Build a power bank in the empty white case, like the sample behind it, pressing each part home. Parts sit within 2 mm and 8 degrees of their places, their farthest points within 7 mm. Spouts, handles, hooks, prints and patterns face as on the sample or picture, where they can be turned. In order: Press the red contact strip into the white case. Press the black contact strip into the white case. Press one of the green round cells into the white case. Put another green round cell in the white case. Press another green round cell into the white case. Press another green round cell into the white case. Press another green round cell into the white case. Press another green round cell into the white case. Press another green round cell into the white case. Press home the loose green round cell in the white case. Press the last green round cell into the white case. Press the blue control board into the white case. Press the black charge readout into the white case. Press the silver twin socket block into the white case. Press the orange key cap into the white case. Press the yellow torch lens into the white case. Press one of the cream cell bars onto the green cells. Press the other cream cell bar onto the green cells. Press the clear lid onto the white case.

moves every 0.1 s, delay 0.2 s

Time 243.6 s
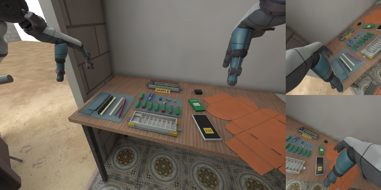C533 R567531338500600501547500589119t521486652i530630654m506630655e641505241 L435545370500600499453499412119t521514652i530370654m506370654e344557297

hold
Le502503502
Le505509505
Le508513508
Le509515509
Le510516510
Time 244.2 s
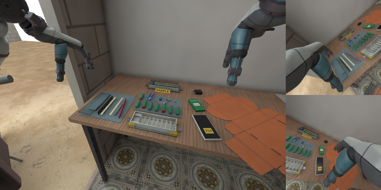C533 R567531338500600501547500588119t521486652i530630654m506630655e641505241 L435545370500600500453500412119t521514652i530370654m506370654e346561299

L501500500e513517512
Le514518513
Le515519513
Le517520514
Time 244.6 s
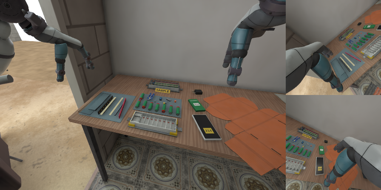C533 R567530338500600501547500589119t521486652i530630654m506630655e641505241 L435545370500600500453500412119t521514652i530370654m506370654e351568303

Le520521515
Le522521516
L501500500e523520516
L501501500e524520516
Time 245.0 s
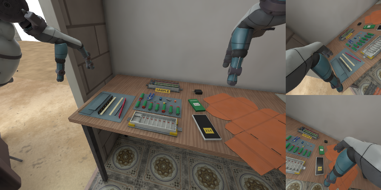C533 R567530338500600501547500588119t521486652i530630654m506630655e641505241 L435545370500600500453500412119t521514652i530370654m506370654e359576309

Le523518515
hold
hold
hold
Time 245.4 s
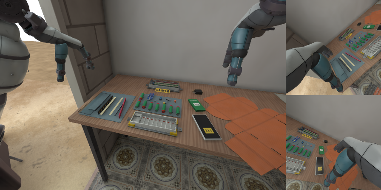C533 R567530338500600500547500589119t521486652i530630654m506630655e641505241 L435545370500600500453500412119t521514652i530370654m506370654e367583315

hold
hold
hold
B504500500
B517500500
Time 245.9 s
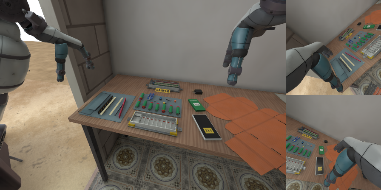C533 R567530338500600501547500589119t521486652i530630654m506630655e641505241 L435545370500600500453500412119t521514652i530370654m506370654e367583315

B533500500
B546500500
B549500500
B541500500
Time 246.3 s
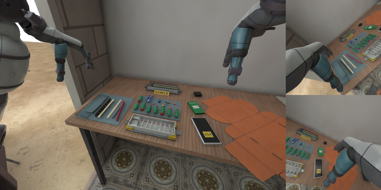C533 R567530338500600501547499588119t521486652i530630654m506630655e641505242 L435545370500600500453500412119t521514652i530370654m506370654e368583315

B525500500
hold
hold
hold
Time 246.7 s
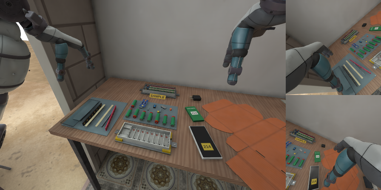C533 R567531338499600500547500589119t521486652i530630654m506630655e640504240 L435545370499600499453499412119t521514652i530370654m506370654e367582314

hold
L502502503
hold
hold
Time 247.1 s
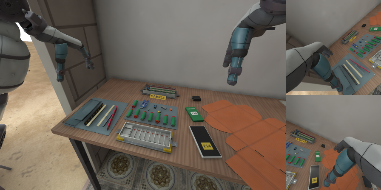C533 R567530338500600501547500589119t521486652i530630654m506630655e641505241 L435545370500600500453500412119t521514652i530370654m506370654e367583315

hold
hold
hold
R493505504500496500500t500502501i500499501m500498500
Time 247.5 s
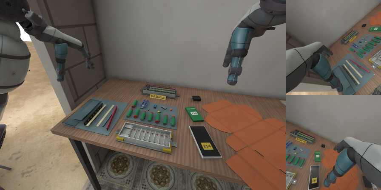C533 R567530338500600501547500589119t521486652i530630654m506630655e641505241 L435545370500600500453500412119t521514652i530370654m506370654e367583315

R485509507500492500500t500505501i500495501m500495500
R475515510500487500500t500508501i500492501m500492500
R470519513500484500500t500510501i500491500m500490500
R466522515500481500500t500510500i500495499m500489500e493513518
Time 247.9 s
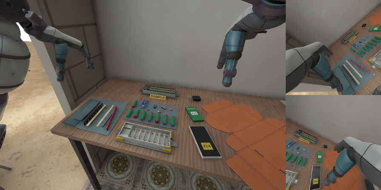C533 R562533341500600500537500593112t521491653i530622656m506626654e640507245 L435545370499600500453500412119t521514652i530370654m506370654e367583315

R465522516500481501500t500511500i500497498m500489500e492514519
R464521515500481501500t500511500i500496499m500489500e490513520
R464522515500481501500t500511500i500493499m500489500
R464522515501480500500t500511500i500490500m500488500
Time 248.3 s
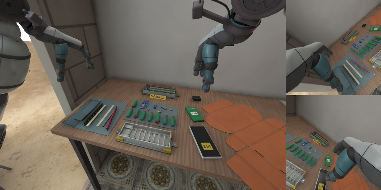C533 R547542347500600500512500599089t522504653i530615655m506612654e636512253 L435545370499600500453500412119t521514652i530370654m506370654e367583315

R464523516501480501500t500511500i500489500m500488500
R465522516500481501500t500510500i500489500m500488500e486517522
R465522516500481501500t500509500i500489500m500489500e486517521
R464521515500480501500t500508500i500489500m500489500e484518522
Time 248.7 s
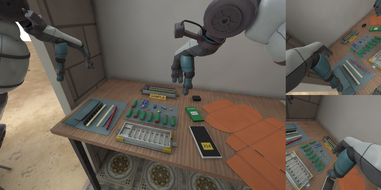C533 R533551353500600500484500599062t522517653i530603655m506598655e631519262 L435545370499600500453499412119t521514652i530370654m506370654e367582315

R464522515500480501500t500508500i500489500m500489500e483519522
R464522516501481501500t500509500i500489500m500489500e480518523
R463521516501481500500t500509500i500489500m500489500e480518522
R463521515500481500500t500510500i500489500m500495500e476519524
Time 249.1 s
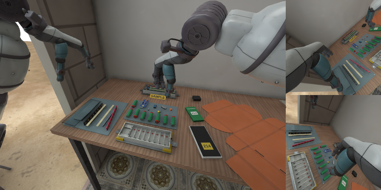C533 R518560359500600500458500591039t521527653i530589655m506584655e623526271 L435545370499600500453499412119t521514652i530370654m506370654e367583315

R464520516500481501500t500510500i500489500m500495500e474518524
R464520516500481501500t500506500i500494500m500497500e473518523
R463519516501481501500t500504500i500496500m500497500e471518523
R463519516501481501500t500501499i500498499e467518524
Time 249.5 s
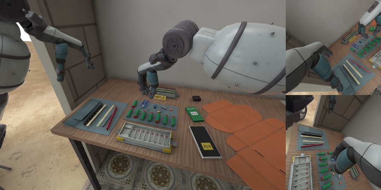C533 R503568366500600499435501576018t522538653i530576655m506577655e613533281 L435545370499600500453499412119t521514652i530370654m506370654e367583315

R463518516500481500500t500509498i500493498m500497499
R462518516500480500500t500501500i500499500m500499500
R462517516501480500500t500507498i500496499m500497499
R462518516501481501500t500497501i500503501m500501500e459516520
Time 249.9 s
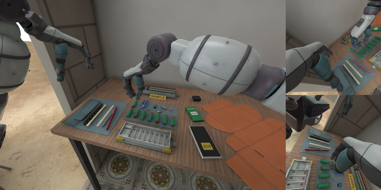C533 R488576372500600499417501555009t522543652i530572654m506574654e598541291 L435545370499600500453499412119t521514652i530370654m506370654e367583315

R463517516500481501500t500498501e458505519
R464518515500481500500e458494517
R467518514501482500500e460487515
R473519511501485500500e464491512
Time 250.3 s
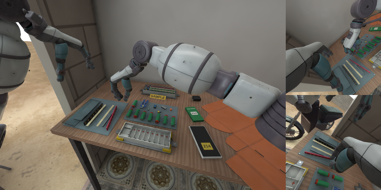C533 R473583379500600499405500530013t522541653i530574654m506575654e581543299 L435545370499600500453499412119t521514652i530370654m506370654e367582315

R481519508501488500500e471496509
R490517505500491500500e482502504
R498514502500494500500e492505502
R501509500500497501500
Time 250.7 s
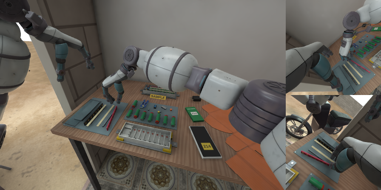C533 R464591383500600500401500512013t521541653i530574654m506575654e569541303 L435545370499600500453500412119t521514652i530370654m506370654e367583315

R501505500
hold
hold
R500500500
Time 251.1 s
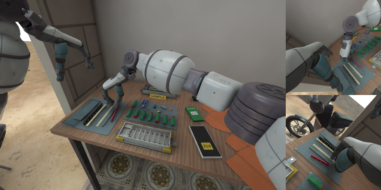C533 R464593383500600500400500509013t521541653i530574654m506575654e568543303 L435545370500600500453500412119t521514652i530370654m506370654e367583315

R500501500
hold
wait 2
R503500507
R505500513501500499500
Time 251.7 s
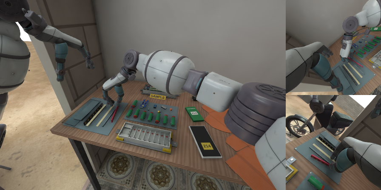C533 R464593383500600500400500510013t521541653i530574654m506575654e568543303 L435545370500600500453500412119t521514652i530370654m506370654e367583315

R505503514
R503506510
R502510506
R501512502
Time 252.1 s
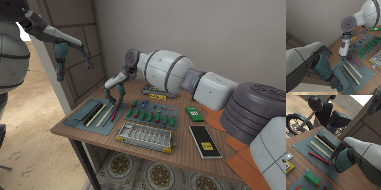C533 R466594387500600501400500510013t522541653i530574654m506575654e565544303 L435545370500600500453500412119t521514652i530370654m506370654e367583315

R500512500
R500511500t500503500i500499500m500499500e501503499
R500507500t500506500i500495500m500496500
R500503500t500506500
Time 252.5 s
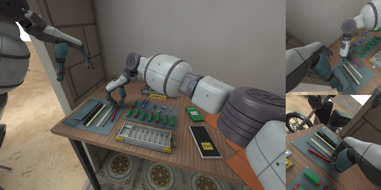C533 R466599388500600501400500510013t522541653i530574655m506575654e565546303 L435545370500600500453500412119t521514652i530370654m506370654e367583315

R500502500t500506500i500495500m500495500
Rt500505500i500495500m500495500
Rt500501500i500499500
Rt500503499i500498499m500500499
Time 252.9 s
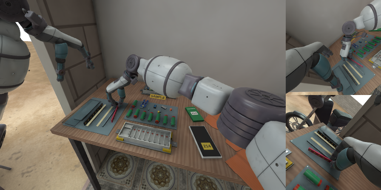C533 R466600388500600501400500510002t522547654i530569655m506570655e565547304 L435545370500600500453500412119t521514652i530370654m506370654e367583315

Rt500507497i500497498m500500499
Rt501511496i500494498m500499499
R500499500m500497499
R500494500
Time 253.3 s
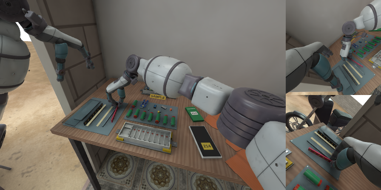C533 R466600388500600501400500510001t522548653i530569655m506570654e565547303 L435545370500600500453500412119t521514652i530370654m506370654e367583315

R500487500
R501478499
R503471497500502500500
R511473492500510500500e526478494
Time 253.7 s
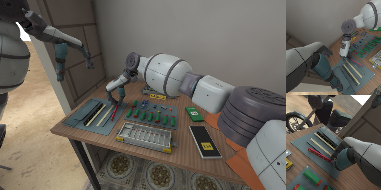C533 R466596388501600501400500510000t522548653i530569655m506570654e565544303 L435545370500600500453500412119t521514652i530370654m506370654e367583315

R520479485500520500500
R531489476500528500500
R537495469500532500500e567466472
R539499467500533501500e559460471
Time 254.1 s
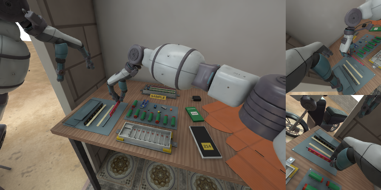C533 R474587382501600501406501533000t522548653i530569655m506570654e581535299 L435545370500600500453500412119t521514652i530370654m506370654e367583315

R537499468500533501500
R536500468499533501500e542474472
R537500468499533501500e539487473
R539501468499534500500e534491475
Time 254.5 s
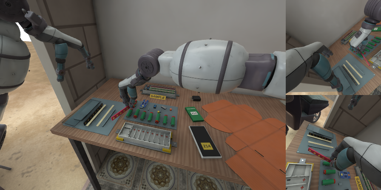C533 R489587369501600501431500572000t522548653i530569655m506570654e602520287 L435545370500600500453500412119t521514652i530370654m506370654e367583315

R541500467500536500500e530486475
R541499466500537500500e525486477
R541499465499537499500e520486480
R540500467499535499500e514487484
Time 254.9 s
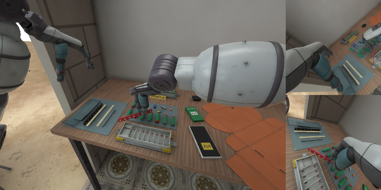C533 R505587355499600501473499596000t522548653i530569655m506570654e615516276 L435545370500600500453500412119t521514652i530370654m506370654e367583315

R536500471499531499500e511490487
R529502477499526499500e506492492
R519504485499519499500
R511505492499512498500
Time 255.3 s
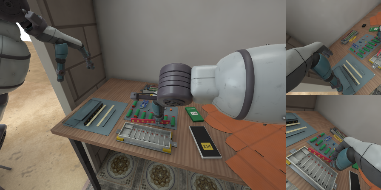C533 R520587343499600501516499599000t522548653i530569655m506570654e621513270 L435545370500600500453500412119t521514652i530370654m506370654e367583315

R504505497498506499500
R501504499
hold
R500501500
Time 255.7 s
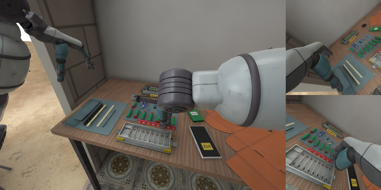C533 R523589341499600500527500596000t522548653i530569655m506570654e621513270 L435545370500600500453500412119t521514652i530370654m506370654e367583315

R500501500500500499500
hold
hold
hold
R499506499503500500500
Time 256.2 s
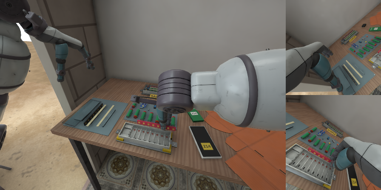C533 R523590341500600500527500596000t522548653i530569655m506570654e621513271 L435545370500600500453500412119t521514652i530370654m506370654e367583315

R498512498505499500500
R499514498504499500500
R500511500502500500500
R501507501
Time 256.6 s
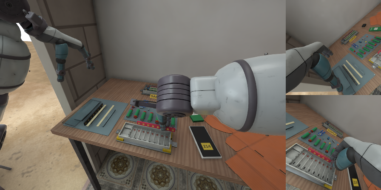C533 R522593341500600504526496596000t522548653i530569655m506570654e622516271 L435545370500600500453500412119t521514652i530370654m506370654e367583315

R502505502
R502504502t501508497i500493497
R501504501
hold
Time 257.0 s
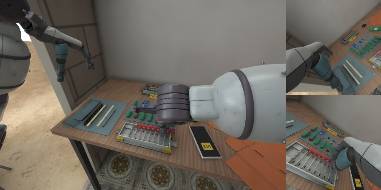C533 R523595341500600505527495596000t522549653i530569655m506570654e622518271 L435545370500600500453500412119t521514652i530370654m506370654e367583315

R501502500e499498500
hold
R500502500
hold
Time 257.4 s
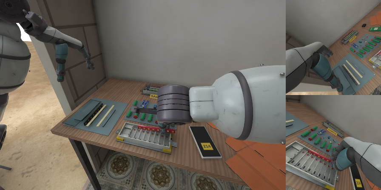C533 R523596341500600505527495596000t522548653i530569654m506569654e622517271 L435545370500600500453500412119t521514652i530370654m506370654e367583315

hold
Rt500506499i499495499
Rt500502500i500498500m500499500
Rt500499500i500501500m500501500
hold
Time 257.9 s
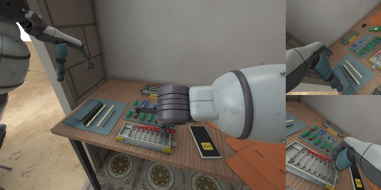C533 R523595341500600505527495596001t522548653i530569655m506569654e622517271 L435545370500600500453500412119t521514652i530370654m506370654e367583315

Rm500501500
Rt500499500i500501500m500502500
Ri500502500
Rt500499500
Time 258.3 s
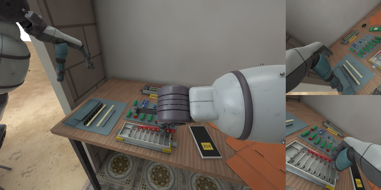C533 R523596341500600505527495596004t522546653i530570655m506571654e621517271 L435545370500600500453500412119t521514652i530370654m506370654e367583315

hold
Rt500499500
R500499500t500498500
R500495500
R500491500m500501500
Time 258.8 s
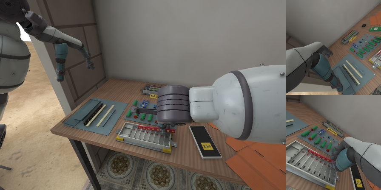C533 R523596341500600505527495596006t522545653i530572655m506572654e622517271 L435545370500600500453500412119t521514652i530370654m506370654e367583315

R500489500
R499490501t500499500i500501500
R492493505499500500500
R484497510498500500500e484495514
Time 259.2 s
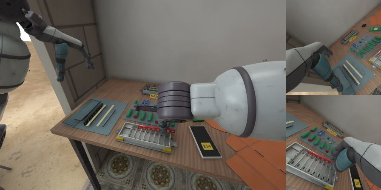C533 R523592341500600505527495596008t521544653i530572655m506573654e622515271 L435545370500600500453500412119t521514652i530370654m506370654e367583315

R478500513497500500500e478496519
R476500514497500500500e478497519
R480500512497500500500
R486500509
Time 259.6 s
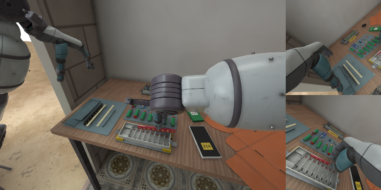C533 R516591345500600502527498596009t521543653i530573655m506573654e614514277 L435545370499600500453499412119t521514652i530370654m506370654e367583315

R493502504
R497503501
hold
R500501500
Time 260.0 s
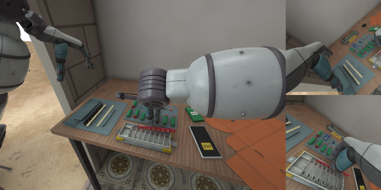C533 R511592348500600500527500596010t521543653i530573655m506573654e610514280 L435545370499600500453500412119t521514652i530370654m506370654e367583315

hold
R500501500
hold
hold
hold
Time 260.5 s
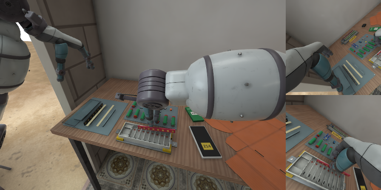C533 R511592348500600500527500596010t521543653i530573655m506573654e610515281 L435545370500600500453500412119t521514652i530370654m506370654e367583315

R500498500
R501496499500500499500
R506493494499500495500
R511491489497500491500
R511491489497500490500
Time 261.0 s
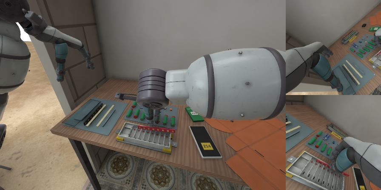C533 R512591347503600500527500596010t521543653i530573655m506573654e610513280 L435545370500600500453500412119t521514652i530370654m506370654e367583315

R509493491498500492500e492483500
R505498495499500495500
R502501498
hold
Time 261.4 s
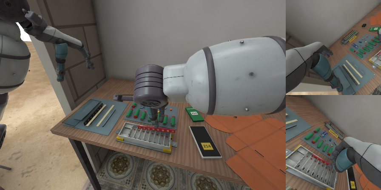C533 R517588343514599497527499596010t521543653i530573655m506573654e608507280 L435545370500600500453500412119t521514652i530370654m506370654e367583315

hold
R500501501
hold
hold
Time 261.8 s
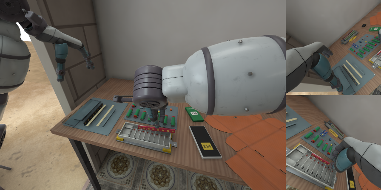C533 R517589343514599497527499596010t521543653i530573655m506573654e608507280 L435545370500600500453500412119t521514652i530370654m506370654e367583315

hold
R499502500500501500500
R499504500
R499509500
R500513500
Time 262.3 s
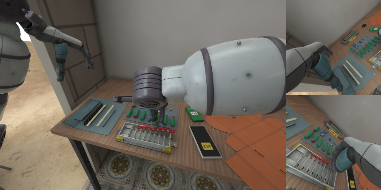C533 R516590343514599497528499596010t521543653i530573655m506573654e607508281 L435545370500600500453500412119t521514652i530370654m506370654e367583315

R501515500
R501513500t500501500i500498500m500498500
R500509500t500504500i500495500m500495500
R500504500
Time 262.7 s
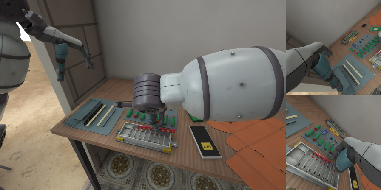C533 R516595343514599496528499596009t521543653i530573655m506573654e607511282 L435545370500600500453500412119t521514652i530370654m506370654e367583315

R500501500t500504500i500495500m500495500
R500501500t500499500m500499500e499497500
Rt500503499i499498499m500499499
Rt501507498i499496498m500499499
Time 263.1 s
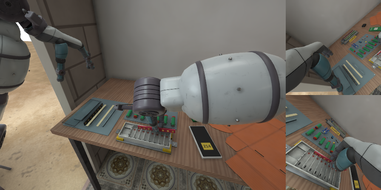C533 R516596343514599497528499596002t521545653i530568655m506568655e607512282 L435545370500600500453500412119t521514652i530370654m506370654e367583315

Rt501510497i499495498m500498499
Ri500495498
R500499500i500494498m501497499
R500494500
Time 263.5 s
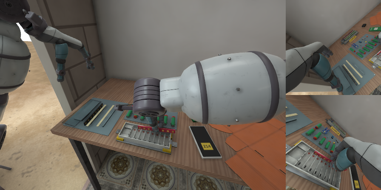C533 R516597343514599497528499596001t521547653i529568655m505569654e607512282 L435545370500600500453500412119t521514652i530370654m506370654e367583315

R499488500500500501500
R495482501501500505500
R491482502502500509500
R490492502502500510500
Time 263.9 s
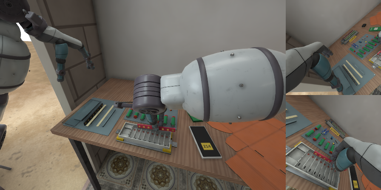C533 R515592344512599497528500596001t521547653i530568654m506568654e608510281 L435545370500600500453500412119t521514652i530370654m506370654e367583315

R491505502502499509500e508511497
R494509501
R498506500
hold
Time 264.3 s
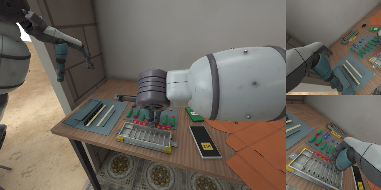C533 R511592344500600500527500596001t521547653i530568654m506568654e611514279 L435545370500600500453500412119t521514652i530370654m506370654e367583315

R500502500
hold
hold
hold
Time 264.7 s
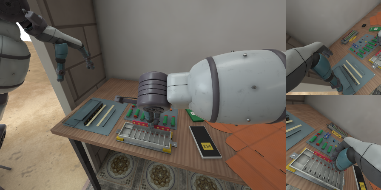C533 R511592344500600500527500596001t521547653i530568654m506568654e611514280 L435545370500600500453500412119t521514652i530370654m506370654e367583315

hold
R500501498501501499500
R500502498503501498500
R499505498
R500506500
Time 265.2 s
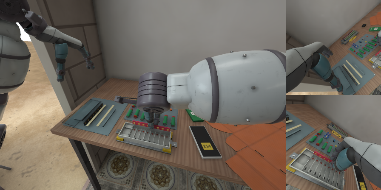C533 R511593344501600501528499596001t521547653i530568654m506568654e611514280 L435545370500600500453500412119t521514652i530370654m506370654e367583315

R501507501
R502505502
R502503502
R501502501
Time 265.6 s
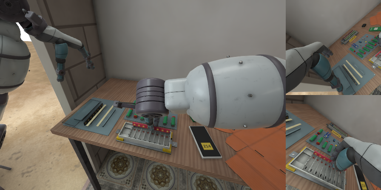C533 R511595344502600502528497596001t521547653i530568654m506568654e610516281 L435545370500600500453500412119t521514652i530370654m506370654e367583315

R501502500
hold
R500501500
hold
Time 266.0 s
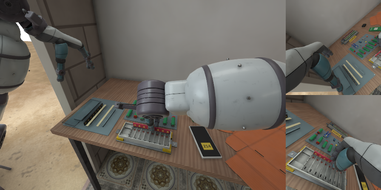C533 R512596344502600502528497596001t521547653i530568654m506568654e611516280 L435545370500600500453500412119t521514652i530370654m506370654e367583315

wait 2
Rt500504499i500497499m500498499
Rt501500500i500499500m500499500
Rt500499500i500501500m500501500
hold
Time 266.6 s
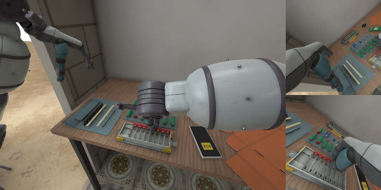C533 R512596344502600502528497596001t521546653i530568655m506568654e611517281 L435545370500600500453500412119t521514652i530370654m506370654e367583315

Rt500499500i500501500m500502500
Ri500502500m500502500
Rt500498500m500502500
hold
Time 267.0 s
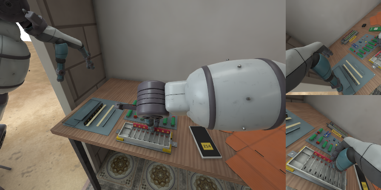C533 R512596344502600502528497596005t521545653i530569655m506570655e611517281 L435545370500600500453500412119t521514652i530370654m506370654e367583315

Rt500499500i500502500m500502500
Ri500502500
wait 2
R500497500
R500492500
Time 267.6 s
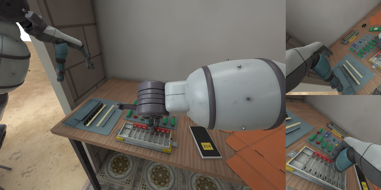C533 R512596344502600502528497596009t521543653i530572655m506573655e611517281 L435545370500600500453500412119t521514652i530370654m506370654e367583315

R500488500e500491498
R500487500e500490498
R500490504499500501500e500493498
R499495510498500502500
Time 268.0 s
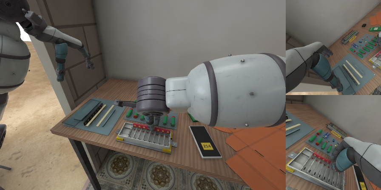C533 R512592344502600503528497596009t521543653i530572655m506573655e611514280 L435545370500600500453500412119t521514652i530370654m506370654e367583315

R499500512497500502500
R499503507
R500503502
R500502499
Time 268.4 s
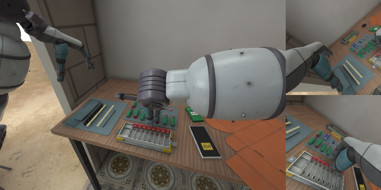C533 R511592348500600499528501596009t521543653i530572655m506573655e610514280 L435545370500600500453500412119t521514652i530370654m506370654e367583315

hold
hold
hold
hold
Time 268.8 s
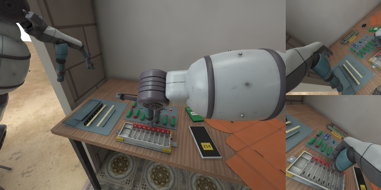C533 R511592348500600499528501596009t521543653i530572655m506573655e610515280 L435545370500600500453500412119t521514652i530370654m506370654e367583315

R499502500500499500500
R499505500
R499509500
R500511500
R500512500
R501514500
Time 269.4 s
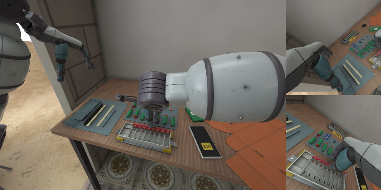C533 R511595348500600499527501596009t521544653i530572655m506573655e610517281 L435545370500600500453500412119t521514652i530370654m506370654e367583315

R501516501e500508502
R501516501t500498501e499506502
R500514501501500500500e499506502
R501515501e501507501
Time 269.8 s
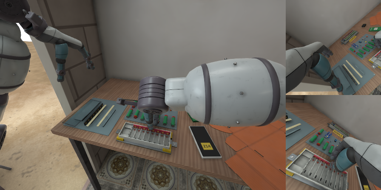C533 R511597348500600499527501596008t521545652i530572655m506573655e610518282 L435545370500600500453500412119t521514652i530370654m506370654e367583315

R501516501t501497502
Rt502496502
hold
R502515501t503495502
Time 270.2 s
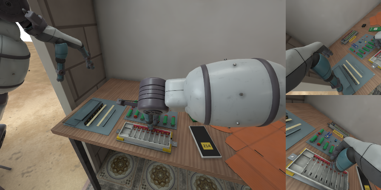C533 R511597348499600500527500596007t520546653i530572655m506573655e610518282 L435545370500600500453500412119t521514652i530370654m506370654e367583316

R502504501
R501493502t503494502
R500492502
R500493500
R500498498t499502499
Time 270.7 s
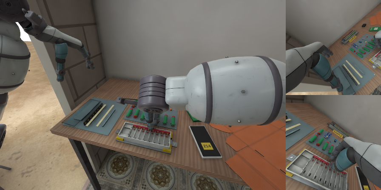C533 R511595348499600500527500596012t523541654i530572655m506573655e610517280 L435545370500600500453499412119t521514652i530370654m506370654e367582314

hold
hold
hold
R500494500t499501500e499493499
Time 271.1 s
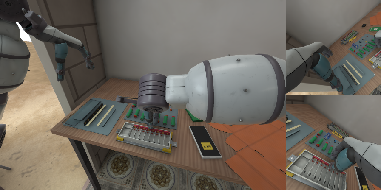C533 R511595348500600500527500596010t522543654i530572655m506573655e611517281 L435545370500600500453500412119t521514652i530370654m506370654e367583315

R498488501500499500500t499499500i500502500m500502500e498490499
R489487504500493500500e496491501
R477492508499485500500t500498500e492496505
R464496513499478500500e487502510
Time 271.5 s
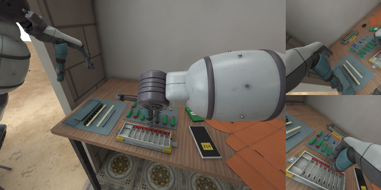C533 R510591348500600500524500597011t521542653i530574655m506574655e610514281 L435545370500600500453500412119t521514652i530370654m506370654e367583315

R455498517500474500500e482505514
R450501518500472500500e479507516
R449500518500471501500e476509517
R449500518501471501500e475511517
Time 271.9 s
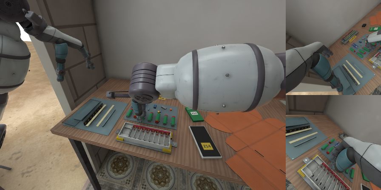C533 R493590354501600499489501599013t521541653i530574655m506575655e602515286 L435545370499600500453499412119t521514652i530370654m506370654e367583315

R450501518501471501500e473511517
R449500518500471501500e471512517
R449500518500470501500
R449501518500470501500e467536519
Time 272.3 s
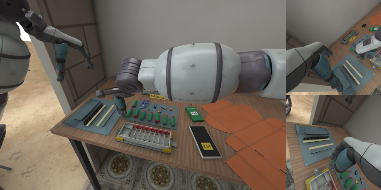C533 R473590362502600500451501587013t521541653i530574655m506575655e590519293 L435545370499600500453500412119t521514652i530370654m506370654e367583315

R449500519501471501500e462540519
R450501518500471502500e456536518
R451500517500472501500e450527516
R457504515501475501500e452521513
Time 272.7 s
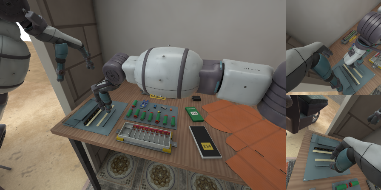C533 R452590369501600500420501560013t521541653i530574655m506575655e574531301 L435545370499600500453499412119t521514652i530370654m506370654e367583315

R464508512501478501500e457516509
R479512508501484501500
R491514503501489501500
R500512501501494500500
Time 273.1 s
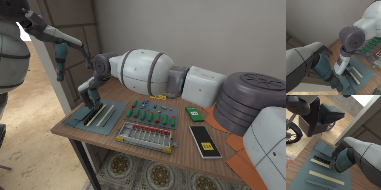C533 R437593374501600500405500532013t521541653i530574655m506575655e557539305 L435545370499600500453500412119t521514652i530370654m506370654e367583315

R501506500
R500502500500500500500
hold
R500501500
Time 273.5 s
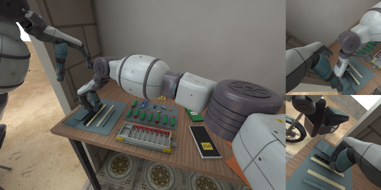C533 R437596374500600501404500527013t521541653i530574655m506575655e555542305 L435545370500600500453500412119t521514652i530370654m506370654e367583315

hold
hold
hold
R500502499
R500505499
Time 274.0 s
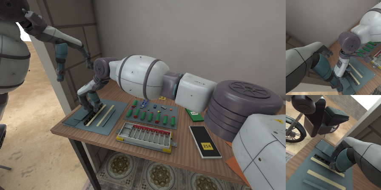C533 R437596374500600501404500527013t521541653i530574655m506575655e556543305 L435545370500600500453500412119t521514652i530370654m506370654e367583315

R500508499
R500509500t500503500i500498500m500498500
R500507500t500506500i500495500m500495500
Rt500506500i500495500
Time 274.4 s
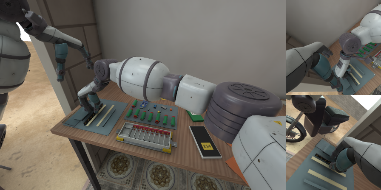C533 R437599374500600501404500527013t521541653i530574655m506575655e556544305 L435545370500600500453500412119t521514652i530370654m506370654e367583315

R500502500t500506500i500494500m500495500
Rt500506500i500494500m500495500
Rt500506500i500495500m500495500
R500503500t500504498i500498499m500500499
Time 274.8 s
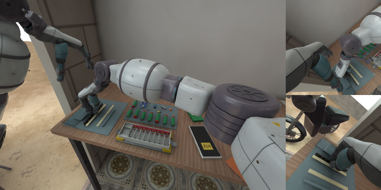C533 R437600374500600501404500528002t521546654i530568655m506569655e556545305 L435545370500600500453500412119t521514652i530370654m506370654e367583315

Rt501508497i500497498m500500499
Rt501511495i500495497m500499498
R500502500
R499496500t501510497i499493498m500496499
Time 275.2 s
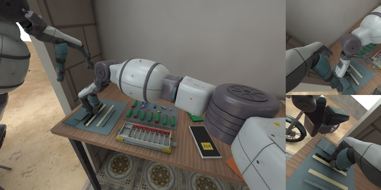C533 R437600374500600501404500528000t522548653i530568655m506569655e556545305 L435545370500600500453500412119t521514652i530370654m506370654e367583315

R500489500e503492499
R501479499500502501500t501507498i499494498e504485500
R505473497500505500500t501503499i500497499m500500499e511480498
R518475489500513500500t501505499i500496499e529473495
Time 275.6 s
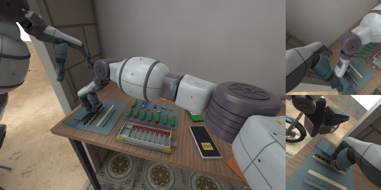C533 R437596374500600501404500528000t521552652i529566654m506565654e557542305 L435545370500600500453500412119t521514652i530370654m506370654e367583315

R533483479500522500500t501506498i500495498m500500499e547464490
R544491472500528500500t501507498i500494498m500499500e558465484
R548496469500530500500e556482482
R548500468499531500500e552492481
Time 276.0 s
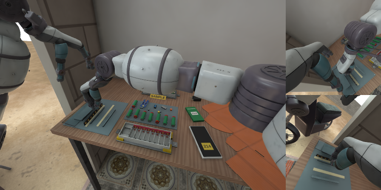C533 R448588366500600501415500553000t521552652i530566654m506565653e573529301 L435545370500600500453500412119t521514652i530370654m506370654e367583315

R548501469499532500500t501500500i500498499m500501501e544488481
R548501469499532500500e538485481
R548499469499531500500e534486481
R548500469499531500500i500499499e530489482
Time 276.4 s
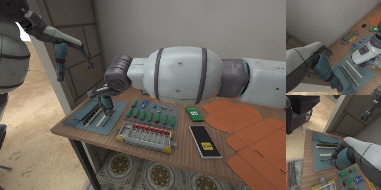C533 R468588353500600501446499584000t521551652i530566654m506566654e592524293 L435545370500600500453500412119t521514652i530370654m506370654e367583315

R548501469499531499500t500501500e527490483
R548501469499532499500i499498500e521490485
R548500470499531499500e519489485
R544501472498529498500
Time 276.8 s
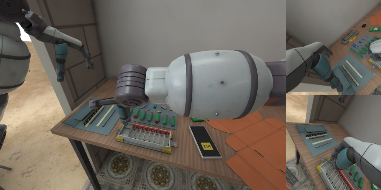C533 R488588341499600501486499599000t521551653i530567654m506566654e605520286 L435545370500600500453500412119t521514652i530370654m506370654e367583315

R538502476498525498500t501502499i500497499
R526507483499519498500
R515509491499513499500
R506509497499507499500
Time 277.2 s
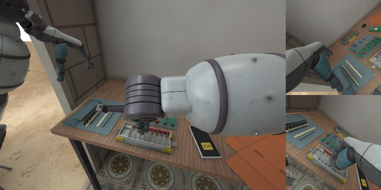C533 R503589331499600501521499598000t521551653i530566655m506566654e611520281 L435545370500600500453500412119t521514652i530370654m506370654e367583315

R502506499
R500503500e496497502
R500502500
hold
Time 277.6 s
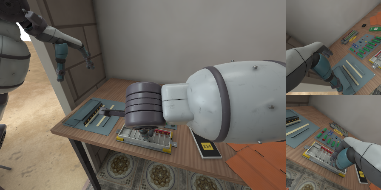C533 R505591330499600500527500596000t521551652i530566655m506566654e611520281 L435545370500600500453500412119t521514652i530370654m506370654e367583315

hold
hold
R489497506500493500500t501501500i500499499m500501500
R477495513500485500500t501497501i500503500m500504501
R465496520500477500500t500493500i500507500m500507500e487499509
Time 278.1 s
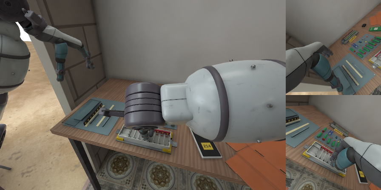C533 R505591330500600500527500596000t521551652i530566655m506566654e610520282 L435545370500600500453500412119t521514652i530370654m506370654e367583315

R458499524500473500500t500492500i500508500m500507500e482500512
R454500527500471500500e480504514
R452500527500470500500e479507515
R452500527500470501500e478510515
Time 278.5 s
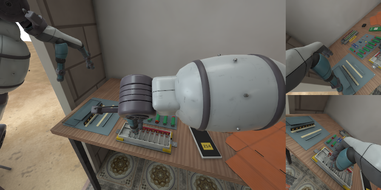C533 R490590338501600500495501600008t521544653i530572654m506573654e603520287 L435545370499600500453500412119t521514652i530370654m506370654e367583315

R453500527500471501500e474510516
R453500528501471502500e471509516
R452500527501470502500
R452499527501470502500e467523517
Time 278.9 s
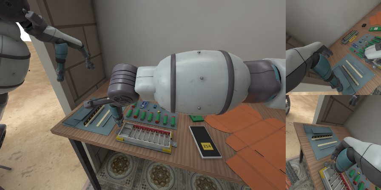C533 R471590349502600499455502589011t521542653i530574654m506574654e591523293 L435545370499600500453499412119t521514652i530370654m506370654e367582315

R453500527500471501500e462530518
R453501528500471501500e457529517
R454501527501471501500e451525516
R458504523501474502500e452525513
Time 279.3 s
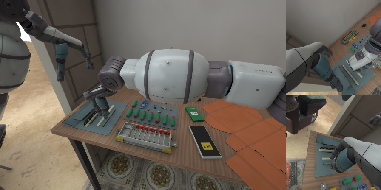C533 R452590360501600500423501564011t521542653i530574654m506574654e575532301 L435545370499600500453499412119t521514652i530370654m506370654e367582315

R466507518501478501500e458524509
R480512511501484501500e472523505
R492514505501489501500e486518502
R499511502500494501500e496510500
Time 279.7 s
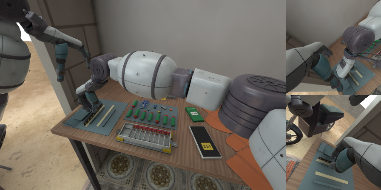C533 R436592369500600500406500533011t521542653i530574654m506574654e558542305 L435545370499600500453499412119t521514652i530370654m506370654e367583315

R500506500e499504500
Re500502500
R500501500
hold
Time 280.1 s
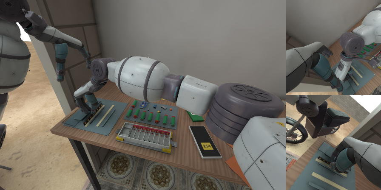C533 R435596369500600500403500526011t521542653i530574654m506574654e557545305 L435545370499600500453500412119t521514652i530370654m506370654e367583315

R501501500
hold
hold
hold
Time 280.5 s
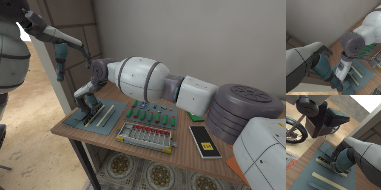C533 R436596369500600500404500526011t521542653i530574654m506574654e557545305 L435545370500600500453500412119t521514652i530370654m506370654e367583315

R500502500
R500505499500500499500
R500509499
R500511499i500499500m500499500
R500510500t500503500i500496500m500496500
hold
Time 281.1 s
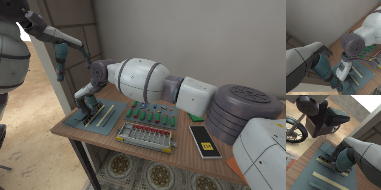C533 R436599369500600500404500526011t521542653i530574654m506574654e557546305 L435545370500600500453500412119t521514652i530370654m506370654e367583315

R500502501i500496500m500496500
Rt500503500i500496500m500496500
Rt500503500i500496500m500496500
Rt500504500i500495500m500495500
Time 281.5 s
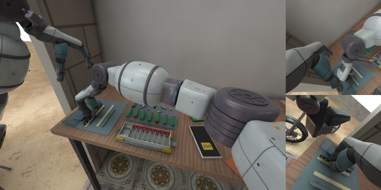C533 R436600369501600500404500526005t521545653i530570654m506570654e557547305 L435545370500600500453500412119t521514652i530370654m506370654e367583315

Rt500501500i500499500m499500500
Rt500504499i500498499m500500499
R500502500t501508497i500497498m500499498
R500497500t501509497i500496498
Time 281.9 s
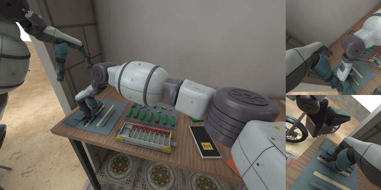C533 R435600369501600500404500526002t521545654i530567655m506568655e557547305 L435545370500600500453500412119t521514652i530370654m506370654e367583315

R500490500t501509497i500495498m500496499
R501479500501501500500i500494498
R504473498501504500500e507480500
R516474491500512500500i499494498e526473496
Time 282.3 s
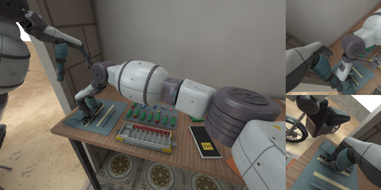C533 R436598369501600500404500527001t521547653i530568654m506568654e557545305 L435545370500600500453500412119t521514652i530370654m506370654e367583315

R529482483500521500500e542468492
R540491477500528501500e552466487
R545496473500531501500e553468483
R547499472499532500500e547472482
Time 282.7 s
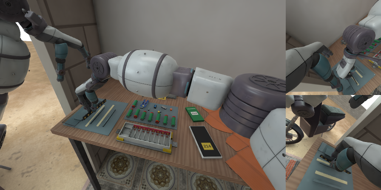C533 R443589365501600501411500546000t521546653i530567654m506567654e572532302 L435545370500600500453500412119t521514652i530370654m506370654e367583315

R547500472499532500500e541478482
R547500473499532500500e537482482
R547501472499532499500e530486484
R547501472499532499500e526489485
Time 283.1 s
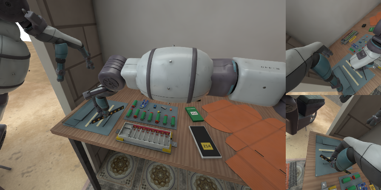C533 R463589353500600501440499580000t521546653i529567654m506567654e590523294 L435545370500600500453500412119t521514652i530370654m506370654e367583315

R547500472499532499500e522490486
R547500473499532499500e521488486
R546501473499532499500e517491488
R542501476499529499500e513493490
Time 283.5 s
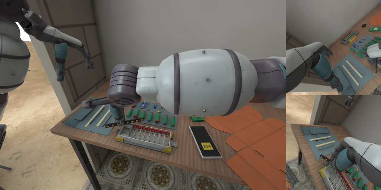C533 R482588342499600500480499598000t521546653i529567654m506567654e601519288 L435545370500600500453500412119t521514652i530370654m506370654e367583315

R536503479499525498500e509495493
R525506486498519498500
R514508492498513498500
R505509497499507498500
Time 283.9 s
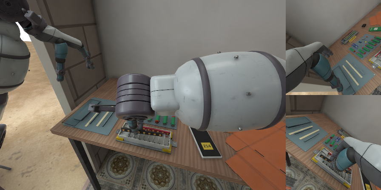C533 R498589332499600501518500598000t521546653i529567654m506567654e607518284 L435545370500600500453500412119t521514652i530370654m506370654e367583315

R501506500
hold
R500501500
hold
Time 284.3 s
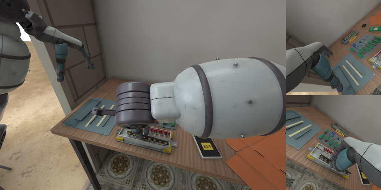C533 R500592331500600500527500596000t521546653i529567654m506567654e606519285 L435545370500600500453500412119t521514652i530370654m506370654e367583315

R500501500
hold
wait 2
R500501500498499500500
R499502501497497499500
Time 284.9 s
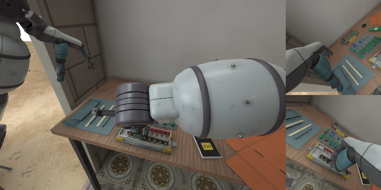C533 R500593331500600500527500596000t521546653i529567654m506567654e606519285 L435545370500600500453500412119t521514652i530370654m506370654e367583315

R499504501t500508498
R499506500
R501506499
R501505497
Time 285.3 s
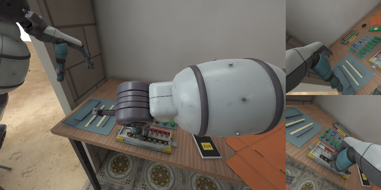C533 R500594331502600497524503597000t521546653i529567654m506567654e605520285 L435545370500600500453500412119t521514652i530370654m506370654e367583315

R501504497
R500504499
R500502500
R500501500
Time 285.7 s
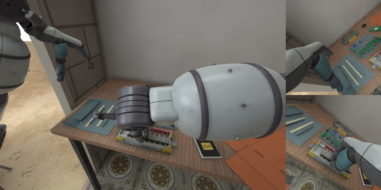C533 R500596330501600497524503597000t521546653i529567654m506567655e606522285 L435545370500600500453500412119t521514652i530370654m506370654e367583315

hold
hold
R500500500
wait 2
Rt500504499i500497499m500498499
Rt499500500i500499500m500499500
Rt500499500i500501500m500501500
hold
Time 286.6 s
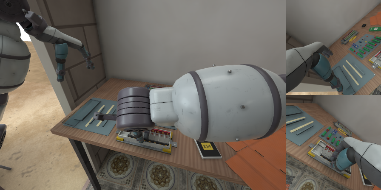C533 R500596330501600497524503597001t521546653i529567654m505567655e606522285 L435545370500600500453500412119t521514652i530370654m506370654e367583315

Rt500499500i500501500m500502500
Rt500499500i500502500
Rt500498500i500503500m500503500
Ri500502500m500502500
Ri500502500m500503500
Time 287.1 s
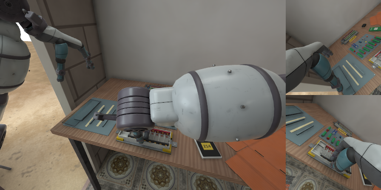C533 R500596330501600497524503597006t521544653i530570654m505570655e606522285 L435545370500600500453500412119t521514652i530370654m506370654e367583315

Rt501500500
Ri500501500
Ri500501500
R500497500e501494499
R500493500
R500488500
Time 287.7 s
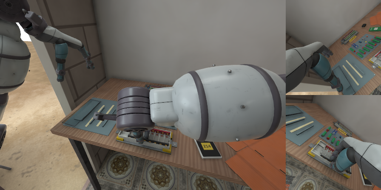C533 R500596330501600497524503597009t521543653i530572654m505573655e606521285 L435545370500600500453500412119t521514652i530370654m506370654e367583315

R500487500
R502490497
R506495491501502501500
R508499488502502501500
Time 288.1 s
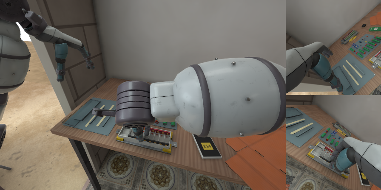C533 R500592330501600497524502597009t521543653i530573654m505573655e606518284 L435545370500600500453500412119t521514652i530370654m506370654e367583315

R509500488502502501500
R506501491501502501500
R503502496
R500503499
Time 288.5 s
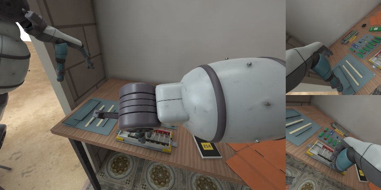C533 R503591326500600500527500596009t521543653i530573654m505573655e610519282 L435545370500600500453500412119t521514652i530370654m506370654e367583315

hold
hold
R500501500e499496500
hold
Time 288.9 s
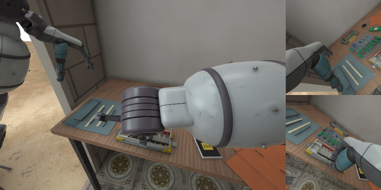C533 R504592325499600499528501596009t521543653i530573654m505573655e610519282 L435545370500600500453500412119t521514652i530370654m506370654e367583315

hold
hold
R500502500500500499500
R500504500
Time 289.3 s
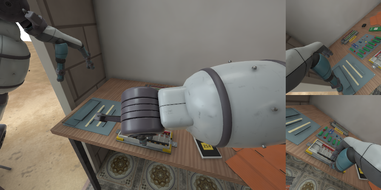C533 R504592325499600499528501596009t521543653i530573654m505573655e610519282 L435545370500600500453500412119t521514652i530370654m506370654e367583315

R500508500
R500511500
R501512500
R500514499500499500500
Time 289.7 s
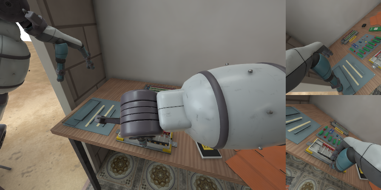C533 R504594326500600500528500596008t521543653i529572654m505572654e609520283 L435545370500600500453500412119t521514652i530370654m506370654e367583315

R500515499
R500516499i501502501m501502501
R500516499m501503501
R499516498i501504502
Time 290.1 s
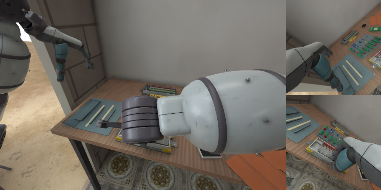C533 R504597326500600501527498596007t521543653i529570653m506570653e609522283 L435545370500600500453500412119t521514652i530370654m506370654e367583315

R499517498m500505503
Ri500505502
Ri500506502m499506504
R499516499i500507502
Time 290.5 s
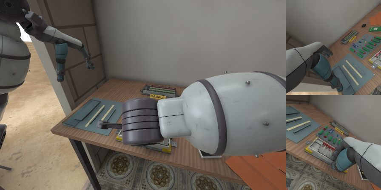C533 R504597326500600503527498596007t521543653i530570654m506570652e610523283 L435545370500600500453500412119t521514652i530370654m506370654e367583315

R499505499i501507503m499507505e498498501
R499494499i501508503e497492500
R499493499e500493499
R500495500i500499499
Ri499496498m500497498
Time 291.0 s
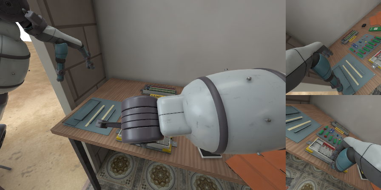C533 R504594325501600500527499596013t521543653i530577656m505576657e609519282 L435544370499600500453499412119t521514652i530370654m506370654e367582315

hold
R500499500m500496497
R500493501i500499500
R500488500
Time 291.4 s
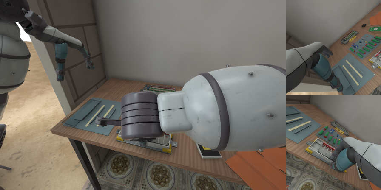C533 R504594325500600500527500596011t521543653i530574655m505574655e609520282 L435545370500600500453500412119t521514652i530370654m506370654e367583315

R500490500
hold
hold
hold
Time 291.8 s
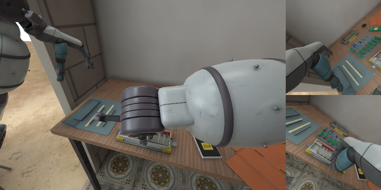C533 R504591325500600500527500596010t521543653i530573655m505573654e610518282 L435545370500600500453500412119t521514652i530370654m506370654e367583315

Rt500499501i500503501
Rt499487503i499517504m501493495
Rt499467503i496537503m502480471
Rt500452499i494548498m503480450
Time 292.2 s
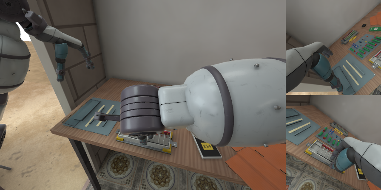C533 R504591325500600500527500596011t521542654i530575655m505573654e610518282 L435545370500600500453500412119t521514652i530370654m506370654e367583315

Rt501456496i493540494m502491450
Rt501472495m501499470
hold
Rm500501495
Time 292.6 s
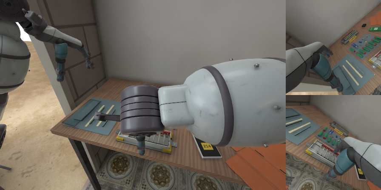C533 R504591325500600500527500596075t521494654i523625654m508553601e610518282 L435545370500600500453500412119t521514652i530370654m506370654e367583315

hold
R499499501500499500500t500507501i500491502
R498499505500496500500t500511501i500487502
R497498509499493501500t500513501i500486501
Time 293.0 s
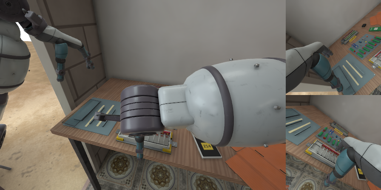C533 R504591325500600500527500596085t521487652i522630653m508554593e610518282 L435545370500600500453500412119t521514652i530370654m506370654e367583315

R496499513499490501500t500512500i500488500
R495499516499487501500t500511500i500490500e505501496
R493500520498485501500t500511500i500489498e504501497
R492500522498483501500t500510497i500489492e505503497
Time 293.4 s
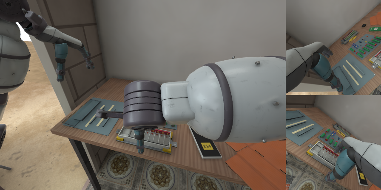C533 R502590329500600499516501599061t522502653i522612654m508555593e611519281 L435545370500600500453500412119t521514652i530370654m506370654e367583315

R492500524498482502500t501511490i501489487e503505498
R492500524498482502500t502511484i502491484
R491500524498482502500t502509484i503491488
R491500524498482501500t501507489i502491494
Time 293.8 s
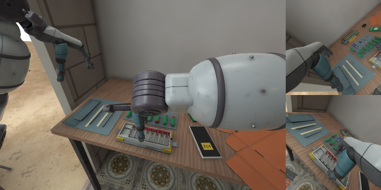C533 R499590338500600495492505600039t522516647i523597644m508555593e612520280 L435545370500600500453500412119t521514652i530370654m506370654e367583315

R491501524498481501500t500507495i501490498
R491500524498481501500t500509498i501490500
R491500524498482501500t500509499i501494499e492507507
R490500524498482501500i501495500e488504509
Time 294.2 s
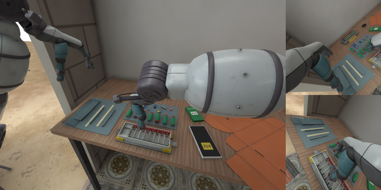C533 R495590348501600492466508594023t524526634i525585636m508555593e610523282 L435545370499600500453500412119t521514652i530370654m506370654e367583315

R490500524498482501500t500506500
R490500524498482500500t500498500i500499500
R490501523498481500500t501501499i501495498m500500498
R491501523498481499500t500499500i500499500m500500499
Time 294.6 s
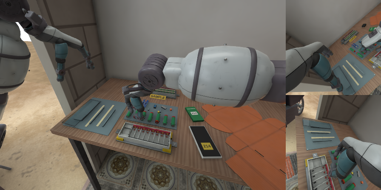C533 R492590357503599489443511582011t524535633i526579636m508555593e605526286 L435545370499600500453500412119t521514652i530370654m506370654e367583315

R491501524498482499500t500504500m500499500
R491500524498482499500t500501500i500501500m500500501
R490502523498482499500t501506498i501495498m500500498e472512515
R491505520498483499500t500501500i500501500m500501500e472511514
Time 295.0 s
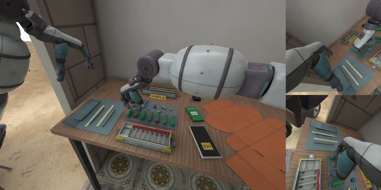C533 R488590367507599487424514564010t524535633i527578635m508554592e595532292 L435545370499600500453499412119t521514652i530370654m506370654e367583315

R492509517499484499500t500502500i500499500e476512511
R495512512499486499500i499503501m500500502
R497513507499488499500
R499513503499489499500
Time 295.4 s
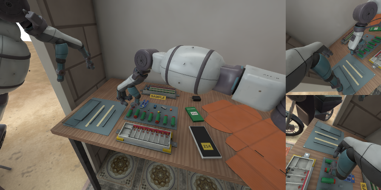C533 R485593375512598487412516544007t524538633i527577635m508555592e585537297 L435545370499600500453500412119t521514652i530370654m506370654e367583315

R499513501500491499500
R500510500500493499500
R500507500500495499500
R500506500499496499500
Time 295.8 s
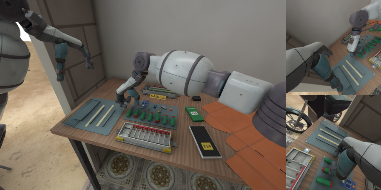C533 R484598376515598488406518530007t524539633i526578635m508554593e581541299 L435545370499600500453500412119t521514652i530370654m506370654e367583315

R499505500
R499504500
hold
hold
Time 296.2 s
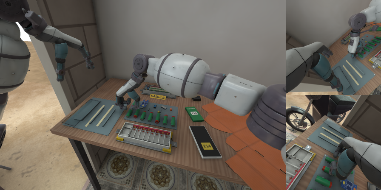C533 R484600376516598487405519526007t524539633i526578635m508554593e579543299 L435545370500600500453500412119t521514652i530370654m506370654e367583315

R501500500
hold
R500501500
hold
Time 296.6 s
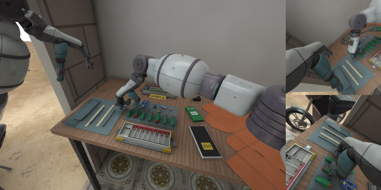C533 R484600376516598488405519526007t524539633i526578635m508554593e580543299 L435545370500600500453500412119t521514652i530370654m506370654e367583315

hold
hold
R500501500501500501500
R500504500501501501500
R500507500
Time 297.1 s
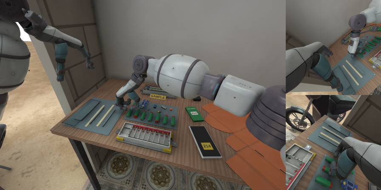C533 R484601376516598488405519526007t524539633i526578635m508554593e580543299 L435545370500600500453500412119t521514652i530370654m506370654e367583315

R499508500e499501500
R499508500
R500507500t500502501i500499501
R500506500t500505501i501496501
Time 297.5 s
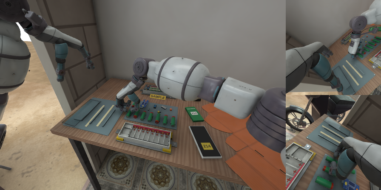C533 R484604376516598488405518527007t524539633i526578635m508554593e580544299 L435545370500600500453500412119t521514652i530370654m506370654e367583315

Ri501495500
R500501500t500504500i501494500
Rt499499500i500495500
Rt500500499i500499499
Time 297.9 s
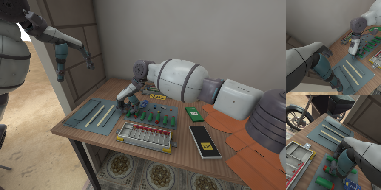C533 R484605376515598488405518527002t524542634i527574636m508554593e580545299 L435545370500600500453500412119t521514652i530370654m506370654e367583315

Rt500503498i500497498m500500498
R501500500t501506497i501496497m500499496
R500495500t501507497i501495497
R500488500i501494497m500500496
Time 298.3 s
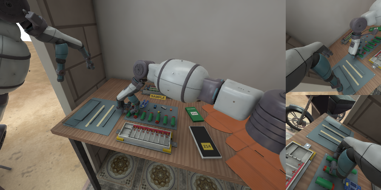C533 R484606376515598488405518527002t524541634i527573635m508554591e580545299 L435545370500600500453500412119t521514652i530370654m506370654e367583315

R500479499m500500496
R501473496m500500496e506485498
R506474483501500504500m500500496e523488492
R512479469502500507500
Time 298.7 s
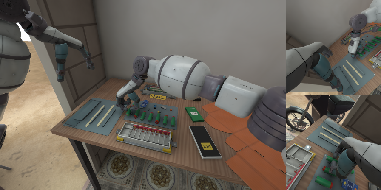C533 R484598376515598488405518527002t524541634i527573635m509554586e581542299 L435545370500600500453500412119t521514652i530370654m506370654e367583315

R517488459502500509500m500500496
R518495454502499510500
R517501453501499510500m500500496e551517469
R516501454501500510500e547516468
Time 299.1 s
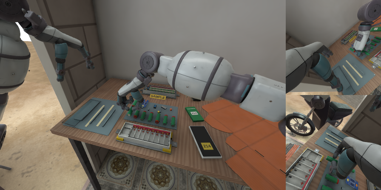C533 R489592361505600492404507527002t524541634i527573635m509554582e599543290 L435545370500600500453500412119t521514652i530370654m506370654e367583315

R514502459501500509500e539517470
R512504465501500507500m500502499e532517473
R508507477500500505500e521514481
R505509488500500504500e512512488
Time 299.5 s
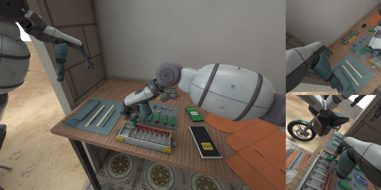C533 R494593344493600495404494527002t524541634i527573635m509555579e616549278 L435545370500600500453500412119t521514652i530370654m506370654e367583315

R502508496
R500505499499499501500
R499502499
R500501500
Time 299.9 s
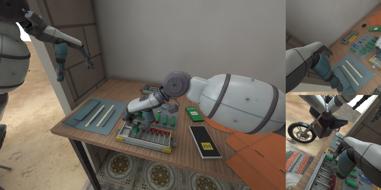C533 R495596341489599495404491527003t524541634i527573635m509556579e619553275 L435545370500600500453500412119t521514652i530370654m506370654e367583315

R500501500
hold
hold
R500500500
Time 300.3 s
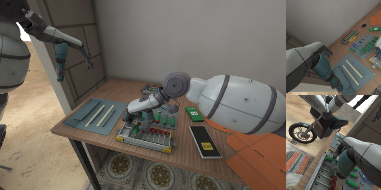C533 R495596341489599495404491526003t524541634i527573635m509556579e619553275 L435545370500600500453500412119t521514652i530370654m506370654e367583315

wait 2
R501502501499500501500
R501504501497500501500
R501508501
R500510500
R500512500
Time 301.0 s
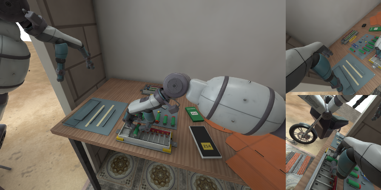C533 R496598341488599492404491527003t524541634i527573635m509556579e618555275 L435545370500600500453500412119t521514652i530370654m506370654e367583315

R500511500
R500508500
R500505500
R500503500
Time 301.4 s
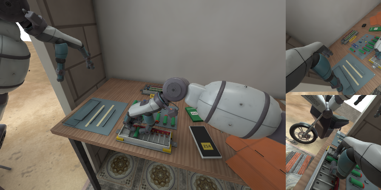C533 R496602341488599492404491527003t524541634i527573635m509556579e618557275 L435545370500600500453500412119t521514652i530370654m506370654e367583315

R500503500
R500503500
hold
hold
R500503500t500504499i501497499
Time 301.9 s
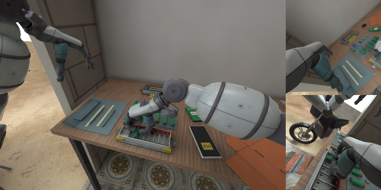C533 R496602341488599492404491527003t525541634i527573635m509556579e618558275 L435545370500600500453500412119t521514652i530370654m506370654e367583315

Rt500500501i500499500
Rt500499500i500501500
hold
Rt500498499i500502500
Rt500498500
Rt500499500i499502500
hold
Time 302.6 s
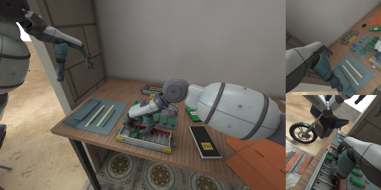C533 R496603341488599492404491527005t524540634i527574635m509556579e618558275 L435545370500600500453500412119t521514652i530370654m506370654e367583315

R500498500i499502500
R500494500
R500490500m500500501e501491501
R500489500t500501500m500499506
R496491501501501500500m500500507
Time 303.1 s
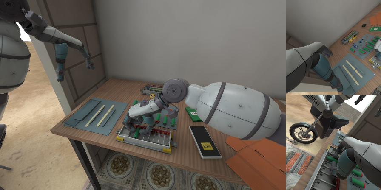C533 R496601341488599492404491527007t524539634i526576635m509556579e618557275 L435545370500600500453500412119t521514652i530370654m506370654e367583315

R488496503503502501500m500500507
R485501504504502501500m500500507
R491506502m500499506
R498509501m500500503
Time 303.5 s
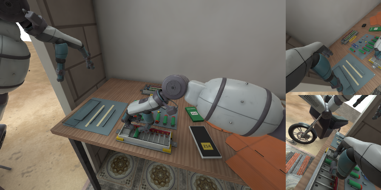C533 R493598342488599495405489528006t524540634i526576635m509556586e617555276 L435545370500600500453500412119t521514652i530370654m506370654e367583315

R501510500m500500502
R501512500m500500502
R500514500e500504499
R500513500i500500501
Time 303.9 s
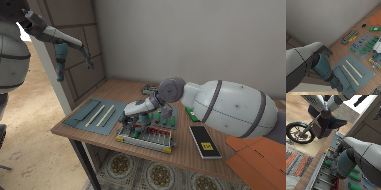C533 R491601343487599496405489528004t524542632i526576635m509555591e617557276 L435545370500600500453500412119t521514652i530370654m506370654e367583315

R501514500t499498502
hold
R501515500i499501503
Rt499497503
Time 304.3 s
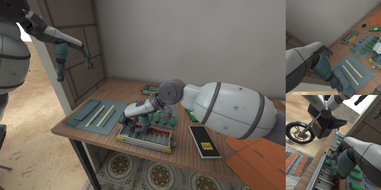C533 R491602343487599497405489529003t525541632i527576633m509555593e617557277 L435545370500600500453500412119t521514652i530370654m506370654e367583315

Ri499501504
Rt499497504i499502504
R501516500
R501509500t498496504i499502504
R501497500i499503505
R500491501
R500492500
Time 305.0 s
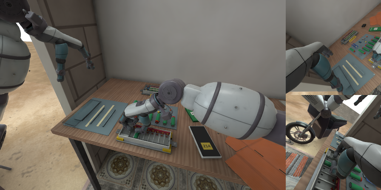C533 R491601343487599496405489529005t524540634i526575636m509555593e617556276 L435545370500600500453500412119t521514652i530370654m506370654e367583315

Rt501501499i500500499
Rt501502498i500498497
hold
R500497501
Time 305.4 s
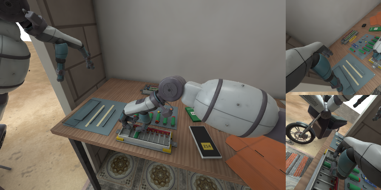C533 R491599342487599496405489528007t523539635i526577637m509555593e617556276 L435545370500600500453500412119t521514652i530370654m506370654e367583315

R500491501i500500499
R507488503t501499499i500502499
R518488506e508493494
R533492512500500501500t500499500e514497488
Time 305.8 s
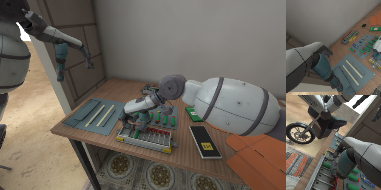C533 R492596343487599496405489528006t524540634i526577635m509555593e617554276 L435545370500600500453500412119t521514652i530370654m506370654e367583315

R544496517e517503484
R552500520500500502500e518509481
R553501521e516507482
R553501521500500501500e514506484
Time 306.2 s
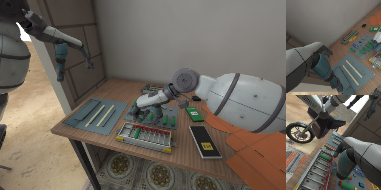C533 R508594349486599497405487528008t524538633i526578635m509555593e624555270 L435545370500600500453500412119t521514652i530370654m506370654e367583315

R553501520500499501500e512505486
R550502519e510505488
R545506518500500501500e507506490
R532511513e504507493
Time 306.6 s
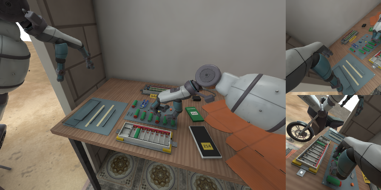C533 R530594357484599497405485528008t524538633i526578635m509555593e629557264 L435545370500600500453500412119t521514652i530370654m506370654e367583315

R517515507500500500500e502507495
R504514502
R500509500
R499505500
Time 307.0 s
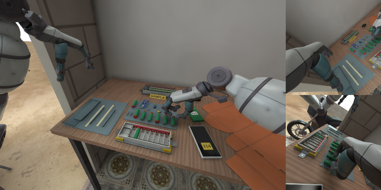C533 R539599361482598497405484528008t524538633i526578635m509555593e629561262 L435545370500600500453500412119t521514652i530370654m506370654e367583315

hold
hold
hold
R500501500
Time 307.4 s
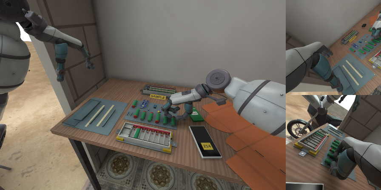C533 R539601361483598497405484528008t524538633i526578635m509555593e629561262 L435545370500600500453500412119t521514652i530370654m506370654e367583315

hold
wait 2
R501502500501500501500
R502504501
R502509501
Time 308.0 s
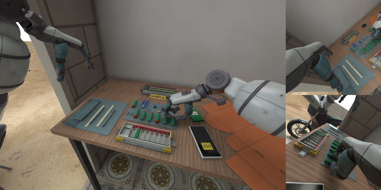C533 R539601361483598497405484528008t524538633i526578635m509555593e629562262 L435545370500600500453500412119t521514652i530370654m506370654e367583315

R500512501t500502500i500499501
R499510500t500506500i500496501
R500505500
Ri501495500
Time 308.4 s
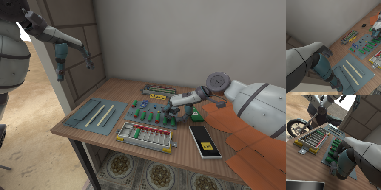C533 R539605361482598498405483527007t524539634i526578635m509555593e629564262 L435545370500600500453500412119t521514652i530370654m506370654e367583315

Rt500498499i501494499
Rt500498499i500499499
Rt500501498i500497498m500500499
R500500500t501505498i501496497m500499496
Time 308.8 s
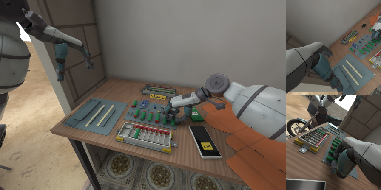C533 R539605361482598498405483528002t524541634i527573636m509555593e629564262 L435545370500600500453500412119t521514652i530370654m506370654e367583315

R500494500t501507497i501495497
R500488499m500500496
R500479499i501494498m500500496e503486501
R499474497499500499500m500500496
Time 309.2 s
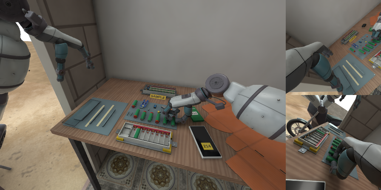C533 R539604361482598498405483528002t524541633i527573635m509554589e629563262 L435545370500600500453500412119t521514652i530370654m506370654e367583315

R494473489498500494500m500500496
R487480478497500488500i501494497m500500496
R483488470496500484500
R481494466495500484500m500500496e499467506
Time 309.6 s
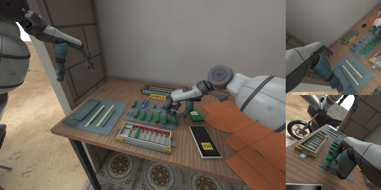C533 R537594358487599496405489528002t524541633i527573636m509554585e630554263 L435545370499600500453499412119t521514652i530370654m506370654e367583315

R481499465495500484500e497468507
R482500465495500484500e494470509
R482501467495500485500m500501498e491475511
R484502472496500487500e489478512
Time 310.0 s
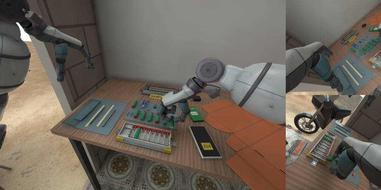C533 R531593344510599490405513528002t524541633i527573636m509554580e629542266 L435545370500600500453500412119t521514652i530370654m506370654e367583315

R489506481497500490500
R494508489497500493500
R497507495
R499504499
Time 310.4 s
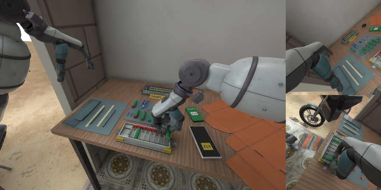C533 R527595334527595485409530527003t524541633i527573636m509555579e626536270 L435545370500600500453500412119t521514652i530370654m506370654e367583315

R500503500500500500500
hold
hold
hold
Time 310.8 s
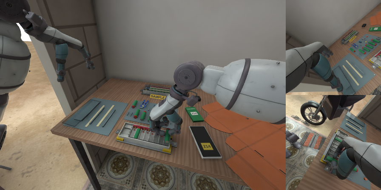C533 R526596333529594484409532527003t524541633i527573636m509555579e625536270 L435545370500600500453500412119t521514652i530370654m506370654e367583315

hold
R500503501498502501500
R499506502496503501500
R499509502497503500500
R499510501
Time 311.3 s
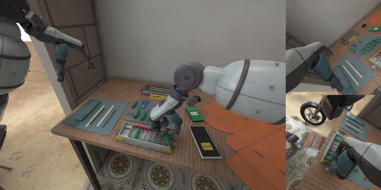C533 R526597333527594481409532528003t524541633i527573636m509555579e625537271 L435545370500600500453500412119t521514652i530370654m506370654e367583315

R500510499
R500509499
R500507500
R500505500
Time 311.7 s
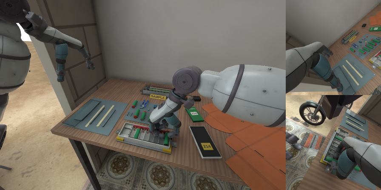C533 R526601333528594480410533529003t524541633i527573636m509555579e625539271 L435545370500600500453500412119t521514652i530370654m506370654e367583315

hold
R500501500
hold
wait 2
R500502500t500503499i500497499
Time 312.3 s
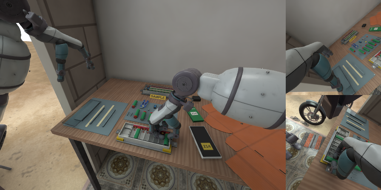C533 R526602333528594480410533529003t524541633i527573635m509555579e624540271 L435545370500600500453500412119t521514652i530370654m506370654e367583315

Rt500501500i500499500
Rt500499500i500501500
hold
Rt500498500i500502500
R500501500i500502500
Rt500498501
Rt500498501
R500498500i500501500
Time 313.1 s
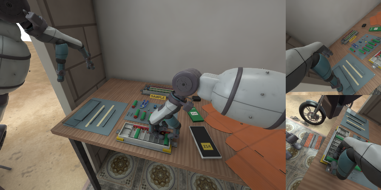C533 R526603333528594480410533529005t524540632i527574635m509555579e624540271 L435545370500600500453500412119t521514652i530370654m506370654e367583315

R500495500t500498501i500501500
R500492500m500500501e502493499
R500491500t500501500i499501500m500499506e502492499
R503492499501499503500t500502500m500500507
R506495498503499507500m500500507
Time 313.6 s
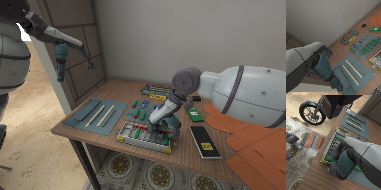C533 R526600333528594480410533529007t524538633i527575635m509555579e624537271 L435545370499600500453499412119t521514652i530370654m506370654e367583315

R510499497504499510500m500500507
R512500496505498512500m500500507
R512500496505498512500m500500505
R511500496505498512500
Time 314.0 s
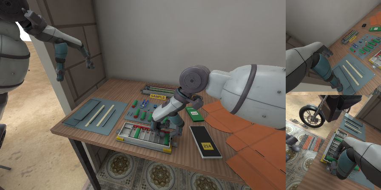C533 R528598332518597485407522529005t524540633i526576635m509555589e631542264 L435545370500600500453500412119t521514652i530370654m506370654e367583315

R508503497504499509500m500500501
R504506499e506508490
R501510500e501502498
R499510501
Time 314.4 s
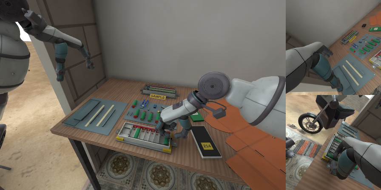C533 R531599331504600492404507527005t524540633i526576635m509555592e637549255 L435545370500600500453500412119t521514652i530370654m506370654e367583315

R500511500
R501512500
R501513500i499503503
R501514500i499504504
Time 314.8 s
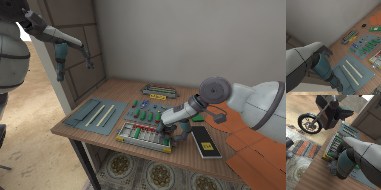C533 R531601332504600492404506528004t524540633i527574633m509555592e637550256 L435545370500600500453500412119t521514652i530370654m506370654e367583315

Ri498506506
R503513499i498507507
R503513499i498509509
Ri497510509
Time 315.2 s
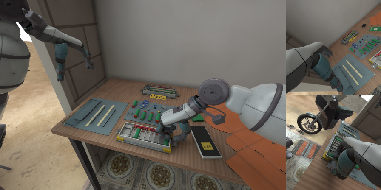C533 R531602332503600492404505528003t524540633i528572630m509555592e637551256 L435545370500600500453500412119t521514652i530370654m506370654e367583315

Ri497510510
R503514499i497511511
R503507499i497513511
R503495499i497514512
R502491499i497514510
R500495500i497512507
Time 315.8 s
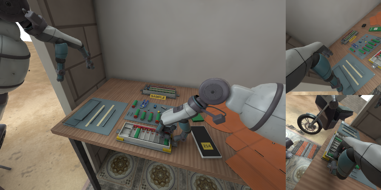C533 R531601332503600491404506528004t524540633i527574634m509555592e637550256 L435545370500600500453500412119t521514652i530370654m506370654e367583315

Ri499503500
Ri500499498
Ri501497497
Ri501494496
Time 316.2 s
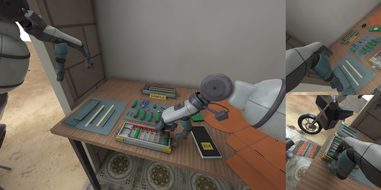C533 R531599331504600491404506527009t524540633i525584641m509555592e637549256 L435545370500600500453500412119t521514652i530370654m506370654e367583315

R500498500i501494496
R500492500e500492501
R500488503500500501500t500498500i500500498
R500487512501500503500i500501499
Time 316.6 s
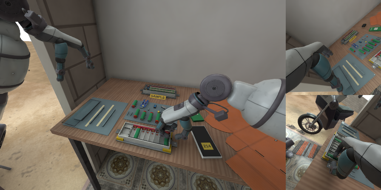C533 R531599331504600491404507527006t524540633i526578637m509555592e637548256 L435545370500600500453500412119t521514652i530370654m506370654e367583315

R500491524501500505500
R499495537502500507500
R499500546502500508500e485512517
R499502549502500508500
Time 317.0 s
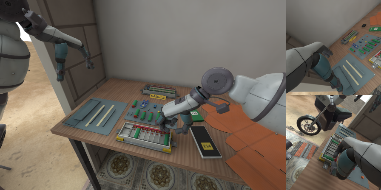C533 R531594338500600493404502527008t524538633i526578635m509555592e634550259 L435545370500600500453500412119t521514652i530370654m506370654e367583315

R499503547503501508500
R499507540503501507500
R500510531503500506500
R501514517502500504500e494513503
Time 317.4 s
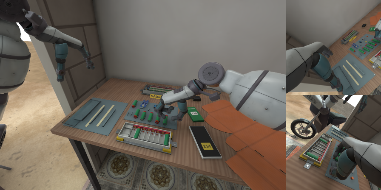C533 R530595357488599495404490528008t524538633i526578635m509555592e627556266 L435545370499600500453500412119t521514652i530370654m506370654e367583315

R500514506502501503500e499510499
R501510500e502506496
R500505499e501503498
R500502500
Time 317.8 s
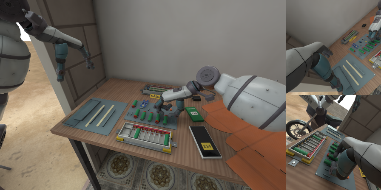C533 R530600364482598497405484528008t524538633i526578635m509555592e625561267 L435545370500600500453500412119t521514652i530370654m506370654e367583315

hold
R500501500
hold
hold
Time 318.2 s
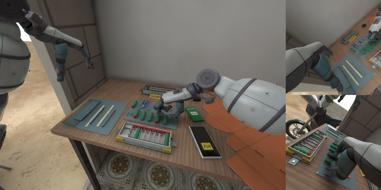C533 R530601364482598498405484528008t524538633i526578635m509555592e625561267 L435545370500600500453500412119t521514652i530370654m506370654e367583315

hold
R500502500499499500500
R500505500
R500510500
R500513500t500502500i500498500
R500510500t500506500i500495500
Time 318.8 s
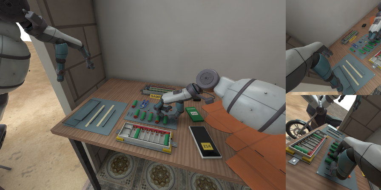C533 R530602364482598497405484527008t524538633i526578635m509555592e625562267 L435545370500600500453500412119t521514652i530370654m506370654e367583315

hold
Ri500495500
R500500500t500498500i500495500
Rt500500499i500498499
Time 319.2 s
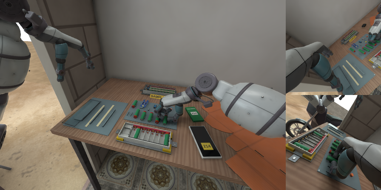C533 R530605364482598497405484527002t524542634i527574636m509555592e624564267 L435545370500600500453500412119t521514652i530370654m506370654e367583315

Rt501503498i501497498m500500498
R501500500t501506497i501496497m500499496
R501494500i501495497
R500487500t501507497i501494497m500500496
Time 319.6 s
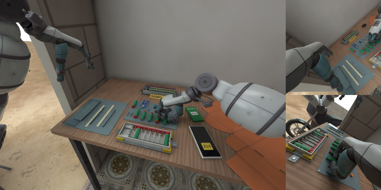C533 R530605364482598497405484527002t524541633i527573636m509555592e625564267 L435545370500600500453500412119t521514652i530370654m506370654e367583315

R499478499m500500496e502486502
R498472495500500499500m500500496e504480502
R493473480498500494500m500500496
R487481464497500489500m500500496
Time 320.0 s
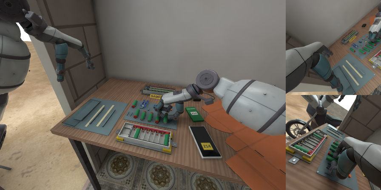C533 R530599363482598497405484527002t524541633i527573635m509554586e625559267 L435545370500600500453500412119t521514652i530370654m506370654e367583315

R483490454496500486500e508470496
R483496452496500486500m500500496e506471497
R485500456496500488500e504474499
R487502463497500490500
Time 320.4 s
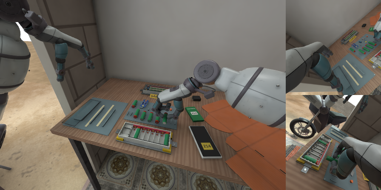C533 R525593349498600493404500528002t524541633i527573635m509554582e629547266 L435545370500600500453500412119t521514652i530370654m506370654e367583315

R492505476497500492500m500502499
R495507487498500495500
R497508494
R499506498499500499500
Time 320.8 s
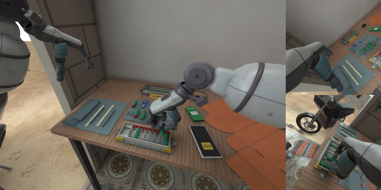C533 R521593335511599490405514528002t524541633i527573635m509555579e629541267 L435544370500600500453500412119t521514652i530370654m506370654e367582315

hold
R500501501
hold
R500501500
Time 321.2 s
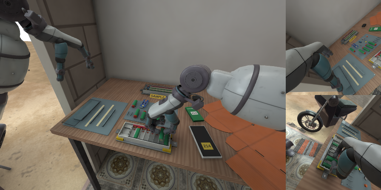C533 R521595334513599489405516528003t524541633i527573635m509556579e628541267 L435545370500600500453500412119t521514652i530370654m506370654e367582315

hold
hold
hold
R500503501497500499500
R500506501495500498500
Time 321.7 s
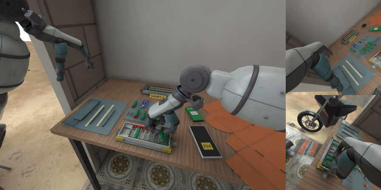C533 R521596334513599489405515528003t524541633i527573635m509556579e628542267 L435545370500600500453500412119t521514652i530370654m506370654e367582315

R500509501
R499511500498500499500
R500512500
R500511500500500500500e499503500
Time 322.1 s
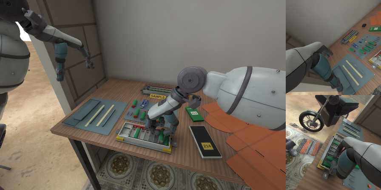C533 R521599334515598484406519527003t524541633i527573635m509556579e627543269 L435545370500600500453500412119t521514652i530370654m506370654e367582315

R500508500e500502499
R500505500e501500499
hold
R500503500
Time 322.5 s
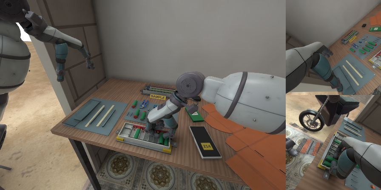C533 R521603335515598484406519527003t524541633i527573635m509556579e626544269 L435545370500600500453500412119t521514652i530370654m506370654e367583315

hold
hold
hold
Rt500503499i500497499
Rt500501500i500499500
Rt500499500i500501500
Rt500499500
Rt500498500i500502500
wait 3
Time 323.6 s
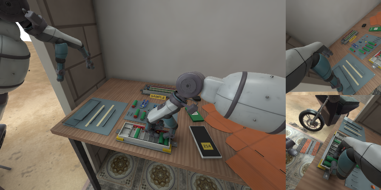C533 R521603334515598484406519527005t524540632i527575635m509556579e626544269 L435545370500600500453500412119t521514652i530370654m506370654e367583315

R501500500t500498501
R501495500
R501491500t500498502
R500488499t500500501i500501500m500499503
R499490500501500503500t500502500m500499507
R497494501503500508500m500500507
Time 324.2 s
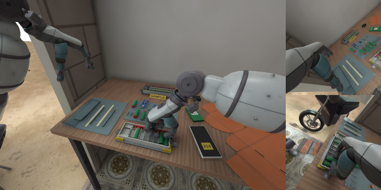C533 R521600334515598484406519527007t524538634i527575635m509556579e626543269 L435545370500600500453500412119t521514652i530370654m506370654e367583315

R496499501505500512500m500500507
R495500501506500513500m500500507
R495501501506500513500m500499506e512520483
R495501501505500513500
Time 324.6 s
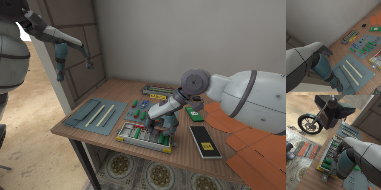C533 R519598335503599489404507528005t524540633i527576635m509555587e630549264 L435545370500600500453500412119t521514652i530370654m506370654e367583315

R497503501504500510500
R498507500502500506500m500500501
R499509500
R499510500
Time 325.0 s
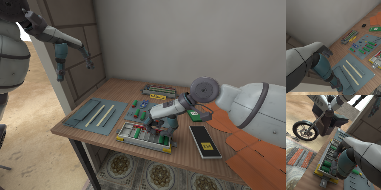C533 R517599336488599495404490527005t524540633i527576635m509555592e633556259 L435545370500600500453500412119t521514652i530370654m506370654e367583315

R499511500
R499514500
R499514500
R500514500t500498502
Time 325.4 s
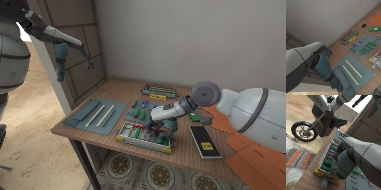C533 R517601336487599496405489528003t524541632i527576635m509555593e633558259 L435545370500600500453500412119t521514652i530370654m506370654e367583315

R500515500t500498503
R500515500
R500515500
Rt500497504
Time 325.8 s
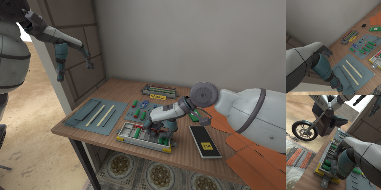C533 R517602336489599496404491527003t524541631i527576635m509555593e633558260 L435545370500600500453500412119t521514652i530370654m506370654e367583315

hold
R500515500
R500508500t500496505
R500496500e503501496
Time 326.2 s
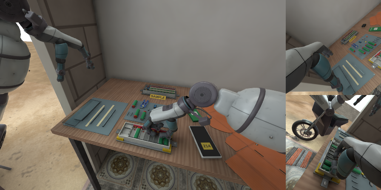C533 R517602336490599496404491527003t524542632i527576635m509555593e632557260 L435545370500600500453500412119t521514652i530370654m506370654e367583315

R500490500t500495504e503497497
R500491500t500496503
Rt500500498
Rt500502497
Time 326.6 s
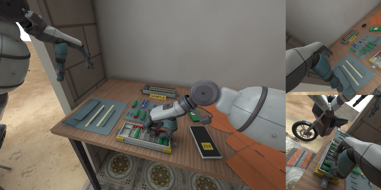C533 R517599335488599495404490527007t524538636i527576635m509555593e633556259 L435545370500600500453499412119t521514652i530370654m506370654e367583315

hold
R500497501
R500492500
R501488505t500499500i499502500
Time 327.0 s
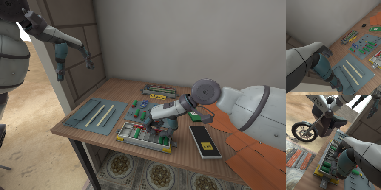C533 R517599335487599495404489527005t524539634i527576635m509555593e633556259 L435545370500600500453500412119t521514652i530370654m506370654e367583315

R502488514
R503492528501500501500
R505497539501500502500i500501500e486502516
R506501546500500502500e482502520
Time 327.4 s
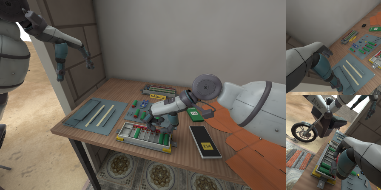C533 R517594339487599496405489527007t524539633i526577635m509555593e631555262 L435545370500600500453500412119t521514652i530370654m506370654e367583315

R507501548501501502500e480503521
R506504543501501502500e481506519
R505508536e483507515
R504512525501500501500e488508510
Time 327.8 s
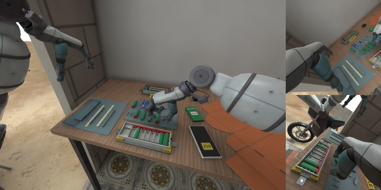C533 R519594358484599496405485528007t524539633i526578635m509555593e623557270 L435545370499600500453499412119t521514652i530370654m506370654e367583315

R502514512
R500513502
R500508499501500500500
hold
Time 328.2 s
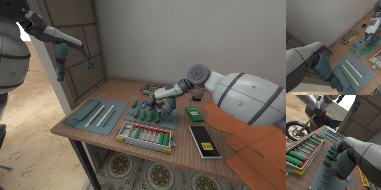C533 R521599366482598496405484528007t524539633i526578635m509555593e620560273 L435545370499600500453499412119t521514652i530370654m506370654e367583315

R500502500
hold
hold
hold
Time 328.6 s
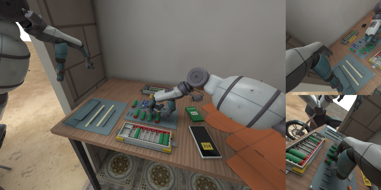C533 R521600366482598497405484527007t524539633i526578635m509555593e620561272 L435545370500600500453500412119t521514652i530370654m506370654e367583315

hold
R500495500
R500490500500502500500
R500489500500513499500
R500493499499524498500e518478487
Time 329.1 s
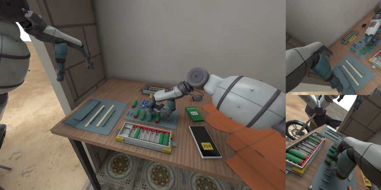C533 R521599366482598497406484528007t524539633i526578635m509555593e620560272 L435545370500600500453500412119t521514652i530370654m506370654e367583315

R500495499499530497500
R500495499499532498500
R499497499499532498500
R499497499498532498500e506492495
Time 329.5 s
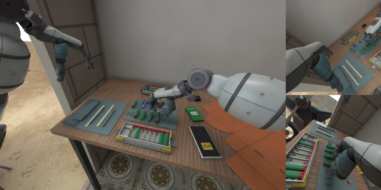C533 R521596366485599502422488562007t524539633i526578635m509555593e627550268 L435545370500600500453500412119t521514652i530370654m506370654e367583315

R499497498498532498500e499516499
R500497498498534498500e493534502
R500496498498539498500e488526508
R500497497497543498500e482512516
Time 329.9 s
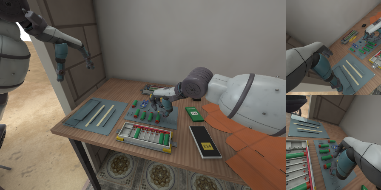C533 R521595365489599504457492590007t524539633i526578635m509555593e627553267 L435545370500600500453500412119t521514652i530370654m506370654e367583315

R498499496497545498500
R499502497496545499500e473498526
R499504497496546500500e469490529
R500504498496546500500e466490530
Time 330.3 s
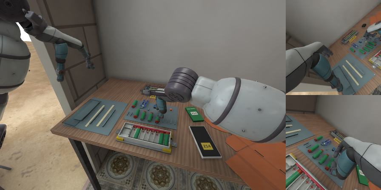C533 R521595364491600504516497599007t524539633i526578635m509555593e619556274 L435545370499600500453500412119t521514652i530370654m506370654e367583315

R499505499496546500500e463486531
R499506499496546500500e462471531
R500505500496546501500e466454527
R501504499497546502500e465448524
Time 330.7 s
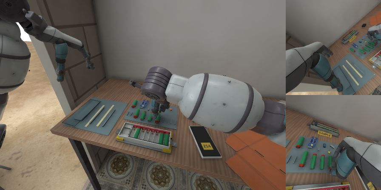C533 R520597364491599504572504569007t524539633i526578635m509555593e606550285 L435545370499600500453499412119t521514652i530370654m506370654e367583315

R501505499498546502500e464451521
R500504499498544502500e465454517
R500504500498540503500e468459513
R500503500499534503500e474462508
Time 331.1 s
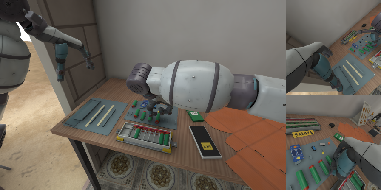C533 R521599363490599508599509513007t524539633i526578635m509555593e593531294 L435545370499600500453499412119t521514652i530370654m506370654e367583315

R501502499499525502500e481473505
R501501499499516501500e486480503
R500502500
R500503500500502500500
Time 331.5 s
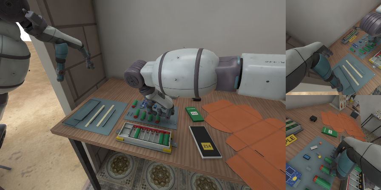C533 R521600363490599511596512476007t524539633i526578635m509555593e585519296 L435545370499600500453500412119t521514652i530370654m506370654e367583315

R500502500
hold
R500501500
hold
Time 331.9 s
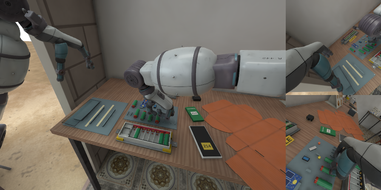C533 R521601363490599512596512474007t524539633i526578635m509555593e584519296 L435545370500600500453500412119t521514652i530370654m506370654e367583315

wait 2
R499502501499501500500
R499505502
R499509502
R500511501t500502500i500498500
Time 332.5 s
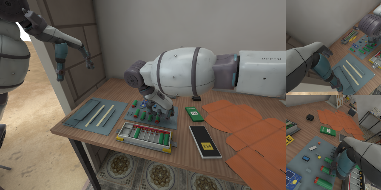C533 R520602364490599511596512473007t524539633i526578635m509555593e584520297 L435545370500600500453500412119t521514652i530370654m506370654e367583315

R500509500t500505500i500495500
Rt500505500
Rt500504500i501495500
Rt500499500i501495500
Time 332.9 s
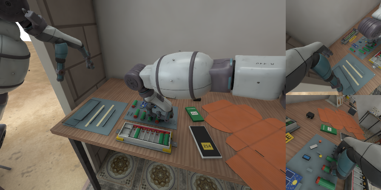C533 R520605364490599511596512473003t524541634i527575635m509555593e583522297 L435545370500600500453500412119t521514652i530370654m506370654e367583315

R500501500t500500499i500498499
R500501500500500501500t500503498i500497498m500500497
Rt501506497i501496497m500499496
R500500500i501495497
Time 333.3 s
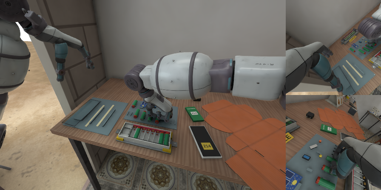C533 R520605364490599511596512473002t524541634i527573636m509555593e584522297 L435545370500600500453500412119t521514652i530370654m506370654e367583315

R500495500t501507497i501494497m500500496
R500488500m500500496
R500480500500499500500m500500496e500483497
R500476499500496500500m500500496e498472496
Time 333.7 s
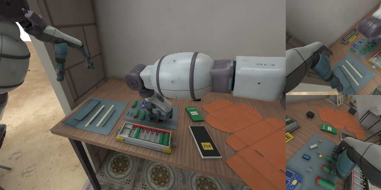C533 R520604364490599511595513473002t524541634i527573635m509554588e584521296 L435545370500600500453500412119t521514652i530370654m506370654e367583315

R500479497500487500500e502466492
R499487495500476500500m500500496e508472490
R500491493500466500500
R500493489500460500500m500500497e531495484
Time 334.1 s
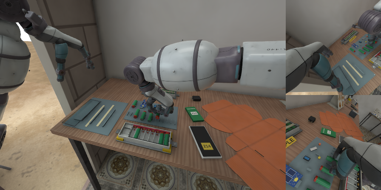C533 R520597363489599509598513485002t524541634i527573635m509554583e585510294 L435545370500600500453500412119t521514652i530370654m506370654e367583315

R499493487500457500500e535495481
R498496486500456500500m500501498e537497479
R498498486500456501500e536495477
R498499486500456501500e537500476
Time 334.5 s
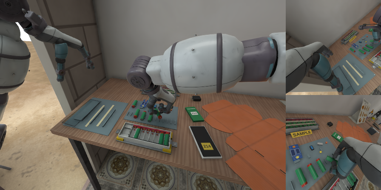C533 R519594359486599502591512540002t524541634i527573635m509554580e597507287 L435545370500600500453500412119t521514652i530370654m506370654e367583315

R498500486500456501500e535502476
R497500486500456501500e536505475
R497500485500456501500e534507475
R497500485500456502500e533510475
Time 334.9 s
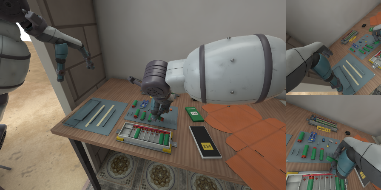C533 R519593353488599493550512586002t524541634i527573635m509555579e611507277 L435545370500600500453500412119t521514652i530370654m506370654e367583315

R498500486499456502500e529510477
R498499487499456502500e525512480
R497501486499457502500e519514485
R497501486500459502500e516516488
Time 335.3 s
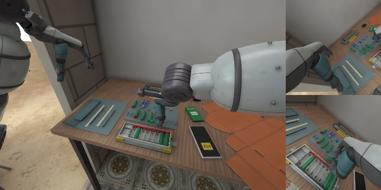C533 R518593346495599487491512599002t524541634i527573635m509555579e622510269 L435545370500600500453500412119t521514652i530370654m506370654e367583315

R497500487500460501500e512518493
R497500487499460501500e508523498
R496502487498460501500e505527502
R497504487498461502500e502531505
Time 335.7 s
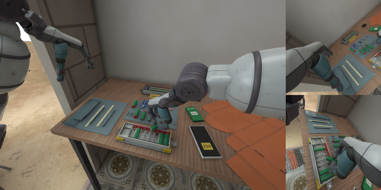C533 R517593340503599487438512577002t524541634i527573635m509555579e627516266 L435545370500600500453500412119t521514652i530370654m506370654e367583315

R497506490498466502500e499529507
R498506495499473501500
R499505499499483500500
R499505500
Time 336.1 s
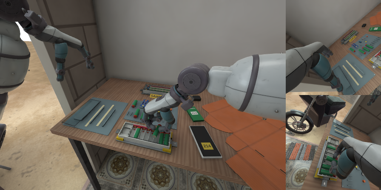C533 R516594336508599490408511537002t524541634i527573635m509555579e627527268 L435545370499600500453499412119t521514652i530370654m506370654e367582315

R500504500
hold
R500501500
hold
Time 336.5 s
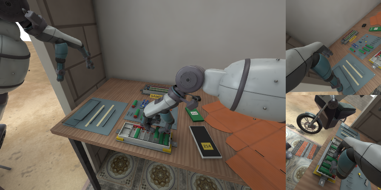C533 R516596336509599490404512527002t524541634i527573635m509555579e626529269 L435545370500600500453500412119t521514652i530370654m506370654e367583315

hold
hold
R500503500497501499500
R499506501495501498500
R499509501496501498500
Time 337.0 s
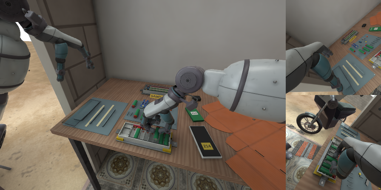C533 R516596336510599488405513527002t524541634i527573635m509555579e625529270 L435545370500600500453500412119t521514652i530370654m506370654e367583315

R499510501
R500510500
R500509500e499502501
R500507500
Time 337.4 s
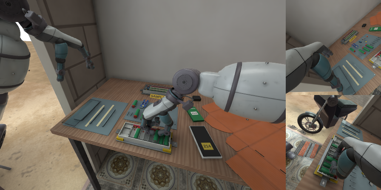C533 R516600336511598485405515528002t524541634i527573635m509555579e624531271 L435545370500600500453500412119t521514652i530370654m506370654e367583315

R500505500
R500504500
hold
hold
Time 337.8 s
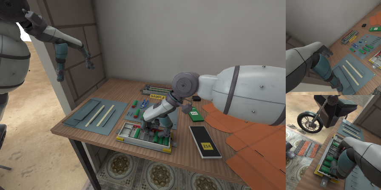C533 R516602336511598485405515528002t524541634i527572635m509555579e624532272 L435545370500600500453500412119t521514652i530370654m506370654e367583315

R500503499
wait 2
Rt501512495i501492497m500501501
Rt501511495m500500501
Rt500504499i500497499m500500501
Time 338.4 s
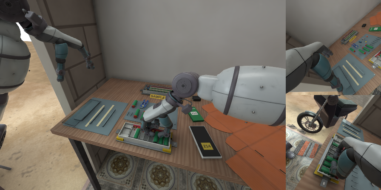C533 R516602336511598485405515528002t524541634i527572634m509555579e624532272 L435545370500600500453500412119t521514652i530370654m506370654e367583315

Rt500499500i500501500m500499499
Rm500500499
Rt500498500i500502500
hold
Rt500498500
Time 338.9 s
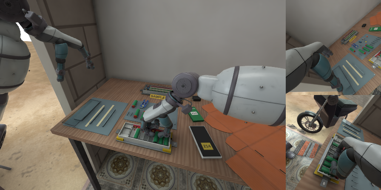C533 R516603336511598485405515528003t524540633i527573635m509555579e624532272 L435545370500600500453500412119t521514652i530370654m506370654e367583315

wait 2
R500496500t501498501
R500492500
R500488500t500499501i499501500m500499503
R500489500501500501500t500501500m500500507
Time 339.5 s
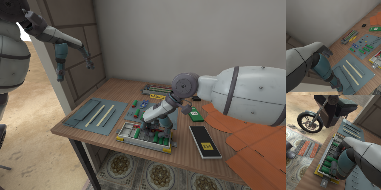C533 R516602336511598485405515528006t524539633i527574635m509555579e624531271 L435545370500600500453500412119t521514652i530370654m506370654e367583315

R497493501503500507500t500502500i500502501m500498509
R494497502506500513500t500502499m500499509e515519486
R493501502507500517500m500500507e517528483
R494501502507500516500
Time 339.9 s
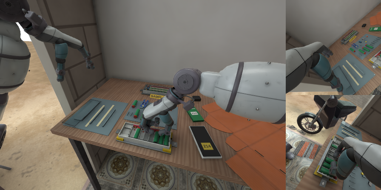C533 R515598336506599488404509528005t525539634i527576635m509554586e627534269 L435545370500600500453500412119t521514652i530370654m506370654e367583315

R496504501504500511500m500501503
R498508500
R499510501
R499511500
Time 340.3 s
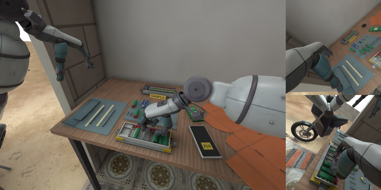C533 R511599337487599495405489528005t525540633i527576635m509554592e631543264 L435544370500600500453500412119t521514652i530370654m506370654e367582315

R500512500
R500514500t499499502
R500512501
R499513501t499498504
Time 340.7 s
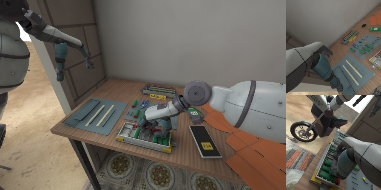C533 R511602337487599495405489528003t525542631i527576635m509554593e631545264 L435544370500600500453500412119t521514652i530370654m506370654e367583315

R499513501t499497505
hold
R499514501t499496506
Rt499495507
Rt498494507
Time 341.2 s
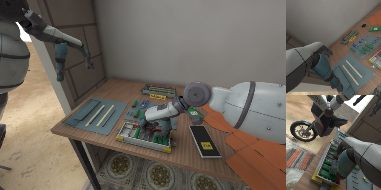C533 R512602337488599496405490528002t525543630i527576635m509554593e631545265 L435544370500600500453500412119t521514652i530370654m506370654e367583316

R499512501t498494508
R499502501t498493508e500498500
R499491501
R499491501t499492506
R500494500t499496501
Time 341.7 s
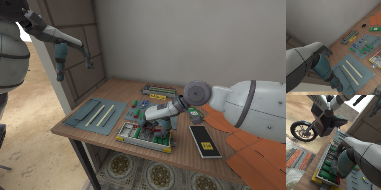C533 R511600337488599495404490528006t524539637i527576635m509554593e631542264 L435545370500600500453500412119t521514652i530370654m506370654e367583315

Rt501502496
Rt501504495
Rt501504496
R500495501
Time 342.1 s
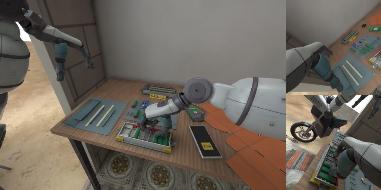C533 R511599337487599495405489528007t524538635i527576635m509554593e631542264 L435544370500600500453500412119t521514652i530370654m506370654e367582315

R500489502t500499499i499502500
R500487510501500500500
R500490521501500501500
R500495535e486504515
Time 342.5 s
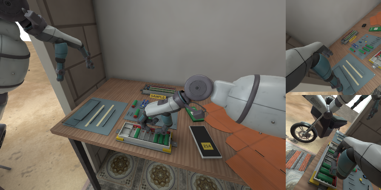C533 R511595338487599496405489528007t524539633i526578635m509554593e630541265 L435545370500600500453500412119t521514652i530370654m506370654e367583315

R500499544500500502500e481506520
R500501549501500502500e478508522
R501502548501500502500e477509522
R501505541501500502500
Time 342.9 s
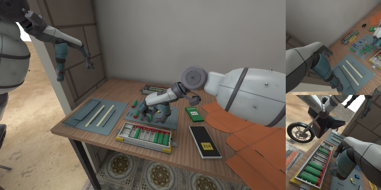C533 R511594355485599496405486528008t524538633i526578636m509554593e623544272 L435545370499600500453499412119t521514652i530370654m506370654e367583315

R500510532
R500514519
R500513508
R500510501501501500500
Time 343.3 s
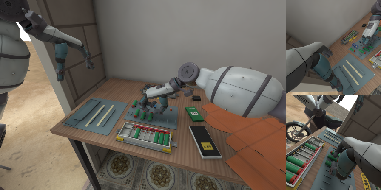C533 R512597368483598496405484527008t524538633i526578636m509554593e616549278 L435545370499600500453499412119t521514652i530370654m506370654e367582315

R500505499
R500502500
R500502500
hold
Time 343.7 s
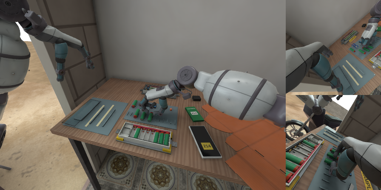C533 R512600369483598497405484528008t524538633i526578636m509554593e616551278 L435545370500600500453500412119t521514652i530370654m506370654e367583315

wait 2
R500502500
R499505500501499501500
R499510500e500504499
R500512499500500500500t500502500i500498500
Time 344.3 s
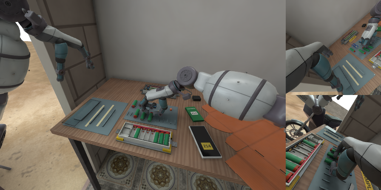C533 R512601369483598497405484528008t524538633i526578636m509554593e616552278 L435545370500600500453500412119t521514652i530370654m506370654e367583315

R500509500t501506500i501495500
R500505500i501495500
R500502500t500504500i501495500
Rt500498500i501495500
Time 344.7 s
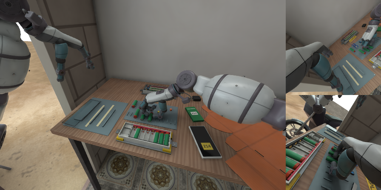C533 R511605369482598497405484528003t524541633i527575636m509554593e616553278 L435545370500600500453500412119t521514652i530370654m506370654e367583315

Rt500499499i500498499
Rt500502498i500497497m500500498
R500500500t501506498i501496497m500499496
R500495500t501506498
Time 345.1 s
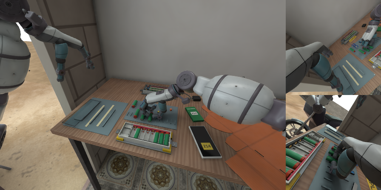C533 R511605369482598497405484528002t524540633i527572636m509554593e616553278 L435545370500600500453500412119t521514652i530370654m506370654e367583315

R500488500t501507498i501494498m500500496
R500477499m500500496
R500471494500500498500m500500496
R499473479498500494500t501507497m500500496e508468496
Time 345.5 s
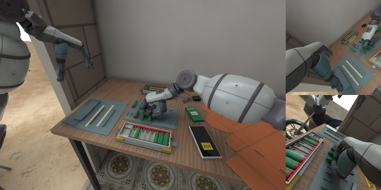C533 R511602369482598497405484528002t524541633i527573635m509554588e616551278 L435545370500600500453500412119t521514652i530370654m506370654e367583315

R498481462497500489500e511459493
R497489451496500486500m500500496e511459491
R497496448496500486500e508463492
R497500453496500488500m500500496e506469493
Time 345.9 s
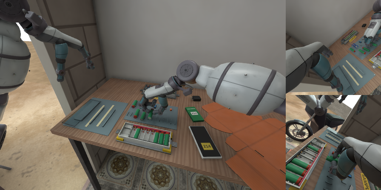C533 R511593358493600495404494528002t524541634i527573636m509554584e620537275 L435545370500600500453500412119t521514652i530370654m506370654e367583315

R498503461496500490500e502476496
R499506473496500492500
R499508485497500495500m500502499
R499508494
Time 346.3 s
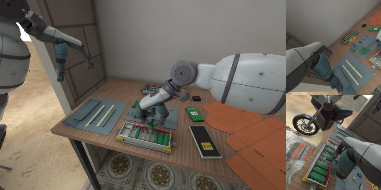C533 R511593340509599490405511528002t524541634i527573636m509554579e621526273 L435545370500600500453500412119t521514652i530370654m506370654e367583315

R499505498499500499500
R500502500
R500501500
hold
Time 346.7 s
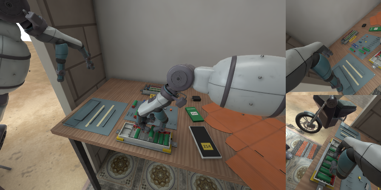C533 R511596337513599488405515528003t524541634i527573636m509556579e621526274 L435545370500600500453500412119t521514652i530370654m506370654e367583315

hold
hold
R500503501499500503500
R500505501498500505500
R501509500
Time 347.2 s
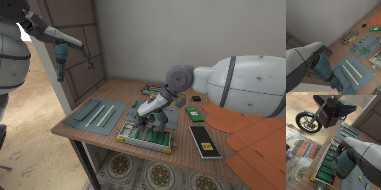C533 R511596337512599488405515528003t524541634i527573636m509556579e621528274 L435545370500600500453500412119t521514652i530370654m506370654e367583315

R500511500
R499512500
R499511500e501503500
R500508500e499501501
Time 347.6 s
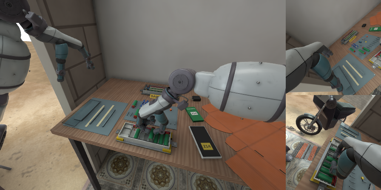C533 R511600337508599486405512528003t524541634i527573636m509556579e622532273 L435545370500600500453500412119t521514652i530370654m506370654e367583315

R500504500e500501500
R500503500e500502500
R500504500e502502499
Re500500500
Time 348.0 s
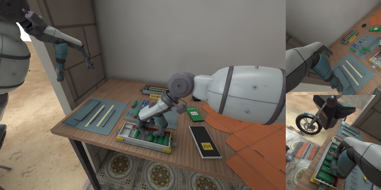C533 R511602338508599487405512528003t524541634i527572635m509556579e622532274 L435545370500600500453500412119t521514652i530370654m506370654e367583315

hold
hold
hold
hold
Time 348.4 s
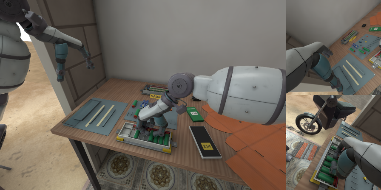C533 R511603338508599487405512528003t524541634i527572635m509556579e622532274 L435545370500600500453500412119t521514652i530370654m506370654e367583315

Rt501509496i501493497
R500503499
Rt500503499i500498499
Rt500499500i500501500
hold
Rt500498500
Ri500502500
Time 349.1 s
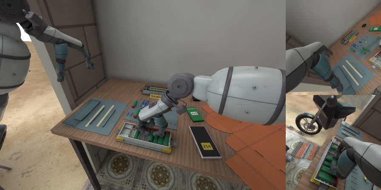C533 R511603337508599487405512528004t524540633i527573635m509556579e622532274 L435545370500600500453500412119t521514652i530370654m506370654e367583315

Rt500497500
hold
Rt501497501
R501496500
R501492500t501497502
R500489500t500499501i500501500m500499502
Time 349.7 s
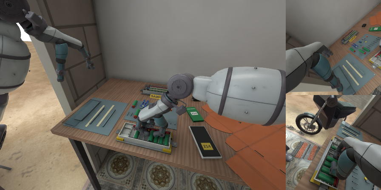C533 R511603337508599487405512528006t524539633i527575635m509556579e622532274 L435545370500600500453500412119t521514652i530370654m506370654e367583315

R499490500500500501500t500502500m500499507
R497493501503500506500t500503499m500498509
R494497502506500512500m500499509
R493500502507500515500m500500507e516526485
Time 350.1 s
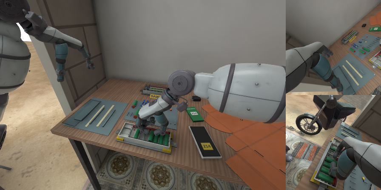C533 R510599337507599487405511528007t525538634i527576635m509555583e623532273 L435545370500600500453500412119t521514652i530370654m506370654e367583315

R493501502506500514500t499501500m500500505
R495504501504500509500
R497509500
R499510500
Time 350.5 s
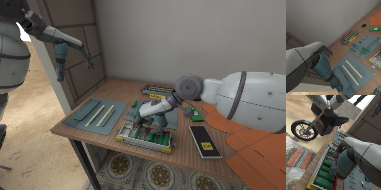C533 R507598338489599496404490528005t524540633i527576635m509554592e628541267 L435545370500600500453500412119t521514652i530370654m506370654e367583315

R500511500
R500513500t500500501
R500515500
R500513500t500497503
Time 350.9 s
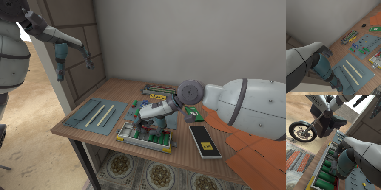C533 R506601339487599497405489528002t524542631i527576635m509554592e628544268 L435545370500600500453500412119t521514652i530370654m506370654e367583315

R500512500t500496504
R500513501t500495505
Rt500494506
hold
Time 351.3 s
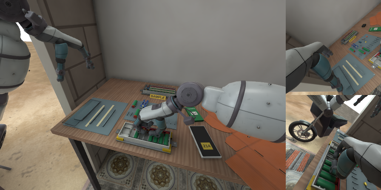C533 R507603339488599497405489528001t525544630i527576635m509554592e628544268 L435545370500600500453500412119t521514652i530370654m506370654e367583315

R499513500t499492507
Rt499492508
R499511500t499491508
R500501500t499490508e501498499
R500491500t499490508e501494499
R500490500t500490507e501495499
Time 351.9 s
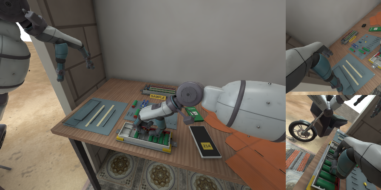C533 R506602339488599497404490528002t524542633i527576635m509554592e628543268 L435545370500600500453500412119t521514652i530370654m506370654e367583315

R501494500t500495502
Rt500504496
Rt500506495
R500500500t500506495
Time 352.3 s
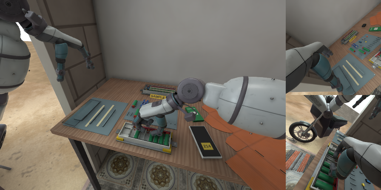C533 R506599339487599496405489528010t524534638i527576635m509554592e628542267 L435545370500600500453500412119t521514652i530370654m506370654e367583315

R500495500
R500489502t500500499i499503500
R499487511
R497490522500500501500
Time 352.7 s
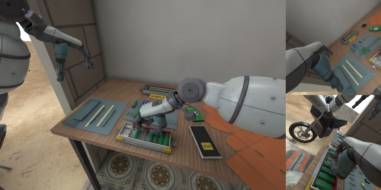C533 R506597339487599496405489528005t524540633i527576635m509554592e628541267 L435545370500600500453500412119t521514652i530370654m506370654e367583315

R495495535500500502500e483504517
R494499545500500502500e477506522
R494500550501500502500e473508525
R494502549501500502500e472511524
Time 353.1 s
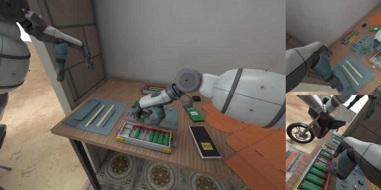C533 R505594352485599496405487528007t524539633i526579635m509554592e622543274 L435545370499600500453500412119t521514652i530370654m506370654e367583315

R495505543e474510521
R496509534501500501500e478511516
R498514520e487511509
R499514509501501501500e495509503
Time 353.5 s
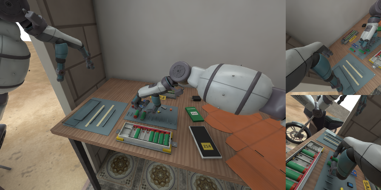C533 R503596369483598496405485527007t524539633i526579635m509554592e611547282 L435545370499600500453499412119t521514652i530370654m506370654e367583315

R500511501
R500506499
R500503499
R500502500
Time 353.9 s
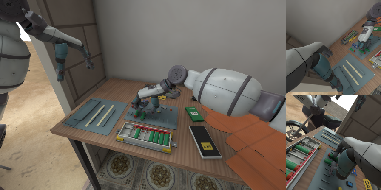C533 R502600371482598497405484528007t524539633i526579635m509554592e610550283 L435545370500600500453500412119t521514652i530370654m506370654e367583315

hold
R500501500
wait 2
R500502500
R500504500
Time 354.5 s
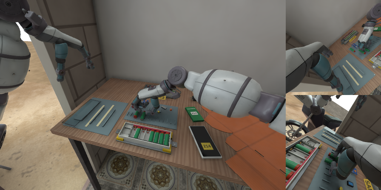C533 R502601371482598497405484528007t524539633i526579635m509554592e610550283 L435545370500600500453500412119t521514652i530370654m506370654e367583315

R500509500
R500512500t500502500i500498500
R500510500t500505500i500495500
hold
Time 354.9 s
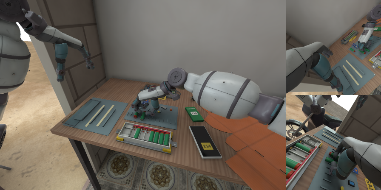C533 R502604371482598497405484528007t524539633i526578635m509554592e610552283 L435545370500600500453500412119t521514652i530370654m506370654e367583315

R500501500t500504500i500495500
Rt500498500i500495500
Rt500499500i500499500
Rt501502498i501498498m500500499
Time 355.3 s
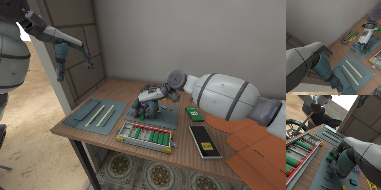C533 R502605371482598497405483528001t524542634i527574636m509554592e610553283 L435545370500600500453500412119t521514652i530370654m506370654e367583315

R500500500t501505497i501496497m500500496
R500494500t501506497i501495497
R500487499m500500496
R500477498500500499500t501506498i501494498m500500496e502483501
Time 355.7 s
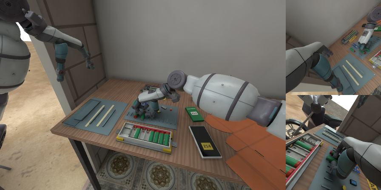C533 R502605371482598497405484528002t524541633i527573635m509554589e610553283 L435545370500600500453500412119t521514652i530370654m506370654e367583315

R501471494500500498500m500500496e504476500
R502473478499500495500m500500496e511470494
R503482460498500492500e517468489
R504491449497500490500t501507497m500500496e520468485
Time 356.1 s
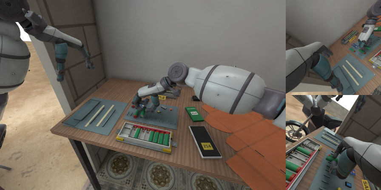C533 R503595367485599497405487528002t524541634i527573636m509554585e612544282 L435545370500600500453500412119t521514652i530370654m506370654e367583315

R504496447497500490500e518470485
R504500452496500491500e512474488
R504503459496500492500m500501498
R502506472497500494500
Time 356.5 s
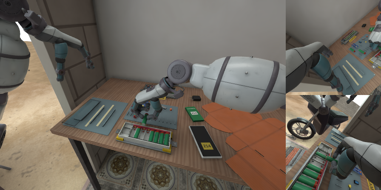C533 R505593347499600494404501528002t524541634i527573636m509554581e619532276 L435545370500600500453500412119t521514652i530370654m506370654e367583315

R501509483498500496500
R501507494
R500505498499499499500
R500503500
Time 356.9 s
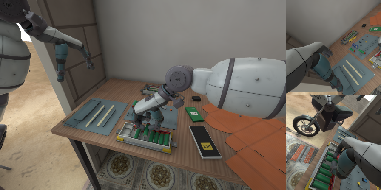C533 R506596339505599491404508528002t524541634i527573636m509555579e621529274 L435545370500600500453500412119t521514652i530370654m506370654e367583315

hold
hold
R500500500
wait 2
R500503501497501501500
R500506502495502501500
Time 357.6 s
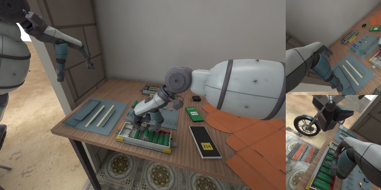C533 R506596339506599491404508527002t524541634i527573636m509555579e620530275 L435545370500600500453500412119t521514652i530370654m506370654e367583315

R500509502495502501500
R500510501
R500511499e499502501
R500509499e499500501
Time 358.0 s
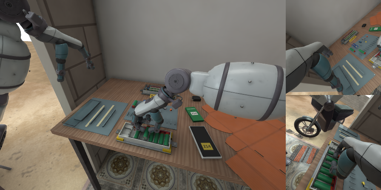C533 R506600339504599485405508529002t524541634i527573636m509555579e620533276 L435545370500600500453500412119t521514652i530370654m506370654e367583315

R500507500e499502501
R500508500
hold
R500502500
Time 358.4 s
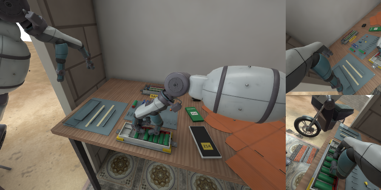C533 R506602339504599485405508529002t524541634i527572635m509555579e619534276 L435545370500600500453500412119t521514652i530370654m506370654e367583315

hold
hold
R500503500
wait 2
Rt500504499i500497499
Rt500500501i500499500
Rt500499500i500501500
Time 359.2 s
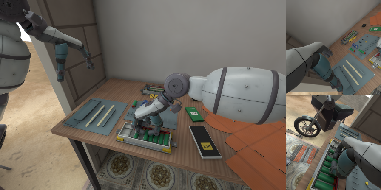C533 R506602339504599485405508529003t524540634i527572635m509555579e620534276 L435545370500600500453500412119t521514652i530370654m506370654e367583315

Rt500499500
Rt500498499i500502500
Rt500498500i500503501
Rt500498500
Ri499504501
R500502500
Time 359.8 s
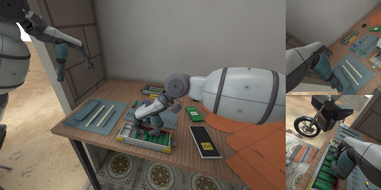C533 R506603339504599485405508529005t524539633i527573634m509555579e620534276 L435545370500600500453500412119t521514652i530370654m506370654e367583315

Ri499504501
R500499500i499504502
R500495501i499504502
R500492501i500504502
R500489500t500501500i500502500m500499503
R498491500502500502500i500500499m500500507
R495495501505499507500t500502500i500499499m500500507
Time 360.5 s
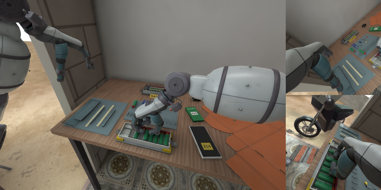C533 R506601339504599485405508529007t524538633i527577636m509555579e620533275 L435545370500600500453500412119t521514652i530370654m506370654e367583315

R493500501507499511500m500500508e511517490
R492501502508499512500i500499500m500500507
R493502501506500509500
R496506500503500505500
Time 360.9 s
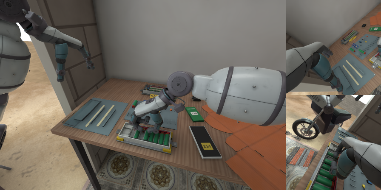C533 R503599340494600492404497528005t524540633i527577635m509554588e623538272 L435545370500600500453500412119t521514652i530370654m506370654e367583315

R499509500
R500511500m499500501
R500511500
R499514500
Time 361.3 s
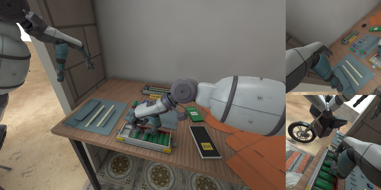C533 R502601340488599496405489528004t524541633i526577635m509555592e625542271 L435545370500600500453500412119t521514652i530370654m506370654e367583315

R499514500t500498502
R500513500
R499513501t500497504
R499513501t500496505
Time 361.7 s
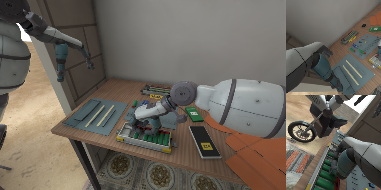C533 R502603340488599497405489528003t524542630i526577635m508554593e625544271 L435545370500600500453500412119t521514652i530370654m506370654e367583315

Rt500495506
hold
R498514501t499494507
hold
R499507500t499493508e500502500
R499495501t499493508e501496500
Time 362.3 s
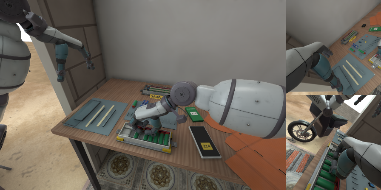C533 R502603341488599497405490528003t525542630i526576635m508554593e624543272 L435545370500600500453500412119t521514652i530370654m506370654e367583315

R499490501e502495499
R500492500t499493505
Rt500501499
R500499499t501504496
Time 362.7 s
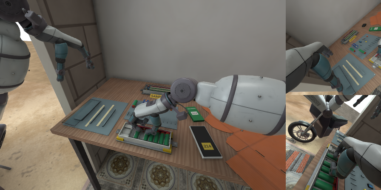C533 R502599340488599496405490528009t524536638i526576635m508554593e625540271 L435545370500600500453499412119t521514652i530370654m506370654e367582315

Rt501505495
R499497501
R500491500
R499488506t500499499i500502500
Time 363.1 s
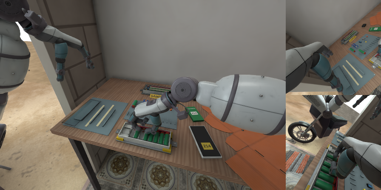C533 R501599340488599496405489528005t524540634i526576635m508554593e625540271 L435545370500600500453500412119t521514652i530370654m506370654e367583315

R496489518500500499500
R492494532499500498500t500498500e479495520
R489498545499499497500t500499500e468496528
R488501551499499497500e463499530
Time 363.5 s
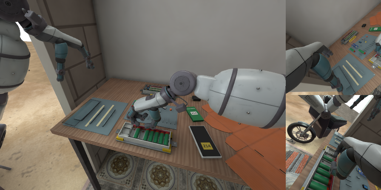C533 R500594347489599496404490528007t524539633i527578635m508554593e620539275 L435544370499600500453500412119t521514652i530370654m506370654e367583315

R488501553499500497500
R489503549500500497500
R490506543500500497500
R493511531501500497500
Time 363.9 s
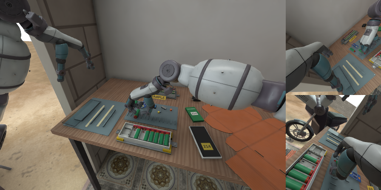C533 R496595367493600493404495527008t524538633i526578636m508554593e605540287 L435545370499600500453499412119t521514652i530370654m506370654e367583315

R497516516e487503508
R500515504
R500509500
R500503500
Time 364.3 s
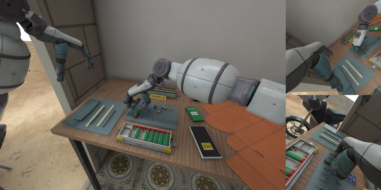C533 R494600375495600493404497527008t524538633i526578636m508554593e597542291 L435545370499600500453499412119t521514652i530370654m506370654e367583315

R500502500
R500502500
hold
hold
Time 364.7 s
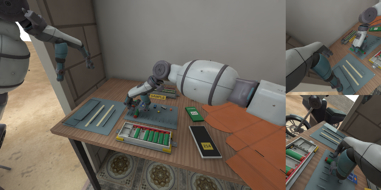C533 R494601375495600494404497527008t524538633i526578636m508554593e597542291 L435545370500600500453500412119t521514652i530370654m506370654e367583315

hold
R499503499499500499500
R499506499
R499509500
R500510500t500502500i500498500
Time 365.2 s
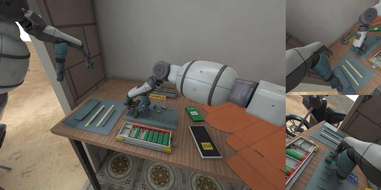C533 R493602375496600493404498527008t524538633i526578636m508554593e597543292 L435545370500600500453500412119t521514652i530370654m506370654e367583315

R500507500t500505500i500495500
R500503500
Rt500504500i501495500
Rt500498500i501495500
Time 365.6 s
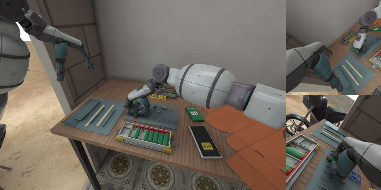C533 R493605375496600493404498527003t524541633i527575636m508554593e597544292 L435545370500600500453500412119t521514652i530370654m506370654e367583315

Rt500499499i500499499
R500501500t500502498i500498498m500500499
Rt500505497i500497497m501499496
Rt501507498i501495498
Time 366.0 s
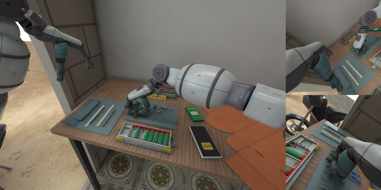C533 R493605375496600493404498527003t524540633i527573635m508555593e597544292 L435545370500600500453500412119t521514652i530370654m506370654e367583315

R500497500t501506498m500500496
R500491500i501494498m500500496
R500483500t501507497i501493497m500500496
R500477499500501500500m500500496e502485499
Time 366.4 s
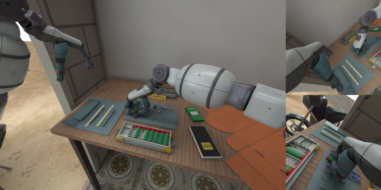C533 R493604375496600493404498527002t524541633i527573636m509554588e597544292 L435545370500600500453500412119t521514652i530370654m506370654e367583315

R501477497500507500500m500500496e508479496
R501482495500518500500e516472491
R502489492500526500500m500500496e520466487
R503492490500529500500e519458485
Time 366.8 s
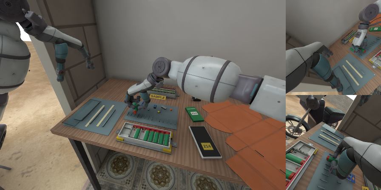C533 R494596374496600494407499537002t524541633i527573636m509554583e600536290 L435545370500600500453500412119t521514652i530370654m506370654e367583315

R503494488500529500500e514455486
R503497487500529500500m500501498e507452488
R502498487500528500500e503458490
R502498488500528500500e505479493
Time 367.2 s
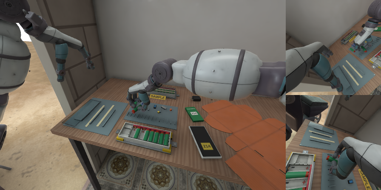C533 R495594370494600495430499571002t524541633i527573636m509554580e605518285 L435545370500600500453500412119t521514652i530370654m506370654e367583315

R502499487500530500500e508508496
R503501485500534500500e510532500
R503500484501537500500e505541504
R503500482501541499500e494528509
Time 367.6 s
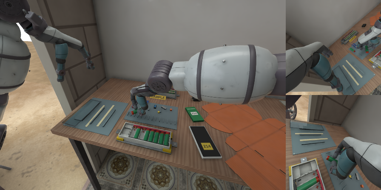C533 R496593364492600498465499594002t524541633i527573636m509555579e608519283 L435545370500600500453500412119t521514652i530370654m506370654e367583315

R503499481500544499500e481508514
R502500479500545499500e472498518
R502500480500545498500e467494520
R503500480499545498500e460487521
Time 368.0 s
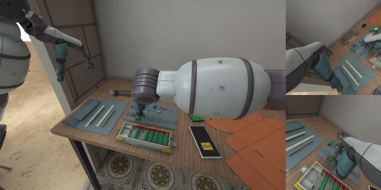C533 R497593357491600504524498597002t524541633i527573636m509555579e604525287 L435545370499600500453500412119t521514652i530370654m506370654e367583315

R503500480499545498500e460489520
R502500479499545498500e459484518
R502501479498545498500e458488517
R503500480498545498500e463499515
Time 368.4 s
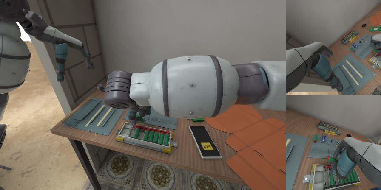C533 R499593349494599508576499565002t524541633i527573636m509555579e589521294 L435545370499600500453499412119t521514652i530370654m506370654e367583315

R502501481498542499500e470511513
R501501487498529499500e481507508
R501501493498515499500e488500504
R500500497498506499500e493498502
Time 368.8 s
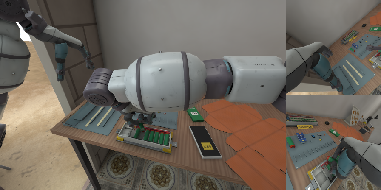C533 R500593342499600509599499516002t524541633i527573636m509555579e579522299 L435545370499600500453499412119t521514652i530370654m506370654e367582315

R500500497499504499500
R500501498499504499500e496497501
R500501498499504500500
R500501498499504500500e498496500
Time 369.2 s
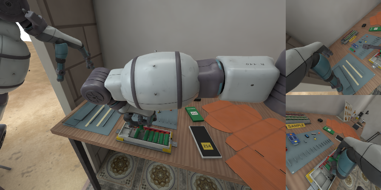C533 R500593341501600508600498508002t524541633i527573636m509555579e577521299 L435545370500600500453500412119t521514652i530370654m506370654e367583315

R500501497500504500500e498496500
R500500499500504500500e498496500
R500500498500504500500e499498500
R500500499500505500500e499497500
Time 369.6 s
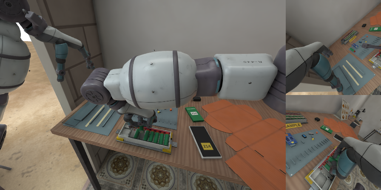C533 R500594340501600508600498503002t524541633i527573636m509555579e576520300 L435545370500600500453500412119t521514652i530370654m506370654e367583315

R500500498500505500500e496498501
R500500498499504500500e497500501
R501499499500504500500e499499500
R500500498500504500500e496493500
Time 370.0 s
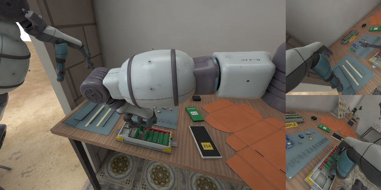C533 R500594339502600508600498496002t524541633i527573636m509555579e574519300 L435545370500600500453500412119t521514652i530370654m506370654e367583315

R496501496499502500500e486467497
R494502496498502500500e472436492
R498500497500504500500e461418485
R504498499501507500500e456417478
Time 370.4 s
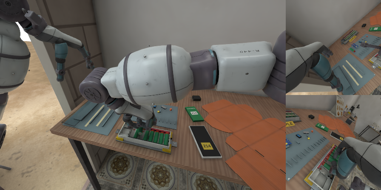C533 R499595338502600506600498492002t524541633i527573636m509555579e568506298 L435545370499600500453499412119t521514652i530370654m506370654e367582315

R505500500501510500500e447428476
R503501501500513501500e444445478
R501503500500512501500e453464483
R501503500499507500500e473483491
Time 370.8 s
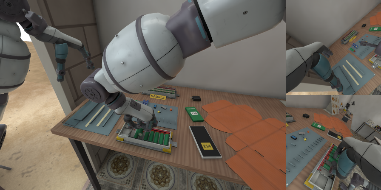C533 R500596338503600508598498479002t524541633i527573636m509555579e548478290 L435545370499600500453499412119t521514652i530370654m506370654e367583315

R501503500
hold
R500502500
hold
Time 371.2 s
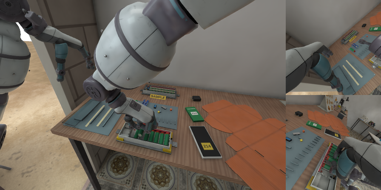C533 R501597338504600507596498473002t524541633i527573636m509555579e541474288 L435545370500600500453500412119t521514652i530370654m506370654e367583315

hold
hold
hold
R500502499502500500500e490492495
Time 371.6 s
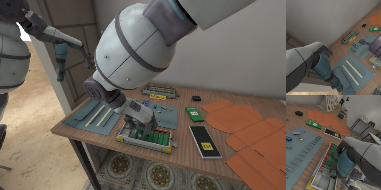C533 R501597338504600507596498473002t524541633i527573636m509555579e541474288 L435545370500600500453500412119t521514652i530370654m506370654e367583315

R500503499503500500500e481487491
Re484490493
R500500500
R501500501501500500500
hold
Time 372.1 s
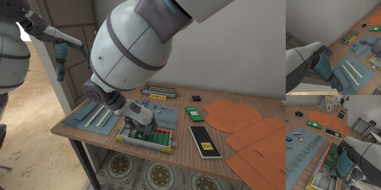C533 R501598338504599509596499473002t524541633i527573636m509555579e536470286 L435545370500600500453500412119t521514652i530370654m506370654e368583315

hold
hold
hold
hold
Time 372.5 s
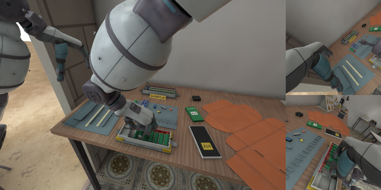C533 R501598338504599510596499473002t524541633i527573636m509555579e536470285 L435545370500600500453500412119t521514652i530370654m506370654e367583315

R499502500498499500500e505505504
R499504500497499500500e508510507
R500508501e507511507
R501510500
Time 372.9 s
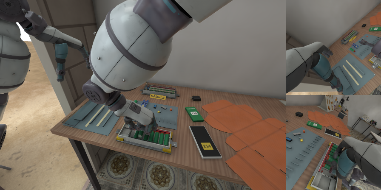C533 R500599338504600508596499474002t524541633i527573636m509555579e537472287 L435545370500600500453500412119t521514652i530370654m506370654e367583315

R500509500
R499505499
Rt501506498i501493496m500501500
R500501500
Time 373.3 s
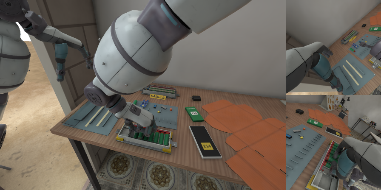C533 R500602338504600507596498474002t524541633i527573636m509555579e538475288 L435545370500600500453500412119t521514652i530370654m506370654e367583315

R500501500
R500501500
hold
hold
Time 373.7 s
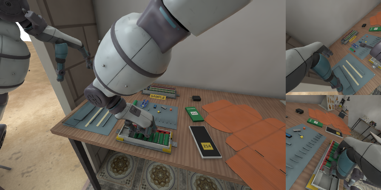C533 R500602338504600508596498474003t525541634i527573635m509556579e538475289 L435545370500600500453500412119t521514652i530370654m506370654e367583315

Rt500503499i500496498
Rt500499500i500499500
Ri500501500
hold
Rt500498500i500502500
Ri500502500
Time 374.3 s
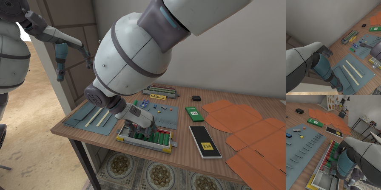C533 R500602338504600508596498474004t525541633i527573636m509556579e538475289 L435545370500600500453500412119t521514652i530370654m506370654e367583315

Rt500497501
Rt500497501
Rt500497501
Rt500497501
R500499500t500497501
R500495500
R500492500
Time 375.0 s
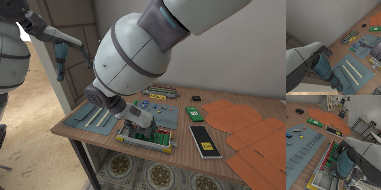C533 R500602338504600508596498474007t525538634i527575636m509556579e538475288 L435545370500600500453500412119t521514652i530370654m506370654e367583315

R500491500t500502500i500501500m500499506e506498499
R504493499499501498500t500503499m500498509e504500500
R511496497498501493500m500498509e497502501
R513501496498501492500t500502499m500500507e491503502
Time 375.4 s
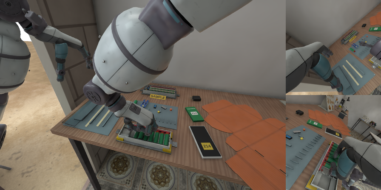C533 R501599337505600507596498473007t525538634i527576636m509555584e539474288 L435545370500600500453500412119t521514652i530370654m506370654e367583315

R507507497m500500505e490503502
R502510499499500498500m500500504e491503502
R500510500e491504502
R500510500t499500501e492504502
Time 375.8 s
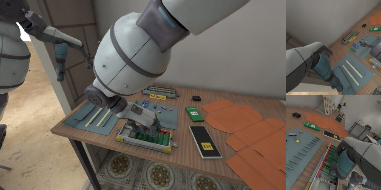C533 R505601336512599505596490473005t525540633i527576636m509554591e536475289 L435545370500600500453500412119t521514652i530370654m506370654e367583315

R501513500e492504502
R501512500e494504502
R501511500e496504502
R502511500t499498504
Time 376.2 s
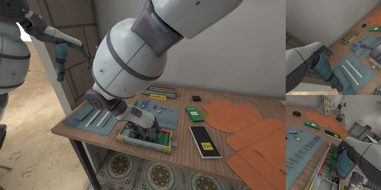C533 R504603337512599505596490473003t525542630i527576636m509554592e534475289 L435545370500600500453500412119t521514652i530370654m506370654e368583315

R502511500t499497505
R502512499t499496506
Rt499495507
hold
Rt498494508
R503506499t498493508i499499499
R503493499t498492509e508499500
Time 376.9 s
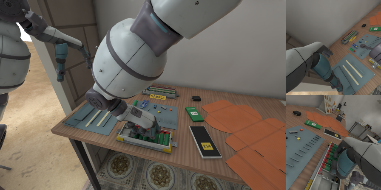C533 R504603337511599505596491473002t525543630i527577636m509554592e534475289 L435545370500600500453500412119t521514652i530370654m506370654e368583315

R502489499e511499500
R500492500t498494504
Rt501502497
Rt501504495
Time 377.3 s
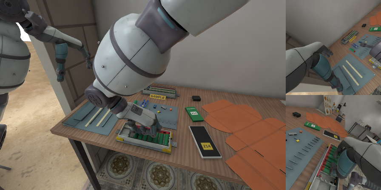C533 R504600336512599505596490473009t523535639i526576635m509554592e537475288 L435545370499600500453499412119t521514652i530370654m506370654e367583315

Rt501505495
hold
hold
R500498500
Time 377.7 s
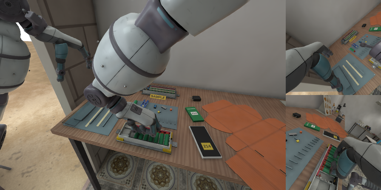C533 R504599336512599505596489473005t524540634i526576635m509554592e537475288 L435545370500600500453500412119t521514652i530370654m506370654e367583315

R502496500
R511495497
R523496493
R536498490
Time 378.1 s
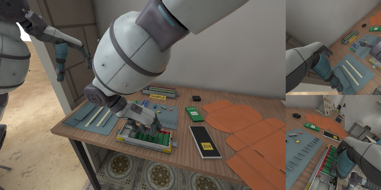C533 R506598336512599505596489473004t524540634i526576635m509554592e538474288 L435545370500600500453500412119t521514652i530370654m506370654e368583315

R543499488
R542500488
R535500490
R525501493
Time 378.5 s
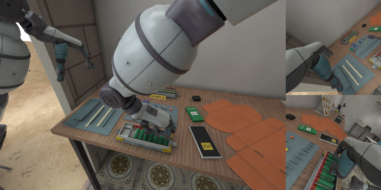C533 R521598332512599505596490473004t524540634i526576635m509554592e550469284 L435545370500600500453500412119t521514652i530370654m506370654e367583315

R518501495
R509502497e503497497
R503503500e497498499
R499503500500500500500e496499500
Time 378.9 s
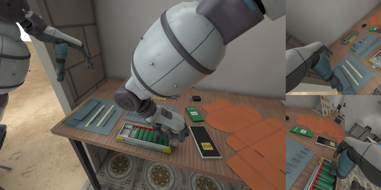C533 R530598329512599505596490473004t524540634i526576635m509554592e556468282 L435545370500600500453500412119t521514652i530370654m506370654e367583315

hold
hold
hold
hold
R500501500
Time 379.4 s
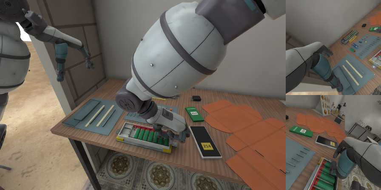C533 R529599329512599505596490473004t524540634i526576635m509554592e555467282 L435545370500600500453500412119t521514652i530370654m506370654e367583315

hold
hold
R501503501e497499500
R502507501501501501500e494499500
R502510501e490500501
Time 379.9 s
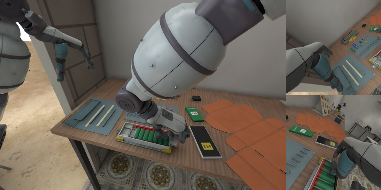C533 R530599329512599505596490473004t524540634i526576635m509554592e554468282 L435545370500600500453500412119t521514652i530370654m506370654e367583315

R501512501e488501502
R500512500e488502503
R500512500e489504504
R501513499e491505505
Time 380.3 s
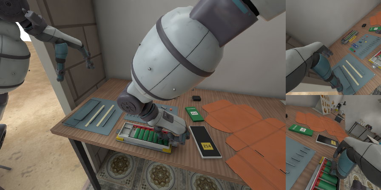C533 R530602330511599506596491472003t524541632i526576635m509554592e551467283 L435545370500600500453500412119t521514652i530370654m506370654e367583315

R502513499t500497503e493506505
R502513499t500496505e494507505
R503513499t500495506e495507505
R503513499t500494507
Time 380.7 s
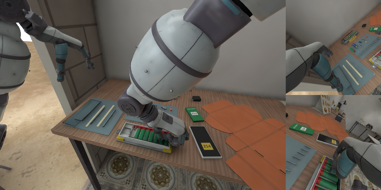C533 R530603330510599506596492472001t524543629i526576635m509554592e549467283 L435545370500600500453500412119t521514652i530370654m506370654e368583315

Rt500493508
Rt500493508
R503511499t500492509
R503501499t500491509e507505503
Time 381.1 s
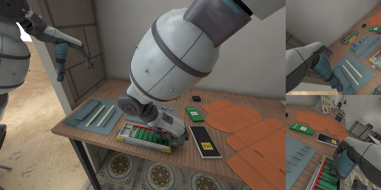C533 R530603330510599506596492472001t524543629i526576635m509554592e549467283 L435545370500600500453500412119t521514652i530370654m506370654e368583315

R502491499t500490510e517504501
R501491500e514503500
hold
Rt500503497
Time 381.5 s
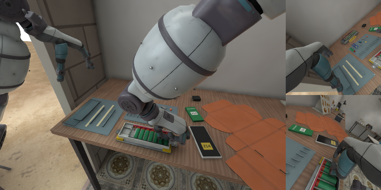C533 R530600329510599506596492472010t524535639i526576635m509554592e554467282 L435545370499600500453499412119t521514652i530370654m506370654e367583315

R499499500t500505495
Rt500506495
hold
R501500500
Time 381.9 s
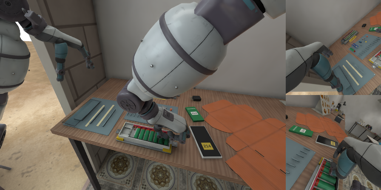C533 R530600329511599506596491472006t524538635i526576635m509554592e554467282 L435545370500600500453500412119t521514652i530370654m506370654e367583315

R501500500t500501499
hold
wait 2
R500495500e506500499
R499489501500498500500t500498500i500502500e513500498
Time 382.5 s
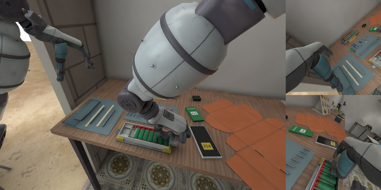C533 R530600329511599506596491472004t524540633i526576635m509554592e554467282 L435545370500600500453500412119t521514652i530370654m506370654e367583315

R497488506499490500500e524505500
R493491512499480501500e533514503
R487496521499469502500e546529508
R483499529499461502500e555542510
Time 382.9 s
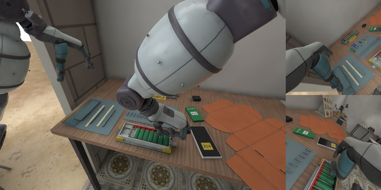C533 R529596332510599506599491485007t524539633i526578635m509554592e563470282 L435545370500600500453500412119t521514652i530370654m506370654e367583315

R481501534499457502500e559552510
R480501535499455503500e559559507
R479501536499455503500e557562503
R480501536499455502500e544547498
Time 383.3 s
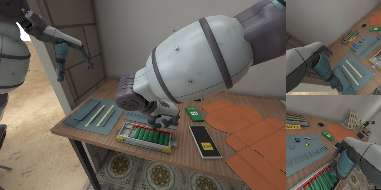C533 R521595344503600507591494542007t524539633i526578635m509554592e585489286 L435545370500600500453500412119t521514652i530370654m506370654e367583315

R479501536499454502500e532526493
R478499536499454502500e523511491
R478500535499454502500e517509493
R479500535499454501500e515512495
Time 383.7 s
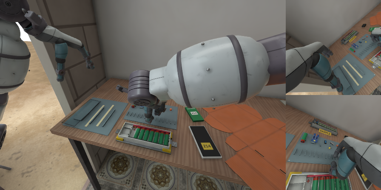C533 R512595359498600503548498587007t524539633i526578635m509554592e598501285 L435545370500600500453500412119t521514652i530370654m506370654e367583315

R480500534499457501500e510515499
R481500532499460501500e505515502
R483499529499463501500e501514504
R484499526500467501500e496515507
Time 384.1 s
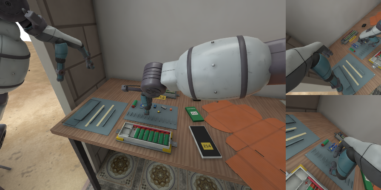C533 R504595372498600499491501600007t524539633i526578635m509554592e600506285 L435545370499600500453500412119t521514652i530370654m506370654e367583315

R485500524500470501500
R485501523499470501500
R485500524499470500500
R484500524500471500500e485553517
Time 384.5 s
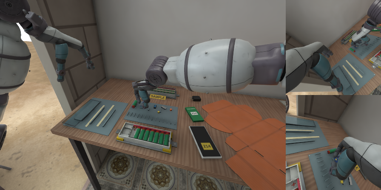C533 R498595382500600497448503586007t524539633i526578635m509554592e598514289 L435545370499600500453500412119t521514652i530370654m506370654e367583315

R484502523500470500500e479561518
R486507523500468499500
R486509523500467499500
R488512515500471499500
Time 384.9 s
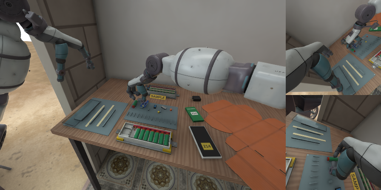C533 R492595392502600497418504557007t524539633i526578635m509554592e588535296 L435545370499600500453499412119t521514652i530370654m506370654e367583315

R494515506500478499500
R499512501501487499500
R501506500
R500502500
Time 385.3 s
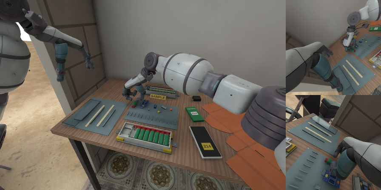C533 R490600396504600498404505528007t524539633i526578635m509554592e577545300 L435545370499600500453500412119t521514652i530370654m506370654e367583315

hold
hold
R500501500
hold
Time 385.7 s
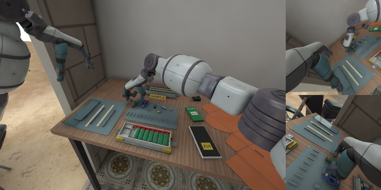C533 R490601396504600498404505527007t524539633i526578635m509554592e576545300 L435545370500600500453500412119t521514652i530370654m506370654e367583315

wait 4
R499500500
hold
hold
hold
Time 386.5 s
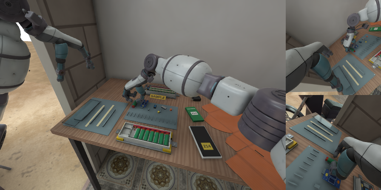C533 R489601396504600498404505527007t524539633i526578635m509554592e576545301 L435545370500600500453500412119t521514652i530370654m506370654e367583315

R500502500
R500505501500500499500
R500508501e498501500
R500510500t500503500i500499500e499500501
R500508500t500506500i500496500e500502500
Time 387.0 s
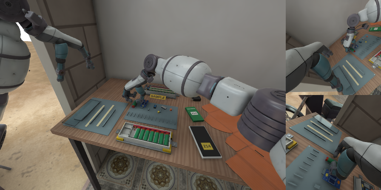C533 R489603396505600498404505527007t524539633i526578635m509554592e575546301 L435545370500600500453500412119t521514652i530370654m506370654e367583315

hold
Ri501496500
Rt500498499i501495500
hold
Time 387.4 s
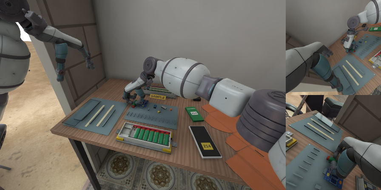C533 R489605396505600498404506527002t525542634i527575635m509554592e575546301 L435545370500600500453500412119t521514652i530370654m506370654e367583315

Rt500500499i499500500
Rt500504499i500499499m500500499
R501495500t500507498i500498498m500500496
R501488500t500507498i501496498
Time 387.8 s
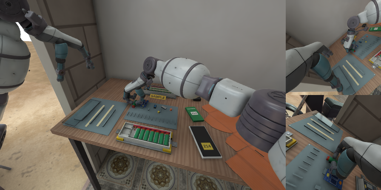C533 R489605396505600498404506527002t525540633i527572635m509554592e575546301 L435545370500600500453500412119t521514652i530370654m506370654e367583315

R500479500500501500500m500500496
R500475498500504500500t501505498i501495498m500500496
R500478494500513500500t500503499m500500496e517479495
R500484489500522500500t499499502i499500502m500500506e526472491
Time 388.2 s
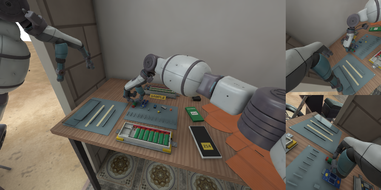C533 R489599396505600498404506528000t525547631i528569633m509554588e577543300 L435545370500600500453500412119t521514652i530370654m506370654e367583315

R501491485500529500500t499501503i499499503e529462488
R501494481500531500500t500502502i500498502e526457487
R501496480500532501500t500504501e520454487
R500498480500532501500t500501499m500501500e513457488
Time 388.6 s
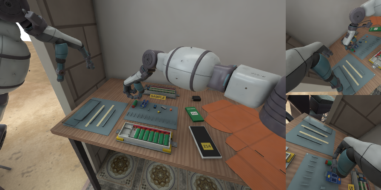C533 R490594391505600497418506557000t524548633i527567635m509554592e587528296 L435545370500600500453500412119t521514652i530370654m506370654e367583315

R500499480500532500500t500502499i500497499m500500497e508470491
R500501478500533500500m500499496e508493495
R500501478500535500500m500499496e508516499
R501501477500537500500m500500496e505527502
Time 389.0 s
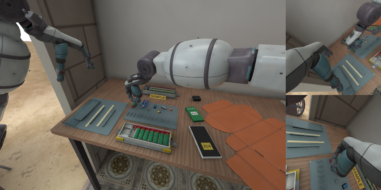C533 R490593383503600495451506587000t524549633i528566636m509554591e591517293 L435545370500600500453500412119t521514652i530370654m506370654e367583315

R501499476500540500500
R500500473500543499500m500501497
R499499472499544499500e477488509
R499500471499544499500e474496511
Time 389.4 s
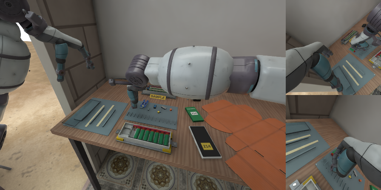C533 R490593373498600495502505600000t524549633i528565636m509554587e591522294 L435545370500600500453499412119t521514652i530370654m506370654e367583315

R500501471499545498500e472516514
R501501471499545498500i500499499e472522514
R501501471498545499500e470508512
R500500471498544499500e471501510
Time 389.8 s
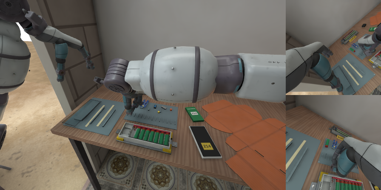C533 R490593361495600497560506580000t524549633i528565636m509555585e582526298 L435545370499600500453500412119t521514652i530370654m506370654e367583315

R499499470498544498500e471498509
R499501470498544498500e472497508
R499501472498543499500e478491505
R498502474498538499500e480483503
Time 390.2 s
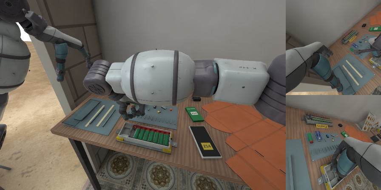C533 R490593350493600500595506531000t524549633i528566635m509555585e572525301 L435545370499600500453499412119t521514652i530370654m506370654e367583315

R494503482497523499500e475456499 Le500501500
R492503489496509499500e467430492
R496501496497504500500e462419485
R504498501499506500500t500501499e463425480
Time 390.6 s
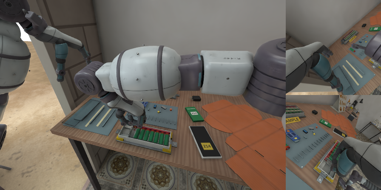C533 R489595341494600502599506488000t524549633i528566635m509555585e562509300 L435545370499600500453499412119t521514652i530370654m506370654e367583315

R507497503500506501500e476453485
R504499502500505501500e492484494
R501502500500503501500e503503501
R500502500500503500500e503507503
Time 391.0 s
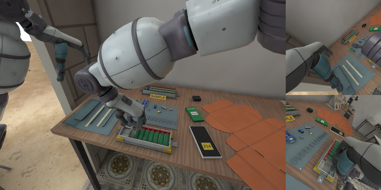C533 R490594341495600502598506481000t524549633i528566635m509555585e553489295 L435545370500600500453500412119t521514652i530370654m506370654e368583315

R500501499500503500500e498501501
R499502498499503500500e492494498
R499501498500503500500e489489496
R500501499500504500500e489489496
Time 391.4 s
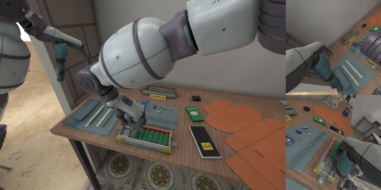C533 R490595341494600502597506477000t524549633i528566635m509555585e552489295 L435545370500600500453500412119t521514652i530370654m506370654e367583315

R500501500e491491497
R500503500
hold
R501502500
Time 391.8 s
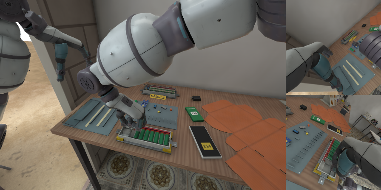C533 R490596340495600503596506473000t524549633i528566635m509555585e548486294 L435545370500600500453500412119t521514652i530370654m506370654e367583315

R500501500
hold
hold
hold
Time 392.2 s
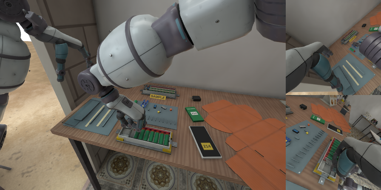C533 R490597340494600502596506473000t524549633i528566635m509555585e548486294 L435545370500600500453500412119t521514652i530370654m506370654e367583315

R500498505500490500500e510509503
R500496512500479500500t501498500i500503500m500500502e522521507
R501497520500469500500t500492500i499509500m500499504e534534510
R501499526501462500500t500490500i498512500m500500507e540545511
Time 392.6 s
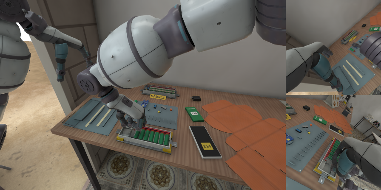C533 R490596342494600501599506486000t524549633i528566635m509555586e553489296 L435545370500600500453500412119t521514652i530370654m506370654e368583315

R500501529501457500500e545552509
R499501530501455501500i499505500e546557506
R499501530502455501500e545560502
R499501530502455501500e544563498
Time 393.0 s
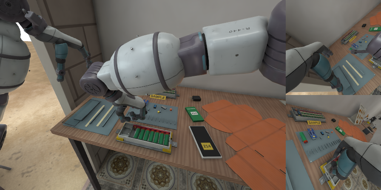C533 R490595353494600498590506542007t524539633i526578635m509554592e569509299 L435545370500600500453500412119t521514652i530370654m506370654e367583315

R500500530502455501500e542556493
R501501530502455501500
R500501530502455502500
R499499530501455502500e528507488
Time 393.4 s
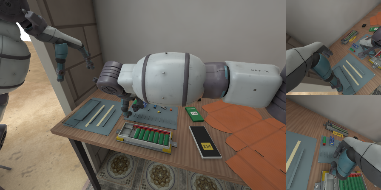C533 R490595365496600495548506587007t524539633i526578635m509555593e584530297 L435545370500600500453500412119t521514652i530370654m506370654e367583315

R500500530501456502500e523509490
R500500529501457502500e516511493
R499501527500459503500e511515495
R500500526500462503500e503516499
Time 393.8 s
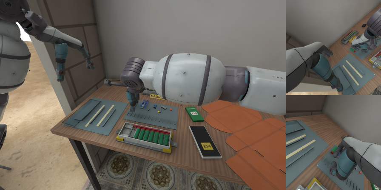C533 R490595377499600494489506599007t524539633i526578635m509555593e593533294 L435545370500600500453500412119t521514652i530370654m506370654e367583315

R499500525501464503500e497518502
R499500524501465502500
R499500523500466502500
R499504521499467502500
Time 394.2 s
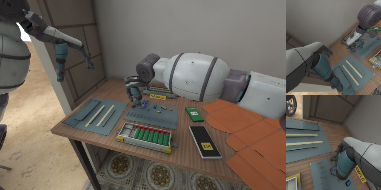C533 R490595387501600494441506580007t524539633i526578635m509555593e591539295 L435545370499600500453500412119t521514652i530370654m506370654e367583315

R498508520500466502500e469517512
R499510517500467501500e464512513
R499511510500472500500e468506510
R499512503500480500500e478501507
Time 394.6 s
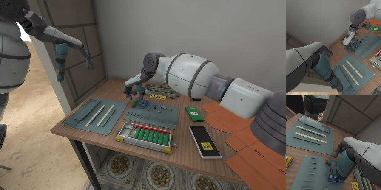C533 R489598395502600494411505545007t524539633i526578635m509555593e579547299 L435545370499600500453499412119t521514652i530370654m506370654e367583315

R500508500501490500500e491497504
R501504500
R501501500500500500500
R500501500
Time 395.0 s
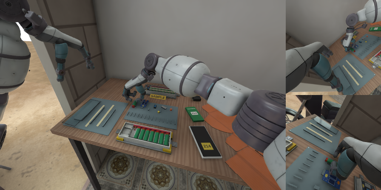C533 R489601396503600494404504528007t524539633i526578635m509555593e574547301 L435545370500600500453500412119t521514652i530370654m506370654e367583315

hold
hold
hold
R501503501500499500500
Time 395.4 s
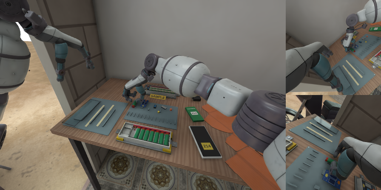C533 R489601396503600494404504528007t524539633i526578635m509555593e574547301 L435545370500600500453500412119t521514652i530370654m506370654e367583315

R501506501
R500510501
R500511500t500504500i500498500
R500508500t500507500i500495500
R500504500
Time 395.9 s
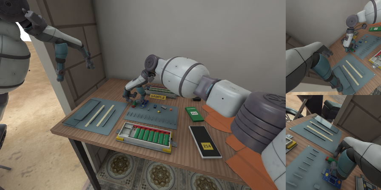C533 R489604396503600494404504527007t524539633i526578635m509555593e573549301 L435545370500600500453500412119t521514652i530370654m506370654e367583315

Rt500499500i500495500
Ri501495500
Rt500500499i500498499
Rt501504498i501498498m500500497
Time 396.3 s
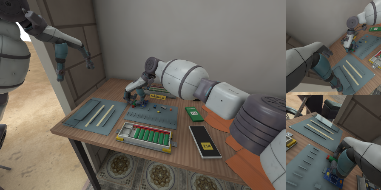C533 R489606396503600494404504527002t524541634i527574636m509555593e573550301 L435545370500600500453500412119t521514652i530370654m506370654e367583315

R500499500t501508497i501497497m500499496
R500496500
R500492500i501495497m500500496
R500488500m500500496
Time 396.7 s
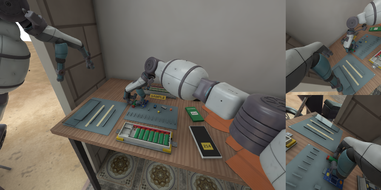C533 R489606396503600494404504527002t524541633i527573635m509554590e573550301 L435545370500600500453500412119t521514652i530370654m506370654e367583315

R500487500m500500496
R500491500m500500496
hold
Rm500500496
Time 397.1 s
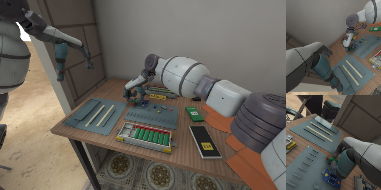C533 R489601396503600494404504527002t524541633i527573635m509554585e573548301 L435545370500600500453500412119t521514652i530370654m506370654e367583315

R500500500
R500499500m500501497
R500494500
R500488500500501500500e502489500
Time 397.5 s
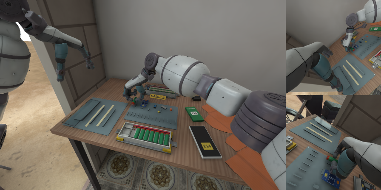C533 R489601396503600494404504527002t524541633i527573635m509554581e573548301 L435545370500600500453500412119t521514652i530370654m506370654e367583315

R500485499500509500500
R500484496500518500500
R501489489500526500500e534473488
R502492483501530500500e538465486
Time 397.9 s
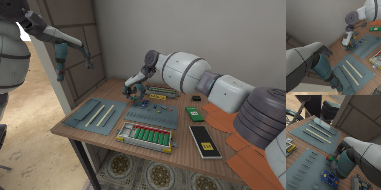C533 R489596396503600494406505535002t524541633i527573635m509555580e577543300 L435545370500600500453500412119t521514652i530370654m506370654e368583315

R502495479501532500500e534461485
R501498478500532500500e524462487
R501498480500532500500e516464489
R500501479500532501500e512480492
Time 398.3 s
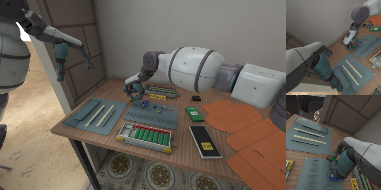C533 R490593389500600494428505570002t524541633i527573635m509555580e590527295 L435545370500600500453500412119t521514652i530370654m506370654e367583315

R500500478500533501500e508486494
R501499478500534500500e501480496
R501499476500536499500e492477500
R499500474500539499500e487478502
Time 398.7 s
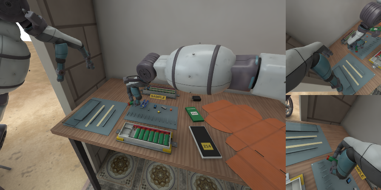C533 R490594381497600494467504594002t524541633i527573635m509555580e594519292 L435545370500600500453500412119t521514652i530370654m506370654e367583315

R499500472499542500500e482483505
R500499472499544500500e475485508
R501500470499545499500e471489510
R500501469499545498500e465491512
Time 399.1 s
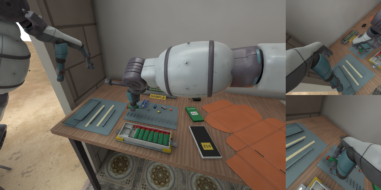C533 R490593370493600497521505598002t524541633i527573635m509555580e588512293 L435545370500600500453500412119t521514652i530370654m506370654e368583315

R499500469499545498500e466496512
R499500469499546498500t502507497i500494498m500501499e467502512
R499500469498546499500e468507512
R499501469498545499500e472510510
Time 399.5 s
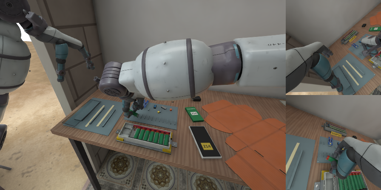C533 R490594358492600502575505566002t524541633i527573635m509555580e577511297 L435545370499600500453500412119t521514652i530370654m506370654e368583315

R499500475498536499500e478510509
R499501484498523499500e485507506
R499500492498513499500
R500501494498510499500
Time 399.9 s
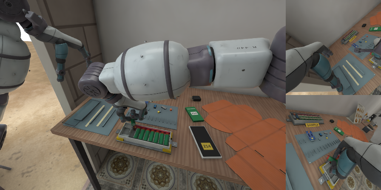C533 R490593347493600506598505517003t525541633i527573636m509556579e569514300 L435545370499600500453499412119t521514652i530370654m506370654e367583315

R499501493499509500500
R499501494499509500500
R500501494499509500500
R499501494499508500500e494494501
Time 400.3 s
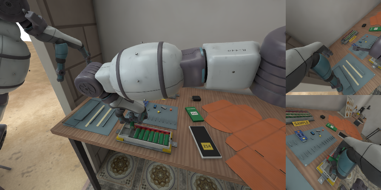C533 R490594344494600506600505503003t525541633i527573636m509556579e568515301 L435545370500600500453500412119t521514652i530370654m506370654e367583315

R499501493499508500500e483462495
R499500494500509499500e470431487
R500501495500510499500e457421481
R500502496500510500500e452431479
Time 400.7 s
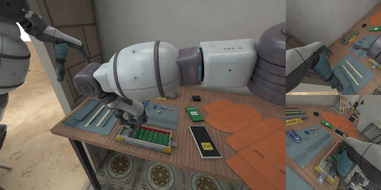C533 R490595342495600505599505490003t525541633i527573636m509556579e561502299 L435545370499600500453499412119t521514652i530370654m506370654e367583315

R501503497500511501500e456449481
R501503498500510501500e464466485
R501503499
R500502500e492496498
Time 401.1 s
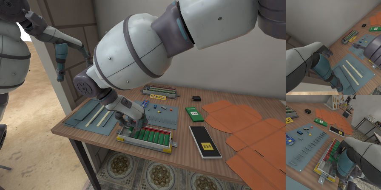C533 R490596340496600507597505476003t525541633i527573636m509556579e543480292 L435545370500600500453500412119t521514652i530370654m506370654e368583315

R501502500499500500500e498500500
hold
R500501500
hold
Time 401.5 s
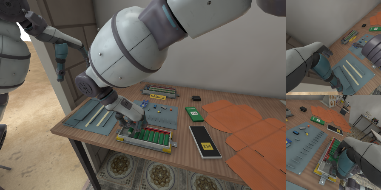C533 R490597340497600506596505473003t525541633i527573636m509556579e541479291 L435545370499600500453500412119t521514652i530370654m506370654e367583315

hold
hold
R500503500502497500500
R500507500503494499500
R500510499
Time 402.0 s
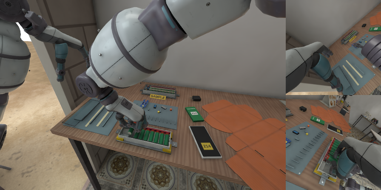C533 R490597340497600506596505473003t525541633i527573636m509556579e541479291 L435545370500600500453500412119t521514652i530370654m506370654e367583315

R499511499501498500500e492500500
R500509500e492498499
R500505500e495498499
R500503500
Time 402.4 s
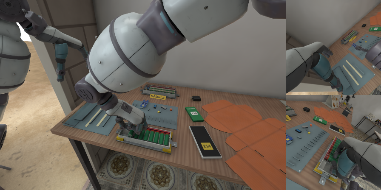C533 R490601340497600509598505479003t525541633i527573636m509556579e538479291 L435545370500600500453500412119t521514652i530370654m506370654e367583315

hold
R501503500t500506498i501493496
R501503500
hold
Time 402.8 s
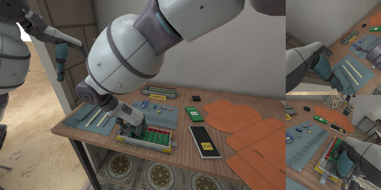C533 R490602340496600509598505479003t524542632i527574636m509556579e538479291 L435545370500600500453500412119t521514652i530370654m506370654e367583315

hold
Rt501503499i501496498
Rt501500500i500500501
R500501500t500499500i500501500
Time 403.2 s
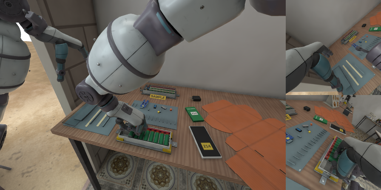C533 R490602340496600509598506479003t524542632i527574636m509556579e538479291 L435545370500600500453500412119t521514652i530370654m506370654e368583315

R500497500
R500493500t500498500i500502500e505500500
R500489500i500503500m500499503e508499499
R500491500500494500500t500500501i500502500m500499507e516504502
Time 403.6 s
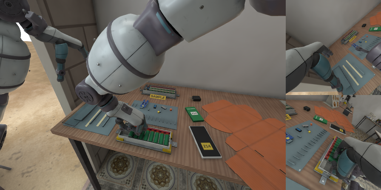C533 R490601340497600509598505479004t524541632i527575636m509556579e539478291 L435545370500600500453500412119t521514652i530370654m506370654e367583315

R500495501500482499500m500500507e528515507
R499500501500469498500i500500499m500500507e542528512
R499502502500461498500m500500507e552538513
R498501502501457498500m500499506e559545511
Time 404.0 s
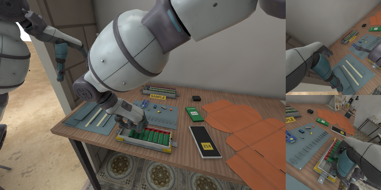C533 R490598341496600508600504495005t524540633i527577636m509555585e550484293 L435545370500600500453500412119t521514652i530370654m506370654e368583315

R498501502501455499500m500499504e561549507
R498501501502454499500e561556503
R498501502502455499500m500500501e562557498
R498502502502455500500
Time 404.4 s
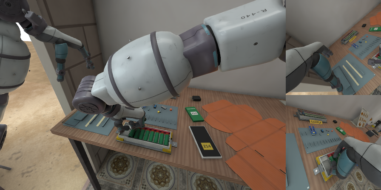C533 R489598341495600505585502553004t524540633i527577635m509554592e573503296 L435545370500600500453500412119t521514652i530370654m506370654e368583315

R498501502503455500500
R498500501503455500500
R498500501502455501500e543504478
R499500502502454501500e543502476
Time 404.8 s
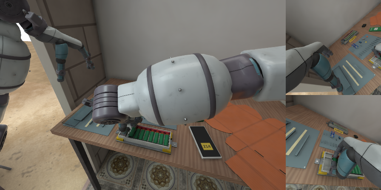C533 R488599342494600504538498593005t524540633i527577635m509554593e592512291 L435545370500600500453500412119t521514652i530370654m506370654e368583315

R499501502502454502500
R499500502502456502500e534500478
R499501501501459503500
R498499502501462503500e513487487
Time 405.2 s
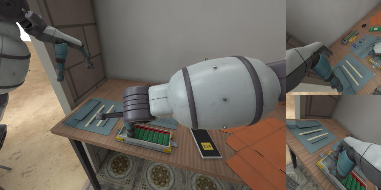C533 R487598342492600502476496597005t524540633i527577635m509554593e606512283 L435545370500600500453500412119t521514652i530370654m506370654e367583315

R498500502501468503500
R498499502501473502500
R499500502500476502500
R499500502500477502500e509527501
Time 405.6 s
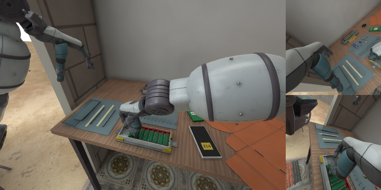C533 R486598343490599500433493574005t524540633i527577635m509554593e609508279 L435545370500600500453500412119t521514652i530370654m506370654e367583315

R499500502500476503500e515553502
R499501501500475502500
R499501502500478502500
R498500501499483501500
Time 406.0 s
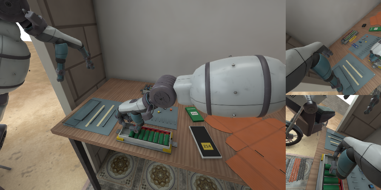C533 R486598343488599497412491547005t524540633i527577635m509554593e613523280 L435545370500600500453500412119t521514652i530370654m506370654e368583315

R499504500499489501500
R499509500500495500500
R500513500
R500512500
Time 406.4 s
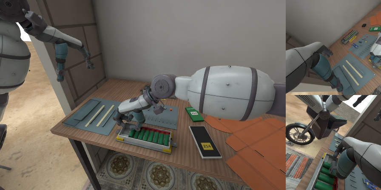C533 R486599344488599494404490527005t524540633i527577635m509554593e612534282 L435545370500600500453500412119t521514652i530370654m506370654e368583315

R501513500t500498501e499504501
R500515500e499505501
R500516501t500495504e499507501
R500516501t499494505
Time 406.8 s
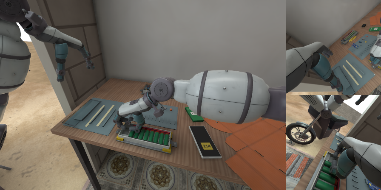C533 R486602344488599495404490527001t525544630i527577635m509554593e612535282 L435545370500600500453500412119t521514652i530370654m506370654e367583315

R499516501
R499516500t499496504i500497499
R499517500t500501503i501493498m500500496
Rt501506501i502490495
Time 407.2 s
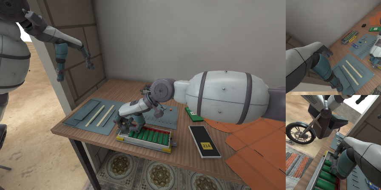C533 R486602344488599495404490527001t525544628i527576635m509554593e612535283 L435545370499600500453500412119t521514652i530370654m506370654e367583316

R499516501i502491496
Rt500503503i500496498m500500496
R497507501t500501505i499502502m500500496
R496494501t499492508i498510505m500500505
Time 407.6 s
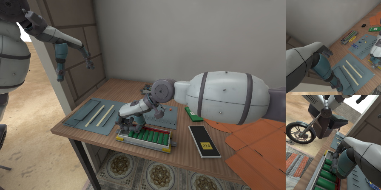C533 R486603344489599495404490527000t525547626i529566630m509554588e612535283 L435544370499600500453500412119t521514652i530370654m506370654e367583316

R496489501t499490508e501494499
Rt499489507
Rt499497502
Rt500501499
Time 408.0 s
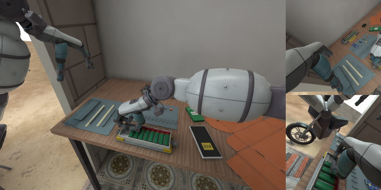C533 R485600344488599494404490527006t524539634i527575635m509554593e612533282 L435545370500600500453499412119t521514652i530370654m506370654e368583315

hold
hold
R500501500500500502500
R501502500501500504500
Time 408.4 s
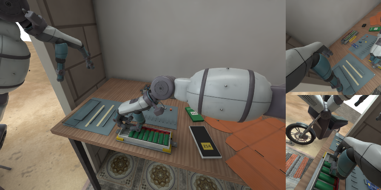C533 R485600344488599494404490527005t524539634i527576635m509554593e612533282 L435545370500600500453500412119t521514652i530370654m506370654e367583315

R502507500t500501500
R501512500
R499515500
R498519500
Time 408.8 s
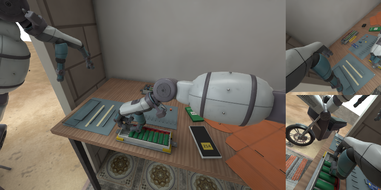C533 R486601344484599496405486527004t524541632i527576635m509554593e614537281 L435545370500600500453500412119t521514652i530370654m506370654e367583315

R498520500t500498503e499508501
R498520500
R497520501t500496506
R497520501t500495507
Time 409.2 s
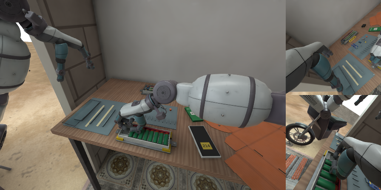C533 R486603344485599496405487528001t524543628i527576635m509554593e613537282 L435544370499600500453500412119t521514652i530370654m506370654e367583316

Rt500495508
R497521501t500494509
Rt499493510
R496518500
R496505500t499492511
R496493501t499491511e501500499
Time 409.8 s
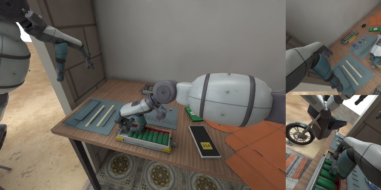C533 R486603345486599496405487528001t525543629i527576635m509554593e613537282 L435544370499600500453500412119t521514652i530370654m506370654e367583316

R497492501t500491509e501499499
Re501500499
Rt500497500
Rt500499499
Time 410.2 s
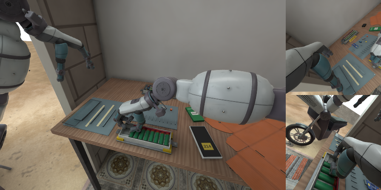C533 R486600344485599495405487527008t524536639i527576635m509554593e614535281 L435545370500600500453500412119t521514652i530370654m506370654e368583315

R500500500t500500497
R500495500t500501497
R500489502t500503496i500501500
R503486509t500500496i499505500
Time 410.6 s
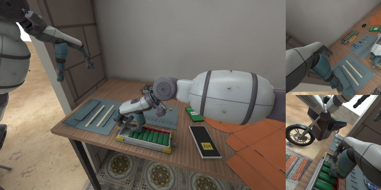C533 R486599344485599495405486527009t524535638i527576635m509554593e614536281 L435545370500600500453500412119t521514652i530370654m506370654e367583315

R507488520500501499500t500496497i499508500
R511493533499501498500t500492499i498510500e491498507
R514498543499501498500t500491501i499509500e484501512
R515500548500502497500t500494500e482504513
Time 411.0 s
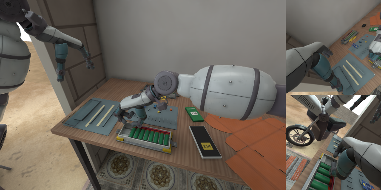C533 R488594349485599496405487528013t524535633i526582635m509554593e612535282 L435545370500600500453500412119t521514652i530370654m506370654e367583315

R516501549500502497500e481505513
R516501548500502497500e479505514
R516500549500502497500e476504515
R516500549500502497500e474503515
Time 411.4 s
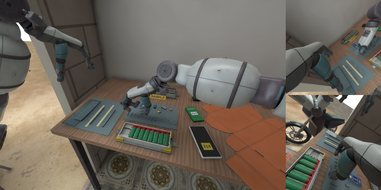C533 R494594368488599494405491530023t524528633i525589635m509554593e604537288 L435545370499600500453500412119t521514652i530370654m506370654e367583315

R516500549500502497500e471502516
R516501549501502497500e467502518
R515503547501502497500e464503518
R512509539e466505516
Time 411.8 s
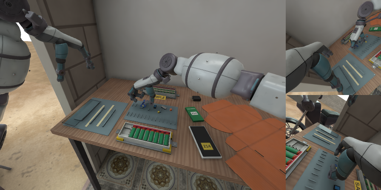C533 R501594388492599493406494533024t524528633i525589635m509554593e592538294 L435545370499600500453499412119t521514652i530370654m506370654e367583315

R509515529500501497500
R505517516
R502515506501501498500
R500511500
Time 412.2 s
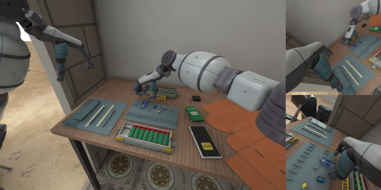C533 R506598402494600493406497534024t524528633i525589635m509554593e580541299 L435545370499600500453499412119t521514652i530370654m506370654e367583315

R500506499
R500503500
R500502500
hold
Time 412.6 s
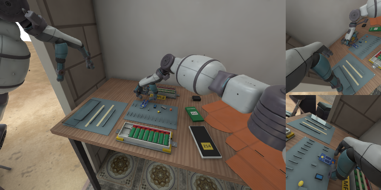C533 R506602403495600494406498535024t524528633i525589635m509554593e580543299 L435545370500600500453500412119t521514652i530370654m506370654e367583315

hold
R500500500
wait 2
R500504501
R501507501
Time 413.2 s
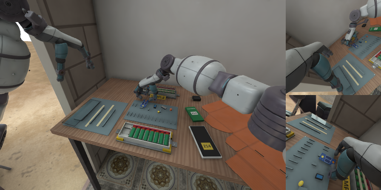C533 R506603403496600494406498535024t524528633i525589635m509554593e580543299 L435545370500600500453500412119t521514652i530370654m506370654e367583315

R501510501
R500509500
R500506500
hold
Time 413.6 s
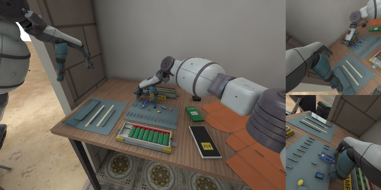C533 R506606403495600494406498535024t524528633i525589635m509554593e580545299 L435545370500600500453500412119t521514652i530370654m506370654e367583315

R500500500
Rt500502500i500498500
Rt500505500i500495500
hold
Ri500495500
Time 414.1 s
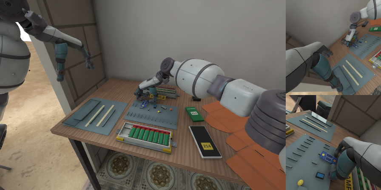C533 R506606403495600494406498535021t524529633i525587635m509554593e580546299 L435545370500600500453500412119t521514652i530370654m506370654e367583315

Rt500502500i500495500
Ri500495500
Rt500502500i500495500
Rt500503500i500495500
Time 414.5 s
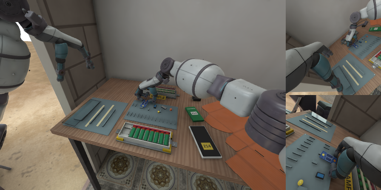C533 R506606403495600494406498535014t524533633i526581635m509554593e580546299 L435545370500600500453500412119t521514652i530370654m506370654e367583315

Rt501500500i500499500
Rt500501499i500498499m500500499
Rt501502498i501497498m500499496
Rt500503498
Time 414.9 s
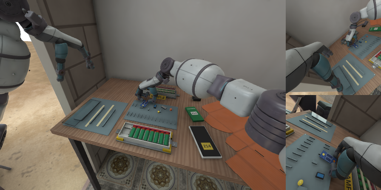C533 R506606403495600494406498535013t524533634i526579636m509554593e580546299 L435545370500600500453500412119t521514652i530370654m506370654e367583315

Rt500504498i501495498m500500496
Rt500503499m500500496
Rm500500496
Rm500500496
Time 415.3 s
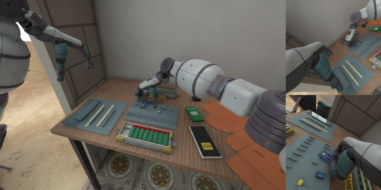C533 R506606403496600494406498535012t525534633i526579636m509554588e580546299 L435545370500600500453500412119t521514652i530370654m506370654e367583315

hold
Rm500500496
hold
R500499500
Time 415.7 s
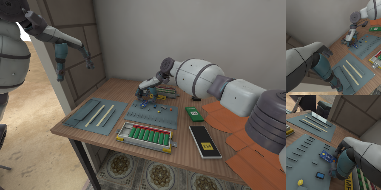C533 R506606403495600494406498535012t525534634i526579636m509554584e580546299 L435545370500600500453500412119t521514652i530370654m506370654e367583315

R500496500m500501499
R500491500
R500481500e502487499
R499473497e504482500
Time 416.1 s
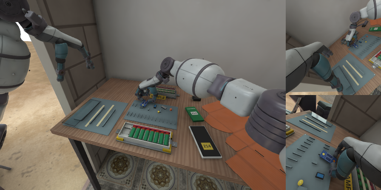C533 R506605403496600494406498535012t525534634i526579636m509555581e580545299 L435545370500600500453500412119t521514652i530370654m506370654e367583315

R494469486501500499500e516478494
R489474472503499499500e530479487
R485483461505499499500e537480484
R483493454505498499500e536484483
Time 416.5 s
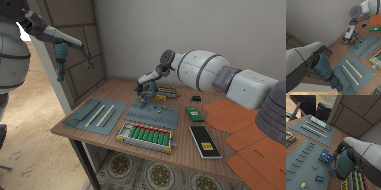C533 R504594398497600496406498534012t525534634i526579636m509555581e586537297 L435545370500600500453500412119t521514652i530370654m506370654e368583315

R481499452504498499500e531487484
R481500452504498498500e526485485
R481500452505498499500e522482486
R481500451505498499500e518480487
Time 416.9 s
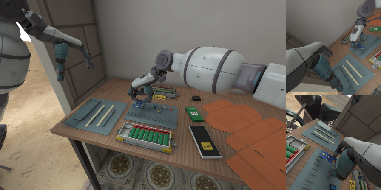C533 R496592379499600503405498532012t525534634i526579636m509555581e599529290 L435545370500600500453500412119t521514652i530370654m506370654e367583315

R481499452505498499500e513479489
R481500454504498499500e510478490
R483501459504498499500
R487503466503498499500
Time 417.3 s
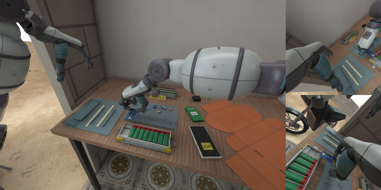C533 R489592361501599511404498529012t525534634i526579636m509555581e605521285 L435545370500600500453500412119t521514652i530370654m506370654e368583315

R491506477502498499500
R495508487501499500500
R498507495
R500505499e500500500
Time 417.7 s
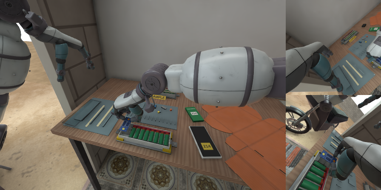C533 R485594350502599515404498527012t525534634i526579636m509555581e606517284 L435545370500600500453500412119t521514652i530370654m506370654e368583315

R500503500
hold
R500501500
R500501501
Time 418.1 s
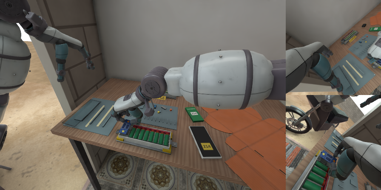C533 R485596350502599515404498527012t525534634i526579636m509555581e606517284 L435545370500600500453500412119t521514652i530370654m506370654e368583315

hold
hold
hold
R499502499506497498500
R498505498511494497500
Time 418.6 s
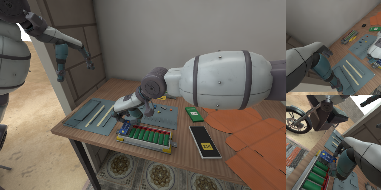C533 R485596350502599515404498527012t525534634i526579636m509555581e606517284 L435545370500600500453500412119t521514652i530370654m506370654e368583315

R499509498509495498500
R500511499
R501510501e499501501
R500506501e499501501
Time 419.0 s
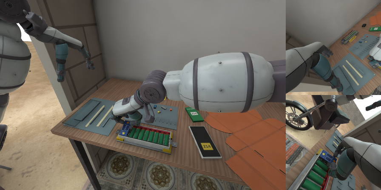C533 R484599350504597525402498521012t525534634i526579636m509555581e606517284 L435545370500600500453500412119t521514652i530370654m506370654e368583315

R500503500e498499501
Rt499503498e499502501
hold
hold
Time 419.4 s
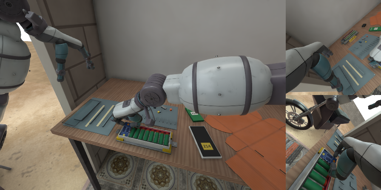C533 R484600350503597525402498521012t525534634i526579635m509555581e606516284 L435545370500600500453500412119t521514652i530370654m506370654e367583315

hold
R500503500
hold
hold
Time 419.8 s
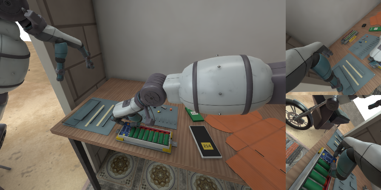C533 R484600350503597525402497521012t525534634i526579635m509555581e606516284 L435544370500600500453500412119t521514652i530370654m506370654e367583315

Rt499502499i500498499
Rt501500500i500499500
Rt500499500i500501500
R500502500
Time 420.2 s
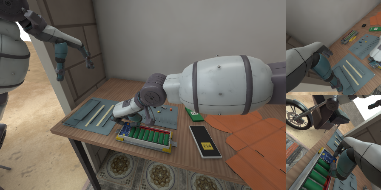C533 R484600350503597525402497521013t524534634i526579635m509555581e606516284 L435544370500600500453500412119t521514652i530370654m506370654e367583315

Rt500498500i500502500
Rt500498500i500503501
Rt500494500i499507501m500500501
Rt500494500i499509501m500499506
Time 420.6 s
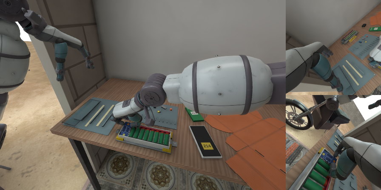C533 R484600350503597525402498521014t525532634i526579634m509555581e606516284 L435544370500600500453500412119t521514652i530370654m506370654e367583315

Ri498510502m500500507
Rt499499500i499505501m500500508
Rt500503500i500499500m500500506
hold
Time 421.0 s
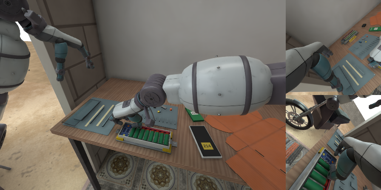C533 R484600350503597525402498521024t525527634i525589636m509554588e606516284 L435544370500600500453500412119t521514652i530370654m506370654e367583315

Rm500500503
hold
R500497500t500502499
R500493500
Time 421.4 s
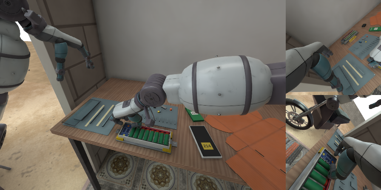C533 R484600350503597525402498521021t524529634i525586635m509554593e606516284 L435544370500600500453500412119t521514652i530370654m506370654e367583315

R500489500
R499488500
R499488500t500499500
R500488500
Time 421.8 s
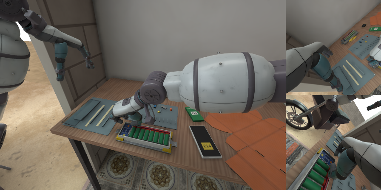C533 R484597350503597525402498521019t524531633i525586635m509554593e606515283 L435544370500600500453500412119t521514652i530370654m506370654e367583315

R500491499499504500500t500495501i500504500e497485498
R499495496498513500500t500492503i499507502e493479499
R497498492497521500500t496490508i498510507e494485500
R496501489496527501500t495489513i497509512e499511504
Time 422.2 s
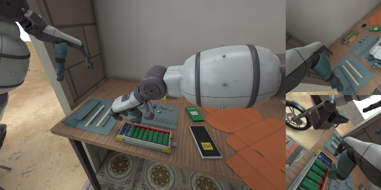C533 R484593349505597524404498529025t524527634i525590636m509554593e605510283 L435545370500600500453500412119t521514652i530370654m506370654e367583315

R497500489496531502500t497491515i497511516e502525505
R498500489496536503500t500491512i499505511e497526508
R497499487496539503500t502494507i499506507e490515510
R496499486497540504500e485506511
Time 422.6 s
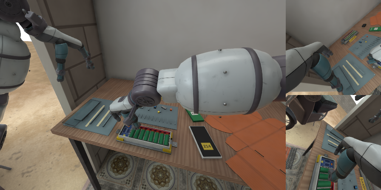C533 R483593344511599514425499566045t520514650i521604652m509554593e605516285 L435545370500600500453499412119t521514652i530370654m506370654e367583315

R496499485498540504500e479502513
R497500485498540504500t500499500e477501514
R497500486498539505500t499499500e473502515
R498500486499538505500e473500514
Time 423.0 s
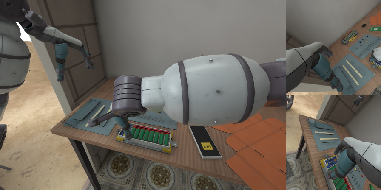C533 R482593338508600503472499596049t522511653i521606655m509554593e598519289 L435545370499600500453500412119t521514652i530370654m506370654e367583315

R498501486499534504500
R498499489500527502500
R499502492500519501500
R499502496500510500500
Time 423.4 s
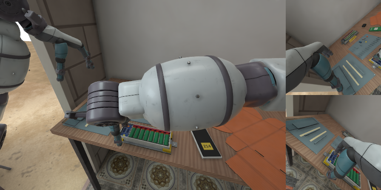C533 R481593333501600500519500598050t521510653i521606655m509554593e589520294 L435545370499600500453500412119t521514652i530370654m506370654e367583315

R500503498
R500503499
hold
R500501500
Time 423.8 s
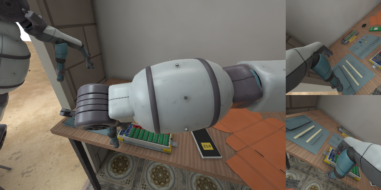C533 R481594332501600500527500596050t521510653i521606655m509554593e587521296 L435545370500600500453500412119t521514652i530370654m506370654e367583315

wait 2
R500508499500500501500
R500515499e500509501
R500517499499500501500e500508501
R499513500
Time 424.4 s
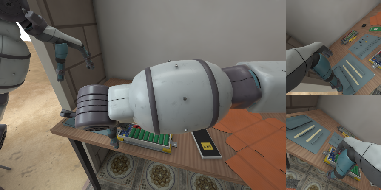C533 R481596332501600500527500596050t521510653i521606655m509554593e587523296 L435545370500600500453500412119t521514652i530370654m506370654e368583315

R500514499i501500500
R500518500
R501518501
R501519500
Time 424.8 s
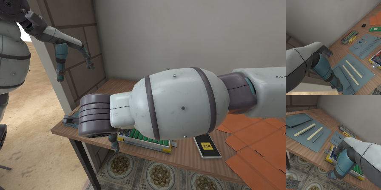C533 R480599332500600502527498596050t521510653i520607654m509554593e586524297 L435545370500600500453500412119t521514652i530370654m506370654e368583316

R501519501i502499501
R501519501
R501519501493500501500i503499501
R501517501
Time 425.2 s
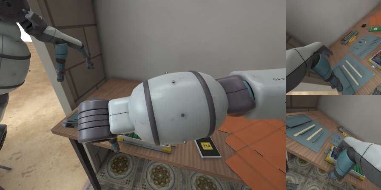C533 R480600333501600506527494596050t521510653i520606654m509554593e586525297 L435545370500600500453500412119t521514652i530370654m506370654e368583316

R501505501
R501494501i503499501e506494497
R501492502i503498501e505494497
R500493501
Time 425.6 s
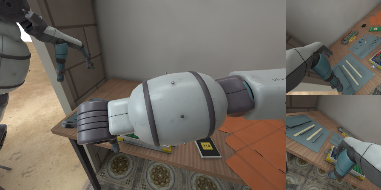C533 R480599332501600504528496596050t521510653i521607654m509554593e586523296 L435545370500600500453500412119t521514652i530370654m506370654e367583315

Ri499500500
hold
R500500500
R500495500i499501500
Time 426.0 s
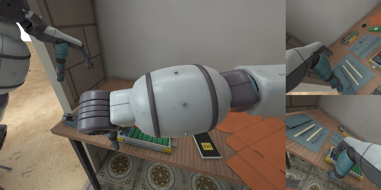C533 R480597332500600500527500596050t521510653i523605655m509554593e587523296 L435545370500600500453500412119t521514652i530370654m506370654e368583315

R501489501t500502500i499499500
R505484507t501504497i500496495
R511484515t501508491i501492489
R520490527501500501500t502511483i502491484e518496491
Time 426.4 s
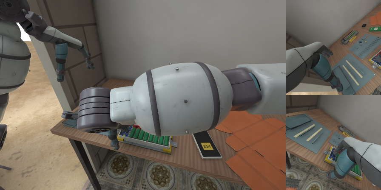C533 R481594332500600500527501596049t521510653i521605655m509554593e588521295 L435545370500600500453500412119t521514652i530370654m506370654e368583315

R527496537501500502500t502509483i502491485e522500489
R531500542t502508488i502491490e525503488
R532499542501500502500t501508495i502490496e523504488
R532501541t500504498i500497499e521505489
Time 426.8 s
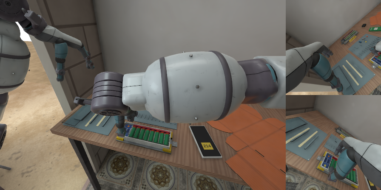C533 R489590344499600500527500596030t524523636i524593637m509554593e596520291 L435544370500600500453500412119t521514652i530370654m506370654e367582315

R531501542501499501500t500504500i501497500e517506491
R531501543501499501500t500501501e515507492
R531500542502500502500t500500499i501494499m500500499e513508493
R531499542t500499500i500499500m499500500e511507494
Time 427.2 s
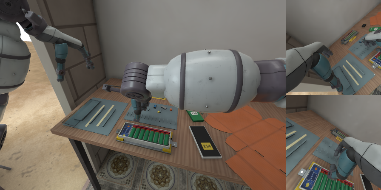C533 R502590361497600500526500596021t524529633i525586635m509554593e603522287 L435545370500600500453500412119t521514652i530370654m506370654e367583315

R530500542502500502500t500503499i500499500e507505496
R530502542i500498499m500500499
R529506539t501508498i501492498m500500496
R522515529502500501500t500501500i500500501m500500501
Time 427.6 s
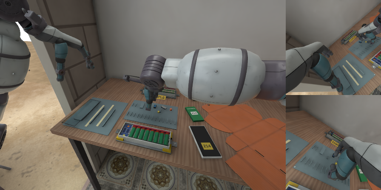C533 R514590379495600502526500596019t524530633i526584635m508554593e606525286 L435545370500600500453500412119t521514652i530370654m506370654e367583315

R514523519t500500501m500500502e502514500
R506525508501500501500
R501518503501500501500
R499512499
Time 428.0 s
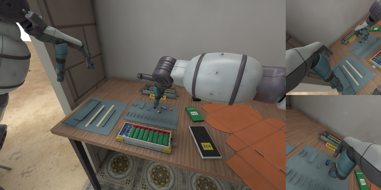C533 R523597389494600503526499596015t524533633i526583635m508554593e606531286 L435545370500600500453500412119t521514652i530370654m506370654e367583315

R500507499
R500503500
hold
hold
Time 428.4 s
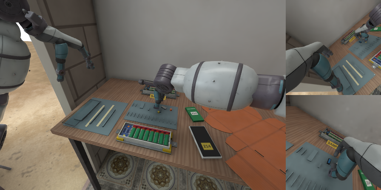C533 R523601390493600504526498597016t524533634i526583636m508554593e607533286 L435545370500600500453500412119t521514652i530370654m506370654e367583315

hold
hold
R495503500500499500500
R491507501
R492511501500499500500
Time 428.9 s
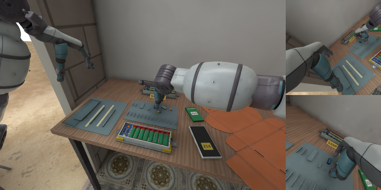C533 R522602390493600504526498597016t524533634i526583636m508554593e606534286 L435545370500600500453500412119t521514652i530370654m506370654e367583315

R497512501t500502500i500498500
R500509501t500505500i501495500
hold
R500501500i501495500
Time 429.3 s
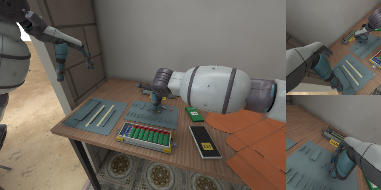C533 R520606390493600503525499597013t524534634i526582636m508554593e605536287 L435545370500600500453500412119t521514652i530370654m506370654e367583315

R500501500t500502500i500495500
Ri500495500
Rt500497499i500499499
Rt500500498i500498498m500500499
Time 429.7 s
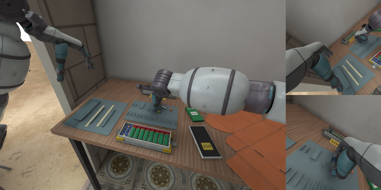C533 R520606390493600504525498597008t524537634i527576636m508554593e605537287 L435545370500600500453500412119t521514652i530370654m506370654e368583315

Rt500502498i500497498m500499496
Ri500496499
R500496500t500503499m500500496
R500491499t500503499m500500496e501492499
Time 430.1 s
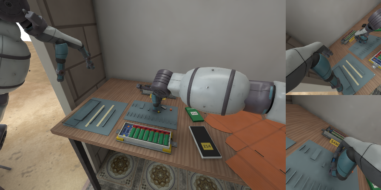C533 R520607390493600504525498597008t524536633i526576635m508554590e605537287 L435545370500600500453500412119t521514652i530370654m506370654e368583315

R499479498m500500496e501485499
R496471494i501496498m500500496e502482498
R486473481e503483497
R475482466m500500496e501486498
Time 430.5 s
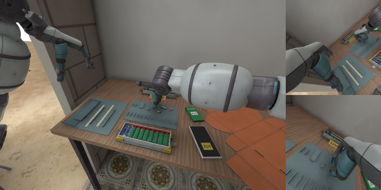C533 R519599389492600504525498597008t524536633i526575636m509554585e605532286 L435545370500600500453500412119t521514652i530370654m506370654e367583315

R468492456500501500500e497491501
R466497454e496494502
R466501453t500504499m500501498e493495504
R466501454e490496506
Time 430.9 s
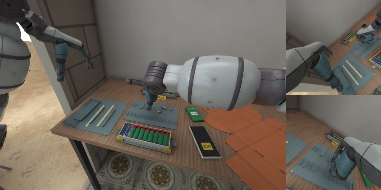C533 R508594373492600505526497597008t524536633i527575635m509554582e605528286 L435545370500600500453500412119t521514652i530370654m506370654e368583315

R466501453499501500500e487498508
R466501454e485497509
R469501458
R473502464
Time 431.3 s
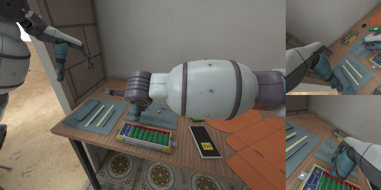C533 R494594354492600505527498596008t524536634i527575635m509555580e601526289 L435545370500600500453499412119t521514652i530370654m506370654e367583315

R481506474
R489509485
R496509494e494503503
R499506498499501500500e496500502
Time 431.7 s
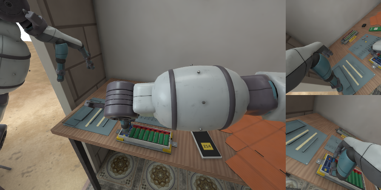C533 R486597343492600504527498596008t524536634i527575635m509555580e596528292 L435545370500600500453500412119t521514652i530370654m506370654e368583315

hold
R500501500
R500501500
hold
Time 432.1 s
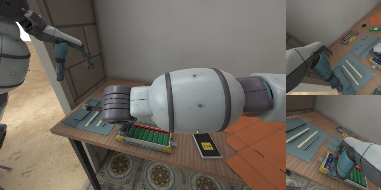C533 R486598343492600504528498596008t524536634i527575635m509555580e595528292 L435545370500600500453500412119t521514652i530370654m506370654e367583315

hold
hold
R500502501500500502500
R501504502501501505500
R501508502
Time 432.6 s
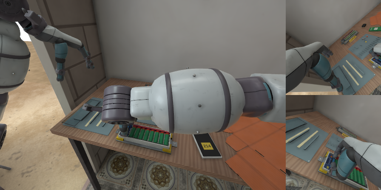C533 R486598343492600504528499596008t524536634i527575635m509555580e596528292 L435545370500600500453500412119t521514652i530370654m506370654e367583315

R501509501
R499508500
R499505500
R500503500
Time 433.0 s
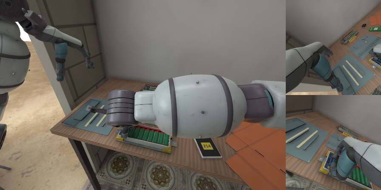C533 R486601343488599504529499596008t524536634i527575635m509555580e597532291 L435545370500600500453500412119t521514652i530370654m506370654e367583315

hold
R500502500
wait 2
Rt501503499i500498499
Rt500501500i500499500
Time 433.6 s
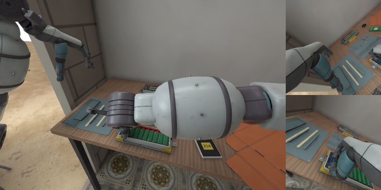C533 R486602343488599505529499596008t524536634i527575635m509555580e597532292 L435545370500600500453500412119t521514652i530370654m506370654e367583315

Rt500499500i500501500
hold
Rt500498500i500502500
hold
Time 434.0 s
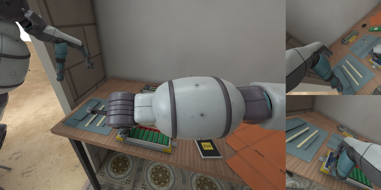C533 R486602343488599505529499596009t524536633i527575635m509555580e597533291 L435545370500600500453500412119t521514652i530370654m506370654e367583315

Rt500496500i500504500
hold
Rt500496501i500503500
Rt499496502i499502501
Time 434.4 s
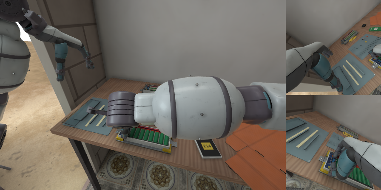C533 R486602344488599505529499596012t524534633i527578635m509555580e597533291 L435545370500600500453500412119t521514652i530370654m506370654e367583315

R500501500t500498501i499503501m500499513
R500497499t500499500i499501500
R500493498t500502499i500499499m500500508
R498493491501500498500t500501499i500500499m500501502e497490501
R495497484502499496500t500499500i499504500m500501501e491489504
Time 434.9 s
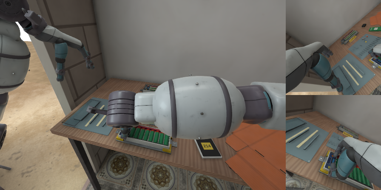C533 R486601343488599504529499596014t524532633i526580635m509553592e597532291 L435545370500600500453500412119t521514652i530370654m506370654e367583315

R494499481502499496500t500496501i499507501e491491504
R495500484501499496500t500496501m500500501
R498500492
R499504496500499499500
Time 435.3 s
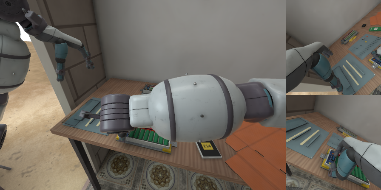C533 R485600337492599507528496596018t524531633i525584635m509555593e595529293 L435545370500600500453500412119t521514652i530370654m506370654e368583315

hold
hold
hold
R500501500
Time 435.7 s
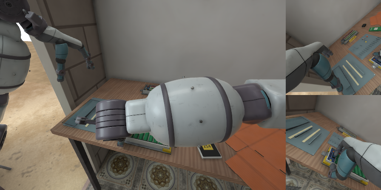C533 R484601336494600507527495596020t524530633i525586635m509554593e594529293 L435545370500600500453500412119t521514652i530370654m506370654e368583315

hold
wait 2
R500501500500501500500
R500502500
R500506500
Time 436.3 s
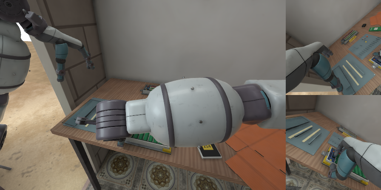C533 R484601336494600507527495596020t524530633i525586635m509554593e594529293 L435545370500600500453500412119t521514652i530370654m506370654e368583315

R500509500
R500512500
R500515500
R499516499i499502503
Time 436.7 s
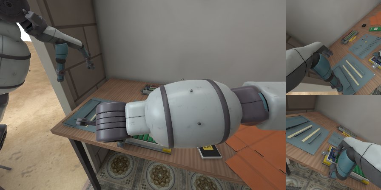C533 R484603336494600508528494596020t524530633i526585634m509554593e594531293 L435545370500600500453500412119t521514652i530370654m506370654e368583315

R499515498
R499515498i499503506
R499516498i499503507e497504502
Ri498504507
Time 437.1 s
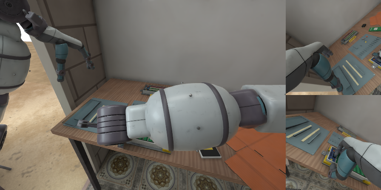C533 R484604337493599509528493596019t524530633i526585631m509554593e594532294 L435545370500600500453500412119t521514652i530370654m506370654e367583315

R499514498i498505508
R499502499i498505509
R499491499i498505509
R499491500i498505507
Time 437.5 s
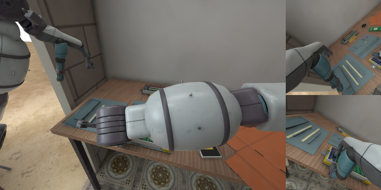C533 R484603337493599510528492596020t524530633i526586632m509554593e594530294 L435544370499600500453500412119t521514652i530370654m506370654e367583315

hold
R500499500i501498497
Ri501497495
Ri501497495
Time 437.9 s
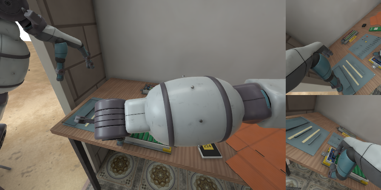C533 R484600336494600507528495596022t524530633i524590641m509554593e594529293 L435544370500600500453500412119t521514652i530370654m506370654e367582315

hold
R500498500
R500493500e500492499
R502488502500504500500
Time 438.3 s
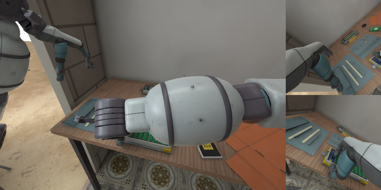C533 R484600336494600507527495596021t524530633i525587635m509554593e594529293 L435544370500600500453500412119t521514652i530370654m506370654e367583315

R507487508500512500500
R515491517500523500500
R524495528499533500500e486500507
R531499535499540500500e480488508
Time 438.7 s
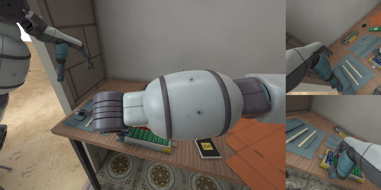C533 R487596339494600508543495590021t524530633i525587635m509554593e592528294 L435545370500600500453500412119t521514652i530370654m506370654e368583315

R534500538500544500500e476477508
R535499539500546499500e475487509
R535499540500546499500e476504510
R536500541500546500500e478514510
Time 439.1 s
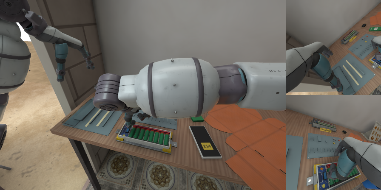C533 R500595354498600509586497551021t524530633i525587635m509554593e584523297 L435545370499600500453500412119t521514652i530370654m506370654e367583315

R536501541500545500500e476513510
R536500540500545499500e472501509
R535500539500545499500e466491509
R533501538501544499500e463490508
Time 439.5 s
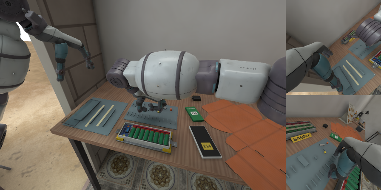C533 R515595370502600507599498490021t524530633i525587635m509554593e574527301 L435545370499600500453499412119t521514652i530370654m506370654e367583315

R530505534501539500500e462496509
R524510526501533500500e465503508
R514513515501524500500e475508505
R505513505501515499500e485510503
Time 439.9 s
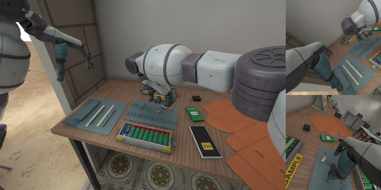C533 R527597383506600504578498438021t524530633i525587635m509554593e559525304 L435545370499600500453499412119t521514652i530370654m506370654e367583315

R500510500501507499500e494507501
R500506500e498504501
hold
R500501500
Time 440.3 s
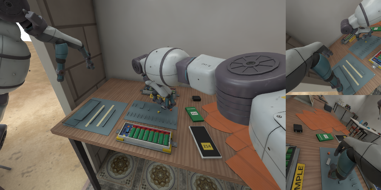C533 R529602385507600504569498427021t524530633i525587635m509554593e555528305 L435545370500600500453500412119t521514652i530370654m506370654e368583315

hold
hold
hold
R503503504500500501500
R507507508501500501500e500510501
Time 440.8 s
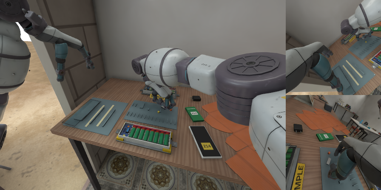C533 R529602385507600505569498428021t524530633i525587635m509554593e555528305 L435545370500600500453500412119t521514652i530370654m506370654e367583315

R506509507e500512501
R502509503
R500508500
R500507499t500501500i500498500
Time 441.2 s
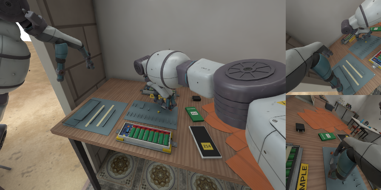C533 R530605387506600505569500428021t524530633i525587635m509554593e555532305 L435545370500600500453500412119t521514652i530370654m506370654e367583315

Rt500504500i501495500
R500503500
Rt500504500i501495500
R500502500i500495500
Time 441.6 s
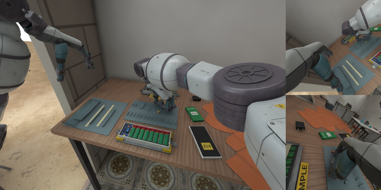C533 R531607387506600505569500428016t524532633i526583635m509554593e555533305 L435545370500600500453500412119t521514652i530370654m506370654e367583315

Rt500502500i500495500
Rt500502500i500495500
Rt500499499i500499499
Rt500502498i500498498m500500497
R499500500m500499496
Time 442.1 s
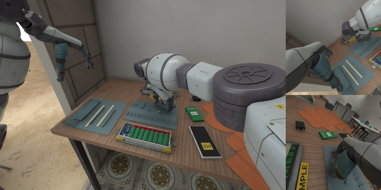C533 R531607387506600505569500428012t524534634i526579636m509554593e555533305 L435545370500600500453500412119t521514652i530370654m506370654e367583315

R500496500t500504499i500497499
R500491500m500500496
R500481499500499500500t500502499m500500496e501486500
R497474498500497500500m500500496e502477498
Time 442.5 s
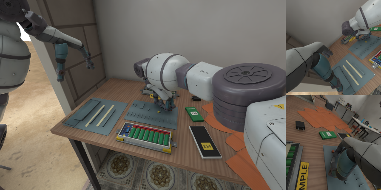C533 R531606387506600505569500428011t524535633i526579635m509553589e556533305 L435545370500600500453500412119t521514652i530370654m506370654e368583315

R493474493500489500500m500500496e510474497
R487481487499480500500e522485494
R478489479499469501500i501496499m500501497e531493494
R470495472499462501500e535498492
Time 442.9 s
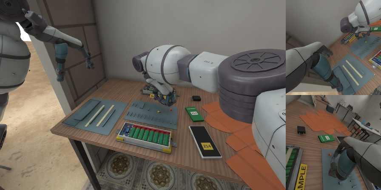C533 R529597385506600506576499435011t524535633i526579635m509554584e560524304 L435545370500600500453500412119t521514652i530370654m506370654e368583315

R465498468500457500500e532497492
R464499467500456500500
R463500467500456500500e524500493
R464500467499457500500e523502493
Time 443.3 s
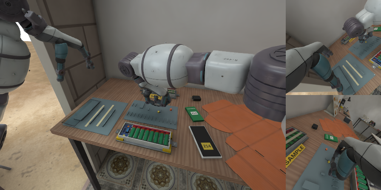C533 R516595374502600508599499484012t524535633i526579636m509555582e572522301 L435545370500600500453500412119t521514652i530370654m506370654e367583315

R464501467499457501500e522503493
R465500468500456501500e522500492
R465500468500456501500e522496491
R465500468500457501500e520493491
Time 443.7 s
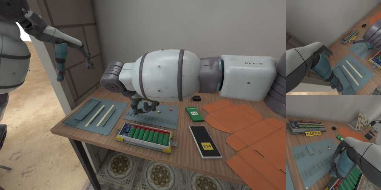C533 R501594360498600508589498545012t524535633i526579636m509555582e581522298 L435545370500600500453500412119t521514652i530370654m506370654e368583315

R467501470499460501500e517503493
R471503474499464501500
R480507483499472501500
R489509491500481501500
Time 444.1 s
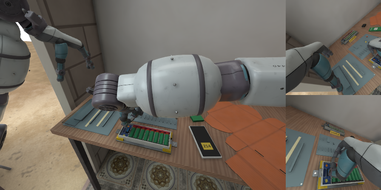C533 R487594348495600505549498587012t524535633i526579636m509555582e588522295 L435545370500600500453500412119t521514652i530370654m506370654e368583315

R496509497500491501500
R499506499
R500503501
R500502501499500501500
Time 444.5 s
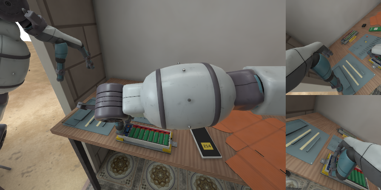C533 R482597344494600504527498596012t524535633i526579636m509555582e591524294 L435545370500600500453500412119t521514652i530370654m506370654e367583315

hold
hold
hold
R501502500502501504500
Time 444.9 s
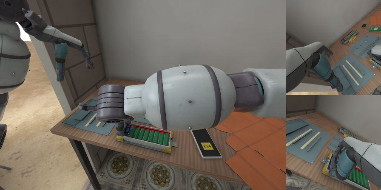C533 R482598344493600503527499596012t524535633i526579636m509555582e591525294 L435545370500600500453500412119t521514652i530370654m506370654e367583315

R501503500503502508500
R502504500503503510500e516514493
R502503500503502509500
R501506499502501506500
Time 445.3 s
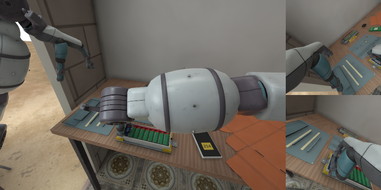C533 R482599344486599506529498596012t524535633i526579636m509555582e596529292 L435545370500600500453500412119t521514652i530370654m506370654e368583315

R500507500
R500506501
R500504500
R500503500
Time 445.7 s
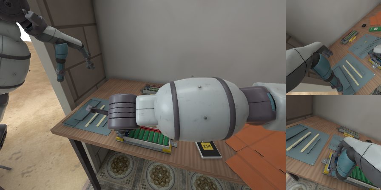C533 R482601344479597509530498595012t524535633i526579636m509555582e598533291 L435545370500600500453500412119t521514652i530370654m506370654e367583315

hold
R500501500
hold
hold
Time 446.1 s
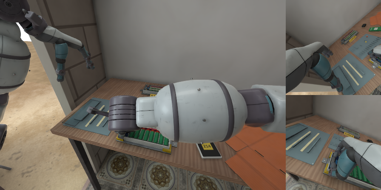C533 R483602344479597509530498595012t524535633i526579636m509555582e598533291 L435545370500600500453500412119t521514652i530370654m506370654e367583315

Rt500501500i500497499
Rt500499500i500499500
Ri500501500
hold
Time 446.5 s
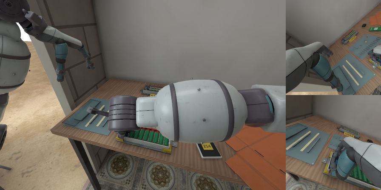C533 R483602344479597508531498595012t524535633i526579636m509555582e598533291 L435545370500600500453500412119t521514652i530370654m506370654e367583315

Rt500498500i500502500
Ri500502500
Rt500496501i500503500
Rt500496501
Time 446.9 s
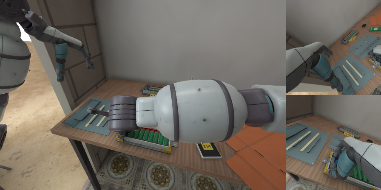C533 R483602344479597508531498595013t525534632i526581636m509555582e598533291 L435545370500600500453500412119t521514652i530370654m506370654e367583315

Rt500496501
Rt500496501
R500499500
R500495500
R498493495500500497500t499494501i499504500m500500503
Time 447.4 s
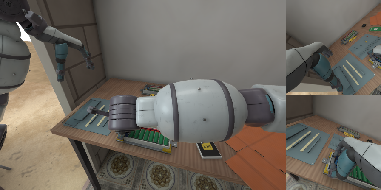C533 R483602344479597508530498595018t525531633i526583636m509555582e598533291 L435545370500600500453500412119t521514652i530370654m506370654e367583315

R495495488499499493500t499498500m500499507e485485507
R492498483499498490500t500501500m500500508e481480509
R492500484499497490500m500500507
R495500488499498492500i500500499m500500505
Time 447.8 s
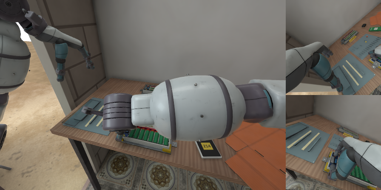C533 R481600340487599507529497596023t524527633i525587636m509554588e594528293 L435545370499600500453499412119t521514652i530370654m506370654e367583315

R499503494m500500503
R500502499500500499500
R500502501
hold
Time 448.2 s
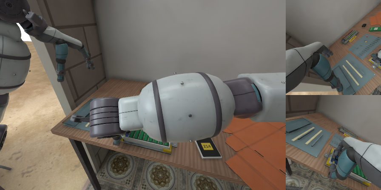C533 R480601337493600507527495596021t524529633i525587635m509554592e590526295 L435545370500600500453500412119t521514652i530370654m506370654e368583315

R500501500
hold
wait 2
R500501499
R499502499
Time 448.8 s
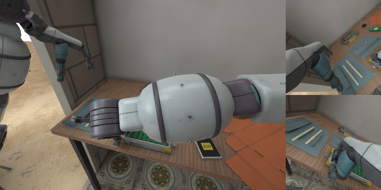C533 R480601337493600507527495596021t524529633i525587635m509554593e590526295 L435545370500600500453500412119t521514652i530370654m506370654e368583315

R500506499
R500509500
R500512500
R500514500i499501502
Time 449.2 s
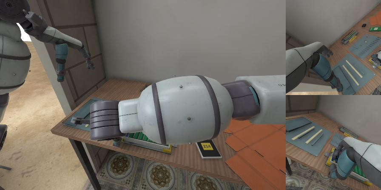C533 R480603337493600507527495596020t524529633i526586634m509554593e590528295 L435545370500600500453500412119t521514652i530370654m506370654e368583315

R500515499
R500515499e496504502
R500515498i499502506e496504502
R499515498497500499500i499503507
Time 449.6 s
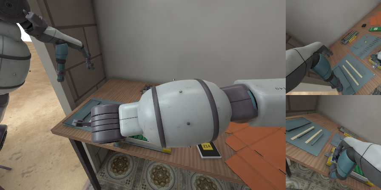C533 R480604338493599509527493596020t524530633i526585631m509554593e589528296 L435545370499600500453500412119t521514652i530370654m506370654e367583315

hold
R500514499i498504508
R500502499
R500491499i498505508
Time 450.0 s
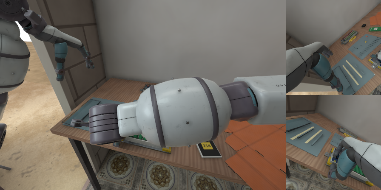C533 R480603338494599510528492596020t524530633i526585632m509554593e589527296 L435544370499600500453500412119t521514652i530370654m506370654e367583316

R500491499
Ri499504503
Ri501498497
R500500500i501497496
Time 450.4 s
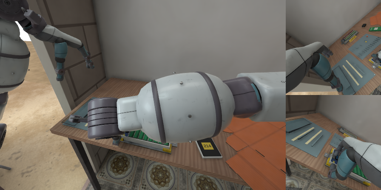C533 R480600336494600507527495596022t524530633i524590640m509554593e589525295 L435544370500600500453500412119t521514652i530370654m506370654e367582315

Ri501497496
Ri500499498
R500495500e500494499
R501490500i500498500e502491498
R507487505t500504500i501495500e509490495
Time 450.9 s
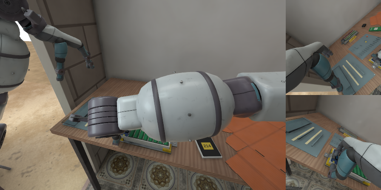C533 R480600337494600507527495596021t524529633i525587636m509554593e589525295 L435544370500600500453500412119t521514652i530370654m506370654e367582315

R516489511t500505500i501495500e515494492
R528492521i501494500e525496487
R538496527i500495500e532500483
R543500530499500501500t499502500e533501481
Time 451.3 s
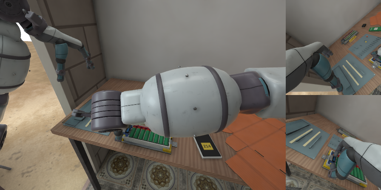C533 R485596340494600507527495596015t525533634i526582636m509554593e595523292 L435545370500600500453500412119t521514652i530370654m506370654e368583315

R544500531e533501480
R543500531t500503500e529501481
R543500530500500500500t500501500e526502482
R543500530t501501499i501497499m500500499e523501483
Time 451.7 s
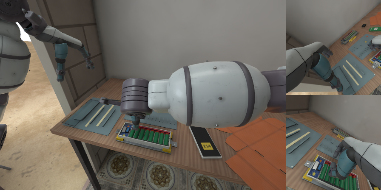C533 R501595352493600506527496596010t524536634i526578636m509554593e608523284 L435545370500600500453500412119t521514652i530370654m506370654e367583315

R543500530500500500500t500499500i500500499m500500501e523504483
R544500531t500500499e520502484
R544501530500500501500t500502500i500502500m500500501e517504486
R543500531e514503488
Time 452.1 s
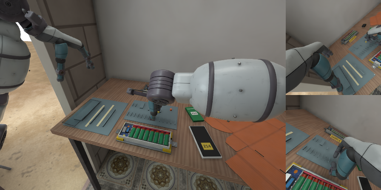C533 R519595364493600505527497596008t524537633i527577635m509554593e616524277 L435545370500600500453500412119t521514652i530370654m506370654e368583315

R542500530499500500500e512505490
R538502527e509504492
R533507522e507506494
R521511515
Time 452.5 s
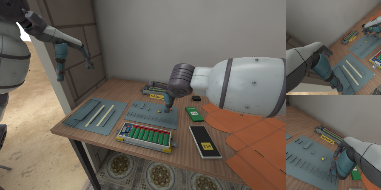C533 R537595377493600504527498596007t524538633i527578635m509554593e621525273 L435545370500600500453500412119t521514652i530370654m506370654e367583315

R510514507
R502511502
R500507500
R499503500
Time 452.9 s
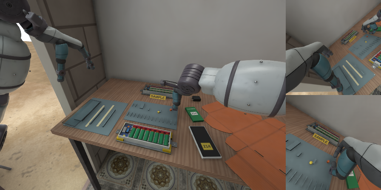C533 R544600382493600504527498596007t524539633i527578635m509554593e622529273 L435545370500600500453500412119t521514652i530370654m506370654e368583315

R499502499
R500501500
R500501500
hold
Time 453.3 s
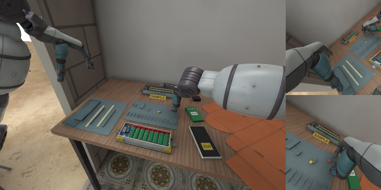C533 R544601382493600504527498596007t524539633i527578635m509554593e622530273 L435545370500600500453500412119t521514652i530370654m506370654e368583315

hold
R496503502500500501500
R492506503
R493511503
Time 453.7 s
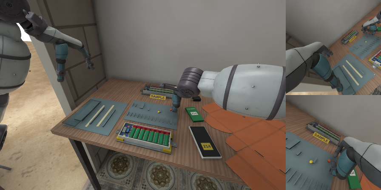C533 R544602382493600504527498596007t524539633i527578635m509554593e622530273 L435545370500600500453500412119t521514652i530370654m506370654e368583315

R496512501t500501500i500499500e497503503
R499509500t500505500i500496500e499501501
R500504500
R500502500i500496500
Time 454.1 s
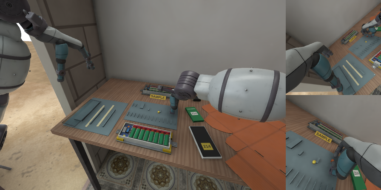C533 R542606383492600504527498596005t525540633i527577635m509554593e621532274 L435545370500600500453500412119t521514652i530370654m506370654e368583315

Rt499503500i500496500
Rt500502500i501496500
Rt500503500i501496500
Rt500503500i500496500
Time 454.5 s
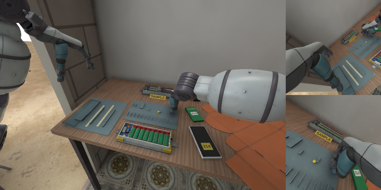C533 R542606383492600504527498596000t524544633i527572635m509554593e621532275 L435545370500600500453500412119t521514652i530370654m506370654e368583315

Rt500504500i500496501
Rt500500499i500499500
R501497500t501502498i501498498m500500497
R500492500t501503497m500499496
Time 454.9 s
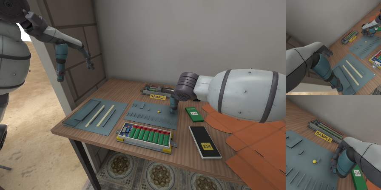C533 R542606383492600504527498596000t524545634i527570636m509554593e621532275 L435545370500600500453500412119t521514652i530370654m506370654e368583315

R499480499t500504498i500496498
R495472497m500500496
R483472490m500500496e496482502
R467480481i501496498m500500496e490484507
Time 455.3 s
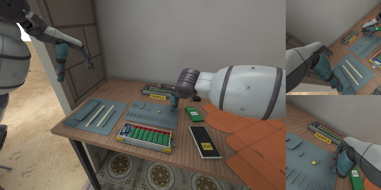C533 R541599382492600504527498596000t524545633i527570635m509553589e621529274 L435545370500600500453500412119t521514652i530370654m506370654e368583315

R457490474m500500496e487488510
R454496473e485493512
R454501472m500500497e483497514
R454500473t501504499m500501497e479496516
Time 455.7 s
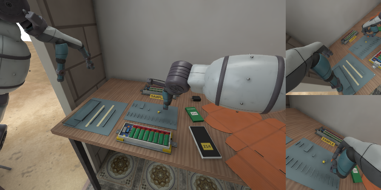C533 R526594373492600504527498596000t524545633i527570636m509554584e617524277 L435545370500600500453500412119t521514652i530370654m506370654e368583315

R453500472e477496517
R453500472e474496518
R453500472
R455500473
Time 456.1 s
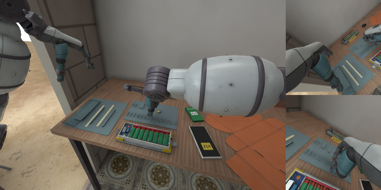C533 R507594362492600504527498596000t524545634i527570635m509555581e608522284 L435545370499600500453499412119t521514652i530370654m506370654e367583315

R459502475e471498517
R465502480e473499515
R476505486e480502511
R487509492
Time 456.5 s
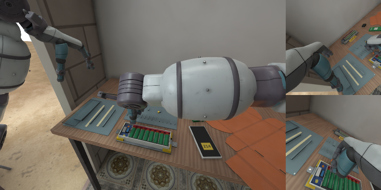C533 R490594352492600504527498596000t524545634i527570635m509555581e597522291 L435545370499600500453499412119t521514652i530370654m506370654e368583315

R496508497
R499505499
hold
hold
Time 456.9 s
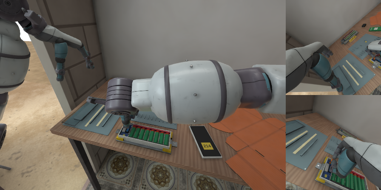C533 R486596349492600504527498596000t524545634i527570635m509555581e594523292 L435544370499600500453499412119t521514652i530370654m506370654e367583315

R500501500
hold
hold
hold
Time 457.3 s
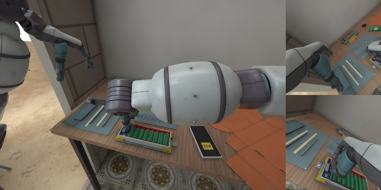C533 R486597349492600504527498596000t524545634i527570635m509555581e594524292 L435544370500600500453500412119t521514652i530370654m506370654e367583315

R500502501500500499500
R500504501
R500507501
R500509500
R500508500
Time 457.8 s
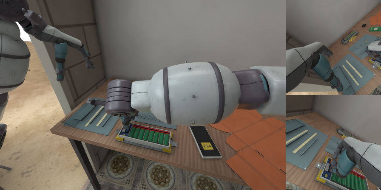C533 R486598350493600504527498596000t524545634i527570635m509555581e594524293 L435545370500600500453500412119t521514652i530370654m506370654e367583315

R500505500
R500503500
hold
hold
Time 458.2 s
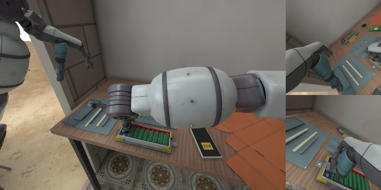C533 R486601350493600504527498596000t524545634i528569635m509555581e594526293 L435544370500600500453500412119t521514652i530370654m506370654e367583315

hold
hold
Rt500502499i500498499
Rt500501500i500500501
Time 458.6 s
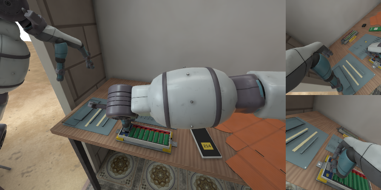C533 R486601350493600504527498596000t524545634i528569635m509555581e594526293 L435544370500600500453500412119t521514652i530370654m506370654e367583315

Rt500499500i500501500
hold
Rt500498500i500502500
Rt500498500i500503500
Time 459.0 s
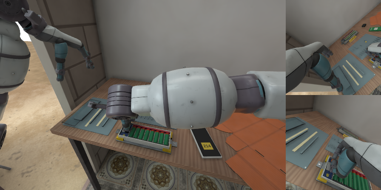C533 R486601350493600504527498596000t524545634i528569635m509555581e594526293 L435544370500600500453500412119t521514652i530370654m506370654e367583315

R500501500t500497500i499505501
Ri499505501
Ri499505501
hold
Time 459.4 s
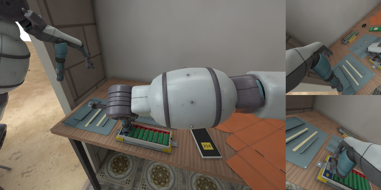C533 R486601350493600504527498596001t524542634i527572634m509555581e594526293 L435544370500600500453500412119t521514652i530370654m506370654e367583315

hold
hold
R500498500
R500493500i500502502e500492499
R501491504i500501501m500500501
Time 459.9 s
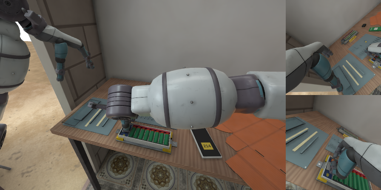C533 R486601350493600504527498596003t524541634i527575634m509555581e594526293 L435544370500600500453500412119t521514652i530370654m506370654e367583315

R502494511i500499500m500499506
R502500512m500500507
R501502508m500500508
R500503502m500500506
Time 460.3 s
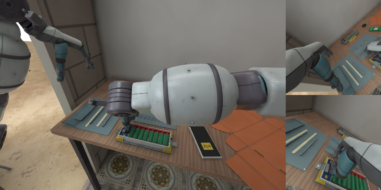C533 R487599352493600504527498596004t524541634i527576636m509554584e594525293 L435545370500600500453500412119t521514652i530370654m506370654e368583315

R500502500
Rt501501499m500500503
hold
hold
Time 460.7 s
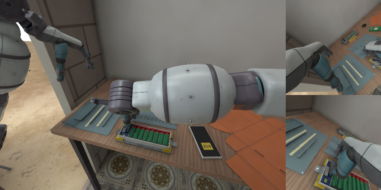C533 R487600353493600504527498596003t524541634i527575636m509554592e593525293 L435545370500600500453500412119t521514652i530370654m506370654e367583315

hold
R500502500
R500503500
R500507500
R500509500
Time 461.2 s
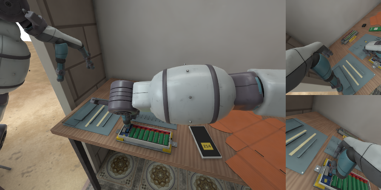C533 R487600353493600504527498596002t525542633i527575636m509554593e593526293 L435545370500600500453500412119t521514652i530370654m506370654e367583315

R500511500
R500514500t500499502e499505501
R500514501t500498503
R501515502
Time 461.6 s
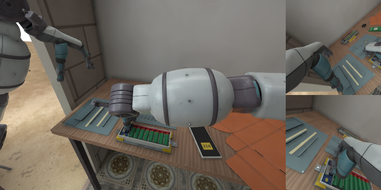C533 R487602354493600504527498596000t524544630i527575636m509554593e593528294 L435545370500600500453500412119t521514652i530370654m506370654e368583315

Rt500496505
R501515503t500495506
R501515503t500495507
R501513502t500494508
R501502502
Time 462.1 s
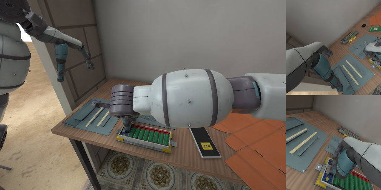C533 R487603354492600504527499596000t524544629i527575636m509554593e594528294 L435545370500600500453500412119t521514652i530370654m506370654e368583316

R501491502t500493509
R501490502t500493507e500490499
Re498493500
Rt500502498
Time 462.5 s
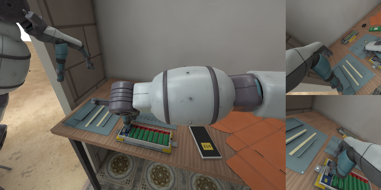C533 R487600353493600503527499596006t524539638i527575636m509554593e594525292 L435545370500600500453499412119t521514652i530370654m506370654e367583315

Rt500504496
R500499500t500504495
R500494500
R502489501t500499499i500501500
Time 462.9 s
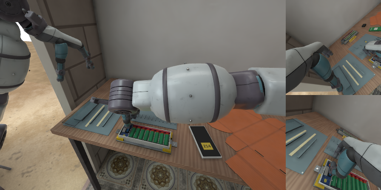C533 R487599353493600504527498596004t524541635i527575636m509554593e594525293 L435545370500600500453500412119t521514652i530370654m506370654e367583315

R510490507500496500500t500497500i500502500
R521494515500492500500e521497488
R534498523500488501500e532498481
R542499527500486501500
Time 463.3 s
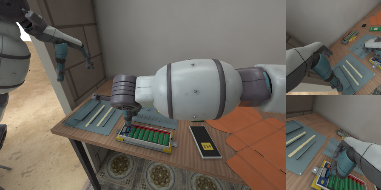C533 R491596356493600503522498598006t524539634i527577636m509554593e598523290 L435545370500600500453500412119t521514652i530370654m506370654e368583315

R546500529500484501500
R546500530500484501500e533506477
R545501530500484501500e528504479
R544501530500485501500e523505482
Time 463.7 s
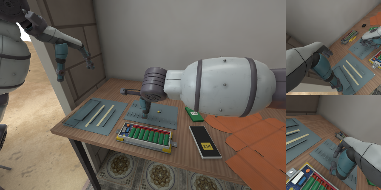C533 R508595368492600502501499600007t524539634i527577636m509554593e612525281 L435545370500600500453500412119t521514652i530370654m506370654e367583315

R539504526500486501500e519509485
R532507521501488501500e514510489
R520512513501491500500
R508514506500494500500
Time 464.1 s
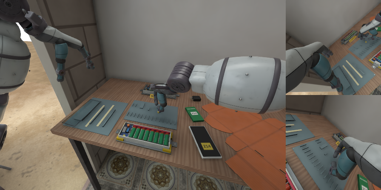C533 R524597378491600500481498598007t524539634i527577636m509554593e619527275 L435545370500600500453500412119t521514652i530370654m506370654e367583315

R501511501500497500500
R500507500
hold
R500501500
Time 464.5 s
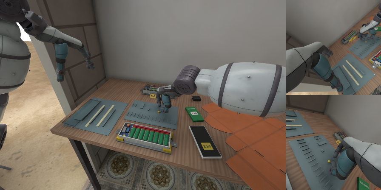C533 R526601380492600500475498597007t524539634i527577636m509554593e620530275 L435545370500600500453500412119t521514652i530370654m506370654e368583315

hold
R500501500
hold
hold
hold
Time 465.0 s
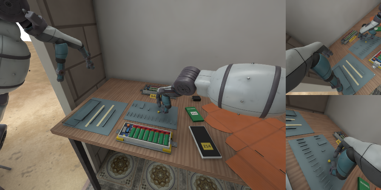C533 R526602380492600500475498597007t524539634i527577636m509554593e620531275 L435545370500600500453500412119t521514652i530370654m506370654e368583315

R496503499
R492506498
R493510498
R497512499t500503500i500498500
R500510500t500506500i500495500
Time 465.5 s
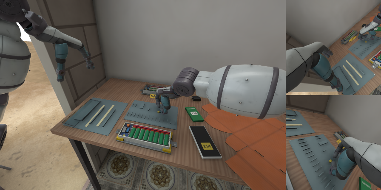C533 R524603379492600500475498597007t524539634i527577636m509554593e619532276 L435545370500600500453500412119t521514652i530370654m506370654e367583315

R500505500i500495500
R500501500t500504500i501495500
R499501500t500503500i501495500
R500501500t500503500i501495500
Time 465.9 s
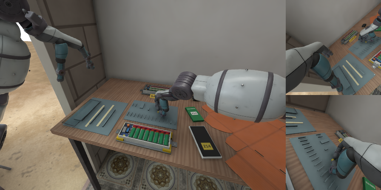C533 R524606379491600500476498597000t524544634i527573636m509554593e619534276 L435545370500600500453500412119t521514652i530370654m506370654e367583315

Rt500503500i500495500
Rt500500499i500499499
Rt500503497i500497497m500500497
Rm500499496
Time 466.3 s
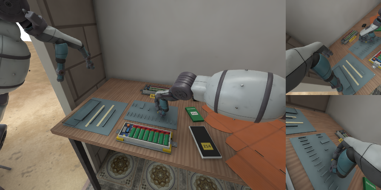C533 R524606379491600500475498597000t524545634i527569636m509554593e619534276 L435545370500600500453500412119t521514652i530370654m506370654e368583315

R500497500t501505498i501496499e500495500
R500491500m500500496e499490500
R499481500m500500496
R497474497500501500500m500500496
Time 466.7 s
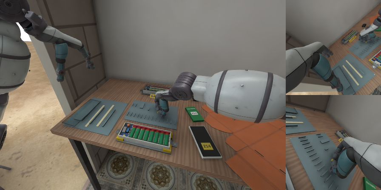C533 R524605379491600500476498597000t524545633i527569636m509553589e619532276 L435545370500600500453499412119t521514652i530370654m506370654e367583315

R488474487500505500500t500503498i500496497m500500496
R477478476500509500500e497482501
R468488468500512500500m500501497e491484506
R464495465500512499500
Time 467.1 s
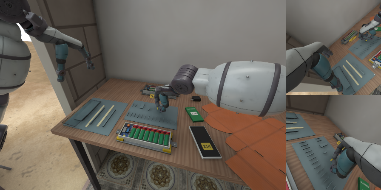C533 R521597376491600500480498598000t524545633i527569636m509554584e619527276 L435545370500600500453500412119t521514652i530370654m506370654e367583315

R463499464500512499500
R464501464500512499500e480494515
R465501463499512500500e478494516
R464500463499512500500e474493518
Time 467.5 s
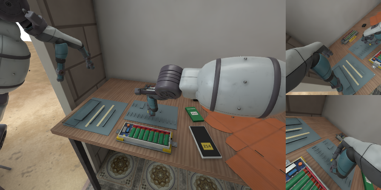C533 R507594362492600502497497600000t524545633i527569635m509555582e613523280 L435545370500600500453499412119t521514652i530370654m506370654e368583315

R464501464499513500500e471497520
R465500466500512499500e467496521
R469501469499510499500e468498519
R474502474499509499500e470499517
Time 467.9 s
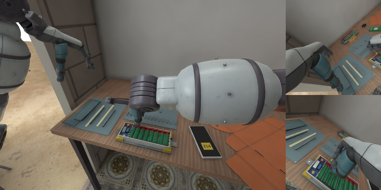C533 R493594347492600503515498599000t524545633i527569635m509555582e602521287 L435545370499600500453499412119t521514652i530370654m506370654e367583315

R483506482499507500500e478503512
R490509490500504500500e485505508
R496507497500502500500e492504504
R499506499e496503502
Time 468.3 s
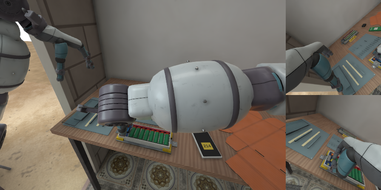C533 R484596337492600504526498596000t524545633i527569635m509555582e593522292 L435545370500600500453499412119t521514652i530370654m506370654e368583315

hold
hold
R500500500
R500501500
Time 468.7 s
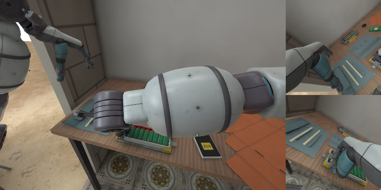C533 R483598337493600504527498596000t524545633i527569635m509555582e592523293 L435545370500600500453500412119t521514652i530370654m506370654e367583315

hold
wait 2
R501502500
R502504501
R502506501
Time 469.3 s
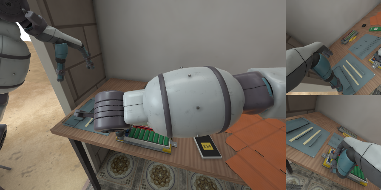C533 R483598337493600504527498596000t524545633i527569635m509555582e593523293 L435545370500600500453500412119t521514652i530370654m506370654e367583315

R501506500
R500506499
R500504499
R500503500
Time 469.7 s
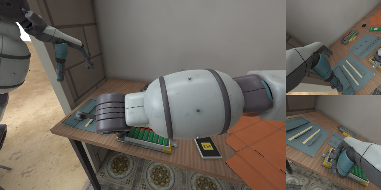C533 R483600337493600504527498596000t524545633i527569635m509555582e593525293 L435545370500600500453500412119t521514652i530370654m506370654e367583315

hold
hold
hold
hold
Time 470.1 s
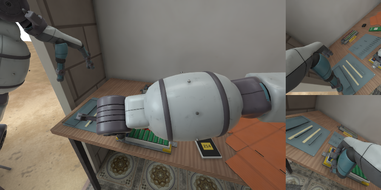C533 R483601337493600504527498596000t524545633i527569635m509555582e593525293 L435545370500600500453500412119t521514652i530370654m506370654e367583315

Rt500502499i500498499
Rt501500500i500499500
Rt500499500i500501500
hold
Rt500498500i500502500
Rt500498500i500502500
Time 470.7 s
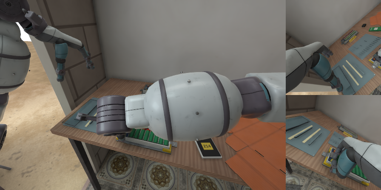C533 R483601337493600504527498596000t524544633i527569636m509555582e593525293 L435545370500600500453500412119t521514652i530370654m506370654e367583315

Rt500495500i500504500
hold
Rt500495501
hold
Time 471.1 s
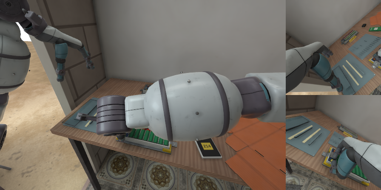C533 R483601337493600504527498596002t524541633i527573636m509555582e593525293 L435545370500600500453500412119t521514652i530370654m506370654e367583315

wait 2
R500498500
R500495500
R499493497t500501500i499501500m500500502
R496496493t500503500m500499506
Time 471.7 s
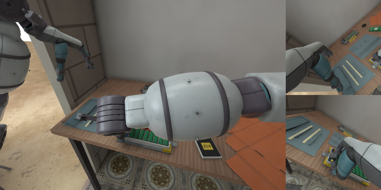C533 R483600337493600504527498596005t524538633i527574636m509555582e593525293 L435545370500600500453500412119t521514652i530370654m506370654e367583315

R495499490m500500507e494496502
R494500490m500500507
R496500493t500501500m500500505
R498502497m500500504
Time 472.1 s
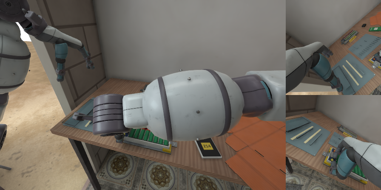C533 R482599334493600504527498596003t524541633i527575636m509554588e592523293 L435545370500600500453500412119t521514652i530370654m506370654e367583315

R500503500
hold
R500501500
hold
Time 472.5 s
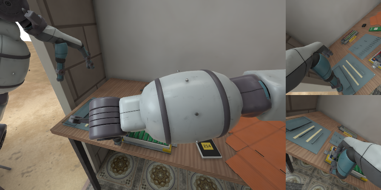C533 R481600333493600504527498596003t524541633i527575636m509554592e591524294 L435545370500600500453500412119t521514652i530370654m506370654e367583315

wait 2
R500502500499500500500
R500504499
R500507499
R500509499
R500512500
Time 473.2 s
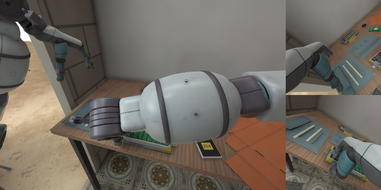C533 R481601333493600503527499596003t524541633i527575636m509554593e591525294 L435545370500600500453500412119t521514652i530370654m506370654e367583315

R500515500
R500515499499500499500
R500515498i499503505
R500515498i499504506
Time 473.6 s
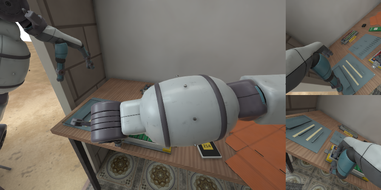C533 R481602334492600505527497596002t524541633i527572631m509554593e591527295 L435545370500600500453500412119t521514652i530370654m506370654e367583315

R500516498e499505501
Ri498506508e499505501
R499514498
R499502498i498507509
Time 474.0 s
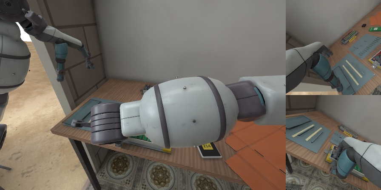C533 R482603334493600506528497596001t524542633i528572631m509554593e591526295 L435545370500600500453500412119t521514652i530370654m506370654e368583315

R499491498i498507509e501491499
R500491499i498507508
Ri499505504
Ri501498497
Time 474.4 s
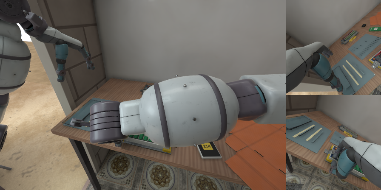C533 R481601333493600504527498596004t524542633i526577639m509554593e591524294 L435545370500600500453500412119t521514652i530370654m506370654e368583315

Ri501496495
R500499500i501496495
R500494500
R499489502
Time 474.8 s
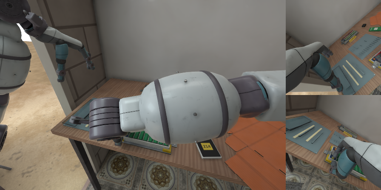C533 R481600333493600503527499596004t524541633i526576637m509554593e591524294 L435545370500600500453500412119t521514652i530370654m506370654e368584315

R492489512
R484492523
R476496535
R471499543e474525514
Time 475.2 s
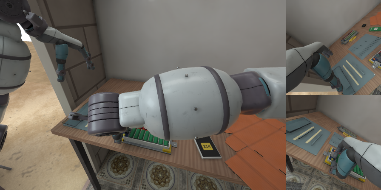C533 R479597336493600503527499596003t524541633i527575636m509554593e588523295 L435545370499600500453500412119t521514652i530370654m506370654e367584315

R468500547e471544515
R469502547e467538514
R469500548e463517512
R469501546502500501500e463506510
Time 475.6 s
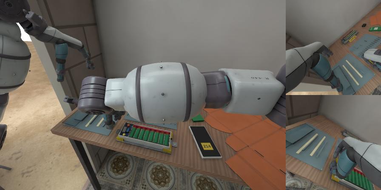C533 R468595353493600502527500596003t524541633i527575636m509554593e575535301 L435545370499600500453499412119t521514652i530370654m506370654e367583315

R472506540e466506508
R478513533e471511506
R487517520e483521503
R495517508e495530500
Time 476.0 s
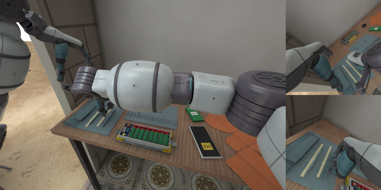C533 R456597370493600502527500596003t524541633i527575636m509554593e561538305 L435545370499600500453500412119t521514652i530370654m506370654e368583315

R500513500e501523499
R501507499e502512499
R500503500e500502500
hold
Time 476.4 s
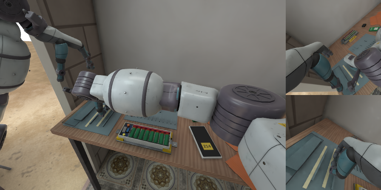C533 R454603374493600503527499596003t524541633i527575636m509554593e559546304 L435545370499600500453499412119t521514652i530370654m506370654e367583315

hold
hold
hold
R500504500
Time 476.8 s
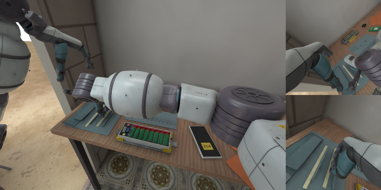C533 R454603374493600504527498596003t524541633i527575636m509554593e559546305 L435545370500600500453500412119t521514652i530370654m506370654e367583315

R500508500501500500500
R500512500e500512499
R501511501e499516499
R502507505e500517498
R503503509e498513499
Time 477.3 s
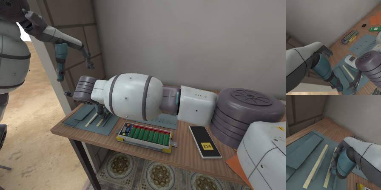C533 R454607374493600504527498596003t524541633i527575636m509554593e559550304 L435545370500600500453500412119t521514652i530370654m506370654e368583315

R504503512t500501499i500498499e499509499
R503503511t501504498i501495498m500500497
R502499508t501506497i501493497m500499496
R501495503i501495498
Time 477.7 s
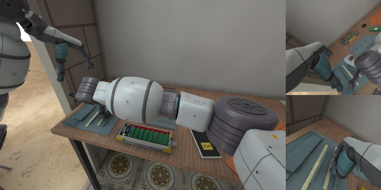C533 R455607377493600504527498596001t524542632i527573634m509554593e559554304 L435545370500600500453500412119t521514652i530370654m506370654e368583315

R500494501t500503500i500499500m500500496
Rt499495503i499507503m500500503
Rm500500503
hold
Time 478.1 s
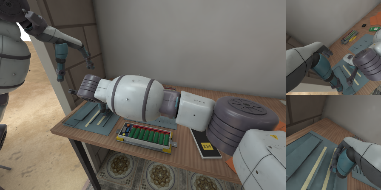C533 R455606379493600505527498596000t525548630i528568633m509554588e559553304 L435545370500600500453500412119t521514652i530370654m506370654e368583315

R500499500m500501502
R500494500
R500488500500499500500t500498500i500501500
R500483500500496500500t500497500i499502500
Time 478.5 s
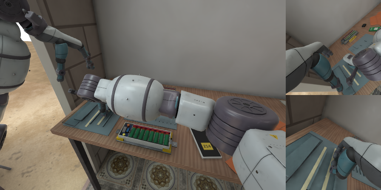C533 R455606379493600505527498596002t524542633i527575635m509554592e559553304 L435545370500600500453500412119t521514652i530370654m506370654e367583315

R501481501500492500500e508487500
R502482506500481500500e517488498
R503485511499469500500e524492496
R503492516499459500500e526494495
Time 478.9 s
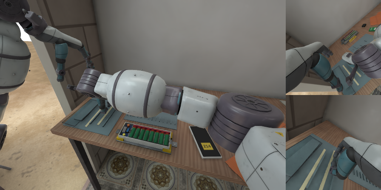C533 R455599379493600504519497598006t524539633i526577635m509554592e562548304 L435545370500600500453500412119t521514652i530370654m506370654e368583315

R504496520499455501500e523480496
R504500521500459502500e517483496
R504502518500464502500e506488499
R502507514500466502500e498496501
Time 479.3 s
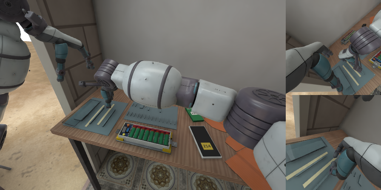C533 R457596385494600499464499593006t524539633i526577635m509554593e570542302 L435545370500600500453500412119t521514652i530370654m506370654e367583315

R502510511500467502500e491509503
R501513507500467502500
R500515504499469501500
R500514502500473501500
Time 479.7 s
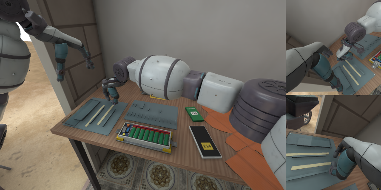C533 R458598390494600496425498567006t524539633i526577635m509554593e568545303 L435545370499600500453500412119t521514652i530370654m506370654e368583315

R499510500500480500500
R499507500500490500500
R499503500
R500502500
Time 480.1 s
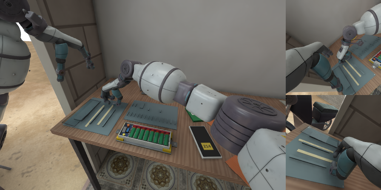C533 R458604391495600494407498538006t524539633i526577635m509554593e560554303 L435545370499600500453499412119t521514652i530370654m506370654e368583315

hold
hold
hold
hold
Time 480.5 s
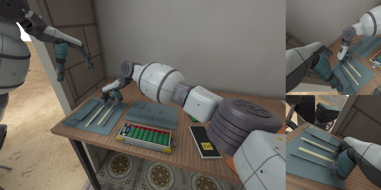C533 R458604391495600494407498537006t524539633i526577635m509554593e560554304 L435545370500600500453500412119t521514652i530370654m506370654e368583315

R500503500
R499507501
R499510501e498502500
R499510500
R500506500
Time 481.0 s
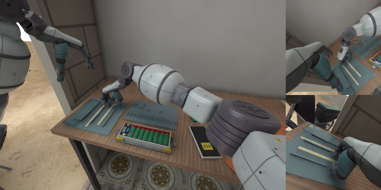C533 R457607391495600494407498537006t524539633i526577635m509554593e560555303 L435545370500600500453500412119t521514652i530370654m506370654e367583315

hold
Rt500502500i500499500
Rt500506500i500495500
hold
Rt500504501
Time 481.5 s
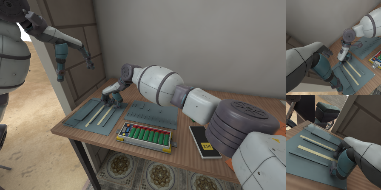C533 R457608391495600494407498538005t524540633i526576635m509554593e560555304 L435545370500600500453500412119t521514652i530370654m506370654e368583315

Rt500502501i500496501
Rt500502501i500496501
Rt500498500i500501500
R501503500t500501498i500498498m500500499
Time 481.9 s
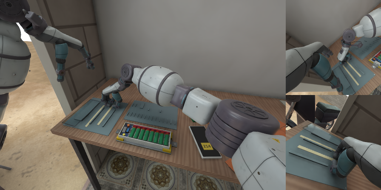C533 R457608391495600494407497538000t524545633i527572636m509554593e560555304 L435545370500600500453500412119t521514652i530370654m506370654e368583315

Rt501504497i501496497m500500496
Rt501505497i501494497
Rm500500496
Rt501506498m500500496
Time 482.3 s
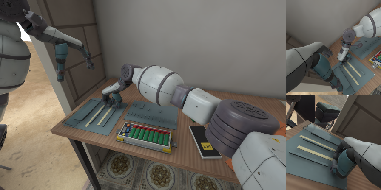C533 R457608391495600494407498538000t524545632i527571635m509555590e560555304 L435545370500600500453500412119t521514652i530370654m506370654e368583315

Rm500500496
Rm500500496
hold
Rm500500496
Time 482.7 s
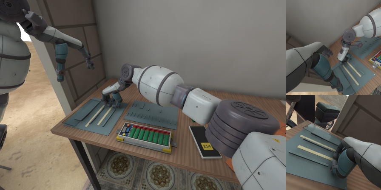C533 R457608391495600494407498538000t524545633i527571635m509555585e560555304 L435545370500600500453500412119t521514652i530370654m506370654e368583315

hold
R500501500m500500496
R500496500
R501489500m500501498
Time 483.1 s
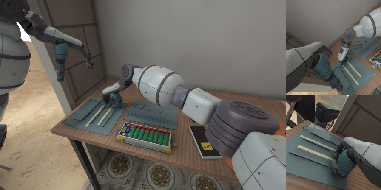C533 R457608391495600494407498538000t524545633i527571635m509555581e560555304 L435545370500600500453500412119t521514652i530370654m506370654e368583315

R501477500
R503469498500501500500
R511468491500508499500e526476497
R522474482500516499500e547474491
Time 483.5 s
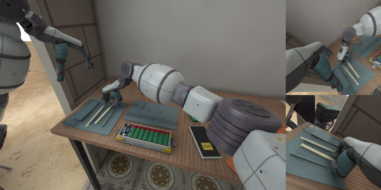C533 R457602391495600494407498538000t525545633i527571635m509555579e561551304 L435545370500600500453500412119t521514652i530370654m506370654e368583315

R534485473500523500500e563473484
R540494467500526501500e567474478
R543500463500528501500
R542500463500529500500
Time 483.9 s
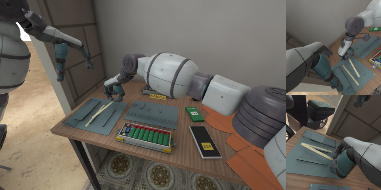C533 R467593383495600496419498559000t525545633i527571635m509556579e584540298 L435545370500600500453500412119t521514652i530370654m506370654e368583315

R542500464499529500500
R542500464499528500500e542482474
R543501464499528500500e537487475
R543500464499529499500e533489476
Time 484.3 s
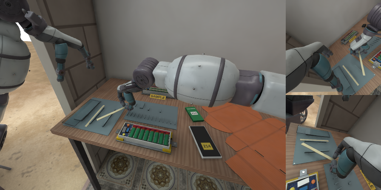C533 R485593368492600499449497586000t525545633i527571635m509556579e605532287 L435545370500600500453500412119t521514652i530370654m506370654e368583315

R542500464499529499500e528493478
R542500464499529499500e525493479
R542501464499528499500e521496481
R542501465499528499500e519496482
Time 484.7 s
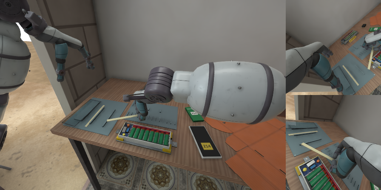C533 R502593354492600502486497599000t525545633i527571635m509556579e618529277 L435545370500600500453500412119t521514652i530370654m506370654e368583315

R538501469498526499500e516497485
R532502473498522499500e510497489
R522507482498517498500
R513509490499512498500
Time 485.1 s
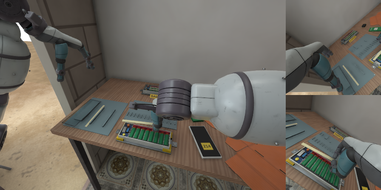C533 R518593340492600505523497597000t525545633i527571635m509556579e625528269 L435545370500600500453500412119t521514652i530370654m506370654e367583315

R505509496
R501506499499502499500
hold
R499502500
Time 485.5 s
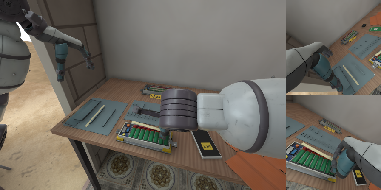C533 R523596336494600505537497593000t525545633i527571635m509556579e626530269 L435545370500600500453500412119t521514652i530370654m506370654e368583315

hold
hold
hold
R500502501499497500500
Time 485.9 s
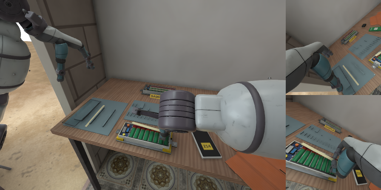C533 R523597336494600505537498593000t525545633i527571635m509556579e625530270 L435545370500600500453500412119t521514652i530370654m506370654e368583315

R500503501499493500500
R501504501499491500500
R501504500500491500500t499506497i501494498
R500507500500494500500e504501496
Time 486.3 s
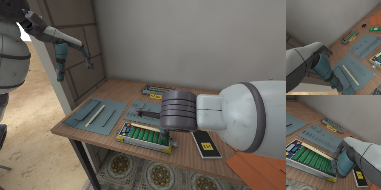C533 R523598336494600503529499596000t525545633i527571635m509556579e627531268 L435545370500600500453500412119t521514652i530370654m506370654e368583315

R499509500
R499507500
R500504500
R501502500
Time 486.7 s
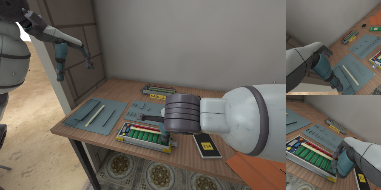C533 R523600336494600503524499597000t524546633i527571636m509556579e628531267 L435545370500600500453500412119t521514652i530370654m506370654e367583315

R501502500t500506497i501493496
R500501500
hold
hold
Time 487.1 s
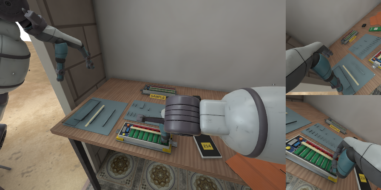C533 R523601336494600503524499597000t524546632i527571636m509556579e628532267 L435545370500600500453500412119t521514652i530370654m506370654e367583315

R499498500500501500500
R499497499
R499498500500501500500
R500501500
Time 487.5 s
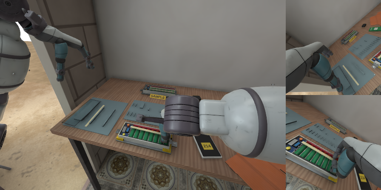C533 R523601336494600503525499597000t524546632i527571636m509556579e628532267 L435545370500600500453500412119t521514652i530370654m506370654e367583315

R500502500
R500502500
hold
R500501500
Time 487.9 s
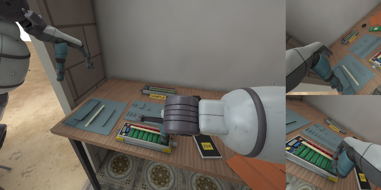C533 R523601336494600503526499597000t524546632i527571636m509556579e627532268 L435545370500600500453500412119t521514652i530370654m506370654e367583315

hold
hold
hold
hold
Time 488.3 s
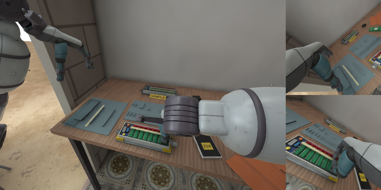C533 R523601336494600503526499597000t523546632i527571636m509556579e627532268 L435545370500600500453500412119t521514652i530370654m506370654e367583315

R499498500500499500500
R500497500
R500498500500499500500
R500501500
R500502500t502505499i502492496
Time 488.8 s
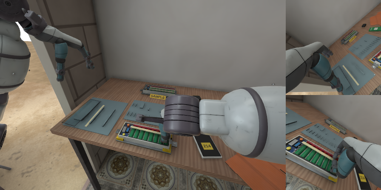C533 R523600336494600503525499597000t523546632i527571636m509556579e628532267 L435545370500600500453500412119t521514652i530370654m506370654e367583315

R500502500
hold
hold
hold
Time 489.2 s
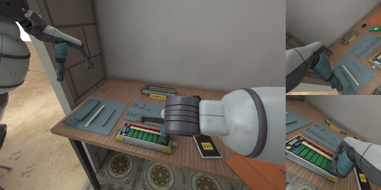C533 R523601336494600503524499597000t524546633i528570636m509556579e628532267 L435545370500600500453500412119t521514652i530370654m506370654e367583315

R499499500
R500497500
R500497500500499500500
R501499500500498500500
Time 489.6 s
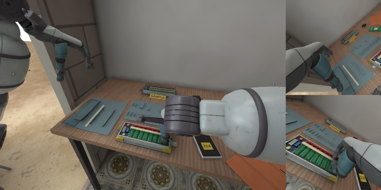C533 R523601336494600503524499597000t524545633i528570636m509556579e628532267 L435545370500600500453500412119t521514652i530370654m506370654e367583315

R501501500
R501503500
hold
R500502500
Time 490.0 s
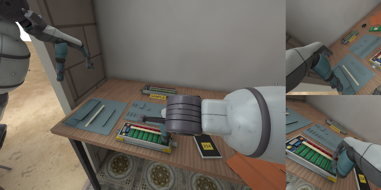C533 R523601336494600503523499597000t524546633i528570636m509556579e628532267 L435545370500600500453500412119t521514652i530370654m506370654e367583315

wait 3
Rt500503499i500496498
Rt500500501i500499500
Rt500499500i500501500
hold
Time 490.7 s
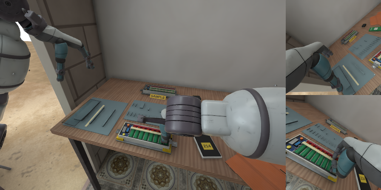C533 R523601336494600503523499597000t524545633i528570636m509556579e628532267 L435545370500600500453500412119t521514652i530370654m506370654e367583315

Rt500498500i500502500
Rt500498500i500502500
Rt500494500i499506500m500500501
Rt500496500m500499506
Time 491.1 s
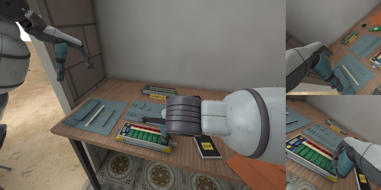C533 R523601336494600503523499597000t524544633i528572636m509556579e628533267 L435545370500600500453500412119t521514652i530370654m506370654e367583315

Ri499506500m500498509
Ri499504500m500498509
Rm499500507
Ri499502500m499501505
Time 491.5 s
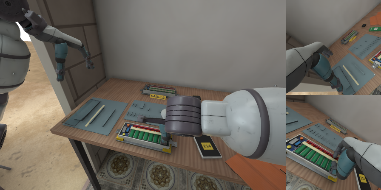C533 R523601336494600503523499597005t524540633i527577635m509554586e629533267 L435545370500600500453500412119t521514652i530370654m506370654e367583315

Ri499501500m500501504
hold
Ri499500500
hold
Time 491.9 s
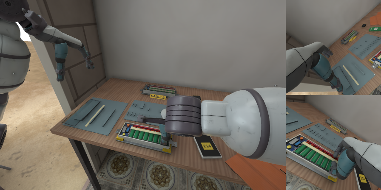C533 R523601336494600503523499597006t524540633i526578635m509554593e629533267 L435545370500600500453500412119t521514652i530370654m506370654e367583315

R500497500i499499501
R500492500e501492499
R495490502t500503500i500497500e495491504
R486494504500501500500t500505500i501494500e488495512
R477499507500502500500e479499521
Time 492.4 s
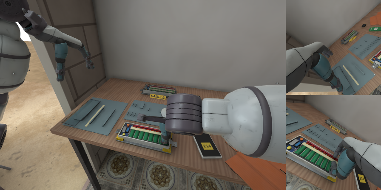C533 R523599336494600503523499597005t524540633i526577636m509554593e628531267 L435545370500600500453500412119t521514652i530370654m506370654e367583315

R472501508500503500500t500503500i501495500e477501524
R474500508500503501500t500499500i500499500e476501522
R480499506t500502498i500496498m500500499
R488501503500501500500t500499500i500499500m499500500
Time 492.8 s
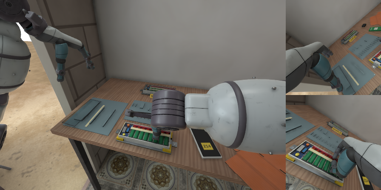C533 R513599339494600503526499596000t524544633i527571636m509554593e620531275 L435545370499600500453499412119t521514652i530370654m506370654e368583315

R495502501t500500499i500498499
R499503500t501505498i501495498m500500498
Rt500501500i500501500m500500501
Rt500502500i500499500m501500500
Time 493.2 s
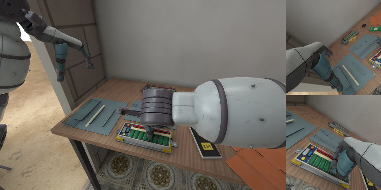C533 R510599340494600503527499596000t524545632i527569635m508554592e616531278 L435545370500600500453500412119t521514652i530370654m506370654e368583315

R500501500t499499502i499503502m500500502
hold
hold
hold
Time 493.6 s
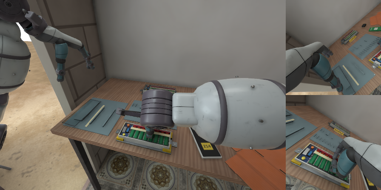C533 R510600340494600503527499596000t524546633i527570636m509554593e616532278 L435545370500600500453500412119t521514652i530370654m506370654e368583315

R500502500501501501500
R500504499502501501500
R500507499
R500510500
R500512500
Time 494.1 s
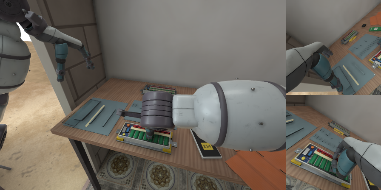C533 R510601340493600505528498596000t524546633i527570636m509554593e617533278 L435545370500600500453500412119t521514652i530370654m506370654e368583315

R500516500
R500517500t501500501i500500501
R500517500t501501501i500498500m500500499e500505501
R500517500t501505499i501494498m500500496
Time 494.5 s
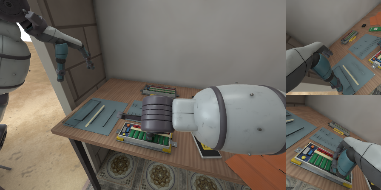C533 R510602340492600506528497596000t524547631i527570634m508554593e617535279 L435545370500600500453500412119t521514652i530370654m506370654e368583316

R500518501t502510497i502490496
Rt502510497i502490497m500500496
R500514500m500500496
R500502500t501507499m500500496
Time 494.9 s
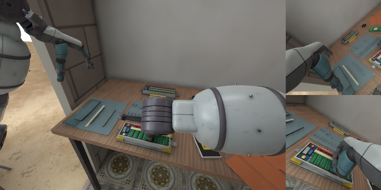C533 R510603340492600506528496596000t524550628i528567631m509554590e617535279 L435545370500600500453500412119t521514652i530370654m506370654e368583316

R499490500m500500496
R499489500m500500496
Rt500495503i499505503m500500507e499492500
R500498499
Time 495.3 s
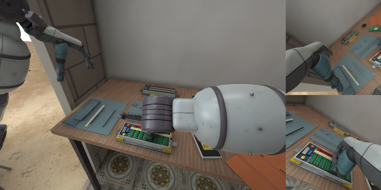C533 R510600340492600505528498596000t524551630i529566633m509554585e617533278 L435545370500600500453499412119t521514652i530370654m506370654e367583315

Rt500495503
R500500500i499502501
R500495500i499500500m500500501
R498489501t500498500i499501500
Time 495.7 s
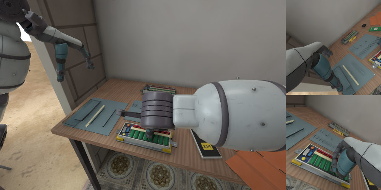C533 R510599340493600505528498596000t524547633i528570636m509554592e617532278 L435545370500600500453500412119t521514652i530370654m506370654e368583315

R489489506t500495500i499504500
R477493512e478495517
R464497517500499500500t500497500e468497524
R456499521e460500528
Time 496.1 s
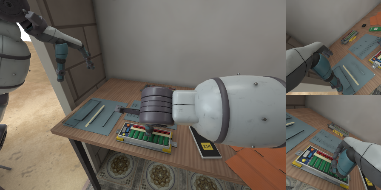C533 R507596341493600505528498596000t524544633i527573636m509554593e613530281 L435545370499600500453500412119t521514652i530370654m506370654e367583315

R452500523e454501529
R452500523e453502527
R452499523e454502524
R452500523e454515522
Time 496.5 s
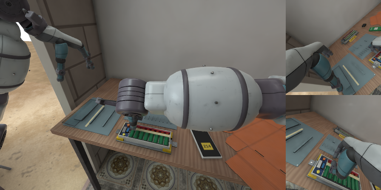C533 R489595349493600504527498596002t524542633i527574636m509554593e595530292 L435545370499600500453499412119t521514652i530370654m506370654e367583315

R452501523e453525520
R452501523501499500500
R452500523501499500500
R452499523e450502513
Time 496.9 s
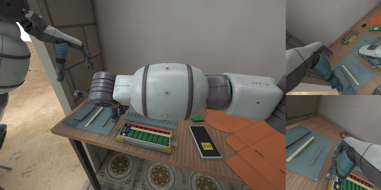C533 R470595359493600504527498596002t524542633i527574636m509554593e576537301 L435545370499600500453499412119t521514652i530370654m506370654e367583315

R452500523e449500511
R454502523e452501508
R461508519e459506505
R470513515
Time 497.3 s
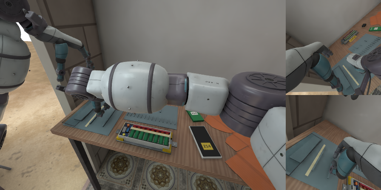C533 R450595368493600503526499596002t524542633i527574636m509554593e555537306 L435545370499600500453499412119t521514652i530370654m506370654e367583315

R484517508e483520501
R495517503e496529499
R501512501
R501506501
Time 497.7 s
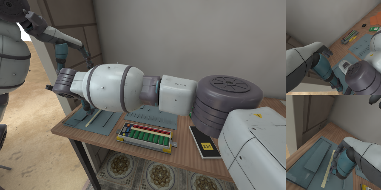C533 R440601373493600504526498596002t524542633i527574636m509554593e546544306 L435545370500600500453500412119t521514652i530370654m506370654e368583315

R500503500
R500502499500499500500
hold
hold
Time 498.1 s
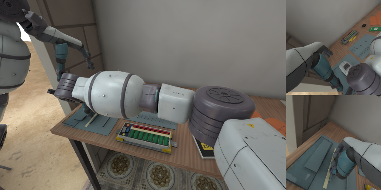C533 R440603374493600504526498596002t524542633i527574636m509554593e546547306 L435545370500600500453500412119t521514652i530370654m506370654e368583315

hold
hold
R500504500
R500509500500501501500
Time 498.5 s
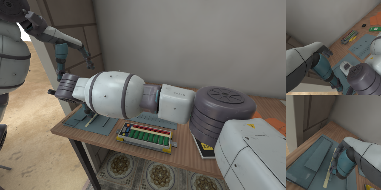C533 R440603373493600504526498597002t524542633i527574636m509554593e546547306 L435545370500600500453500412119t521514652i530370654m506370654e368583315

R500512500
R500511499
R498507492
R496504485
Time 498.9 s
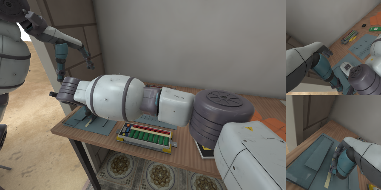C533 R440607373492600504526498596002t525542633i527574636m509554593e546550306 L435545370500600500453500412119t521514652i530370654m506370654e368583315

R495503479e501511499
R494503477t499498501e500519498
R494503476e499518498
R494503477t498498501i500501500e498509499
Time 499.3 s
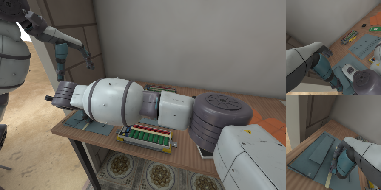C533 R438607366492600505527498596001t525543632i527574635m509554593e547553305 L435545370500600500453500412119t521514652i530370654m506370654e368583315

R495503479t498497502i500501501
R496502482
R497499489t498497502
R498496496
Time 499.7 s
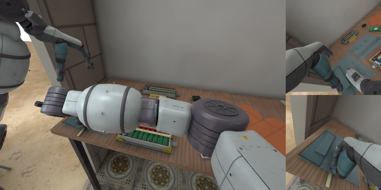C533 R436607358492600505527498596002t524542633i527575635m509554593e546556305 L435545370500600500453500412119t521514652i530370654m506370654e367583315

R499496500
Rt501500500
Rt501501499
hold
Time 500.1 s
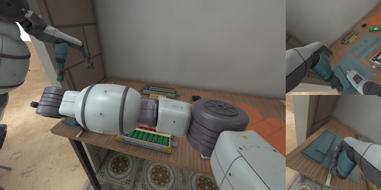C533 R435606357492600504526498596004t523540634i527575636m509554593e546555305 L435545370500600500453500412119t521514652i530370654m506370654e368583315

R500499500
R500494500
R500488500t501499500i500501500
R500483499500498500500t501498500i500502499
R500482499500494500500
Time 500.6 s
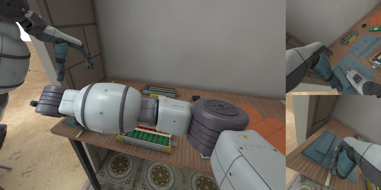C533 R435603357492600504526498596003t524541633i527575636m509554593e546554305 L435545370500600500453500412119t521514652i530370654m506370654e367583315

R499483498500486500500t500499500e515489500
R499487495500477500500e522489499
R498491490500468500500e529492498
R496494485499463500500e532498496
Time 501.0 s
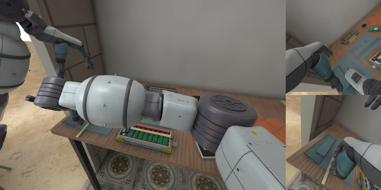C533 R435597356492600503508498600006t524539633i527577635m509554593e551551305 L435545370500600500453500412119t521514652i530370654m506370654e368583315

R495497482499460500500e531503495
R495500482499459501500e529506494
R495504482499459501500e525508494
R495508485499459501500e517509495
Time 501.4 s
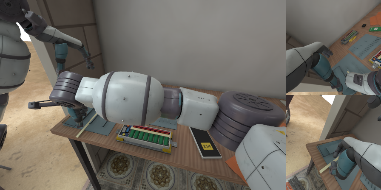C533 R433596349493600498456498590006t524539633i527577635m509554593e562550304 L435545370500600500453500412119t521514652i530370654m506370654e368583315

R496512490499461501500
R498516495499464501500
R499514498499471502500
R500511500499479501500
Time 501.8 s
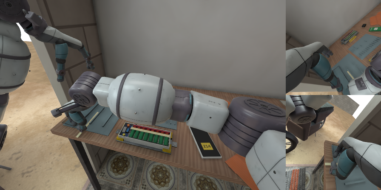C533 R431600344495600495416499554006t524539633i527577635m509554593e567554302 L435545370500600500453500412119t521514652i530370654m506370654e368583315

R500508500499489501500
R500505500500496500500
R500503500
hold
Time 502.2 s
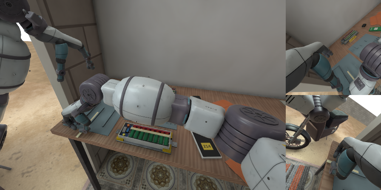C533 R431603344495600494407498537006t524539633i527577635m509554593e566559302 L435545370500600500453500412119t521514652i530370654m506370654e368583315

R500501500
R500501500
hold
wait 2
R501503500500499501500e502500500
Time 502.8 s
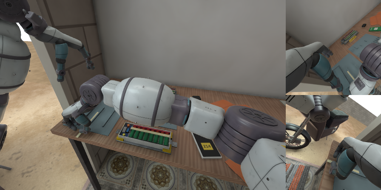C533 R431604344495600494407498537006t524539633i527577635m509554593e566559302 L435545370500600500453500412119t521514652i530370654m506370654e368583315

R502506500500498501500
R502508500
R501508500
hold
R500502500
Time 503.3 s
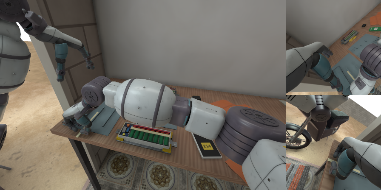C533 R432606344495600494406497535006t524539633i527577635m509554593e566560301 L435545370500600500453500412119t521514652i530370654m506370654e367583315

R500500500
Rt500504500i500497501
Rt500506500i500496501
Ri500495500
Rt500504500i501494500
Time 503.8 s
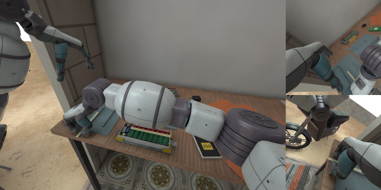C533 R432607344495600494406497535004t524541633i527576636m509554593e566561301 L435545370500600500453500412119t521514652i530370654m506370654e367583315

Rt500503500i501494500
Rt500503500i501495500
Rt500503500i500495500
Rt500504500
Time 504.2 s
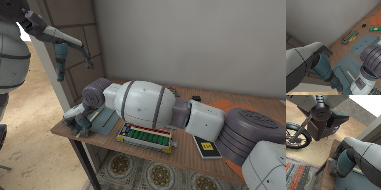C533 R432607344495600494406497535000t524546634i528569636m509554593e567560301 L435545370500600500453500412119t521514652i530370654m506370654e367583315

Rt500504500
Rt500502498i500497498m500500499
Rt500505497i501494497m500500496
Rt501507496i502492496
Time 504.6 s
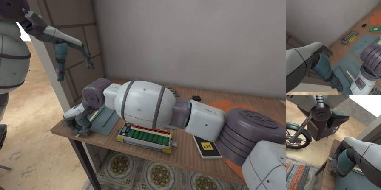C533 R432607344495600494406497535000t524549634i527566636m509554593e567560301 L435545370500600500453500412119t521514652i530370654m506370654e367583315

Rm500500496
Rm500500496
Rm500500496
Rm500500496
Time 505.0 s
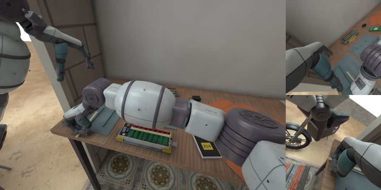C533 R432607344495600494406497535000t524550633i529564635m509554588e567560301 L435545370500600500453500412119t521514652i530370654m506370654e367583315

Rm500500496
Rm500500496
Rt501503499i500497499m500500496
R500499500t500501499i500500499m500500499
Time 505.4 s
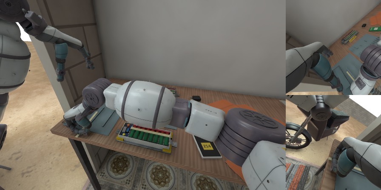C533 R432607344495600494406497535000t524550633i529564635m509554583e567560301 L435545370500600500453500412119t521514652i530370654m506370654e367583315

R500497500t500496499i499505499m500500504
R499497501499499500500t500491500i499511500m500499509
R498498502499498500500t500489500i499512500m500499510
R498500503t500492501i498509501m500501508
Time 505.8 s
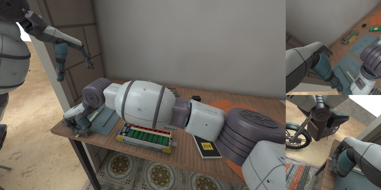C533 R432606344495600494406497535000t524548633i528567635m509554583e566560301 L435545370500600500453500412119t521514652i530370654m506370654e367583315

Ri499504500m500501504
Rt500499500i499501500
Rt500501500i500499500
Rt500501500
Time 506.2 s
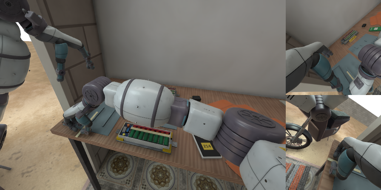C533 R431606345495600493406498533007t524538633i526578636m509554593e565560301 L435545370500600500453500412119t521514652i530370654m506370654e367583315

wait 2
R500501500501500499500
R500503500
R499504499
R500504500500501500500
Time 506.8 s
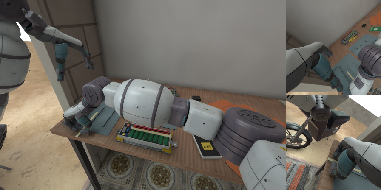C533 R431606345496600494406498533006t524539633i527577636m509554593e565560302 L435545370500600500453500412119t521514652i530370654m506370654e367583315

R500502500
hold
hold
Rt500503500i500496500
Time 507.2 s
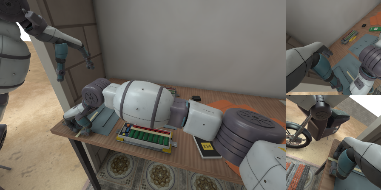C533 R431607345496600494406498534006t524539633i527577636m509554593e565561301 L435545370500600500453500412119t521514652i530370654m506370654e367583315

Rt500504500i500495500
Rt500504500i500495500
Rt500504500i501495500
Rt500503500i501495500
Rt500503500i501495500
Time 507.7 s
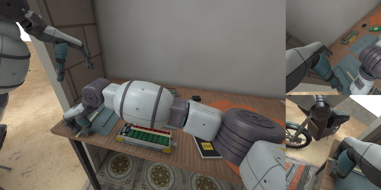C533 R431607345496600494406498534000t524543633i527572636m509554593e565561301 L435545370500600500453500412119t521514652i530370654m506370654e367583315

Rt500500499i500499499
Rt500503497i500497497m500500498
Rt501506496i501495496m500499496
Ri501494496
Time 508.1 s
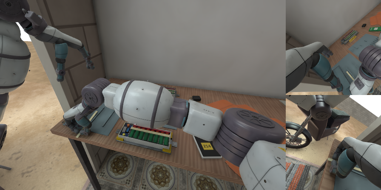C533 R431607345496600494406498534000t524544634i527570636m509554593e565561301 L435545370500600500453500412119t521514652i530370654m506370654e367583315

Rt501507497i501493497m500500496
Rm500500496
Rm500500496
Rm500500496
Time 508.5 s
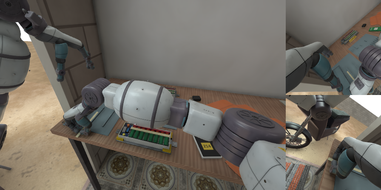C533 R431607345496600494406498534000t524543633i527570636m509554588e565561301 L435545370500600500453500412119t521514652i530370654m506370654e367583315

hold
Rm500500496
hold
R500497500m500500497
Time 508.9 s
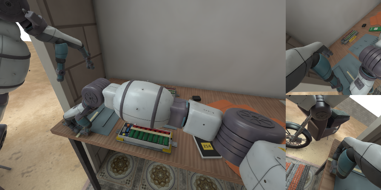C533 R431607345496600494406498534000t524543633i527569636m509554583e565561301 L435545370500600500453500412119t521514652i530370654m506370654e367583315

R500491500m500501498
R500482500e501487502
R501472500e503469504
R507469499500505500500m500501499e511459503
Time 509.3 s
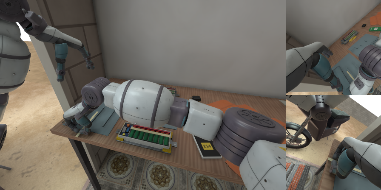C533 R431605345495600494406498534000t524543633i527569636m509554580e565558302 L435545370500600500453500412119t521514652i530370654m506370654e367583315

R517473498500513500500e521462499
R530483497500524500500
R543491496500532500500
R552498494499537500500
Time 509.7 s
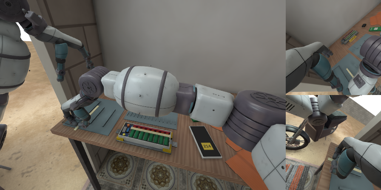C533 R436594344495600494411498545000t524543633i527569636m509556579e573544301 L435545370500600500453500412119t521514652i530370654m506370654e368583315

R555500493499539500500
R555501493500540500500
R555501493500540499500e530495486
R556501493500540499500e523494488
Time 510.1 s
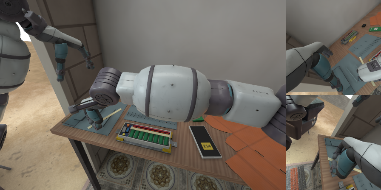C533 R456593342492600497445498584000t524543633i527569636m509556579e590540295 L435545370500600500453500412119t521514652i530370654m506370654e367583315

R556500493500541499500e519494490
R553501493499539499500e514497492
R547502494499535498500e509498495
R538504495499528498500e505500497
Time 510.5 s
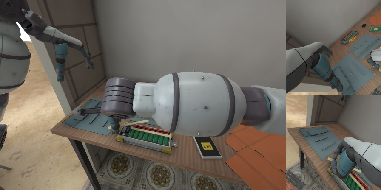C533 R479593339490599502499498600000t524543633i527569636m509556579e600539290 L435545370500600500453500412119t521514652i530370654m506370654e368583315

R524508496499521498500e498503501
R512510498499513498500
R504508500500506498500
R501505500
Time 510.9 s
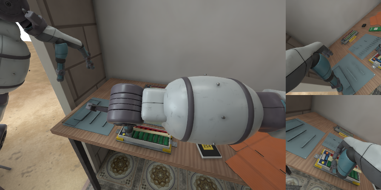C533 R492595337491599505534499594000t524543633i527569636m509556579e602540289 L435545370500600500453500412119t521514652i530370654m506370654e367583315

R500502500
R500502500
hold
hold
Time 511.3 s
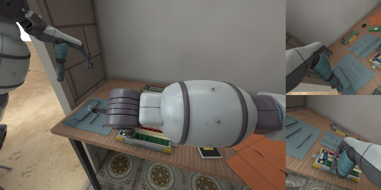C533 R493597337492600505537498593000t524543633i527569636m509556579e601541289 L435545370500600500453500412119t521514652i530370654m506370654e367583315

hold
R499504501500501501500
R499508502
R499511501
R500510501
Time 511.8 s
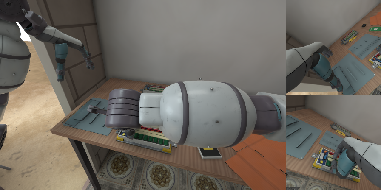C533 R493598338492600505538498593000t524543633i527569636m509556579e601543289 L435545370500600500453500412119t521514652i530370654m506370654e368583315

R500508500
R500505500
hold
hold
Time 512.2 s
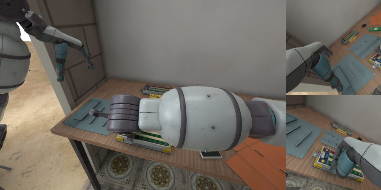C533 R493601338492600505538498593000t524543633i527569636m509556579e601545289 L435545370500600500453500412119t521514652i530370654m506370654e367583315

R500502500
hold
hold
Rt501504498i501496498
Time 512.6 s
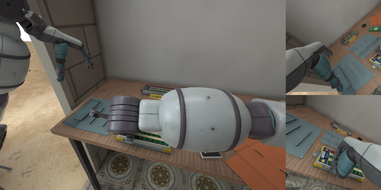C533 R493602338492600505538498593000t524543633i527569636m509556579e601545289 L435545370500600500453500412119t521514652i530370654m506370654e368583315

Rt500500499i500500501
Rt500499500i500501500
Rt500499500
Rt500498500i500502500
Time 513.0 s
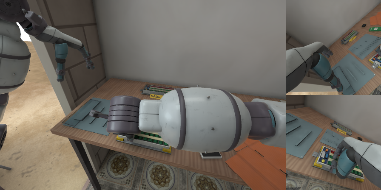C533 R493602338492600505538498593000t524543633i527569636m509556579e601545289 L435545370500600500453500412119t521514652i530370654m506370654e367583315

Ri499503500
Rt500494500i499507500m500500501
Rt500493501i498510501m500499506
Ri499509501m500498509
Rt500494502i499508502m500498509
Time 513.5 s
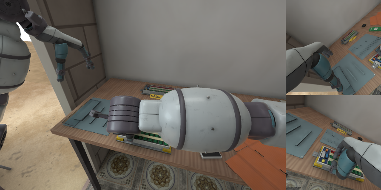C533 R493602338492600505538498593004t524540632i527573634m509555580e601545289 L435545370500600500453500412119t521514652i530370654m506370654e368583315

Ri499508502m500500507
Rm500501505
Rt500495503m500501504
Ri498508502
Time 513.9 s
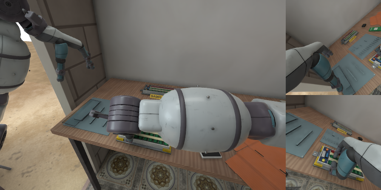C533 R493602338492600505538499593005t524539632i527575634m509554590e601545289 L435545370500600500453500412119t521514652i530370654m506370654e368583315

R501498501t499494504i498508503
R501493502e501494500
R506491500500499500500t500500501i500498501e505491497
R515494495500497500500t500506499e516492490
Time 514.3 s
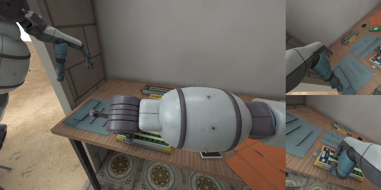C533 R493601338492600505538499593013t524535635i525582636m509554593e601544289 L435545370500600500453500412119t521514652i530370654m506370654e368583315

R525498492500495499500t500507498i501493498
R530500491500494499500t500505499i501494499
R528500491500494499500t500501500i501495500
R522500493500495500500i500495500e524497481
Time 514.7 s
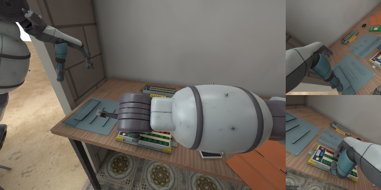C533 R501599335493600504532498595004t524541633i527575635m509554593e610542283 L435545370500600500453500412119t521514652i530370654m506370654e367583315

R514501496t500502500i500497500
R507502498t500504500
R501503500t500505500
Rt500501499i500498499
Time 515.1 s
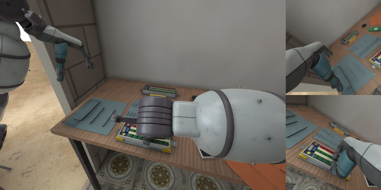C533 R508599333492600504528498596000t524542634i527570635m509554593e617541278 L435545370500600500453500412119t521514652i530370654m506370654e367583315

Rt501505497i501495497m500500497
R500501500t500500499i500499500m499500500
Rt500501501i500502501m500500501
Rm500500502
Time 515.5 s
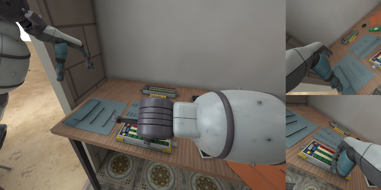C533 R508600333492600504528498596000t525547632i528567634m509554591e617542278 L435545370500600500453500412119t521514652i530370654m506370654e367583315

Rt500500501
hold
hold
R501500500500499499500
R501501500
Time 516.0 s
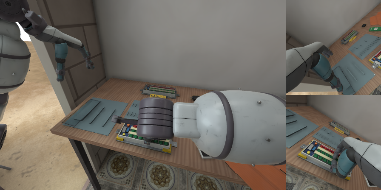C533 R508600333492600504528498596000t524546633i527570635m509554593e617542278 L435545370500600500453500412119t521514652i530370654m506370654e367583315

R501505500
R500509500
R500512500
R500515500
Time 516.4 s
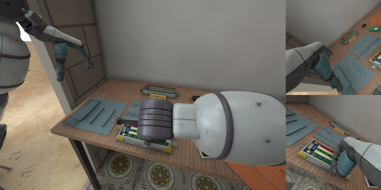C533 R508601333493600504527498596000t524546633i528570635m509554593e617542278 L435545370500600500453500412119t521514652i530370654m506370654e367583315

R500516500t500502500i500498500m500500499
R500516500t501506498i501494498m500500496
R500516500t501510497i501490497
R501516500t502510497i502490497m500500496
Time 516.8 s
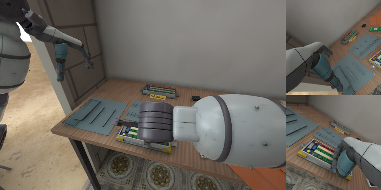C533 R508602334493600505527497596000t524548630i528569632m509555592e617544278 L435545370500600500453500412119t521514652i530370654m506370654e368583315

Rm500500496
R500513499i501492498m500500496e498502501
R499501499m500500496e499495501
R499490500e500489501
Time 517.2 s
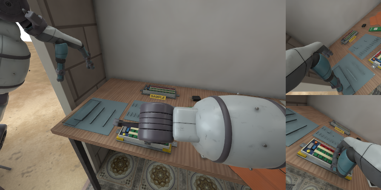C533 R508602334493600505527497596000t525551628i529566631m509555586e617544278 L435545370500600500453500412119t521514652i530370654m506370654e367583315

R500488500t501506499m500500496
Rt500495504i499504503m500500508
Rt500495503
Ri499504502
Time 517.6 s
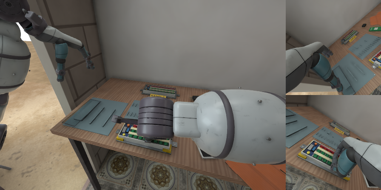C533 R508599333493600504527498596000t524551631i528566634m509554584e617541278 L435545370500600500453500412119t521514652i530370654m506370654e368583315

R500498500
R500491500m500500501
R500483500
R500479500
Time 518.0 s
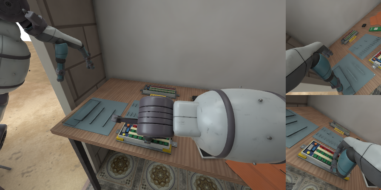C533 R508598333493600504527498596000t524547633i527570636m509554592e617540278 L435545370500600500453500412119t521514652i530370654m506370654e367583315

R500482500
R500489500
hold
hold
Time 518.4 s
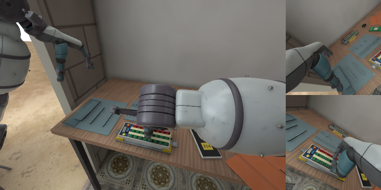C533 R508591333493600504527498596000t524547633i527570636m509554592e617537278 L435545370500600500453500412119t521514652i530370654m506370654e368583315

hold
Rt500498502i500502503m500500502
Rt500490509i498514512m499498511
Rt500473519i497534519m498513538
Rt496451518i501550515m497548556
Rt497452510i503541506m498573548
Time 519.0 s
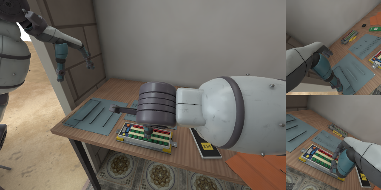C533 R508591333493600504527498596012t524536642i525585648m508553607e617537278 L435545370500600500453500412119t521514652i530370654m506370654e368583315

Rt500469501i505523499m499564524
Rt500486498i504510498m500531506
Rt500493499m500512500
hold
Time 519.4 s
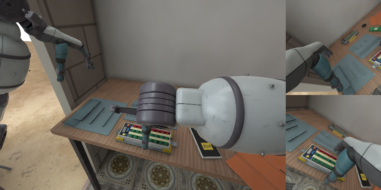C533 R508591333493600504527498596115t523490653i529626654m506626655e617537278 L435545370500600500453500412119t521514652i530370654m506370654e368583315

R497500502500498500500t499507501i500495501m500499499e499496501 L500499499
R485499508500493500500t500511501i500491501m500493499e492495506 L499497497501501499500e494496496
R472497515500486499500t500514501i500488501m500490500e484496513 L497493493502502498500e489494492
R458498520500480498500t500512500i500489500m500489500e476498519 L494488489502502496500e485492489
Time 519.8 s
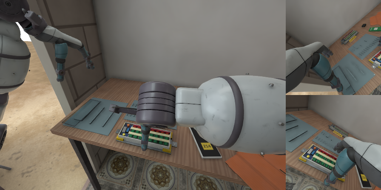C533 R506591335493600504523498597111t521493653i530624655m506626655e616536279 L435544370500600500452500412119t521514652i530370654m506370654e366582314

R451499524500477498500t500511500i500489500m500489500e472499521 L492483484503503495500e484492487
R448500525500476499500t500511500i500490500m500489500e469500521 L492479480504505494500e482491484
R448500525500476500500t500507500i500490500m500489500e468501520 L492476477505506493500e481492482
R448500525500476500500t500505500i500496500m500490500e467502520 L491475476504506492500e482492482
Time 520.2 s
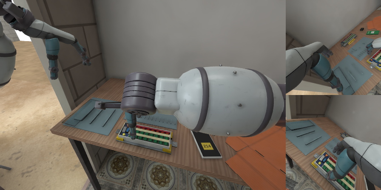C533 R487590343496600501493499600083t522507653i530610655m506612655e605535287 L433538364506600505448507415119t521514652i530370654m506370654e360579309

R448500526501475499500t500504500i500496500m500495500e465503519 L490474475504505492500e484493483
R448500526501475499500t499500500i500500499m500500499e463503519 L490475476504505493500e485494483
R448500526501475500500t500507500i500494500m500499500e461504518 L491476477505505493500e488496485
R448500526502476500500t500501500i500499500m500498500e459505517 L492479480504505494500e494500492
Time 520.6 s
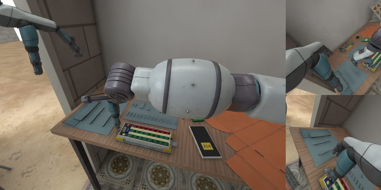C533 R467590354498600500460499591071t521513653i530604655m506604654e590535295 L430527354517598511443518420119t521514652i530370654m506370654e353576302

R448500526502476500500t500503500i500497500m500498500e456507516 L493482484503505495500
R448500525502475500500t500499500i500501500m500499500e453509515 L495488489502503496500
R448500526502475500500t500499500m500499500e448511514 L497493493501502497500
R448500525502476500500e445513512
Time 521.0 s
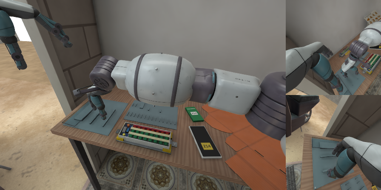C533 R446590364500600501431499572066t521515653i530601655m506602654e571537302 L428519347524596515440527425119t521514652i530370654m506370654e352576300

R449501524502477500500e442516509
R455506521502478501500e446517506 L500500500
R465510517502481501500
R480516510501487500500
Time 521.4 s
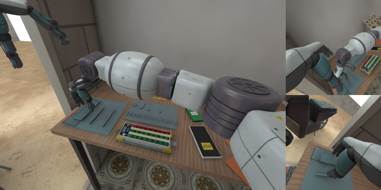C533 R426591374500600502411499546067t521515653i530602655m506602654e548542306 L427519347526596515440528425119t521514652i530370654m506370654e352576301

R492515504501492500500
R500511501501496500500
R501506500
hold
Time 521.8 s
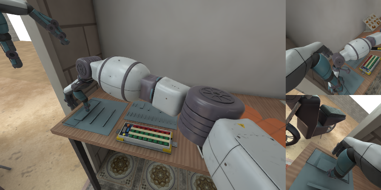C533 R420596376500600503406499533067t521514653i530602655m506602654e540548306 L427518347526596514440528425119t521514652i530370654m506370654e352576301

hold
R500500500
hold
hold
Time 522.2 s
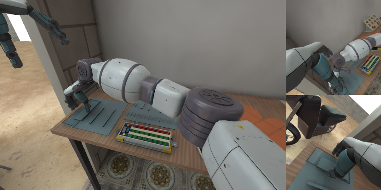C533 R420597376500600504406498533067t521514653i530602655m506601654e540548306 L427518347526595514440528425119t521514652i530370654m506370654e352576301

R500504500500500501500
R500507499
R501510500
R501509500
R500506500
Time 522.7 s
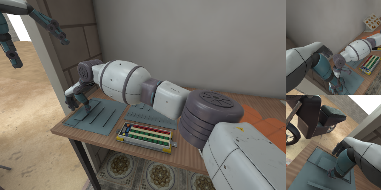C533 R420599376499600504406498533067t521514653i530602655m506601654e541550306 L427518347526596514440528425119t521514652i530370654m506370654e352576301

hold
R500501500i500499500
R500501500i500497500m500497500
Ri500495500m500495500
Ri500495500
Ri500495500m500501500
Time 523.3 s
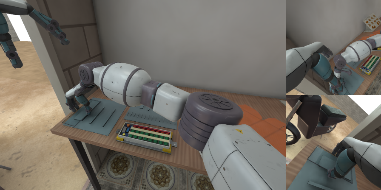C533 R420601376499600504406498533066t521514653i530600655m506600654e541551306 L427518347526596514440528425119t521514652i530370654m506370654e352576301

Ri500495500m500501500
Ri500495500
Ri500495500
Ri500494500
hold
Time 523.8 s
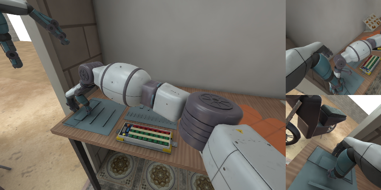C533 R420600376499600504406497533064t521513653i530596655m506600655e541551306 L427518347526596514440528425119t521514652i530370654m506370654e352576301

Rt500504500i500497500m500499500
Rt501509500i500495499m500497500
Rt501513499i500492498m500496499
Rt501512499
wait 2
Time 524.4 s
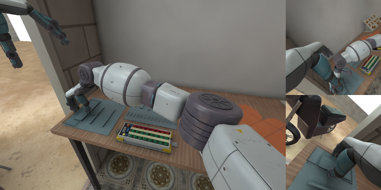C533 R420600376499600504406498533056t521519653i530593655m506598654e541551306 L427518347526596514440528425119t521514652i530370654m506370654e352576301

R501501500
hold
R500500500
hold
R500499501
hold
R500499500
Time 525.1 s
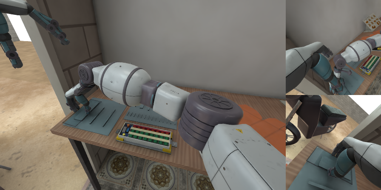C533 R421600376499600503406498533056t521519653i530593654m506598654e541551306 L427518347526596514440528425119t521514652i530370654m506370654e352576301

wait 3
R500496500
R500491500
R502482499500502500500e505486501
R507476497500505500500
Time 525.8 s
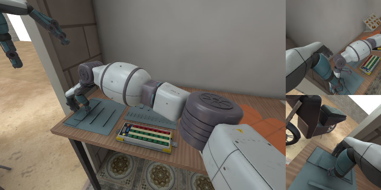C533 R421599376499600503406498533056t521519653i530593654m506598654e541550306 L427518347526596514440528425119t521514652i530370654m506370654e352576301

R522477491500513500500
R537485484500521500500
R547493479500525500500e559476493
R549498477500526500500e554477491
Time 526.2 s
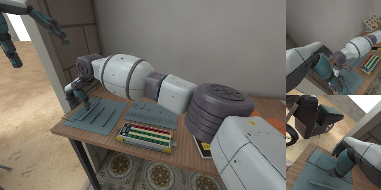C533 R426591374499600504411498545056t521519653i530593654m506598654e553542306 L427518346526595514440528425119t521514652i530370654m506370654e353576301

R549500477499526500500e550481489
R548501477499526500500e545487488
R549500478499526499500e541488487
R549501478499526499500e536490487
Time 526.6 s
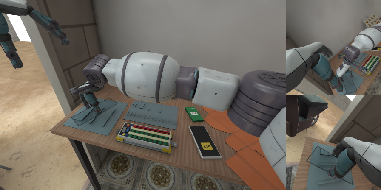C533 R446590365500600504432497574056t521519653i530593654m506598654e574534301 L427518347526595514440528425119t521514652i530370654m506370654e352577301

R549500478499526499500e532490487
R548500478499526499500e530491487
R549500478499526499500e527492487
R549502477499526498500e524494488
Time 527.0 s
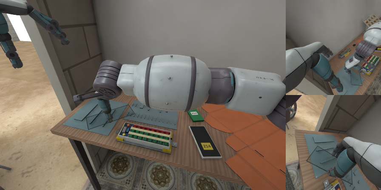C533 R466590355501600504463497593056t521519653i530593654m506598654e589531296 L427519347526595514440528425119t521514652i530370654m506370654e352577301

R549501478499526498500e522494488
R548501478498525499500e520496488
R543500481499523499500e518497489
R537501483499520499500e513497491
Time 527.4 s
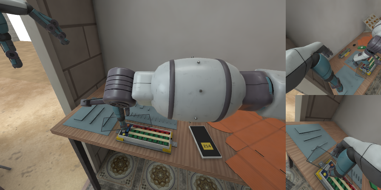C533 R486590346502600503499497600056t521519653i530593654m506598654e600529290 L427518347526595514440528425119t521514652i530370654m506370654e352576301

R526503488499515498500
R517505493498511498500
R508506497
R502505500499502499500
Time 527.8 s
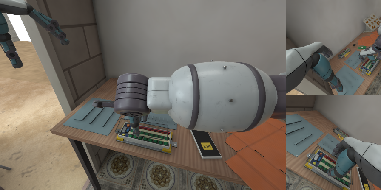C533 R499591340502600502524498597056t521519653i530593654m506598654e605529287 L427518347526595515440528425119t521514652i530370654m506370654e352577301

hold
hold
R500500500
R500501500
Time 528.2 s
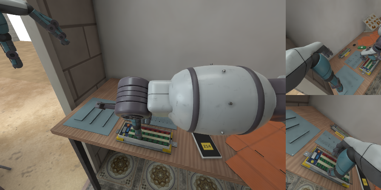C533 R501593339503600501527498596056t521519653i530593654m506598654e605530287 L427519347526596514440528425119t521514652i530370654m506370654e352576301

hold
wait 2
R500501500500500501500
R501503501500501502500
R501504501
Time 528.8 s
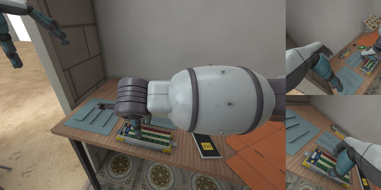C533 R501593339503600501527498596056t521519653i530593654m506598654e605530287 L427519347526596514440528425119t521514652i530370654m506370654e352576301

R501505500
R500504500
R500504500
hold
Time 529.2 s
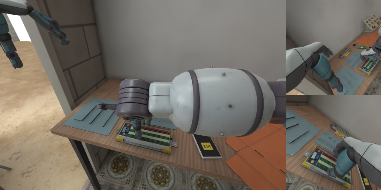C533 R501595339501600501528499596056t521519653i530593654m506598654e605532286 L427519347526596514440528425119t521514652i530370654m506370654e352576301

R500502500
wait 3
Rt501507499i500495499m500499500
Rt501502500i500501500m500501500
Rt500497500i500507500m500504500
Rt500495500i500509500
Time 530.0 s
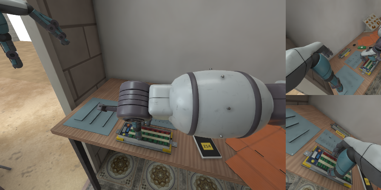C533 R501595340501600501528499596056t521519653i530593654m506598654e605532287 L427519347526596514440528425119t521514652i530370654m506370654e352576301

R500501500t500494500i500510500
Rt500495500i500505500
Rt501495500i500501500
Rm500501501
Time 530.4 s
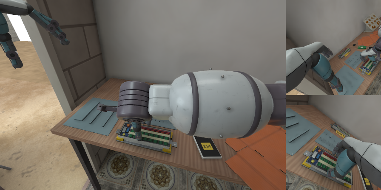C533 R501595340501600501528499596066t521515653i530603654m506601654e605532287 L427519347526596514440528425119t521514652i530370654m506370654e352576301

hold
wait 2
Rt500500501
R500497500
R500492500t500501501
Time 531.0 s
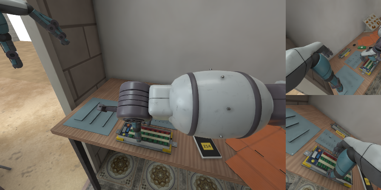C533 R501595339501600501528499596070t522512653i530603654m506602655e605532287 L427519347526596514440528425119t521514652i530370654m506370654e352576301

R500490493499500500500
R498494480497499501500t500502500e505496497
R497498472496499502500e504498497
R498500472496499502500t500501499e506500496
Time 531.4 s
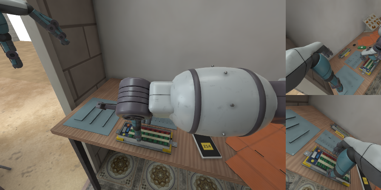C533 R501593336501600499528501596070t522512654i530603654m506602655e606531286 L427519347526596514440528425119t521514652i530370654m506370654e352576301

R498501480497500502500
R499502491
R499503498
R500502501
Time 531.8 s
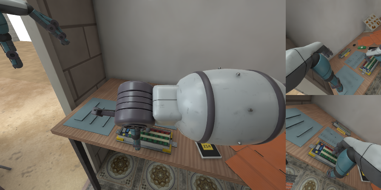C533 R500593328498600495527505596068t522514653i530602654m506602655e608532285 L427519347526595515440528425119t521514652i530370654m506370654e352577301

hold
hold
hold
hold
R500501500500500499500
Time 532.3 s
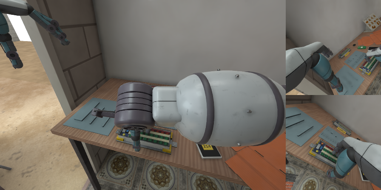C533 R500594328498600495527505596068t522514653i530602654m506602655e608532285 L427519347526596514440528425119t521514652i530370654m506370654e352577301

R500503499
R500506499
R500509500
R500512500
R500516499
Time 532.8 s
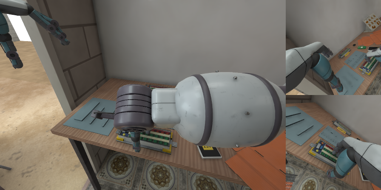C533 R500595328499600496527504596068t522514653i530602654m506601654e607533286 L427519347526595515440528425119t521514652i530370654m506370654e353577301

R500517499i500501501
R500518499
Rm500502501
R500518499
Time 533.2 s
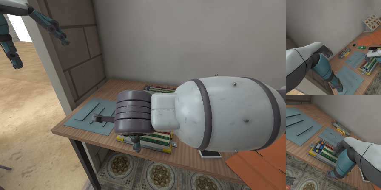C533 R500596329500600500528500596067t522514653i530601654m506601654e607534286 L427519347526595515440528425119t521514652i530370654m506370654e353577301

Rm500503501
R500516500i500503501
R500504500i500503502m501504502e501498500
R500493500e499491500
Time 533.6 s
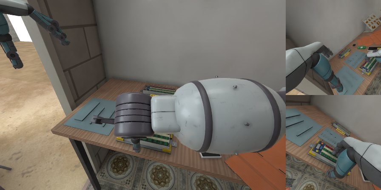C533 R500596329500600501528499596067t522514653i530601654m505601654e607534286 L427519347526595515440528425119t521514652i530370654m506370654e353577301

R500491501
Rm500500499
Ri500499499m500498499
Ri500498499
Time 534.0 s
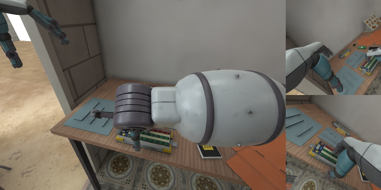C533 R500593327499600496527504596070t522514653i530604656m506604655e607531285 L427518347526596514440528425119t521514652i530370654m506370654e352576301

R500498500t500496500i500502499m500503500
R501489500t500493501i500507500m499507500
R502478500t500490500i500510500m499510500
R508468499t500489500i500511500m500511500
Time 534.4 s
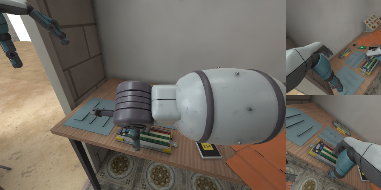C533 R500591327499600495527505596074t522511653i530605655m506606655e607530285 L427518347526596514440528425119t521514652i530370654m506370654e352576301

R516463499t500489500i500511500m500511500e514477487
R525463499t500488500i500511500m500511500e520477481
R528466498t500491500i500508500m500508500e525482478
R527472498e522486479
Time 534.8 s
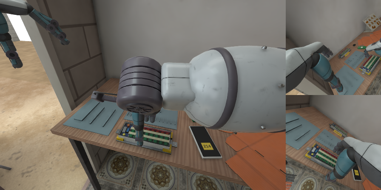C533 R506577327499600495527505596103t521497654i530620655m506619655e613522280 L427519347526595514440528425119t521514652i530370654m506370654e353577301

R523476499
R517482499
R512488499
R506494500
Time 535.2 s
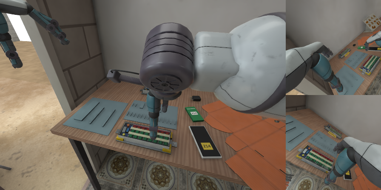C533 R515567326499600495527505596112t521491653i530624655m506624655e620518273 L427518347526595515440528425119t521514652i530370654m506370654e352576301

hold
R500500500
hold
hold
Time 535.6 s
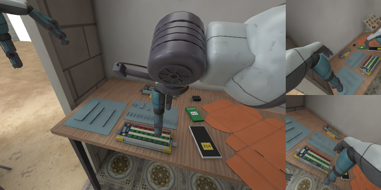C533 R517565326499600495527505596112t521491653i530624655m506624655e622517271 L427518347526595514440528425119t521514652i530370654m506370654e352576301

hold
hold
hold
hold
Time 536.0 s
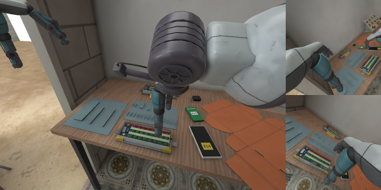C533 R517565326499600495527505596112t521491653i530624655m506624655e622517271 L427518347526596514440528425119t521514652i530370654m506370654e352576301

hold
hold
hold
hold
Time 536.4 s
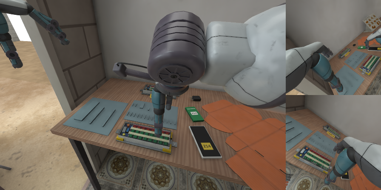C533 R517565326499600495527505596112t521491653i530624655m506624655e622517271 L427518347526596514440528425119t521514652i530370654m506370654e352576301

done
